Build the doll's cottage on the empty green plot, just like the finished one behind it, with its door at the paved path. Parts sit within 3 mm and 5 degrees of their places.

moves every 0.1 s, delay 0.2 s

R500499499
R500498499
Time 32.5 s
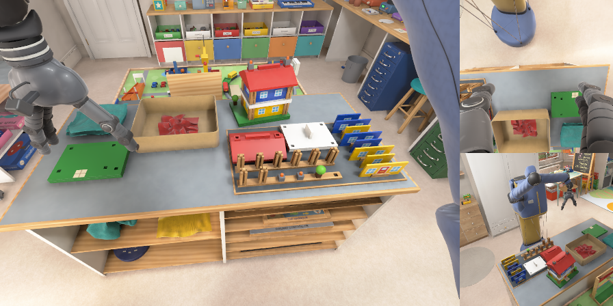C547 R425579336500600500400500503152t500408677i515590678m485590678e531467345 E501547

R499495499e500497501
R499490499e500491501
R500485499e500487501
R500482498e500484501
R500478499e501481501
R499475499e501479500
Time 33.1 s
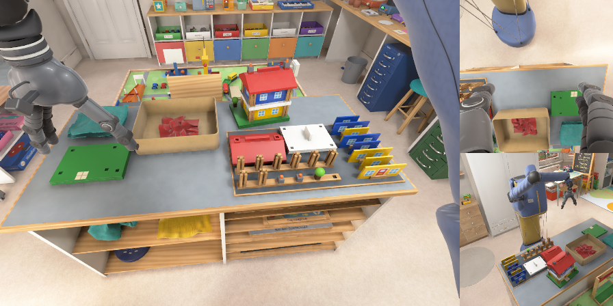C547 R425578336500600500400500503152t500408677i515590678m485590678e531467344 E501547

R499474499e501479500
R500477499e500480501
R500478499e500480501
R499478498e500480501
R499478498e500481501
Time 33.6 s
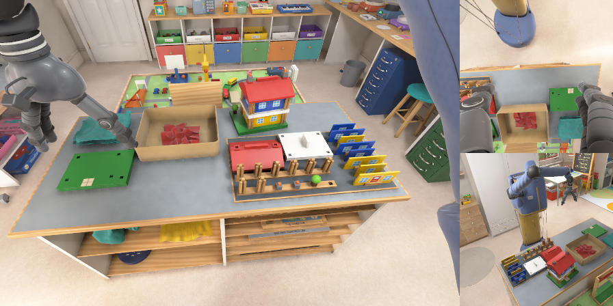C547 R425577336500600500400500503152t500408677i515590678m485590678e532466344 E501547

R500480499e500481501
R500480499e500481501
R499478499e500481501
R499479499e500481501
R500479498e500481501
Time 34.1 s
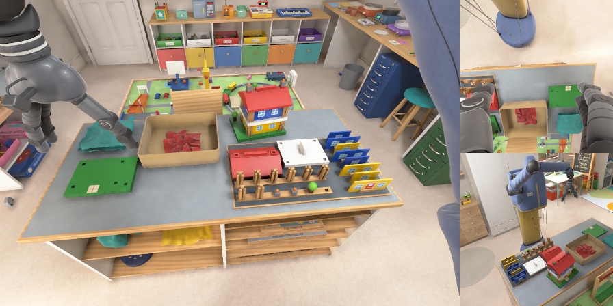C547 R425577336500600500400500503152t500408677i515590678m485590678e532466344 E501547

R500479498e501481501
R500480499e500482502
R500479499e500481501
R499479499e500481501
R499479499e500481501
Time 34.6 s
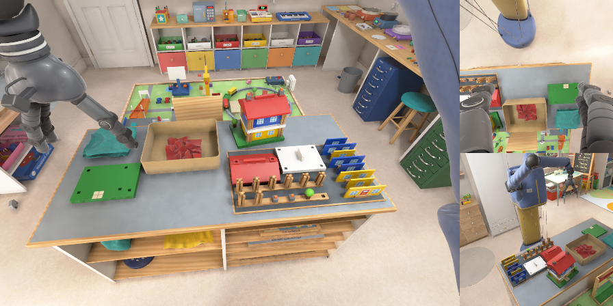C547 R425577336500600500400500503152t500408677i515590678m485590678e532466344 E501547

R499478498e500481501
R500479498e500481501
R500480499e500481501
R500479499e501481501
R499479499e500481501
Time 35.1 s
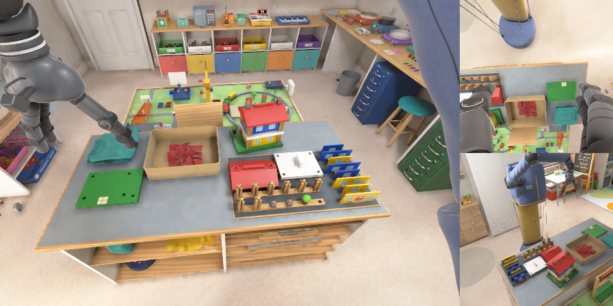C547 R425577336500600500400500503152t500408677i515590678m485590678e532466344 E501547

R499479499e500481501
R499480498e500482502
R500484498e500484503
R500489499e500488503
R500493499e500494502
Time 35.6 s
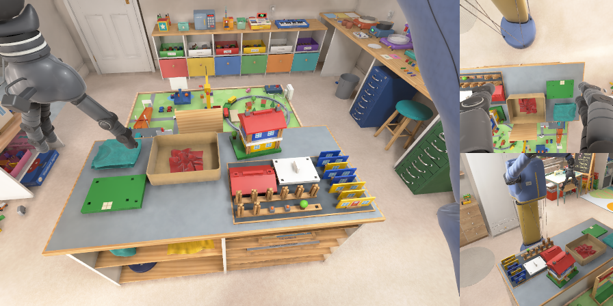C547 R424577336499600500400499503152t500408677i515590678m485590678e531466344 E501547

hold
hold
hold
B500503506
B501509518
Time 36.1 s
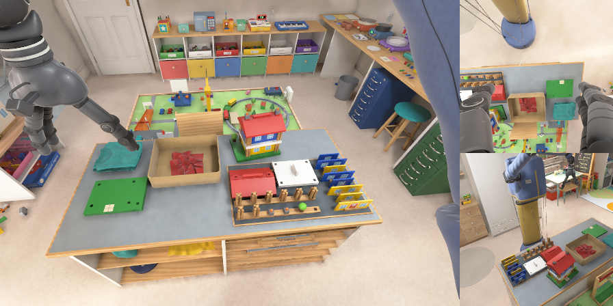C547 R425579336500600500400500503152t500408677i515590678m485590678e531467344 E501547

B502516531
B503522544
B504528556
B504532564
B503534568
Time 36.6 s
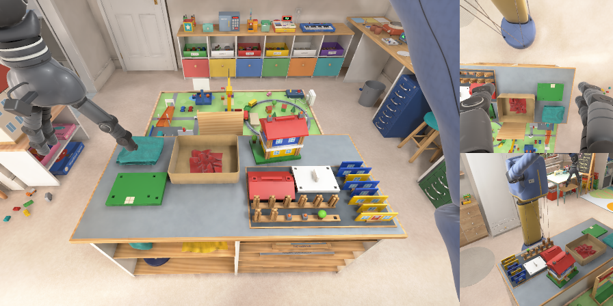C547 R423579336499600500400499503152t500408677i515590678m485590678e533467344 E501547

R501498497 B503535570
B503535570
B503533566
B503530559
B503525549
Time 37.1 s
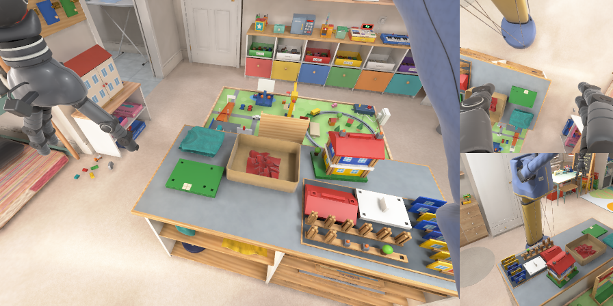C547 R425579336500600500400500503152t500408677i515590678m485590678e536467343 E501547

B503518536
B502511522
B501504509
hold
hold
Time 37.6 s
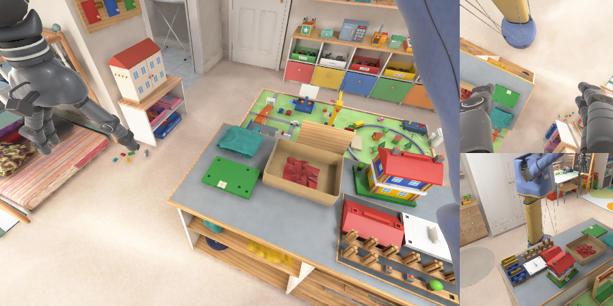C547 R426579336500600500400500503152t500408677i515590678m485590678e534467344 E501547

hold
hold
E497500
E479502
E450504
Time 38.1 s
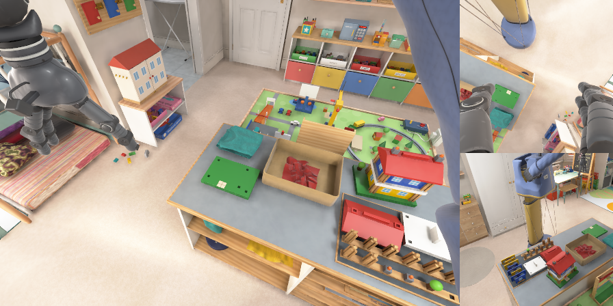C547 R424579336499600500400500503152t500408677i515590678m485590678e531467344 E501547

E417507
E393509
E386510
E398509
E428506
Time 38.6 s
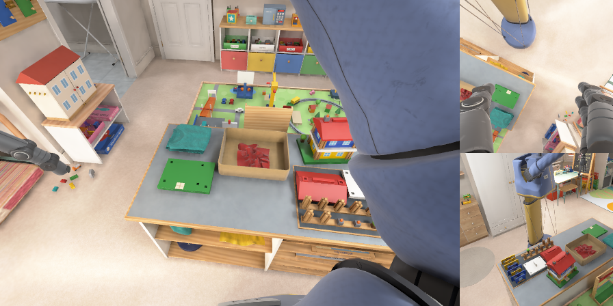C549 R393578303500600500406499467152t500408677i515590678m485590678e489467349 E480549

hold
hold
hold
hold
hold
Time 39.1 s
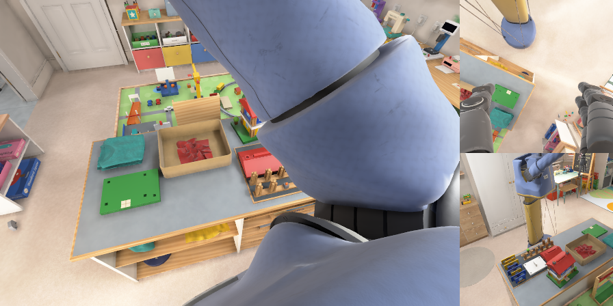C550 R376578267500600500420500439152t500408677i515590678m485590678e454466340 E462550

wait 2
R506499515500501501500t500508500i500492500m500492500
R511499532500503502500t500512500i500488500m500488500
R516500543499504503500t500511500i500489500m500489500
R519501548499504503500t500509499i500490499m500490499e535505541
R520501550499505503500t500507500i500489500m500489500e539504540
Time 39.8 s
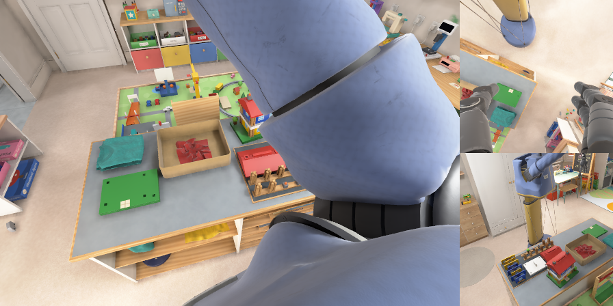C550 R379578276498600499419498442140t500418677i515580679m485580679e459467347 E462550

R521502548500505503500t500506500i500489500m500489500e540506539
R522504546500504503500t500506500i500488500m500488500e540508537
R523505544500504502500t500507500i500489500m500489500e540509534
R524506544500505502500t500507500i500489500m500489500e541510532
R526507544501505502500t500508500i500488500m500488500e542511530
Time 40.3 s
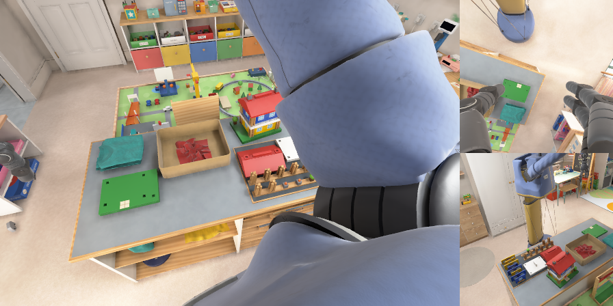C550 R391580303491600498415491449113t500428677i515564678m485564678e480470368 E462550

R528508543501505502500t500508500i500488500m500488500e543512528
R528509541501504501500t500509500i500488500m500488500e543513527
R529510541501504501500t500509500i500488500m500488500e543514524
R530511540501505501500t500509500i500488500m500488500e545514523
R532512538500505501500t500509500i500488500m500488500e546515520
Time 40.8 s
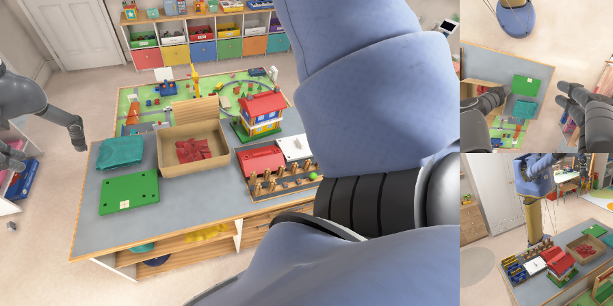C550 R406585328487599499411488456084t500441677i515547678m485547678e504476384 E462550

R532512537501504501500t500510500i500488500m500488500e547516519
R534513536501504500500t500511500i500494500m500494500e547517517
R534513535501504500500t500512500i500495500m500495500e547518515
R536515534501504500500t500512500e548520513
R537515533501505500500t500501500e549520511
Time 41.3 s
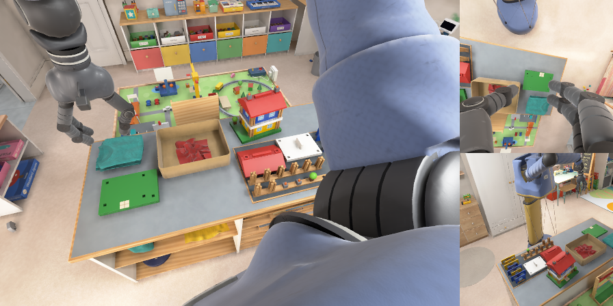C550 R422592348485599500408486463056t500454677i515532678m485532678e530484394 E462550

R538516531501505500500t500506498i500494498m500494498e548521509
R537516530501504500500t500505500i500500499m500500499e548522507
R538517529501504500500t500506499i500498499m500498499e548523505
R540518527501504500500t500509498i500495499m500495499e548523502
R541518526501505499500t500502500i500502501m500502501e549523500
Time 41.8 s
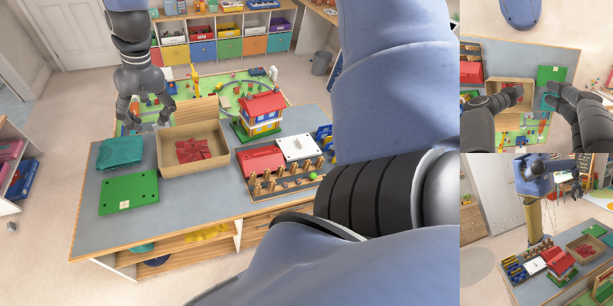C550 R443601367484599502405485471040t500465676i515527677m485527677e556495399 E462550

R541518525501505499500e548525498
R541518523501504499500e548526496
R542519522501504499500e548526494
R542520521500504499500e548526491
R543520520500504499500e547528489
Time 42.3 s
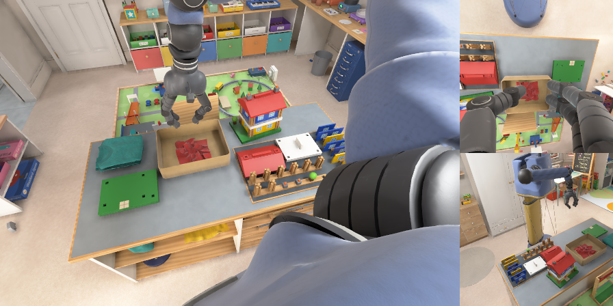C550 R469614383484599504403486480038t500469676i515529678m485529678e582507399 E462550

R544520518501504499500e547527486
R544520516501504499500
R544521514501504498500
R545521514501504498500
R545521512500505499500
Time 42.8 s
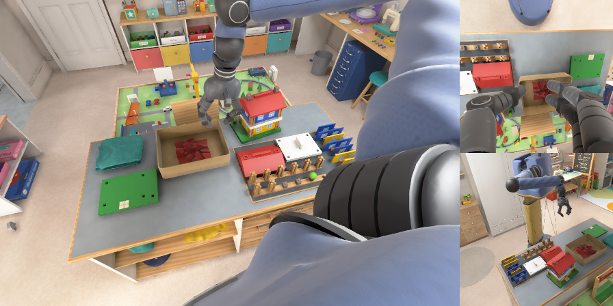C550 R493626394486599505402486487038t500469676i515530678m485530678e608522392 E462550

R546522511500505498500e543528476
R546522509500504498500e537526475
R545521508500504498500e537527473
R546522506500504498500e535528471
R547522505501504498500
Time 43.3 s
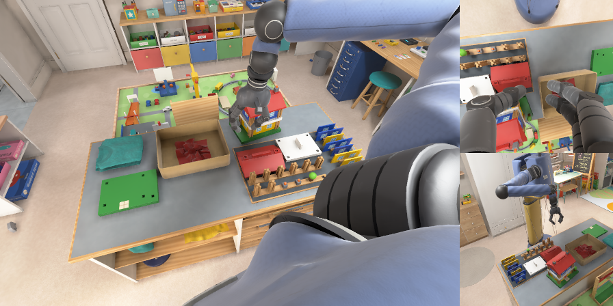C550 R519639401488599505401489495038t500469676i515530678m485530678e630538379 E462550

R548522503500504498500
R547522501500504498500
R547522500500504498500
R547522498500504497500
R547521497500504497500e524526464
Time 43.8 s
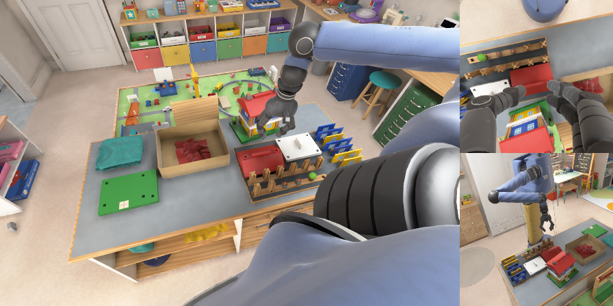C550 R545652404491600505400491503038t500469676i515530678m485530678e649553362 E462550

R546521496499504498500
R546522494499504498500
R547522491499504497500
R547521490499503497500e518520462
R546521489499503498500
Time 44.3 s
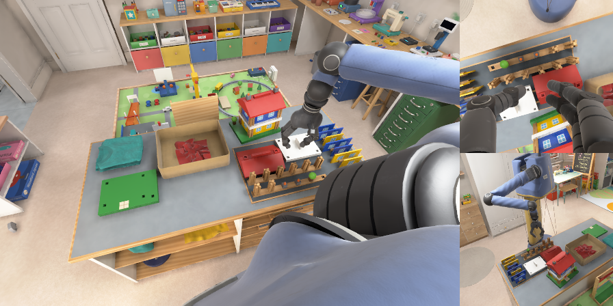C550 R572666402495600503401495510038t500469676i515530678m485530678e662567342 E462550

R546522487499504498500
R543524487499504497500e512509468
R532533489499503497500e507509479
R519541493e503505490
R508540497e500490505
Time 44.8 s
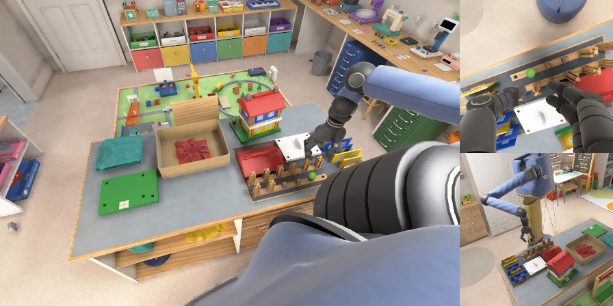C550 R595678396499600500401498516038t500469676i515530678m485530678e670575322 E462550

R501533499e498479515
R499518499e498486511
R499504499e500496502
Re501500498
hold
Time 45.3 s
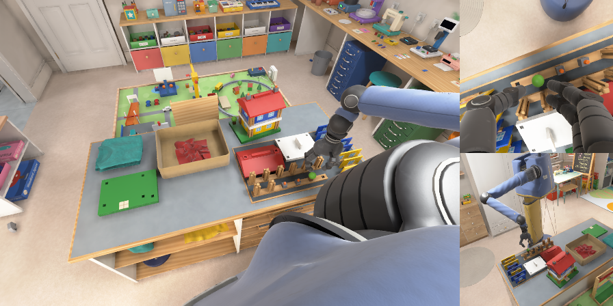C550 R601697394501600500402501517038t500469676i515530678m485530678e670570324 E462550

hold
hold
R498498499
R497497499
hold
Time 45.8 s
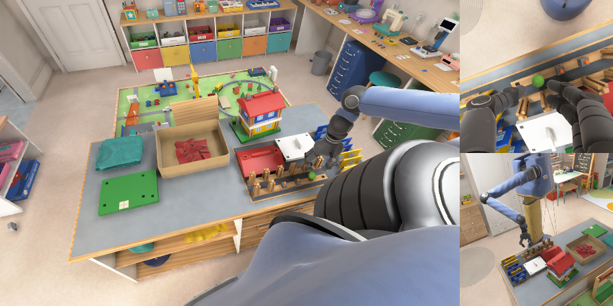C550 R600697394500600500402500517038t500469676i515530678m485530678e670570323 E462550

hold
R500505501500498500500e498492508
R500512503500497501500e495484516
R499516502e494483518
R499518500500499500500e493484519
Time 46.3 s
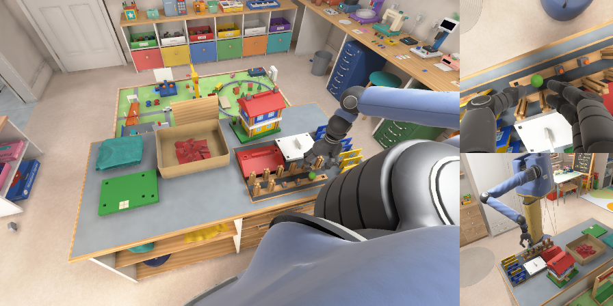C550 R600698395500600500401500516038t500469676i515530678m485530678e670568326 E462550

R499519499e491486521
R500519498e491487520
R500519498e490487521
R499518499t500504500i500496500m500496500e489490521
R499518499t500512500i500488500m500488500e490491520
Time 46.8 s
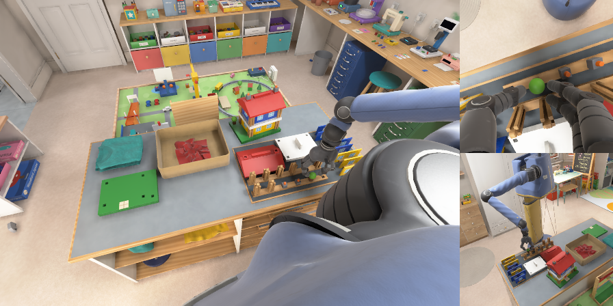C550 R600710396500600499401500514038t500469676i515530678m485530678e665560336 E462550

R499516498i500488500m500488500e489493519
R499509498t500511500i500488500m500488500e493497512
R500501499t500506498i500495498m500495498
Rt500502500i500497500m500497500
Rt500504499i500496499m500497499
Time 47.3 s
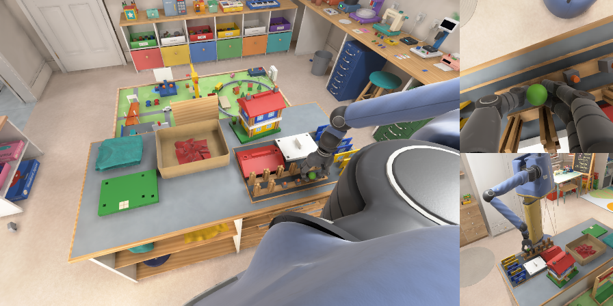C550 R600718396500600500401500514013t500481677i515517678m485517678e660555346 E462550

Rt500509497i500491497m500493498
Rt500515494i500487495m500489496
R499494499t500511495i500489495m500492497
R499485499t500509497i500488496m500496499e503494497
R499472498t500507498i500490497m500501501
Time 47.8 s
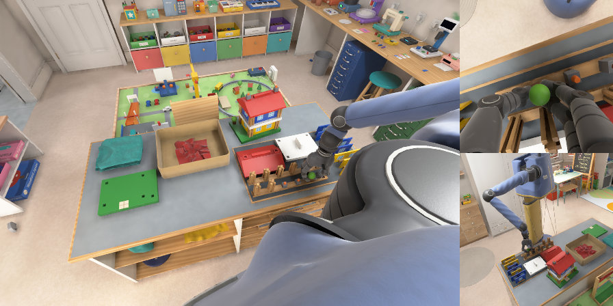C550 R600718396500600500401500514006t500485676i515517678m485510676e660555346 E462550

R500459497t500505498i500490497
R495453498t500504498i500491497m500503501
R485454498t500503499i500492497m500503501
R471466497t500502499m500504501
R457482495i500493498
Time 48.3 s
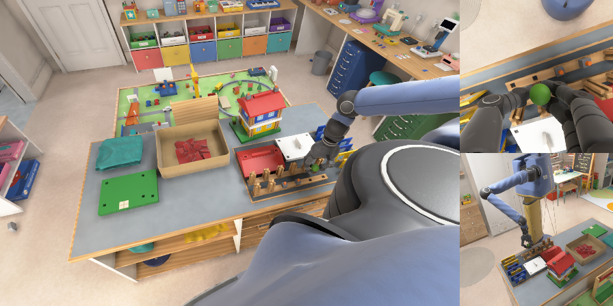C550 R599701395500600500401500514005t500485676i515518679m485508675e665552337 E462550

R448493494e481506533
R445497494t500504499i500493498e477508537
R446498493t500505498i500492497m500499500
R446498492
R447498492
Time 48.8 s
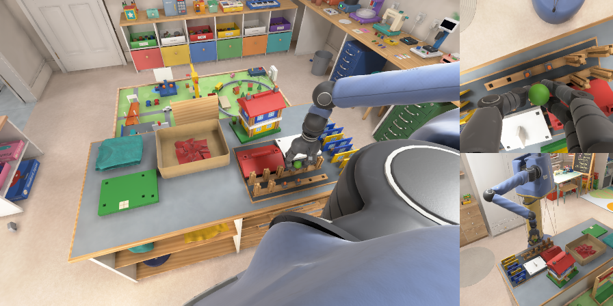C550 R576692393500600500401500514008t500484676i515517678m485511676e659553348 E462550

R447497493500501501500
R447497493
R447497492
R447497493e456502538
R447497493e454502536
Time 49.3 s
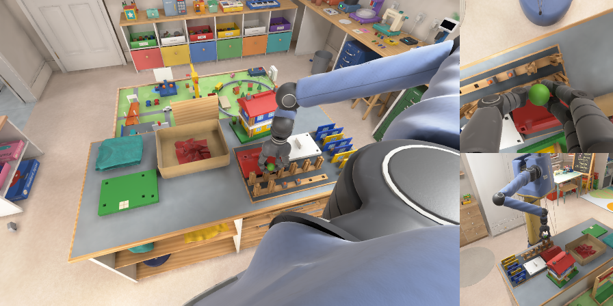C550 R544691390500600500401500515007t500484676i515517678m485510676e640556371 E462550

R447497493e453504533
R448499492t500504499
R447500493
R448502493
R447504492e446506524
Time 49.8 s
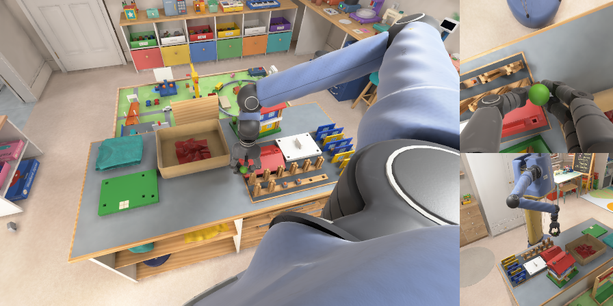C550 R514691387500600500401500515007t500484676i515517678m485510676e614558392 E462550

R447506492t500504499i500493498m500501501
R448507493500501500500i500494498
R449508493t500503499
R448508493500500501500m500501500e448508512
R448509493t500502499i500495498
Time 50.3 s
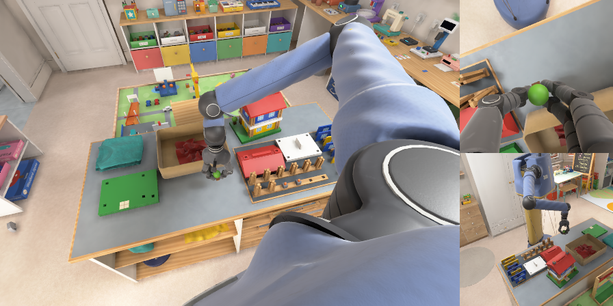C550 R485695384500600500401500516008t500484677i515517678m485511677e582563405 E462550

R449509493m500501500
R449509493t500502499m500501500
R448509493e448512501
R448509493t500504499i500494498e447510499
R448509492m500499499e449511497
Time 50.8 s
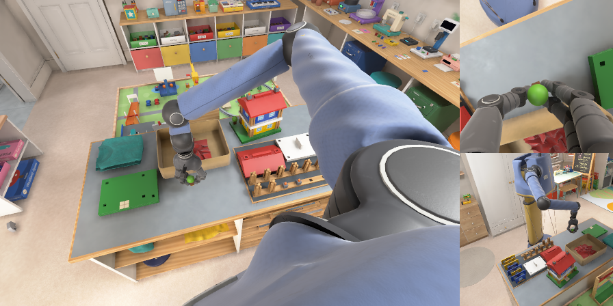C550 R457701381500600500401500516009t500483677i515516678m485512677e552569410 E462550

R449509493500501501500t500505498e453511495
R449509494
R449509493
R453509493i500493498
R460507494m500499500
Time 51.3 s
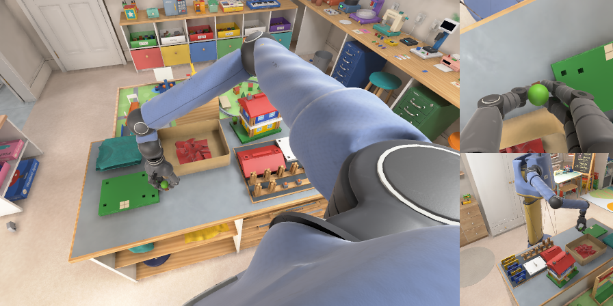C550 R428708378500600499401500517008t500484676i515517678m485511676e523574408 E462550

R474505496t500505498i500492497
R490501498e489501497
R499499499
hold
hold
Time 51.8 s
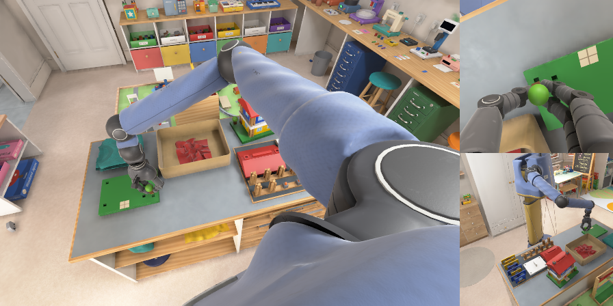C550 R414711377500600499401500517007t500484676i515516678m485511676e507578404 E462550

hold
hold
R501499498
hold
Rt500504499i500493498
hold
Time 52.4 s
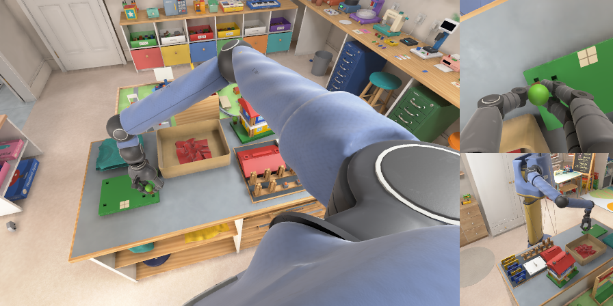C550 R414711377499600500401499517007t500484676i515516678m485510676e507578404 E462550

hold
R500503497500500501500m500501501
R500506496500500503500t500503499i500494498
R501507497500500503500
R500506498i500495498m500501500
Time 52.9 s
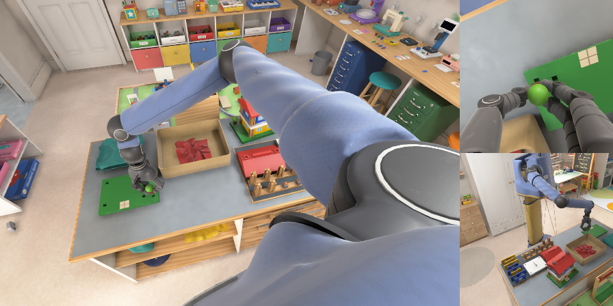C550 R414711376499600500401499517007t500483677i515516678m485510676e508579404 E462550

R500505498500500501500t500502499
R499504498
R500506499
R500507499t500503499
Rt500504499i500494498m500499500
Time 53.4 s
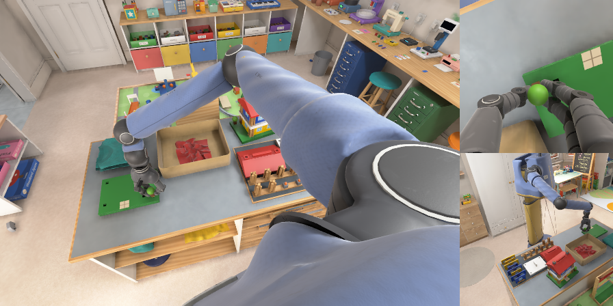C550 R414715376495600499402496517009t500483677i515516678m485512677e510582404 E462550

Rt500505499i500493498
Rt500505498
Rm500499500
Rt500503499i500495498
Rt500501500i500498499
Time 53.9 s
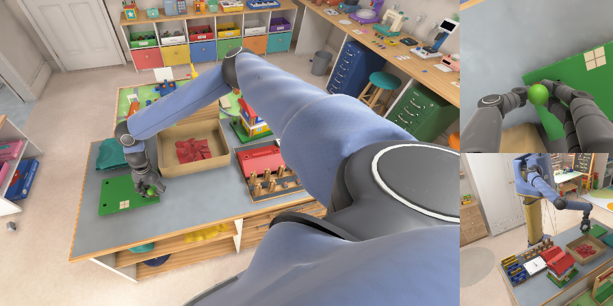C550 R414717376495600499402496517008t500484676i515517678m485511677e509583404 E462550

Rt500499500i500501500m500501500
Rt500497500i500502500m500503500
Rt500495500i500503500m500505500
Rt500494501i500504500m500506500
Rt500485501i500511499m500514501
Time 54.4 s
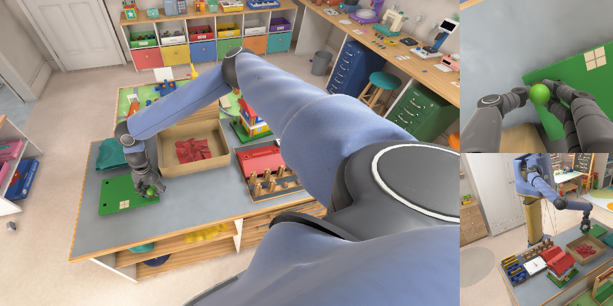C550 R414717376495600499402496517009t500484676i515519679m485512677e510583404 E462550

Rt500484501i500508499m500513501
Rt500484501
Rt500495500
R499496499i500502500m500504500
R500483499t500503500
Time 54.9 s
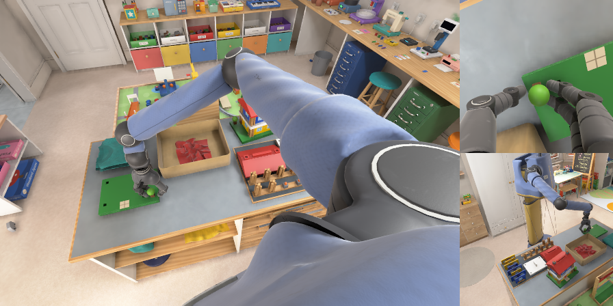C550 R414718376495600499402496517037t500467676i515528678m485526678e510583404 E462550

R502468499t500503500i500498500m500499500e504482505
R510460500t500504500e512475508
R521461501t500502500i500498500m500498500
R536473504500500499500t500507498i500494499m500494499
R547487507t500501500i500499500m500499500
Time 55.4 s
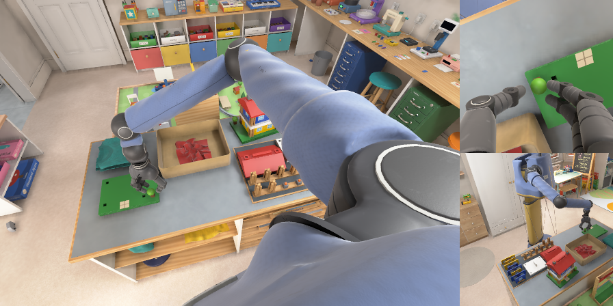C550 R416706376495600500402495517036t500469676i515528678m485528678e513576406 E462550

R551495508t500505499i500496499m500496499e548493507
R552496508500499499500t500498502i500502501m500502501e548492505
R551496507t500499501e549493503
R551496507500499498500
R552496507t500499500
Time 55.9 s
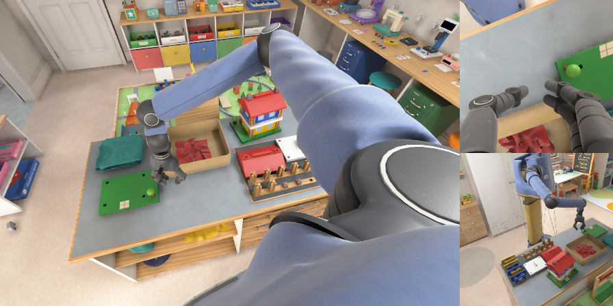C550 R440699380495600500401495516028t500474676i515525677m485524677e537569410 E462550

R552497507
R552497508500499499500e553492495
R551496508
R551495507
R551496506
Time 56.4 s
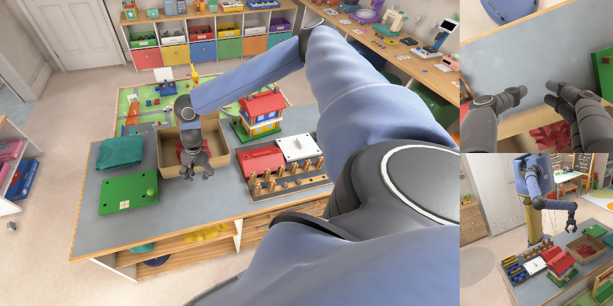C550 R469697384497600500401497515032t500472677i515527678m485526678e565565409 E462550

R552497507500499498500e551494485
R552497507e549493483
R551497508e550493480
R551498508500500499500e550493478
R550498507500499499500
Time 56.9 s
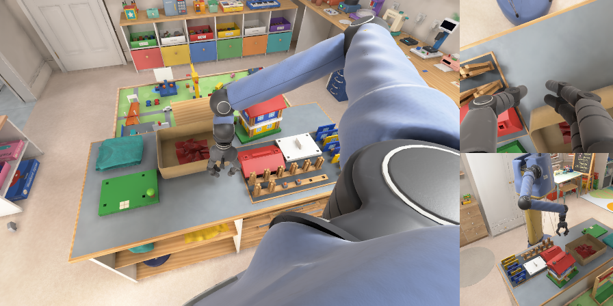C550 R495696388498600500401498513032t500471677i515527678m485526678e594562401 E462550

R550499507
R543499506
R533499505501500499500
R518499502
hold
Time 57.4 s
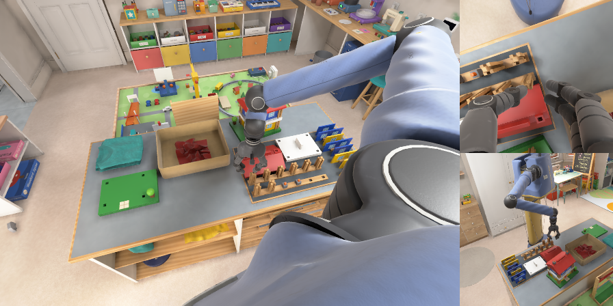C550 R523696393499600500401499513032t500471677i515527678m485526678e620559387 E462550

R499499499
hold
R500500499
R501506500
R500513501
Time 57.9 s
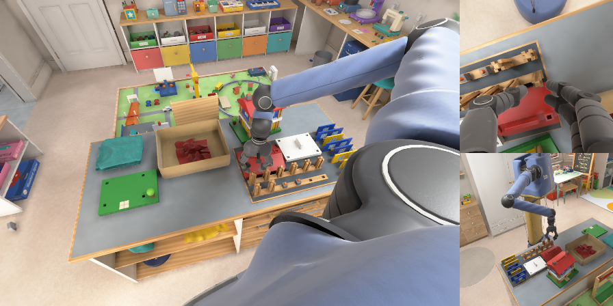C550 R529696394500600500401500512032t500471677i515527678m485526678e624559385 E462550

R499516500499500500500
R499516499t500504500i500495500m500496500
R500516499t500510500m500495500
R499514498501500500500t500505500i500494500m500495500e494503504
R500508498t500505500i500494500m500495500
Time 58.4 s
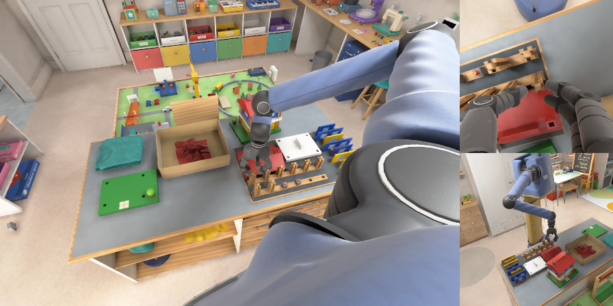C550 R529703394500600499401500513031t500472677i515526678m485526678e621561387 E462550

Rt500503500i500495500m500495500
Rt500506498i500496498m500496498
Rt500512495i500492496m500493497
R500497499t500513495i500490496m500492497
R500490499t500510496m500495498
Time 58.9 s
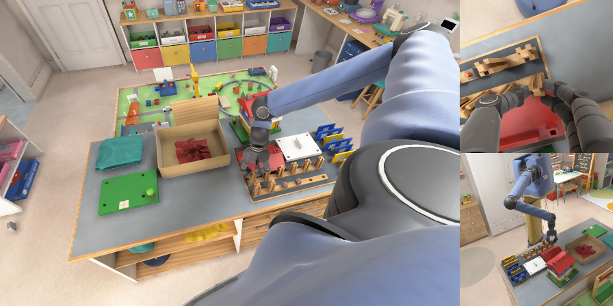C550 R529707394500600500401500512017t500480677i515520679m485518678e619562388 E462550

R500480499t500509497i500487496m500496499
R500465498
R496455498t500507498i500487496m500499500
R483457499i500489497m500501501
R467465500t500506498i500490497m500502501e478492515
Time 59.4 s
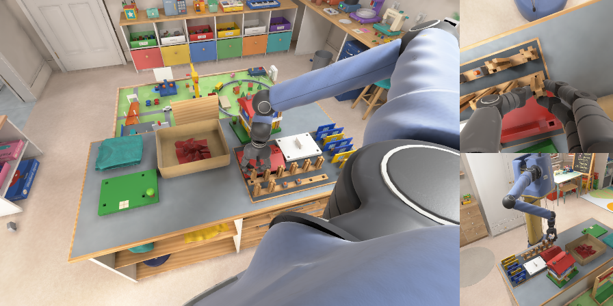C550 R529699394500600500401500513010t500484675i515521678m485511675e623559385 E462550

R454479499t500505498i500491497m500502501e461495525
R447490499t500504499m500503501e451497529
R446495498t500503499i500492498
R447493498t500503499
R448493497t500503499i500493498m500502501
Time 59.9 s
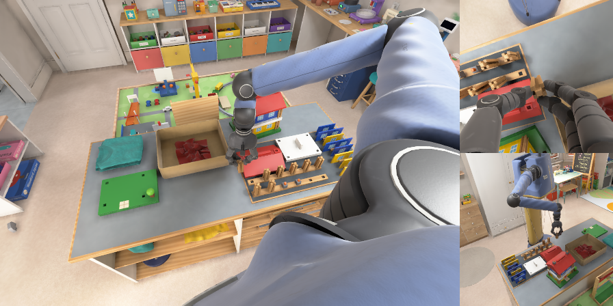C550 R511684395500600500401500513011t500483676i515521679m485512676e608555395 E462550

R447493497
R447494497t500503499
R446494498m500501500e448499513
R446494498t500502499i500494498m500501500e447499511
R446494498e450500509
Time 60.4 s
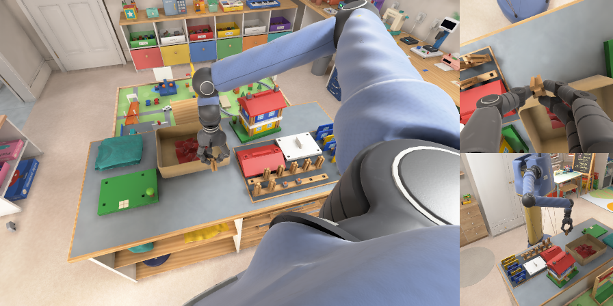C550 R481680394500600500401500513013t500482676i515521679m485515677e579555406 E462550

R448495498i500493497e450503506
R447493498t500504499e450502504
R447494498t500505498i500492497m500499499e450501502
R448495497t500506498m500498499e450503500
R447492498e450498498
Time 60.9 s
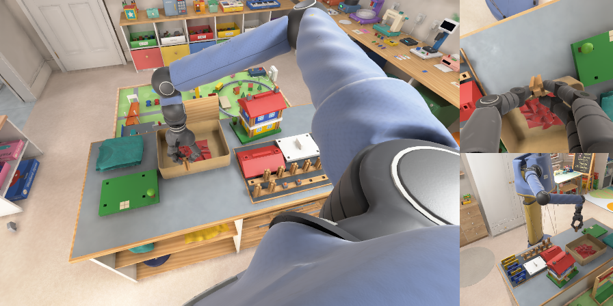C550 R455680394500600500401501513014t500481676i515520678m485516677e550556411 E462550

R448494498t500507498i500491498
R447494498m500499500e447485494
R447496498i500491497e445484492
R446496499t500505498i500491497
R448500499i500492497
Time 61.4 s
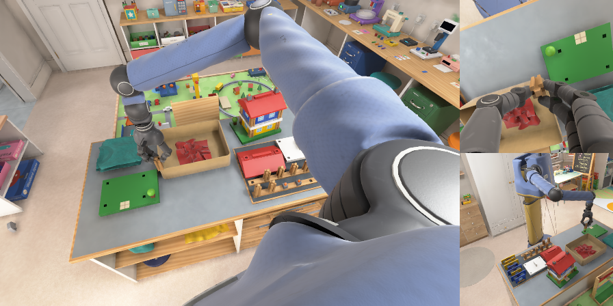C550 R425678394500600499401501513012t500482676i515520678m485514676e521553410 E462550

R448506498500499501500t500503499i500493498m500501501
R449511498
R450517498t500503499m500502501e449514480
R452521498t500503499i500494498m500501500
R453524498t500502499m500501500
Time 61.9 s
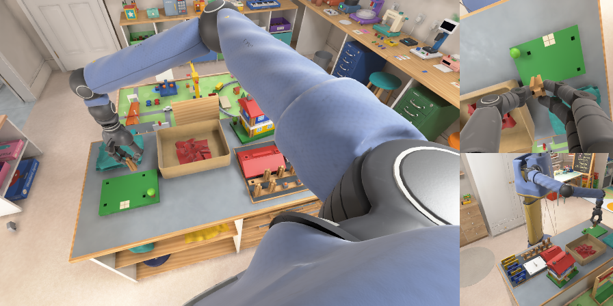C550 R396679395500600499401500512013t500482676i515521679m485514677e493555402 E462550

R454526498m500501500
R454525498
R456526498t500504499i500493498
R464524499t500505499m500499500
R473520499t500505498i500492497
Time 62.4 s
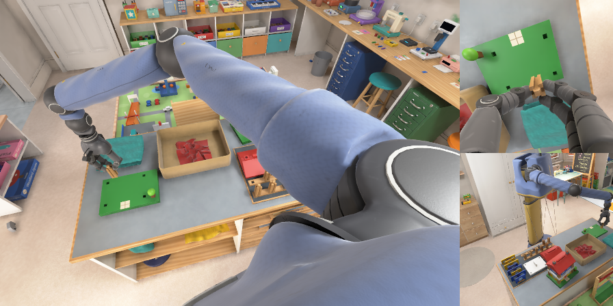C550 R367694395501600498401501512014t500481676i515520678m485516677e466566387 E462550

R486511499
R497503499i500494498
Rt500503499
R502499499501500500500t500504499
Ri500493498
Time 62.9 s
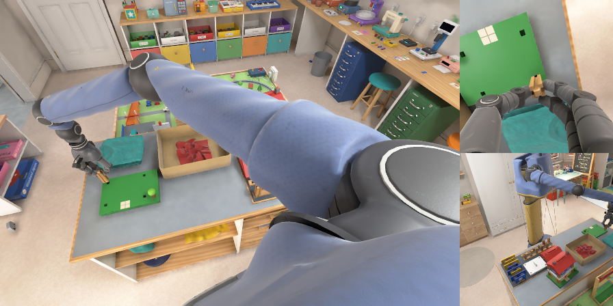C550 R355703395500600499401500512013t500482676i515520678m485515677e454574376 E462550

R499502497
R500504496501499500500
R501504497
R501503498i500494498m500501500
R500503498t500503499
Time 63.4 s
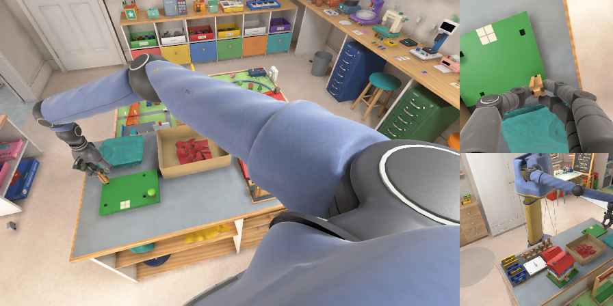C550 R355704394500600500401500511014t500481677i515520678m485515677e453574376 E462550

R500503498
R500505499e494504494
R500506499
hold
hold
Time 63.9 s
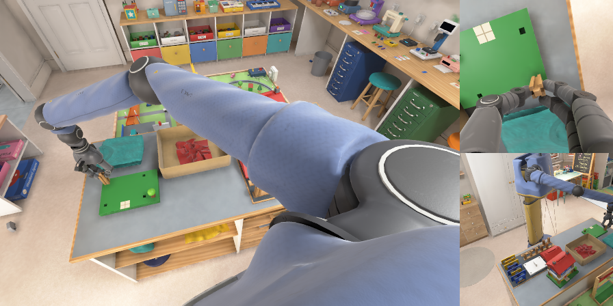C550 R355707394500600500401500511014t500481677i515520678m485516677e452575375 E462550

R501500498t500504499i500493498m500499500
hold
Rt500503499i500495499
Rt500501500i500498500m500501500
Rt500499500i500501500
Rt500497500i500502500m500503500
Rt500496500i500503500m500504500
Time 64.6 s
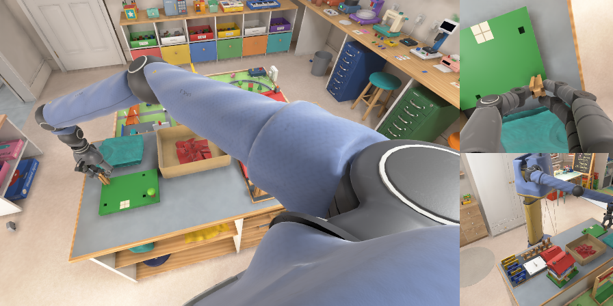C550 R355707394500600500401500511014t500481677i515520678m485515677e452575375 E462550

Rt500496500i500504500m500505500
Rt500497500
Rt500498500i500500499m500503501
R500496499t500496500i500501500m500505501
R500483499t500496500i500502500m500506501
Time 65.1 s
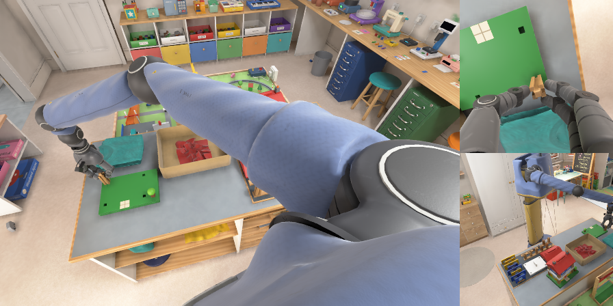C550 R355707394500600500401500511023t500476677i515525679m485520677e452575375 E462550

R504469499
R518466498t500498500
R535472496
R547485496e540486531
R551495495e544494529
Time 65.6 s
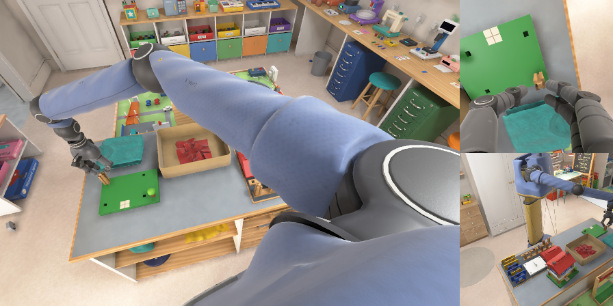C550 R357699394500600501401500511031t500472677i515526678m485526678e458568381 E462550

R553500494e543498526
R552500494
R552499495
R553501494
R553500494499501499500
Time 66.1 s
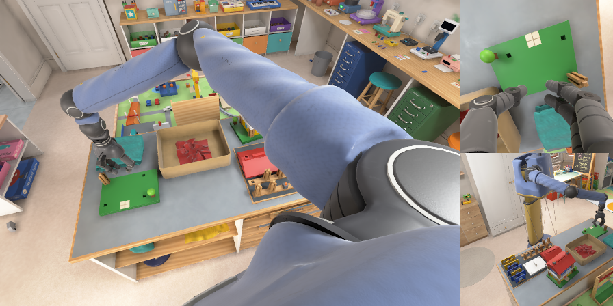C550 R385694391499600501401499511032t500472677i515527678m485527678e484563397 E462550

R553499495e544498515
R552499495e543497513
R552499495e544499511
R552500494e547498510
R553501495e547499508
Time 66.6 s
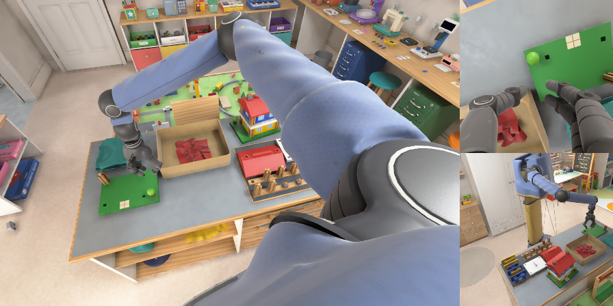C550 R414694389499600501401499512032t500472677i515527678m485527678e510561407 E462550

R552500495e547500506
R551499495e547500504
R552500494e550500503
R552499495e550498501
R552499495e550498499
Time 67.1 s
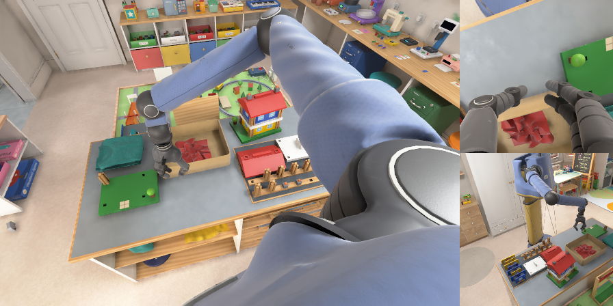C550 R443694386500600501401499512032t500472677i515527678m485527678e536560411 E462550

R551499495e551498497
R552500494e551501494
R552499494e554500492
R552500494499501500500e554498489
R552500495
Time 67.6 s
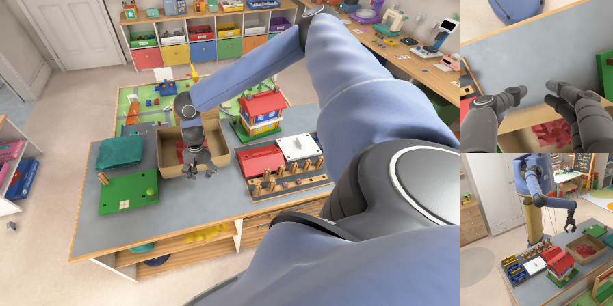C550 R472695384500600501401500512032t500472677i515527678m485527678e564559409 E462550

R552499495
R552499495
R551499495
R552500495e554497475
R552500495e555496472
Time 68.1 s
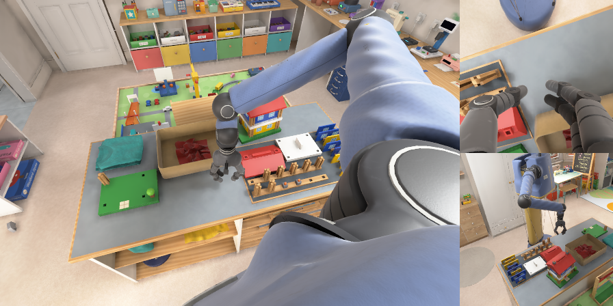C550 R501695381499600500401499512032t500472677i515527678m485527678e594559401 E462550

R550499494e552498469
R543500495e545499471
R534500496
R518500498
hold
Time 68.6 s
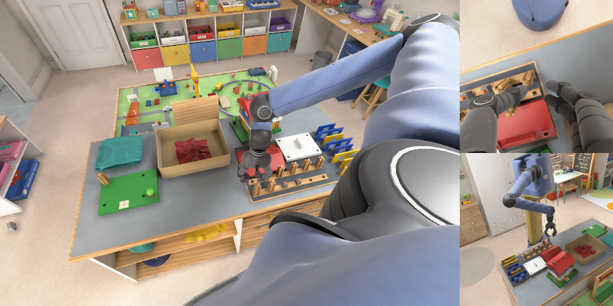C550 R528695379499600500401499512033t500472677i515527678m485527678e622557386 E462550

R499499499
hold
R500499498
R501506499
R500513500
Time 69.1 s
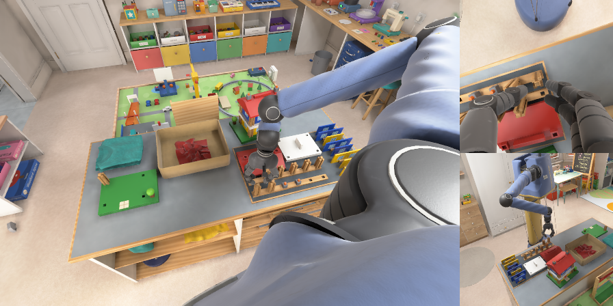C550 R533696378500600499401500512033t500472677i515527678m485527678e627557382 E462550

R499516499
R499516499501500500500t500505500i500495500m500495500
R499516499t500506500i500494500
R500513498t500506500i500494500m500495500
R500507498t500506500i500494500m500494500
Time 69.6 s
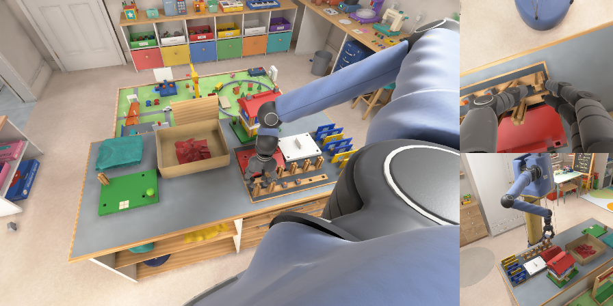C550 R533702379500600500401500512032t500472677i515527678m485527678e624560385 E462550

Rt500501500i500498500m500499500
Rt500506498i500495498m500495499
Rt500511495i500491496m500493497
R500497499t500507497i500494498m500496498
R499490499t500504498
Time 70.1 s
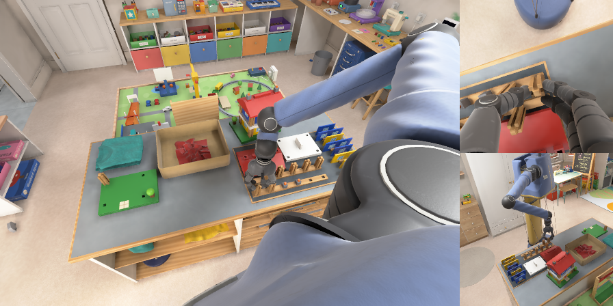C550 R533707379500600500401500512019t500479677i515520679m485520678e623561385 E462550

R496482500t500503499i500493498e501492499
R481477502t500504499m500500501
R464476505t500505499i500492497m500499500
R453480507t500506498i500491497m500498500
R449484508
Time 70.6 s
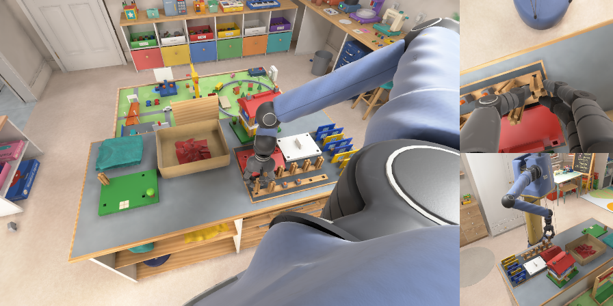C550 R529701380499600500401499512014t500481676i515520678m485516676e621559387 E462550

R449486507500500499500
R449485507e451494523
R450486507e452494520
R449486508e453495517
R449486508e454494515
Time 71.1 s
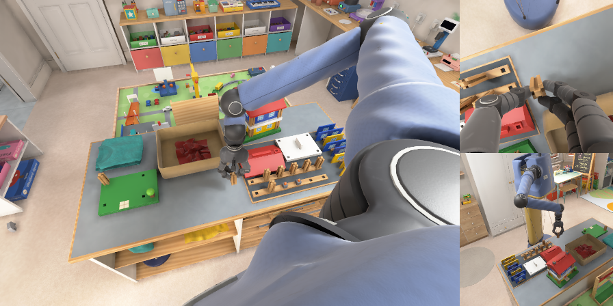C550 R503692384500600500401500513013t500481676i515520678m485514676e596557401 E462550

R448485508
R448486507
R449485508
R449486507e454494507
R448486507e454494505
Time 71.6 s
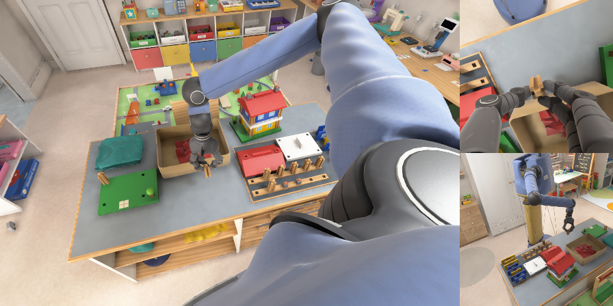C550 R474684390500600500401500513013t500481676i515520678m485514676e568552409 E462550

R448486508e455495504
R449486508e457496502
R449489508e456498500
R449493507e455501498
R447496507500499501500t500506498i500490497m500499500e454502496
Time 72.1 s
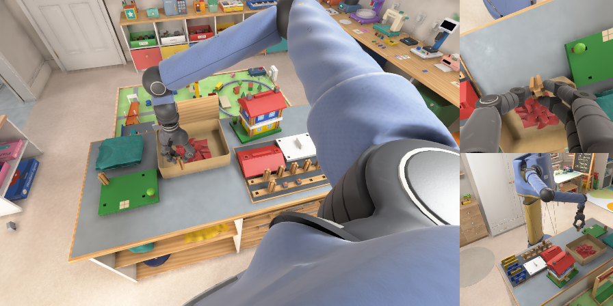C550 R446678395501600500401501513013t500481676i515520678m485514676e542550411 E462550

R447500508t500507498
R447503508
R449507508
R450512507e450510488
R453517507t500505499i500491497
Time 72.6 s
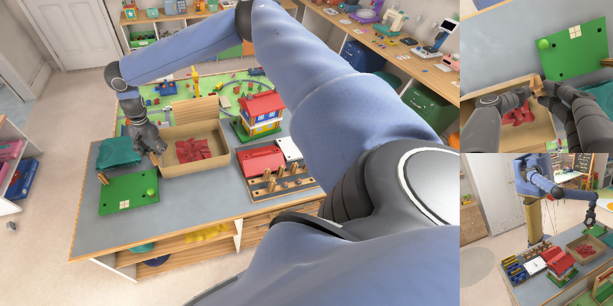C550 R417677401500600499401500512012t500482676i515520678m485513676e516551409 E462550

R466530504t500504499m500501500
R482542502i500492497
R493541501502500501500t500503499m500502501
R499533500i500493498e489521494
R502519499
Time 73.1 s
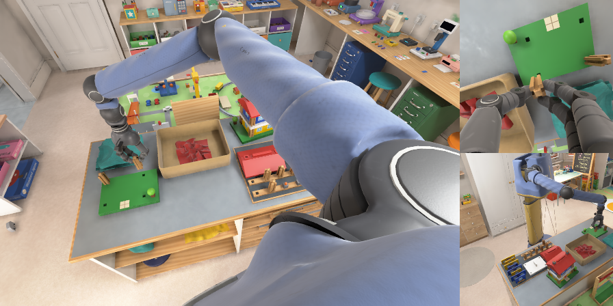C550 R396692404501600499401501512013t500482676i515520678m485513676e494561402 E462550

Rm500501500
R501499498t500503499
Rm500501500
hold
R499502498
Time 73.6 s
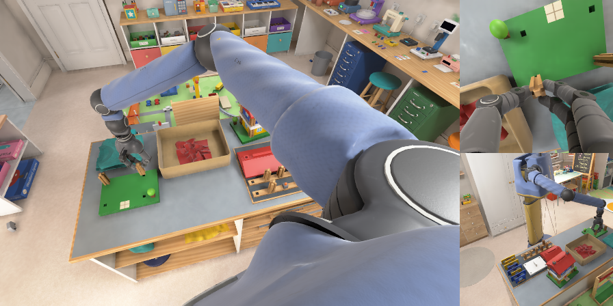C550 R396702405500600500401500512014t500481677i515520678m485515677e492566401 E462550

R499505498500500501500
R499505498
R500503499
R500502498
R500502498
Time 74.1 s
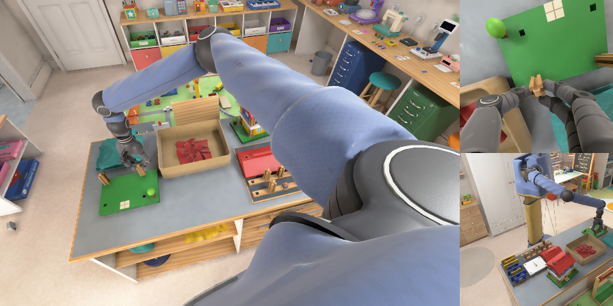C550 R395704404499600500401499512014t500481677i515520678m485515677e492568401 E462550

R500504499
R500506499
hold
hold
hold
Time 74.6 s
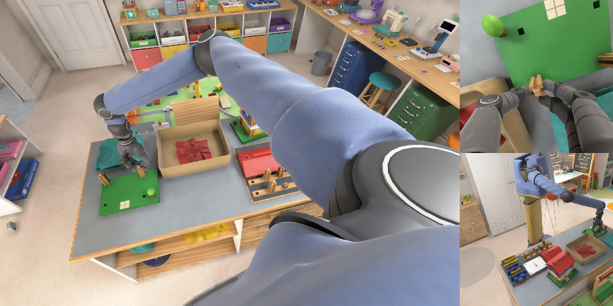C550 R395707404499600500401499512014t500481677i515520678m485515677e492570400 E462550

Ri500493498
hold
Rt500502499i500496499
Rt500501500i500500501
Rt500498500i500502500m500502500
Rt500497500i500503500m500503500
Rt500496500i500504499m500505500
Rt500496500
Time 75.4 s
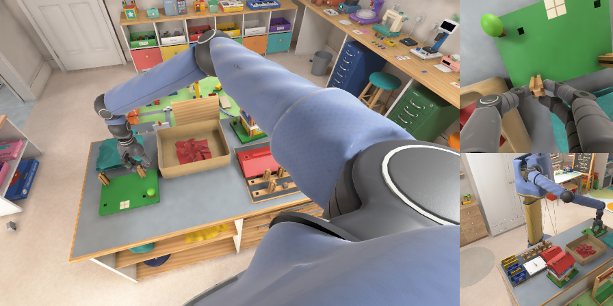C550 R395707404499600500401499512015t500480677i515521679m485516677e492570400 E462550

Ri500501500m500504501
Rm500503501
R500490499t500496500i500503500m500506501
R500476499
R509468498
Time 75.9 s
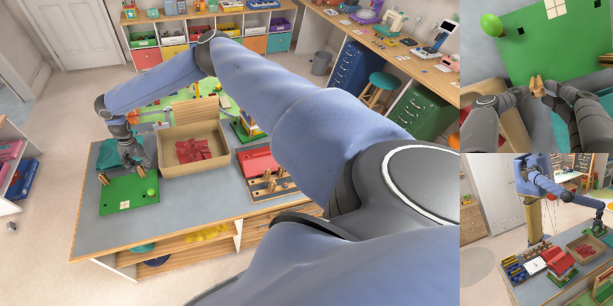C550 R395708404499600500401499512025t500475677i515524678m485521678e492570400 E462550

R525468497m500502500e524480512
R539477498e535483514
R547489498e541493513
R550497498499500499500e542496511
R551500497
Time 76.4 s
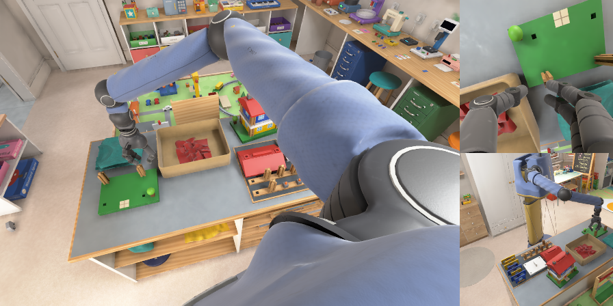C550 R405693404499600501401499512032t500472677i515527678m485526678e504559406 E462550

R551499497
R551499497
R551499497
R551499498e547496503
R551499497e546497501
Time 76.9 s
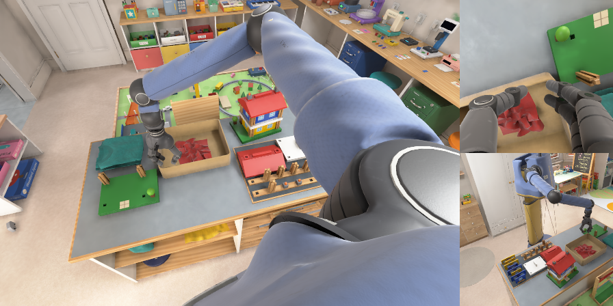C550 R433693403499600500401499512032t500472677i515527678m485527678e530558410 E462550

R550499497e545499499
R551499497e546499497
R551500497e548500495
R551500497e549500493
R551500497e550500491
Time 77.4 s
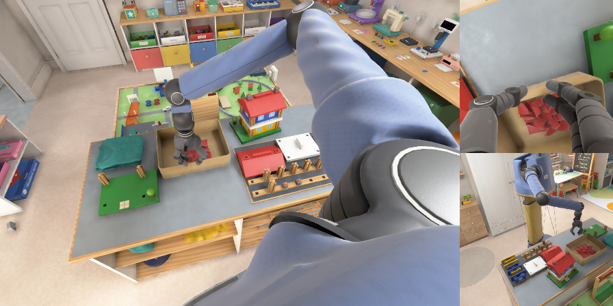C550 R461694402499600500401499512032t500472677i515527678m485527678e556557410 E462550

R551499498e548500489
R551499498e550498487
R551500497e548498485
R550499497
R550500497
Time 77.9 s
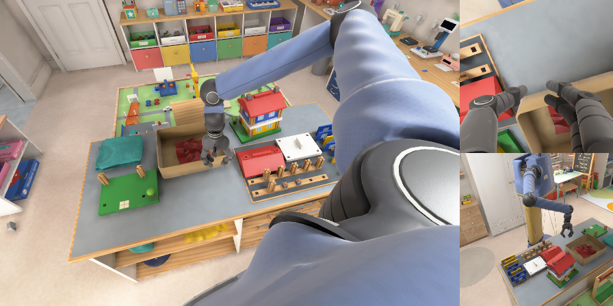C550 R490694401499600500401499512032t500472677i515527678m485527678e584555405 E462550

R550500498500501499500
R551501497
R551500497e547499473
R550500497e545497472
R550500497
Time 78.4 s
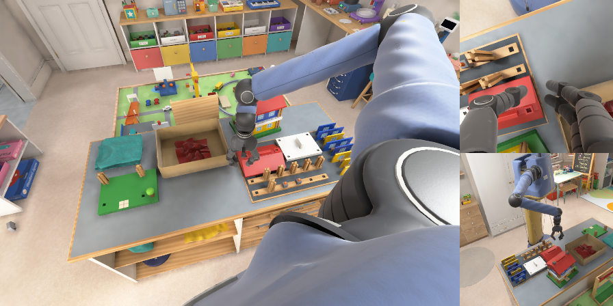C550 R515694400500600500401500512033t500472677i515527678m485527678e612555393 E462550

R546501497
R538500498
R525500499
R510499499
hold
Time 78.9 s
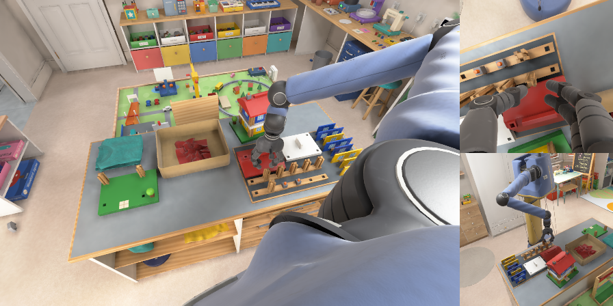C550 R543695399500600500401500512033t500472677i515527678m485527678e634555377 E462550

hold
R500506499
R501514499500501500500
R501517499
R500516499t500505500i500495500m500496500
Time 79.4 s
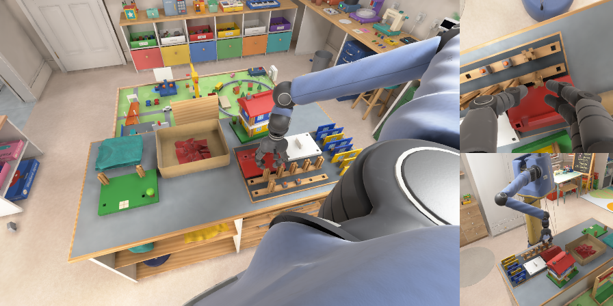C550 R546697399500600500401500512033t500472677i515527678m485527678e636555375 E462550

R499516498m500495500
R500514498t500505500i500495500m500495500
R500507498t500505500i500494500m500495500
R500501498t500505500i500494500m500495500
Rt500503499i500497499m500497499
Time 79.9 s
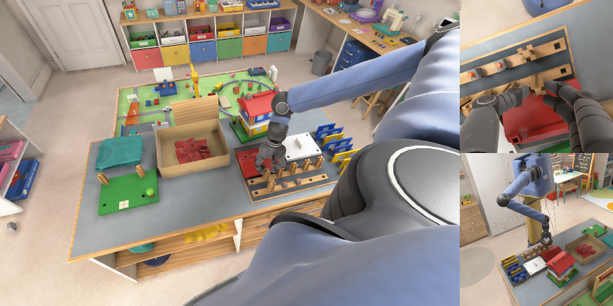C550 R547707399500600500401500513024t500476677i515523678m485523678e632558378 E462550

Rt500509496i500493497m500494497
Rt500514494i500489495m500490496
Rt500512495m500492497
R499498499i500488496
Rt500509497i500486496
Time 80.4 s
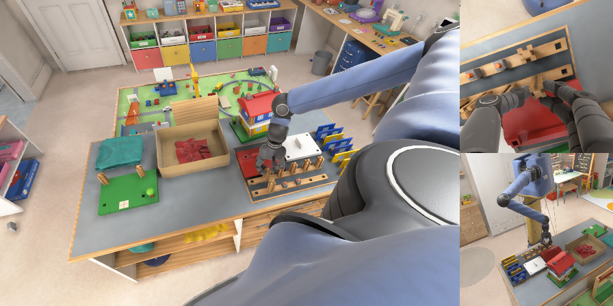C550 R547707399500600500401500513013t500482675i515520678m485515676e632558378 E462550

Rt500508497m500499500
R500498499
Rt500507498i500488496m500500501
Rt500506498i500489497m500501501
R500494499t500505498i500490497m500502501
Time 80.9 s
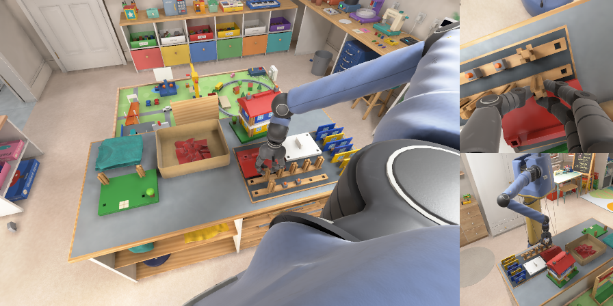C550 R546707399500600500401500513010t500483675i515521678m485510674e632558378 E462550

R500485499t500505498i500491497m500502501
R500473499t500504499m500503501
R500459498t500503499
R492455497
R476462494
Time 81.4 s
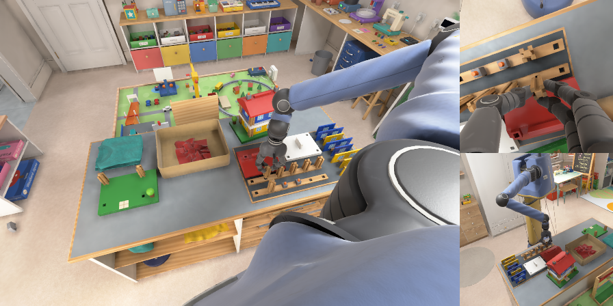C550 R547701399500600500401500513011t500483676i515521679m485512676e635556376 E462550

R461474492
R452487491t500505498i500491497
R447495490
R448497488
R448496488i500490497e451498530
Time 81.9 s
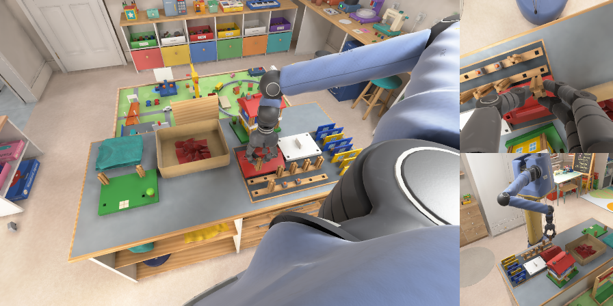C550 R531684397500600500401500513013t500482676i515521678m485513676e627554382 E462550

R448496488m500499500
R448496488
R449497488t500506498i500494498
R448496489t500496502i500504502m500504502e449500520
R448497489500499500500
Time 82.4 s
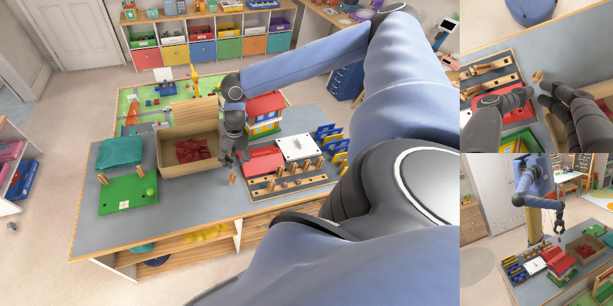C550 R503684391500600500401500513005t500485674i515513676m485513676e600555399 E462550

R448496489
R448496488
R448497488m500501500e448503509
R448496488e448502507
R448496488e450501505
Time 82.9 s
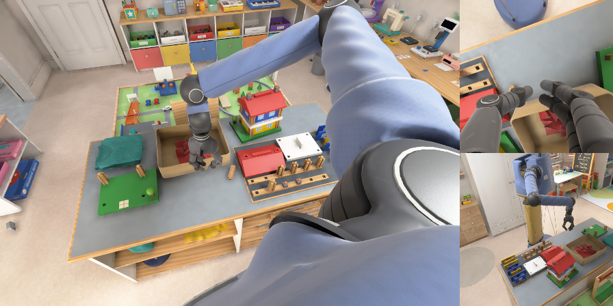C550 R474682385501600500401501512012t500482676i515516678m485516678e569555409 E462550

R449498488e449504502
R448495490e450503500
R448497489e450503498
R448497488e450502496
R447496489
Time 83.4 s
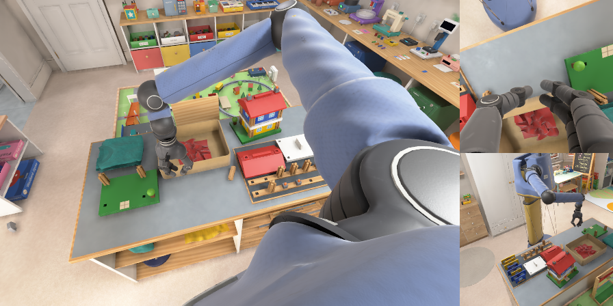C550 R445682380501600500401501512012t500482676i515517678m485517678e538557411 E462550

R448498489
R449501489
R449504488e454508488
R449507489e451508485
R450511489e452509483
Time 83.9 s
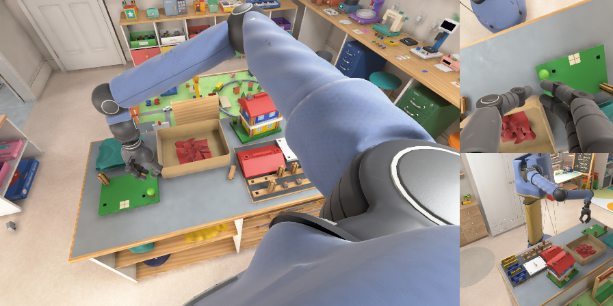C550 R416681375501600499401501512012t500482676i515517678m485517678e510558407 E462550

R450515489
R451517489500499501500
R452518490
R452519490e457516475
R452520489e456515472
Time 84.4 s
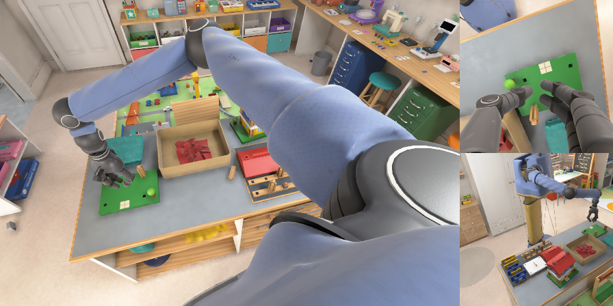C550 R391688371501600499401501512012t500482676i515517678m485517678e484564397 E462550

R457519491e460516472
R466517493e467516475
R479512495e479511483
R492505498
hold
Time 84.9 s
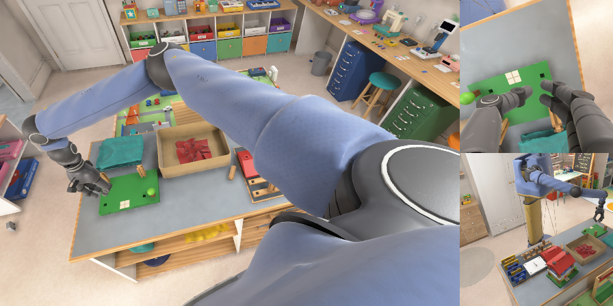C550 R364700366501600499401501512012t500482676i515517678m485517678e462572383 E462550

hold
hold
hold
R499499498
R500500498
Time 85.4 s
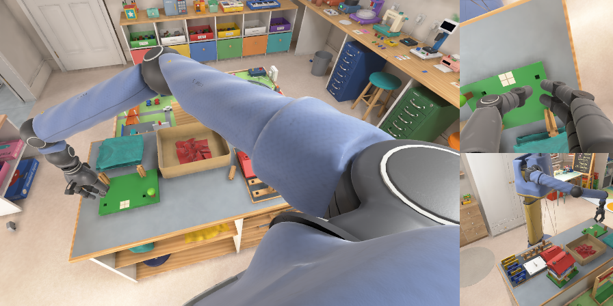C550 R362702366500600499401500512012t500482676i515517678m485517678e460573382 E462550

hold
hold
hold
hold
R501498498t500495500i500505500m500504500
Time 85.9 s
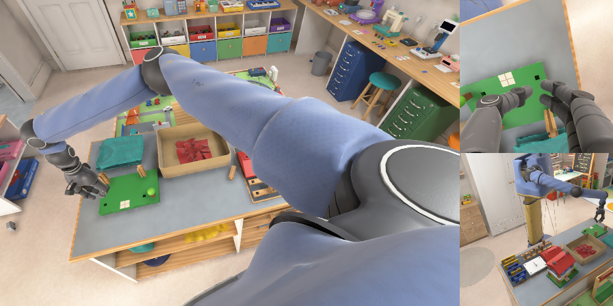C550 R362702365500600499401500512012t500482676i515517678m485517678e460573382 E462550

R508498500501495499500t500488500i500512500m500512500
R515497502502489498500m500511500
R521496504503485498500
R525497504504483498500
R526497504503482497500
R526496504503482497500
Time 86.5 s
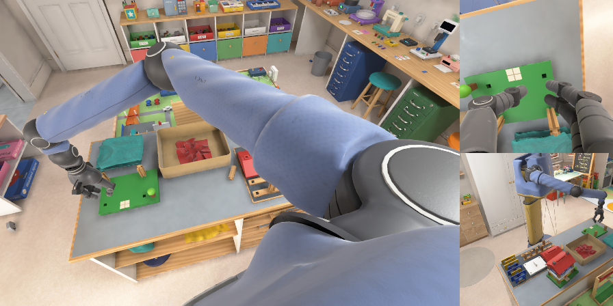C550 R368701367502600502400502497034t500471676i515528678m485527678e463570384 E462550

R525496504504482497500e508486507
R525496504504482497500e506485506
R525496504503482496500
R526497504503482496500
R526496504503482497500
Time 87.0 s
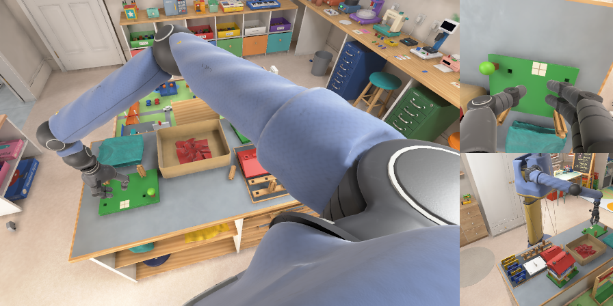C550 R382699370504599510407508463036t500470676i515529678m485528678e468561389 E462550

R527496504503482497500
R526496504503482496500
R525496505503483495500e505488503
R525496504503483494500e504487503
R526496504503483494500e504488503
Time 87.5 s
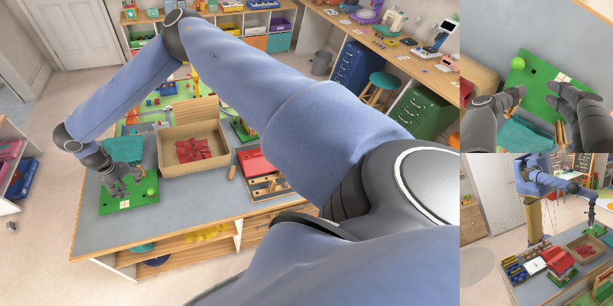C550 R396698372505598517424515437036t500470676i515529678m485528678e475555394 E462550

R527497504503483494500e505490503
R525494505502483494500
R526497504502483493500
R526496505503483494500
R526497504503483494500
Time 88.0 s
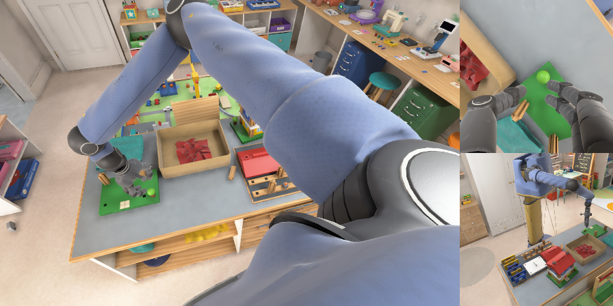C550 R412697376509596525455526415036t500470676i515529678m485528678e478548396 E462550

R526498504503483494500
R526499504503483493500
R526500504502483493500e516508508
R526500504502483493500e518510509
R528501505502483492500
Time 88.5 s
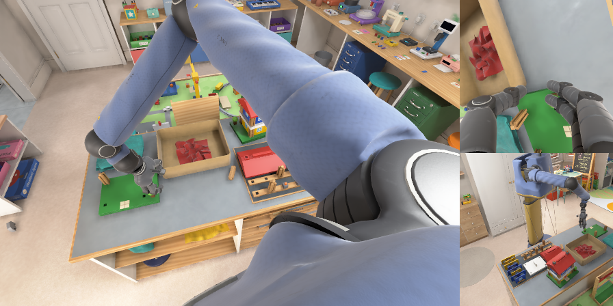C550 R426696379510594533489534407036t500470676i515529678m485528678e482543397 E462550

R526501505502484492500
R525503504502484491500
R525504504502484491500
R526504504503484491500
R526504504502484491500
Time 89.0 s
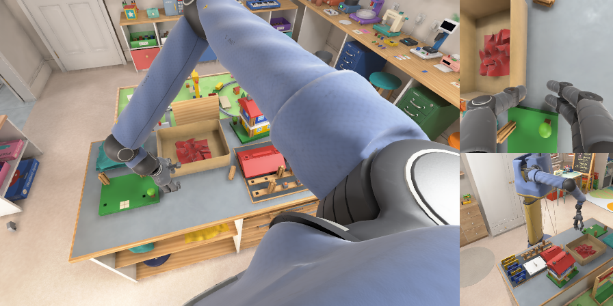C550 R441697382512591539524536410036t500470676i515529678m485528678e488544400 E462550

R526505504502484491500e500500500
R526506504502485491500e504506502
R525505504502484491500e516517508
R526505505502484491500e519518509
R526506504502484491500e510511505
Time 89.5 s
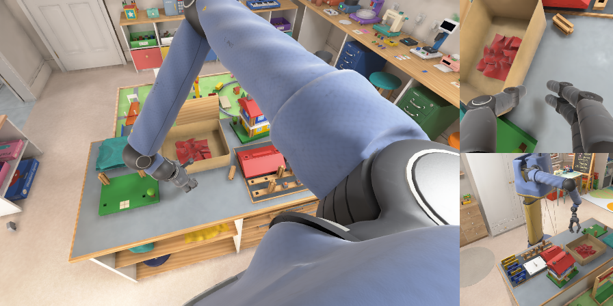C550 R455701386513587547556532424036t500470676i515529678m485528678e489544401 E462550

R525506503502485490500e502507501
R523505504502485489500e498504499
R523505503502485489500
R524504503502486489500
R525505504501486488500
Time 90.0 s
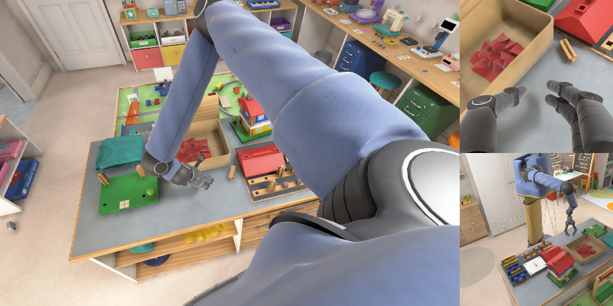C550 R469704389514583553582520446036t500470676i515529678m485528678e493549402 E462550

R524505505501486488500e509512504
R524505504502486488500e516520507
R524505503502486488500e517522506
R524505504502486488500e518522505
R524506504502486488500e521523506
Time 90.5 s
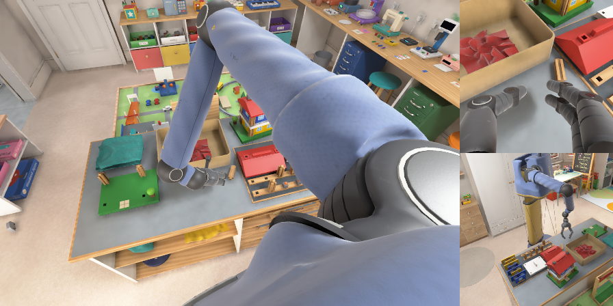C550 R483707392516579559596501472036t500470676i515529678m485528678e495555403 E462550

R523506503502486489500e521522505
R523507503501487489500e522521504
R521510503501490492500e523521503
R518512502501494496500e522518503
R510507501501497498500e514509503
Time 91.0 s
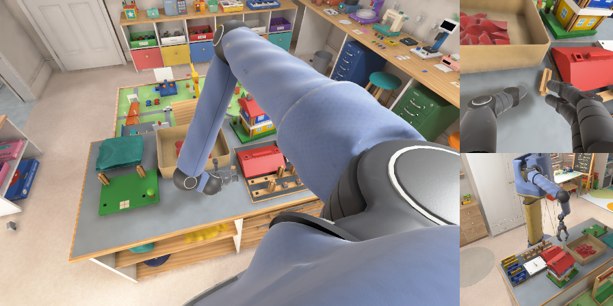C550 R496711395517574565598479498036t500470676i515529678m485528678e505567406 E462550

R503502499e507503502
Re505501501
hold
R500499500
R500503505501501500500
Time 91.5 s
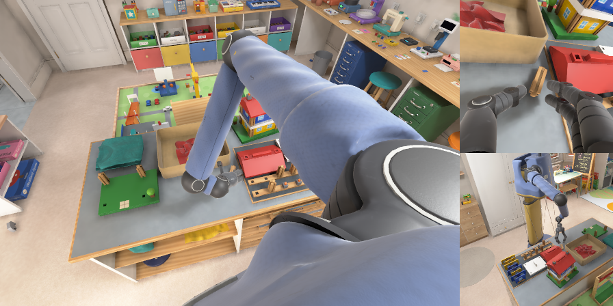C550 R501715396516573566597475504036t500470676i515529678m485528678e510572406 E462550

R500507510
R501510511501500500500
R502510510
R502508508
R502506505
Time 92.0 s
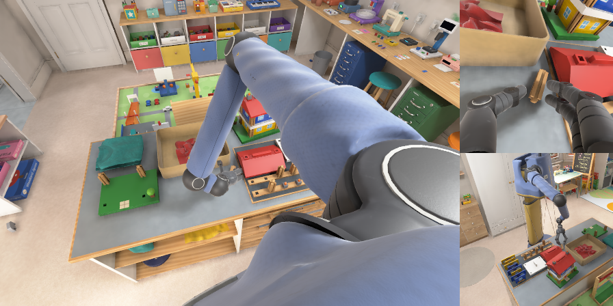C550 R501719400517572567597475502036t500470676i515529678m485528678e512573406 E462550

hold
Rt500502501i500496500m500496500
Rt500510501i500488500m500489500
Rt500504501i500496500m500497500
Rt500506498i500495498m500495498
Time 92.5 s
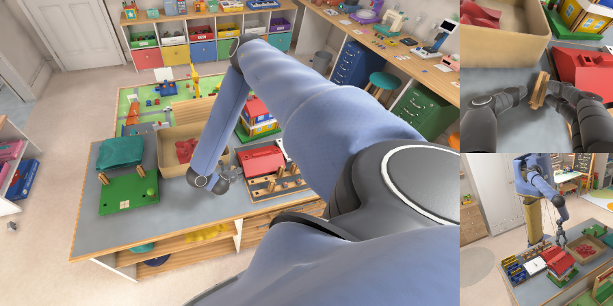C550 R502722403516572568597476503034t500471676i515528678m485528678e515574407 E462550

Rt500514495i500488496m500488496
Rt500522491i500482494m500481494
Rt500516494i500486496m500486496
Rt500516494i500484495m500486496
Rt500517493i500483494m500484494
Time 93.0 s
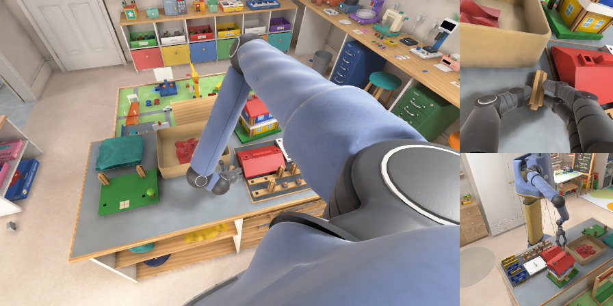C550 R502722403517572567597475503017t500480675i515520677m485519677e515574407 E462550

Rt500519492i500482493m500483493
Rt500518493m500483494
Rt500516493i500484494m500484494
R499496498m500485495
R498492498500500501500t500515494
R496490498499502503500t500510496i500489496m500489496
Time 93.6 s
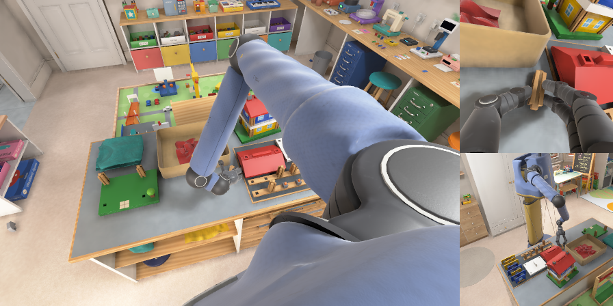C550 R502722403517572568597475502016t500481675i515520678m485519678e515575407 E462550

R493491497498504505500t500509497i500491496
R490491496497505506500t500508497i500491497m500490496
R489490495497506507500
R489490495497506507500
R491492496498504506500
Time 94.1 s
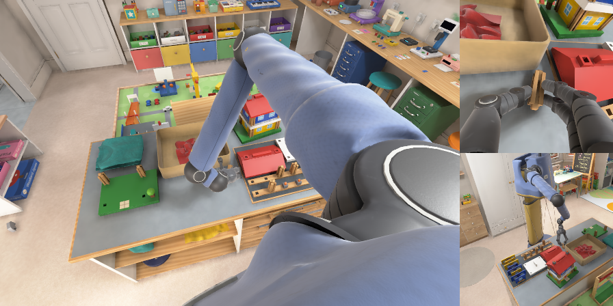C550 R499718402515575565598482498016t500481675i515519678m485520678e519570408 E462550

R494495498499502503500
hold
R500498498
hold
R500496498
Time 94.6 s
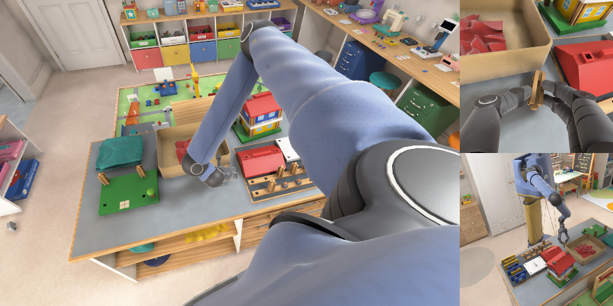C550 R495716401513578561599489492016t500480675i515519678m485519678e523567409 E462550

R500483499
R501467499
R501455498e511466505
R498450498500501500500t500511496i500490496m500489496e509463502
R485455495499503503500t500512496i500489496m500488496e506467502
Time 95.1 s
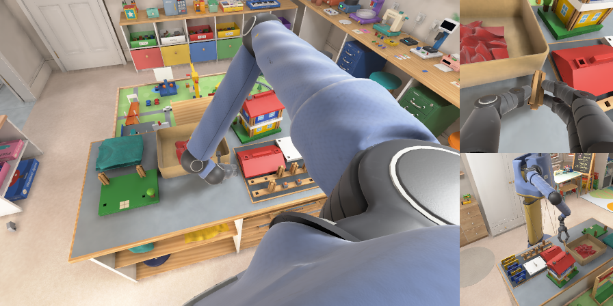C550 R495708401513578561599490492016t500480675i515519678m485519678e525561410 E462550

R472466491497505506500t500514495i500488495m500486495e502473500
R462478489495507508500e501484500
R457488488493509511500i500487495e506493501
R456492487492510513500e511495501
R456492486492510513500
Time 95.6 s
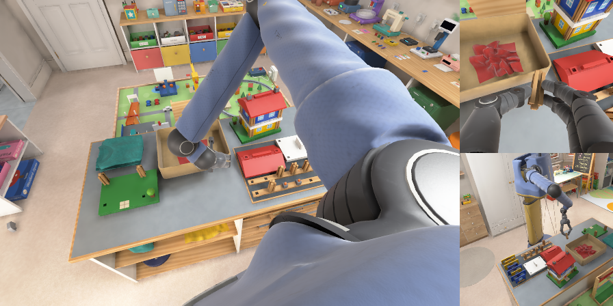C550 R484688398510582557599498486016t500481675i515519678m485519678e526545411 E462550

R456492486492510513500
R455492487491509513500
R454492487490509513500
R453493486489509513500e512503501
R453494486489508513500e509504501
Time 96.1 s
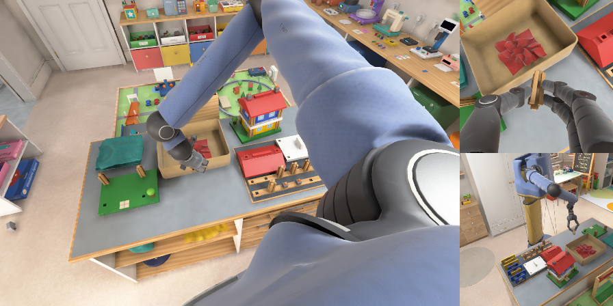C550 R460685391499590543592517466016t500481675i515519678m485519678e527543411 E462550

R452494486489508513500
R453497486488508513500
R454499486488508512500
R454502487487507512500
R453505486486506512500e506521501
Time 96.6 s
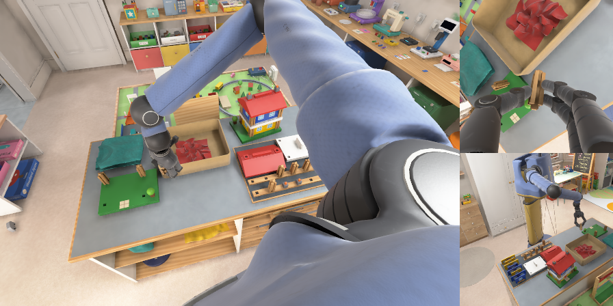C550 R433682384483595525580528446016t500481675i515519678m485519678e528546411 E462550

R453508487486506512500
R453509486487506512500
R455511486486506512500
R455510487486506512500e502532498
R456510488486505512500e500531497
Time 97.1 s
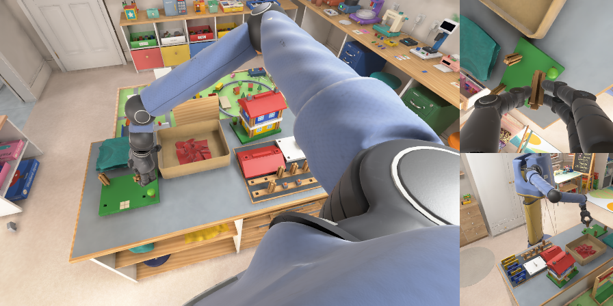C550 R409686377468594506567527431016t500481675i515519678m485519678e526559410 E462550

R456510487485503512500
R457510488485503512500
R457511488485503511500
R458514488486503511500e491538490
R461519488487503510500
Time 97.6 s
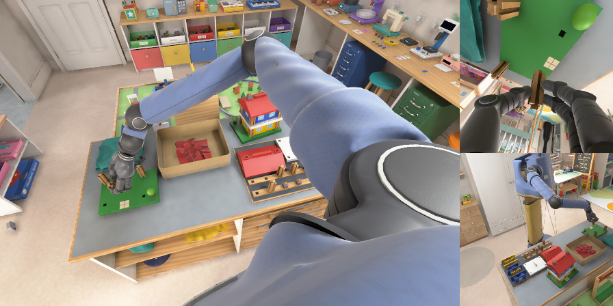C550 R381691370447583483554518418016t500481675i515519678m485519678e523575408 E462550

R474525492492502507500
R487527495
R496518498
Rt500510497i500489496m500488496
Rt500509497i500491496m500489496
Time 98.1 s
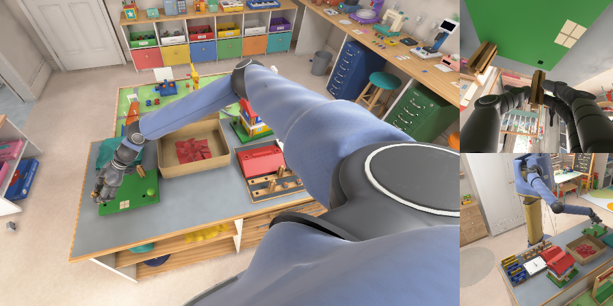C550 R364702365436571471550509414016t500481675i515519678m485519678e517593402 E462550

Rt500508498i500491497m500490497
R500500498i500492497m500491497
R500503499500501500500
R501506499i500494498
R501507499500501500500t500508497m500492497
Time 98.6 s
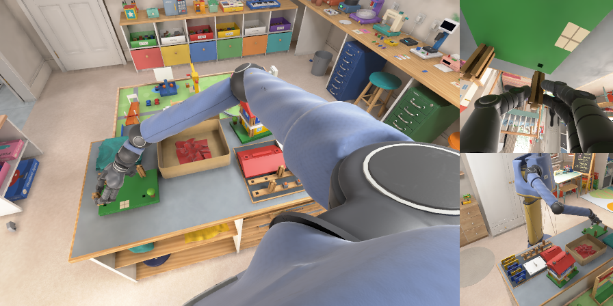C550 R364704365436571471549510414016t500480676i515518677m485519678e516594402 E462550

R501506499t500508497i500499500m500490496
R501503498501501500500t500507498i500501501m500490497
Ri500502501
R500499499t500506498m500491497
hold
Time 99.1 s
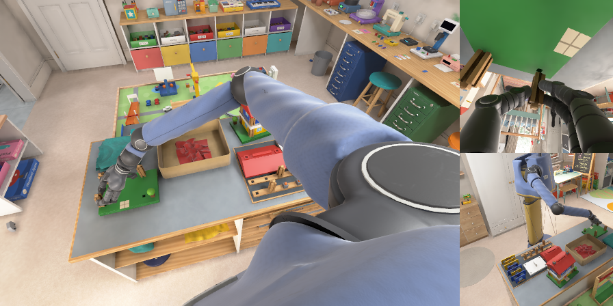C550 R364708365435571473548510413013t500480676i515513676m485519678e517597401 E462550

Rt500505498i500502501
Rm500492497
Ri500502501
Rt500505498
hold
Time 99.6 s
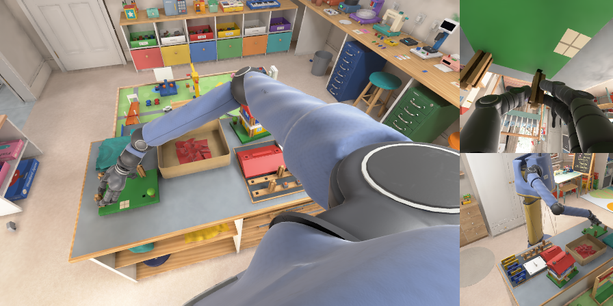C550 R364708365435571473547510413014t500480677i515515677m485519678e517597401 E462550

hold
R500502499
R500504499
R500505499
R500507499500500500500t500507498i500499500m500492498
Rt500508497i500498499m500490497
R499502498t500510497i500497499
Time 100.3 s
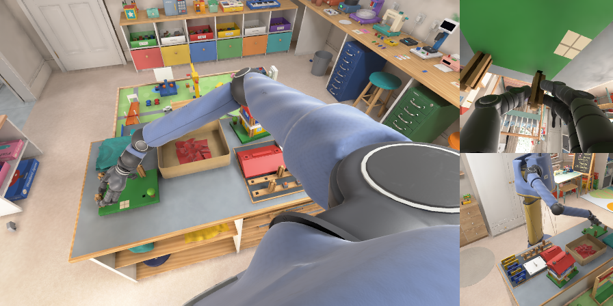C550 R364709365435571473548510413015t500480676i515516677m485519677e516598401 E462550

Rt500509497
Rm500489496
R500500498
R500495498
R499490499t500507497i500500501m500490496e499494502
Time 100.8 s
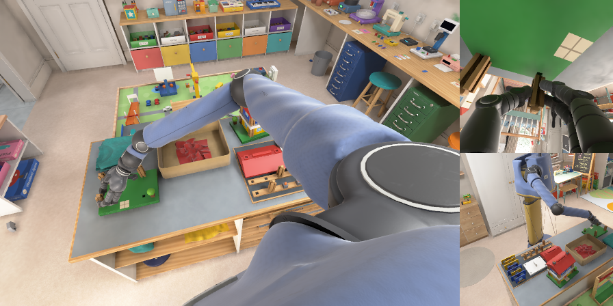C550 R364710365435571473548510413013t500481676i515515677m485519678e516598400 E462550

R499487499t500505498i500502501m500491497e500492503
R500486499t500504498i500503501m500492497e501493503
R501486498t500504499e502495502
R500487498i500499499m500492498e501494502
R500495499t500503499i500499499m500494498
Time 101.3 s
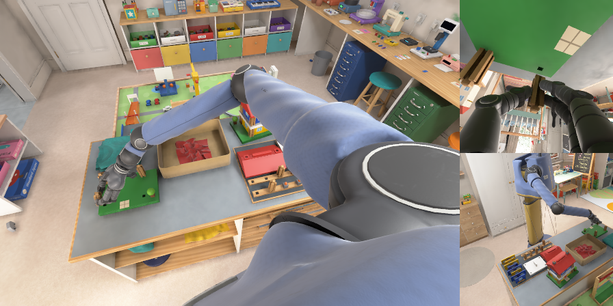C550 R364705365435571473547510413014t500481676i515515677m485519678e517595402 E462550

R500502499
hold
hold
R500499499
hold
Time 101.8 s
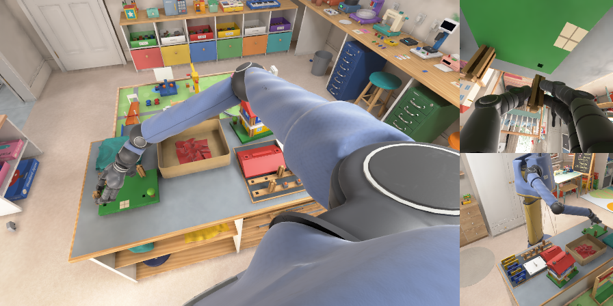C550 R364704365435571473548510413015t500480676i515515677m485519678e517594402 E462550

hold
R499501499502499497500
R499504498505499493500
R497505498507499491500t500505498i500499500
R498506498507499491500t500506498m500493498
R498505498506499491500t500507498i500498500m500492498
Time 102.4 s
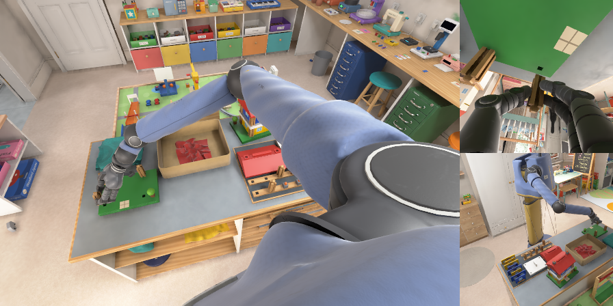C550 R364705365439575475549510413015t500480676i515515677m485519678e513592402 E462550

R499504498505499492500t500508497i500497499m500491497
R499502498504500495500t500508497i500497499m500490497
Rt500506498i500499500m500491497
Rt500504498i500501500
Rt500504499i500502501m500492497
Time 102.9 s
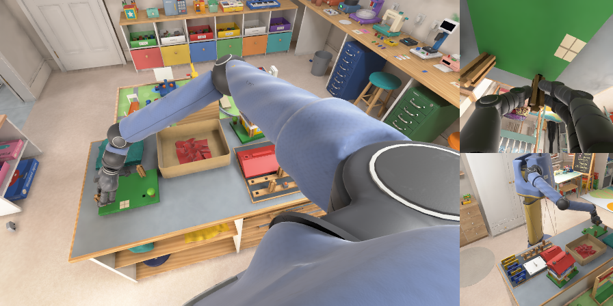C550 R364708365450585482552512415012t500481676i515513676m485519678e503587401 E462550

R500499499
Rt500503499m500494498
R500500499t500503499i500502500
R500503498m500495499
R500505498t500503499
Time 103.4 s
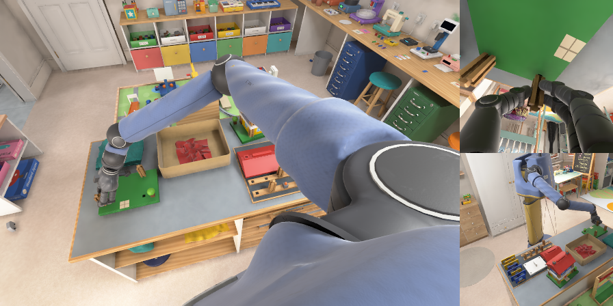C550 R364708365451585482551512415014t500480676i515514677m485519678e502587400 E462550

R500505499
R500503499
hold
Rt500504499i500499500m500494498
Rt500505498m500493498
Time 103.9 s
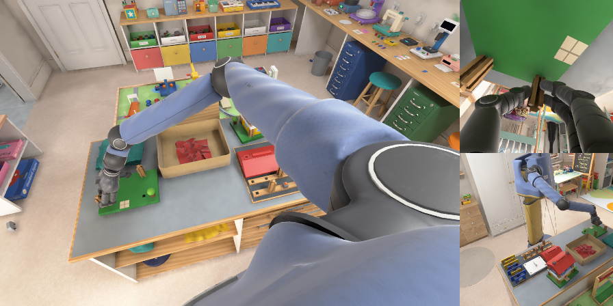C550 R364711365450585482551512415015t500480676i515516677m485519678e502588400 E462550

Rt500506498i500498500
Rt500503499i500499500m500496499
Rt500499500i500501500m500500501
Rt500498500i500503500m500502500
Rt500497500i500504500m500503500
Rt500496500i500505500m500504499
Rt500494500i500508500m500506499
Ri500508501m500505500
hold
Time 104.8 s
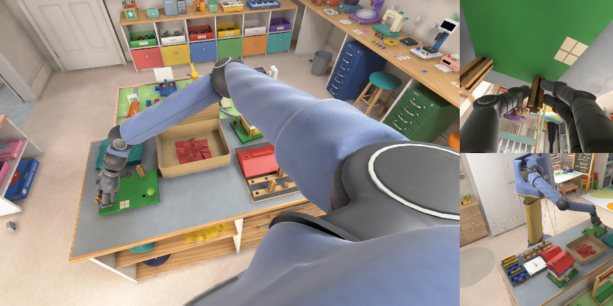C550 R364711365451585482551512415021t500477676i515518677m485522678e502588400 E462550

R500499499t500498500
Ri500502501
R500490499t500498500i500503500m500502500
R500474499
R508464499t500501500i500501500m500501500e510477509
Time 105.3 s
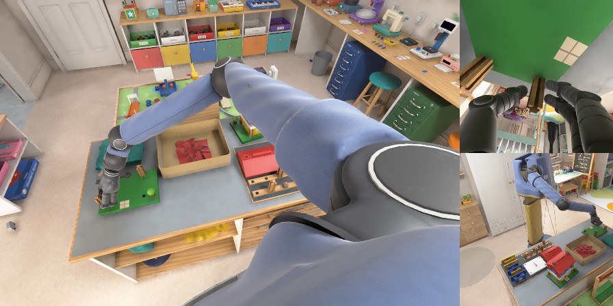C550 R364711365451585482551512415032t500472676i515526678m485527678e502588400 E462550

R522463500499501499500t500501500i500499500m500499500
R537473503499503497500
R548488504499505495500
R553496504498506495500
R554499504498506495500e541494508
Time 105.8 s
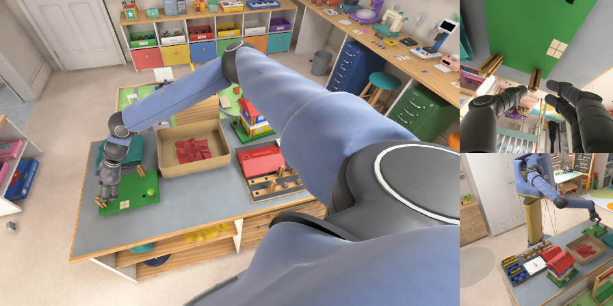C550 R373696366451586483549511414033t500472676i515527678m485527678e512578405 E462550

R554500504499506494500e540492507
R553499504499506494500e540494505
R554500503498506494500e541493504
R554500504499506495500e542491503
R555500504499505495500
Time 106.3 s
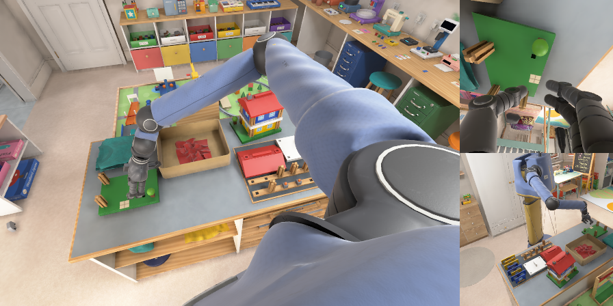C550 R403695368458590486539505408033t500472676i515527678m485527678e534574409 E462550

R554499504499505494500
R554499505500506494500
R553499505500506494500
R553499504499505495500e540490495
R553499504499505495500
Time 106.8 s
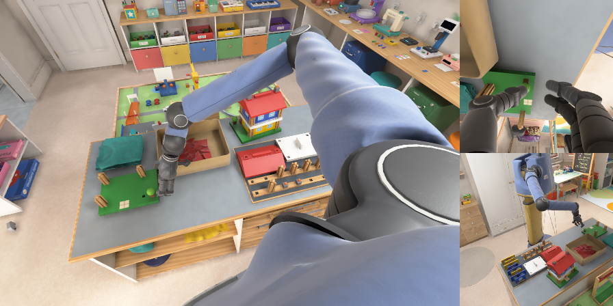C550 R433695371465593490529500404033t500472676i515527678m485527678e558570409 E462550

R553499504500506494500
R554500504500506494500
R553499504500505494500
R553499503500505494500e540491488
R553499504500506494500e540489487
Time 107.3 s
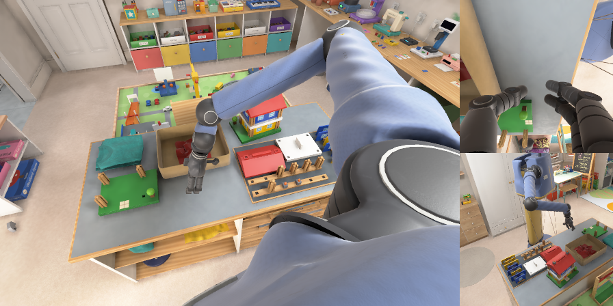C550 R463695374472596492518497402033t500472676i515527678m485527678e582566405 E462550

R553499505501506494500
R553499504501505494500
R553499504500505494500
R553499504500505494500
R553499504501506494500e539492478
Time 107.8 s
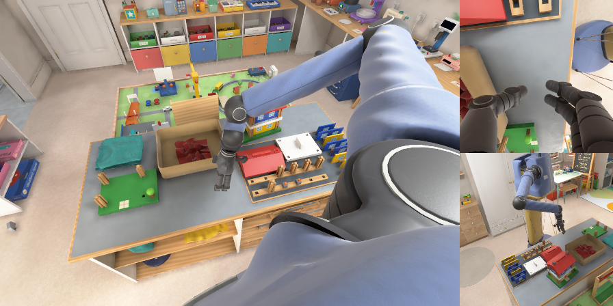C550 R493695377481598495507497400033t500472676i515527678m485527678e604562396 E462550

R553499504502506493500
R552499504502505493500
R553499504501505494500
R554499505501506494500
R549499504501505494500
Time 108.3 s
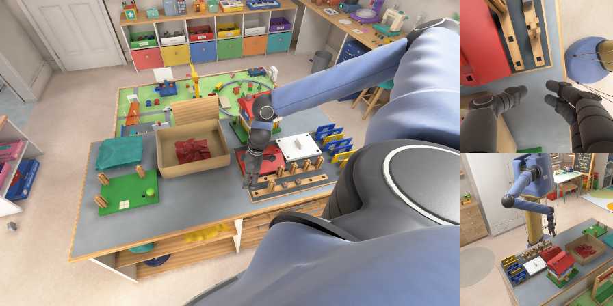C550 R523695379492600498496498400033t500472676i515527678m485527678e625559384 E462550

R540500503501503495500
R526500501501502497500
R511499500
hold
hold
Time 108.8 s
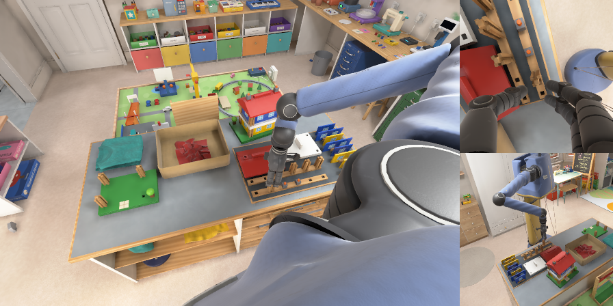C550 R547696382500600500488500401033t500472676i515527678m485527678e640557371 E462550

R499499499
R499503499
R498510500
R498514500
R499516499
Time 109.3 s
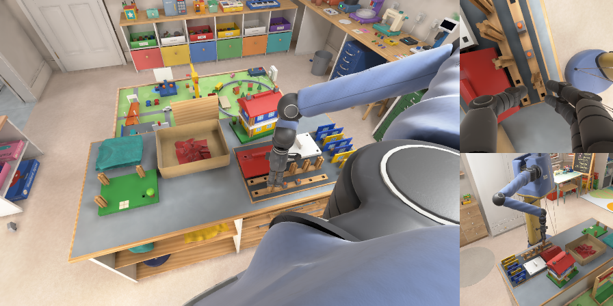C550 R548697382500600500488500401033t500472676i515527678m485527678e641557371 E462550

R500516499t500508500i500492500m500495500
R500516499t500510500i500490500
R500511498t500505500i500496500m500495500
R500504498t500504500i500495500m500495500
Rt500499500i500501500m500495500
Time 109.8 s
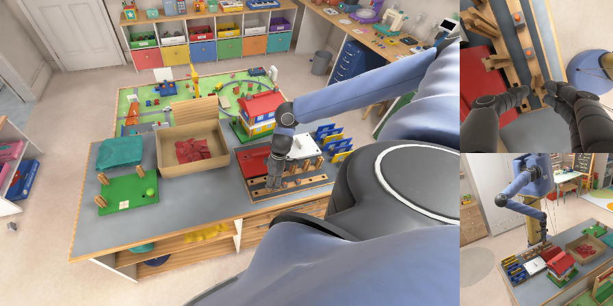C550 R548706382500600500488500401023t500477677i515522678m485524678e636560374 E462550

Rt500504499i500497499m500497499
Rt500512496i500491497m500493497
R499494499t500517493i500487495m500490495
R498485499t500513494m500493497
R488480498t500511496i500486496m500496499e497493504
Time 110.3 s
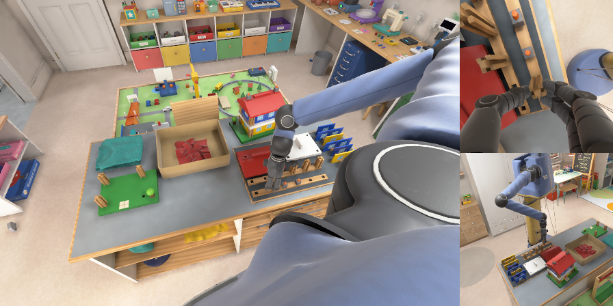C550 R548707382500600500488500401015t500481676i515520678m485517677e636560375 E462550

R470479496t500508497i500487496m500500501e480497517
R454482496t500507498i500485495e466500529
R448488496t500506498i500487496m500501501e456504533
R447491496t500505498i500488496m500502500e452503533
R447492495t500504499i500490497m500502501e451503531
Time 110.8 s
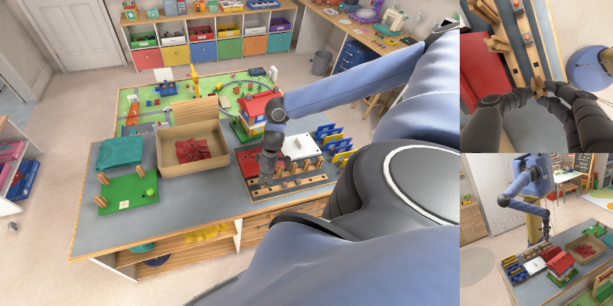C550 R535699382500600500488500401009t500484675i515522679m485511675e628558382 E462550

R447492495m500503501
R447492494t500503499
R447492494i500491497
R447492495i500492498m500502501e446501520
R448492496t500503499e448498518
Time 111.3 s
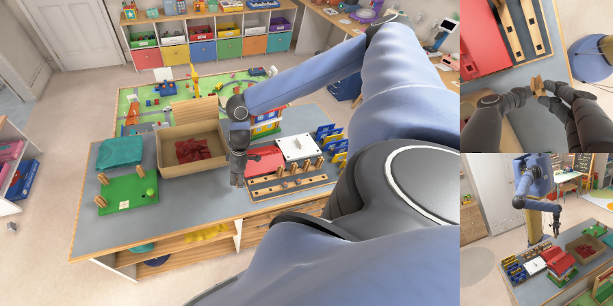C550 R506695380500600500488500401012t500483676i515521678m485514676e600561399 E462550

R447491496i500491497
R447492495i500492497
R447492495m500501500
R447492495i500493498e447499507
R447492495e449498505
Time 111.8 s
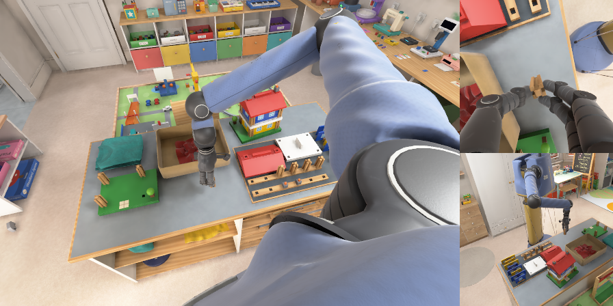C550 R480691379500600500488500401013t500482676i515520679m485515677e569560409 E462550

R447492495e449500502
R447493496e450501500
R447494496e451502498
R447494496e452503496
R447496495e451502494
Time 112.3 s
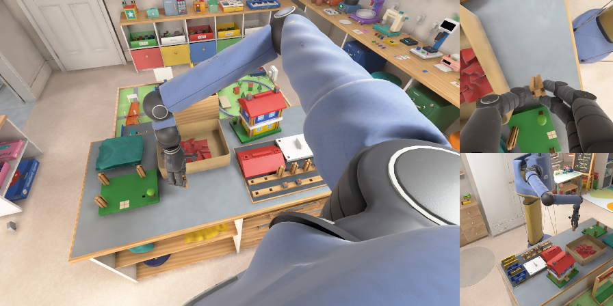C550 R451688377501600500488500401014t500482676i515520678m485516677e539560411 E462550

R447497495
R446497495
R447499495
R452507496
R460520496e463514487
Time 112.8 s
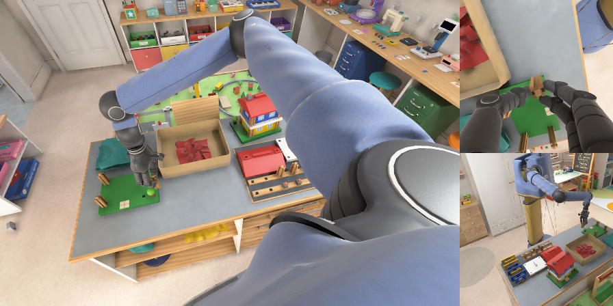C550 R421687375500600500488500401014t500482676i515520678m485516677e511561407 E462550

R473529497500499501500e474518489
R489533498
R499526499
R502511500i500492497
hold
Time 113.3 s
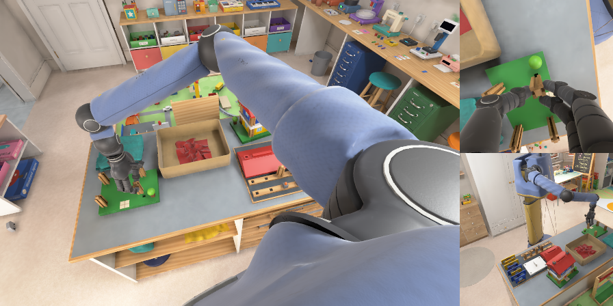C550 R400699374501600499489499401014t500482676i515520678m485516677e494569401 E462550

hold
hold
R500502499t500505498
R501505500500501500500m500499499
R501507500
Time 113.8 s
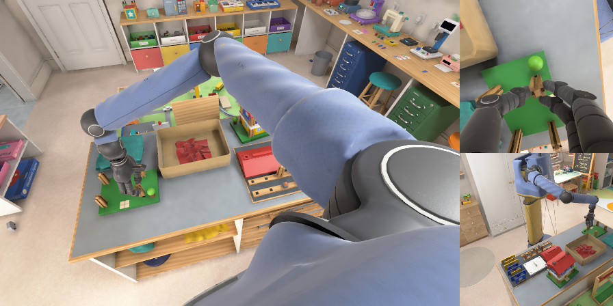C550 R400702374500600500489500401014t500481676i515520678m485516677e494571401 E462550

R501506499
R500506498t500505498i500491497
R500506498t500506498m500499500
Ri500490497
R500500499
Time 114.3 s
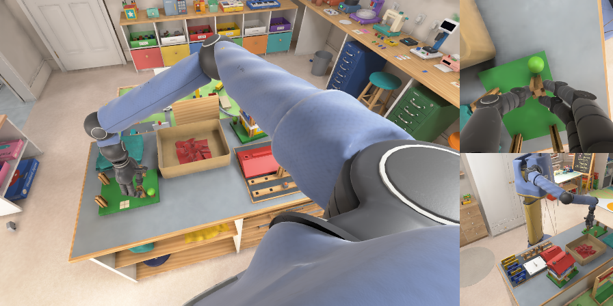C550 R400706375500600499488499401013t500482676i515520678m485515676e494573401 E462550

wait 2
Rt500504499i500493498
Rt500502499i500498499
Rt500499500i500501500m500501500
Rt500498500i500502500m500503500
Rt500496500i500503500m500504500
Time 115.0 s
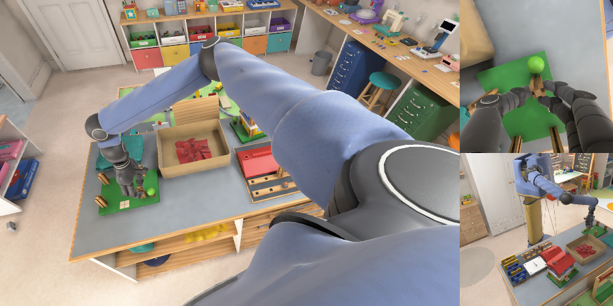C550 R400707375500600499488499401013t500482676i515520678m485514676e494574400 E462550

Rt500496500i500503500m500504500
Rt500496500
Ri500501500m500504501
R500496499t500495500i500502500m500507502
R500482499i500503500m500507502
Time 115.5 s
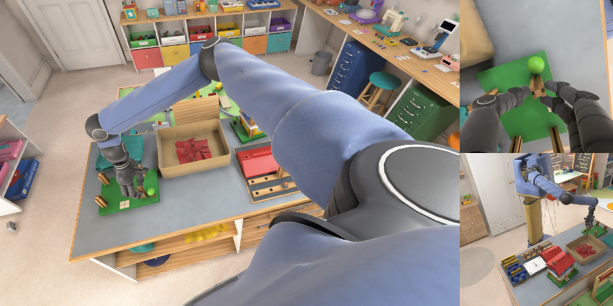C550 R401707375500600500488500401022t500477676i515524678m485518676e494574400 E462550

R504469499t500504500i500495500m500498501
R521469503500499500500t500505499i500496499m500498500e523481511
R538477507t500512497i500490497m500492498e535482514
R549488509499498500500t500501500i500499500m500499500
R551495510t500507498i500494498m500494498
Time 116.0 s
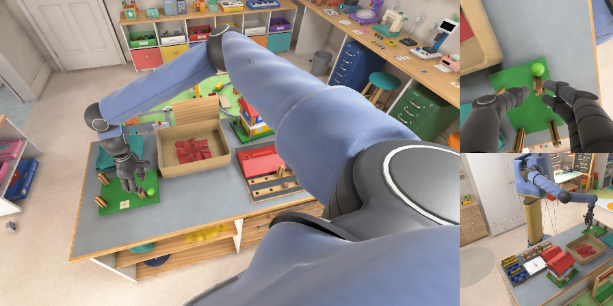C550 R407696376500600500489500401022t500477676i515522678m485521678e500568403 E462550

R552499510499498499500t500498502i500500501m500500501
R551498509499497499500t500503500i500497500m500498500
R551498509t500497502i500501502m500502502e550493507
R551499509500498499500i500501501m500501501
R551498510500497499500
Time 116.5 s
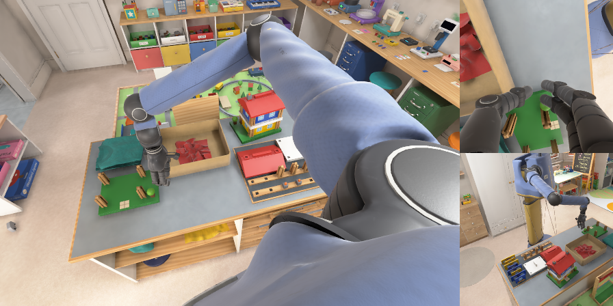C550 R435694381499600499493498400013t500482676i515518677m485518677e526564410 E462550

R552498510
R552498510499498500500
R551498510e553495495
R551498510500498499500e551492494
R551498510500498499500e550496491
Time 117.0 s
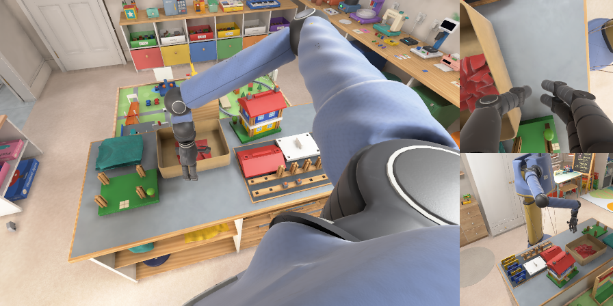C550 R464694387499600498497498400016t500480677i515519678m485519678e556561410 E462550

R552499509499498499500e555499488
R551497510499498500500e553494486
R552499510500498500500
R551498510500498499500
R551497510500498499500
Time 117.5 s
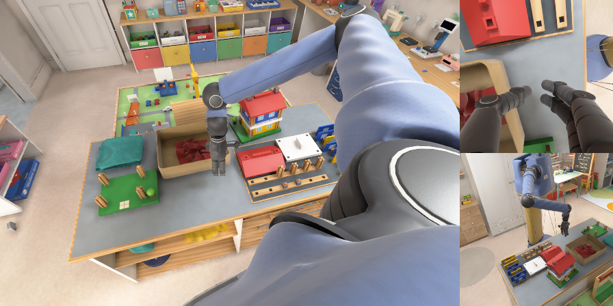C550 R490694393500600497500497400016t500480677i515519678m485519678e585558405 E462550

R551498510500498500500
R551498510500498500500
R551498510500498499500e544495475
R551498510500498499500e541495474
R551498510500498499500e540498472
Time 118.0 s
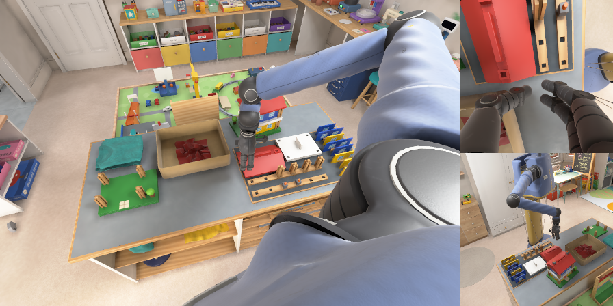C550 R521693399500600496505496400016t500480677i515519678m485519678e613557392 E462550

R551498510500498500500e541499469
R551498509500498500500
R552498509500498499500
R552498510500498499500
R551498510500498500500
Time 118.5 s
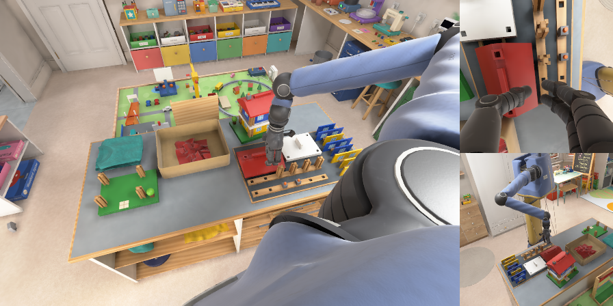C550 R550693405500600496509496400016t500480677i515519678m485519678e635555375 E462550

R551498510500498499500
R551498510500498499500
R552498510500498499500
R552499509500498500500e519500474
R552500510501498500500e517502476
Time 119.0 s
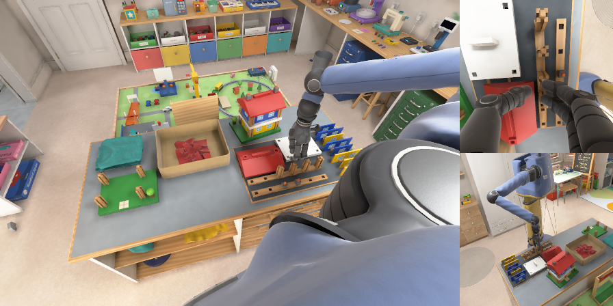C550 R579692411501600495513495401016t500480677i515519678m485519678e651554359 E462550

R551501510501498499500e514502479
R550501510500497499500e511501483
R551502510
R551503510500498499500
R551503509500498499500
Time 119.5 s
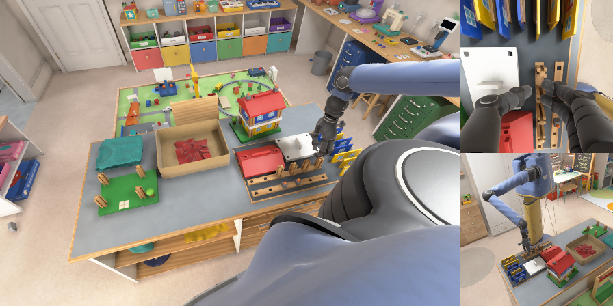C550 R608693417501600494518494402016t500480677i515519678m485519678e660555345 E462550

R551503510501498500500e504500494
R551503510501498500500e503502495
R551503510500498499500e500502498
R551503510500498499500
R549504509500498499500
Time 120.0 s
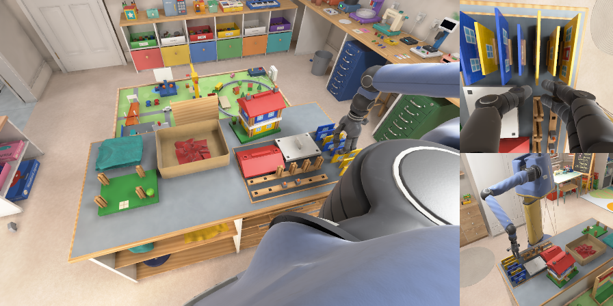C550 R634696422500600494521494402016t500480677i515519678m485519678e664554339 E462550

R541506507501498499500
R531507505
R516504502
hold
hold
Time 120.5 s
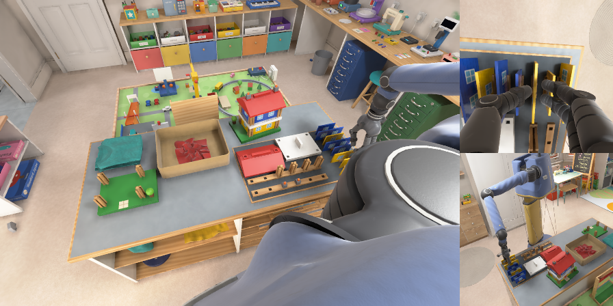C550 R659699427501600494524494403016t500480677i515519678m485519678e663553340 E462550

hold
R500498498500500500500
R500500499
R498506499
R497513498t500505500i500495500m500496500
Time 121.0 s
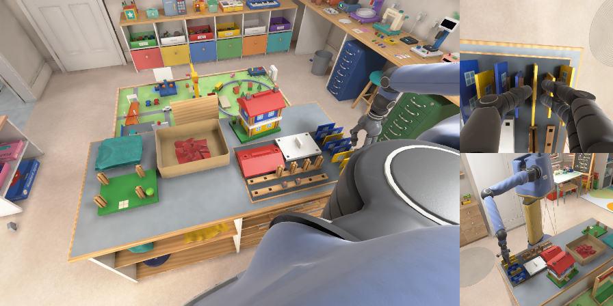C550 R660700427502600494524494403016t500480677i515519678m485519678e663553341 E462550

R498515498m500495500
R499514499t500506500i500495500m500495500
R500507498500500500500t500506500i500494500m500495500
R500501498t500505500i500494500m500495500
R499498498t500501500i500494500m500495500
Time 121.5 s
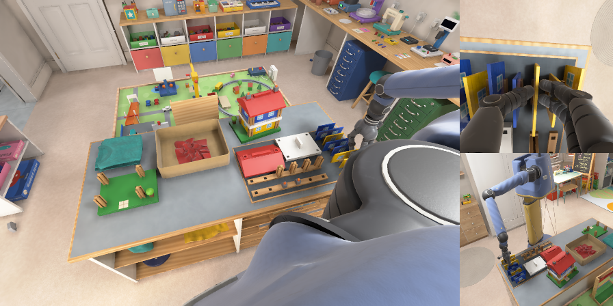C550 R659707428502600494524494403007t500485677i515514678m485515678e660553345 E462550

Rt500505497i500496498m500496498
R499497499t500515493i500489495m500490495
R499491499t500524487i500484491m500484492
R500483499t500525487i500482491m500482492
R500473498t500525487i500482491m500482492
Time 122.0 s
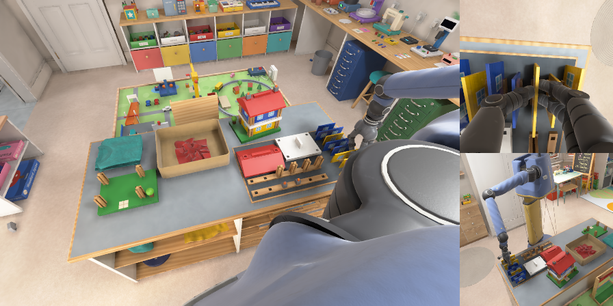C550 R659707427502600494524493403001t500488677i515511678m485511678e660553345 E462550

R499463498
R497455498e507498487
R491452497e507499487
R474464496e503501496
R457480495
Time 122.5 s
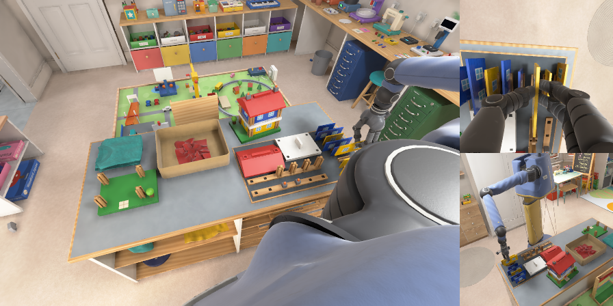C550 R658689427502600494524494403000t500489676i515511678m485511678e665552337 E462550

R448491494
R446496494
R445498493
R446498493e490504518
R447497493e490505518
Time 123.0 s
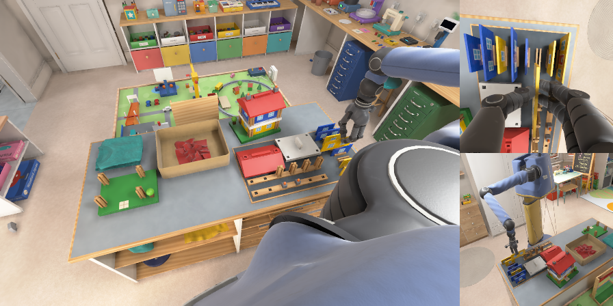C550 R633681425502600494524494403000t500489676i515511678m485511678e666552336 E462550

R447496493e488503521
R447497492e486503524
R447497492499500501500
R447497492
R447497493
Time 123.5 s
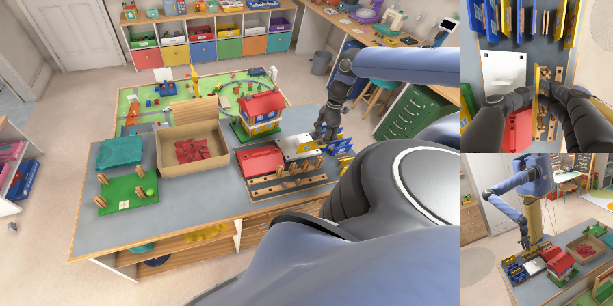C550 R604681422502600494524493403000t500489676i515511678m485511678e660553345 E462550

R447497493
R447497493
R447497493
R448497493
R447497492
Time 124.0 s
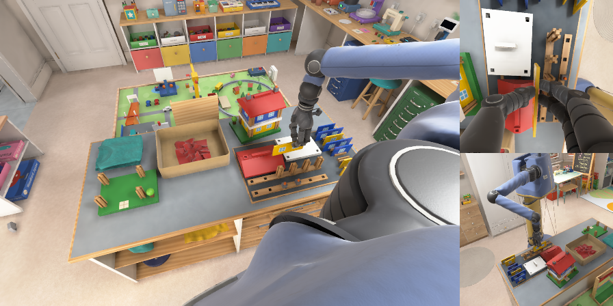C550 R574680419502600493524493403000t500489676i515511678m485511678e650553360 E462550

R447497492499500500500
R448497493e467500531
R447496493e466498530
R447496493
R447497493
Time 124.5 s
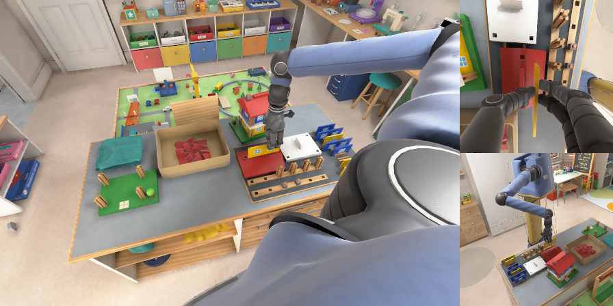C550 R545680416502600492524492403000t500489676i515511678m485511678e634555376 E462550

R447497493
R448497492
R448497492e458501524
R447497493e456499523
R447497493
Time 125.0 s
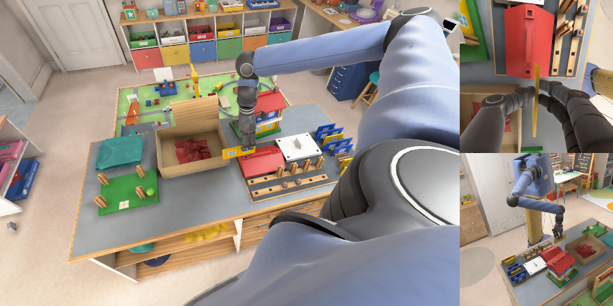C550 R516679413502600492524492403000t500489676i515511678m485511678e613555392 E462550

R447497492
R447497493
R447497493
R448497493e451500514
R448497492500500500500e447493513
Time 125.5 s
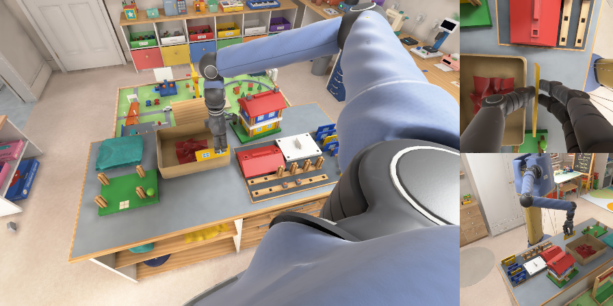C550 R486678410502600492524492403000t500489676i515511678m485511678e587556404 E462550

R448497492
R447497493
R448498493
R447498493500500501500e447495504
R447500493e443485502
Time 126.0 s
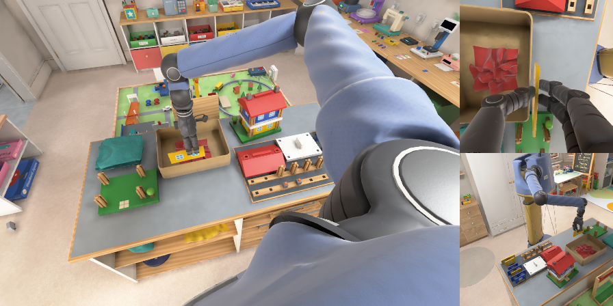C550 R457677407503600492524491403000t500489676i515511678m485511678e558554410 E462550

R447500493e444486499
R448501493e448496497
R448501493e450504495
R448501493500500500500e448507492
R448501493e448508490
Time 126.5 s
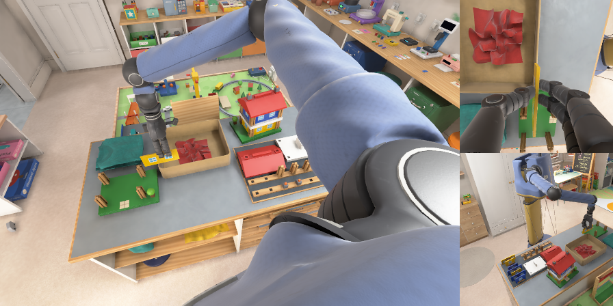C550 R431679405503600491524491403000t500489676i515511678m485511678e528550411 E462550

R447501492e448508488
R447501492e450509485
R446501493e448508482
R449502493500500501500t500523488m500481491
R457503493
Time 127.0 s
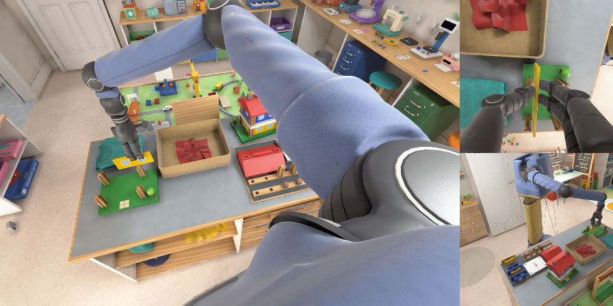C550 R399680401503600491524490403000t500489676i515511678m485511678e499553404 E462550

R468504495
R483502498
R495500499
hold
hold
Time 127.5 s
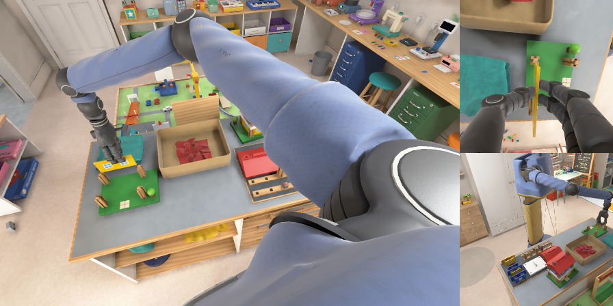C550 R382683400503599490524490404000t500489676i515511678m485511678e480557396 E462550

R500502498501500502500
R500506497502501503500
R501506497
R501504499500500501500
R500504499
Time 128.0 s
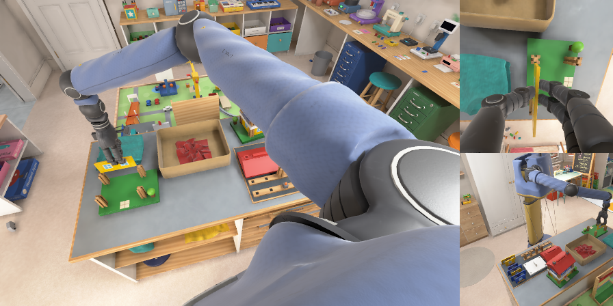C550 R381684400500600492524492403000t500489676i515511678m485511678e481558397 E462550

R500505499
R500507498
R500507499
R500504499
hold
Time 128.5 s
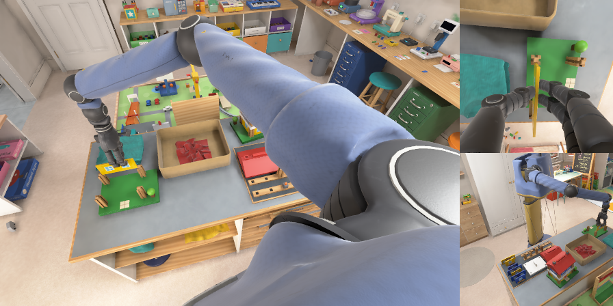C550 R381689399499600492524492403000t500489676i515511678m485511678e482560397 E462550

hold
hold
hold
R500508498
R500517499
R500522499
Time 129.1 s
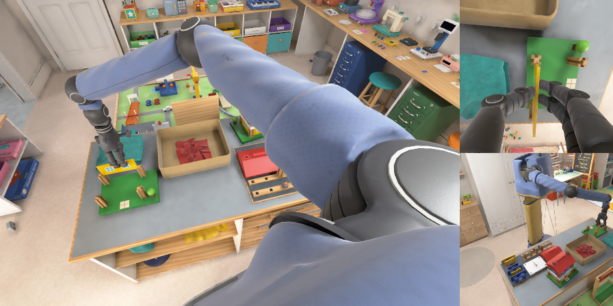C550 R381690400499600492524492403000t500489676i515511678m485511678e482561397 E462550

R499521499
R499520498
R500517498
R500512499e494508496
R500508499
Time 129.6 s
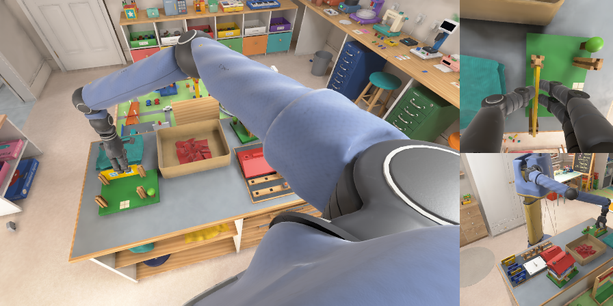C550 R381702400500600492524492403000t500489676i515511678m485511678e479569394 E462550

R500503499
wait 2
Rt500518492i500486494m500486494
Rt500506497i500495498m500495498
Rt500499500i500501500m500501500
Rt500498500i500502500m500502500
Rt500497500i500503500m500503500
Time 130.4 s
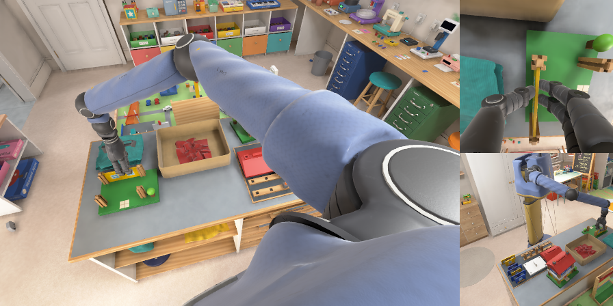C550 R381705400499600492524492403000t500488676i515511678m485511678e478570394 E462550

Rt500496500i500504500m500504500
hold
Rm500502500
R500496498t500497500i500503500m500503500
R501482499t500497500i500503500
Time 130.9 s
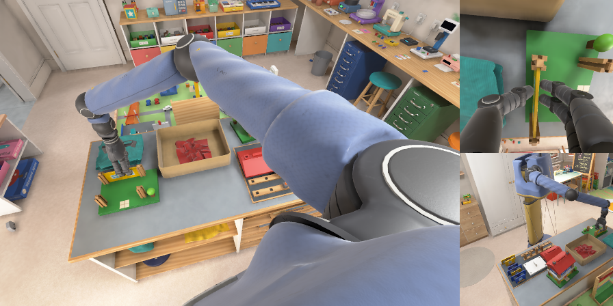C550 R381705400499600492524492403010t500483676i515515678m485516678e478570394 E462550

R506469500
R523469504
R541478507
R550486510
R552493510e544493517
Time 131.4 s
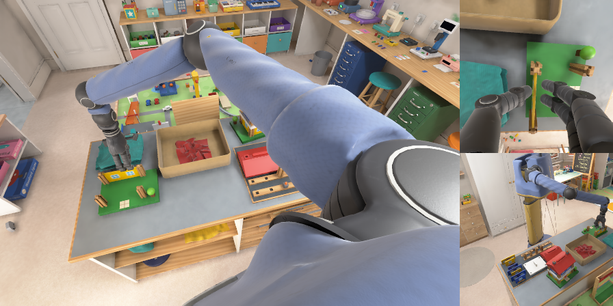C550 R389694401499600493524493403016t500480676i515519678m485519678e485564398 E462550

R553497510e543493515
R553496510500500499500
R552496510
R552495511
R553497510
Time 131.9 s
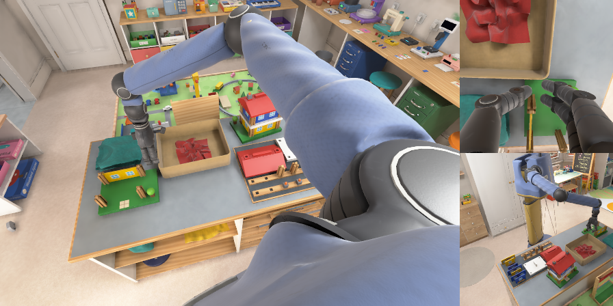C550 R417691407499600493524493403016t500480676i515519678m485519678e512558408 E462550

R553497510e546495505
R552497510e545495503
R552497510e544496502
R553499510500500499500
R552499511
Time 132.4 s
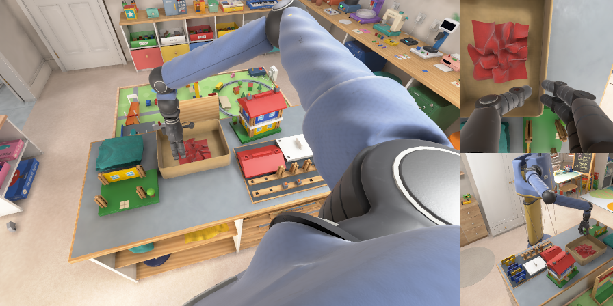C550 R446691413499600493524493403016t500480676i515519678m485519678e540556411 E462550

R552500511
R553501510e545499494
R553501510e543498493
R552500510e543497491
R552500510e542499490
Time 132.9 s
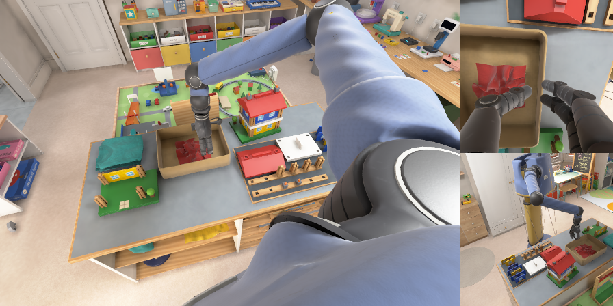C550 R476692419500600493524493403016t500480676i515519678m485519678e567554409 E462550

R552500510e542500488
R552501510e539500488
R552501510
R552500511501500499500
R552500511
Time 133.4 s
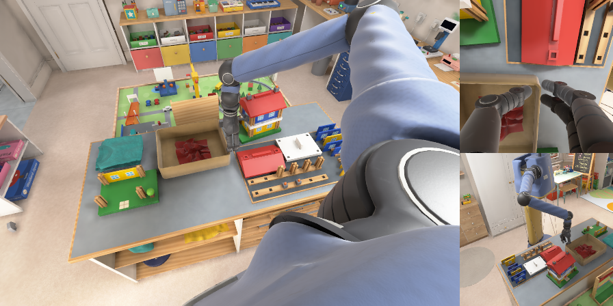C550 R505693426500600492524493403016t500480676i515519678m485519678e591552402 E462550

R552500510
R552500510e533501483
R552500510e531499482
R552500511e529499482
R553501511
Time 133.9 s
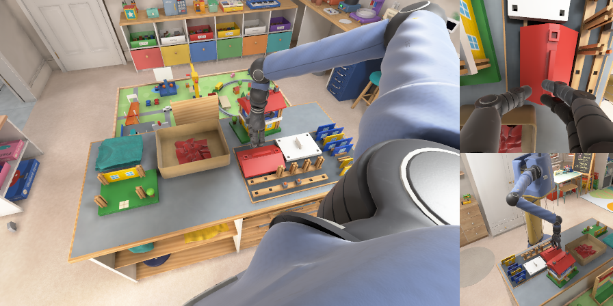C550 R534693432500600493524493403016t500480676i515519678m485519678e613552392 E462550

R553501510
R552500510
R552500510
R552500510501500499500
R552500511
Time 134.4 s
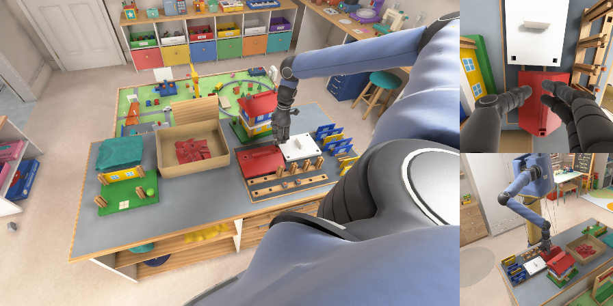C550 R561695438500600493524493403016t500480676i515519678m485519678e629553381 E462550

R552500511
R552500510
R553500510
R553500511
R551500511
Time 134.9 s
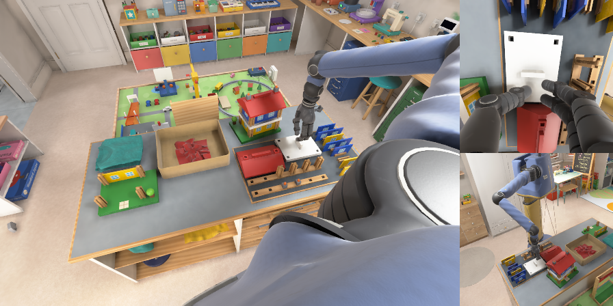C550 R593696444501600493524493403016t500480676i515519678m485519678e640554371 E462550

R552501510501500499500
R552501510
R552500510
R552500510
R551500510
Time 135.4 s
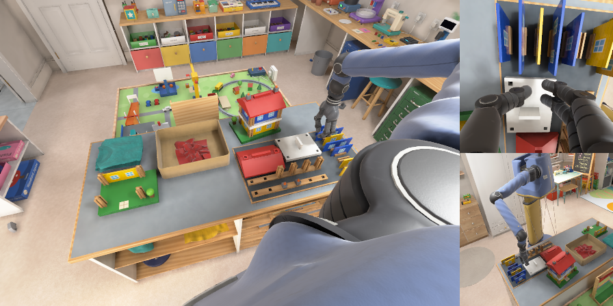C550 R620697450501600493524493403016t500480676i515519678m485519678e645555365 E462550

R543503508
R531506506
R516503502
R504499500
hold
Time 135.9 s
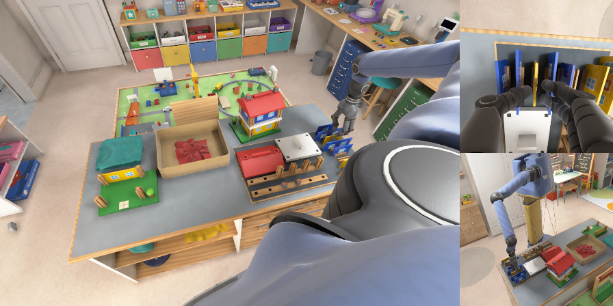C550 R646700456501600493524493403016t500480676i515519678m485519678e644556366 E462550

hold
hold
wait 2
R498498498
hold
hold
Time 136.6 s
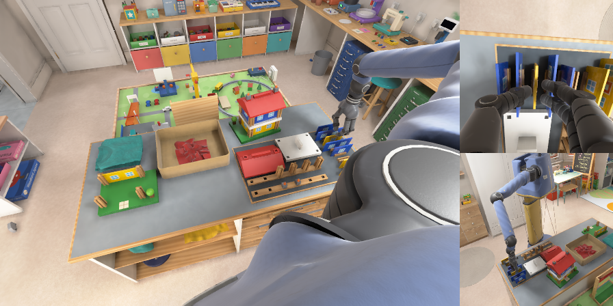C550 R646700456501600494524494403016t500480676i515519678m485519678e644556366 E462550

hold
R499506498
R498514497t500504500i500496500m500496500
R499517497t500505500i500495500m500495500
R500515498i500495500m500495500
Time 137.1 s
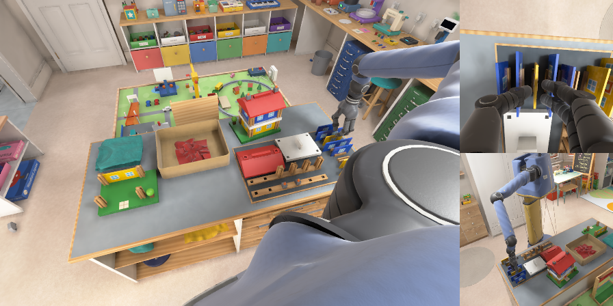C550 R646701456501600494524494403016t500480676i515519678m485519678e644556367 E462550

R500508498t500505500i500495500m500495500
Rt500505500i500495500m500495500
Rt500505500i500495500m500495500
Rt500501500i500499500m500499500
Rt500509495i500493496m500493496
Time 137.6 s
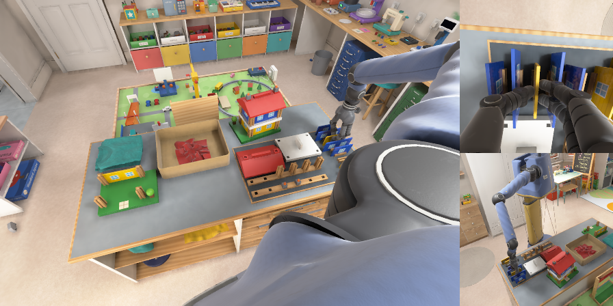C550 R645708455501600494524493403004t500486677i515513678m485513678e641558369 E462550

Rt500518490i500486493m500486493
R500498499t500524487i500481491m500481491
hold
R500497499
hold
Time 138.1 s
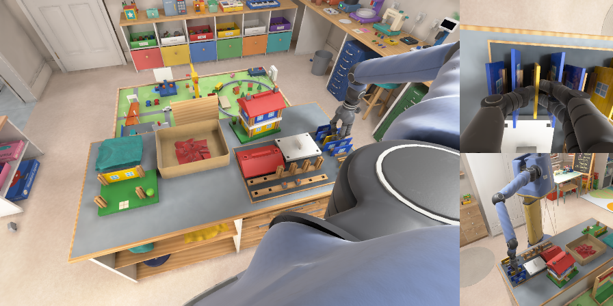C550 R645708455501600494524494403000t500488676i515511678m485511678e641558369 E462550

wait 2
R500490498
R500481498
R500471498
R498464498
R487461495500501500500
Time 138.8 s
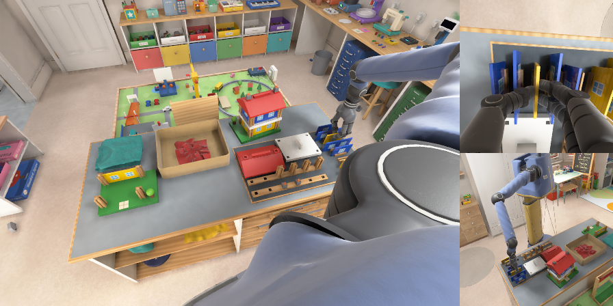C550 R646706455501600494524494403000t500488676i515511678m485511678e643557367 E462550

R475463491500502499500
R461475488499505500500
R452488485499507500500
R447494485499508500500
R447495484499508500500
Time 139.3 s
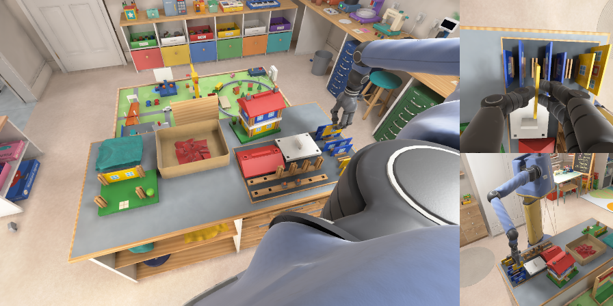C550 R635687453502600495520494402000t500488676i515511678m485511678e650554360 E462550

R448495484499508501500
R448494484500509501500
R448494483500509500500
R447494483499508501500
R448495484499508501500
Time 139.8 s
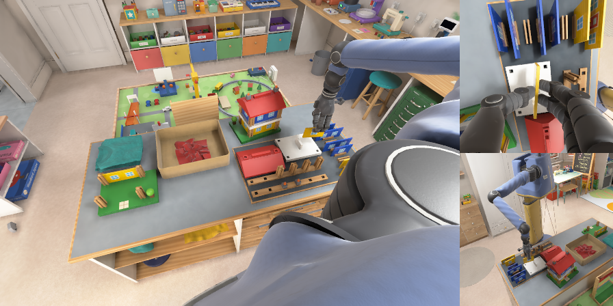C550 R610685446501600494506494400000t500488676i515511678m485511678e649554361 E462550

R449495485500508500500
R448494484500508500500
R449494484499508501500
R449494484499508501500
R449495484499508501500
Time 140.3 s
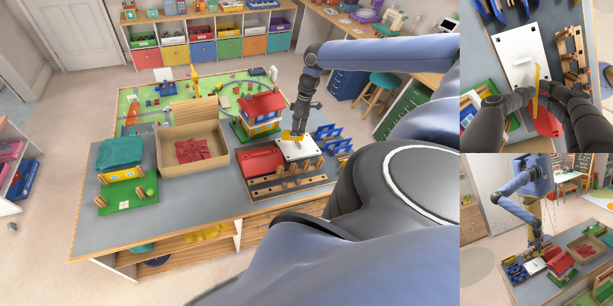C550 R578682437501600494488495401000t500488676i515511678m485511678e643554368 E462550

R448495484500508500500
R449494484500508500500
R449494484500508500500e473491524
R449494484500508501500e470487525
R441493482500509501500e465492526
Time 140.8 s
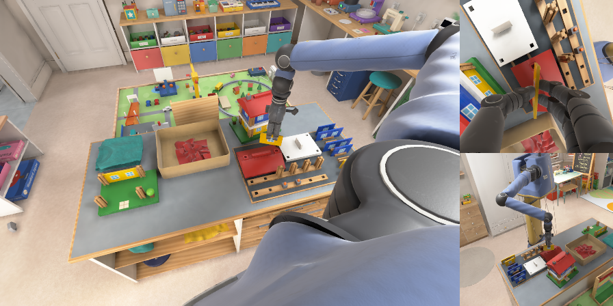C550 R552680430500600494474494403000t500488676i515511678m485511678e632556378 E462550

R440493482500510500500e463498526
R446495483499509500500e464501523
R449495484499508500500e466502520
R450495484500508500500e464501520
R450496484500508500500e464503518
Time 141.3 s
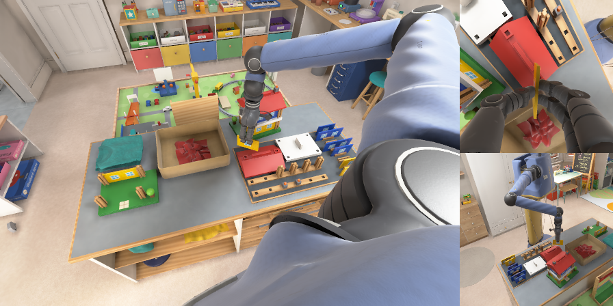C550 R521679422499600494458494410000t500488676i515511678m485511678e615554391 E462550

R448496484500508501500e461503518
R448498484500508501500
R449499484500508500500
R449500484500508500500
R448499484500508501500e455503513
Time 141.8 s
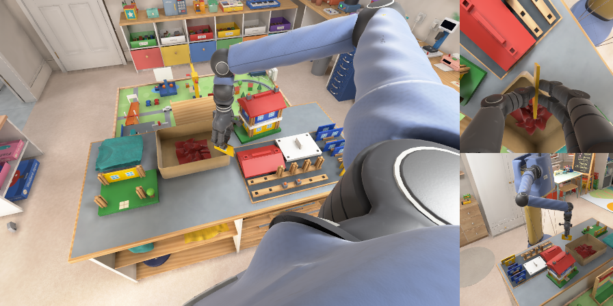C550 R492677414498600495444494417000t500488676i515511678m485511678e593554402 E462550

R449500484500508501500
R449500484500508500500
R449501483500508500500
R449500484501508500500
R449499484501508500500e451505504
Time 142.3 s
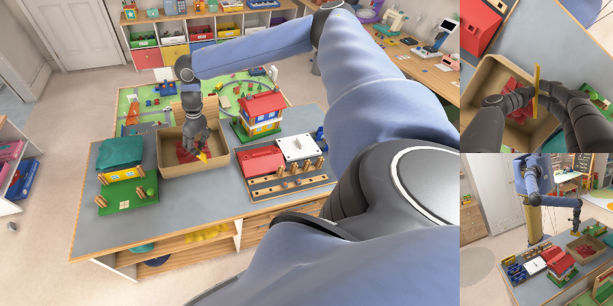C550 R463678406497600495432494427000t500488676i515511678m485511678e566557409 E462550

R449500484500508501500e450503502
R449500484500508501500e451506500
R449500485500508501500
R449500484500508500500
R449499484501508500500
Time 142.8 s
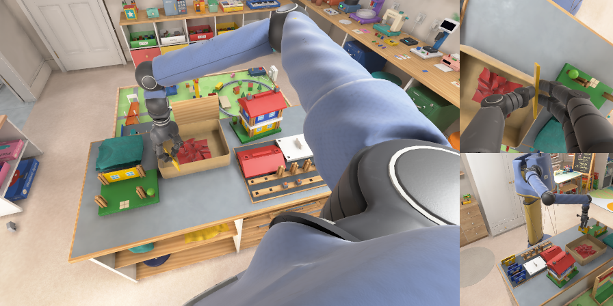C550 R435678398497600495421495439000t500488676i515511678m485511678e539559411 E462550

R449501484501508500500e449505491
R449500484501508501500e448491490
R449499484501508501500e448490488
R449500484500508500500e451502485
R449499485500508500500e450507482
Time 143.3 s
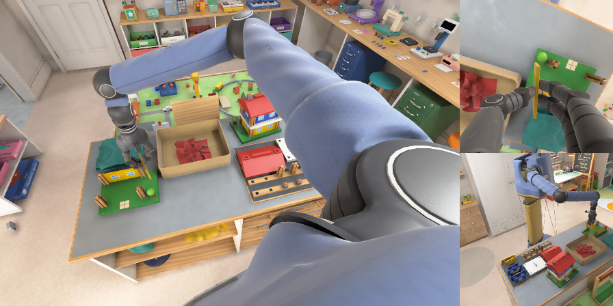C550 R406680391497600496412495452000t500488676i515511678m485511678e510560407 E462550

R449500485501508501500e450509480
R449501484501508501500e450500478
R449502483501508501500e447494475
R450500484501508501500e450497473
R458501487501506501500e461506476
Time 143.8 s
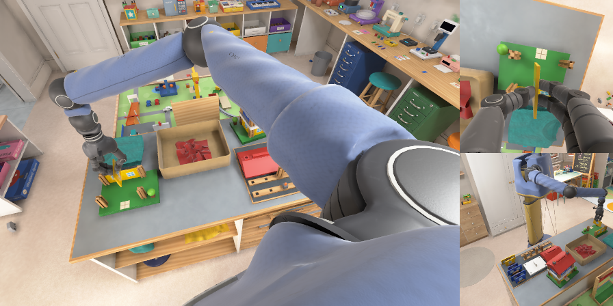C550 R381682384497600497406496465000t500488676i515511678m485511678e482561397 E462550

R468503490501504501500e470510480
R483503494
hold
hold
R501499498500500500500
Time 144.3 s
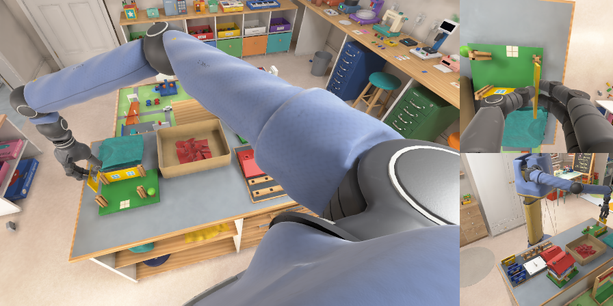C550 R358683378496600498403496476000t500488676i515511678m485511678e464561386 E462550

R500499498
hold
hold
hold
R501499498
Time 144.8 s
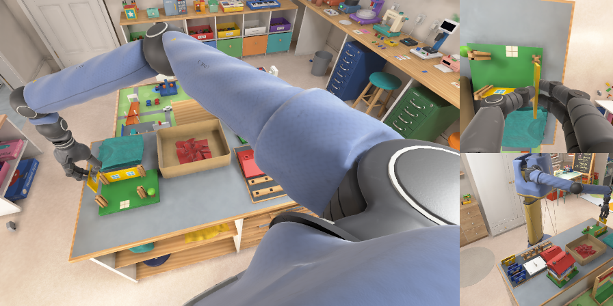C550 R358683378496600498403496476000t500488676i515511678m485511678e463561386 E462550

R501499498
R501499498
hold
hold
R500502498501500502500
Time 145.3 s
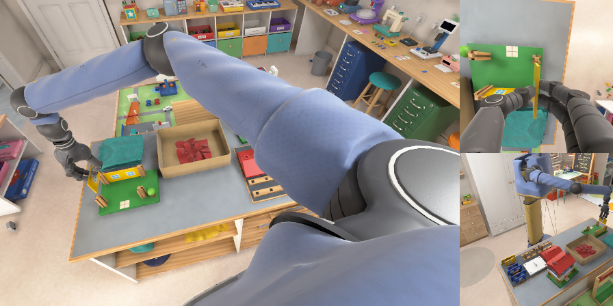C550 R358683378496600498403496476000t500488676i515511678m485511678e464561386 E462550

R501504497502500504500
R502504497501500503500
R500504498500500502500
R500505499
R500505499
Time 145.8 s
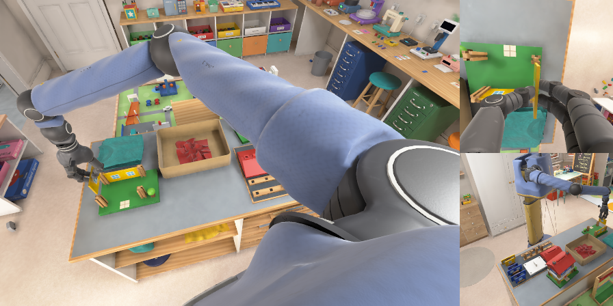C550 R358685377492600499403492476000t500488676i515511678m485511678e466562388 E462550

R500506498
R500508498
hold
hold
hold
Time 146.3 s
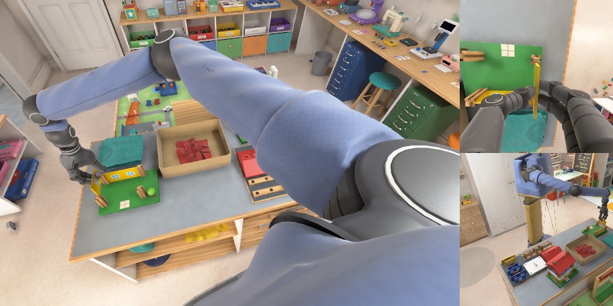C550 R358689377492600499403492476000t500488676i515511678m485511678e467565388 E462550

R500499498
hold
R499499498
hold
R500499498
hold
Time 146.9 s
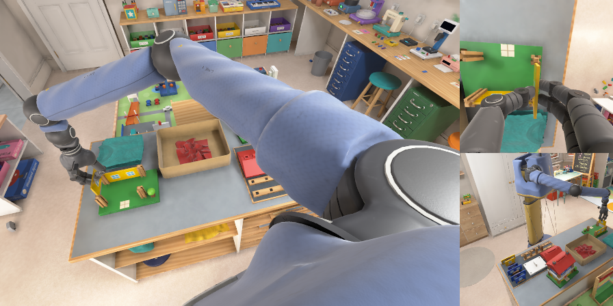C550 R358689377491600499403491476000t500488676i515511678m485511678e466566387 E462550

hold
R500508499
R500517499
R500522498
R499521498e493512493
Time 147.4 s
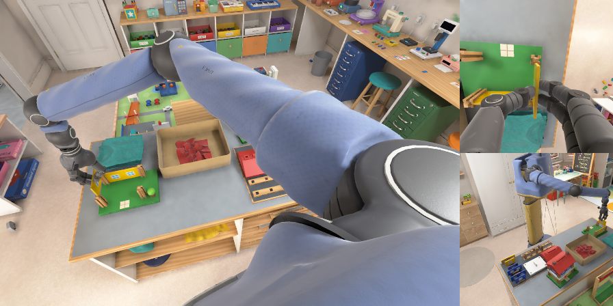C550 R358691377491600499403492476000t500488676i515511678m485511678e466567387 E462550

R500520498
R500517499
R501513499
R500508499
hold
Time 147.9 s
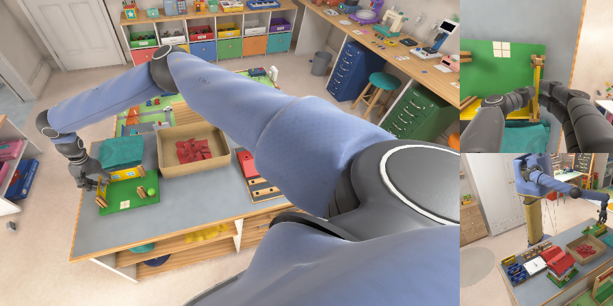C550 R358704377492600499403492475000t500488676i515511678m485511678e464574385 E462550

R500500498
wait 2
Rt500517492i500486494m500486494
Rt500506498i500495498m500495498
Rt500499500i500501500m500501500
Rt500498500i500502500m500502500
Rt500497500i500503500m500503500
Rt500497500i500503500m500503500
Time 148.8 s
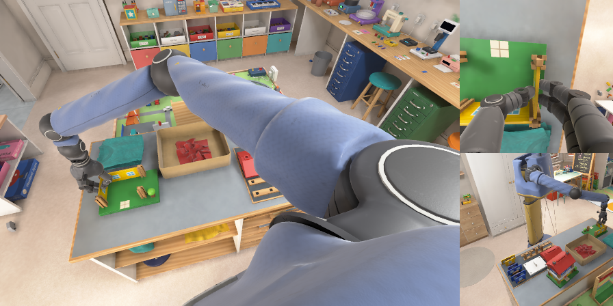C550 R358706377491600499403492476003t500487676i515512678m485512678e464575384 E462550

hold
Rt500498500i500502500m500502500
R500496499t500496500i500504500m500504500
R501482499
R505469500
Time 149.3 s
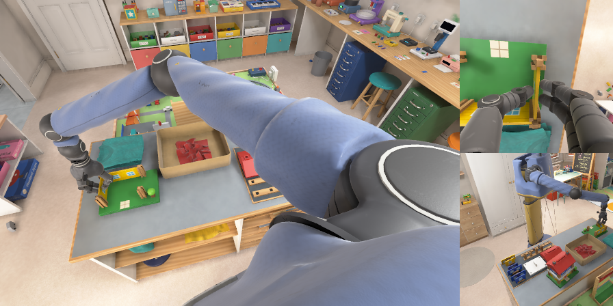C550 R358706377492600499403492476009t500484676i515515678m485515678e464576384 E462550

R522471502500502500500
R540480504500505499500e534488523
R550489506500507499500e543494525
R552495506499508500500e546499524
R553499506499508499500e545501521
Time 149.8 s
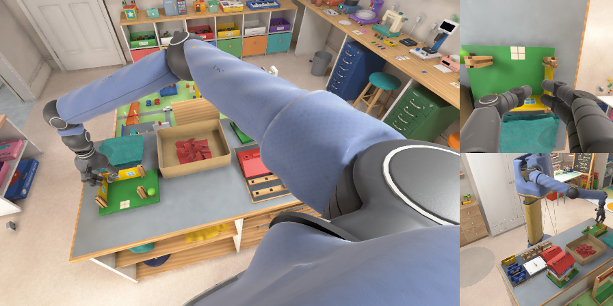C550 R368695378491600500403492479016t500480676i515519678m485519678e475568392 E462550

R552499506499508499500e544503518
R552499505500508499500e547502517
R553499505500508499500e547500515
R553500506499508499500e548501513
R552499506499508499500e548501511
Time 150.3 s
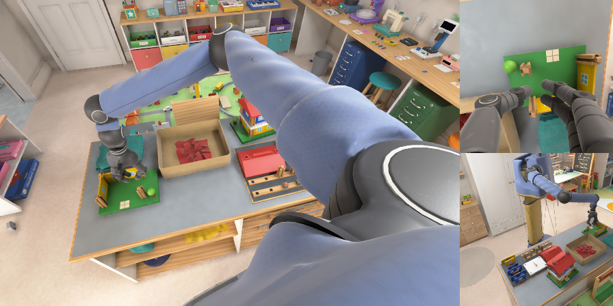C550 R399694382491600502400491496016t500480676i515519678m485519678e501568404 E462550

R552499506500508499500e548502509
R551499506500508500500e549501507
R552499506499508500500e550499505
R552499506499508499500e551497504
R552498506500508499500
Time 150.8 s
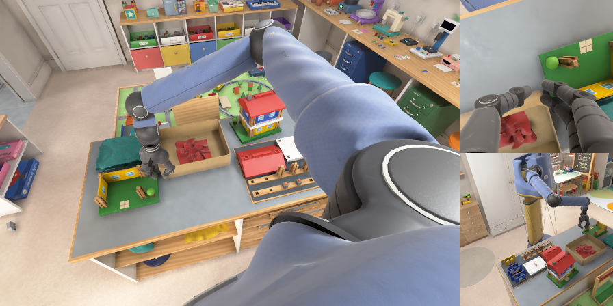C550 R428694386491600502401491512016t500480676i515519678m485519678e529567410 E462550

R552499506500508499500
R552499506499508499500
R552499506499508499500e553496495
R552498506500508500500e553495492
R552498505500508500500e555495490
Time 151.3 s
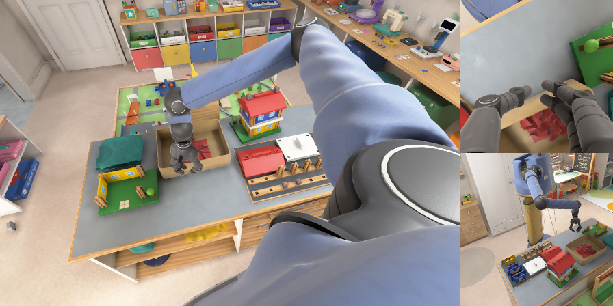C550 R457693389492600503404492527016t500480676i515519678m485519678e557566410 E462550

R552499505500508499500
R551499506500508499500
R552499506500508500500
R552498506500508500500
R552498506500508499500e550492479
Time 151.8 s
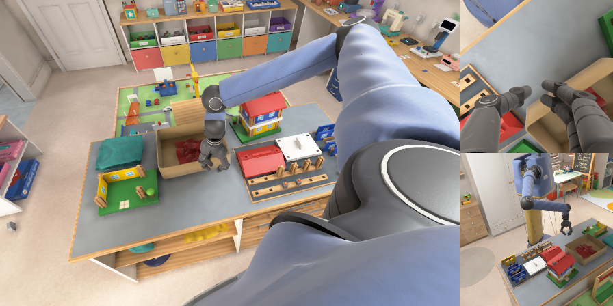C550 R486693393493600504410492542016t500480676i515519678m485519678e587564404 E462550

R551499507500508499500
R550498506500508500500
R551498506500508500500
R553498506500508500500
R553499506500508500500
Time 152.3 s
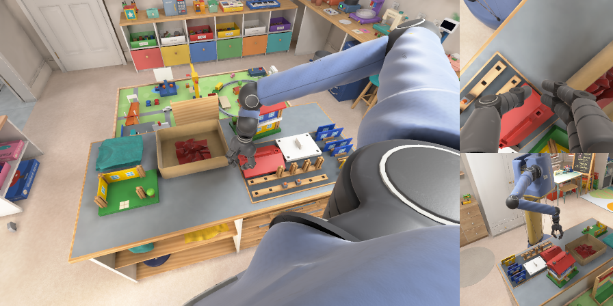C550 R515693397493600505417492555016t500480676i515519678m485519678e615561391 E462550

R551499506500508499500
R551498506500508499500
R552498506500508500500
R552499506500508500500
R551499506500508500500
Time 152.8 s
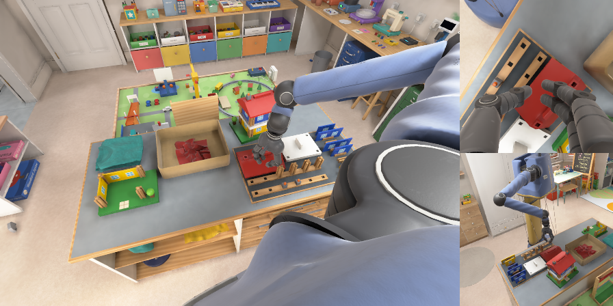C550 R544693401494600505427492567016t500480676i515519678m485519678e639557372 E462550

R552498506500508500500
R552499506500508499500e526495465
R551499506500508499500e524497467
R551499507500508500500e521496469
R552500506500508500500e519494470
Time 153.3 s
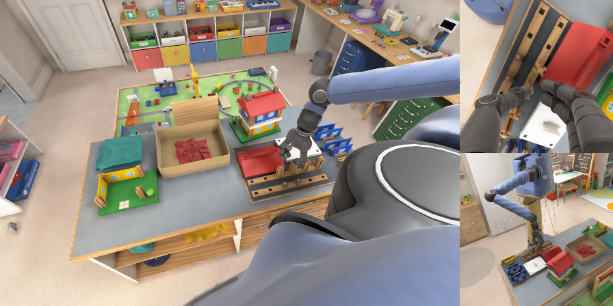C550 R573693405495600506438493578016t500480676i515519678m485519678e656552353 E462550

R553501505500509499500e516495474
R552500506500509499500e513495476
R551500506500508499500e512496478
R551500507501508500500e510497480
R552500507501508500500e509497481
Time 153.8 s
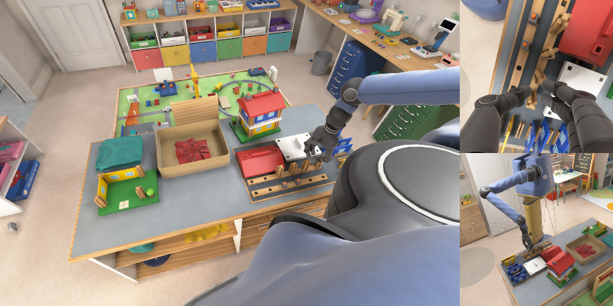C550 R600694408496600506450493586016t500480676i515519678m485519678e666550337 E462550

R553501505500508499500e507498485
R551500506500508499500e505497489
R551500507500509499500e505498490
R551501506500509499500
R549503506500508499500
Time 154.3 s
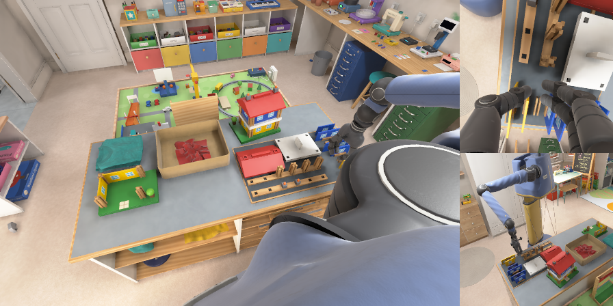C550 R629695412497600506464493593016t500480676i515519678m485519678e670548326 E462550

R539508505501505500500
R527512503501503500500
R513508501
R503502500500500499500
hold
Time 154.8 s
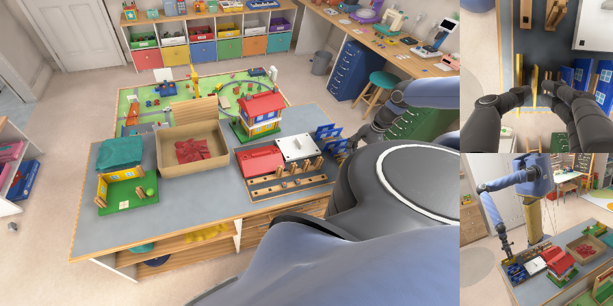C550 R653700415498600506476493597016t500480676i515519678m485519678e671547323 E462550

hold
R500498498
hold
R499498499
R499498500
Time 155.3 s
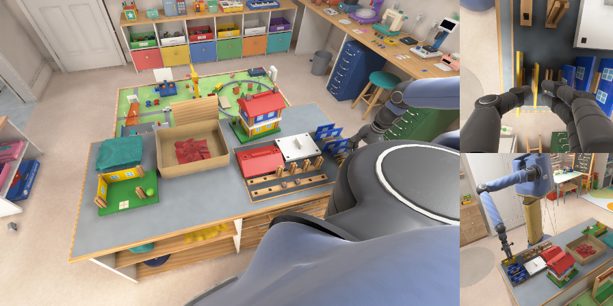C550 R654700415498600506476494597016t500480676i515519678m485519678e671547324 E462550

R499498500
hold
hold
R500506499e497506508
R500514499t500503500i500496500m500496500e496507512
R500517500t500504500i500495500m500495500e495507515
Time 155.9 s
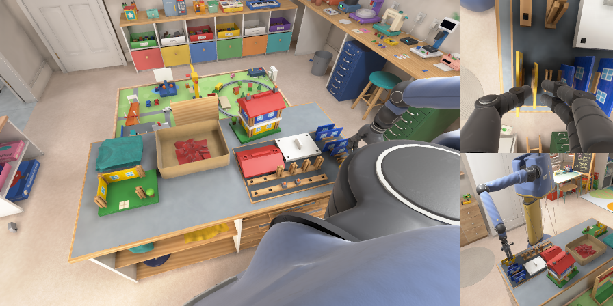C550 R654700416498600506476494597016t500480676i515519678m485519678e671547324 E462550

R500515500t500504500
R499508499t500504500i500495500m500495500
Rt500504500i500495500m500495500
R500498498t500504500i500495500m500495500
Rt500499500i500495500m500495500
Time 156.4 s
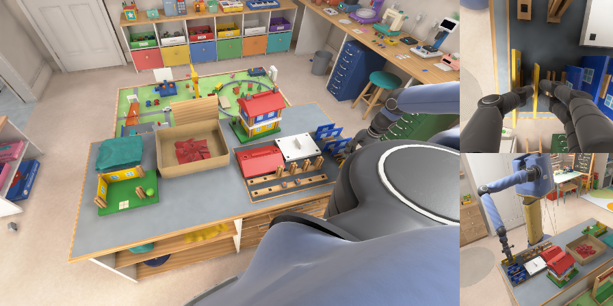C550 R654708416498600506476494597007t500484676i515514678m485514678e669550328 E462550

R500497499t500505498i500496498m500496498
R500491499t500515493i500490495m500490495
R499483499t500524488i500485492m500484492
R499473499t500524488i500483492m500483492
R499464498i500482492m500482492
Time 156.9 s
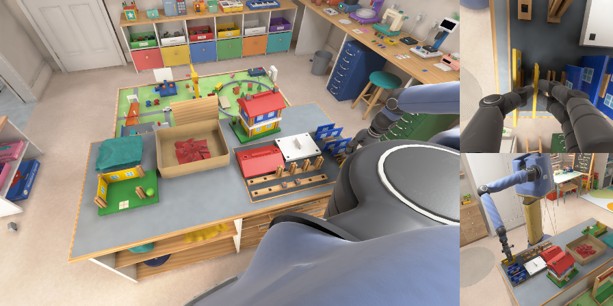C550 R654707416498600506476494597001t500486676i515510678m485510678e670549327 E462550

R496456498e506494485
R490453498e505496486
R473465496500497500500e502497494
R456481494500493500500e498500505
R447491494499491500500e495503514
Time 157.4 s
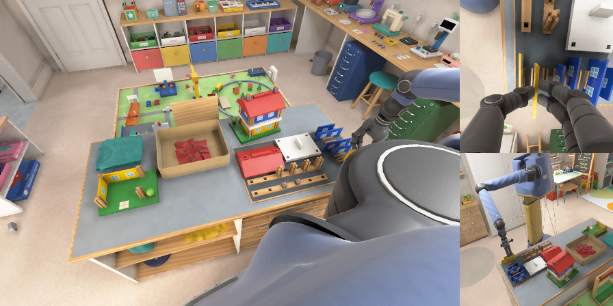C550 R652687415498600507476493597000t500488676i515510678m485510678e673546317 E462550

R446496494499490500500
R446498493499490500500
R446497493500491500500
R446497492500491501500e490506523
R446497492500490501500e490506523
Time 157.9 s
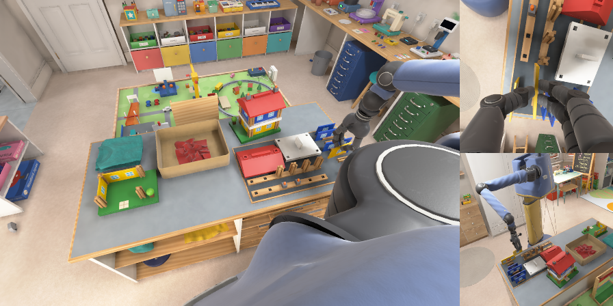C550 R625681413498600506460494591000t500488676i515510678m485510678e672545322 E462550

R447497492500490500500e488506526
R447497492499491500500e488507526
R447497493499491501500
R448497493500490501500
R447496492500490500500
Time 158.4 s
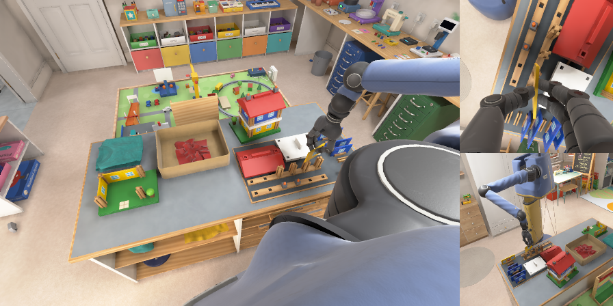C550 R598681410497600506446494584000t500488676i515510678m485510678e666549335 E462550

R447496492500491500500
R447497492500491501500
R447497492499490501500
R447496492499490500500
R447497492500491500500
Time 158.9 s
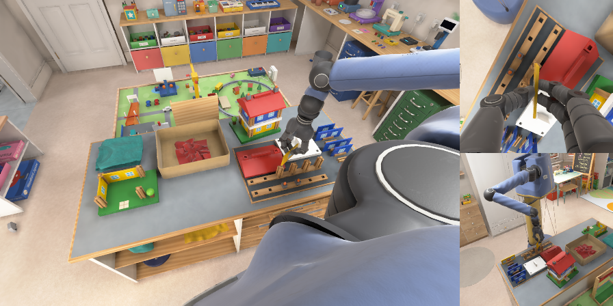C550 R566680406496600505430493571000t500488676i515510678m485510678e656551353 E462550

R447497493500491500500
R447496492500490501500
R447496492500491501500e464505533
R448497492500491500500
R447496493500490500500
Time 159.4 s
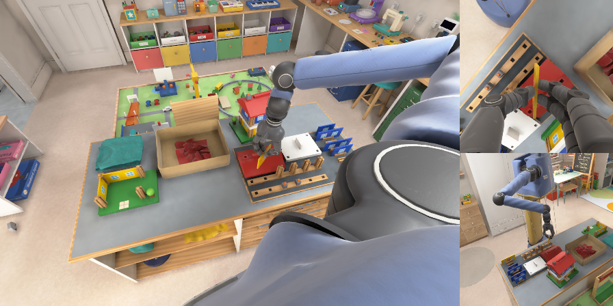C550 R536679403495600503418494557000t500488676i515510678m485510678e638556373 E462550

R447497492500490500500
R447497492500491500500
R447497492500491500500e453505527
R447497492500491501500e453502524
R447497492500490501500e452501522
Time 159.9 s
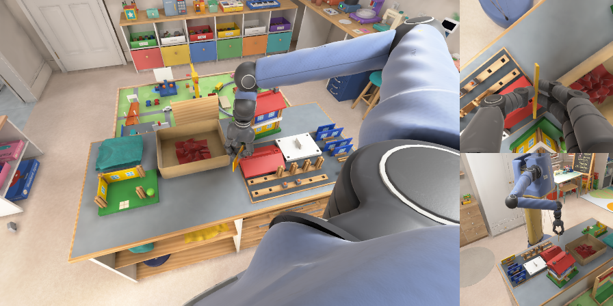C550 R507678399494600502409494541000t500488676i515510678m485510678e613560392 E462550

R447497492501490500500e452505520
R447497492501491500500e450504518
R447497492500491501500
R448498492500490501500
R448499493500490500500
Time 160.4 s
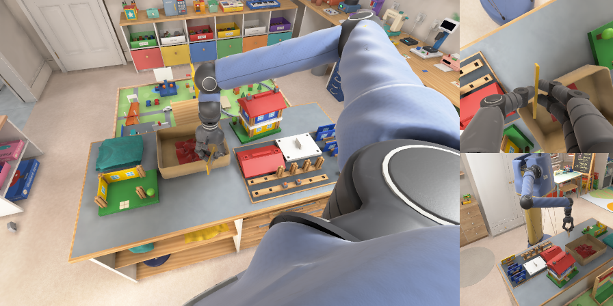C550 R478678396494600501403494524000t500488676i515510678m485510678e584561405 E462550

R448500492500491500500
R447500492501491501500e449502506
R447501493501490501500
R447501492500490500500
R448502492500490500500
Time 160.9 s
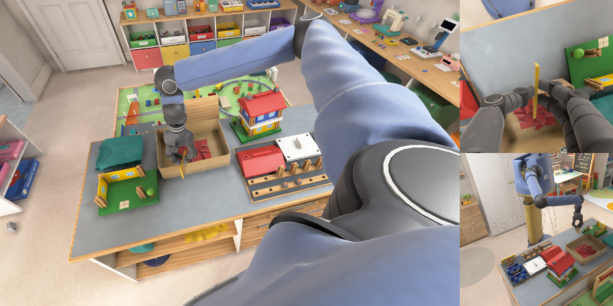C550 R449678393494600500400494506000t500488676i515510678m485510678e555563410 E462550

R448502493501490501500
R447502492501491501500e449502495
R447502492501491501500e448501493
R448502492501491501500e450502491
R456504493500493501500
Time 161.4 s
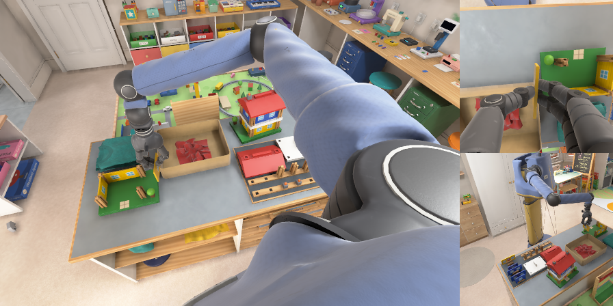C550 R422680390494600498401494488000t500488676i515510678m485510678e525565409 E462550

R467505495500495501500
R483503497
hold
R501498499
hold
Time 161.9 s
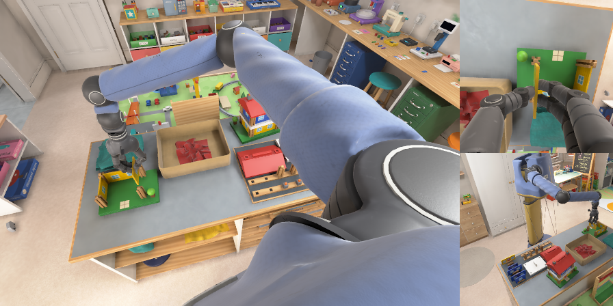C550 R399683387494600497403493475000t500488676i515510678m485510678e506566405 E462550

hold
hold
R499502498501500500500
R499505498502499500500
R500505498
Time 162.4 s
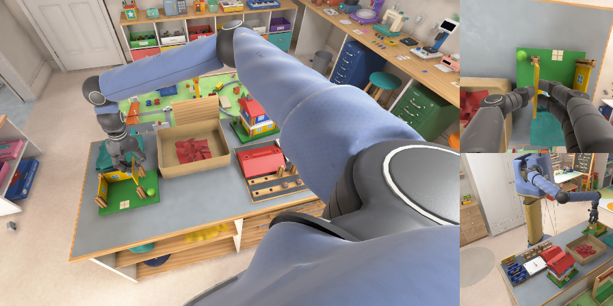C550 R399683387493600498403493475000t500488676i515510678m485510678e506566405 E462550

R500504499
R500504499
R500505498
R500507498
R500508498
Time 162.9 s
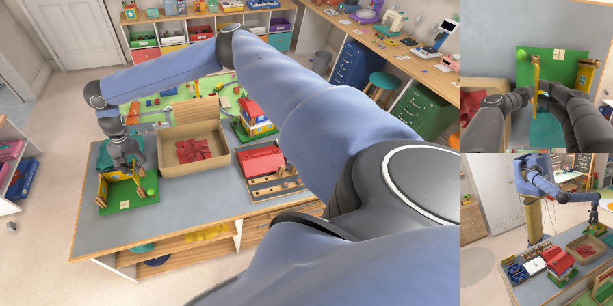C550 R399686387493600499404493474000t500488676i515510678m485510678e505568405 E462550

hold
hold
R500498499
hold
R500500499
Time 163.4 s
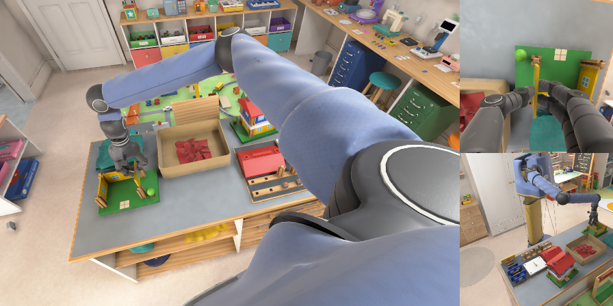C550 R399689387493600499404493474000t500488676i515510678m485510678e505570405 E462550

R499508499
R499516498
R500521498
R500521499e497511497
R500520499
R500517499
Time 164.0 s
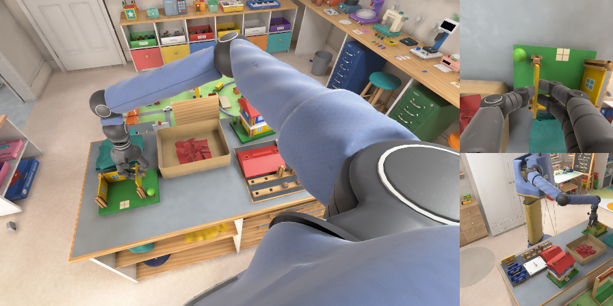C550 R399696387494600499404493474000t500488676i515510678m485510678e504574404 E462550

R500513499
R500509499
hold
hold
hold
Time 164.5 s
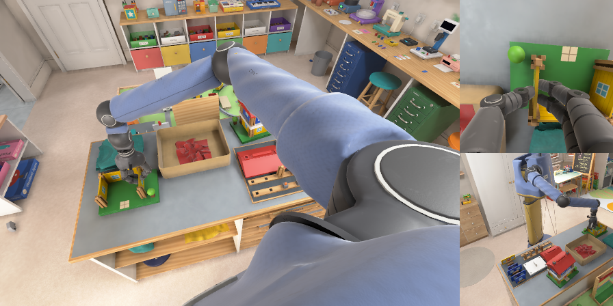C550 R399705387494600499404494474000t500488676i515510678m485510678e503579402 E462550

hold
Rt500512495i500491496m500491496
Rt500499500i500499500m500499500
Rt500498500i500501500m500501500
R500500498t500497500i500503500m500503500
Rt500497500i500504500m500504500
hold
R500498499t500499500i500504500m500504500
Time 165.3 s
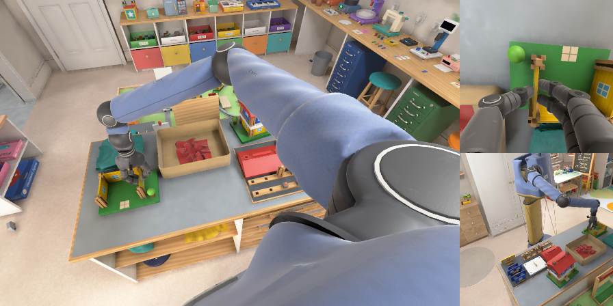C550 R399706387493600499404493474004t500485676i515512678m485512678e503579402 E462550

hold
R501489499t500497500i500504500m500504500
R501474499
R512468500500499500500
R533475501500496499500e530483511
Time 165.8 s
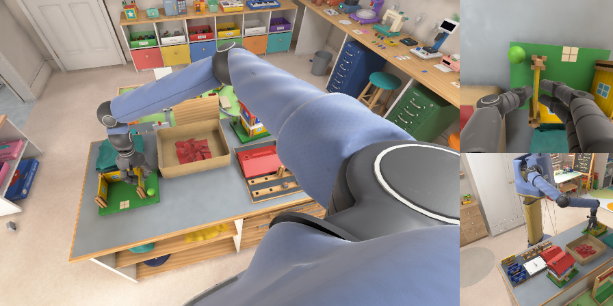C550 R399705387493600499404493474011t500483676i515516678m485516678e503578403 E462550

R547485502500493500500e541487512
R552492503500492500500e547491511
R553497503499491499500
R552498504499491499500
R552498504500491499500
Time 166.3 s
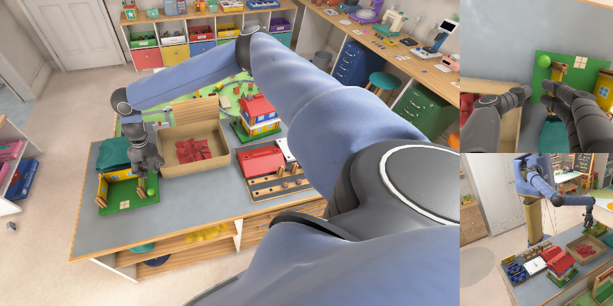C550 R417693389493600499406493466016t500480676i515518678m485519678e522570409 E462550

R553498503500491499500e549495502
R553498503500491500500e550493500
R553498503500491500500e550494498
R553498503499491499500e550496496
R553498503499491499500e551494494
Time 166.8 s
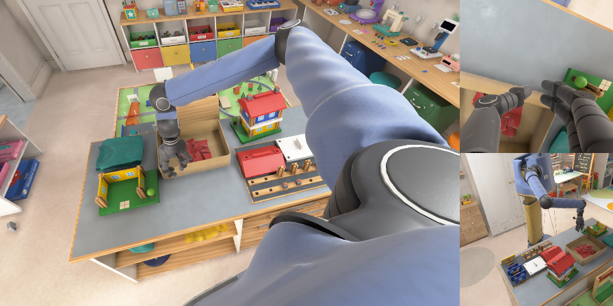C550 R446693391493600498414493450016t500480676i515518678m485519678e550567410 E462550

R553498503500491500500e552494491
R552498503500491500500e551495489
R553498504500491499500e551496487
R552498504500491499500e550496485
R552497503500491499500e550493483
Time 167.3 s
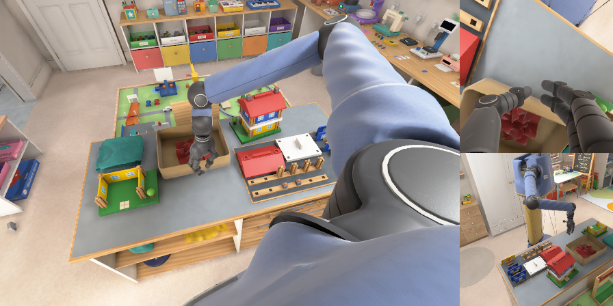C550 R476693393494600497424493436016t500480676i515518678m485519678e578563406 E462550

R552497503500491499500e550492481
R552498503500491500500
R552498504500491500500
R554498503500491499500
R553498503500491499500
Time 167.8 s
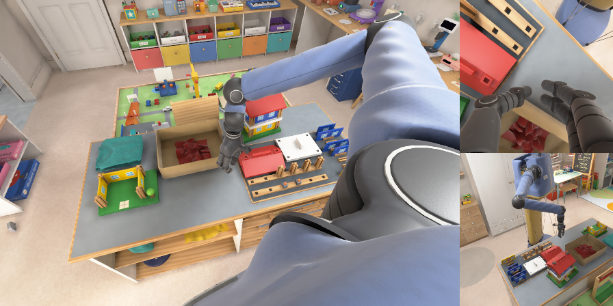C550 R505691395495600496436493423016t500480676i515518678m485519678e606559396 E462550

R552498503500492499500
R552497504500492499500
R552497504500491500500
R552498503500491500500
R553498503501491499500
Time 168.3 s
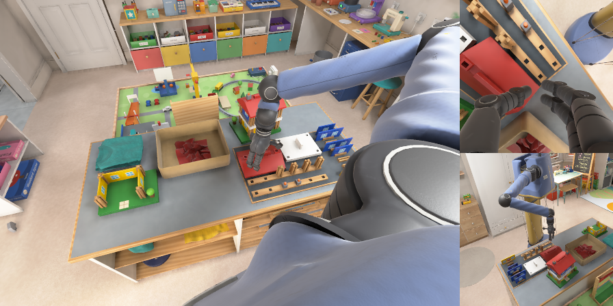C550 R535691398496600495450493413016t500480676i515518678m485519678e631557379 E462550

R552498504501491499500
R552498504500491500500
R553497503500491500500
R553497503501491499500e525497466
R552498503501491499500e522499467
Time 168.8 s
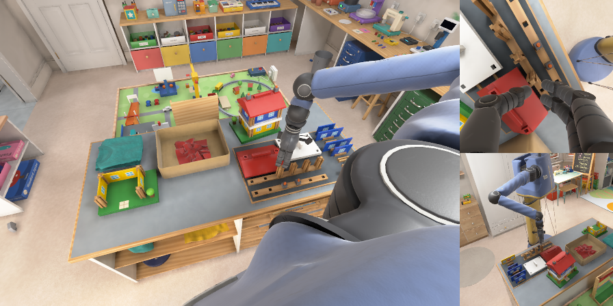C550 R561691400497600494465494407016t500480676i515518678m485519678e650554360 E462550

R552499504500491500500e520498470
R552500503500491500500e517496473
R553502503500491499500e515497474
R552503504501492499500
R552504504501492499500
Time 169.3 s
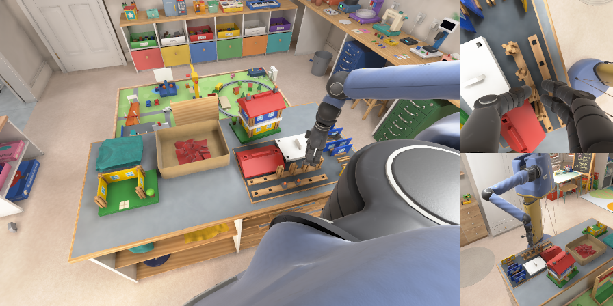C550 R593691402498600493484493402016t500480676i515518678m485519678e663552342 E462550

R552505503500491499500
R552505503500491499500e508497487
R552506503501491499500e506499487
R552506504501491500500e505498490
R552506503501492500500e503496493
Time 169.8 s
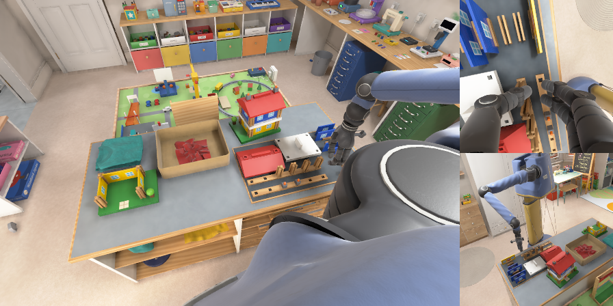C550 R623694405500600493500493400016t500480676i515518678m485519678e668550331 E462550

R552507503501492499500e501496498
R552507503500491499500e500500501
R546505503500492499500
R539505503501493499500
R526502501501495499500
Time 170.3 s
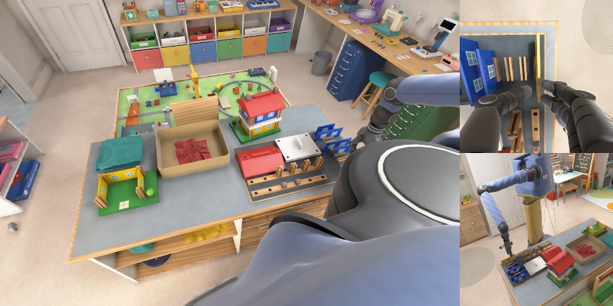C550 R652699407500600493517493402016t500480676i515519678m485519678e670548326 E462550

R511500500
R501498499
hold
hold
hold
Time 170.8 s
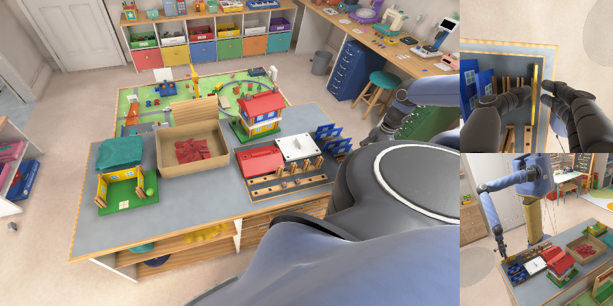C550 R664700408501600494525494403016t500480676i515519678m485519678e670547326 E462550

R499499499
R498499500
hold
hold
hold
R499506499
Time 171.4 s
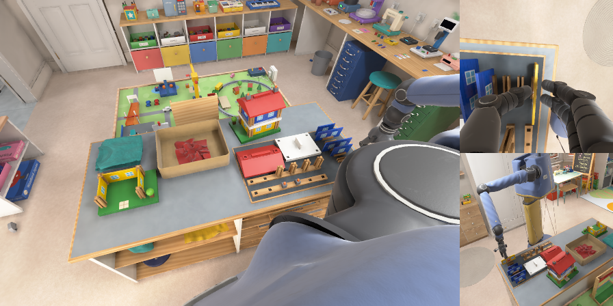C550 R664700408502600494524494403016t500480676i515519678m485519678e670547326 E462550

R499514499t500503500i500496500m500496500
R499517500t500504500i500495500m500495500
R500515499t500504500m500495500e494508514
R499508499t500504500i500495500m500495500
Rt500504500i500495500m500495500
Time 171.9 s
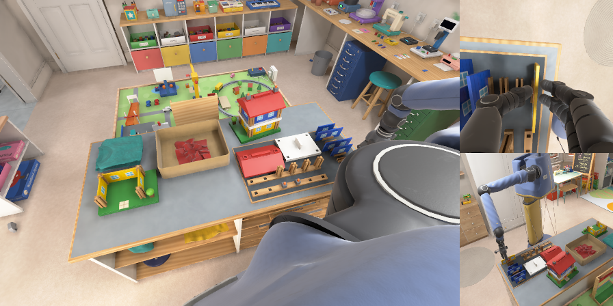C550 R664706408502600494524493403012t500482676i515516678m485516678e668548330 E462550

Rt500504500i500495500m500495500
R500498498t500499500i500495500m500494500
Rt500508496i500494497m500493497
Rt500517492i500488494m500487494
R499494499t500526487i500483491m500483491
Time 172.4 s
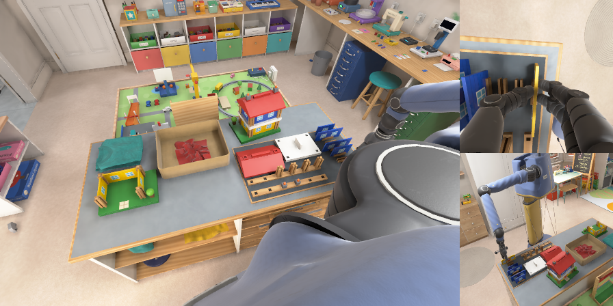C550 R664708408502600494524494403003t500484677i515510679m485510679e668550331 E462550

R499487499t500524488i500484492
R493480498t500524488i500483492m500482491
R482475496t500523488
R469476494e503498494
R456480493e501503498
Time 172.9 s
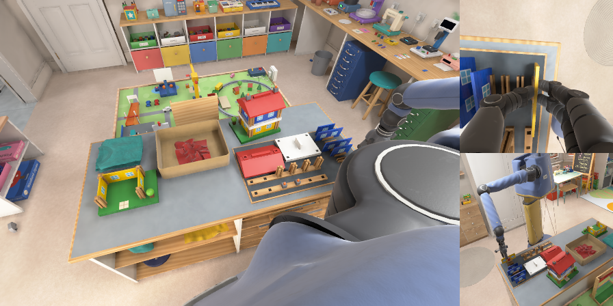C550 R661703408502600494524494403000t500487676i515509678m485509678e669548328 E462550

R449482493
R447483492
R448484492e497504508
R448484491
R447483492500500501500
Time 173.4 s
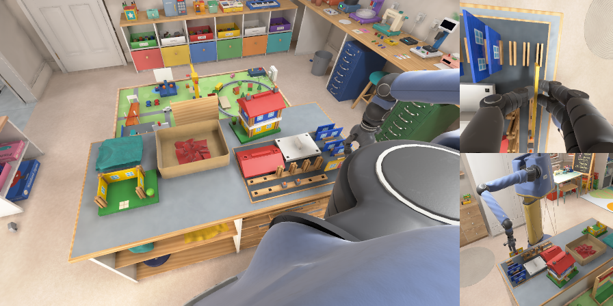C550 R637692404502600494524494403000t500487676i515509678m485509678e671547325 E462550

R447483491
R447484491e492506517
R447486491
R447487492
R446490491
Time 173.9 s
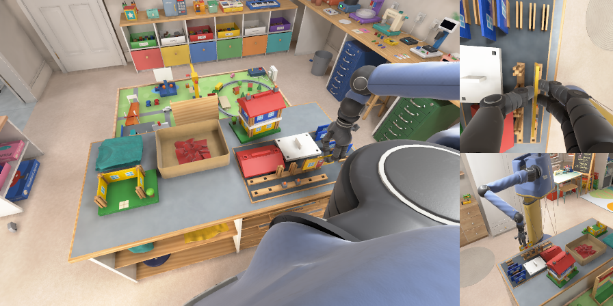C550 R608683400502600495524495403000t500487676i515509678m485509678e668548331 E462550

R446493491
R446495491
R446496491
R446497491
R446499490
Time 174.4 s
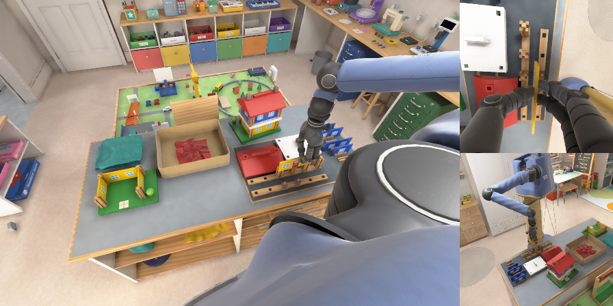C550 R578680396502600495524494403000t500487676i515509678m485509678e660550346 E462550

R445499490500500501500
R445499490
R447499491e465505537
R447499490e461503537
R446498491e460504535
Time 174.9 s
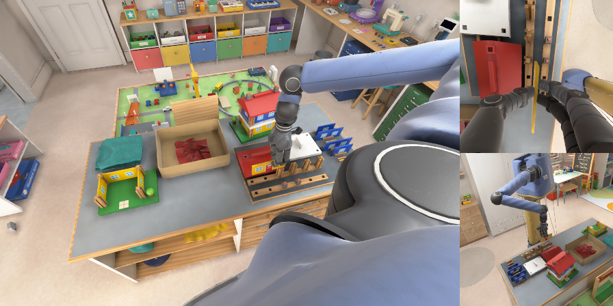C550 R547680392501600495524495403000t500487676i515509678m485509678e644555367 E462550

R446499490e457505534
R446498490e455506532
R446498491e453506530
R446499491
R446499491
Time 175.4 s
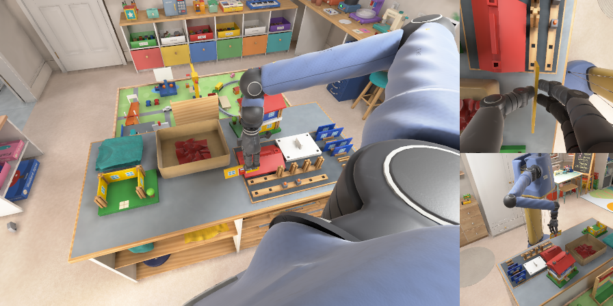C550 R518680388501600495524495403000t500487676i515509678m485509678e619558388 E462550

R446499490
R446498490501499501500
R446499490e445497519
R446499490e442488518
R446498491e444492514
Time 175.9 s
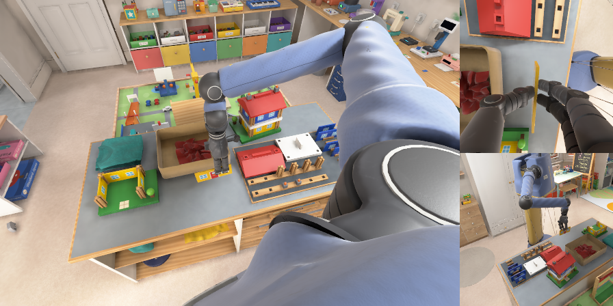C550 R488681384501600495525495403000t500487676i515509678m485509678e589562403 E462550

R447499491
R447499491
R447499491e446503504
R446499491e442488503
R446499490e441489500
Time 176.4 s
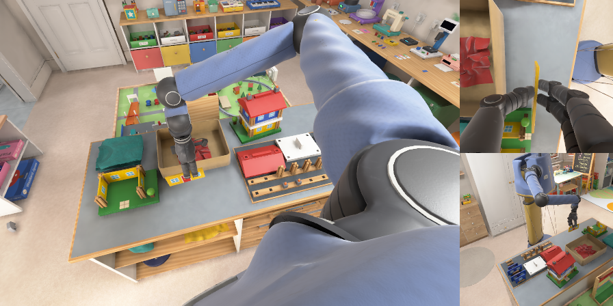C550 R461681380501600495525495403000t500487676i515509678m485509678e556559410 E462550

R445498490e445499497
R446498491e449501495
R447499491e451504493
R447498491e452504491
R446499490
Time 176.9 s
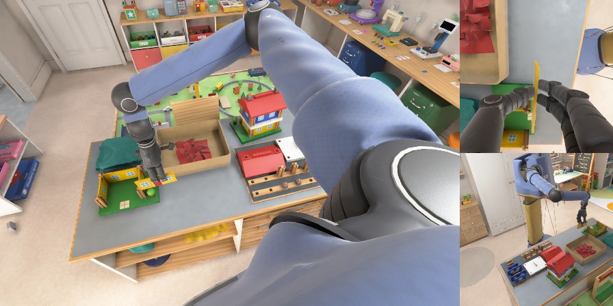C550 R428682376501600495525495403000t500487676i515509678m485509678e524556410 E462550

R446499491501500501500
R447499491
R451500491
R459502492
R473502495
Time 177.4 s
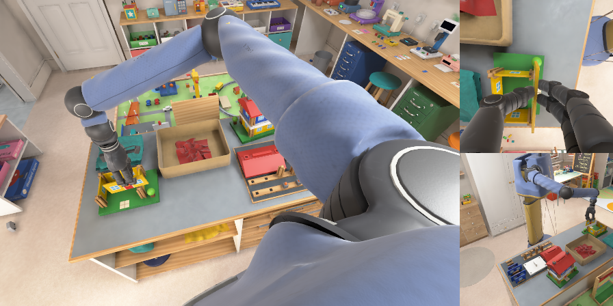C550 R398682371501600495525495403000t500487676i515509678m485509678e496558403 E462550

R489500497
hold
R501499499
R500499499
hold
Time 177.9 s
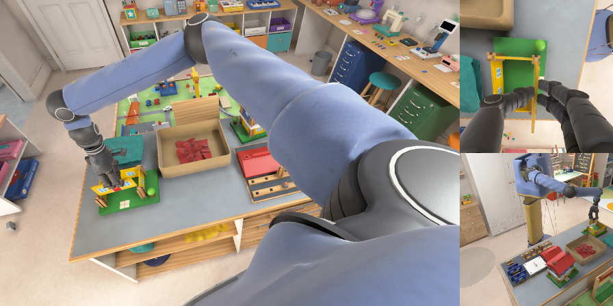C550 R389683370501600496525496403000t500487676i515509678m485509678e486560399 E462550

hold
R501499498
hold
hold
hold
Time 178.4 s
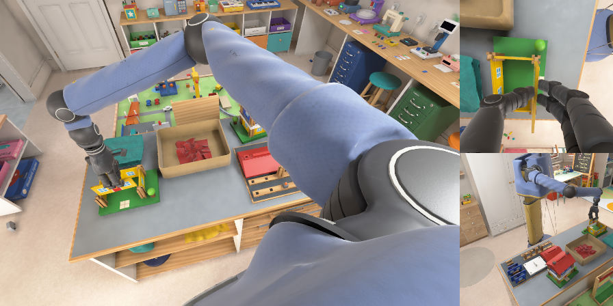C550 R389683370500600496525496403000t500487676i515509678m485509678e486560399 E462550

hold
R500500498498500503500m500481490
R501501499497499506500
R502502500497499505500
R501502499498500503500
R499502498
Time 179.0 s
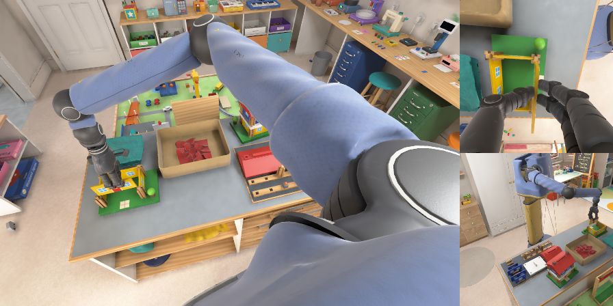C550 R389684370496600494526495404000t500487676i515509678m485509678e491561401 E462550

R498503498500500501500
R499504498e498503499
R501505499e498503499
R501506499e498505499
R501507499
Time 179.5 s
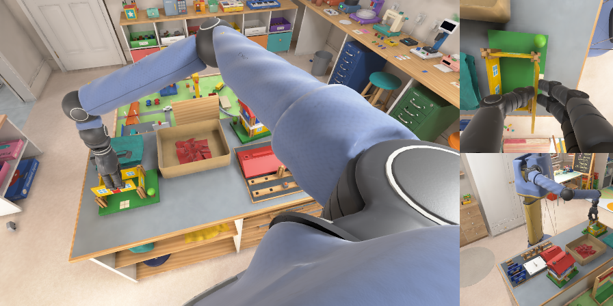C550 R389687370493599492526494404000t500487676i515509678m485509678e493564401 E462550

R500504499
hold
hold
hold
hold
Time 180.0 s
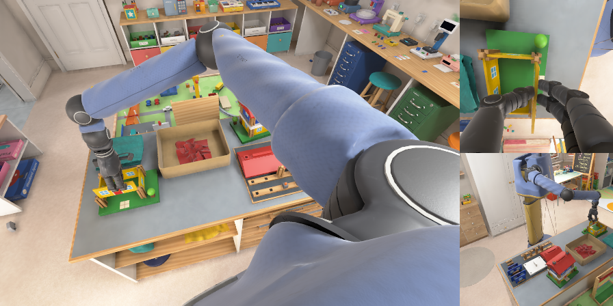C550 R389690370493599492526494404000t500487676i515509678m485509678e492565401 E462550

R500508498
R500517499
R500521499
R499521499
R499520498
R500517498
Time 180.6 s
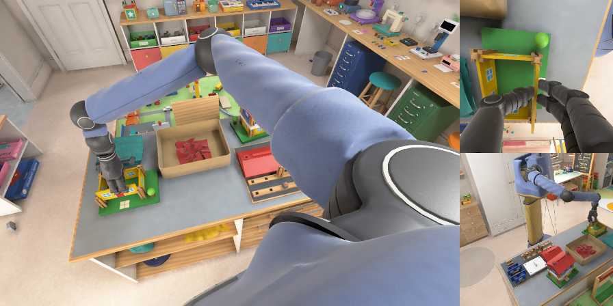C550 R389696370493599492526494404000t500487676i515509678m485509678e492569400 E462550

R500512500
R500509499
R500504499
hold
hold
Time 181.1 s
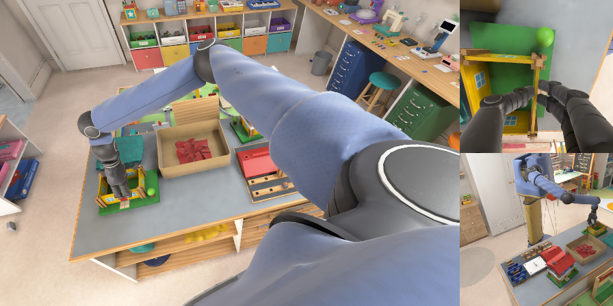C550 R389705370493599492526494404000t500487676i515509678m485509678e490575399 E462550

hold
Rt500512495i500491497m500490496
Rt500499500i500499500m500499500
Rt500498500i500501500m500501500
Rt500498500i500503500m500503500
Rt500497500i500504500m500504500
hold
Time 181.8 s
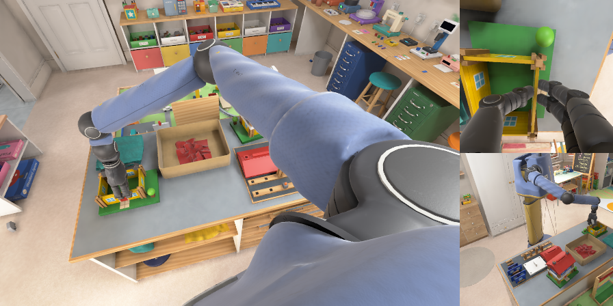C550 R389705370493599492526494404003t500485676i515510678m485510678e490575399 E462550

Ri500504500m500504500
R500498498t500500501
R501490498t500498500i500504500m500505500
R502474499e502484504
R512468504500502500500t500493500i500507500m500507500
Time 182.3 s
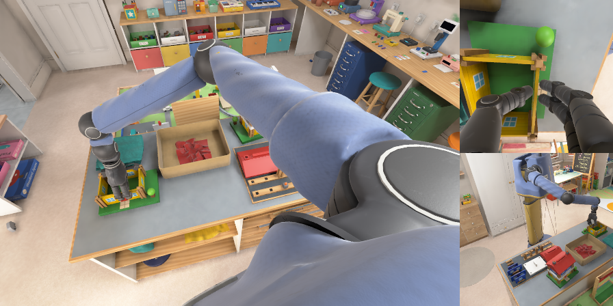C550 R389706370493599492526494404011t500482676i515515678m485515678e491576399 E462550

R530474510500505499500
R544485515499508499500
R549493517499510499500m500502500
R551498518499511499500e550497513
R550499518500511499500
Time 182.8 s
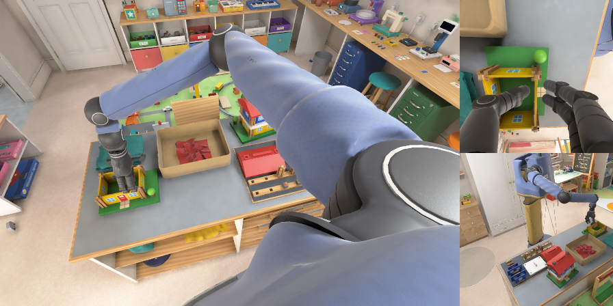C550 R401694375493599492519494402024t500476677i515523678m485523678e504568405 E462550

R549498517500511499500
R549498517499512499500
R549498518499512499500
R550498518499511499500e552496502
R550498518499511499500
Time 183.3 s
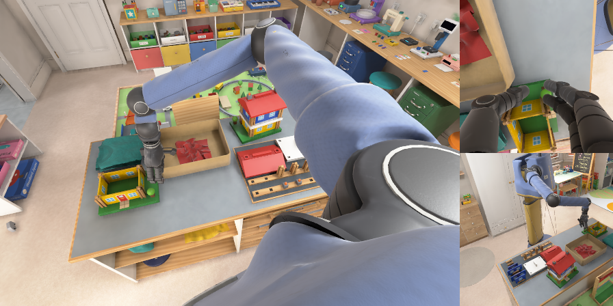C550 R426693384492599493500493400026t500475677i515523678m485523678e533566410 E462550

R549498517500511499500
R550499517500511499500
R550498518500511499500e550497493
R550498518499511499500e547493492
R549498518499511499500
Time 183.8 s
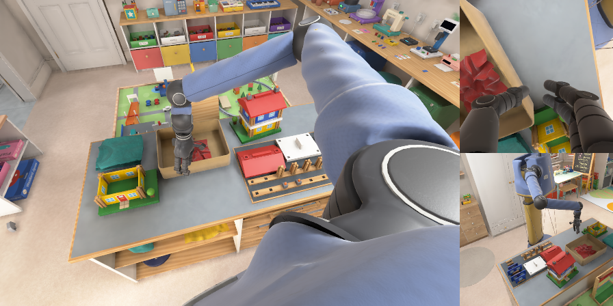C550 R456693395491599494476492403026t500475677i515523678m485523678e562565409 E462550

R550498518500511499500
R549498517500511499500
R550499517500511499500
R549498518500511499500e541494484
R549497518500511499500
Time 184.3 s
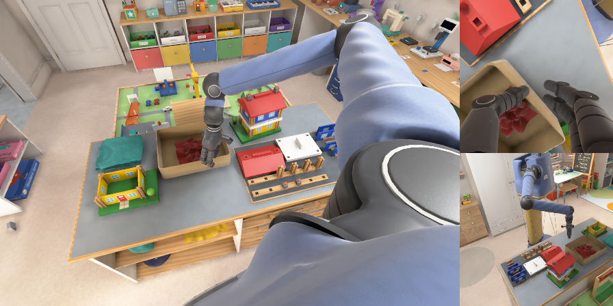C550 R484692405491599495455492411026t500475677i515523678m485523678e589562403 E462550

R549498518500511499500
R550499518499511499500
R549498517499511499500
R550497518500512499500
R550498519501512499500
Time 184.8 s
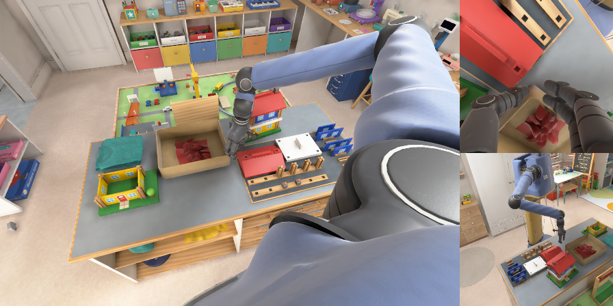C550 R509692415492600496439492421026t500475677i515523678m485523678e612560392 E462550

R549499518500511499500e526494482
R549500517500511499500
R549501518500511499500
R550504517500511498500
R549504517500511498500
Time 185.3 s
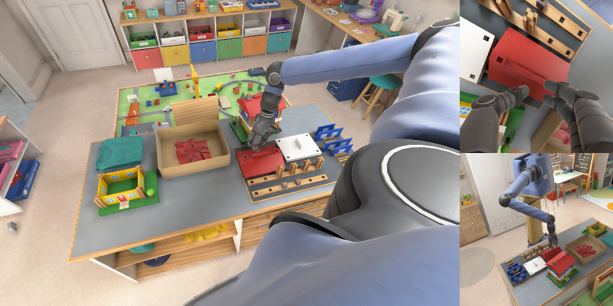C550 R537692425492600497423492436026t500475677i515523678m485523678e629557380 E462550

R549506518500512498500
R548507518501512499500
R549507518501511499500
R550507517500511498500
R549506517500511498500
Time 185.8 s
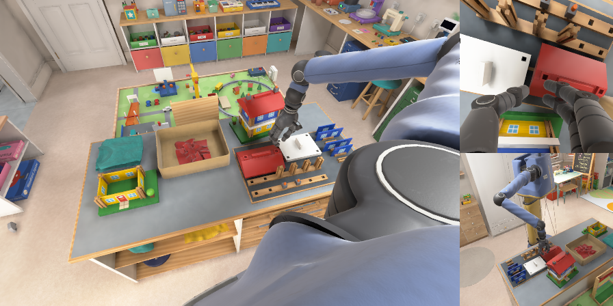C550 R567696437494600498410493457026t500475677i515523678m485523678e639557371 E462550

R543506516501510499500
R537506513501507499500
R525504508501504499500
R510500503
R501498500
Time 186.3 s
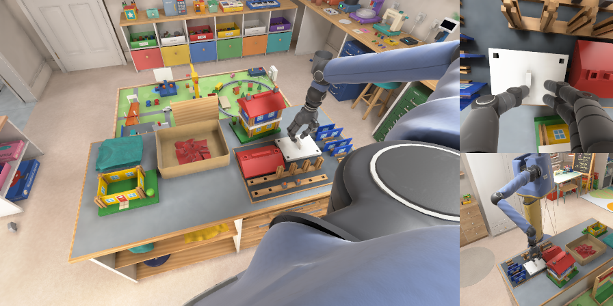C550 R592701446495600499403495475026t500475677i515523678m485523678e643556367 E462550

hold
hold
R498508497
R498518496
R499521497
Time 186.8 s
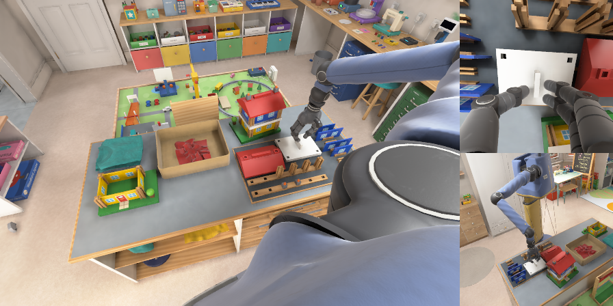C550 R595701447496600499403496476026t500475677i515523678m485523678e644556367 E462550

R500519498500500500500
R500511498
R500502498500500500500
hold
Rt500504500i500496500m500495500
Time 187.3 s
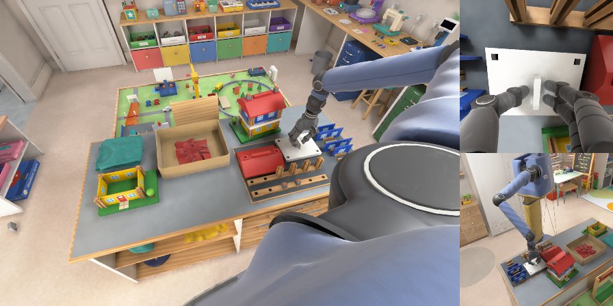C550 R595712446496600499403496476026t500475677i515523678m485523678e640559370 E462550

Rt500505500i500495500
Rt500505500i500495500m500494500
Rt500505500i500495500m500494500
Rt500505500i500495500m500494500
Rt500505500i500495500m500494500
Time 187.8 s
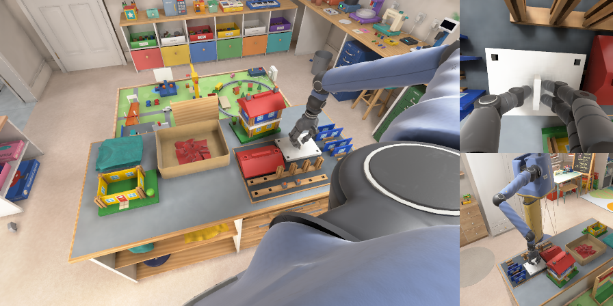C550 R595711447496600499403496476017t500479677i515519678m485519678e640559370 E462550

Rt500505500i500495500m500498500
Rt500501499i500499499m500498499
Rt500510496i500493497m500491496
Rt500519491i500486494m500484493
Rt500525488i500481492m500479491
Rt500524488m500480491
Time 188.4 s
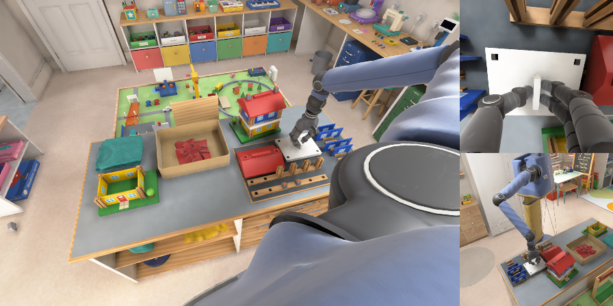C550 R595711447496600499403496476008t500484677i515515678m485514679e640559370 E462550

Rm500480491
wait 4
R500496499
hold
R499497499
hold
hold
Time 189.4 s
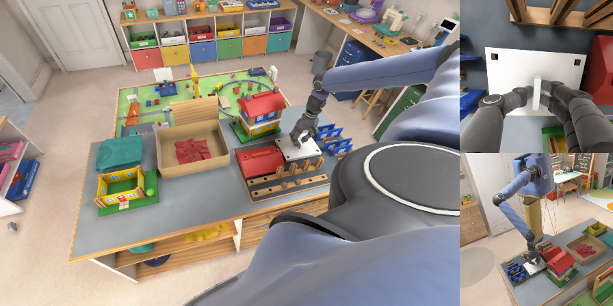C550 R595711446496600499403496476006t500485676i515514678m485513678e640559370 E462550

R500492499
R500486498
R500484498
R500485499
R500490499
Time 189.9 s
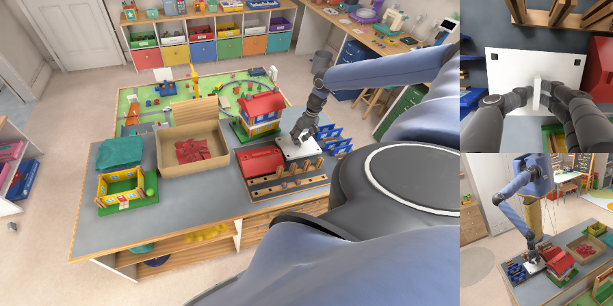C550 R595708446496600499403496476006t500485676i515514678m485513678e641558369 E462550

hold
hold
hold
hold
hold
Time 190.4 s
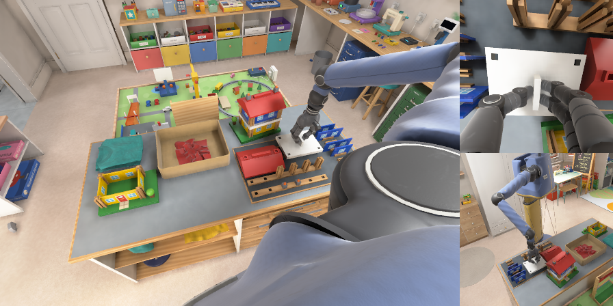C550 R595706447496600499403496476006t500485676i515514678m485513678e642558368 E462550

R499498498
hold
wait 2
R500488499
R499477498
R496465496
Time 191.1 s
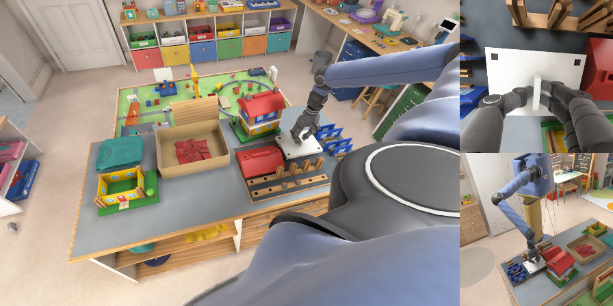C550 R595705446496600499403496476006t500485676i515514678m485513678e642558368 E462550

R488458495
R471466490
R455480486
R447490485
R447494484
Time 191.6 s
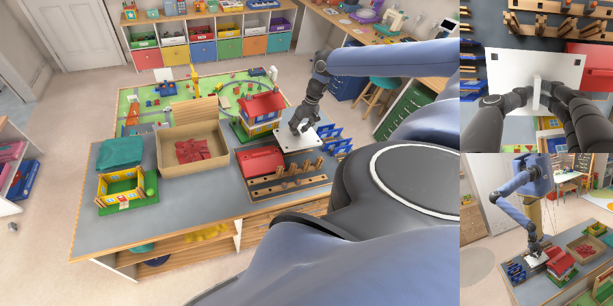C550 R588690444495600499403495476006t500485676i515514678m485513678e646554364 E462550

R448495483
R449494482
R447494482e479503520
R447494482
R448494483
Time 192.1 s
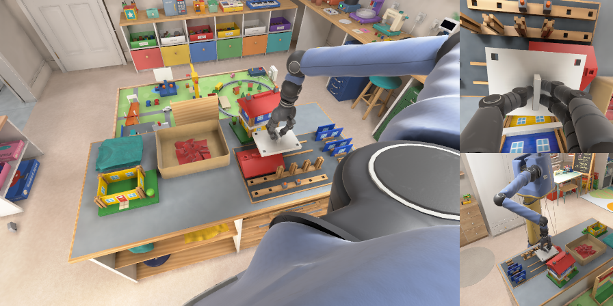C550 R560687436496600499403496476006t500485676i515514678m485513678e638557372 E462550

R448496482
R448496483500499501500
R448497483
R448497482e466506522
R448497482
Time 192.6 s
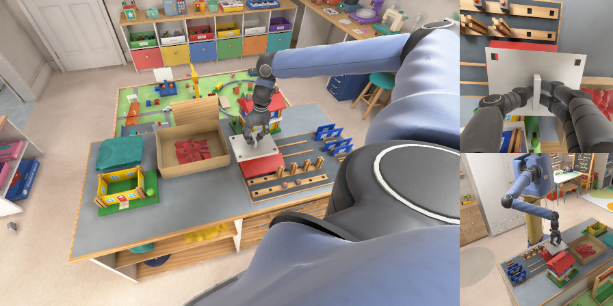C550 R528685427496600499403496475006t500485676i515514678m485513678e624560384 E462550

R447496483
R448498483
R448497483e458507519
R449497483e456506518
R448497483e457507516
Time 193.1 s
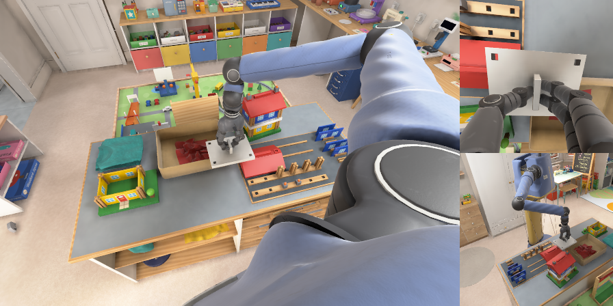C550 R501685419495600499403495475006t500485676i515514678m485513678e604564396 E462550

R448498482e456509514
R448497483e454507513
R448497483e454507511
R448497483e454508509
R449498482e451505508
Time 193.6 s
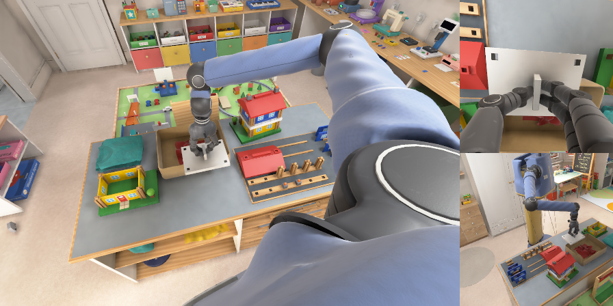C550 R470685410495600499403495475006t500485676i515514678m485513678e578567405 E462550

R448498482500499501500e448498507
R448497483e447492505
R448496483e448493503
R449497482
R448497483
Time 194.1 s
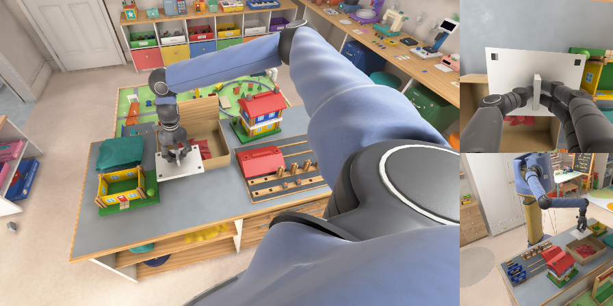C550 R441686401495600499403495474006t500485676i515514678m485513678e550568410 E462550

R448497483
R449498483e449503493
R448497483
R447496483e446494489
R448497482e444488487
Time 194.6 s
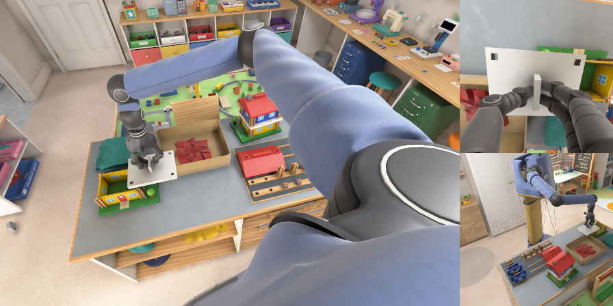C550 R412685393495600499403495474006t500485676i515514678m485513678e521569408 E462550

R449497483e446494484
R450499483e450502482
R459504486501500501500e459507483
R471508490e470510486
R485505494e484507492
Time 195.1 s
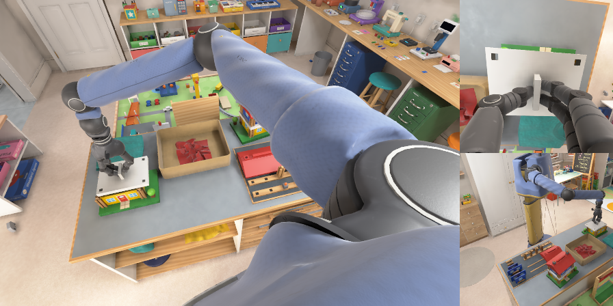C550 R386685385495600499403495474006t500485676i515514678m485513678e491566401 E462550

hold
hold
hold
R500501499
R499505499
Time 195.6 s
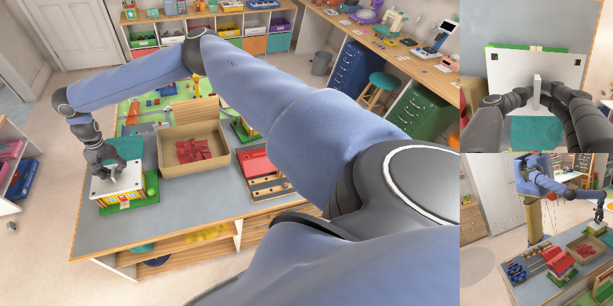C550 R378688383495600499403495474006t500485676i515514678m485513678e484568397 E462550

R500506499
R500506498
R500506498
R500505498
R500502499
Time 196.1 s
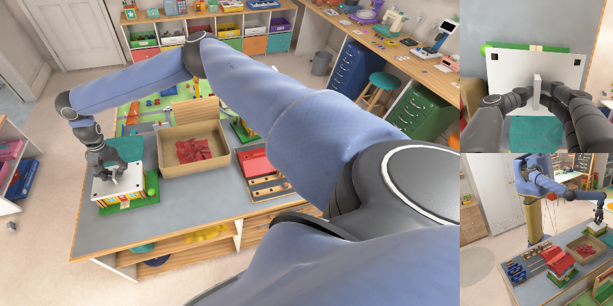C550 R378692383494600499403494474006t500485676i515514678m485513678e484570397 E462550

hold
hold
hold
R500499499500500499500t500512494i500490496m500490496
Rt500499500i500499500m500499500
Rt500498500i500501500m500501500
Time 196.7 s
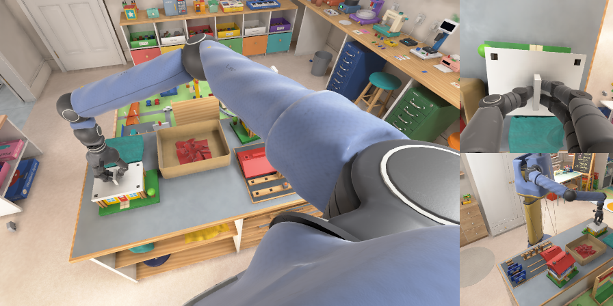C550 R378693383494600499404494474006t500485676i515514678m485513678e483571396 E462550

Rt500498500i500503500m500503500
Rt500497500i500504500m500504500
hold
Rt500499500m500503500
Rt500499500
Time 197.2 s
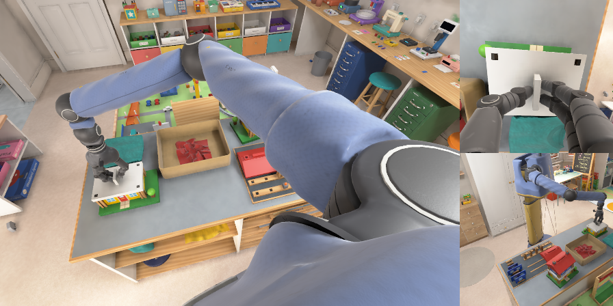C550 R378693383495600499403495474012t500482676i515516678m485516678e483571396 E462550

R501490498t500495500i500505500m500506500
R503474498i500505500m500505500
R515469500t500493500i500508500m500507500
R535477503500501500500t500495500e533487516
R549487505499503500500e545492519
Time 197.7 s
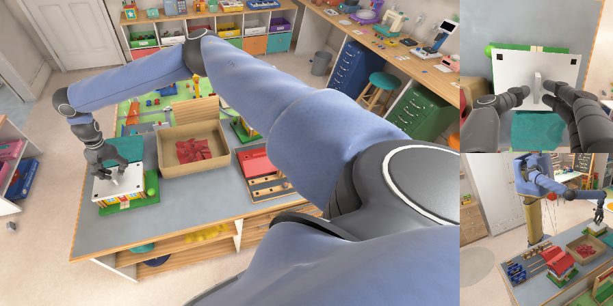C550 R379686383495600499403495474024t500476677i515522678m485523678e484568397 E462550

R554494505499503499500e547497517
R554499505499503499500e545501514
R553500505500504499500e546502512
R553500504500503498500e546501510
R554500504499503498500e549499509
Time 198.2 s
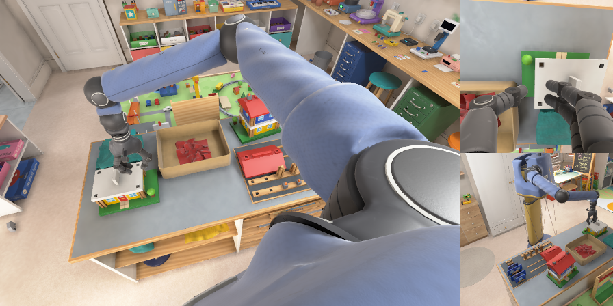C550 R406682386495600500402495480032t500472677i515527678m485527678e508563406 E462550

R554501505499504499500e551500507
R553502505500504499500e551500505
R552502505500503499500
R552504505499503499500
R552504505500503499500
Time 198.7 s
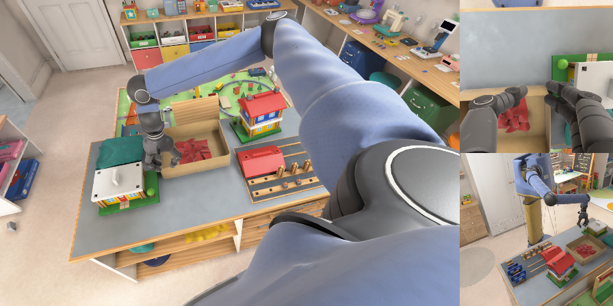C550 R436683389496600500401496486032t500472677i515527678m485527678e536562411 E462550

R553504505500503499500
R553503505500503499500e550498494
R553503505500503499500e550496492
R553504505500503499500e551497490
R552504505500504499500
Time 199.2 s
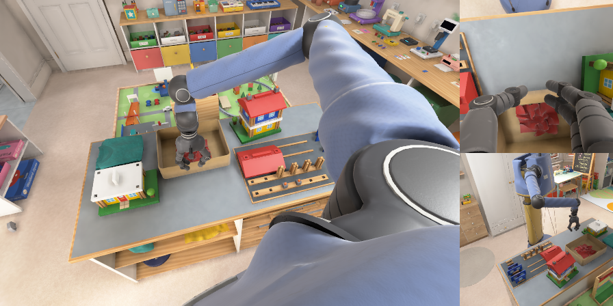C550 R462685392496600500400496491032t500472677i515527678m485527678e564563409 E462550

R552504505500504499500
R552503505500503499500
R552504505500503499500
R553504505500503499500e548495479
R553504504500503499500
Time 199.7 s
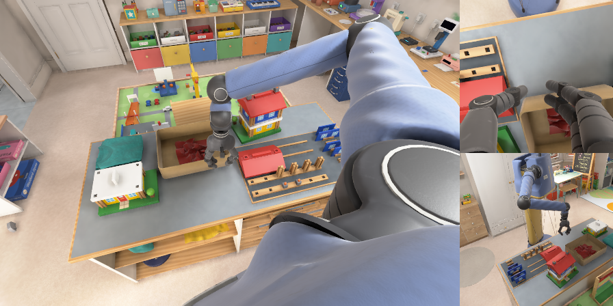C550 R495688396497600500400497498032t500472677i515527678m485527678e593562401 E462550

R552503505500503499500
R553504505500503499500
R553504505500504499500
R552504505500504499500
R553504505500503499500
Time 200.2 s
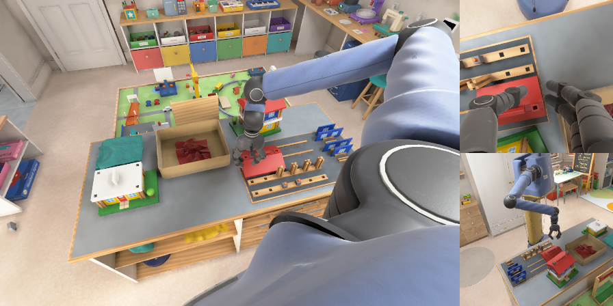C550 R524691399499600500400499504032t500472677i515527678m485527678e619560388 E462550

R553503505500503499500
R552503505501503500500
R547504504501503500500
R540503504
R527502503500501499500
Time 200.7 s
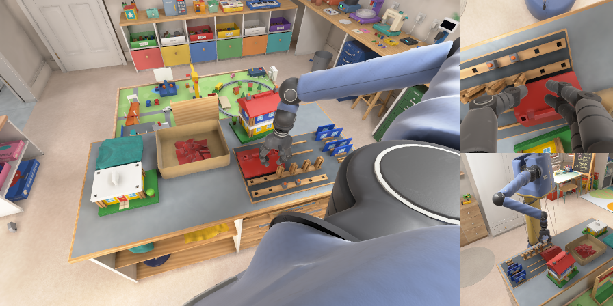C550 R554694402499600500401499511032t500472677i515527678m485527678e641557370 E462550

R511500500
hold
R499498499
hold
R500502498
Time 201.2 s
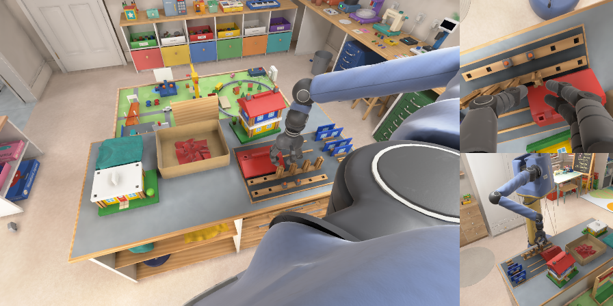C550 R563695403500600500401500512032t500472677i515527678m485527678e647555364 E462550

R499510498500501500500
R499516499
R499518500
R500517499t500505500i500495500m500494500
R500515498
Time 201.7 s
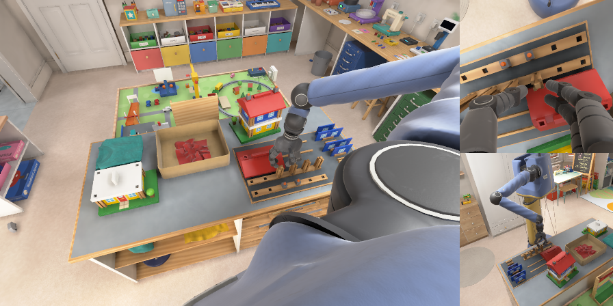C550 R563701403500600500401500513032t500472677i515527678m485527678e645556365 E462550

R500511498t500505500i500495500m500494500
R500504498t500505500i500495500m500494500
Rt500505500i500495500
Rt500502499i500498499m500498499
Rt500506498i500495498m500495498
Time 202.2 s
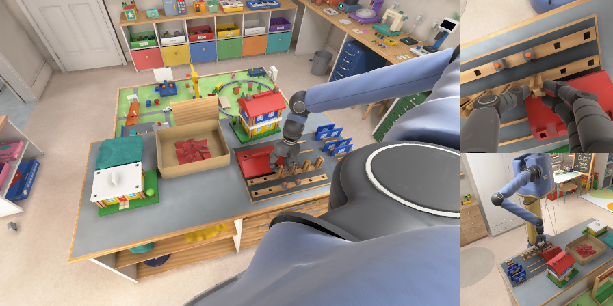C550 R563708403500600500401500513020t500478677i515522678m485520678e643558368 E462550

R499494499t500510496i500492497m500493497
R500485499i500491497m500493497
R500472499t500509496m500495498
R500458499t500508497i500489496m500497499
R491455498t500507498i500489497
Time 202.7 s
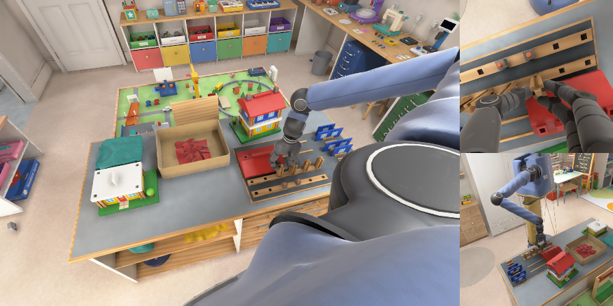C550 R563703403500600500401500513011t500482675i515520678m485511675e644557366 E462550

R476461497t500506498
R460472497m500500501
R450484497t500505498i500491497m500501501
R446491497i500492497e464503536
R446493495t500504499m500502501e460500536
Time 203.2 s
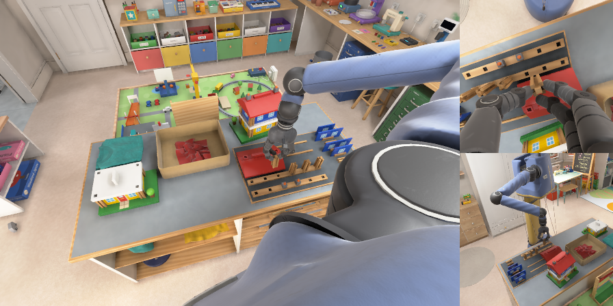C550 R550684403500600500401500513010t500483675i515520678m485509675e644555367 E462550

R444491495t500502500i500494498m500503501
R446492495t500499501i500496499m500505502
R447492495
R447492495
R447492496t500502499e454501526
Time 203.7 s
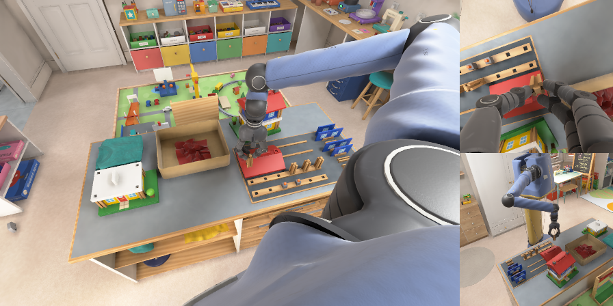C550 R521681401500600500401500513013t500481677i515520678m485513677e622557386 E462550

R447493496e453499524
R446492495e451500522
R446492495e450499520
R447492495501499500500e446489519
R447492496e447489516
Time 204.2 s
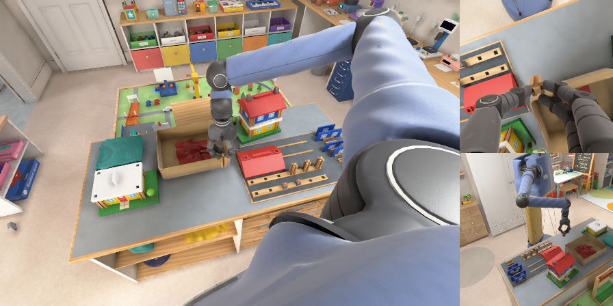C550 R491678400500600500401500513014t500480677i515520678m485515678e595558401 E462550

R447492496e449495513
R447492495e447490511
R448492496e447485509
R447490497e448488506
R447493495e449496503
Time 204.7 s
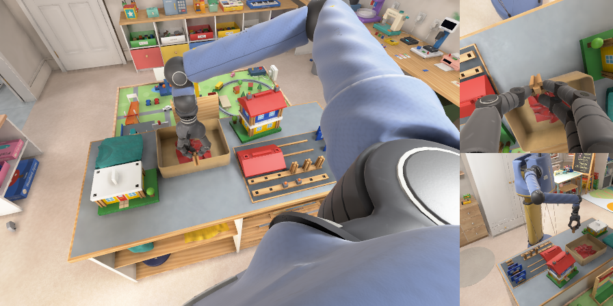C550 R462673398501600500401500512014t500480677i515520678m485515678e564551410 E462550

R447494495e451500501
R448492496e453500499
R447491496e450498496
R447492496e445485493
R447493495e446485491
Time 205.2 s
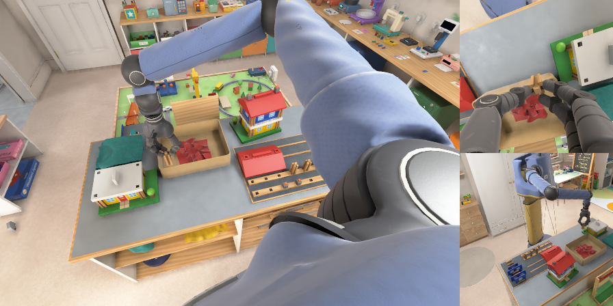C550 R433670397501600500401501512014t500480677i515520678m485515678e535548411 E462550

R446493495e448495489
R447496496e451502488
R447496496
R447497496
R447499496i500496498
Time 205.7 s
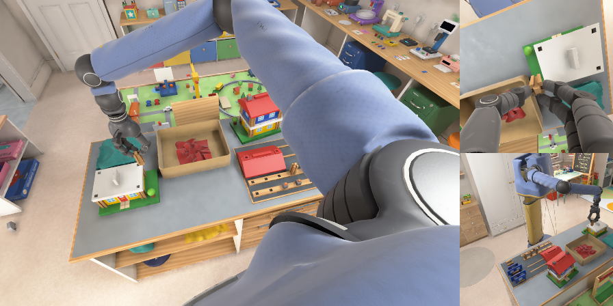C550 R403669396501600500401501512014t500480677i515520678m485515678e505543406 E462550

R447500495501499501500t500504499i500494498m500499499
R447500495m500498499e449506474
R447499496t500505498e447505471
R448503496t500504499e449511468
R450510496e449516466
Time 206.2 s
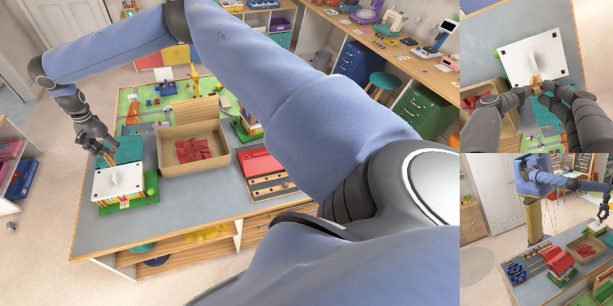C550 R373667395501600500401501511013t500481677i515520678m485514677e478544395 E462550

R463521496t500504499m500499500
R482525498501500501500
R498527498
R502511500t500503499i500495499
Rt500502499m500501500
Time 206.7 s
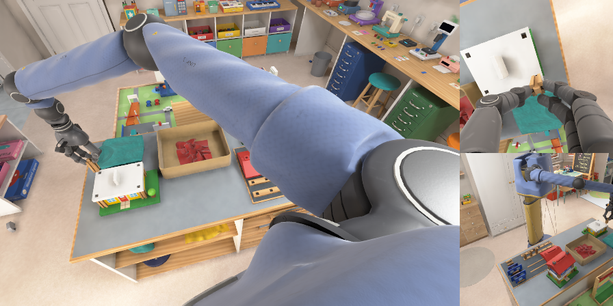C550 R355679394501600500401501511012t500481677i515520678m485513677e456554381 E462550

Ri500496499m500502501
R500499498
hold
hold
R501500499
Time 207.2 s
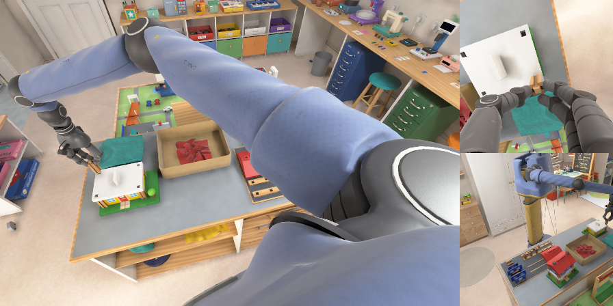C550 R355681394500600500401500511014t500481677i515520678m485514677e456556381 E462550

hold
hold
hold
R499499499500499501500
hold
R500501499
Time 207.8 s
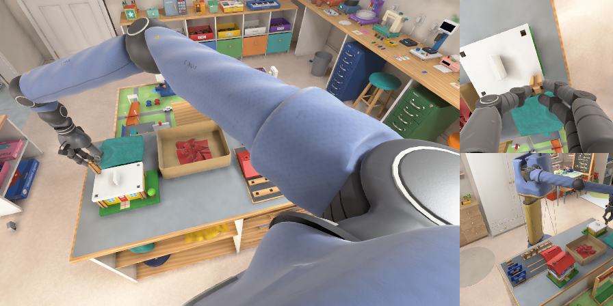C550 R355681394500600500401500511014t500481677i515520678m485514678e456556381 E462550

R500503498500500501500
R500506498
R501507499
R500505498
hold
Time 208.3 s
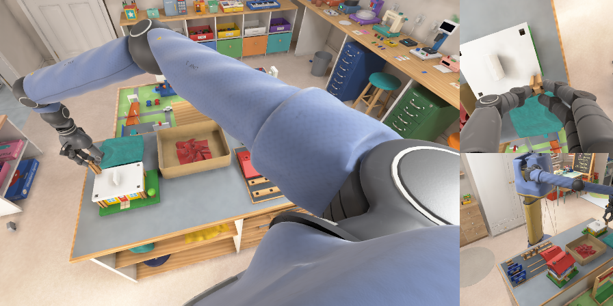C550 R355683394498600500401498511014t500481677i515520678m485514678e457558381 E462550

hold
Rt500501500
Ri500499500
Rt500499500i500501500m500501500
Rt500498500i500502500m500503500
Rt500496500i500504500m500504500
Rt500495500i500504500m500505500
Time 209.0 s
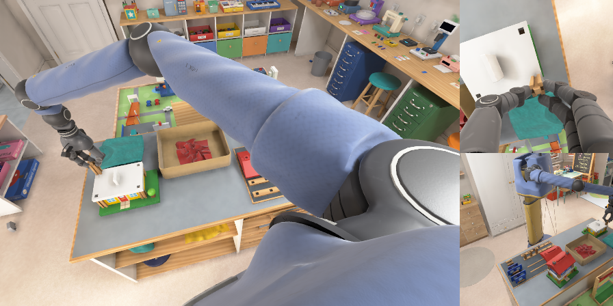C550 R355685394498600500401498511015t500480677i515521679m485514678e457559381 E462550

Rt500497500i500503500m500506500
Ri500500499m500505501
R500495499t500497500i500502500m500507501
R502483499t500496500m500506500
R507471499i500503500
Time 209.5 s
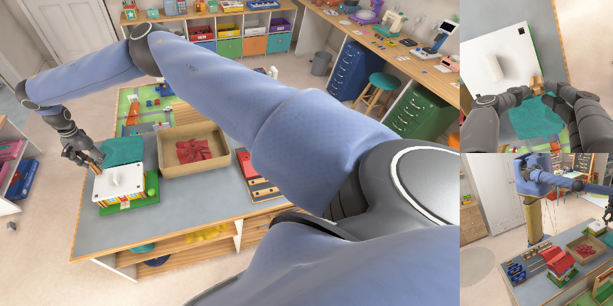C550 R355684394498600500401498511025t500475677i515524678m485522678e457559381 E462550

R524472499e521481517
R541481501m500501500
R551491502499500499500
R553498503
R552501502e543497523
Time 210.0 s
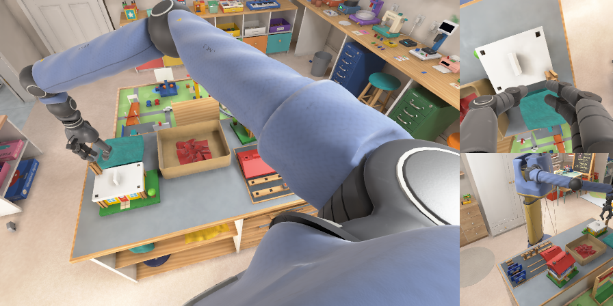C550 R367674395498600501401498511033t500472677i515527678m485527678e469551390 E462550

R552501502e544496521
R552500502e545499519
R552500502e545499517
R553502502e545499515
R553502502
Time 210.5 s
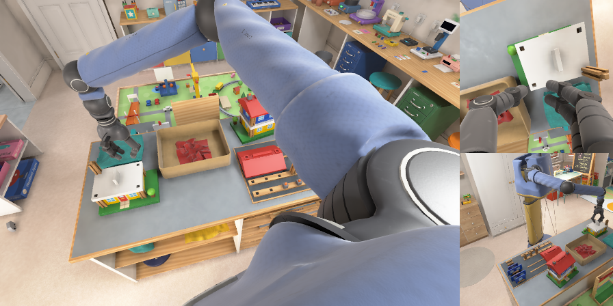C550 R396673396498600500401498510033t500472677i515527678m485527678e495547403 E462550

R552504502
R552504502
R551504502e546503507
R551505502e545501505
R551505502e548503504
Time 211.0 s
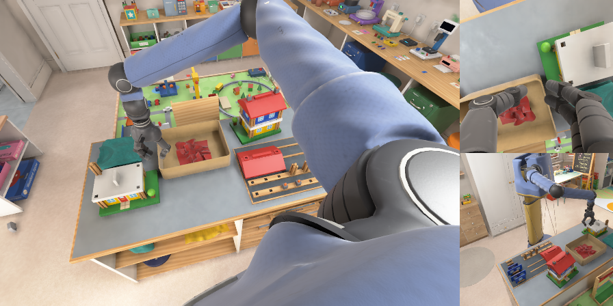C550 R425677398498600500401498511033t500472677i515527678m485527678e522548410 E462550

R551505502500501499500e546503502
R552506502e546503500
R551506502e547504498
R551505502e548504496
R551505502e551503495
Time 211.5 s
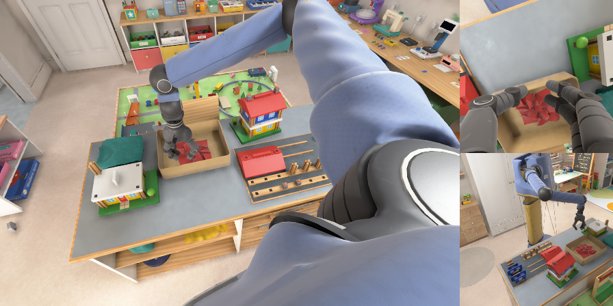C550 R454680400499600500401499511033t500472677i515527678m485527678e548548411 E462550

R551505502e550503491
R552506502e550503490
R552505502
R550504503
R551507501
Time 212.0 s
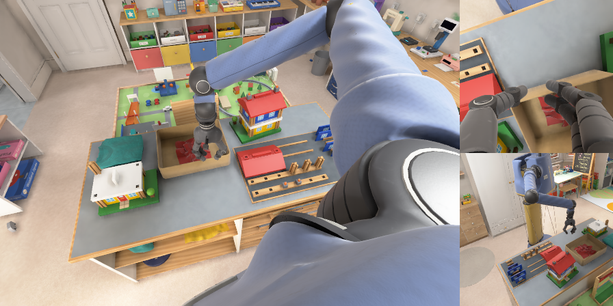C550 R482683401499600500401499511033t500472677i515527678m485527678e576549407 E462550

R551505502
R552505502e549502479
R551505502e546501477
R550505503e547504475
R551505503e546503473
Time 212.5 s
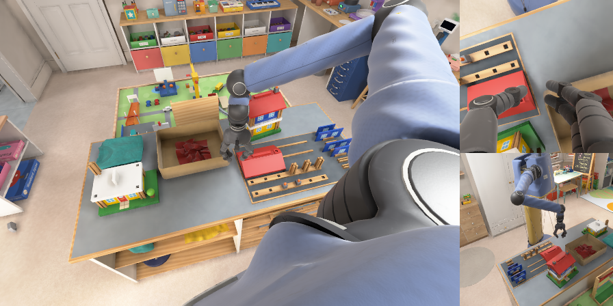C550 R511687403499600500401499511033t500472677i515527678m485527678e604551397 E462550

R552505502
R551505502
R551505502
R551505503501501499500
R551505503
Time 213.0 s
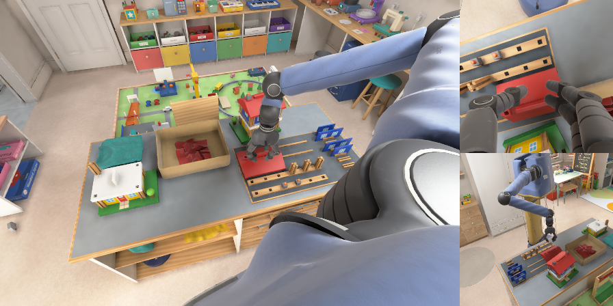C550 R540691405499600500401499511033t500472677i515527678m485527678e629553381 E462550

R551505502
R551505502
R549505502
R542505502
R533504501
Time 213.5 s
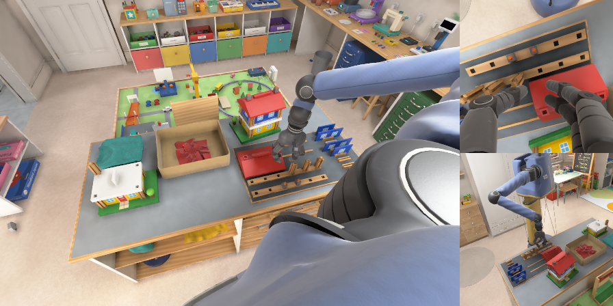C550 R566694406500600500401500512033t500472677i515527678m485527678e649555362 E462550

R518501500
R504499499
hold
hold
hold
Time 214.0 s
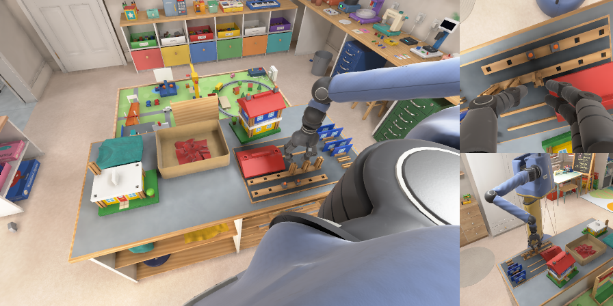C550 R580696407500600500401500512033t500472677i515527678m485527678e656555353 E462550

hold
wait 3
R499505499
R499513499500501500500
R499517499
R500517499t500505500i500496500m500496500
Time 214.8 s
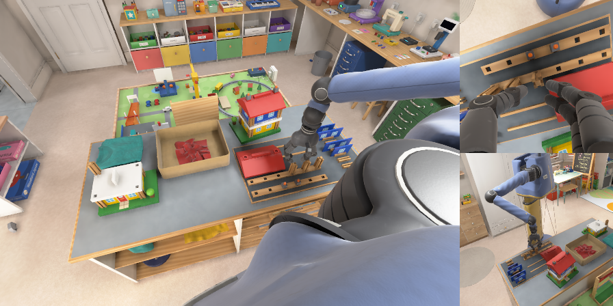C550 R580696407500600500401500512033t500472677i515527678m485527678e655555353 E462550

R500515498i500490500m500490500
R500513498t500505500i500495500m500495500
R500507498t500505500i500495500m500495500
Rt500505500i500496500m500497500
Rt500505498i500495499m500496499
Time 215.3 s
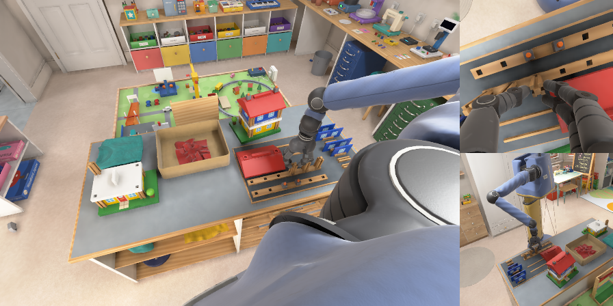C550 R580707407500600500401500513022t500476677i515521678m485520678e651556358 E462550

R500498499t500510496i500490497m500492497
Rt500514494i500488495m500490496
Rt500511495m500493497
R500494499t500510497i500487496m500496499
R500485499t500508498i500487496
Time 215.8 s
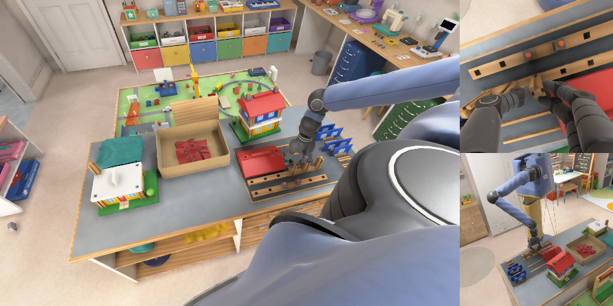C550 R580708407500600500401500513014t500481676i515520678m485514676e651556359 E462550

R500472498t500507498m500500501
R500459498t500503499i500491497m500503502
R490455498t500501499i500493498m500505502
R475460498
R461471499
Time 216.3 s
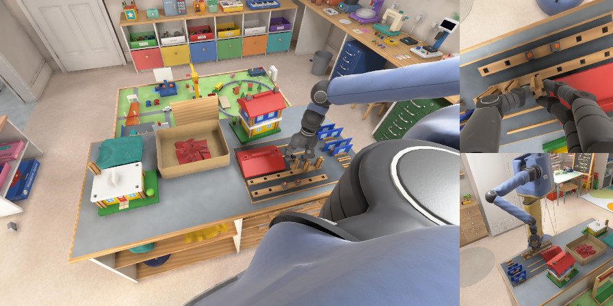C550 R580696407500600501401500513010t500482676i515520679m485510675e656555352 E462550

R451483499t500505498i500492497m500500501
R445490498t500507498i500491497m500498500
R445492497t500506498
R447491497499500500500t500503500i500493498m500501500e465497537
R447491496t500501500i500495498e462495537
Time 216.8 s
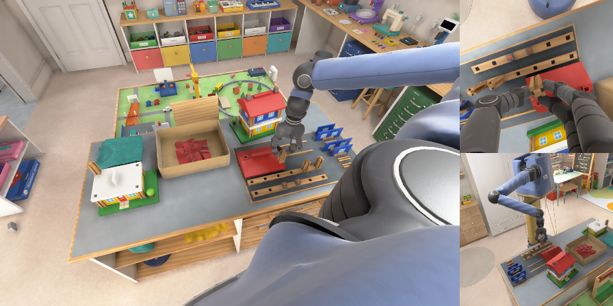C550 R558683407500600501401500513013t500481676i515519678m485513677e647554364 E462550

R447491497m500503501e460495535
R447492497
R447492497i500495499
R447492497
R447492497500499500500
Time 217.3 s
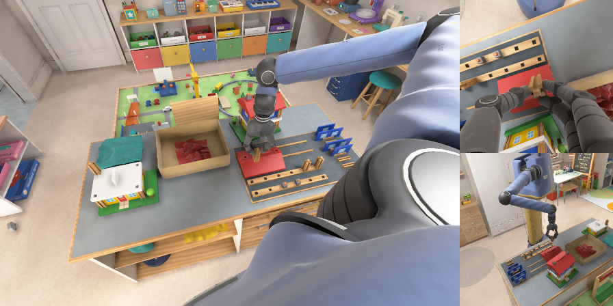C550 R529679406500600500401500513015t500480677i515519678m485514677e625552384 E462550

R447491497e453495526
R448492497e453494523
R447491497e451497520
R448492496e453497518
R447492497
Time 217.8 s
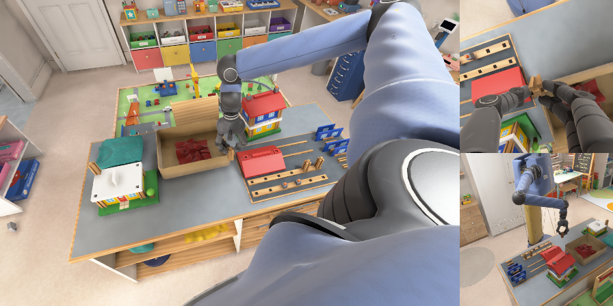C550 R500676406501600500401501512015t500479677i515519679m485515678e598550400 E462550

R447491498
R447491498
R447492497e450498509
R447492497e449497507
R447492497e451500505
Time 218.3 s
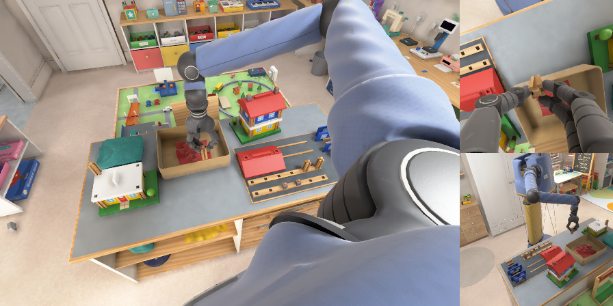C550 R470673405501600500401501512015t500479677i515519679m485515678e570549409 E462550

R446493497e450501503
R447495497e450502501
R447495497e446491498
R447497497501499501500e443485495
R447497497e446493493
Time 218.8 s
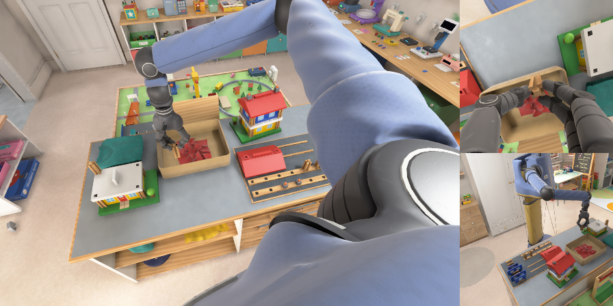C550 R441669405501600499401501512015t500479677i515519679m485515678e541547411 E462550

R447497498e450502492
R448500498e450505490
R448503498
R450509497
R463518497
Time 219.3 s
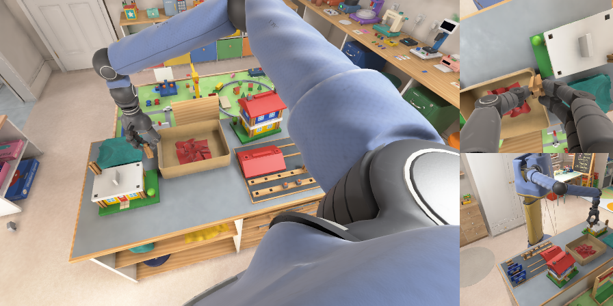C550 R411669405501600500401501512015t500479677i515519679m485515678e511543407 E462550

R482527498t500503499i500494498
R496524499t500504499m500499500
R501511499
hold
Rt500502499i500495498m500501500
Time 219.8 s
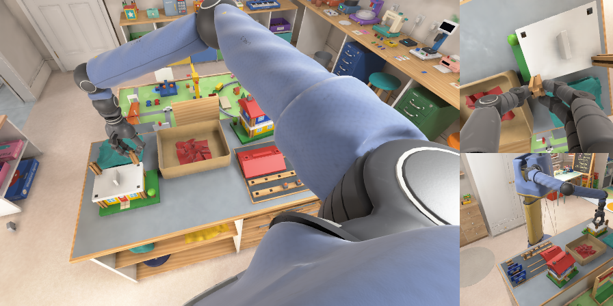C550 R396680404501600500401501512015t500480677i515519679m485515678e495552403 E462550

hold
hold
R499502498501500499500
R499504498502501499500
R499504498
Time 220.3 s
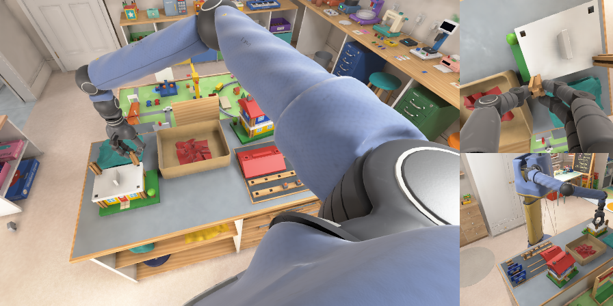C550 R395681405500600500401500512015t500479677i515519678m485515678e495553403 E462550

R500503499501500500500
R500503499
R500504498
R500505498
R500505499e494503499
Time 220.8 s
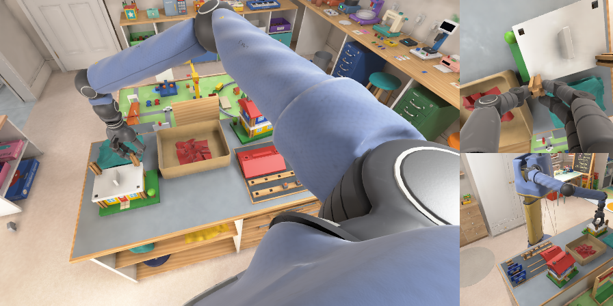C550 R395684404501600502401501512015t500479677i515519678m485515678e493554402 E462550

R500502499
hold
Rt500503499
hold
hold
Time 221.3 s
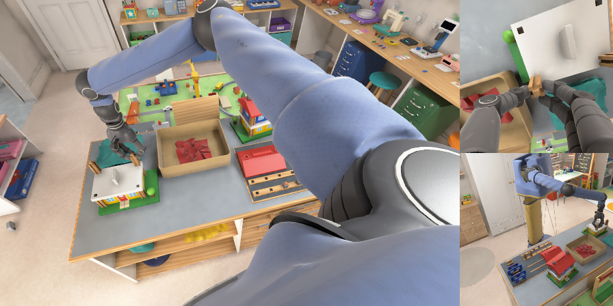C550 R395684404501600502401500512015t500479677i515518678m485515678e493553402 E462550

hold
Rt500502500i500498500
Rt500499500i500499500
Rt500498500i500501500m500502500
Rt500497500i500503500m500503500
Rt500496500i500504500m500505500
hold
Rt500499500m500505500
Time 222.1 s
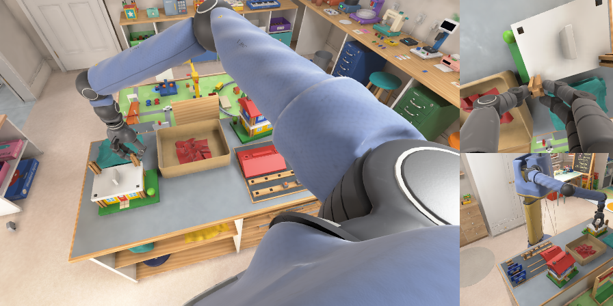C550 R395685404501600502401500512020t500477677i515520678m485517678e493553402 E462550

hold
R500490498t500497500i500504500m500506501
R500475498
R511468499
R529471500m500502500
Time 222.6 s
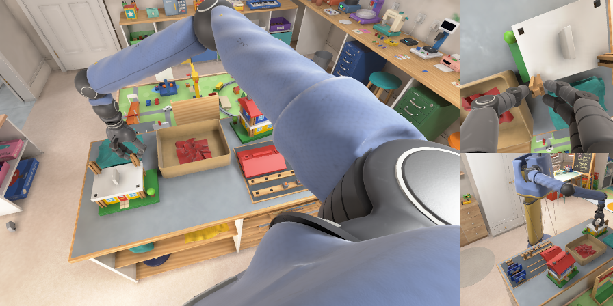C550 R395682404501600502401501512028t500473677i515524678m485524678e493552402 E462550

R544482501e539488512
R551492502e544492512
R552499501
R552501500
R552500501
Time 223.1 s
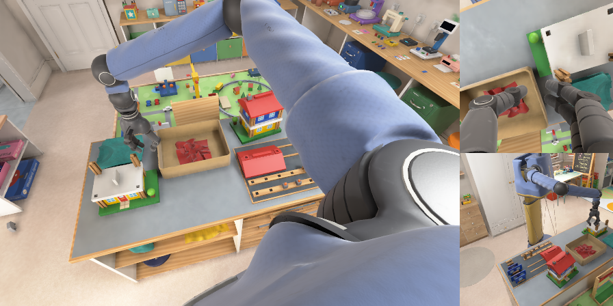C550 R415673405500600503401500512033t500471677i515527678m485527678e511545408 E462550

R552500501e547500505
R552501501e547500503
R552501500e548502501
R552503501499500500500e550502500
R551504501e550501498
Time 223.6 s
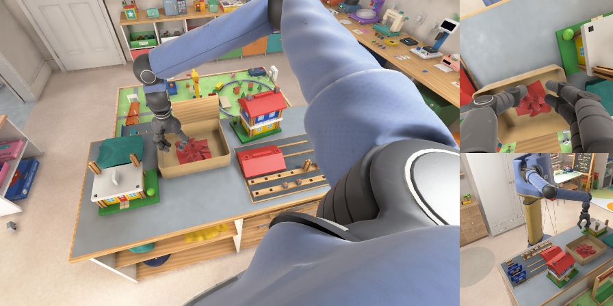C550 R444673406500600503401500512033t500471677i515527678m485527678e539544411 E462550

R551505501
R552508500
R552506501
R552506501
R551506501e548504487
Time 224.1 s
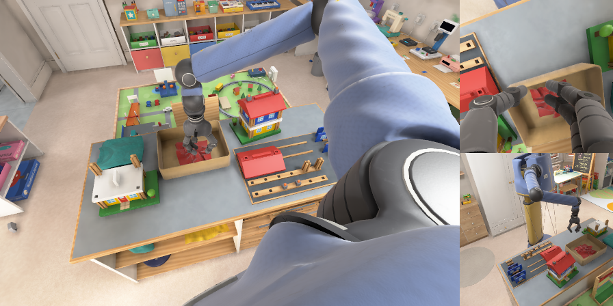C550 R473679407500600502401500512033t500471677i515527678m485527678e567547409 E462550

R551506501e549502485
R551505501e548504483
R552506501
R552507500499500499500
R551506501
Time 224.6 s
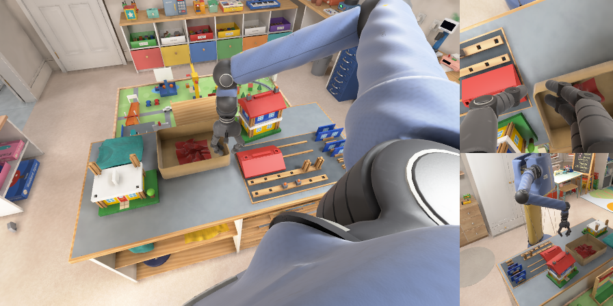C550 R499681408500600502401500512033t500471677i515527678m485527678e595548401 E462550

R551506502
R551507501
R551506501
R551506501
R552506501500500500500
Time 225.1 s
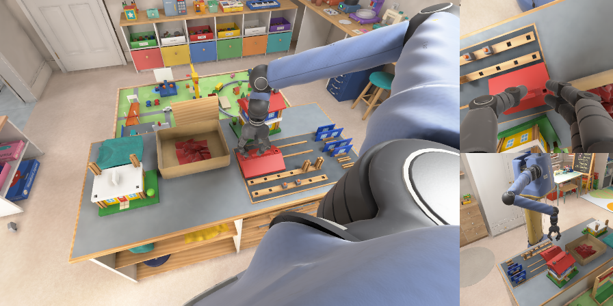C550 R530686409500600501401500512033t500471677i515527678m485527678e621552387 E462550

R551506501
R551506501
R551506501
R552506501e531504466
R552506501e528505466
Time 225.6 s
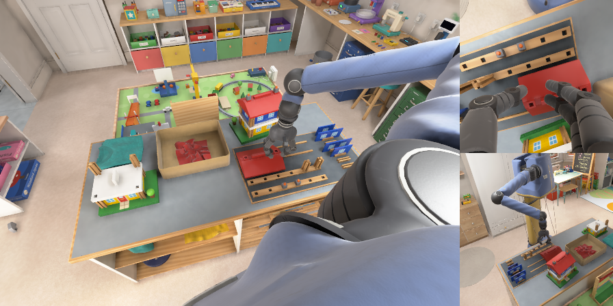C550 R556690410500600500401500512033t500471677i515527678m485527678e642554369 E462550

R551506501e526505466
R551506501e523505468
R547506501e518504473
R539505500e513504479
R526503500e508502487
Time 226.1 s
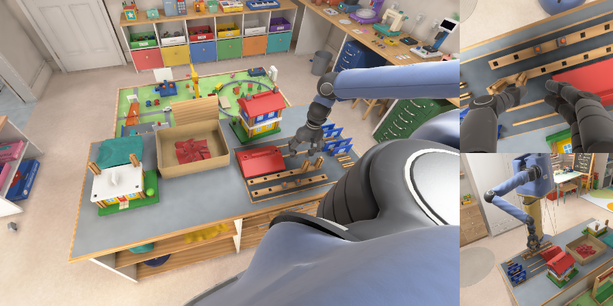C550 R588694411500600500401500512033t500471677i515527678m485527678e658556350 E462550

R510500500
R501499499
hold
hold
R499506499500501500500
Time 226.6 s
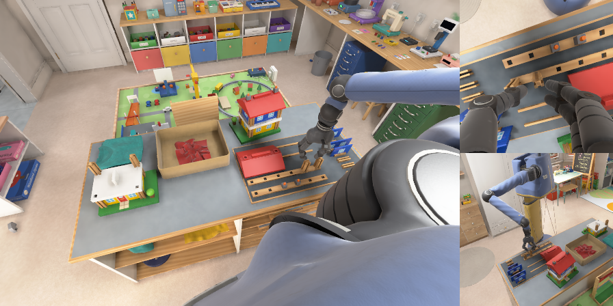C550 R597697411500600500401500512033t500471677i515527678m485527678e662558343 E462550

R499515499
R499518499
R499518499t500505500i500495500m500495500e491495515
R499517498t500506500i500494500m500494500
R500515497t500506500
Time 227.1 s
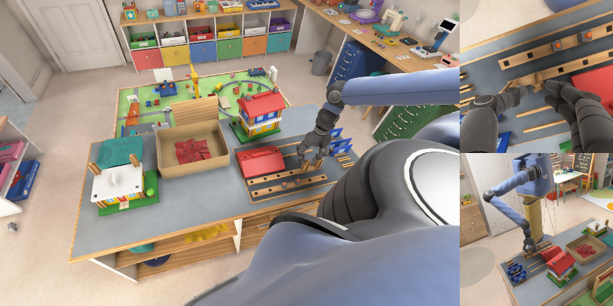C550 R597703412500600500401500513033t500471677i515527678m485527678e660557347 E462550

R500508498t500506500i500494500m500494500
Rt500503499i500497499m500498499
R500498499t500509497i500492498m500493498
Rt500515494i500488495m500489496
Rt500515494i500487495m500489496
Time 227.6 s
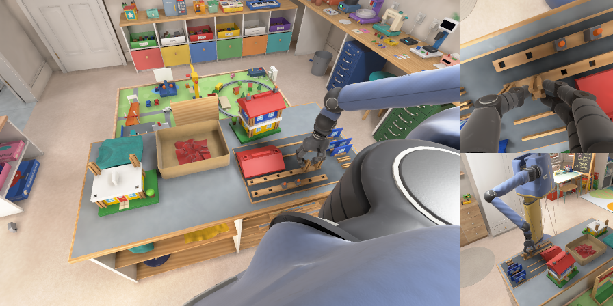C550 R597709411500600500401500513018t500479677i515520678m485519678e657556351 E462550

Rt500513495i500486495
Rt500509497i500487496m500497500
R500498499t500508497m500500501
Rt500507497i500488496m500501501
Rt500506498i500489497m500502501
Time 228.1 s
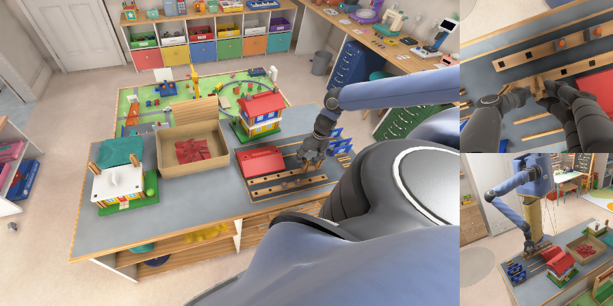C550 R597709411500600500401500513009t500483676i515521679m485509675e657556351 E462550

Rt500505498i500490497m500503500
Rt500504499i500491497m500503501
R500496499t500503499m500503501
R500492499i500490497
R499490499
R499489499
R500491499
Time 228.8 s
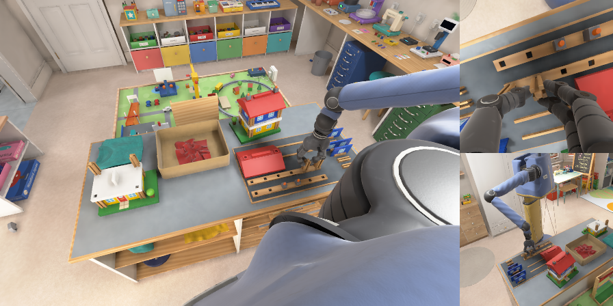C550 R597708412500600500401500513012t500482676i515521678m485512676e657556350 E462550

hold
hold
hold
R499489498
R499478498
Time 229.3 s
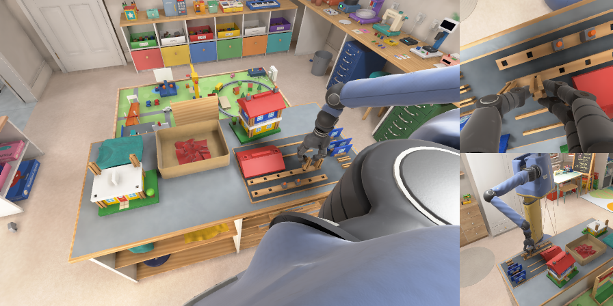C550 R597705412500600500401500513012t500481676i515520678m485513676e658556349 E462550

R495466497
R489459496
R472467493
R455480490
R447488489
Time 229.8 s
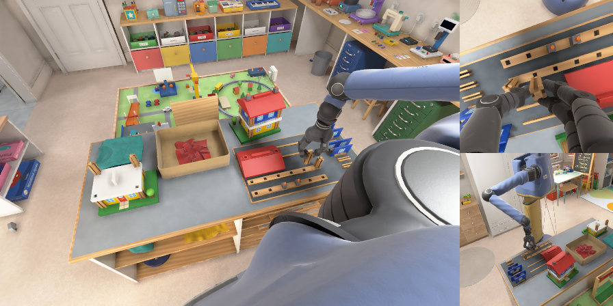C550 R594692411500600501401500513013t500481676i515520678m485513676e662555343 E462550

R447493489499500500500
R447493488
R448493487
R447493487
R447492487
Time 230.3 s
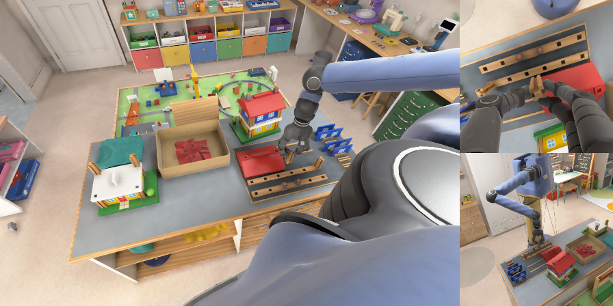C550 R570686407500600500401500513013t500481676i515520678m485513676e652554358 E462550

R447492488
R448493488e462498535
R447493488
R448492488
R448493486
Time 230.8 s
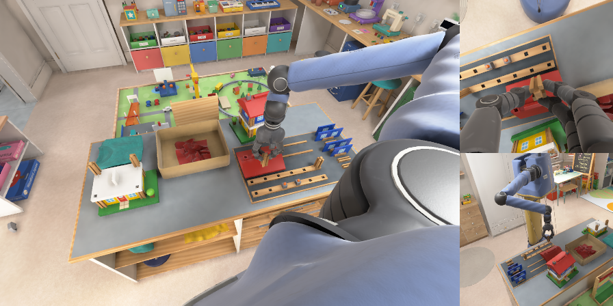C550 R538682400500600500401500513013t500481676i515520678m485513676e633554378 E462550

R447493487e452497530
R448493488
R448492488
R448493487
R448493488
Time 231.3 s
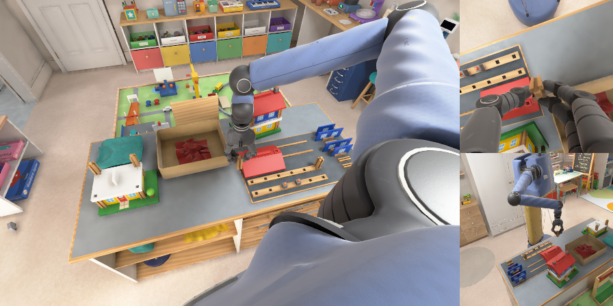C550 R509679394500600500401500513013t500481676i515520678m485513676e607552395 E462550

R448493488e447498518
R448493487e447495516
R448492488500499500500
R448493488
R448493487
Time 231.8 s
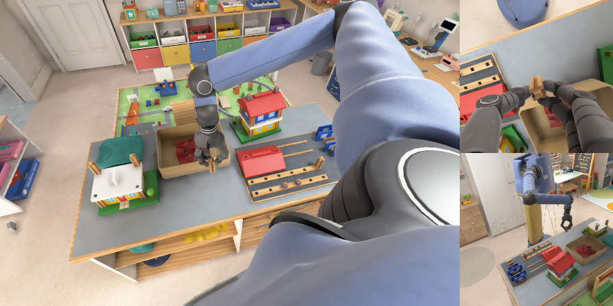C550 R480675388500600500401500513013t500481676i515520678m485513676e577551407 E462550

R447493488e447497506
R448493488
R448493488
R448493488e445483498
R448493488e446482496
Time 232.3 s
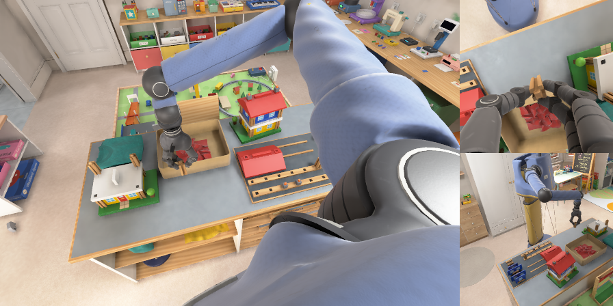C550 R451672383501600500401501512013t500481676i515520678m485513676e546550411 E462550

R447493488e450496494
R449496487e452503492
R448496488e452502490
R448497487e450500487
R447498487e448488484
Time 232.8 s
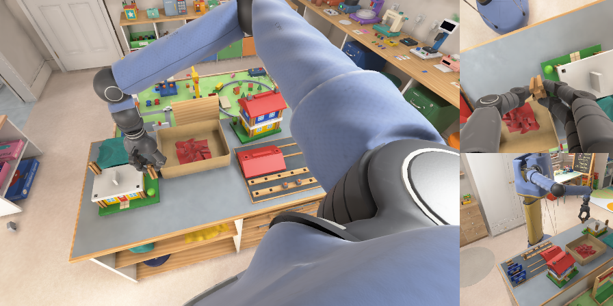C550 R422670377501600500401501512013t500481676i515520678m485513676e516545409 E462550

R447498487e448488481
R447498488e451498480
R448499489e455504480
R448499488
R449501488
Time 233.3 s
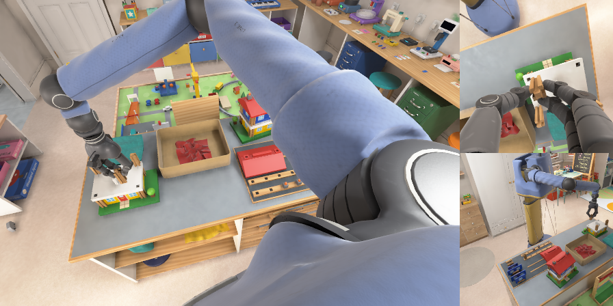C550 R392669371501600500401501512013t500481676i515520678m485513676e487541399 E462550

R450506488
R455514489e459514473
R471523492
R489527496
R500517500
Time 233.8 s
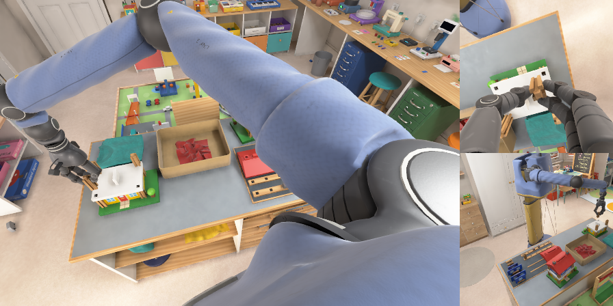C550 R365673366501600499401501512013t500481676i515520678m485513676e462546386 E462550

R502505500
hold
R500499498
hold
hold
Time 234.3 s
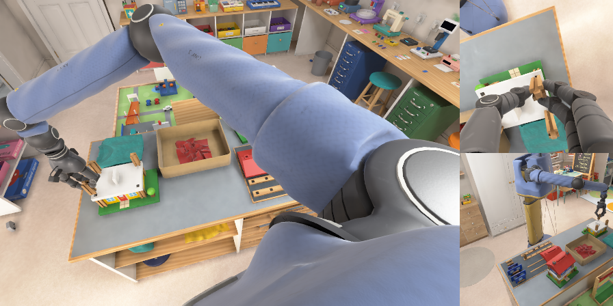C550 R362680365500600500401500512013t500481676i515520678m485513676e459551383 E462550

hold
R501499498
hold
R500499498
hold
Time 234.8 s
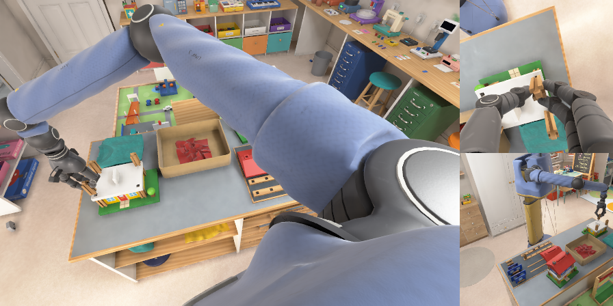C550 R362680365500600500401500512013t500481676i515520678m485513676e460551384 E462550

hold
R500502498
R501505498501501501500
R501507498
R500507498501500501500
R500507498
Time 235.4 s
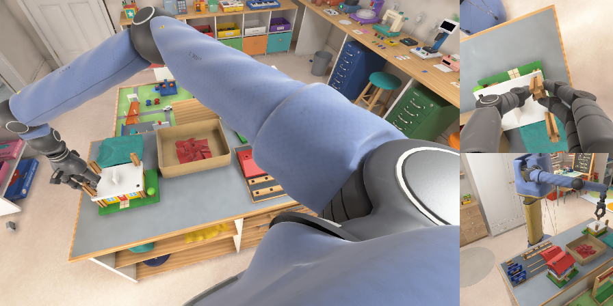C550 R362682365499600501401499513013t500481676i515520678m485513676e460552384 E462550

R500506498
R500503498
hold
hold
Rt500503499i500493498
Rt500501500i500497499
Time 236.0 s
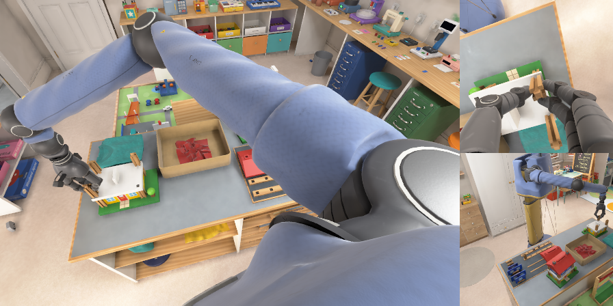C550 R362685365499600501401498513012t500481676i515520678m485513676e460554384 E462550

Rt500499500i500501500m500501500
Rt500498500i500502500m500503500
Rt500497500i500503500m500504500
Rt500496500i500504500m500505500
Rm500504500
Ri500501500m500505501
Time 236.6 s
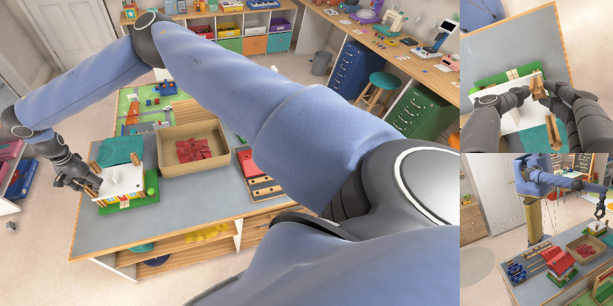C550 R362686365499600501401499513018t500478677i515523678m485516676e460555384 E462550

R500496499t500496500i500502500m500507502
R500482499t500496500i500502500m500508502
R503467499m500506501
R516464501t500498500e515476511
R532471505
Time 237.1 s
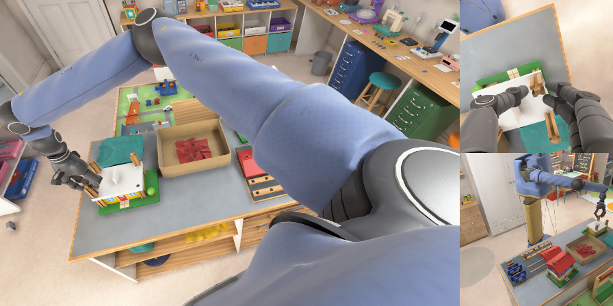C550 R362681365498600501401498513030t500473677i515526679m485525678e460553384 E462550

R544486509
R551499510
R553505510e543500523
R552505510e542499520
R552504509e542501518
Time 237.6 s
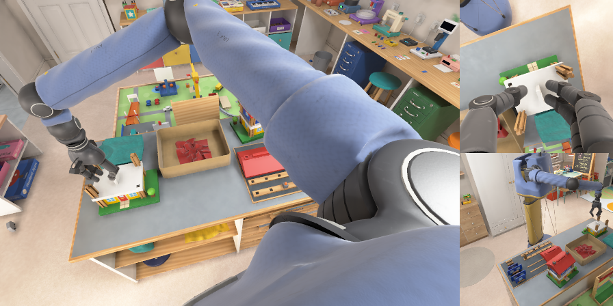C550 R381672369498600502401498513032t500472677i515527679m485527678e478545395 E462550

R553503509e544501517
R554503510e547502516
R553504510e547503514
R553505510e547502512
R552504510e547500510
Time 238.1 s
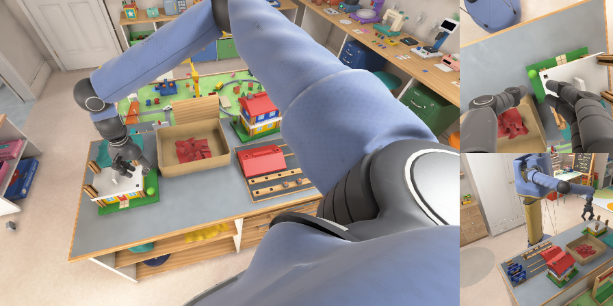C550 R413674375498600502401498513032t500472677i515527679m485527678e503542406 E462550

R553504509
R553504510
R553504510
R552504510e552503502
R552504510e550500499
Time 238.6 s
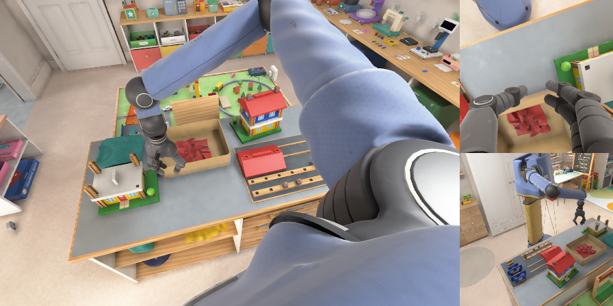C550 R440678380498600501401498513032t500472677i515527679m485527678e532544411 E462550

R552504510500500499500e553501498
R553504509e555504495
R552503510e556502493
R554505509e557505489
R552502510e556502487
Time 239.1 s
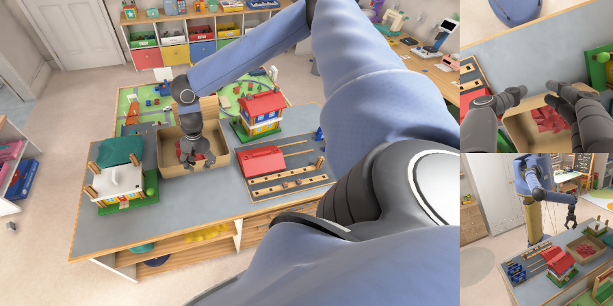C550 R469680386498600501401498512032t500472677i515527679m485527678e561544410 E462550

R553505509499500499500
R552503511
R553506510
R552504510e559514474
R552503509
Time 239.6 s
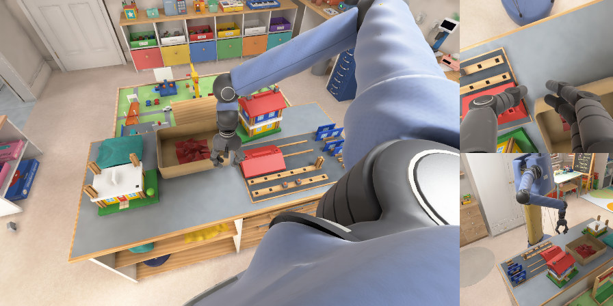C550 R501684393499600500401499512033t500472677i515527679m485527678e593547402 E462550

R552503509
R552504510
R552504510
R553504510
R553504510
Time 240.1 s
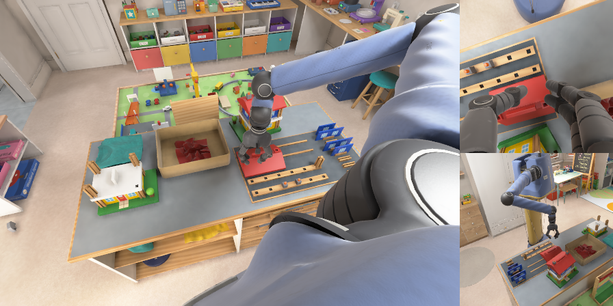C550 R530686399499600500401499512033t500472677i515527679m485527678e623552385 E462550

R553504510
R552503510
R552504510
R553504510
R552503511
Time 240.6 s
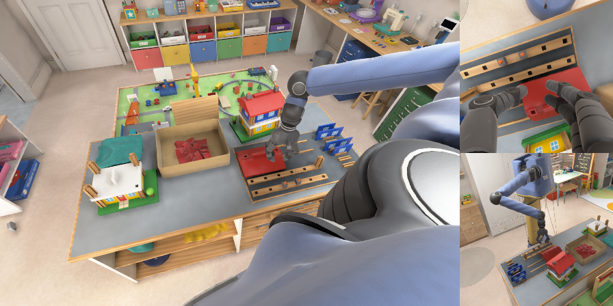C550 R557689404499600500401499512033t500472677i515527679m485527678e646554365 E462550

R552503510e522504469
R552504510e519507471
R552504510e517506473
R553504510
R551504509
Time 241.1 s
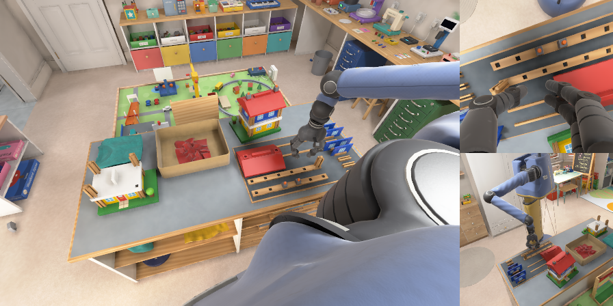C550 R589692411499600500401499512033t500472677i515527679m485527678e659557347 E462550

R544503508
R534502506e504502492
R519501503e502503496
hold
hold
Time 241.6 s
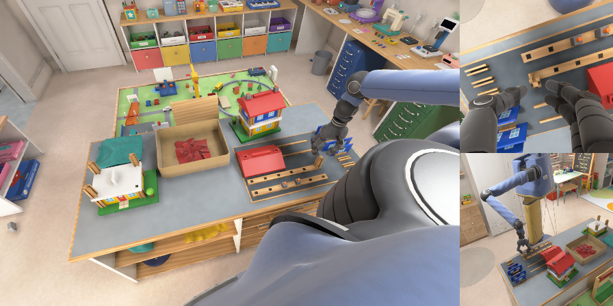C550 R613696416499600500401499513033t500472677i515527679m485527678e665558336 E462550

hold
R499498499500500499500
hold
R500503499
R499510498
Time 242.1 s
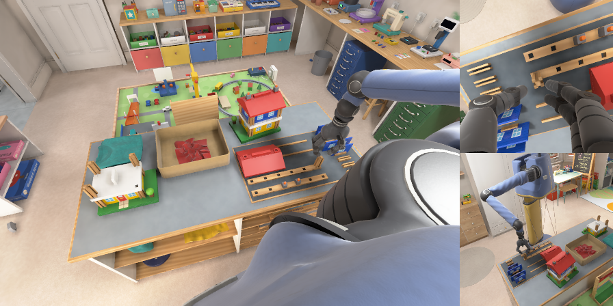C550 R614695416500600500401500512033t500472677i515527679m485527678e666558336 E462550

R499515499
R499518499
R500518499t500509500i500494500m500495500
R500516498t500510500
R500511498t500505500i500494500m500495500e493496512
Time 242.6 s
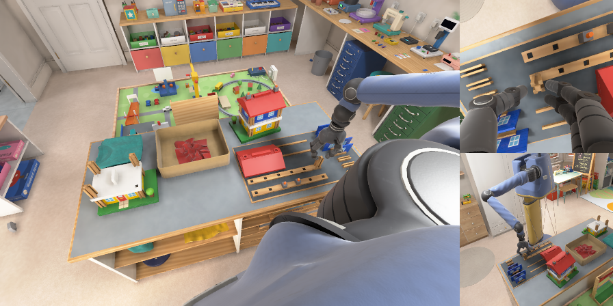C550 R613702416500600500401500512033t500472677i515527679m485527678e663557340 E462550

R499504499t500504500i500494500m500495500e495495509
Ri500498499m500495500
Rt500504498i500496498m500498499
R500498498t500509496i500492497m500495498
Rt500513495i500488496m500493497
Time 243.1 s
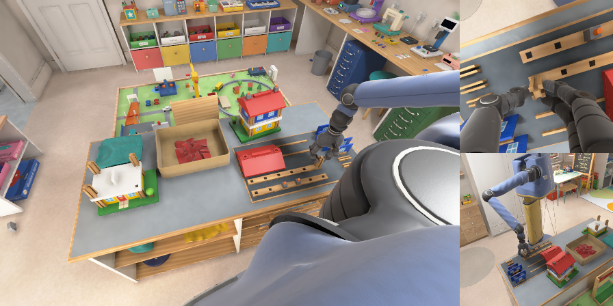C550 R613708416500600500401500512017t500480677i515520679m485520678e661555344 E462550

Rt500511496i500489496
Rt500511496i500487496m500495498
R499497499t500509497
Rt500508497i500487496m500499500
R500498499t500507498i500488497m500501501
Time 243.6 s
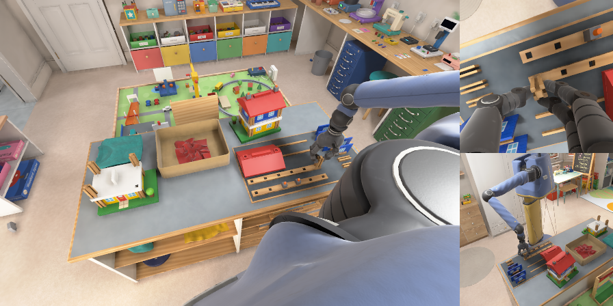C550 R613708416500600500401500512010t500484675i515521679m485512675e661555344 E462550

Rt500506498i500489497
Rt500505498i500490497m500502501
R500494498t500504499i500491497m500502501
R500490498t500503499m500503501
R500489499i500492498
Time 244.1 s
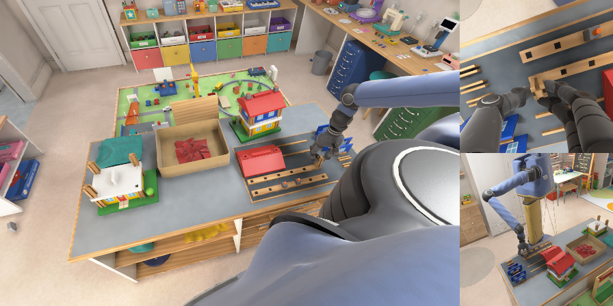C550 R613707416500600500401500512011t500483676i515521679m485513676e661555344 E462550

R499490499t500503499m500503501
R499493499t500503499i500493498
hold
Rt500503499m500501500
hold
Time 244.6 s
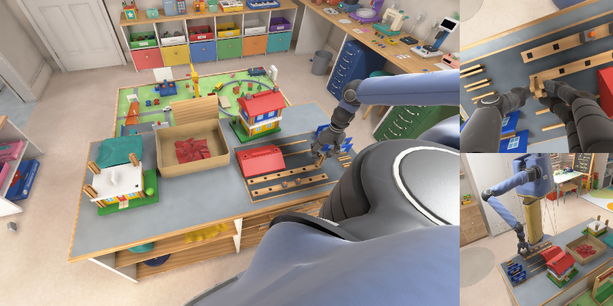C550 R613703416500600500401500513013t500482676i515521679m485516677e663555341 E462550

R499497498
R499490498
R497481498i500492497
R484474495
R469471493
R458474491t500504498e494502510
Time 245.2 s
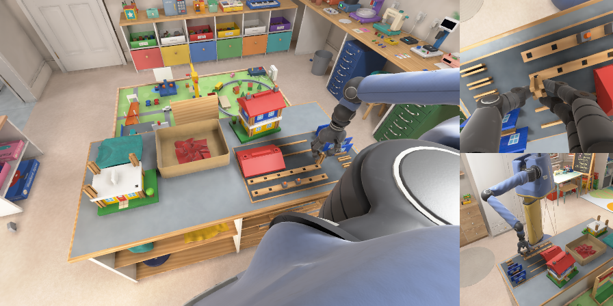C550 R613700415500600500401500512014t500482677i515521679m485517677e664555339 E462550

R452479489t500505498m500499499e491504515
R450482489
R450483489t500506498i500492497m500498499
R450483489t500507498i500491497
R451483489m500498500
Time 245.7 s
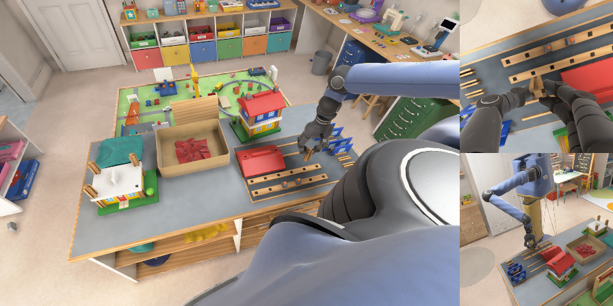C550 R593688412500600501401500513014t500482676i515520679m485516677e661555344 E462550

R451485488i500490497
R450486488
R449488488i500491497
R449490489t500505498i500492497m500501500
R448492489t500504498
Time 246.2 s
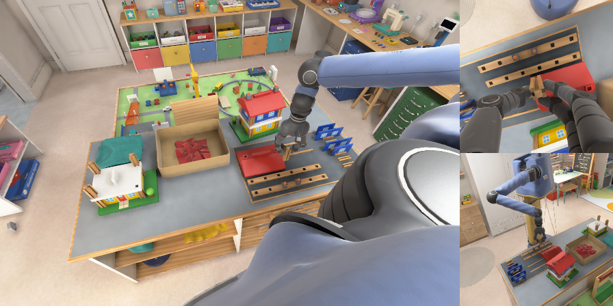C550 R565680407500600500401500513012t500482676i515520679m485514676e650554360 E462550

R448493488i500493498m500502501e465496535
R449494488t500504499e462494534
R448494488t500505498i500491497e459495533
R449495488t500506498m500499500e458497531
R449495488e456498529
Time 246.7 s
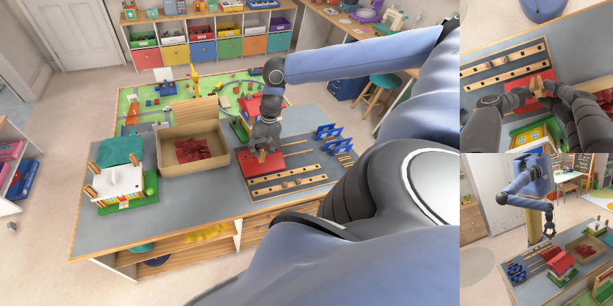C550 R534676401500600500401500513013t500482676i515521679m485515677e631552380 E462550

R449495488e454498528
R448495488t500505499i500492498
R448495488
R448495488m500501500
R448495488500499500500t500504498e448499519
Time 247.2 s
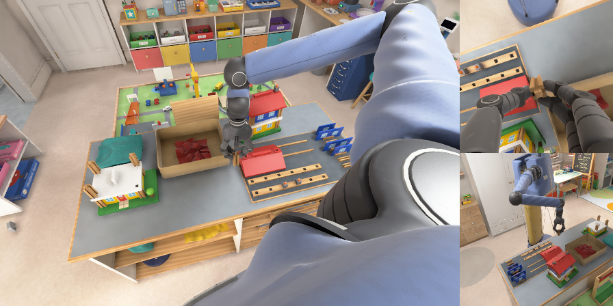C550 R505674395500600500401500513013t500482676i515521679m485514677e604550397 E462550

R449495489t500503499i500493498m500502501e449496517
R449495488t500502499i500494498m500502501e450498514
R449495488e451500512
R449495488t500502499e450501509
R448494489m500501500e450500507
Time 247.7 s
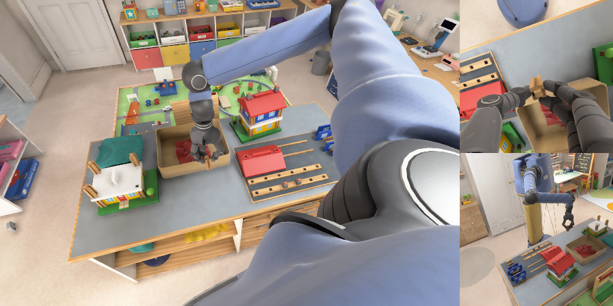C550 R476672390501600500401501512014t500482677i515521679m485516677e574549408 E462550

R448495488e448491505
R448494488t500504499i500494498e445483502
R448495488i500493498m500499500e445489499
R449495488t500505498m500499499e450498497
R449494488e454502496
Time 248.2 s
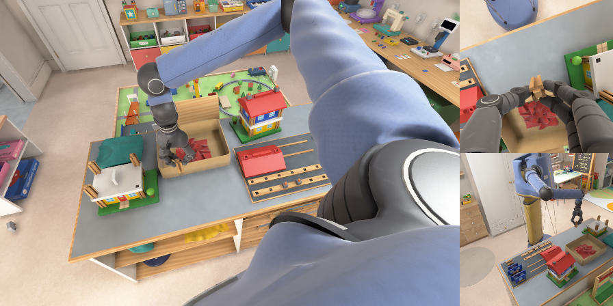C550 R448670384501600500401501512015t500481677i515520679m485517678e542545411 E462550

R449495489e454503494
R449495489t500504499e453500492
R449497488t500505498i500492497m500499500e453503490
R452506489e456508489
R460518490e463516490
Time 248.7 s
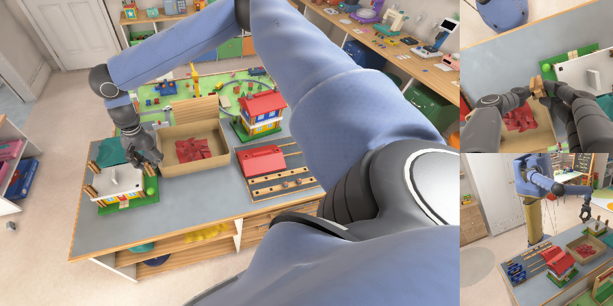C550 R419668379501600500401501512014t500482677i515520679m485516677e514543408 E462550

R477525494500500501500e478519494
R495529498i500491497
R502518500
hold
R500498498
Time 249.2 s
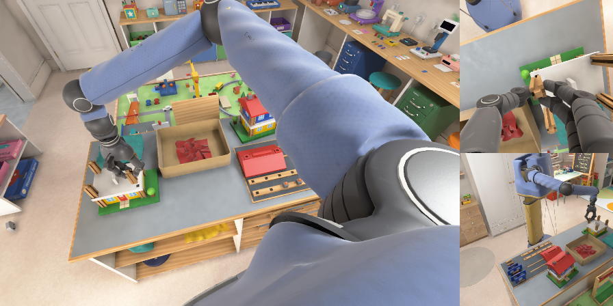C550 R403677376501600500401501512013t500482676i515520679m485515677e497550404 E462550

hold
hold
hold
R500502499500500501500
R501506499500500502500
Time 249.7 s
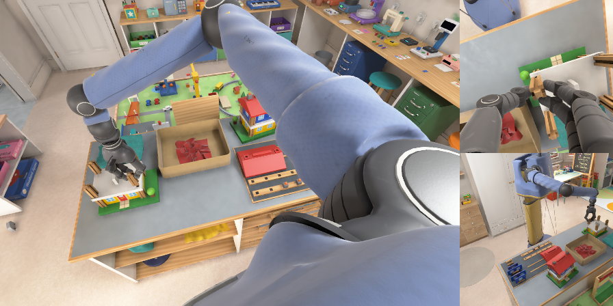C550 R403680376500600500401500512013t500482676i515520679m485515677e497552404 E462550

R501508499
R500508499500499501500
R499507498
R500506499
R500503499
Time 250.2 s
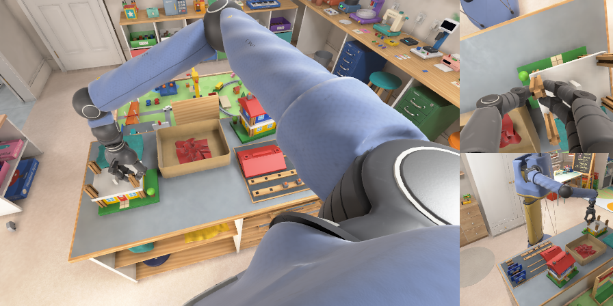C550 R403684376498600499401498511013t500482676i515520679m485515677e498554404 E462550

hold
Rt500506498
R500500499
Rt500504499i500493498m500499500
Rt500501500i500498500m500499500
Rt500499500i500501500m500501500
Rt500498500i500502500m500503500
Rt500497500i500503500m500505500
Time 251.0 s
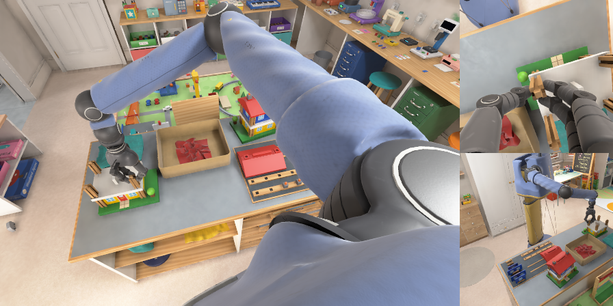C550 R403686376498600499401498511013t500482676i515520679m485515677e498556404 E462550

Rt500496500i500504500m500505500
Rt500496500
Rt500497500i500501500m500504501
R500496498t500496500i500501499m500505501
R500482498t500495500i500502499m500506501
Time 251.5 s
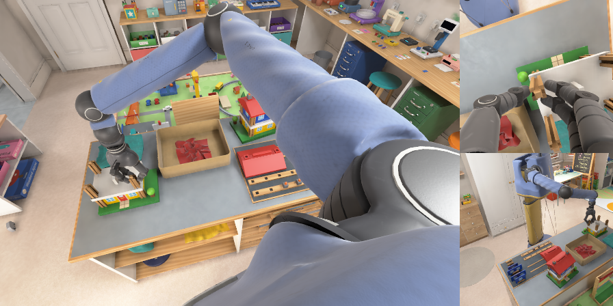C550 R403686376498600499401498511022t500477677i515525679m485520677e498556404 E462550

R502468499t500504500i500494500m500497501e505481503
R514465503500498500500t500507498i500494499m500496499
R529471507500496500500t500503500i500497500m500498500
R542484511500493500500t500504499i500496499m500497499e542488511
R549498513500490500500t500510497i500492498m500492498e545493510
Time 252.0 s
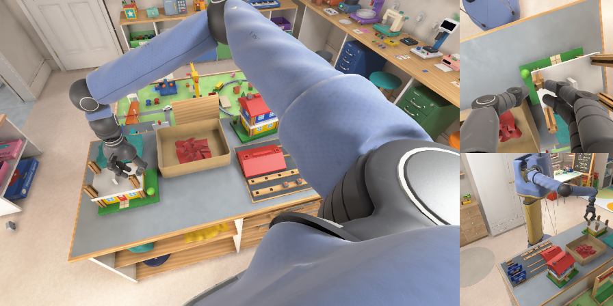C550 R405675376498600500400498510022t500477676i515522678m485521678e503548406 E462550

R551505514499488499500t500501500i500498500m500499500
R550505514499488499500t500506498i500495498m500495499
R550505513500489500500t500495502i500503501m500503501
R550504513500489500500m500502501e551499503
R551504513500489500500e551497501
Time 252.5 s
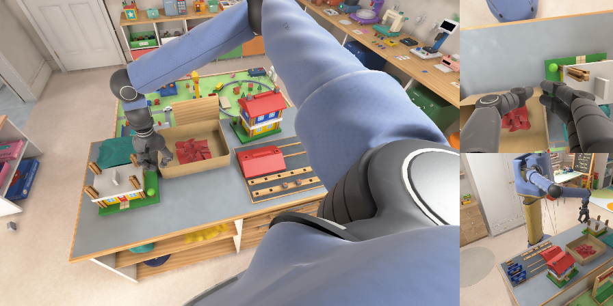C550 R431675384498600499400497491011t500483675i515517677m485517677e528546411 E462550

R550503513500489500500e552500499
R550503514500488499500e550501497
R550505513499488499500e551502495
R550504514500489500500e552502492
R550504513500489500500e551501491
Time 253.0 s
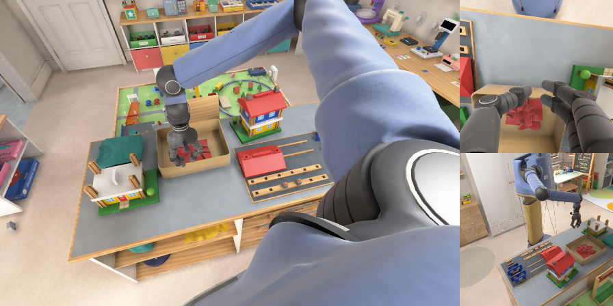C550 R459676392497600498405497469016t500480676i515519678m485519678e557544411 E462550

R551504513500489499500e550501489
R550504514500489500500e549503486
R551506513500489500500e549504484
R550503513500489500500
R550503514500489500500
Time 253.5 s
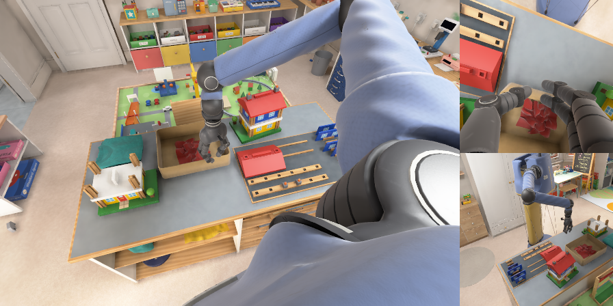C550 R488679400497600497414496449016t500480676i515519678m485519678e585544405 E462550

R550505513500489499500e547512479
R550504514500488499500
R550504514501488500500
R550504514501489500500
R550504513500489500500
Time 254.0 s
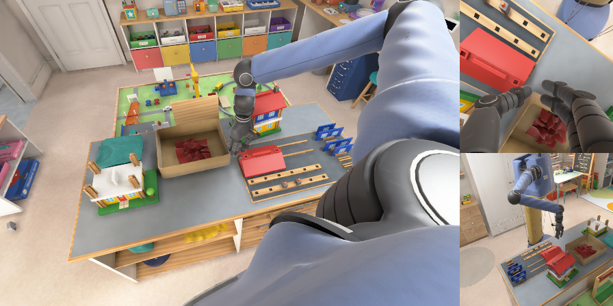C550 R516683408498600495427495431016t500480676i515519678m485519678e612548393 E462550

R550504513500489500500
R551504514500489499500
R550504514501489499500
R549504514501489500500
R550504514500489500500
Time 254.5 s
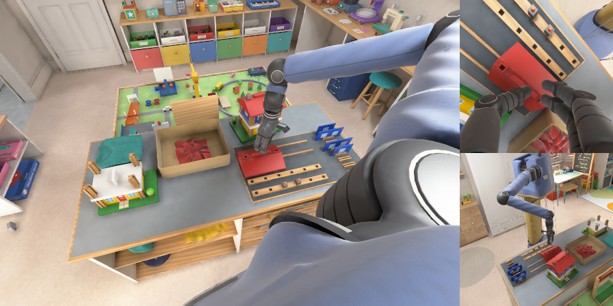C550 R541685415498600495442494419016t500480676i515519678m485519678e632552378 E462550

R550504514500488500500
R551504513501488500500
R551504513501489499500
R550503514501489499500
R549503514500489500500
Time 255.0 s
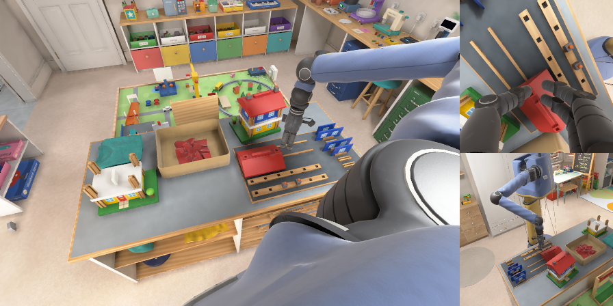C550 R569689423498600494462494408016t500480676i515519678m485519678e646554365 E462550

R551504514500489500500
R551504514501488499500e507503489
R550504513501488499500e506505490
R549503514501489500500
R550504513500489500500
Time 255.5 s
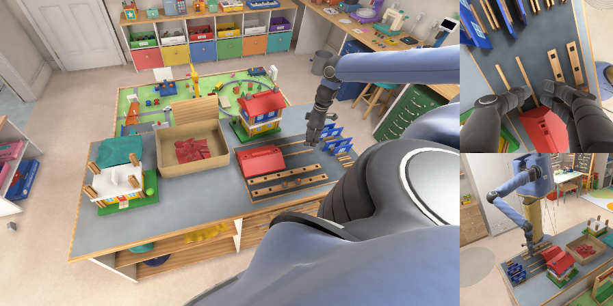C550 R598692431499600494483493402016t500480676i515519678m485519678e653555356 E462550

R551505513500489499500
R550503514501489499500
R550503514501489500500
R550504514501488500500
R549504513501489499500
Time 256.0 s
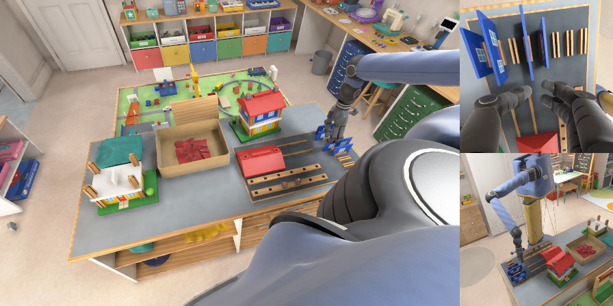C550 R626695439500600493505493400016t500480676i515519678m485519678e654556354 E462550

R540506510501492499500
R529508507500495499500
R515505504
R504500500
hold
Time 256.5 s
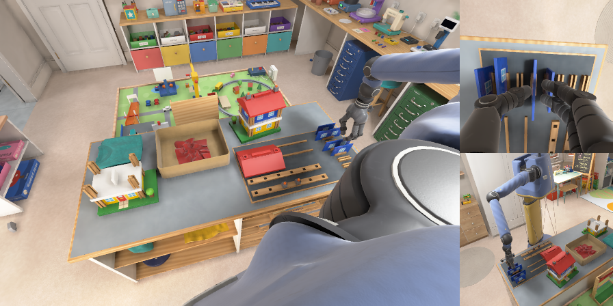C550 R653699447501600493524493403016t500480676i515519678m485519678e651555358 E462550

R499497498501500500500
R499499498
R499506498
R498513498t500503500i500497500m500497500
R498516498t500504500i500496500m500496500
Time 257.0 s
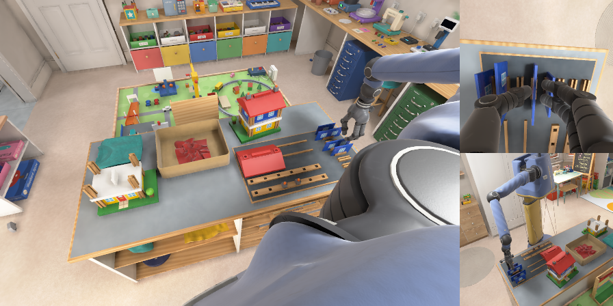C550 R654700447501600494524493403016t500480676i515519678m485519678e651555358 E462550

R499514498t500504500
R499507498501500500500t500504500i500496500m500496500
Rt500504500i500496500m500496500
Rt500504500i500496500m500496500
Rt500504500i500496500m500496500
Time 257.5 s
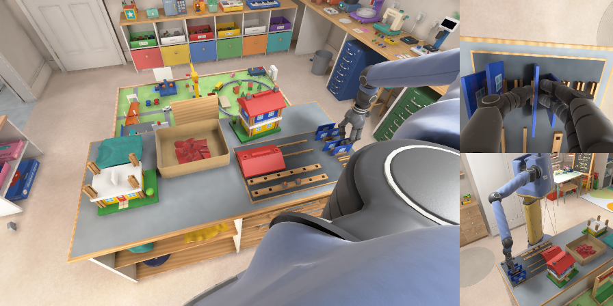C550 R654707447501600493524493403009t500483676i515515678m485515678e648556362 E462550

Rt500499500i500499500m500501500
Rt500508496i500494497m500494497
Rt500517491i500487494m500487494
R500498499t500524488i500482492m500482492
hold
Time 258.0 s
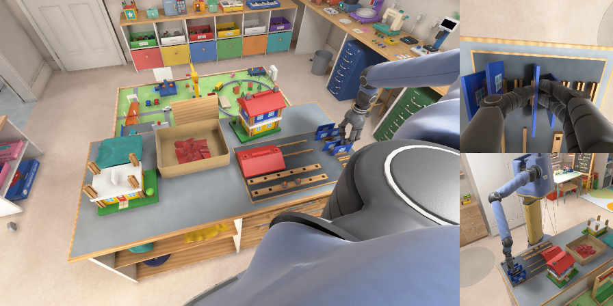C550 R654707447501600494524494403003t500486676i515512678m485512678e648556362 E462550

hold
hold
hold
R499492498
R499487498
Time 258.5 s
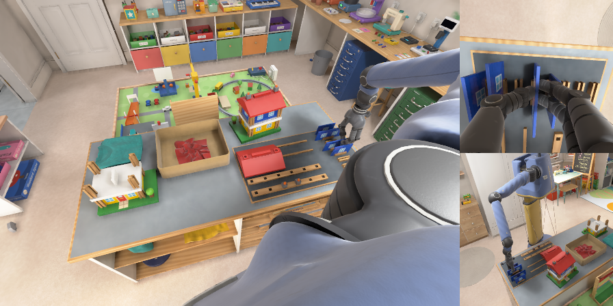C550 R654707447502600494524494403000t500488675i515511677m485511677e648556362 E462550

R500486498
R500487499
R500492499
hold
R499498499
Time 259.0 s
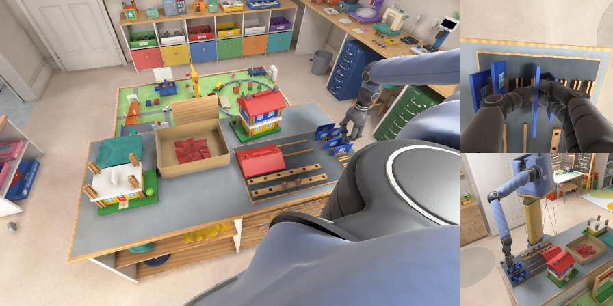C550 R654703447502600494524494403000t500489675i515511677m485511677e650556359 E462550

hold
R499496498
R500490498
R498483498
R488478496
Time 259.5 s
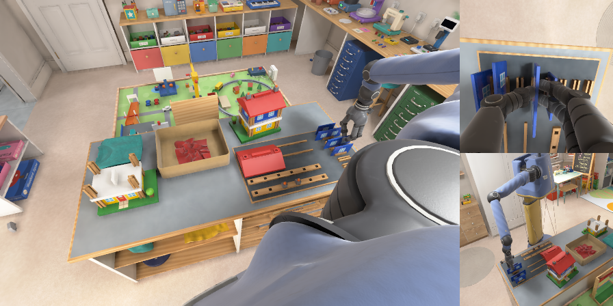C550 R654702447502600494524494403000t500489675i515511677m485511677e650555359 E462550

R476477494
R461480491
R451485489
R447489489
R446490489
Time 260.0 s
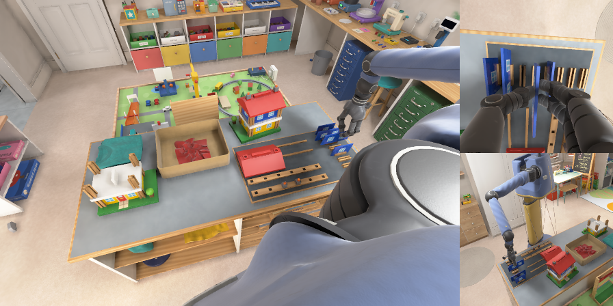C550 R644692445502600495524494403000t500489675i515511677m485511677e654554354 E462550

R447489489
R446489489
R447489489
R447488489
R447489489499500501500
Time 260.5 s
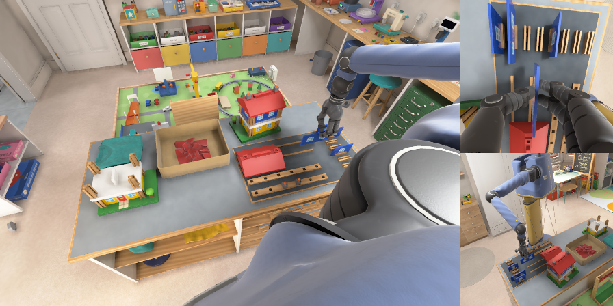C550 R614687440502600495524494403000t500489675i515511677m485511677e653554356 E462550

R446489489
R447489488
R447489489499500500500
R448489489
R446489489e478498524
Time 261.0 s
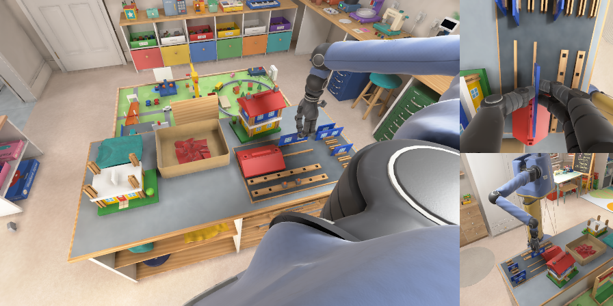C550 R585682435502600494524494403000t500489675i515511677m485511677e647554364 E462550

R446489489e476496525
R447488489
R447489488
R447489488499500501500
R447489489
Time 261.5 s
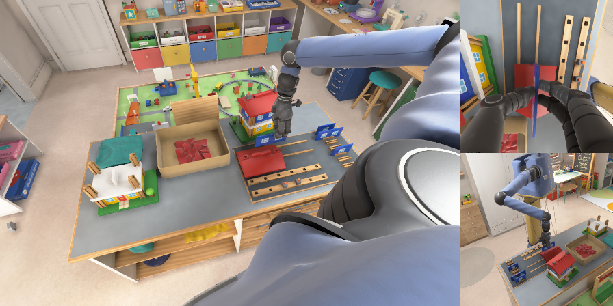C550 R555677430502600494524493403000t500489675i515511677m485511677e634553376 E462550

R447489489e467496525
R447489489
R447488489
R447489488
R447489488499500500500e457487522
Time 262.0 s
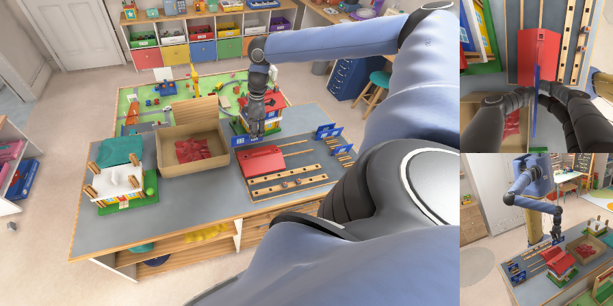C550 R526672425501600493524493403000t500489675i515511677m485511677e617551390 E462550

R448489489e455484521
R447488490e454483520
R447489488e454483517
R447488489e453486515
R448490488e454495513
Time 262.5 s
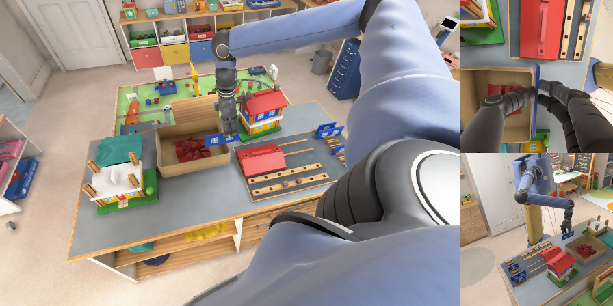C550 R496665420502600492524492403000t500489675i515511677m485511677e593544402 E462550

R447488489
R447490489e450489509
R448491489e447482506
R447490489e448488504
R446491488e449496503
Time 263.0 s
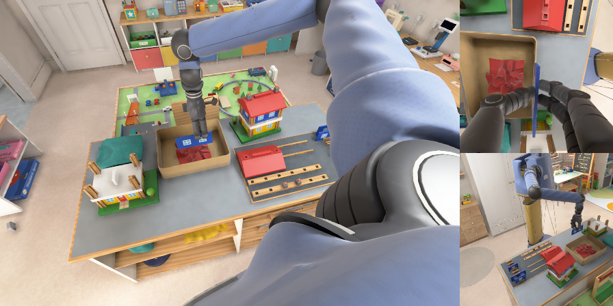C550 R467662414502600492524492403000t500489675i515511677m485511677e565538409 E462550

R447494489
R447496489
R447499488
R446498488500500501500
R446499488e447505493
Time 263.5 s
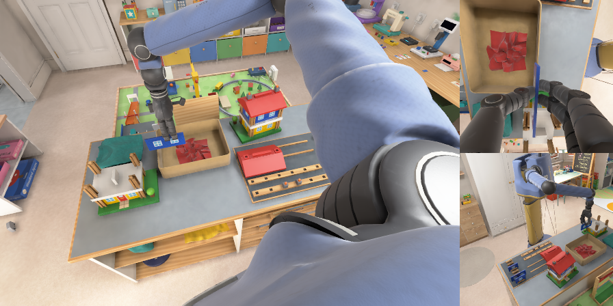C550 R440658410502600492524492403000t500489675i515511677m485511677e537534410 E462550

R446499489e448504491
R446499489e449504489
R447499488
R447499488500499501500
R449500489
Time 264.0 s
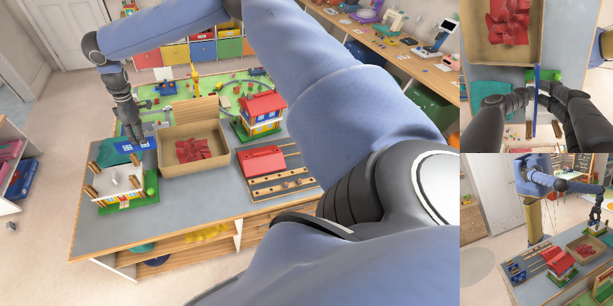C550 R407659404502600491524491403000t500489675i515511677m485511677e508536406 E462550

R456502491
R466503492
R482502495
hold
R501498499
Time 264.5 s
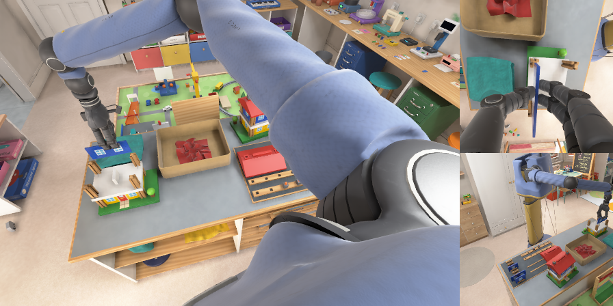C550 R384660400502600491525491404000t500489675i515511677m485511677e484539398 E462550

hold
hold
hold
R499500498t500521489i500482491
hold
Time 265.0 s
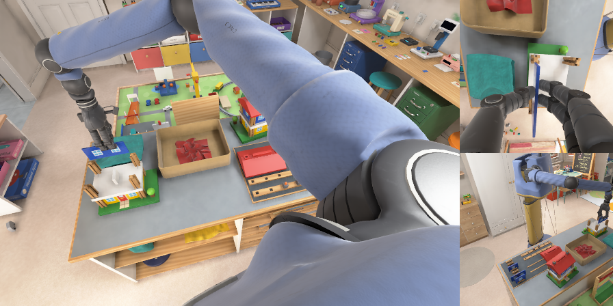C550 R381660400501600491525491404000t500489675i515511677m485511677e482540397 E462550

R500499498
hold
hold
R502501498500501500500
R503504498501502500500
R502504498
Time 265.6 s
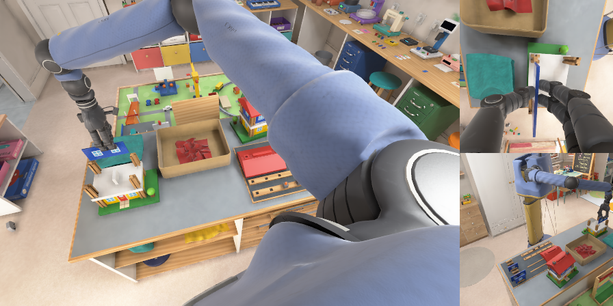C550 R380661399501600491525491404000t500488675i515511677m485511677e482540397 E462550

R500503498
R499504498
R500505498
R500506498
R500507499e498505500
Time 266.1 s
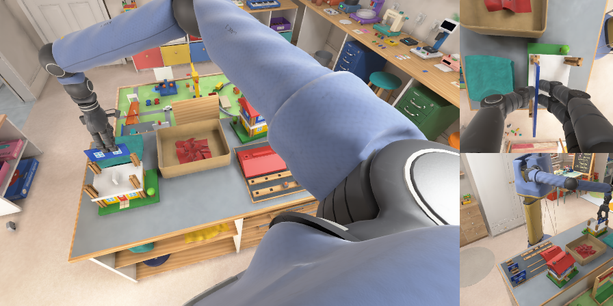C550 R381664399501600492523492403000t500488675i515511677m485511677e483542397 E462550

R500504499e497503499
Re498502499
R500498498
hold
hold
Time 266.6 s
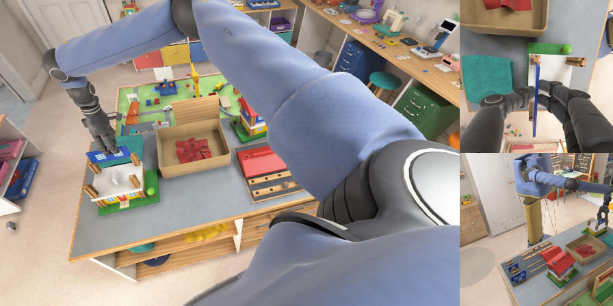C550 R381667399501600492523492403000t500488675i515511677m485511677e482543397 E462550

hold
R500508499
R500517499
R500522498
R500521498
R500520499
R500517499500500501500
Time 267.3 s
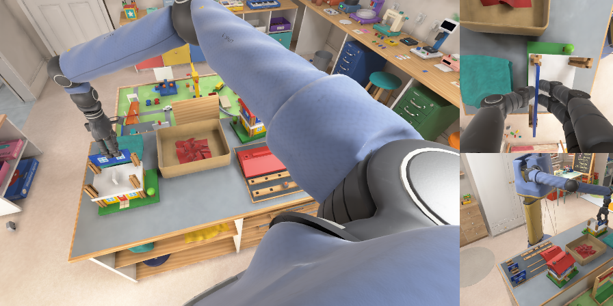C550 R381674399501600492523492403000t500488675i515511677m485511677e481547397 E462550

R500513498
R500508498
R500504498
hold
hold
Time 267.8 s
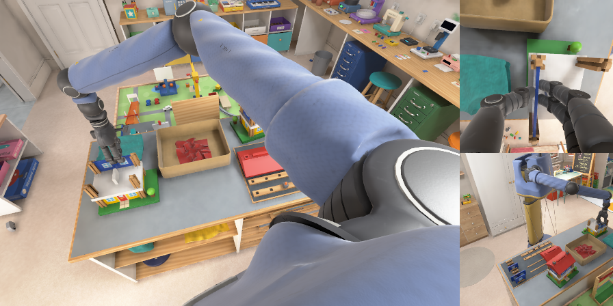C550 R381683399500600492523492403000t500488675i515511677m485511677e480553396 E462550

Rt500516493i500487494m500487494
Rt500505498i500495498m500495498
Rt500499500i500501500m500501500
Rt500498500i500502500m500502500
Rt500497500i500503500m500503500
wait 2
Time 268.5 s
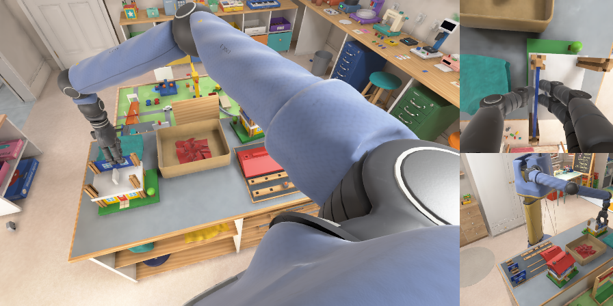C550 R381683399500600492523492403004t500486676i515512677m485513677e480554397 E462550

Rt500499500i500501500m500501500
R500495499t500496500i500504500m500504500
R500482499t500496501i500504501m500504501
R503469499
R518468501t500498501i500502501e518479509
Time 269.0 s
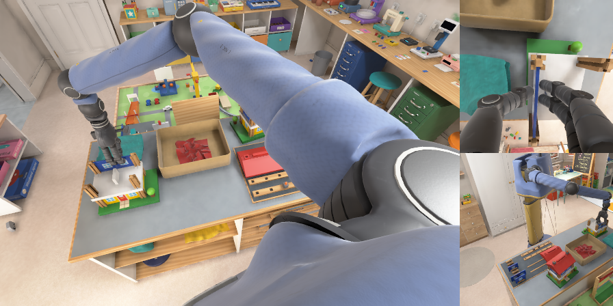C550 R381683399500600492523492403009t500483676i515515677m485515677e481553396 E462550

R535475503t500499500e532481514
R547488505
R551499507
R552504507
R551504506500500499500
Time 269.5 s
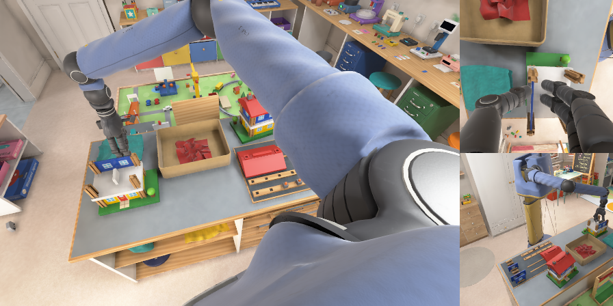C550 R395670401500600492523493403016t500480677i515518678m485518678e496544403 E462550

R551503505e543499510
R551503505e543498508
R551503506
R552503506
R552503506
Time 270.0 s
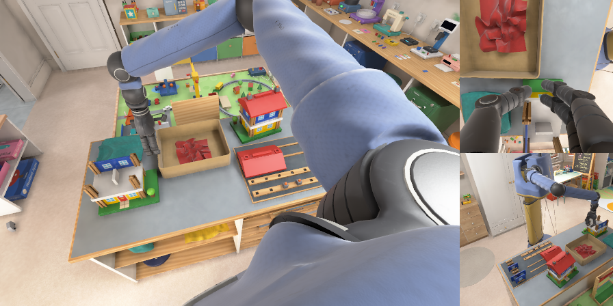C550 R423673405500600493523493403016t500480677i515518678m485518678e522543409 E462550

R551504506
R551504506e546501500
R551503506e545499498
R551502506e545501496
R551503506e545503494
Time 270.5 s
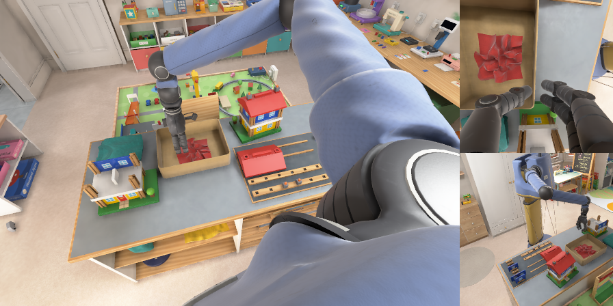C550 R452676409500600492523493403016t500480677i515518678m485518678e549543411 E462550

R552503506e547503493
R552503506e548502491
R551503506
R552505506
R551502506
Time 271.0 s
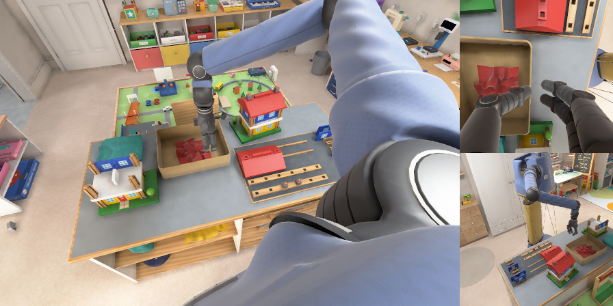C550 R480678413500600492523493403016t500480677i515518678m485518678e576544407 E462550

R551503506
R551503506501500499500e541501483
R551503506
R551502506
R552503506
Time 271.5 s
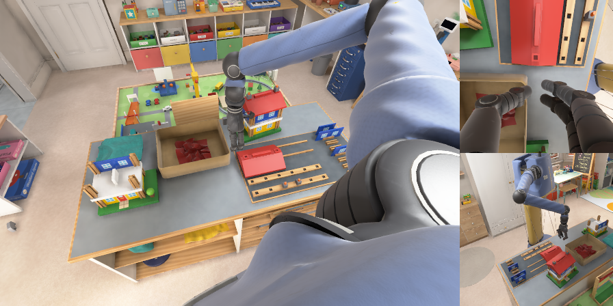C550 R507681416500600492523492403016t500480677i515518678m485518678e601545398 E462550

R551503507
R551503506
R551503506
R551503506
R551503506
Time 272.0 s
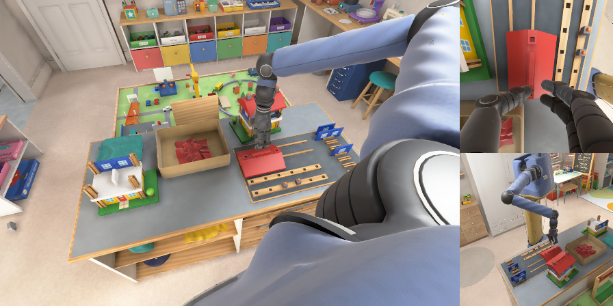C550 R538683420501600493523493403016t500480677i515518678m485518678e624549385 E462550

R552503506
R552503506
R551504506
R551504507
R551505506501499499500
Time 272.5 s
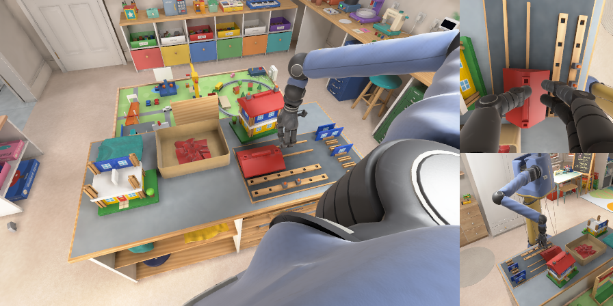C550 R567686424501600492523492403016t500480677i515518678m485518678e642553369 E462550

R551506506
R550506507
R550506506e512505483
R551507506
R551507506
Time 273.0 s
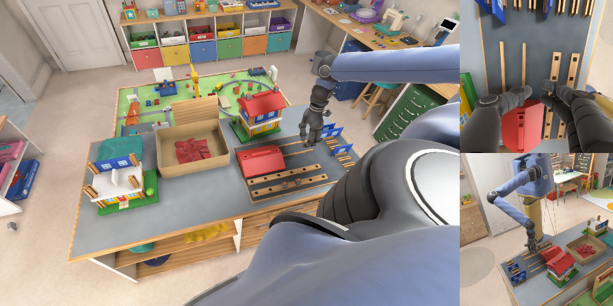C550 R596690428501600493524493403016t500480677i515518678m485518678e652555357 E462550

R551508506
R551508506
R550507506e503503494
R551507506
R549507506
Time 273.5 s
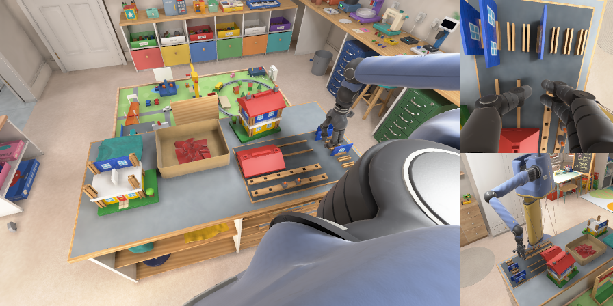C550 R624695432501600493524493403016t500480677i515518678m485518678e657556350 E462550

R542506505
R533504503501500499500
R518501501
hold
hold
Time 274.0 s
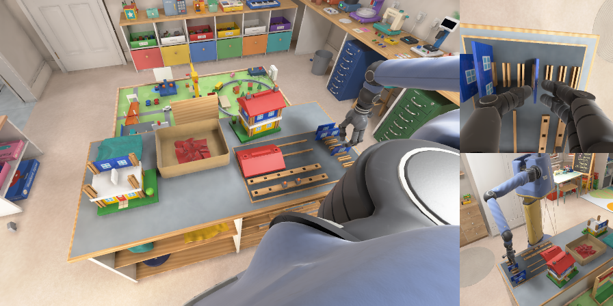C550 R649699436501600493524493403016t500480677i515518678m485518678e658556348 E462550

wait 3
R500498499
hold
hold
R499506499
R499514498501500500500t500504500i500496500m500495500
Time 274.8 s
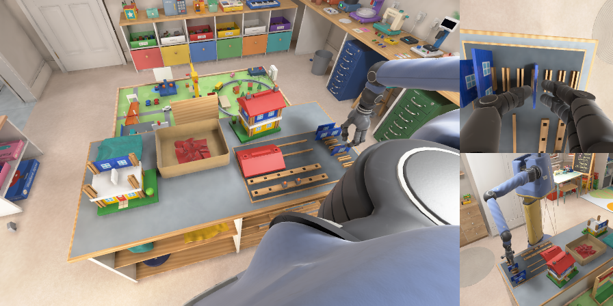C550 R651699436502600493524493403016t500480677i515518678m485518678e658556348 E462550

R499517498t500505500i500495500e489496517
R499515498i500495500m500494500
R499508498t500505500i500494500m500494500
Rt500505500i500495500m500495500
Rt500505500i500494500m500494500
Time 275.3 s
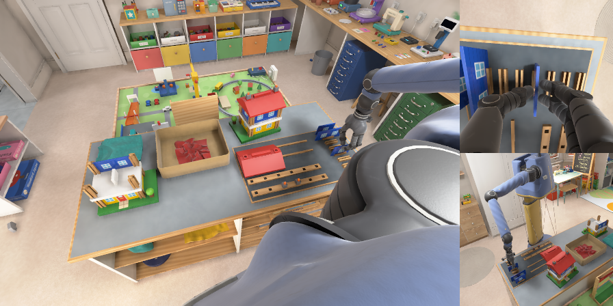C550 R650707436502600494524493403007t500484676i515514678m485514678e655555352 E462550

Rt500504498i500496498m500496498
Rt500513494i500489495m500489495
Rt500522488i500483491m500483491
R499496499t500524487i500482491m500481491
R499491499t500524487i500481491m500481491
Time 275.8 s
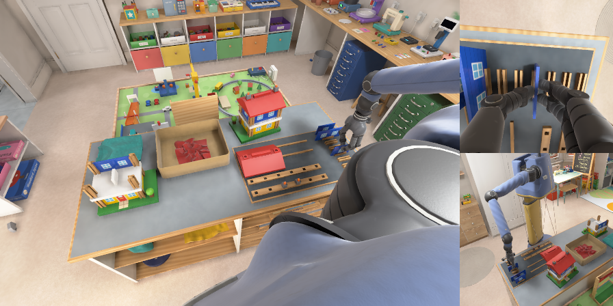C550 R650707436502600494524494403001t500487677i515511678m485510678e655555353 E462550

R500487498
R500486498
R500489498
R500494498
hold
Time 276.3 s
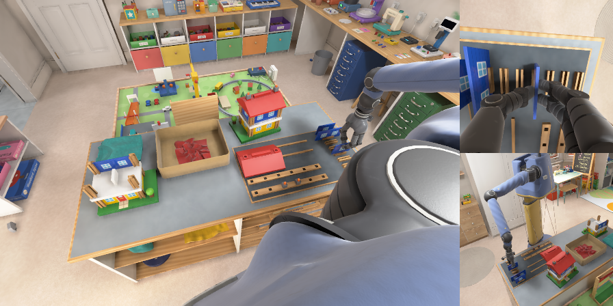C550 R650703436502600494524494403000t500488676i515510678m485510678e657555350 E462550

hold
hold
R500490499
R498482498500501500500
R488478496
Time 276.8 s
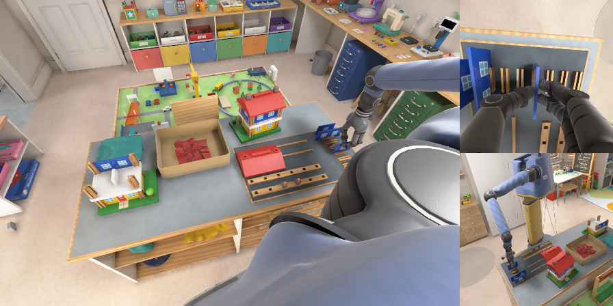C550 R650702436502600494524494403000t500488676i515510678m485510678e657555350 E462550

R476478493500502500500
R463482490500505500500
R452486489499507500500
R448489488499508500500
R447490488500508501500
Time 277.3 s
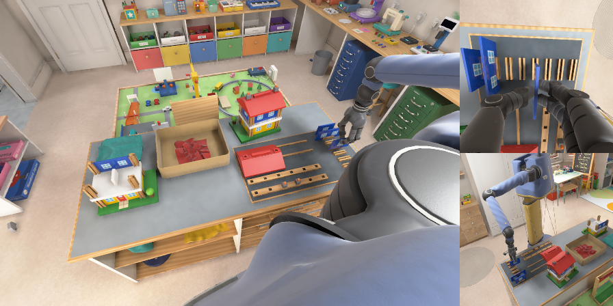C550 R640693434502600495520494402000t500488676i515510678m485510678e660553345 E462550

R447490488500508501500e494504508
R448490487499508501500
R447489488499508501500
R448490487499508501500
R448490487500508501500
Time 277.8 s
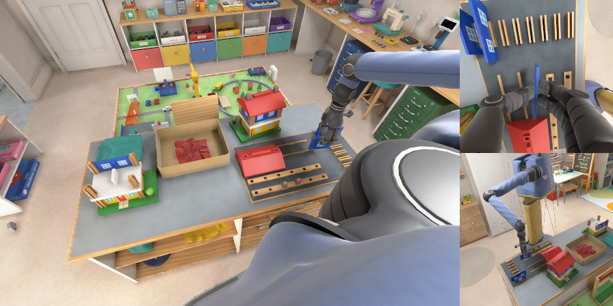C550 R611687428501600494505494400000t500488676i515510678m485510678e659554348 E462550

R447490487500508500500
R447489488499508500500
R447490488499508501500
R448490488500508501500
R448489487500508501500
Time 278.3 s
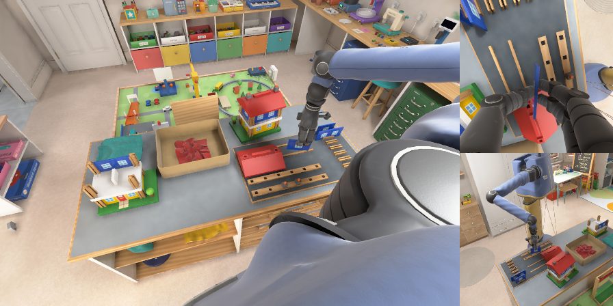C550 R582683422500600494489494401000t500488676i515510678m485510678e652553358 E462550

R448489487499508501500
R447490488500508501500e475498527
R447490488500508500500e473496528
R448490488500508500500e472495527
R448490487500508501500
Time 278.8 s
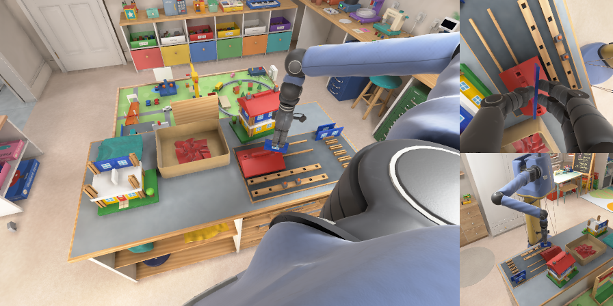C550 R556678417498600495475494403000t500488676i515510678m485510678e641553371 E462550

R448489487499508501500
R448490487499508500500
R448490488500508500500
R448490488500508501500e463497524
R448490487500508501500e461497524
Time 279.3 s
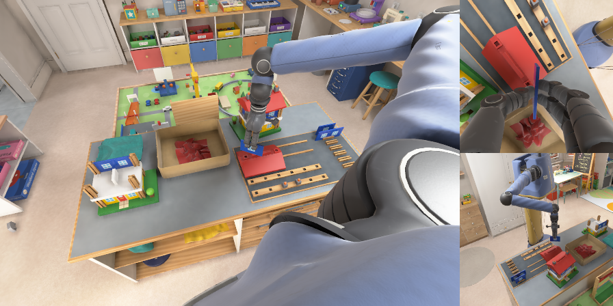C550 R527674411497600495460494408000t500488676i515510678m485510678e622552386 E462550

R448489487500508500500e458497522
R448489487500508500500e457498521
R448489488500508501500e458497519
R448490487500508501500
R448490487500508501500
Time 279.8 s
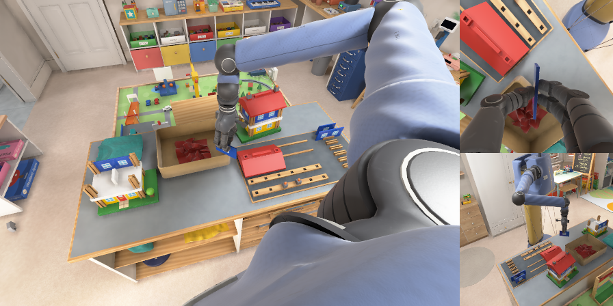C550 R495668405497600496445495417000t500488676i515510678m485510678e599549399 E462550

R448491487500508500500
R448489488500508500500
R447490487500508501500
R448490487500508501500
R449490488500508501500
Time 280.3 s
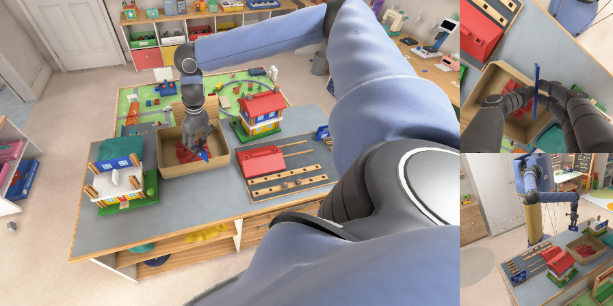C550 R469665399496600496434495425000t500488676i515510678m485510678e572550408 E462550

R448490488500508501500
R448492487500508500500
R447493487501508500500
R447495487501508501500
R447496487500508501500
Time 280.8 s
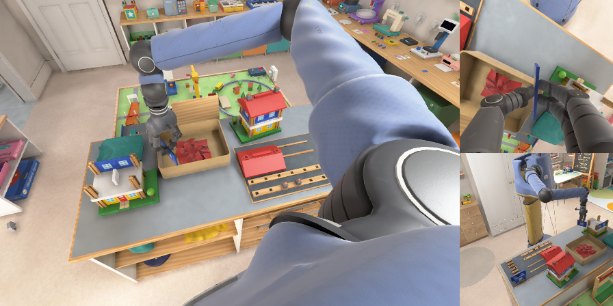C550 R437660393495600497422494438000t500488676i515510678m485510678e544551411 E462550

R448498487500508501500
R448499487501508501500
R447499488501508501500
R447499488501508500500
R448499487501509500500
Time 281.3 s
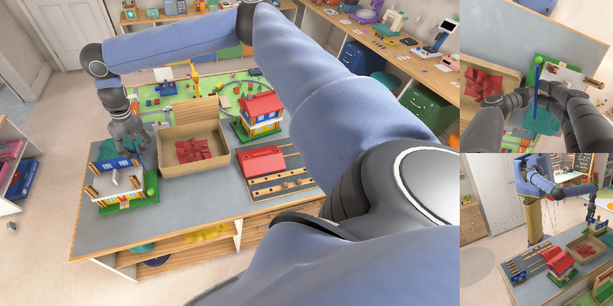C550 R408659387494600498413494451000t500488676i515510678m485510678e515553409 E462550

R448499487500509501500
R447500487500508501500
R447500487501508501500
R449500488501508501500
R456502489501506501500i500482492m500480491
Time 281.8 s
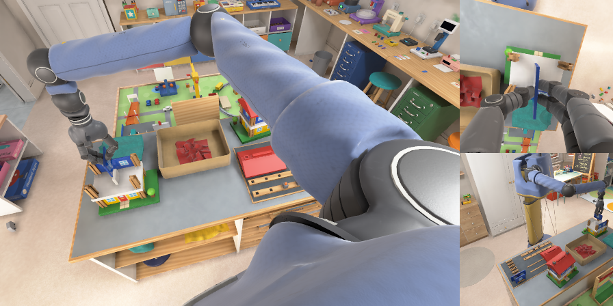C550 R378660381494600498406494466000t500488676i515510678m485510678e487556400 E462550

R467503492501504501500
R482501496
hold
R501499499501500501500
hold
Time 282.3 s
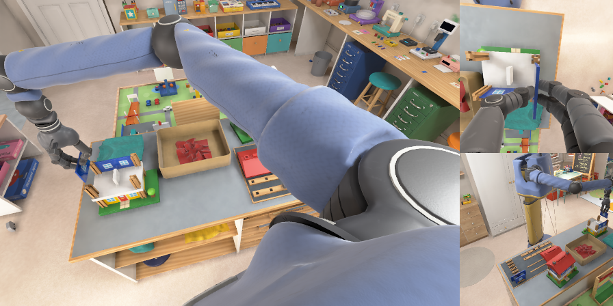C550 R358662377494600499403494476000t500488676i515510678m485510678e469558390 E462550

hold
hold
hold
hold
hold
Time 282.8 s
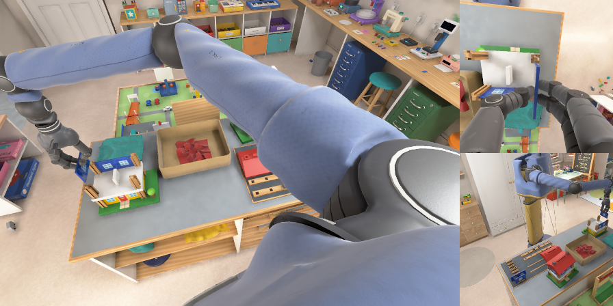C550 R358662377493600500403493476000t500488676i515510678m485510678e468558390 E462550

R501498498
hold
hold
R500498499
hold
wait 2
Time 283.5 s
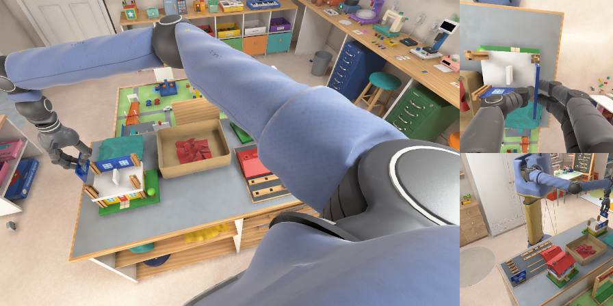C550 R358661377493600500403493475000t500488676i515510678m485510678e469558390 E462550

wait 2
R500502497e496499498
R500504496500499500500e497497498
R500504497e496496498
R501504498e496495498
R500504498e496495498
R500505498e497497498
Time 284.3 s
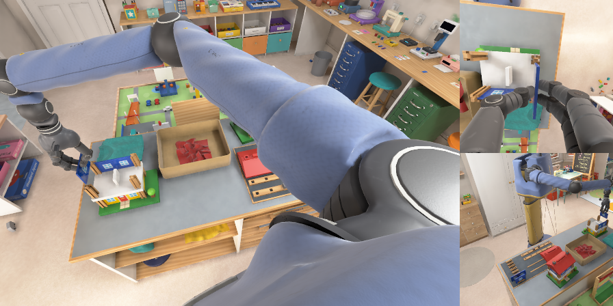C550 R358664377493600500403494475000t500488676i515510678m485510678e468556389 E462550

R500507498e496500498
R500506499e495497499
R500504498e496500498
Re497502499
hold
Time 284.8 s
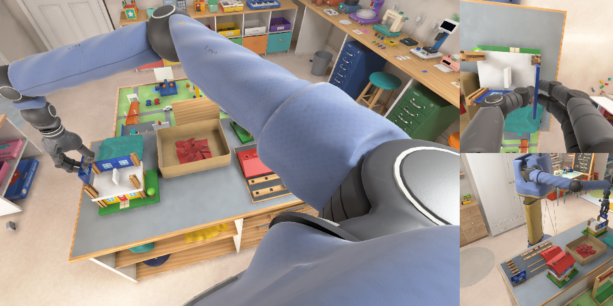C550 R358667376493600500403493475000t500488676i515510678m485510678e467553389 E462550

hold
R500498499
hold
R500501498
R500509498
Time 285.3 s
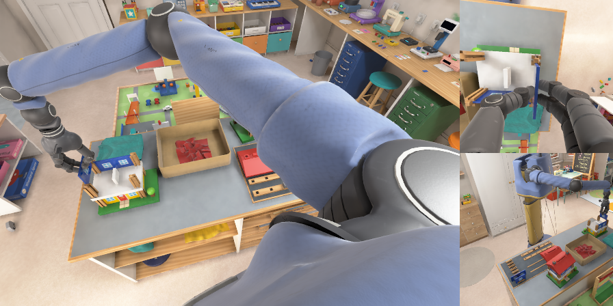C550 R358666377493600500403493475000t500488676i515510678m485510678e467552389 E462550

R500517499e492498496
R500521499e492500495
R500520499e496508496
R501520499e495513497
R501518498e496514497
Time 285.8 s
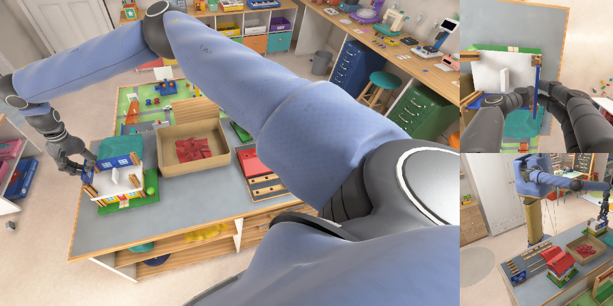C550 R358673377493600500404494475000t500488676i515510678m485510678e465552388 E462550

R500513498e496512497
R500508498e499510498
hold
R500500499
hold
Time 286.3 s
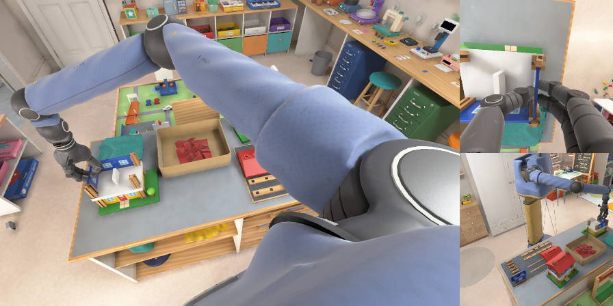C550 R358682377493600500404493475000t500488676i515510678m485510678e465557387 E462550

hold
Rt500517492i500487494m500486493
Rt500505498i500496498m500496498
Rt500499500i500501500m500501500
Rt500498500i500502500m500502500
Rt500497500i500503500m500503500
Rt500496500i500504500m500504500
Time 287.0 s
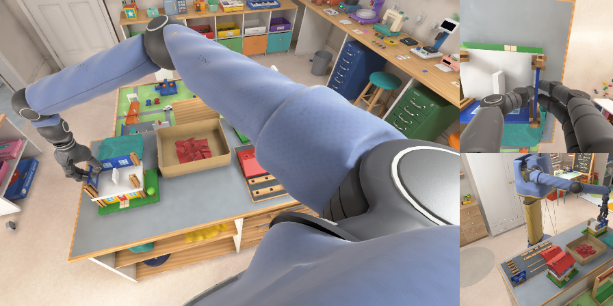C550 R358682377493600500404493475003t500486676i515512678m485511678e465557387 E462550

R500499498
Rt500499500i500503500m500504500
R500495498t500498500i500504500m500504500
R501481499t500498500
R506469501
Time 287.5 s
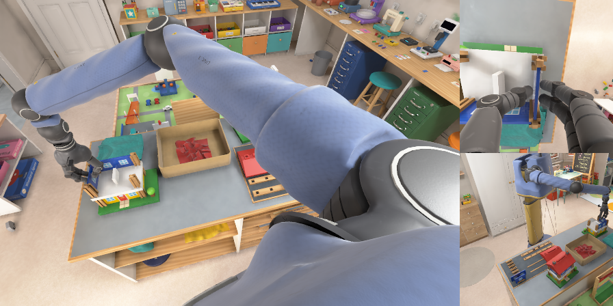C550 R358683377493600500403493475011t500482676i515516678m485516678e465558387 E462550

R523470507500503500500t500498500
R540480513500506500500t500499500e536488523
R549491516500507500500e543493524
R550497517500508499500
R549499516499508499500
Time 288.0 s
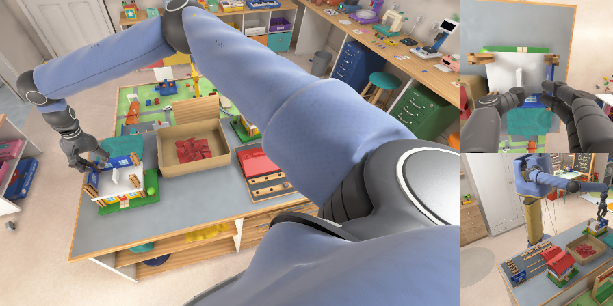C550 R368671380493600501402493479016t500480676i515519678m485519678e476550394 E462550

R549499516499508500500
R550499517500508499500
R551499517500508499500e546497515
R550499516500508499500e546497513
R550498516500508499500e547500511
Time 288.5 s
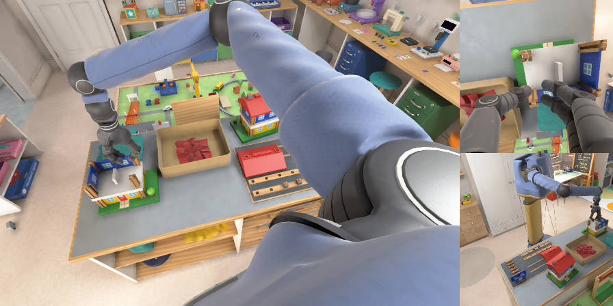C550 R398671390493600502400493496016t500480676i515519678m485519678e502551405 E462550

R550499517499508500500e550501510
R549499517499508500500
R550500516500508499500
R549499516500508499500
R549498517500508500500
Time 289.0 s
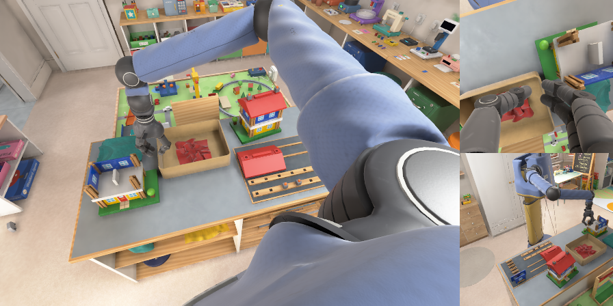C550 R426672400493600502401492511016t500480676i515519678m485519678e530550411 E462550

R550498517500509500500
R550499516500508499500e548497497
R549499516500508499500e545495495
R549498517500508499500e547500493
R549497517500508500500e550499491
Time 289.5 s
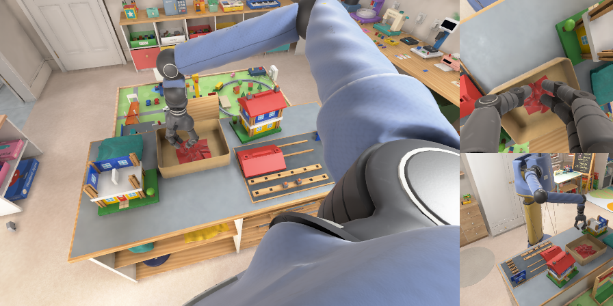C550 R451671409493600503404492525016t500480676i515519678m485519678e558549410 E462550

R550499516500508500500
R550499517500508499500
R550500516500509499500
R549498517500509500500
R549498516500508500500
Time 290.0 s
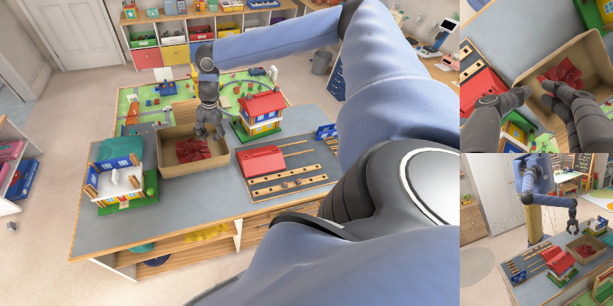C550 R482672420494600504409493542016t500480676i515519678m485519678e585550405 E462550

R549499516500508500500
R550499516500508499500e538499482
R549499516500508499500e535497481
R548498517500508500500e535500480
R550498517500508500500
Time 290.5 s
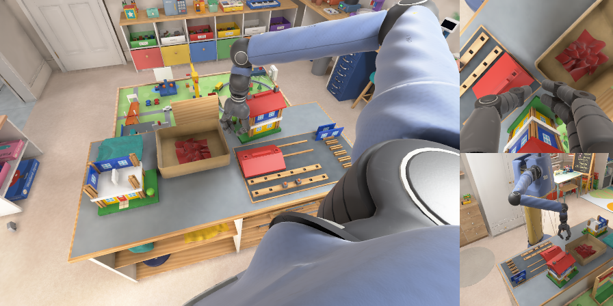C550 R510671429494600505417493556017t500480676i515519678m485519678e608550394 E462550

R550498517501508499500
R550499517501509499500
R549498517500509500500
R549498516500508500500
R550499517500508499500
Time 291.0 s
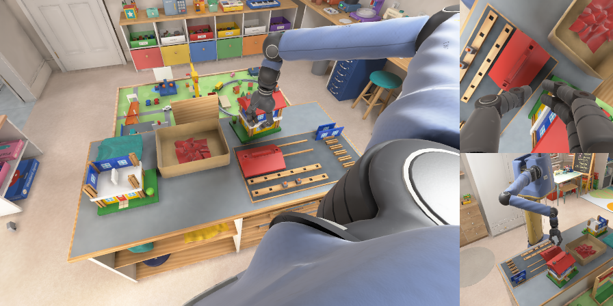C550 R535671438495600506426493567017t500480676i515519678m485519678e627551382 E462550

R550500517500508499500
R549502516501508500500
R549505516501508500500
R549508516500508499500
R548510516500508499500
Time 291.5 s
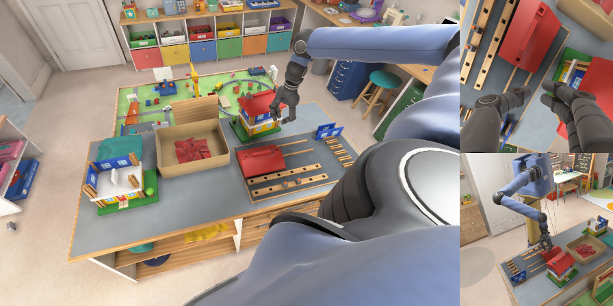C550 R563672448496600506438493578017t500480676i515519678m485519678e640552371 E462550

R547513516501508500500
R547515515501507500500
R546516516501507499500
R546516515501508499500
R547516515501508500500
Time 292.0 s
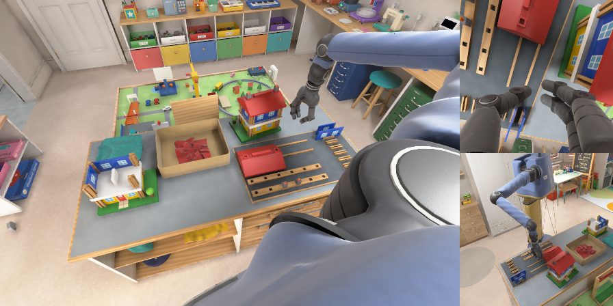C550 R592680458497600506451493587017t500480676i515519678m485519678e645553366 E462550

R547516515500508500500
R547517515500508499500
R545517516501507499500e489503511
R546516516501507500500e487504514
R544514515501508500500e484504516
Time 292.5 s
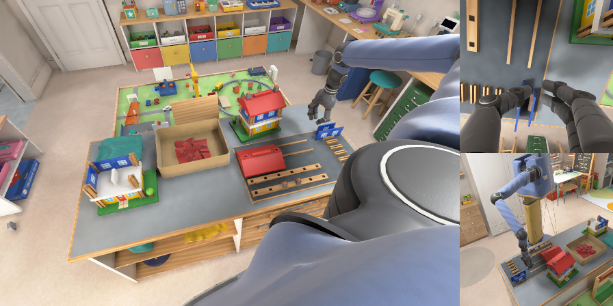C550 R619691467498600505465494593017t500480676i515519678m485519678e644555367 E462550

R539513512501507499500
R528509509501505499500
R515504504
hold
hold
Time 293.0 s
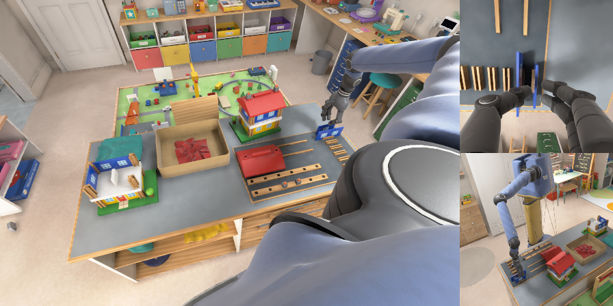C550 R639699475498600506476494597017t500480676i515519678m485519678e638557372 E462550

hold
R499498498
hold
hold
R498498499
hold
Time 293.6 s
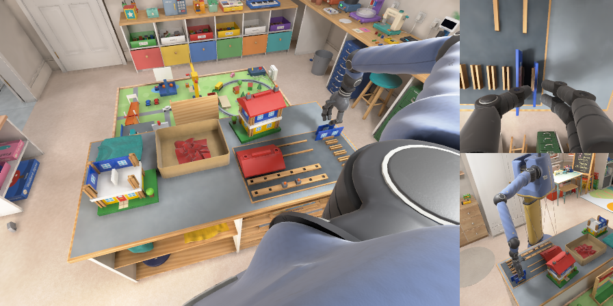C550 R639699475498600506476493597017t500480676i515519678m485519678e638557372 E462550

R499498498
hold
hold
R500503498
R500511497i500499500m500498500
R499516497t500505500i500495500m500494500
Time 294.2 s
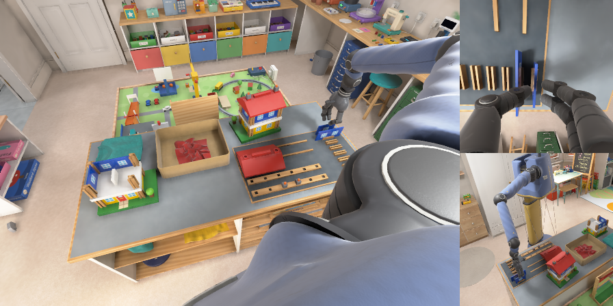C550 R639699475499600506476493597017t500480676i515519678m485519678e638557372 E462550

R499516497
R500510497i500495500m500494500
R500503498t500505500i500495500m500494500
Ri500495500m500494500
Rt500499500i500495500m500499499
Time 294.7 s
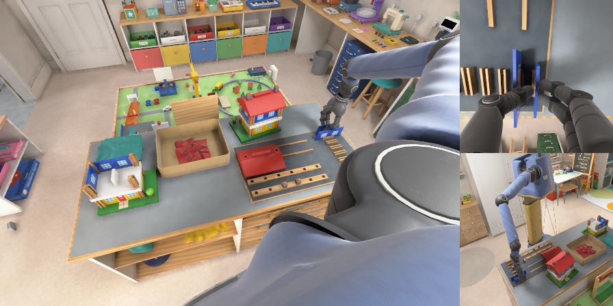C550 R639707474499600506476494597007t500484676i515514678m485513678e635560375 E462550

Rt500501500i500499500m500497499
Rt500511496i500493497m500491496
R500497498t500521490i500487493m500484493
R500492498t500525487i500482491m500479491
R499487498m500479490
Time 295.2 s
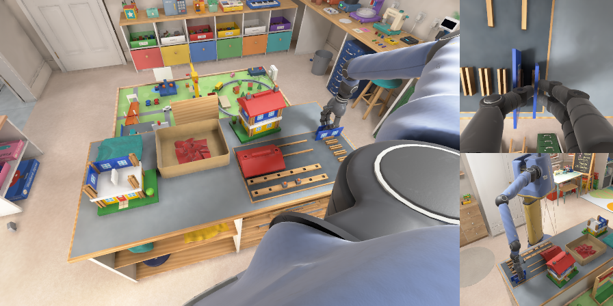C550 R639707474499600506476493597002t500486677i515511678m485511679e635560375 E462550

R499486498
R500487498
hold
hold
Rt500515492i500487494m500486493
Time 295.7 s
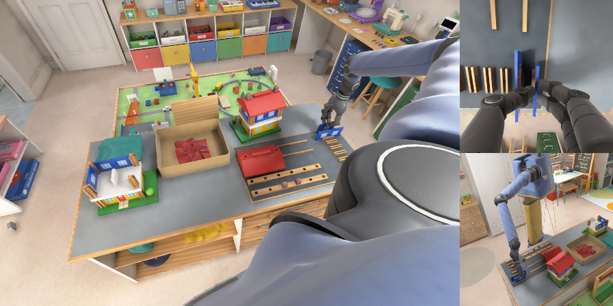C550 R639702474499600507476493597000t500488676i515510678m485510678e637558373 E462550

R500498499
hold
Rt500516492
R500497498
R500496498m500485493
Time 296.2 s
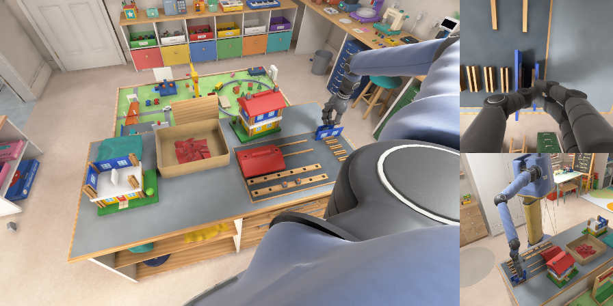C550 R639702474499600506476493597000t500495673i515504675m485504676e637558373 E462550

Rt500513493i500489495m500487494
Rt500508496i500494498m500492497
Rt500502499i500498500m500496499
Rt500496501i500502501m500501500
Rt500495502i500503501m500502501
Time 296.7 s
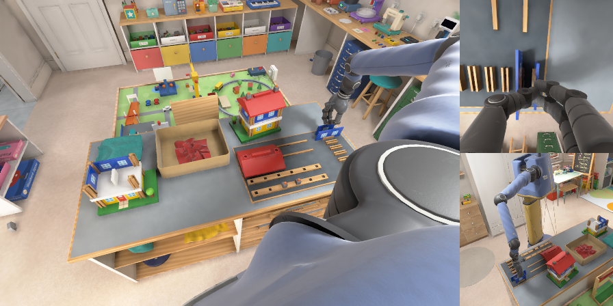C550 R639702474499600506476493597000t500495673i515505676m485504676e637558373 E462550

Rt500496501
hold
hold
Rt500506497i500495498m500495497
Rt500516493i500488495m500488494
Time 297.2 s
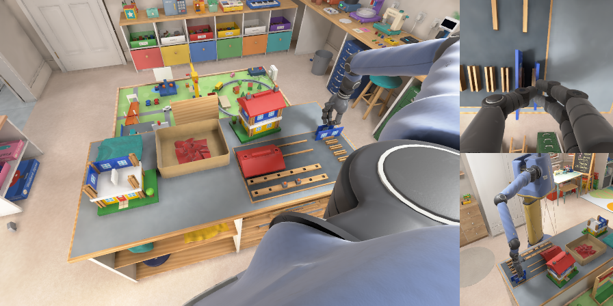C550 R639702474499600506476493597000t500490675i515508677m485506678e637558373 E462550

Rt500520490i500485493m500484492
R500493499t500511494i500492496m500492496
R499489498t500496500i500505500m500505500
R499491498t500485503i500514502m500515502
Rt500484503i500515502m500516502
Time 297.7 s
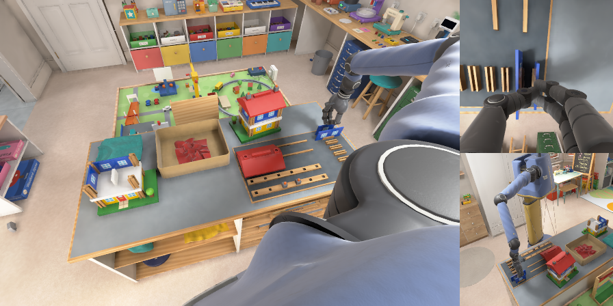C550 R639701474499600507476493597000t500495673i515504676m485504676e638558373 E462550

Rt500488503m500512502
Ri500505501
R500497498
R500497498
R499501498t500501500m500499500
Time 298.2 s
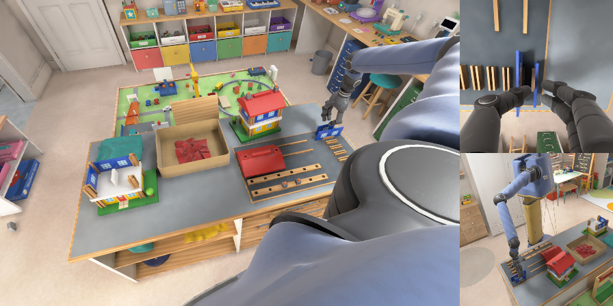C550 R639699474499600506476493597017t500479676i515519678m485519678e638558372 E462550

R498509499
R498515499t500505500i500495500m500495500
R498516498m500495500
R500512497t500505500i500495500m500495500
R500504498t500505500i500494500m500495500
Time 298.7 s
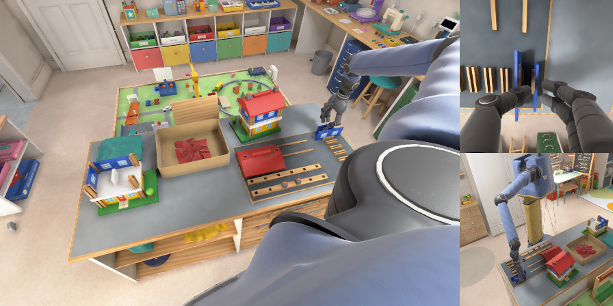C550 R639704475499600506476494597016t500480676i515519678m485518678e636559374 E462550

Rt500505500i500495500m500495500
Rt500505500i500494500m500495500
Rt500503499i500497499m500497499
R499497499t500512494i500490495m500491495
R499496499t500521489i500484492m500484492
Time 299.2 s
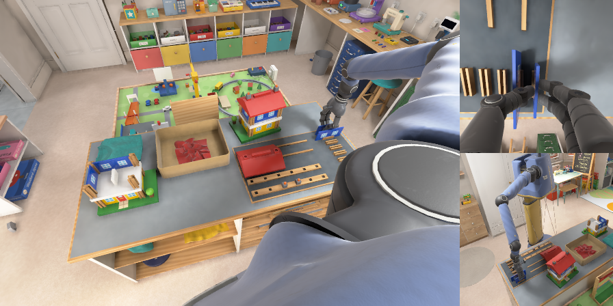C550 R639707474499600506476493597003t500486677i515512679m485512679e635560375 E462550

R500493499t500524487i500481491m500481491
R500490499
R500489499
R499488498
R499490498
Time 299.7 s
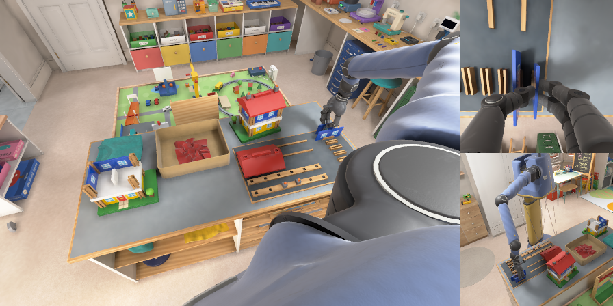C550 R639705475499600506476493597000t500488676i515511678m485511678e636560374 E462550

R500494499
hold
R500498498
hold
R500494498
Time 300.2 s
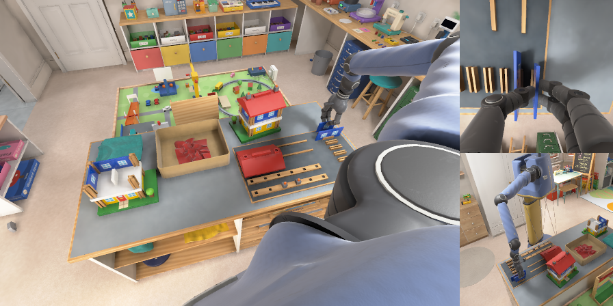C550 R639702475499600507476493597000t500488676i515511678m485511678e637559373 E462550

R500487498
R498479497
R493471496
R481469493500498500500
R467475486499495500500
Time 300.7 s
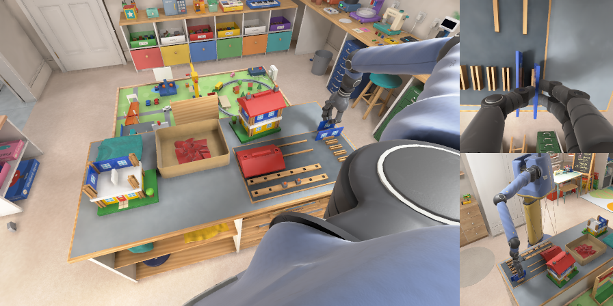C550 R639698474499600507476493597000t500488676i515511678m485511678e639557371 E462550

R455482482499492500500
R451487481500490501500
R449490480499490501500
R450490479499490500500
R450490480499490500500
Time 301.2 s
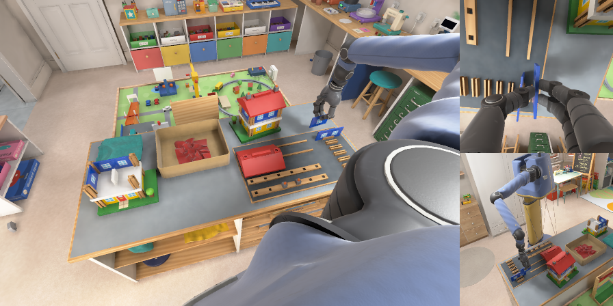C550 R622687469498600507467493594000t500488676i515511678m485511678e645554365 E462550

R451490480499491501500
R450489480499491501500
R450489480500490500500
R451490480500490500500
R450491481499490501500
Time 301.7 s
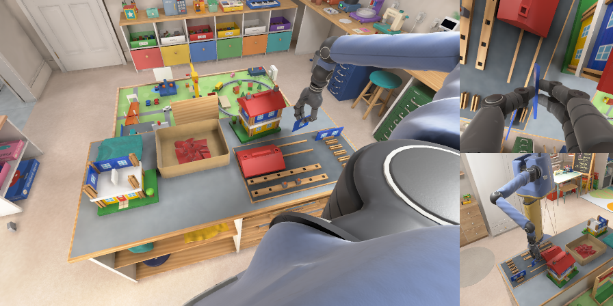C550 R595682459497600506450494587000t500488676i515511678m485511678e644554366 E462550

R450492480499490501500
R451491480499491501500
R451492480499491500500
R450492479500490500500
R450492480500490501500
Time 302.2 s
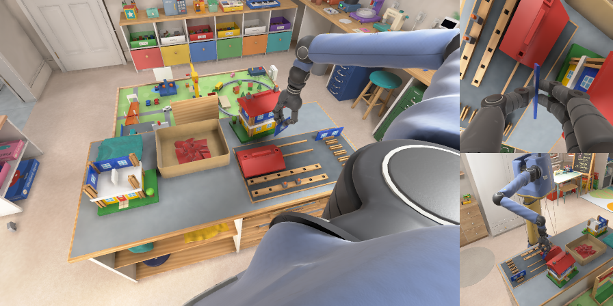C550 R564677448496600505434494574000t500488676i515511678m485511678e639554372 E462550

R451492480499491501500
R450492480499491500500
R450492480500490500500
R450492480500490501500e471484523
R451492480500491501500
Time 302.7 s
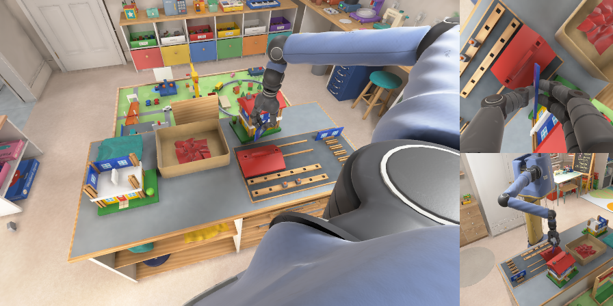C550 R537674438495600503421494561000t500488676i515511678m485511678e628556381 E462550

R443489477500489501500
R444490478500489500500
R449493479499490500500
R451493480499491500500
R451492480500491501500
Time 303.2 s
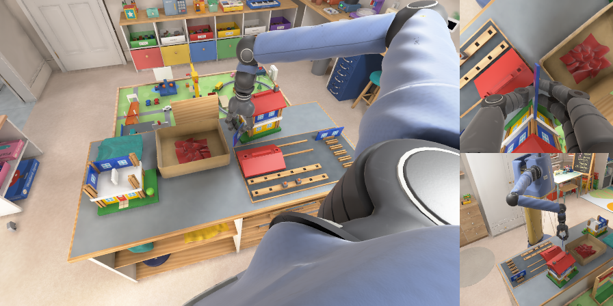C550 R509670428494600503411493545000t500488676i515511678m485511678e611552393 E462550

R451492480500491501500
R451492480500490500500
R450492480500490500500
R450492480500491501500
R450493480500491501500
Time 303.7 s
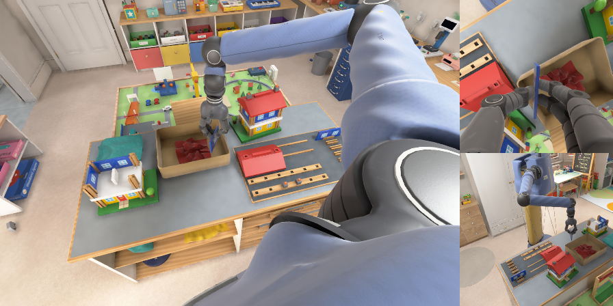C550 R481667418493600501404493528000t500488676i515511678m485511678e589552403 E462550

R451492480500490501500
R451492480500490500500
R451492480500491500500
R450492480500491501500
R450492480500491501500
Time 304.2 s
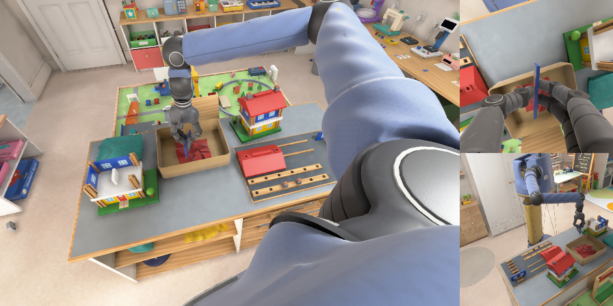C550 R454663408493600500401493510000t500488676i515511678m485511678e563553410 E462550

R451492480500491500500
R451492480501490500500
R450492480501490501500
R450492480500491501500
R451493480500491501500
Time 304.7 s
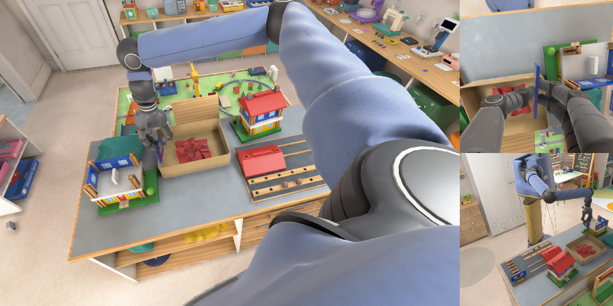C550 R426660398493600498401493492000t500488676i515511678m485511678e536553411 E462550

R456496481501492501500
R465503485501494501500
R477506490
R490503495500499500500
hold
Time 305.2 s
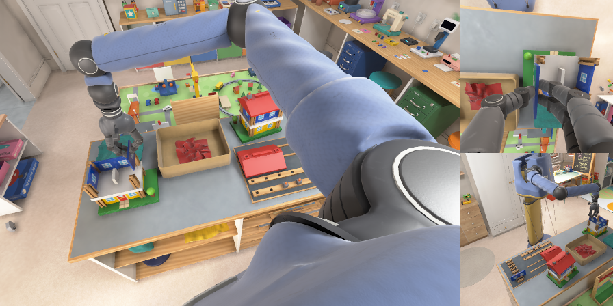C550 R402659388493600497403492476000t500488676i515511678m485511678e512554408 E462550

hold
hold
hold
hold
R500500498
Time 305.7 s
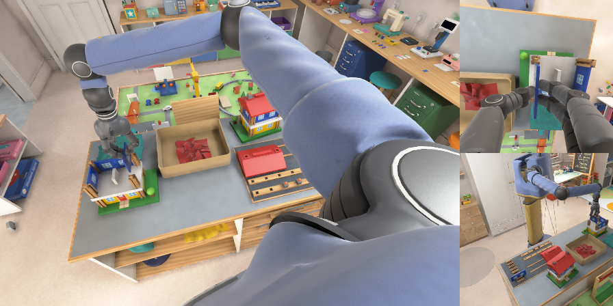C550 R399660388493600497403492475000t500488676i515511678m485511678e508554407 E462550

hold
hold
Re489452496
Re489452496
hold
hold
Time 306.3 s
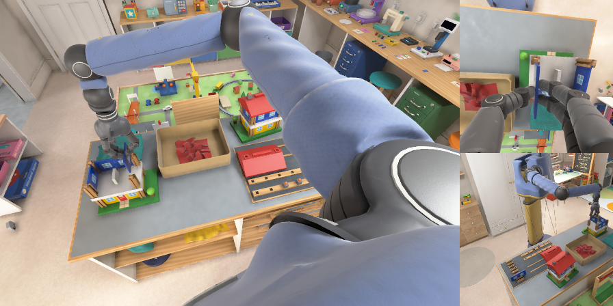C550 R399660387493600497403492475000t500488676i515511678m485511678e509555407 E462550

R499503498e497499500
R498507499e496496499
R499507499e498497499
R499507499e498495499
R501511498e496498500
R500507499e496497500
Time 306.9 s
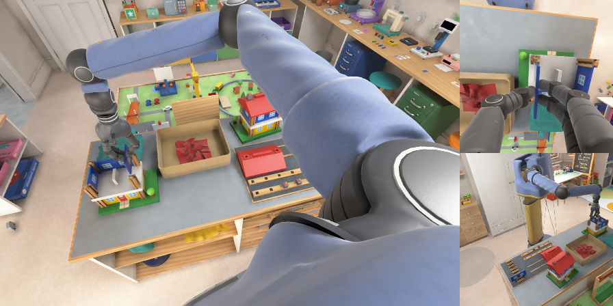C550 R399664387493600497403492475000t500488676i515511678m485511678e508553407 E462550

R500503498e498500500
Re500501500
hold
hold
hold
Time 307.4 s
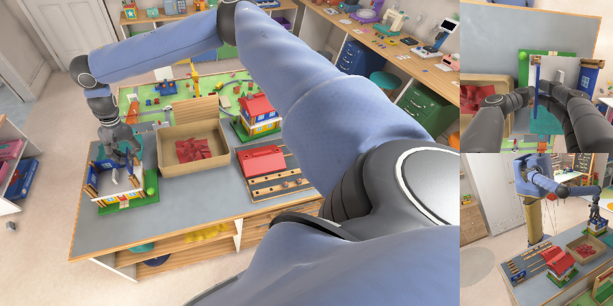C550 R399667387493600497403492475000t500488676i515511678m485511678e506551407 E462550

R500508499
R500517499
R500522498
R500521498
R500520498
R500517498
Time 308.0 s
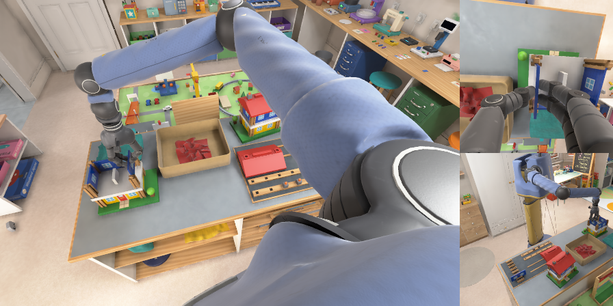C550 R399673388493600497403492475000t500488676i515511678m485511678e506555406 E462550

R500513499e499508499
R501509499e497505499
R500504498
hold
R500500498i500481491
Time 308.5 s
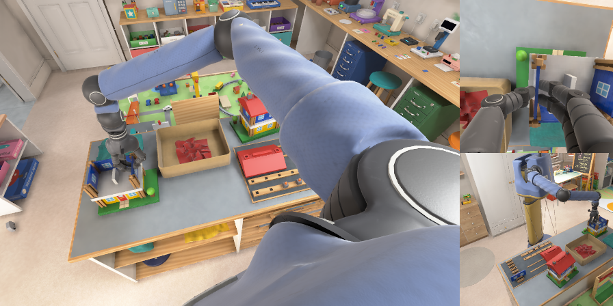C550 R399683388493600497403492475000t500489676i515511678m485511678e505560406 E462550

hold
Rt500517492i500485493m500486494
Rt500506497i500495498m500495498
Rt500499500i500501500m500501500
Rt500498500i500502500m500502500
Rt500497500i500503500m500503500
Rt500497500i500503500m500503500
Ri500503500m500503500
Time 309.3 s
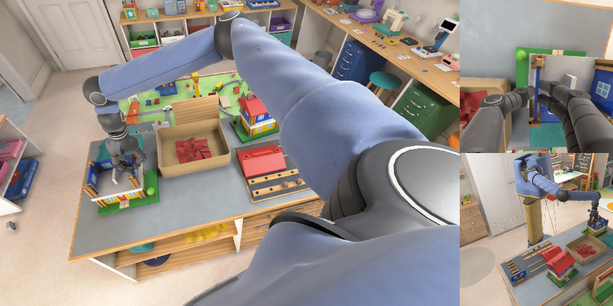C550 R399683388493600497403492475003t500486676i515512678m485513678e505561406 E462550

Ri500503500
R501496499t500496500i500504500m500504500
R504483500
R511472502
R528477508501496500500
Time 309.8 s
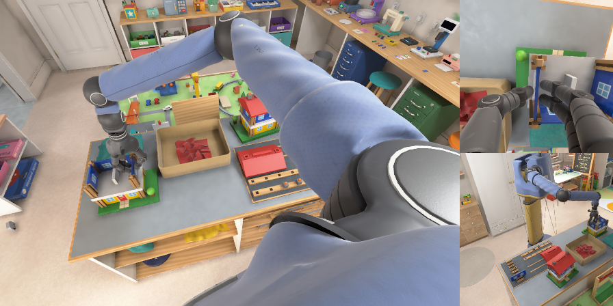C550 R399683387493600497403492475011t500483676i515517678m485516678e505560406 E462550

R544490513500492500500e540490510
R551499516500491500500
R551502516500491500500
R551504515500491499500
R551504515500491499500e547498503
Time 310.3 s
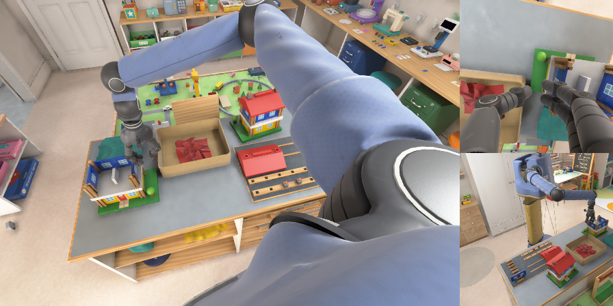C550 R416674393492600497406492466016t500480676i515519678m485519678e523553410 E462550

R550503515500490499500e546497501
R551503515500490499500e548498499
R553505515500491499500e547499498
R551504516500491500500e547499496
R551503516500491500500e547498494
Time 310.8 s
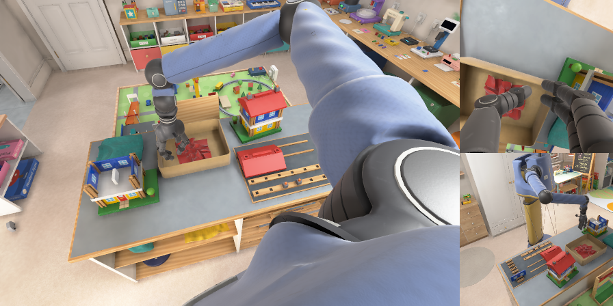C550 R442677401493600496413492451016t500480676i515519678m485519678e551553411 E462550

R551502516500491500500
R551504515500490499500
R551504515500490499500
R551503516500491499500e541499489
R551503516500491500500e541498487
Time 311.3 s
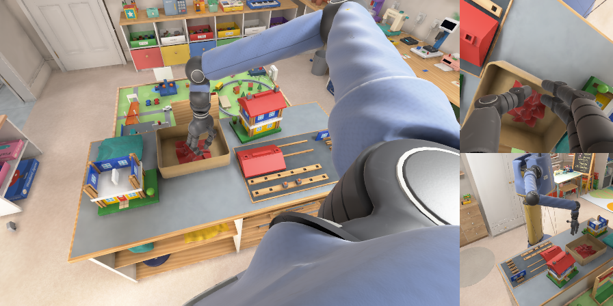C550 R474681411494600495425492435016t500480676i515519678m485519678e577552407 E462550

R551503515500491500500e541501485
R551503515501491500500e539500485
R551504515501491499500e535501484
R551503516500491499500e533502484
R551503516500490499500e531501483
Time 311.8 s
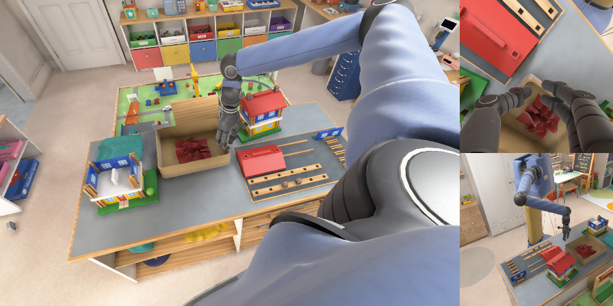C550 R502683420495600494438492422016t500480676i515519678m485519678e600551399 E462550

R551504515501490500500e532501482
R552504515501491500500
R551503515500491499500
R551503516500491499500
R550503516501491500500
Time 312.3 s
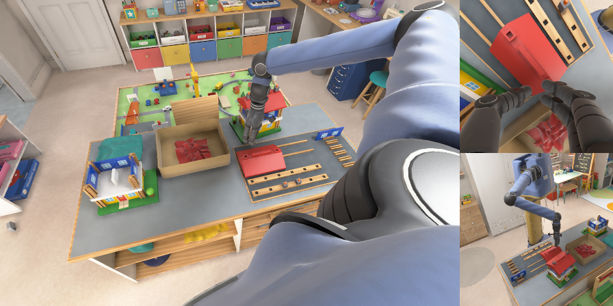C550 R531686429496600493453492412016t500480676i515519678m485519678e619551388 E462550

R552503516501491500500
R551503515501491499500
R551503515501490499500e515500489
R550503516501490500500e513499489
R551503516501491500500
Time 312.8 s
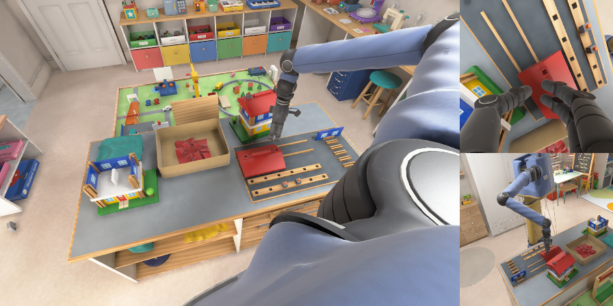C550 R560689438498600493470492405016t500480676i515519678m485519678e632553378 E462550

R552503515500491499500
R551503515500491499500
R550503515501491499500
R551503516501491499500
R551503516501490499500
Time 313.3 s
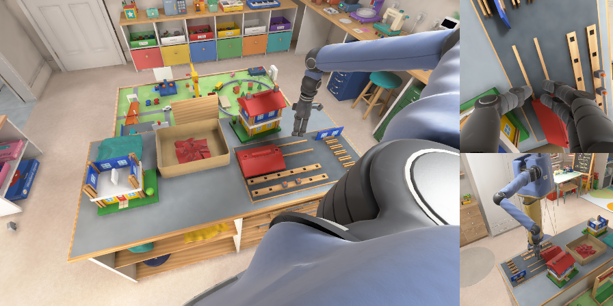C550 R589691448499600492488492401016t500480676i515519678m485519678e639554372 E462550

R551503515501490499500
R551503515501491500500
R551503515501491500500
R551503516501491499500e489502511
R550503516501491499500e484501515
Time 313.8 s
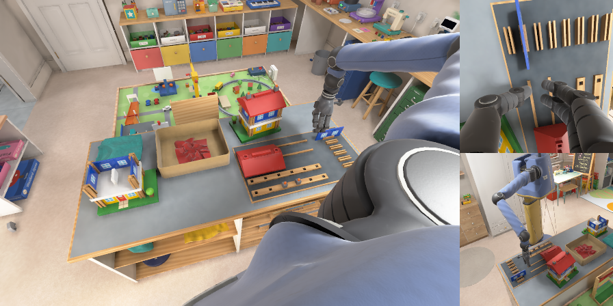C550 R618694457500600492506492400016t500480676i515519678m485519678e641555370 E462550

R549503515501491499500
R542505511501493499500
R531507508501496499500
R516504504501498499500
hold
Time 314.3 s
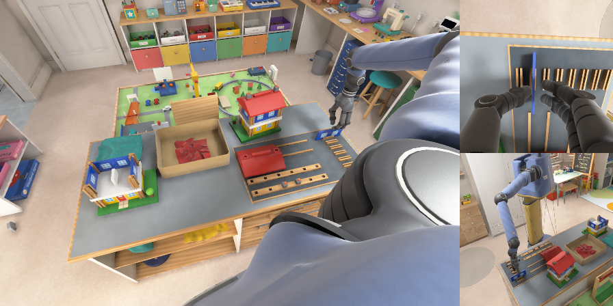C550 R645698465501600492522492403016t500480676i515519678m485519678e635556375 E462550

hold
hold
hold
hold
R499508498
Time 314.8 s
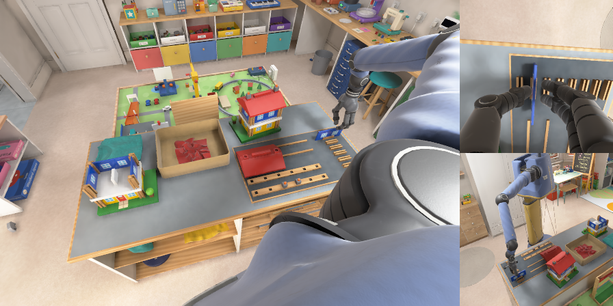C550 R649699466502600493524493403016t500480676i515519678m485519678e634557376 E462550

R499516498t500503500i500496500m500496500
R499518498501500500500t500504500i500495500m500495500e488517509
R498516498i500495500e490518507
R500510497t500504501i500495500m500495500
Rt500504501i500495500m500495500
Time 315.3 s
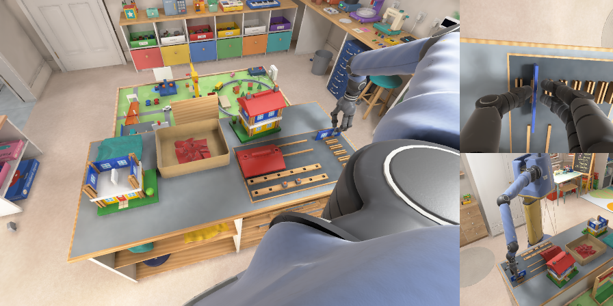C550 R649705467502600493524493403012t500482676i515516678m485516678e632560378 E462550

Rt500504500i500495500m500495500
Rt500501500i500494500m500495500
Rt500506497i500496498m500496498
Rt500516493i500490495m500490495
R499497499t500525488i500484492m500484492
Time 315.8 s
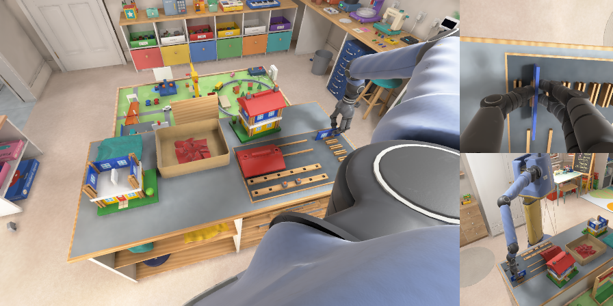C550 R649708466502600494524494403003t500485677i515511679m485511679e631562378 E462550

R500496499t500525487i500482491m500483491
Ri500481491m500482491
hold
hold
R499493498
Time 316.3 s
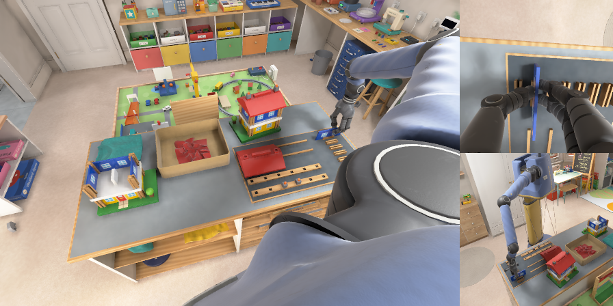C550 R649708467502600494524494403000t500488676i515510678m485510678e631562378 E462550

R499488498
R500486499
R500487498
R499491498
hold
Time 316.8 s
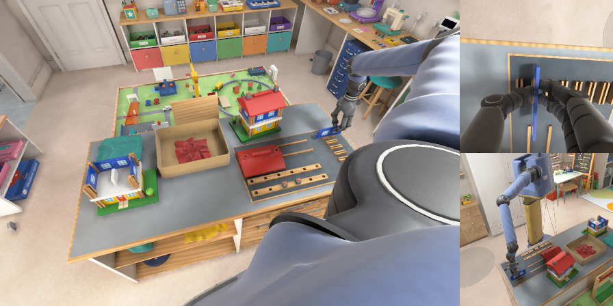C550 R649704467502600494524494403000t500488676i515510678m485510678e633560377 E462550

hold
hold
hold
hold
R500497497
hold
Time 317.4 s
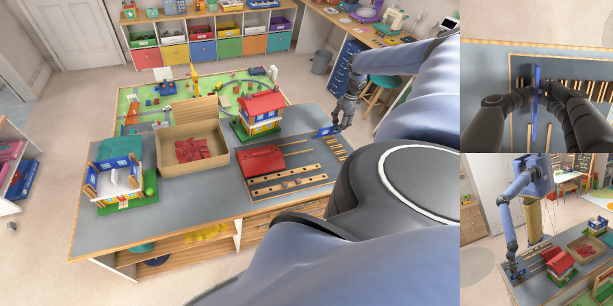C550 R649703467502600494524494403000t500488676i515510678m485510678e633560376 E462550

hold
hold
R500490498
R498482498
R489477494
R476476490
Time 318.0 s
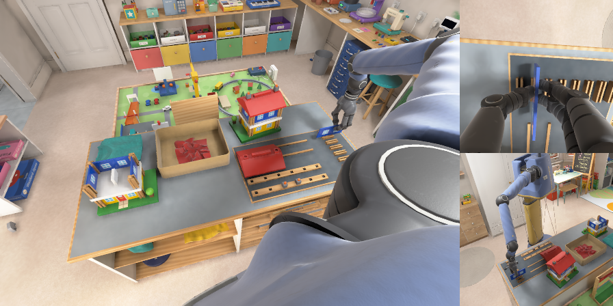C550 R649701466502600494524493403000t500488676i515510678m485510678e634559375 E462550

R464480484
R453485481
R450488480
R450490479499500501500
R449490479
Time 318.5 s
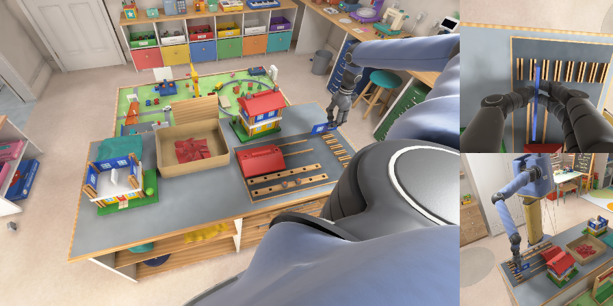C550 R634691461502600495524494403000t500488676i515510678m485510678e642555368 E462550

R448489479
R449489479
R450489479
R449489479498500501500
R449489480
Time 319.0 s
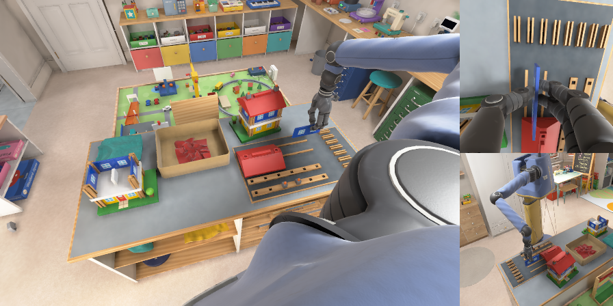C550 R608687452502600494524494403000t500488676i515510678m485510678e645554366 E462550

R449489480
R450489480499500500500e486497514
R450489479e484497516
R449490479e483498517
R449490479e482500518
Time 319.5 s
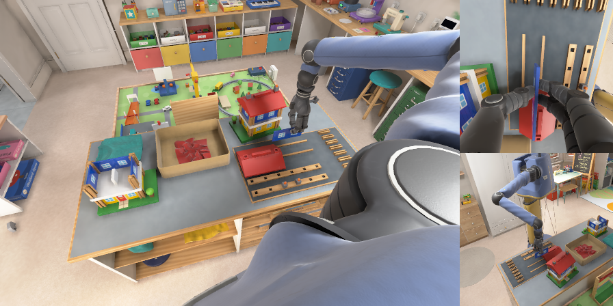C550 R578681440502600493524493403000t500488676i515510678m485510678e640554370 E462550

R449489480e480498518
R450488480
R450488479
R450489479
R449489479
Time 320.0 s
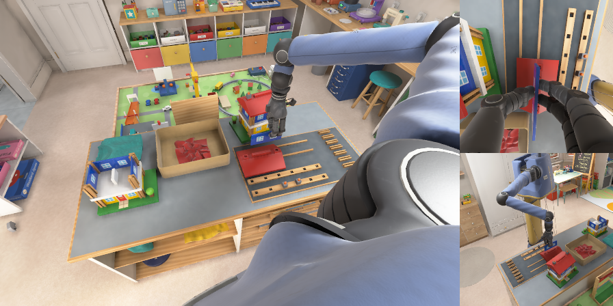C550 R549676430502600493524493403000t500488676i515510678m485510678e631552380 E462550

R450490479e470496521
R450489479e468494521
R449489480
R449489479
R450489479e462491519
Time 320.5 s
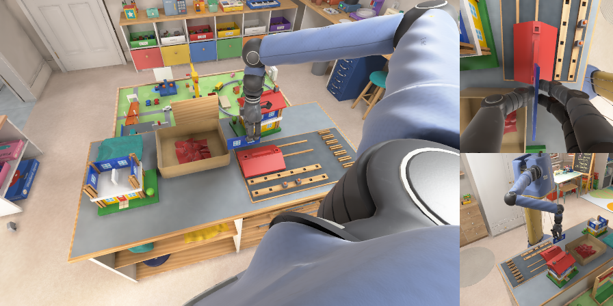C550 R521671420502600493524493403000t500488676i515510678m485510678e615551391 E462550

R450489480e458485519
R450488480499499500500e454482518
R450489479e452481517
R450489479e453488514
R449489479e455493512
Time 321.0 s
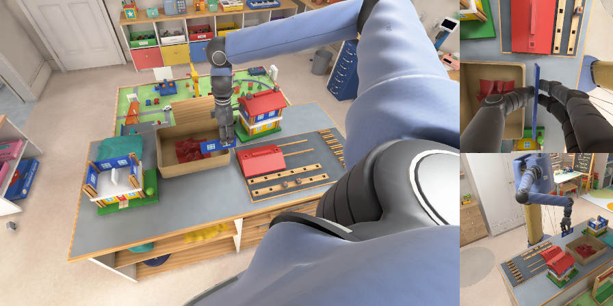C550 R493665409502600492525492403000t500488676i515510678m485510678e591543402 E462550

R451491479e456498510
R450489480e456496509
R450492479e449488506
R449493479e447483504
R449494480e449490502
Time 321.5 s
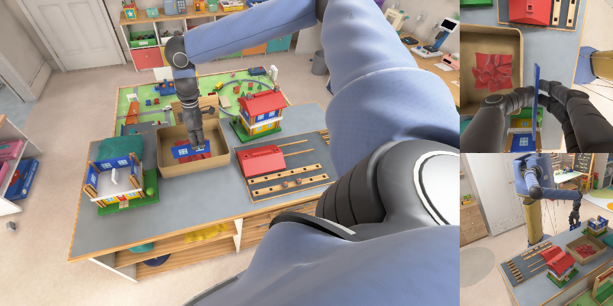C550 R468661400502600492525492403000t500488676i515510678m485510678e564539409 E462550

R449495479e452497501
R450499479e451503499
R450499479e451504497
R449499479e451505495
R449499479500500501500e452505493
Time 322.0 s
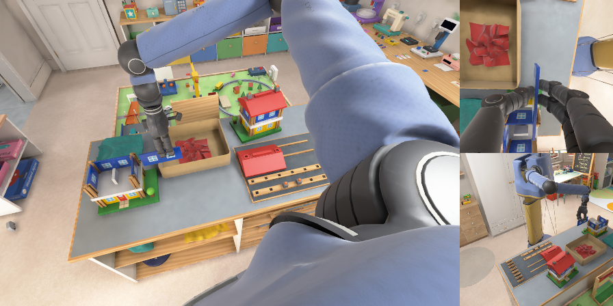C550 R437659388503600492525492403000t500488676i515510678m485510678e534533410 E462550

R449500479e452505491
R449500479e452505489
R449500479
R451500480
R457502482500500501500
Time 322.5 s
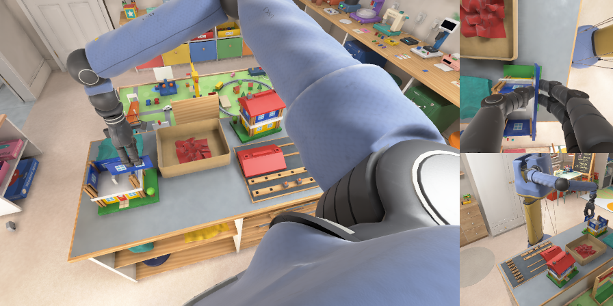C550 R409660378502600492525491404000t500488676i515510678m485510678e505535405 E462550

R467503486
R483502492
hold
hold
hold
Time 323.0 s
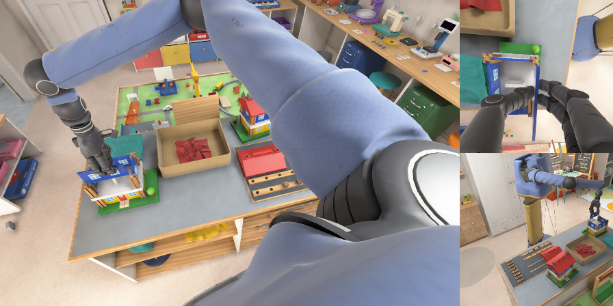C550 R389661370502600491525491404000t500488676i515510678m485510678e487538399 E462550

hold
hold
R499500498
hold
R500500499
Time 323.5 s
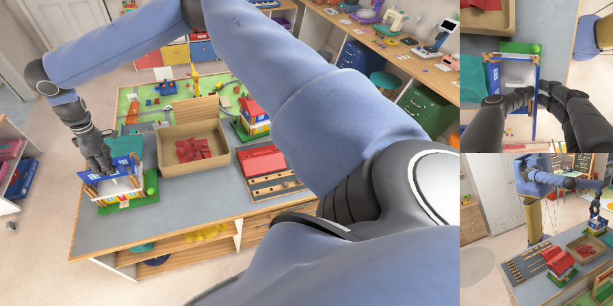C550 R389661370502600491525491404000t500488676i515510678m485510678e487538399 E462550

R500499499t500523488i500480490
hold
hold
R499501498
R499504497501501501500
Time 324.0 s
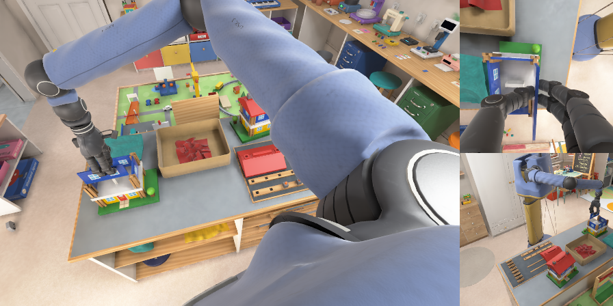C550 R389662370501600491525491404000t500488676i515510678m485510678e487539399 E462550

R500505498
R501504499
R500504498e496502498
R500506498
R500507498
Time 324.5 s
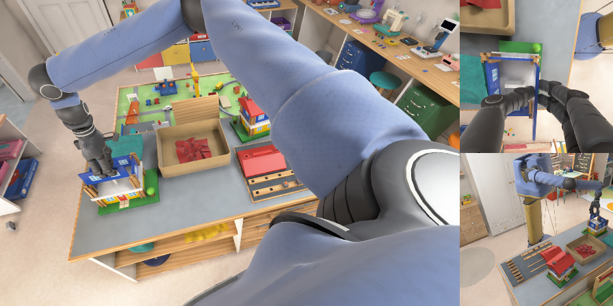C550 R389664370501600492524492403000t500488676i515510678m485510678e487540399 E462550

R500507499
hold
R500500498
hold
hold
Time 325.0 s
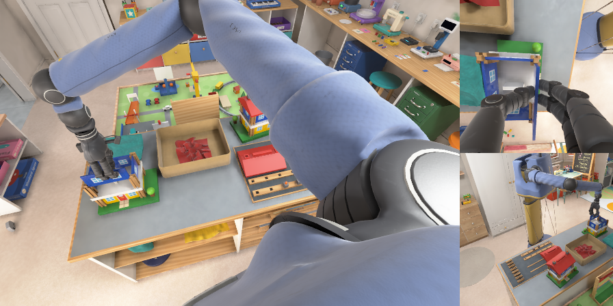C550 R389668370501600492524492403000t500488676i515510678m485510678e486541399 E462550

hold
hold
R500508499
R500517499
R500521499
R500521499
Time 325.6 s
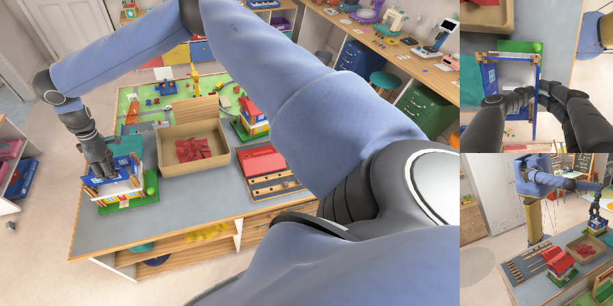C550 R389669370501600492524492403000t500488676i515510678m485510678e486542399 E462550

R500521498
R499517498
R500513498
R500508498
R500503498
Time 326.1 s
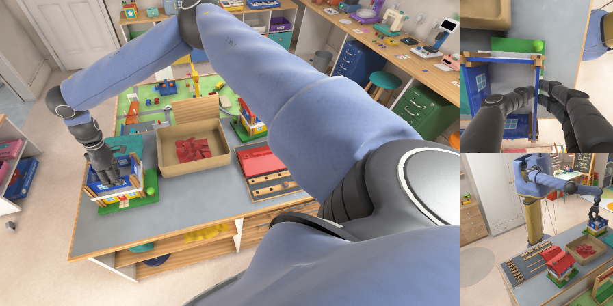C550 R389681370501600492524492403000t500488676i515510678m485510678e484550398 E462550

hold
hold
Rt500518492i500485493m500486494
Rt500506498i500495498m500495498
Rt500499500i500501500m500501500
Rt500498500i500502500m500502500
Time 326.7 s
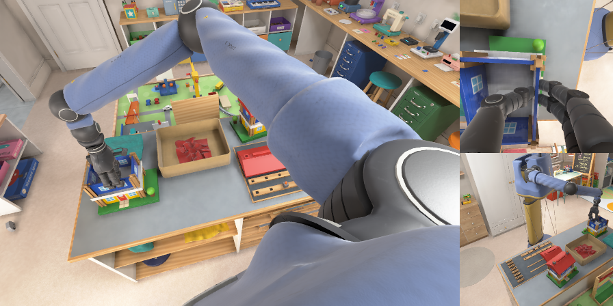C550 R389683370501600492524492403001t500487677i515510678m485511678e484552398 E462550

Rt500497500i500503500m500503500
Rt500496500i500504500m500504500
R500499499
Ri500503500
Ri500502500
Rm500501500
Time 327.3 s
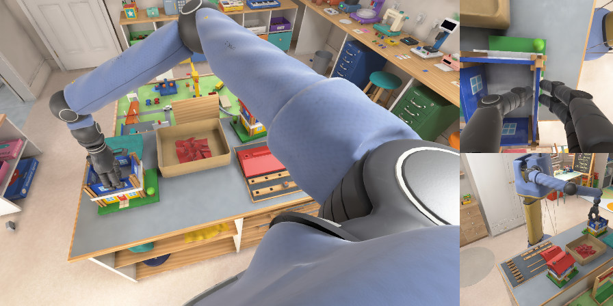C550 R389684370501600492524492403010t500483677i515515678m485515678e484552398 E462550

R500496498t500498500i500503500m500503500
R500483499
R502470500t500496500i500504500m500504500e504479502
R516467504t500494500i500506500m500506500e518477508
R532473510e532483513
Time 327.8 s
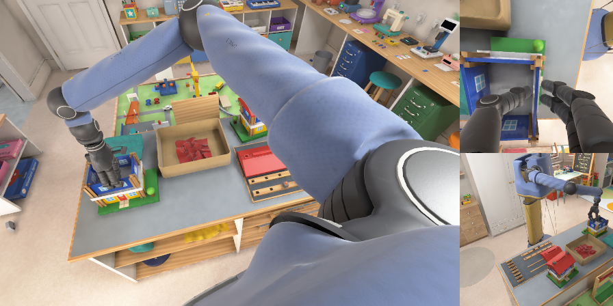C550 R389679370500600492524492403015t500480677i515518678m485518678e484551398 E462550

R543485515500500500500
R547495517
R548500517500500499500
R547501516e542497511
R548502516
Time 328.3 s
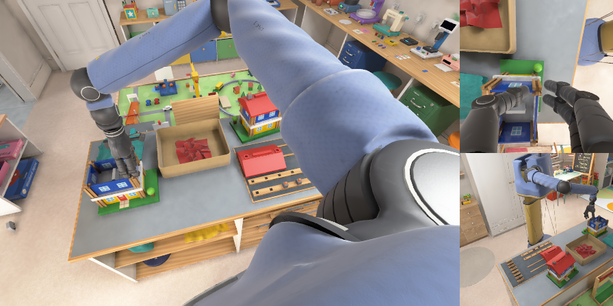C550 R406671377500600493524493403026t500475677i515524678m485524678e503542406 E462550

R548503515
R548505515
R548506516e544502504
R547508516501500499500e543502503
R546509516e544504502
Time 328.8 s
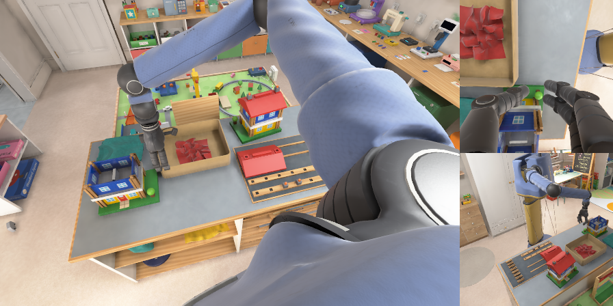C550 R433673386500600493524493403026t500475677i515524678m485524678e529543411 E462550

R547509516e545505500
R548510516e545507498
R547509516e546504497
R547509516e544505495
R547509516e545505494
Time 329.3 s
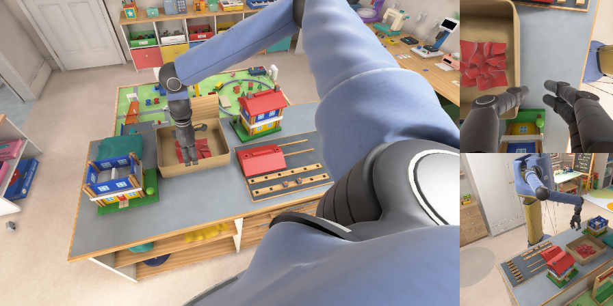C550 R462678396501600493524493403026t500475677i515524678m485524678e554543411 E462550

R547510516e545506492
R546509516501500500500e543506490
R547510515e542506489
R547507516e543506487
R547510515e545516485
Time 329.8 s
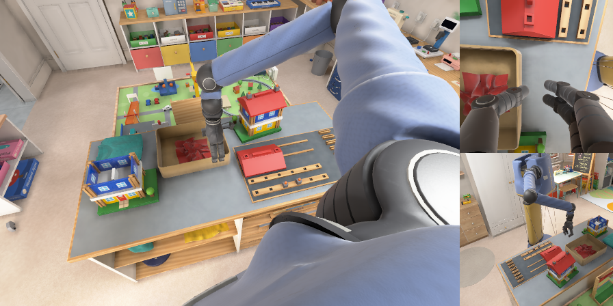C550 R488685406501600494524494403026t500475677i515524678m485524678e579546406 E462550

R547511515e543518484
R547509517
R547509517
R547509516501500499500
R547509516
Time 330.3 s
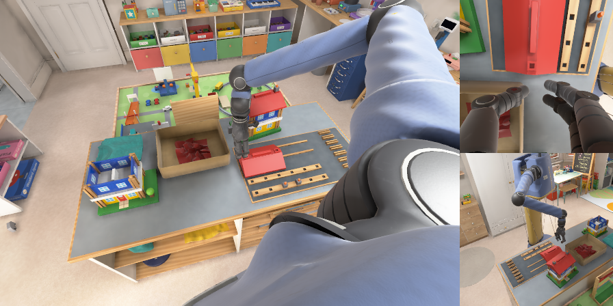C550 R515692415501600494524494403026t500475677i515524678m485524678e602551398 E462550

R545509515501500500500e528501484
R539508513
R529506510
R516503504
R505500500
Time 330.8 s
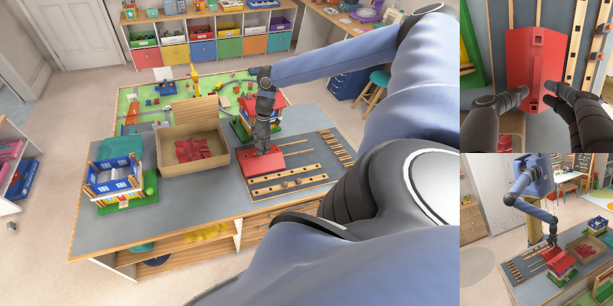C550 R538697424501600494524494403026t500475677i515524678m485524678e618552388 E462550

Re501504499
hold
hold
hold
hold
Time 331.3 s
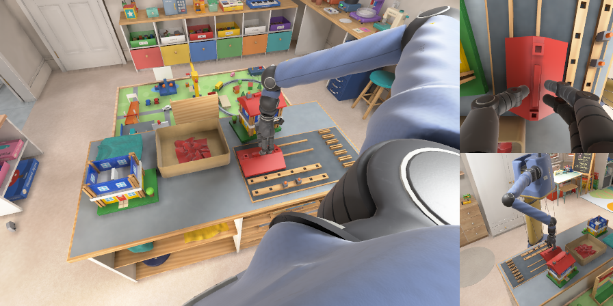C550 R542697425501600495524495403026t500475677i515524678m485524678e622553386 E462550

R499498499
hold
hold
R500498499
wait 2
R500505497501500500500
R500512496
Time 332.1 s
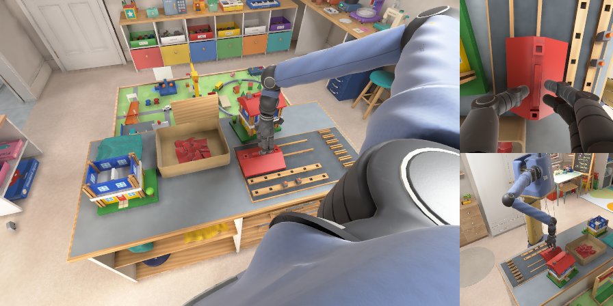C550 R541697425501600495524495403026t500475677i515524678m485524678e621553387 E462550

R500515497501500500500
R500513498
R500507499
hold
hold
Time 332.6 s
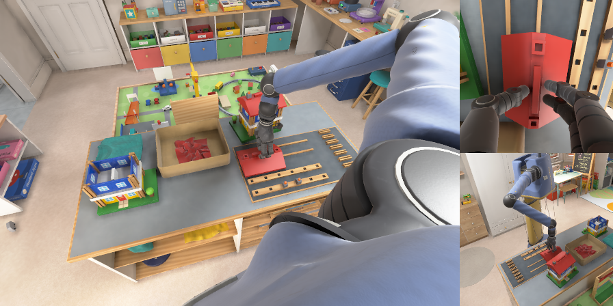C550 R541704424501600496524495403026t500475677i515524678m485524678e620555388 E462550

R500498498t500505500i500496500m500496500
Ri500495500m500495500
Rt500505500i500495500
Rt500505500i500495500m500495500
Rt500505500i500495500m500495500
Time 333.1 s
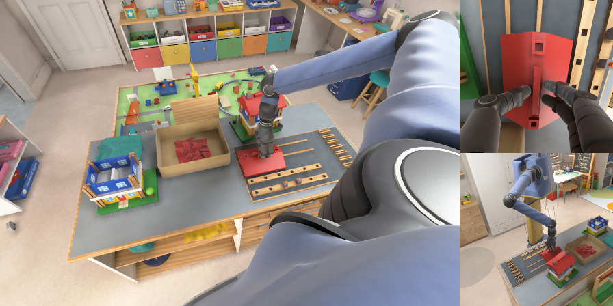C550 R541704424501600496524496403019t500479677i515520678m485520678e619555388 E462550

Rt500505500i500495500m500495500
Rt500501500i500495500m500495500
Rt500505498i500497499m500497499
Rt500515494i500490496m500490496
Rt500524488i500484492m500484492
Rt500525487i500482492m500482492
Rt500525488i500481492m500481492
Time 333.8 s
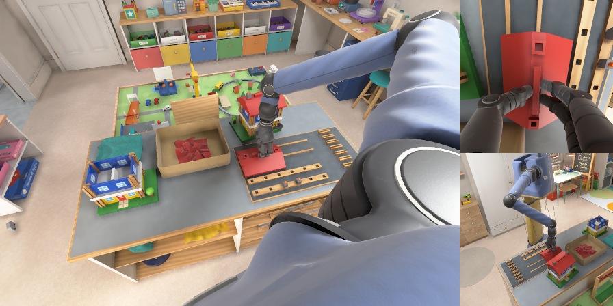C550 R541704424501600496524496403010t500482677i515515679m485515678e619555388 E462550

Ri500481492
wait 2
R500492499
R500487499
R499484499
R499483498
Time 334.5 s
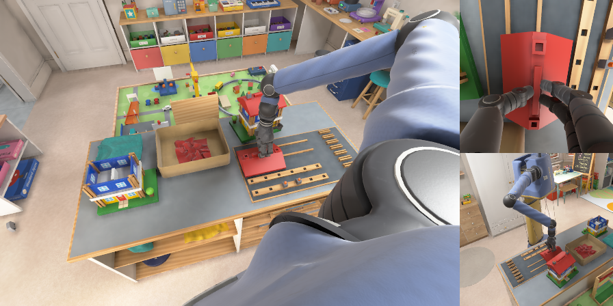C550 R542703424501600496524496403008t500484676i515515678m485515678e620555387 E462550

R500488498
hold
R499497499
hold
R500495499
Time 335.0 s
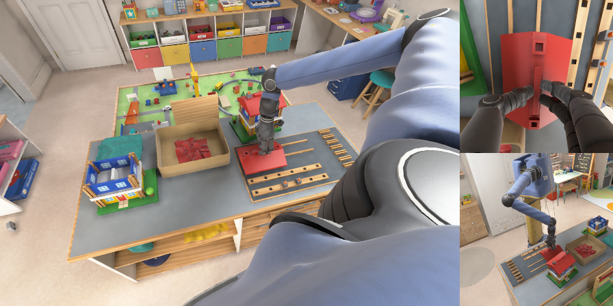C550 R542698424501600496524496403008t500485676i515515678m485515678e622554386 E462550

R500487499
R500477498
R500464498
R497454498e509489495
R482456495e497489503
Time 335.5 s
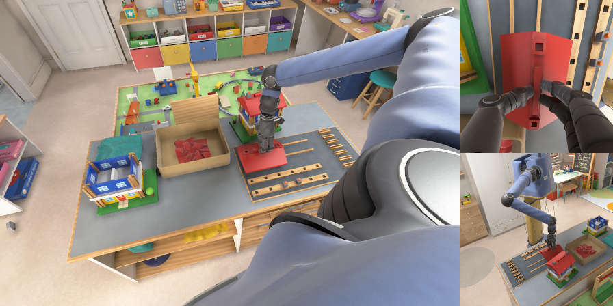C550 R541694424501600496524496403008t500485676i515515678m485515678e624553385 E462550

R465464491e483490512
R454476487e472492520
R449484486e465494522
R449487485
R450487485
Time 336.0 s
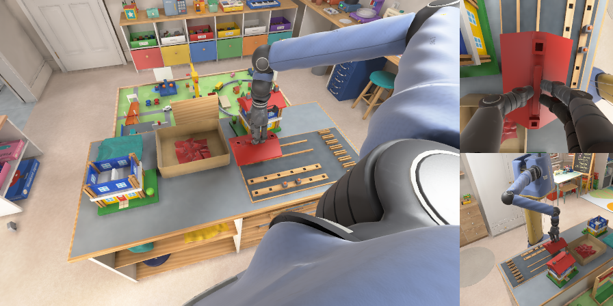C550 R528676421501600496524496403008t500485676i515515678m485515678e619549388 E462550

R449485485
R449487485
R449486486e455491518
R449487485499500500500
R449487485
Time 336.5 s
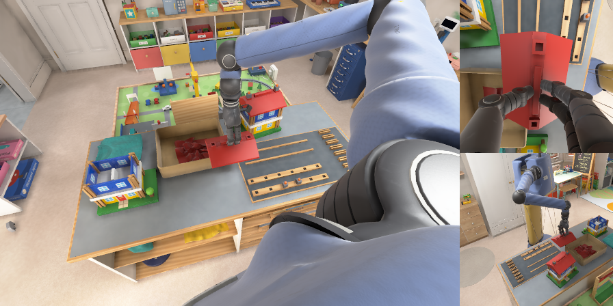C550 R500670414501600496524496403008t500485676i515515678m485515678e597545400 E462550

R449487485
R450486486e456494511
R450487485e454494509
R449486485e451487507
R449487485e447481504
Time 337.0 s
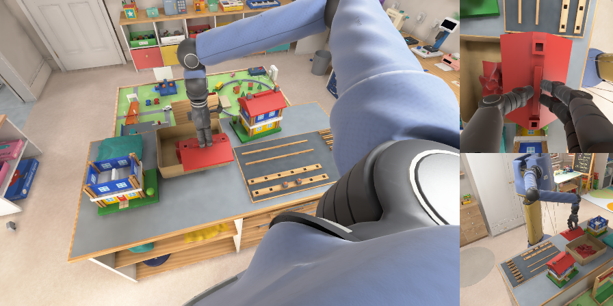C550 R472665407502600495524495403008t500485676i515515678m485515678e571543408 E462550

R449485486500499501500e451485502
R450487485e452494500
R450486486e453496499
R449487486e451496497
R449489485e450499495
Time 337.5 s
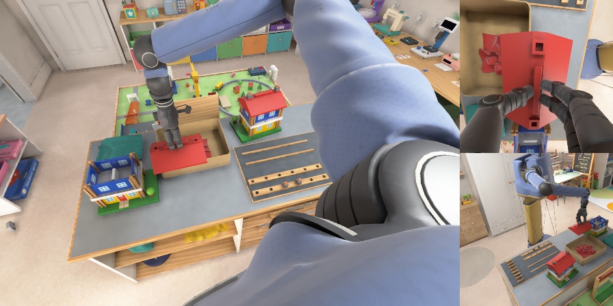C550 R444659400501600495525495403008t500485676i515515678m485515678e543534410 E462550

R448491484e452502494
R448494484e448493490
R448496485e445486486
R449498486e448494485
R450500486i500480491m500480491e451504485
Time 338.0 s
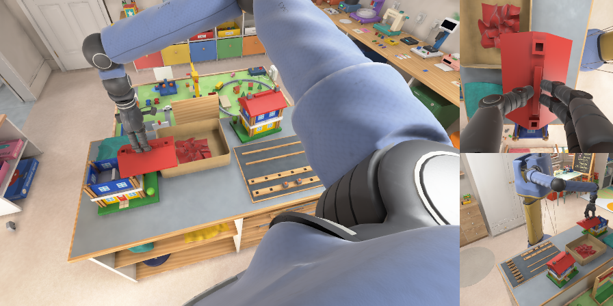C550 R415655392501600495525495403008t500485676i515515678m485515678e514532407 E462550

R450502485e452509484
R450502486500500501500e452510482
R457504487e459510483
R468505490e469510486
R484502494e483507492
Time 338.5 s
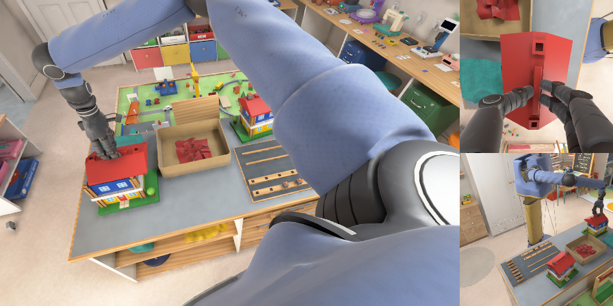C550 R387657385501600494525494403008t500485676i515515678m485515678e486532398 E462550

hold
R501496499
hold
hold
hold
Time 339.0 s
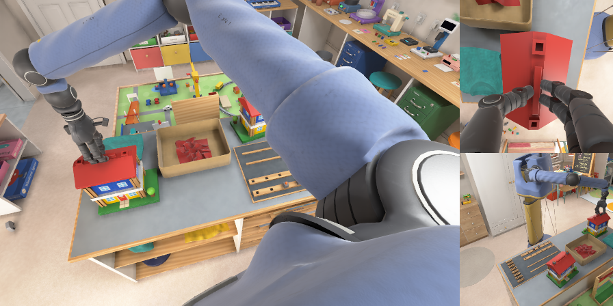C550 R378659383501600494525494403008t500485676i515515678m485515678e479533395 E462550

hold
R500497498
R501497498
hold
hold
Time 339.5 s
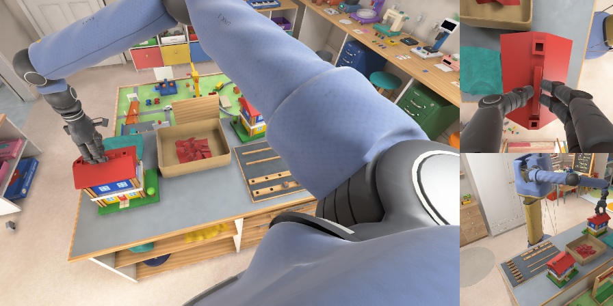C550 R378659383501600495525495403008t500485676i515515678m485515678e479534394 E462550

hold
R500500498
R500503498
R500505499500500499500
R500504499
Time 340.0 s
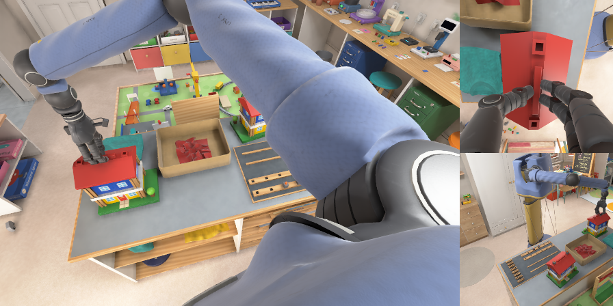C550 R378660383501600494525495403008t500485676i515515678m485515678e479534394 E462550

R500504498500500500500
R500504498
hold
hold
hold
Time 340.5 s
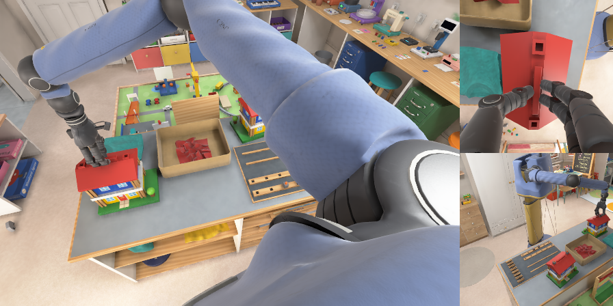C550 R378664383501600494525494403008t500485676i515515678m485515678e478537394 E462550

R500499499t500518492i500485494m500485494
Rt500506498i500495498m500495498
Rt500499500i500501500m500501500
Rt500498500i500502500m500502500
Rt500497500i500503500m500503500
Rt500497500i500503500m500503500
R500499498
Rt500498500
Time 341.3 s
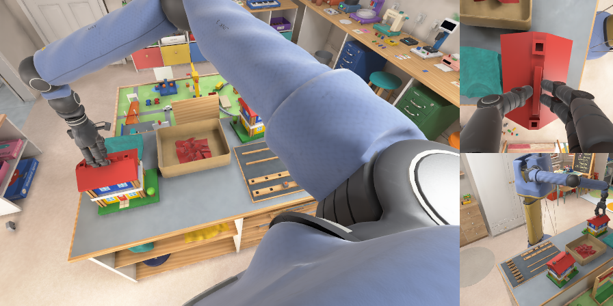C550 R378664383501600494525494403013t500482677i515517678m485517678e478537394 E462550

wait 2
R501497498t500497500i500503500m500503500
R506486499t500493500i500507500m500507500
R514475499
R531477499500501500500
R546486499500503500500e540491517
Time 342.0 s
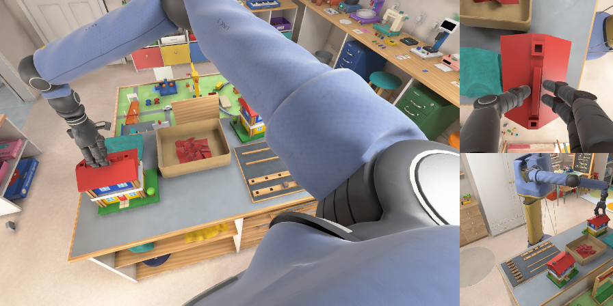C550 R379662383501600494525494403023t500476677i515522678m485522678e479535395 E462550

R552493500500503500500e544493517
R552496500500503499500
R552499500500503499500
R551500500500503499500
R551502499500503499500
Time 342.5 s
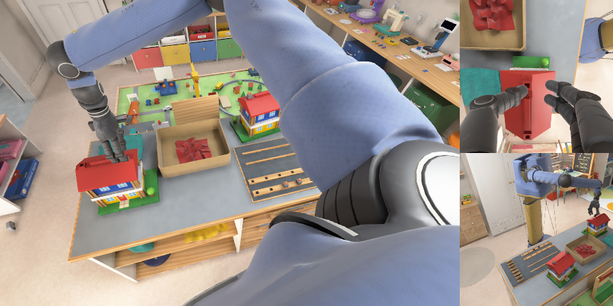C550 R402655383500600495521495402032t500472677i515526678m485527678e501529403 E462550

R552505499500503499500e545502509
R552508499500503499500
R550510500500503499500
R549514500500503499500
R549516500500503500500e546511503
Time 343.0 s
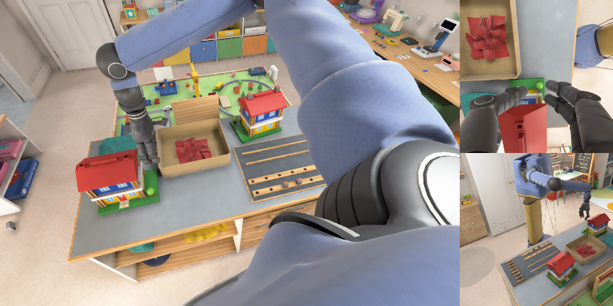C550 R428657384500600496515496401032t500472677i515526678m485527678e528530409 E462550

R549516500500503500500e546510501
R548516499501503500500e544511499
R549517499501503499500
R548516500500503499500
R548516500500503500500
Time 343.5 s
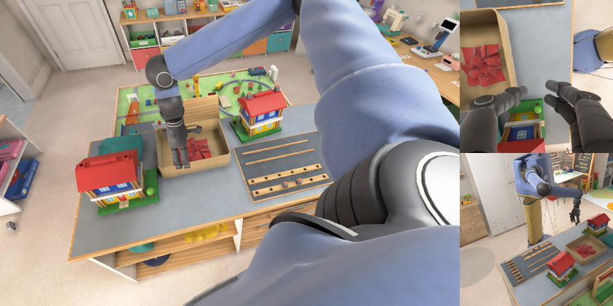C550 R458667384500600497509497400032t500472677i515527678m485527678e553535410 E462550

R548516499500502500500e549511492
R548517500501502499500
R549517500501503499500
R549517500500503500500
R548516499500503500500e554519481
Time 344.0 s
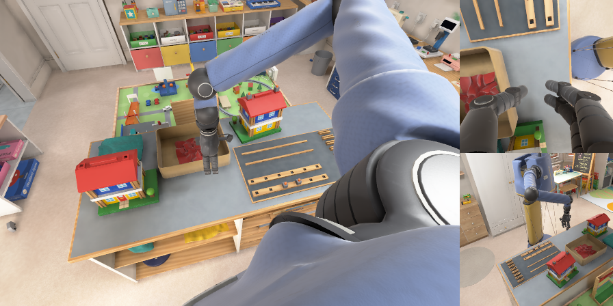C550 R483676384500600497505497400032t500472677i515527678m485527678e578543406 E462550

R548516499501503500500e555521478
R548516500501503500500
R548516500501503500500
R548516500501503500500
R548517500501503499500
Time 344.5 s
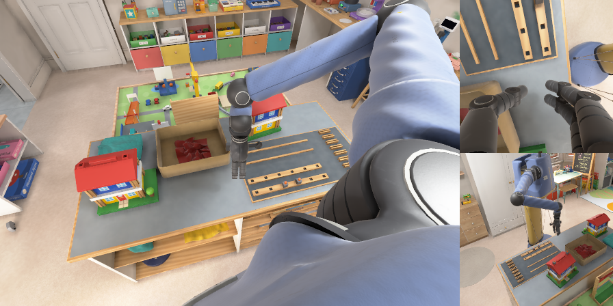C550 R510685385500600498499498400032t500472677i515527678m485527678e607551395 E462550

R548516500501503499500
R548516500501502500500e542504467
R548517500501502500500e540502467
R548517500501503500500e538502466
R547516500501503500500
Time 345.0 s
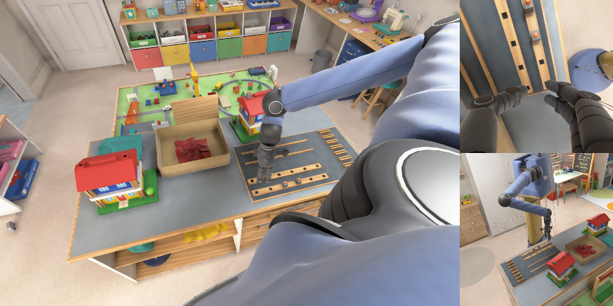C550 R539697385500600499493499400032t500472677i515527678m485527678e632555379 E462550

R541513500500503500500
R531510500500502500500
R516505499501501500500
R505500499
R500498499
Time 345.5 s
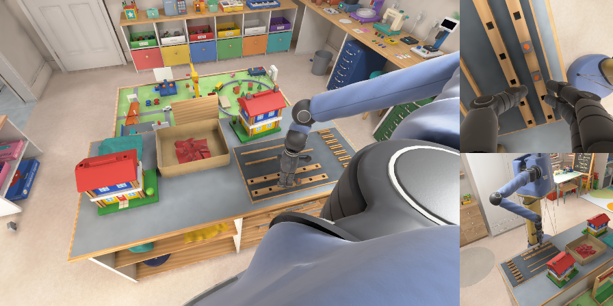C550 R562706386500600499488499401032t500472677i515527678m485527678e647556363 E462550

hold
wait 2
R500498499
hold
hold
R500508499
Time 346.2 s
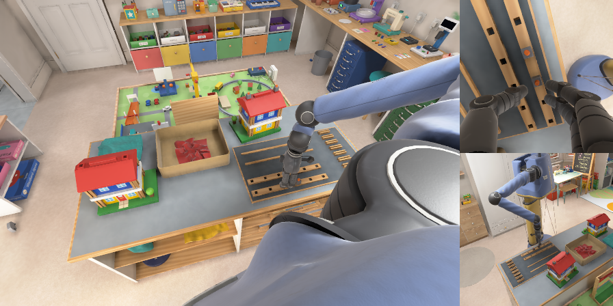C550 R564706386500600500488500401032t500472677i515527678m485527678e648556362 E462550

R500518499t500505500i500495500m500495500
R499521499t500506500i500494500m500494500
R499519499t500506500i500494500
R500510499t500506500i500494500m500494500
R500502498t500503499i500497499m500497499
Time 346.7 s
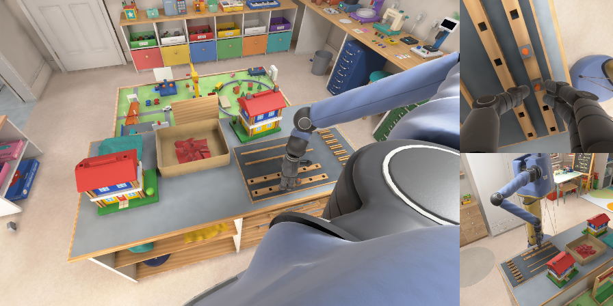C550 R564714386500600500488500401023t500477677i515522678m485522678e645557366 E462550

Rt500509497i500492498m500492498
Rt500511496i500491497m500492497
R500497499i500491497
R500491499i500489496m500495498
R500486499t500506498i500490497m500498500
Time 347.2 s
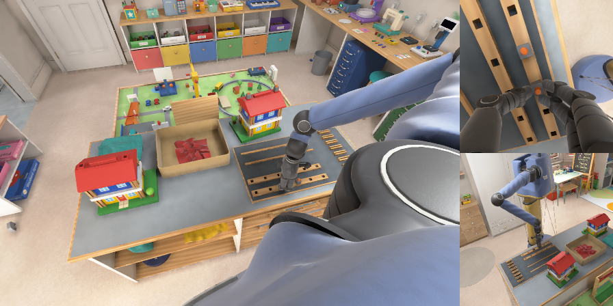C550 R564716386500600500488500401011t500483676i515520679m485513676e644558367 E462550

R500490499t500505498i500491497m500500501
R499496498t500504499i500492498m500502501
Rt500503499
Rt500502500i500493498m500502501
R500498499t500501500i500494498m500503501
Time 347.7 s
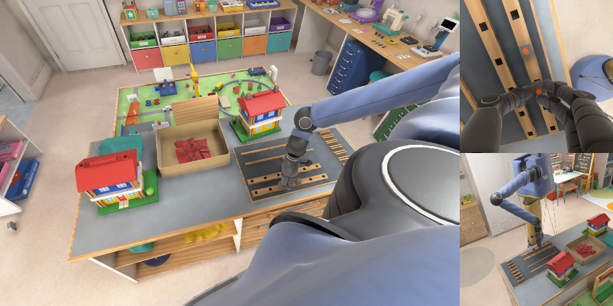C550 R564712386500600500488500401010t500483676i515520679m485512676e645557365 E462550

R498491498
R493483498t500501499i500495498
R478479498i500496498m500502500
R462478497
R453479497t500504499i500495499m500501500
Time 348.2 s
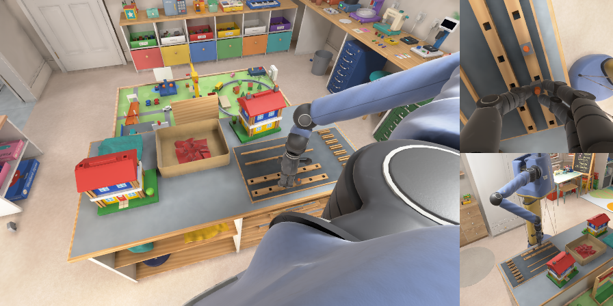C550 R562708386500600500488500401013t500481677i515519678m485515677e646557365 E462550

R450480497t500506498i500493498m500498499
R450480497t500508498i500492498m500496499
R451479496
R451479496t500506498
R450480496t500504498i500492497m500500501
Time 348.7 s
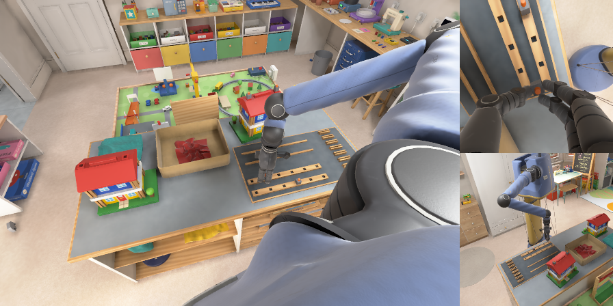C550 R536697385500600500488500401011t500482676i515519679m485513676e631558379 E462550

R449480496t500502499i500493498m500502501
R450480496t500501500i500494498m500503501
R451480496t500501500i500495499
R451480496
R451480496m500501500
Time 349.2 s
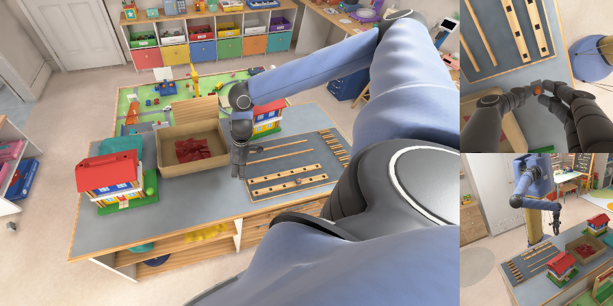C550 R508687384500600500488500401013t500481677i515519679m485514677e608557395 E462550

R450479497i500496498m500501500e454491518
R451480496t500501499
R451480496m500501500
R450480496t500502499e451489512
R451480496t500505499i500495499m500499500
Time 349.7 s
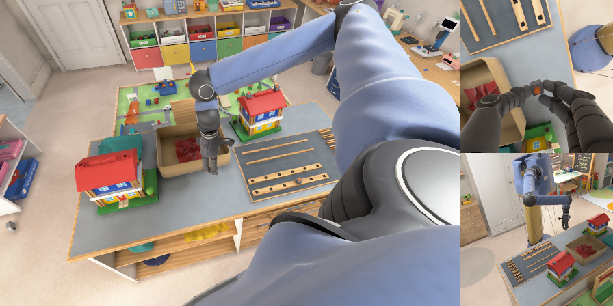C550 R484676383500600500487500401014t500481677i515519678m485515677e581553406 E462550

R450479497t500507498i500494498m500497499e450474507
R451480496t500508498i500493498m500496499
R450479496t500506498e449476501
R452481496t500504498i500493498m500499500e452474499
R450479497t500502499i500494498m500501500e454477497
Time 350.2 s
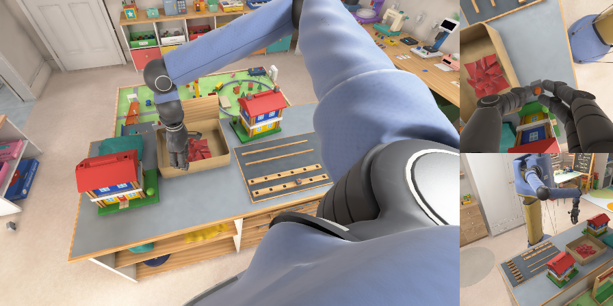C550 R453666382500600500487500401011t500482677i515519679m485513677e552543411 E462550

R451479496i500495498m500503501
R451481496501499500500t500502500e454483493
R451481497e451474489
R450483496t500503499i500494498e455482489
R449485495500500501500i500495499e458492489
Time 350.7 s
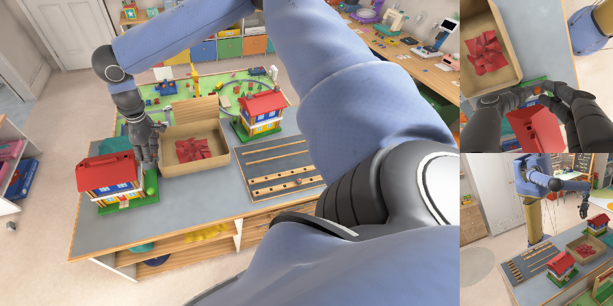C550 R426655381500600500488500401013t500481677i515519678m485515677e524531409 E462550

R448489496t500503499i500496499
R448493497t500502499
R447498496
R447500496
R447501495e453506480
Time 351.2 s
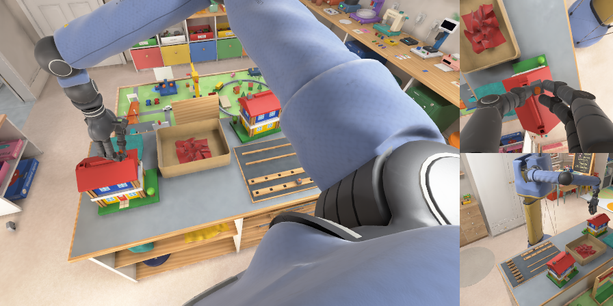C550 R397650380500600500488500401013t500481677i515519679m485515677e498525402 E462550

R447502496t500503499i500495498e452506477
R448503496
R449504496
R457506496t500504499
R468507497i500495499m500499500
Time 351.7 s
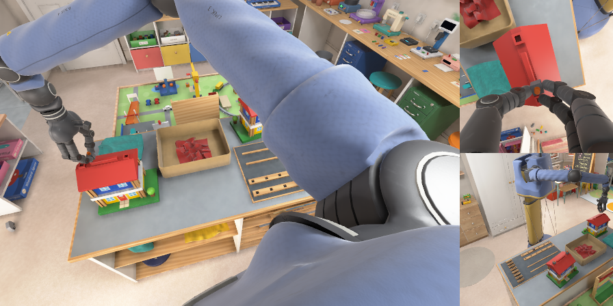C550 R368651379500600500488500401013t500481677i515519678m485515677e472528390 E462550

R483504498
hold
Rt500502499
Ri500495498m500501500
Rt500501499
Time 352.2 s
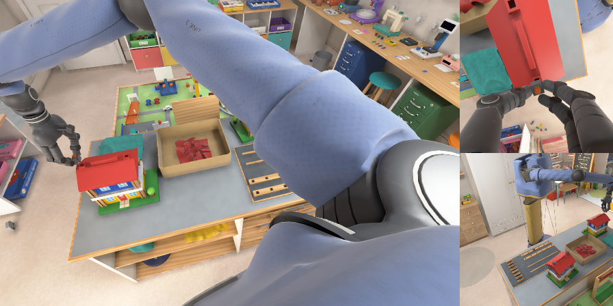C550 R357654379500600500488500401013t500482677i515519679m485514677e460532382 E462550

Ri500496499
R499500498t500502499i500496499
Rt500505499i500495499m500499500
R500499498i500494498
Rt500506499
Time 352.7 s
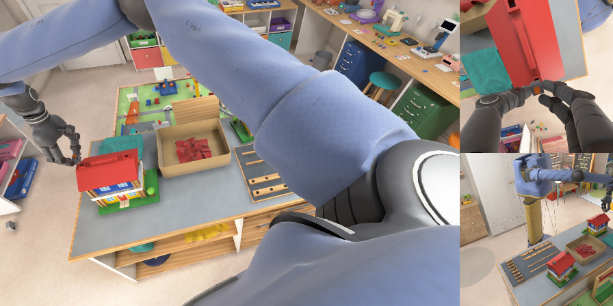C550 R356654379499600500488500401014t500481677i515519679m485515677e460532383 E462550

Rt500504499
Rt500503499i500495498
R500501498t500501499m500501500
R500504498i500496498
R500506499499500500500i500496499m500502501
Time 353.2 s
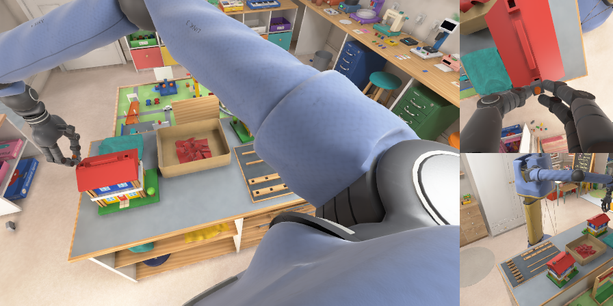C550 R356654379499600500488500401013t500482677i515519679m485514677e460532383 E462550

R500506499m500501500
R501506499t500504499i500495499m500499500
R501506498
R500506498500501500500
R500507498
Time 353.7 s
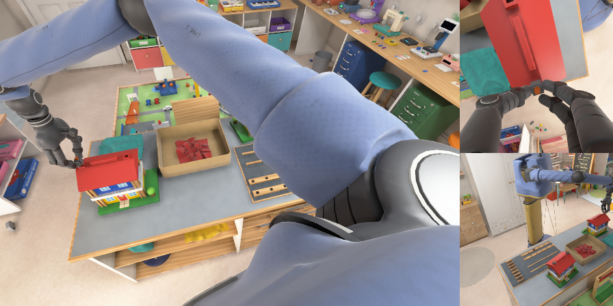C550 R356658379499600499488499401014t500481677i515519679m485515678e460535383 E462550

R500505498500500500500t500503499m500501500
Rt500502499i500496498
hold
Rt500501500
Rt500503499i500495499
Rt500502500i500498500
Rt500501500i500500501
Rt500498500i500502500m500502500
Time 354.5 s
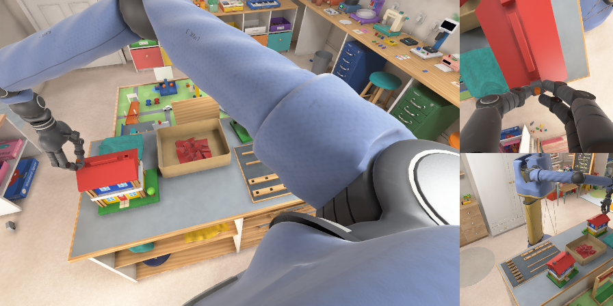C550 R356661378499600499488499401014t500481677i515519678m485515677e459537383 E462550

Rt500497500i500503500m500503500
Rt500496499i500503499m500504500
Rm500504500
Rt500498500i500501500m500504501
hold
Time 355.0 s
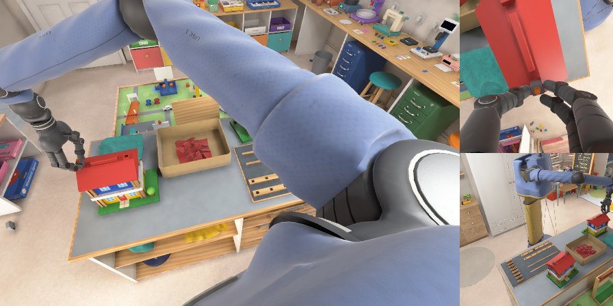C550 R356661378499600499488499401020t500478677i515522678m485518677e459537383 E462550

R501490499t500495500i500504500m500506500
R501474499e502483499
R512469499
R532475500t500499500
R547487501m500501500
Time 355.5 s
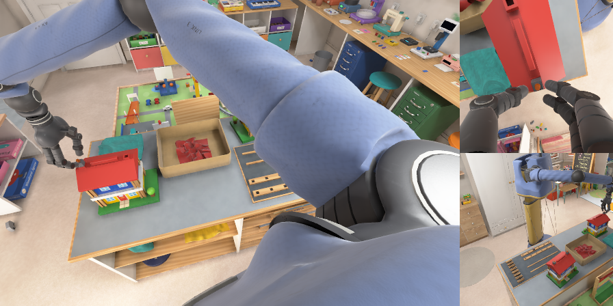C550 R357654378499600499488499401030t500473676i515526678m485525678e461533383 E462550

R553496503
R554503503
R553505502e542500521
R552505500e541499518
R552504501
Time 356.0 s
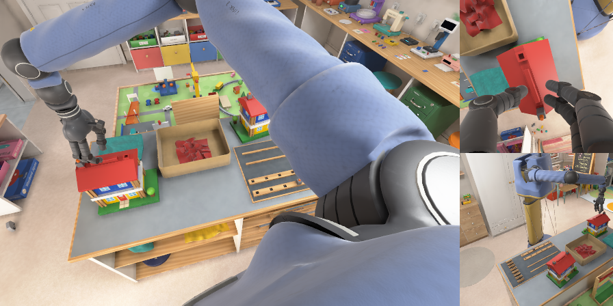C550 R384651380499600500488499401032t500472676i515527678m485526678e482528396 E462550

R553505501
R553506502
R553509502e543505512
R552511502e542506510
R551512502e544507509
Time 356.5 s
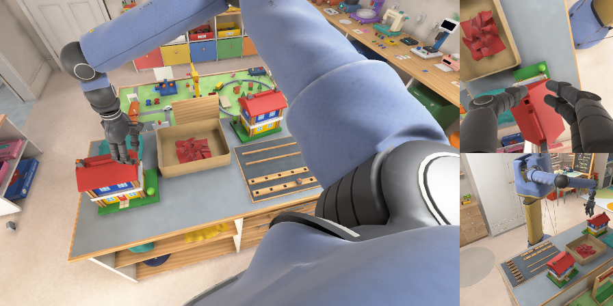C550 R410654381499600500488500401032t500472676i515527678m485526678e508528405 E462550

R551513502
R551514502
R552514501
R551514501e545509502
R551515502e545508500
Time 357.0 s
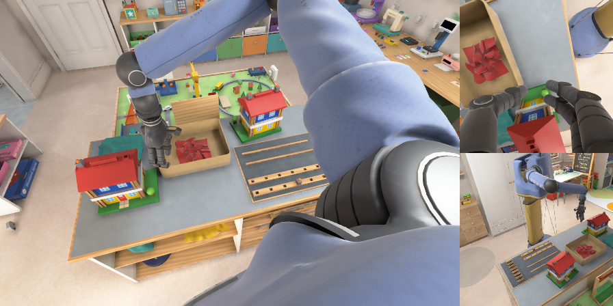C550 R442662383499600499488499401032t500472676i515527678m485526678e534532410 E462550

R550515501
R551515501
R550514502
R551514502e552509492
R551514502
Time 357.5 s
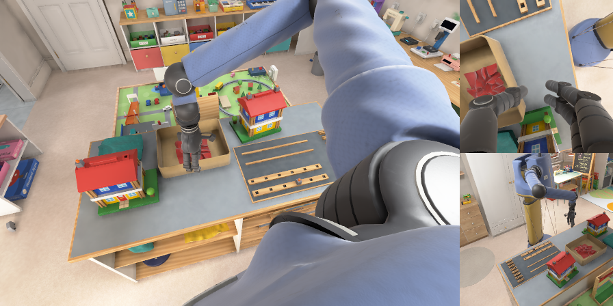C550 R470672384499600499488499401032t500472676i515527678m485526678e561537410 E462550

R550514502
R550514501e557524483
R551515502e558525480
R551515502
R551514502
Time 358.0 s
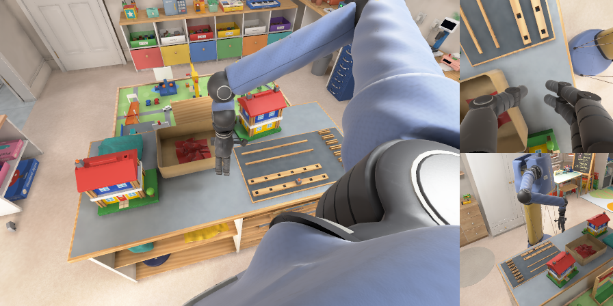C550 R496679386499600499488499401032t500472676i515527678m485526678e590545403 E462550

R551515502
R550514502
R549514502501500500500
R550514502
R551514502
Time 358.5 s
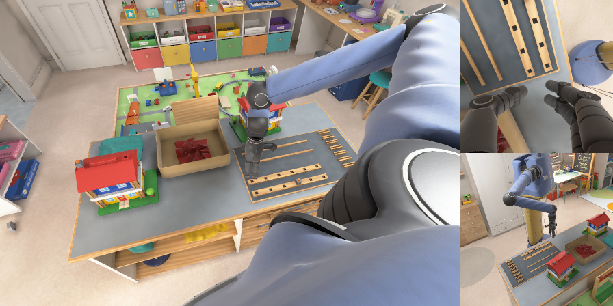C550 R524689387499600499488499401032t500472676i515527678m485526678e619552388 E462550

R551514502
R551515502
R550514502
R550514502
R550514502e530503463
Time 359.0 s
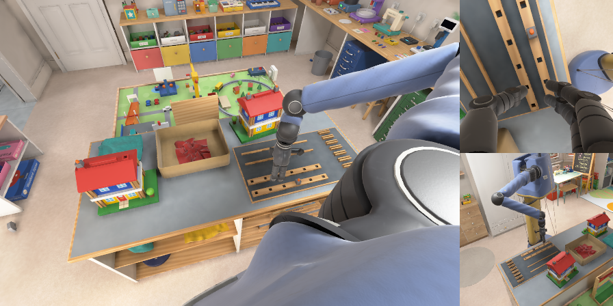C550 R555699389499600499488499401032t500472676i515527678m485526678e643556368 E462550

R547513502e525503467
R539511501e518499476
R526507500501500499500e509495488
hold
R501499500
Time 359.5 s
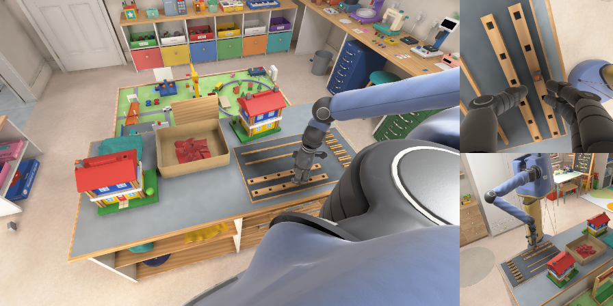C550 R580706390499600499488499401032t500472676i515527678m485526678e657556351 E462550

hold
hold
R499498498
R499500498
R499508498
R499517498500501500500t500504500i500495500m500497500
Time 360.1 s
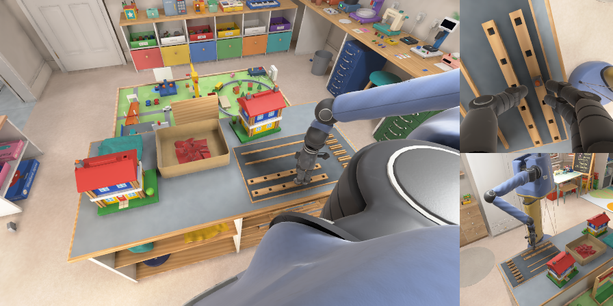C550 R581706391500600500488500401032t500472676i515527678m485526678e658555350 E462550

R499520499t500510500m500491500
R500519499t500505500i500494500m500495500
R500510498t500505500i500494500m500496500
R500501498t500503500i500494500m500496500
R500498498t500505498i500497498m500497499
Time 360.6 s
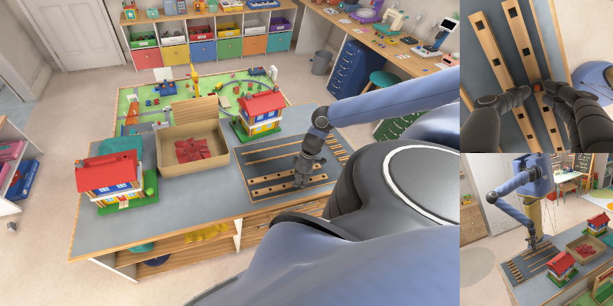C550 R581716390500600500487500401020t500479676i515522678m485520678e653556356 E462550

Rt500511496i500493497m500493498
Rt500514494i500490495m500491496
Rt500511496m500493497
R500498500i500488496m500495499
Rt500508497m500499500
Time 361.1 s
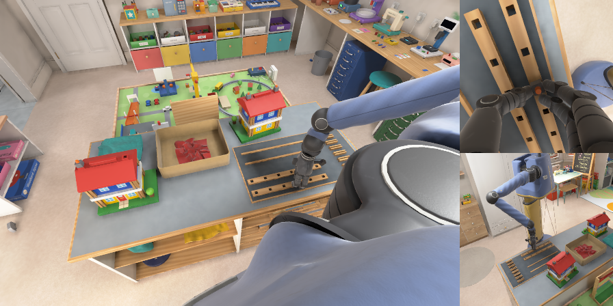C550 R581716390500600500487500401011t500484675i515520678m485514676e653556356 E462550

Rt500507498
Ri500488496
Rt500506498
Rt500505498i500491497m500502501
R500495499t500504499i500492498
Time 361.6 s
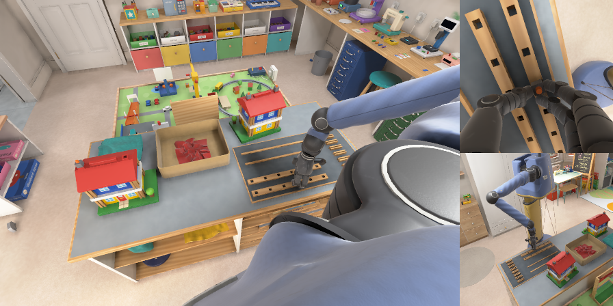C550 R581716391500600500487500401008t500484675i515521678m485510675e653556356 E462550

R500488499m500503502
R499487499t500503499i500490497m500502501
Rt500504499i500491498
R500498499i500493498
Rt500503499m500501500
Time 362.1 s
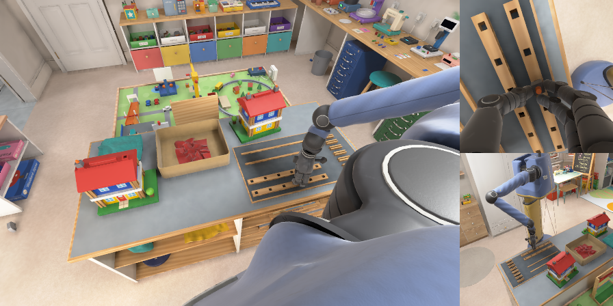C550 R581713391500600500487500401010t500483676i515521678m485512676e655555354 E462550

Ri500494498
R499494499t500502499i500495498m500502501
R497486498
R485481498
R468480498i500494498
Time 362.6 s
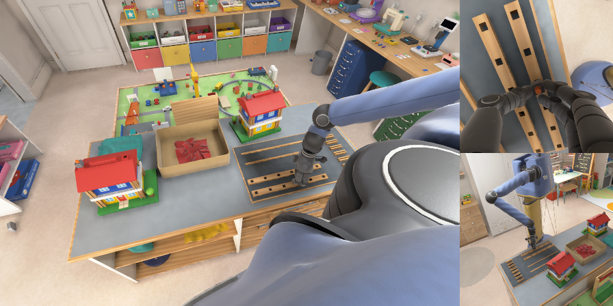C550 R581712391500600500487500401012t500483676i515520678m485513676e655555354 E462550

R455480499
R450481499
R449481498t500504499
R449482497
R450482497
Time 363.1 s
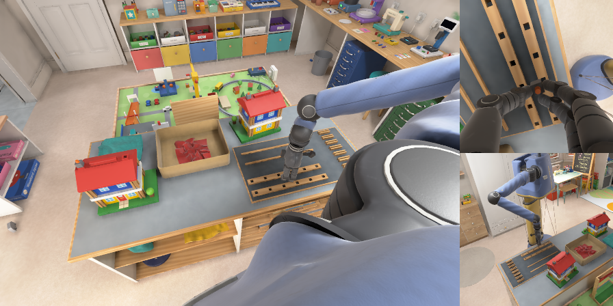C550 R563702391500600500487500401012t500482676i515520678m485514677e648556362 E462550

R450482497
R449481498
R449481498
R450482498500499500500t500502499i500495499
R449482498
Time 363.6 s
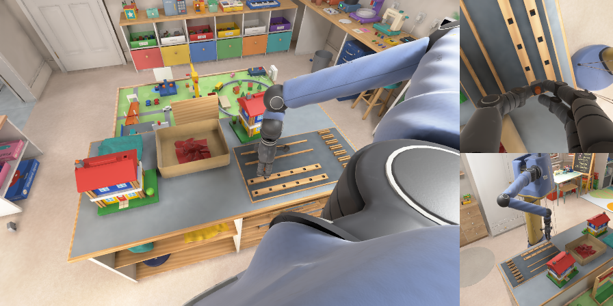C550 R535692390500600500487500401012t500482677i515520678m485514677e629557381 E462550

R449482497m500501500e456496527
R449482497e453492526
R449481498e454494523
R450481498t500503499e454495520
R450482498i500494498
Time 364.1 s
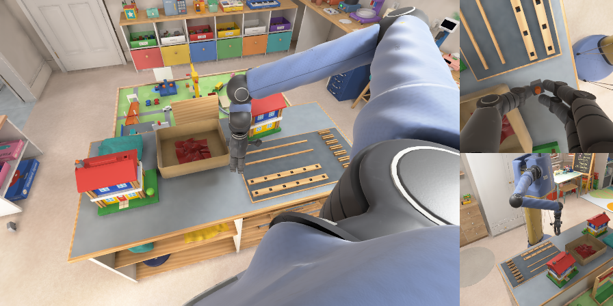C550 R507683390500600500488500401013t500482676i515520679m485515677e604555397 E462550

R450482497t500504499m500499500
R449482497
R449482498
R450482498t500503499i500495498
R450481498m500501500
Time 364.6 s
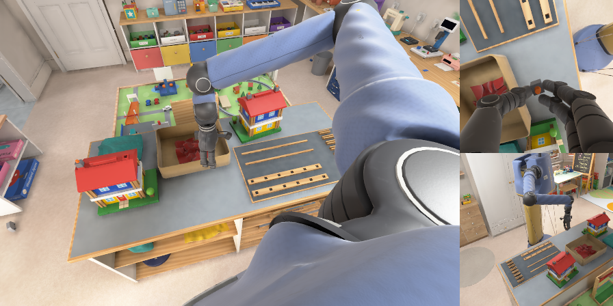C550 R479673390500600500488500401012t500482677i515520678m485515677e577552407 E462550

R450481497t500502499e447471505
R449482497i500496499e444460503
R447481498e445466500
R448482498t500504499i500494499m500499500e451479498
R450485498500499500500i500494498
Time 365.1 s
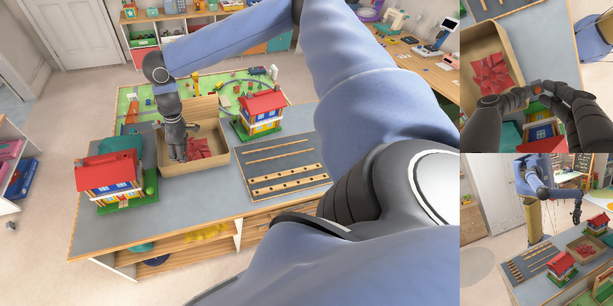C550 R451664389500600500488500401013t500482677i515520678m485515677e548540411 E462550

R450484498
R450485497e453485492
R449485497i500495499e450476488
R448484498t500503499i500496499m500501500e451484487
R448486497t500502499e454495487
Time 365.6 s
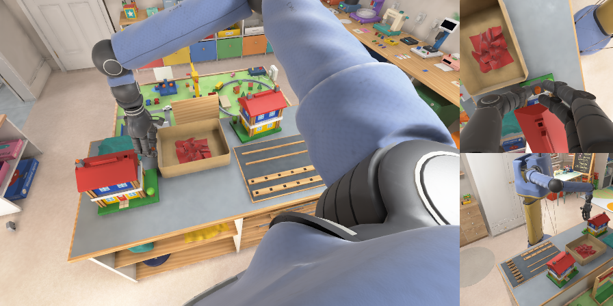C550 R425657389500600500489500401012t500482677i515520678m485514677e520531408 E462550

R455494498
R466505498i500496499
R481509499
R493505499t500503499i500495498
Ri500494498
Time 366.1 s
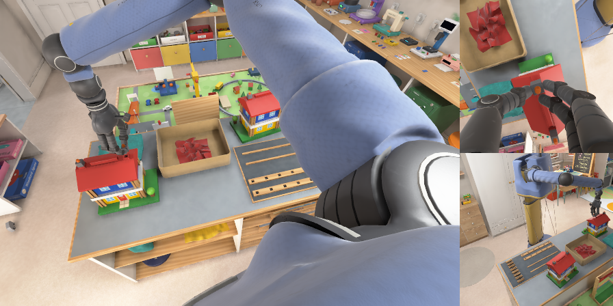C550 R399652389501600500489500401013t500482677i515520679m485515677e497527402 E462550

hold
hold
Rm500499500
hold
R500500497
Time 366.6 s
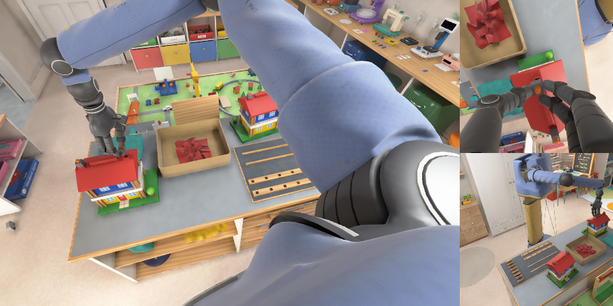C550 R395654389500600500489500401013t500482677i515520679m485515677e495529401 E462550

Ri500495498
hold
Rm500501500
Ri500496499
Ri500495499
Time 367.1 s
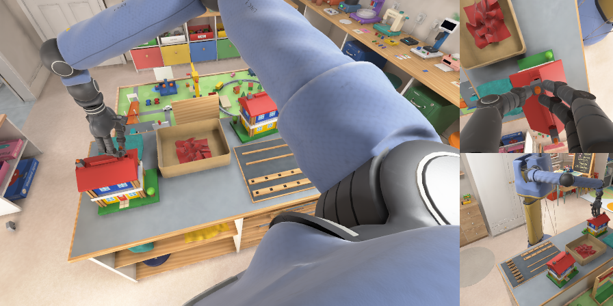C550 R396654389500600500489500401013t500482677i515520678m485514677e495529401 E462550

R500502499
R500505499499501500500t500504499i500494498m500499500
R500507498
R500506499499501501500i500495498
R500506499
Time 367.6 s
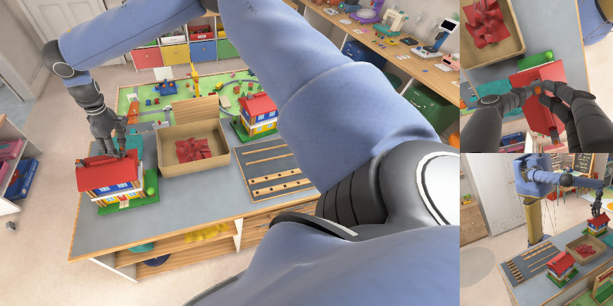C550 R396656389500600499488499401013t500482677i515520679m485515677e495530402 E462550

R500506498t500502499i500496498m500501500
R499507497
R499506498i500496499
R500503499t500503499i500495499
Rt500505498i500493498m500501500
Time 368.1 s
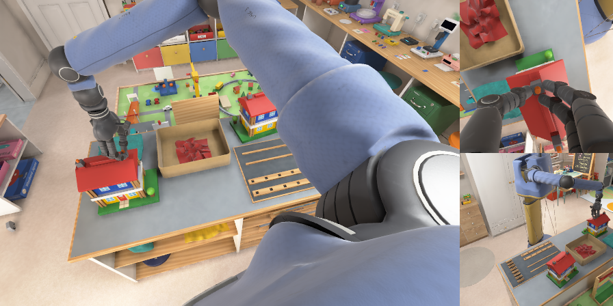C550 R395660389499600498487498401013t500482677i515520678m485515677e496533402 E462550

Ri500492498m500500501
hold
Rt500504499i500494498
Rt500501500i500498500m500501500
Rt500499500i500501500
Rt500498500i500502500m500503500
R499500498t500496500i500503500m500505500
hold
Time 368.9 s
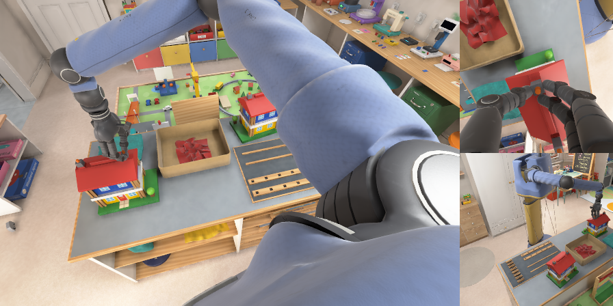C550 R395661389499600498487498401012t500482676i515521679m485513676e496534402 E462550

Rm500505501
Ri500500499m500505502
R499497498t500496500i500502500m500510502
R499486498t500494500i500504500m500515503
R501472497t500496500i500503500m500515503e503484499
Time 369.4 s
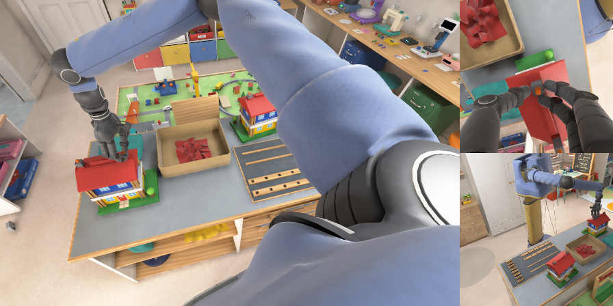C550 R395661389499600498487498401018t500478676i515523678m485514675e495534402 E462550

R508463493t500490500i500510500m500516502e510476500
R515460487t500483500i500517500m500517501
R520461484t500476500i500523500m500521500
R521462483e514465496
R518469484e511464494
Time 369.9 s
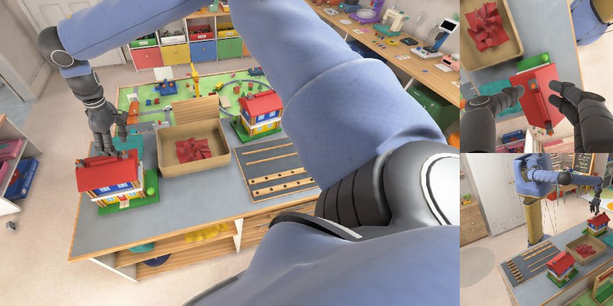C550 R400645385499600499487499401052t500462677i515536679m485538679e501524402 E462550

R513476487499500499500
R508487492m500501500
hold
hold
hold
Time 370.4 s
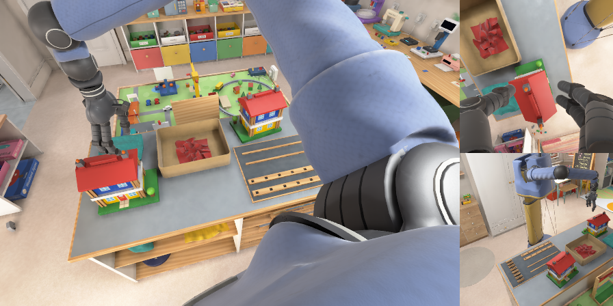C550 R407632380499600498487498401079t500448677i515550678m485550678e508511402 E462550

hold
hold
hold
hold
hold
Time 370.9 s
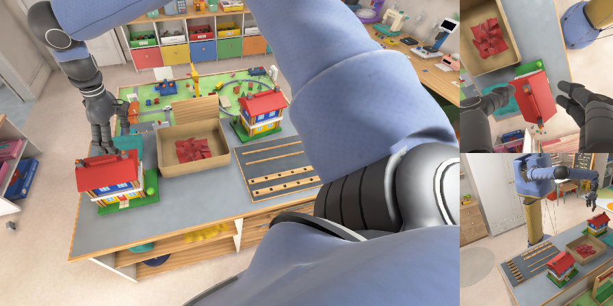C550 R407633380499600498487498401079t500448677i515550678m485550678e508511401 E462550

hold
hold
hold
hold
hold
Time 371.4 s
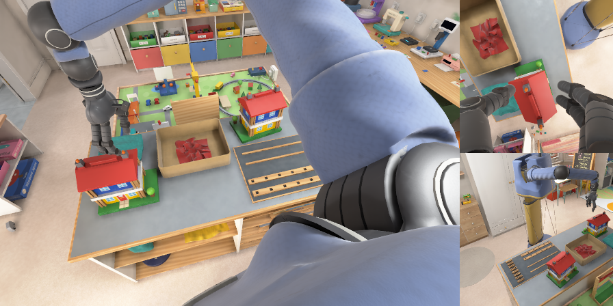C550 R407633380499600498487498401079t500448677i515550678m485550678e508511401 E462550

hold
hold
hold
hold
hold
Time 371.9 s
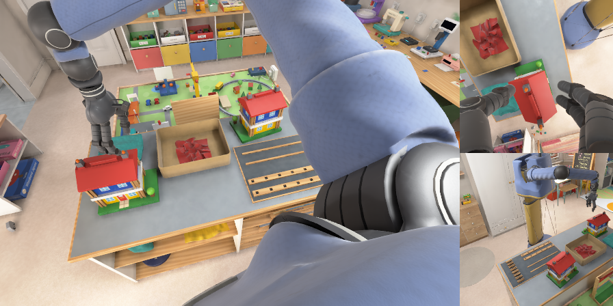C550 R407633380499600498487498401079t500448677i515550678m485550678e508511401 E462550

done
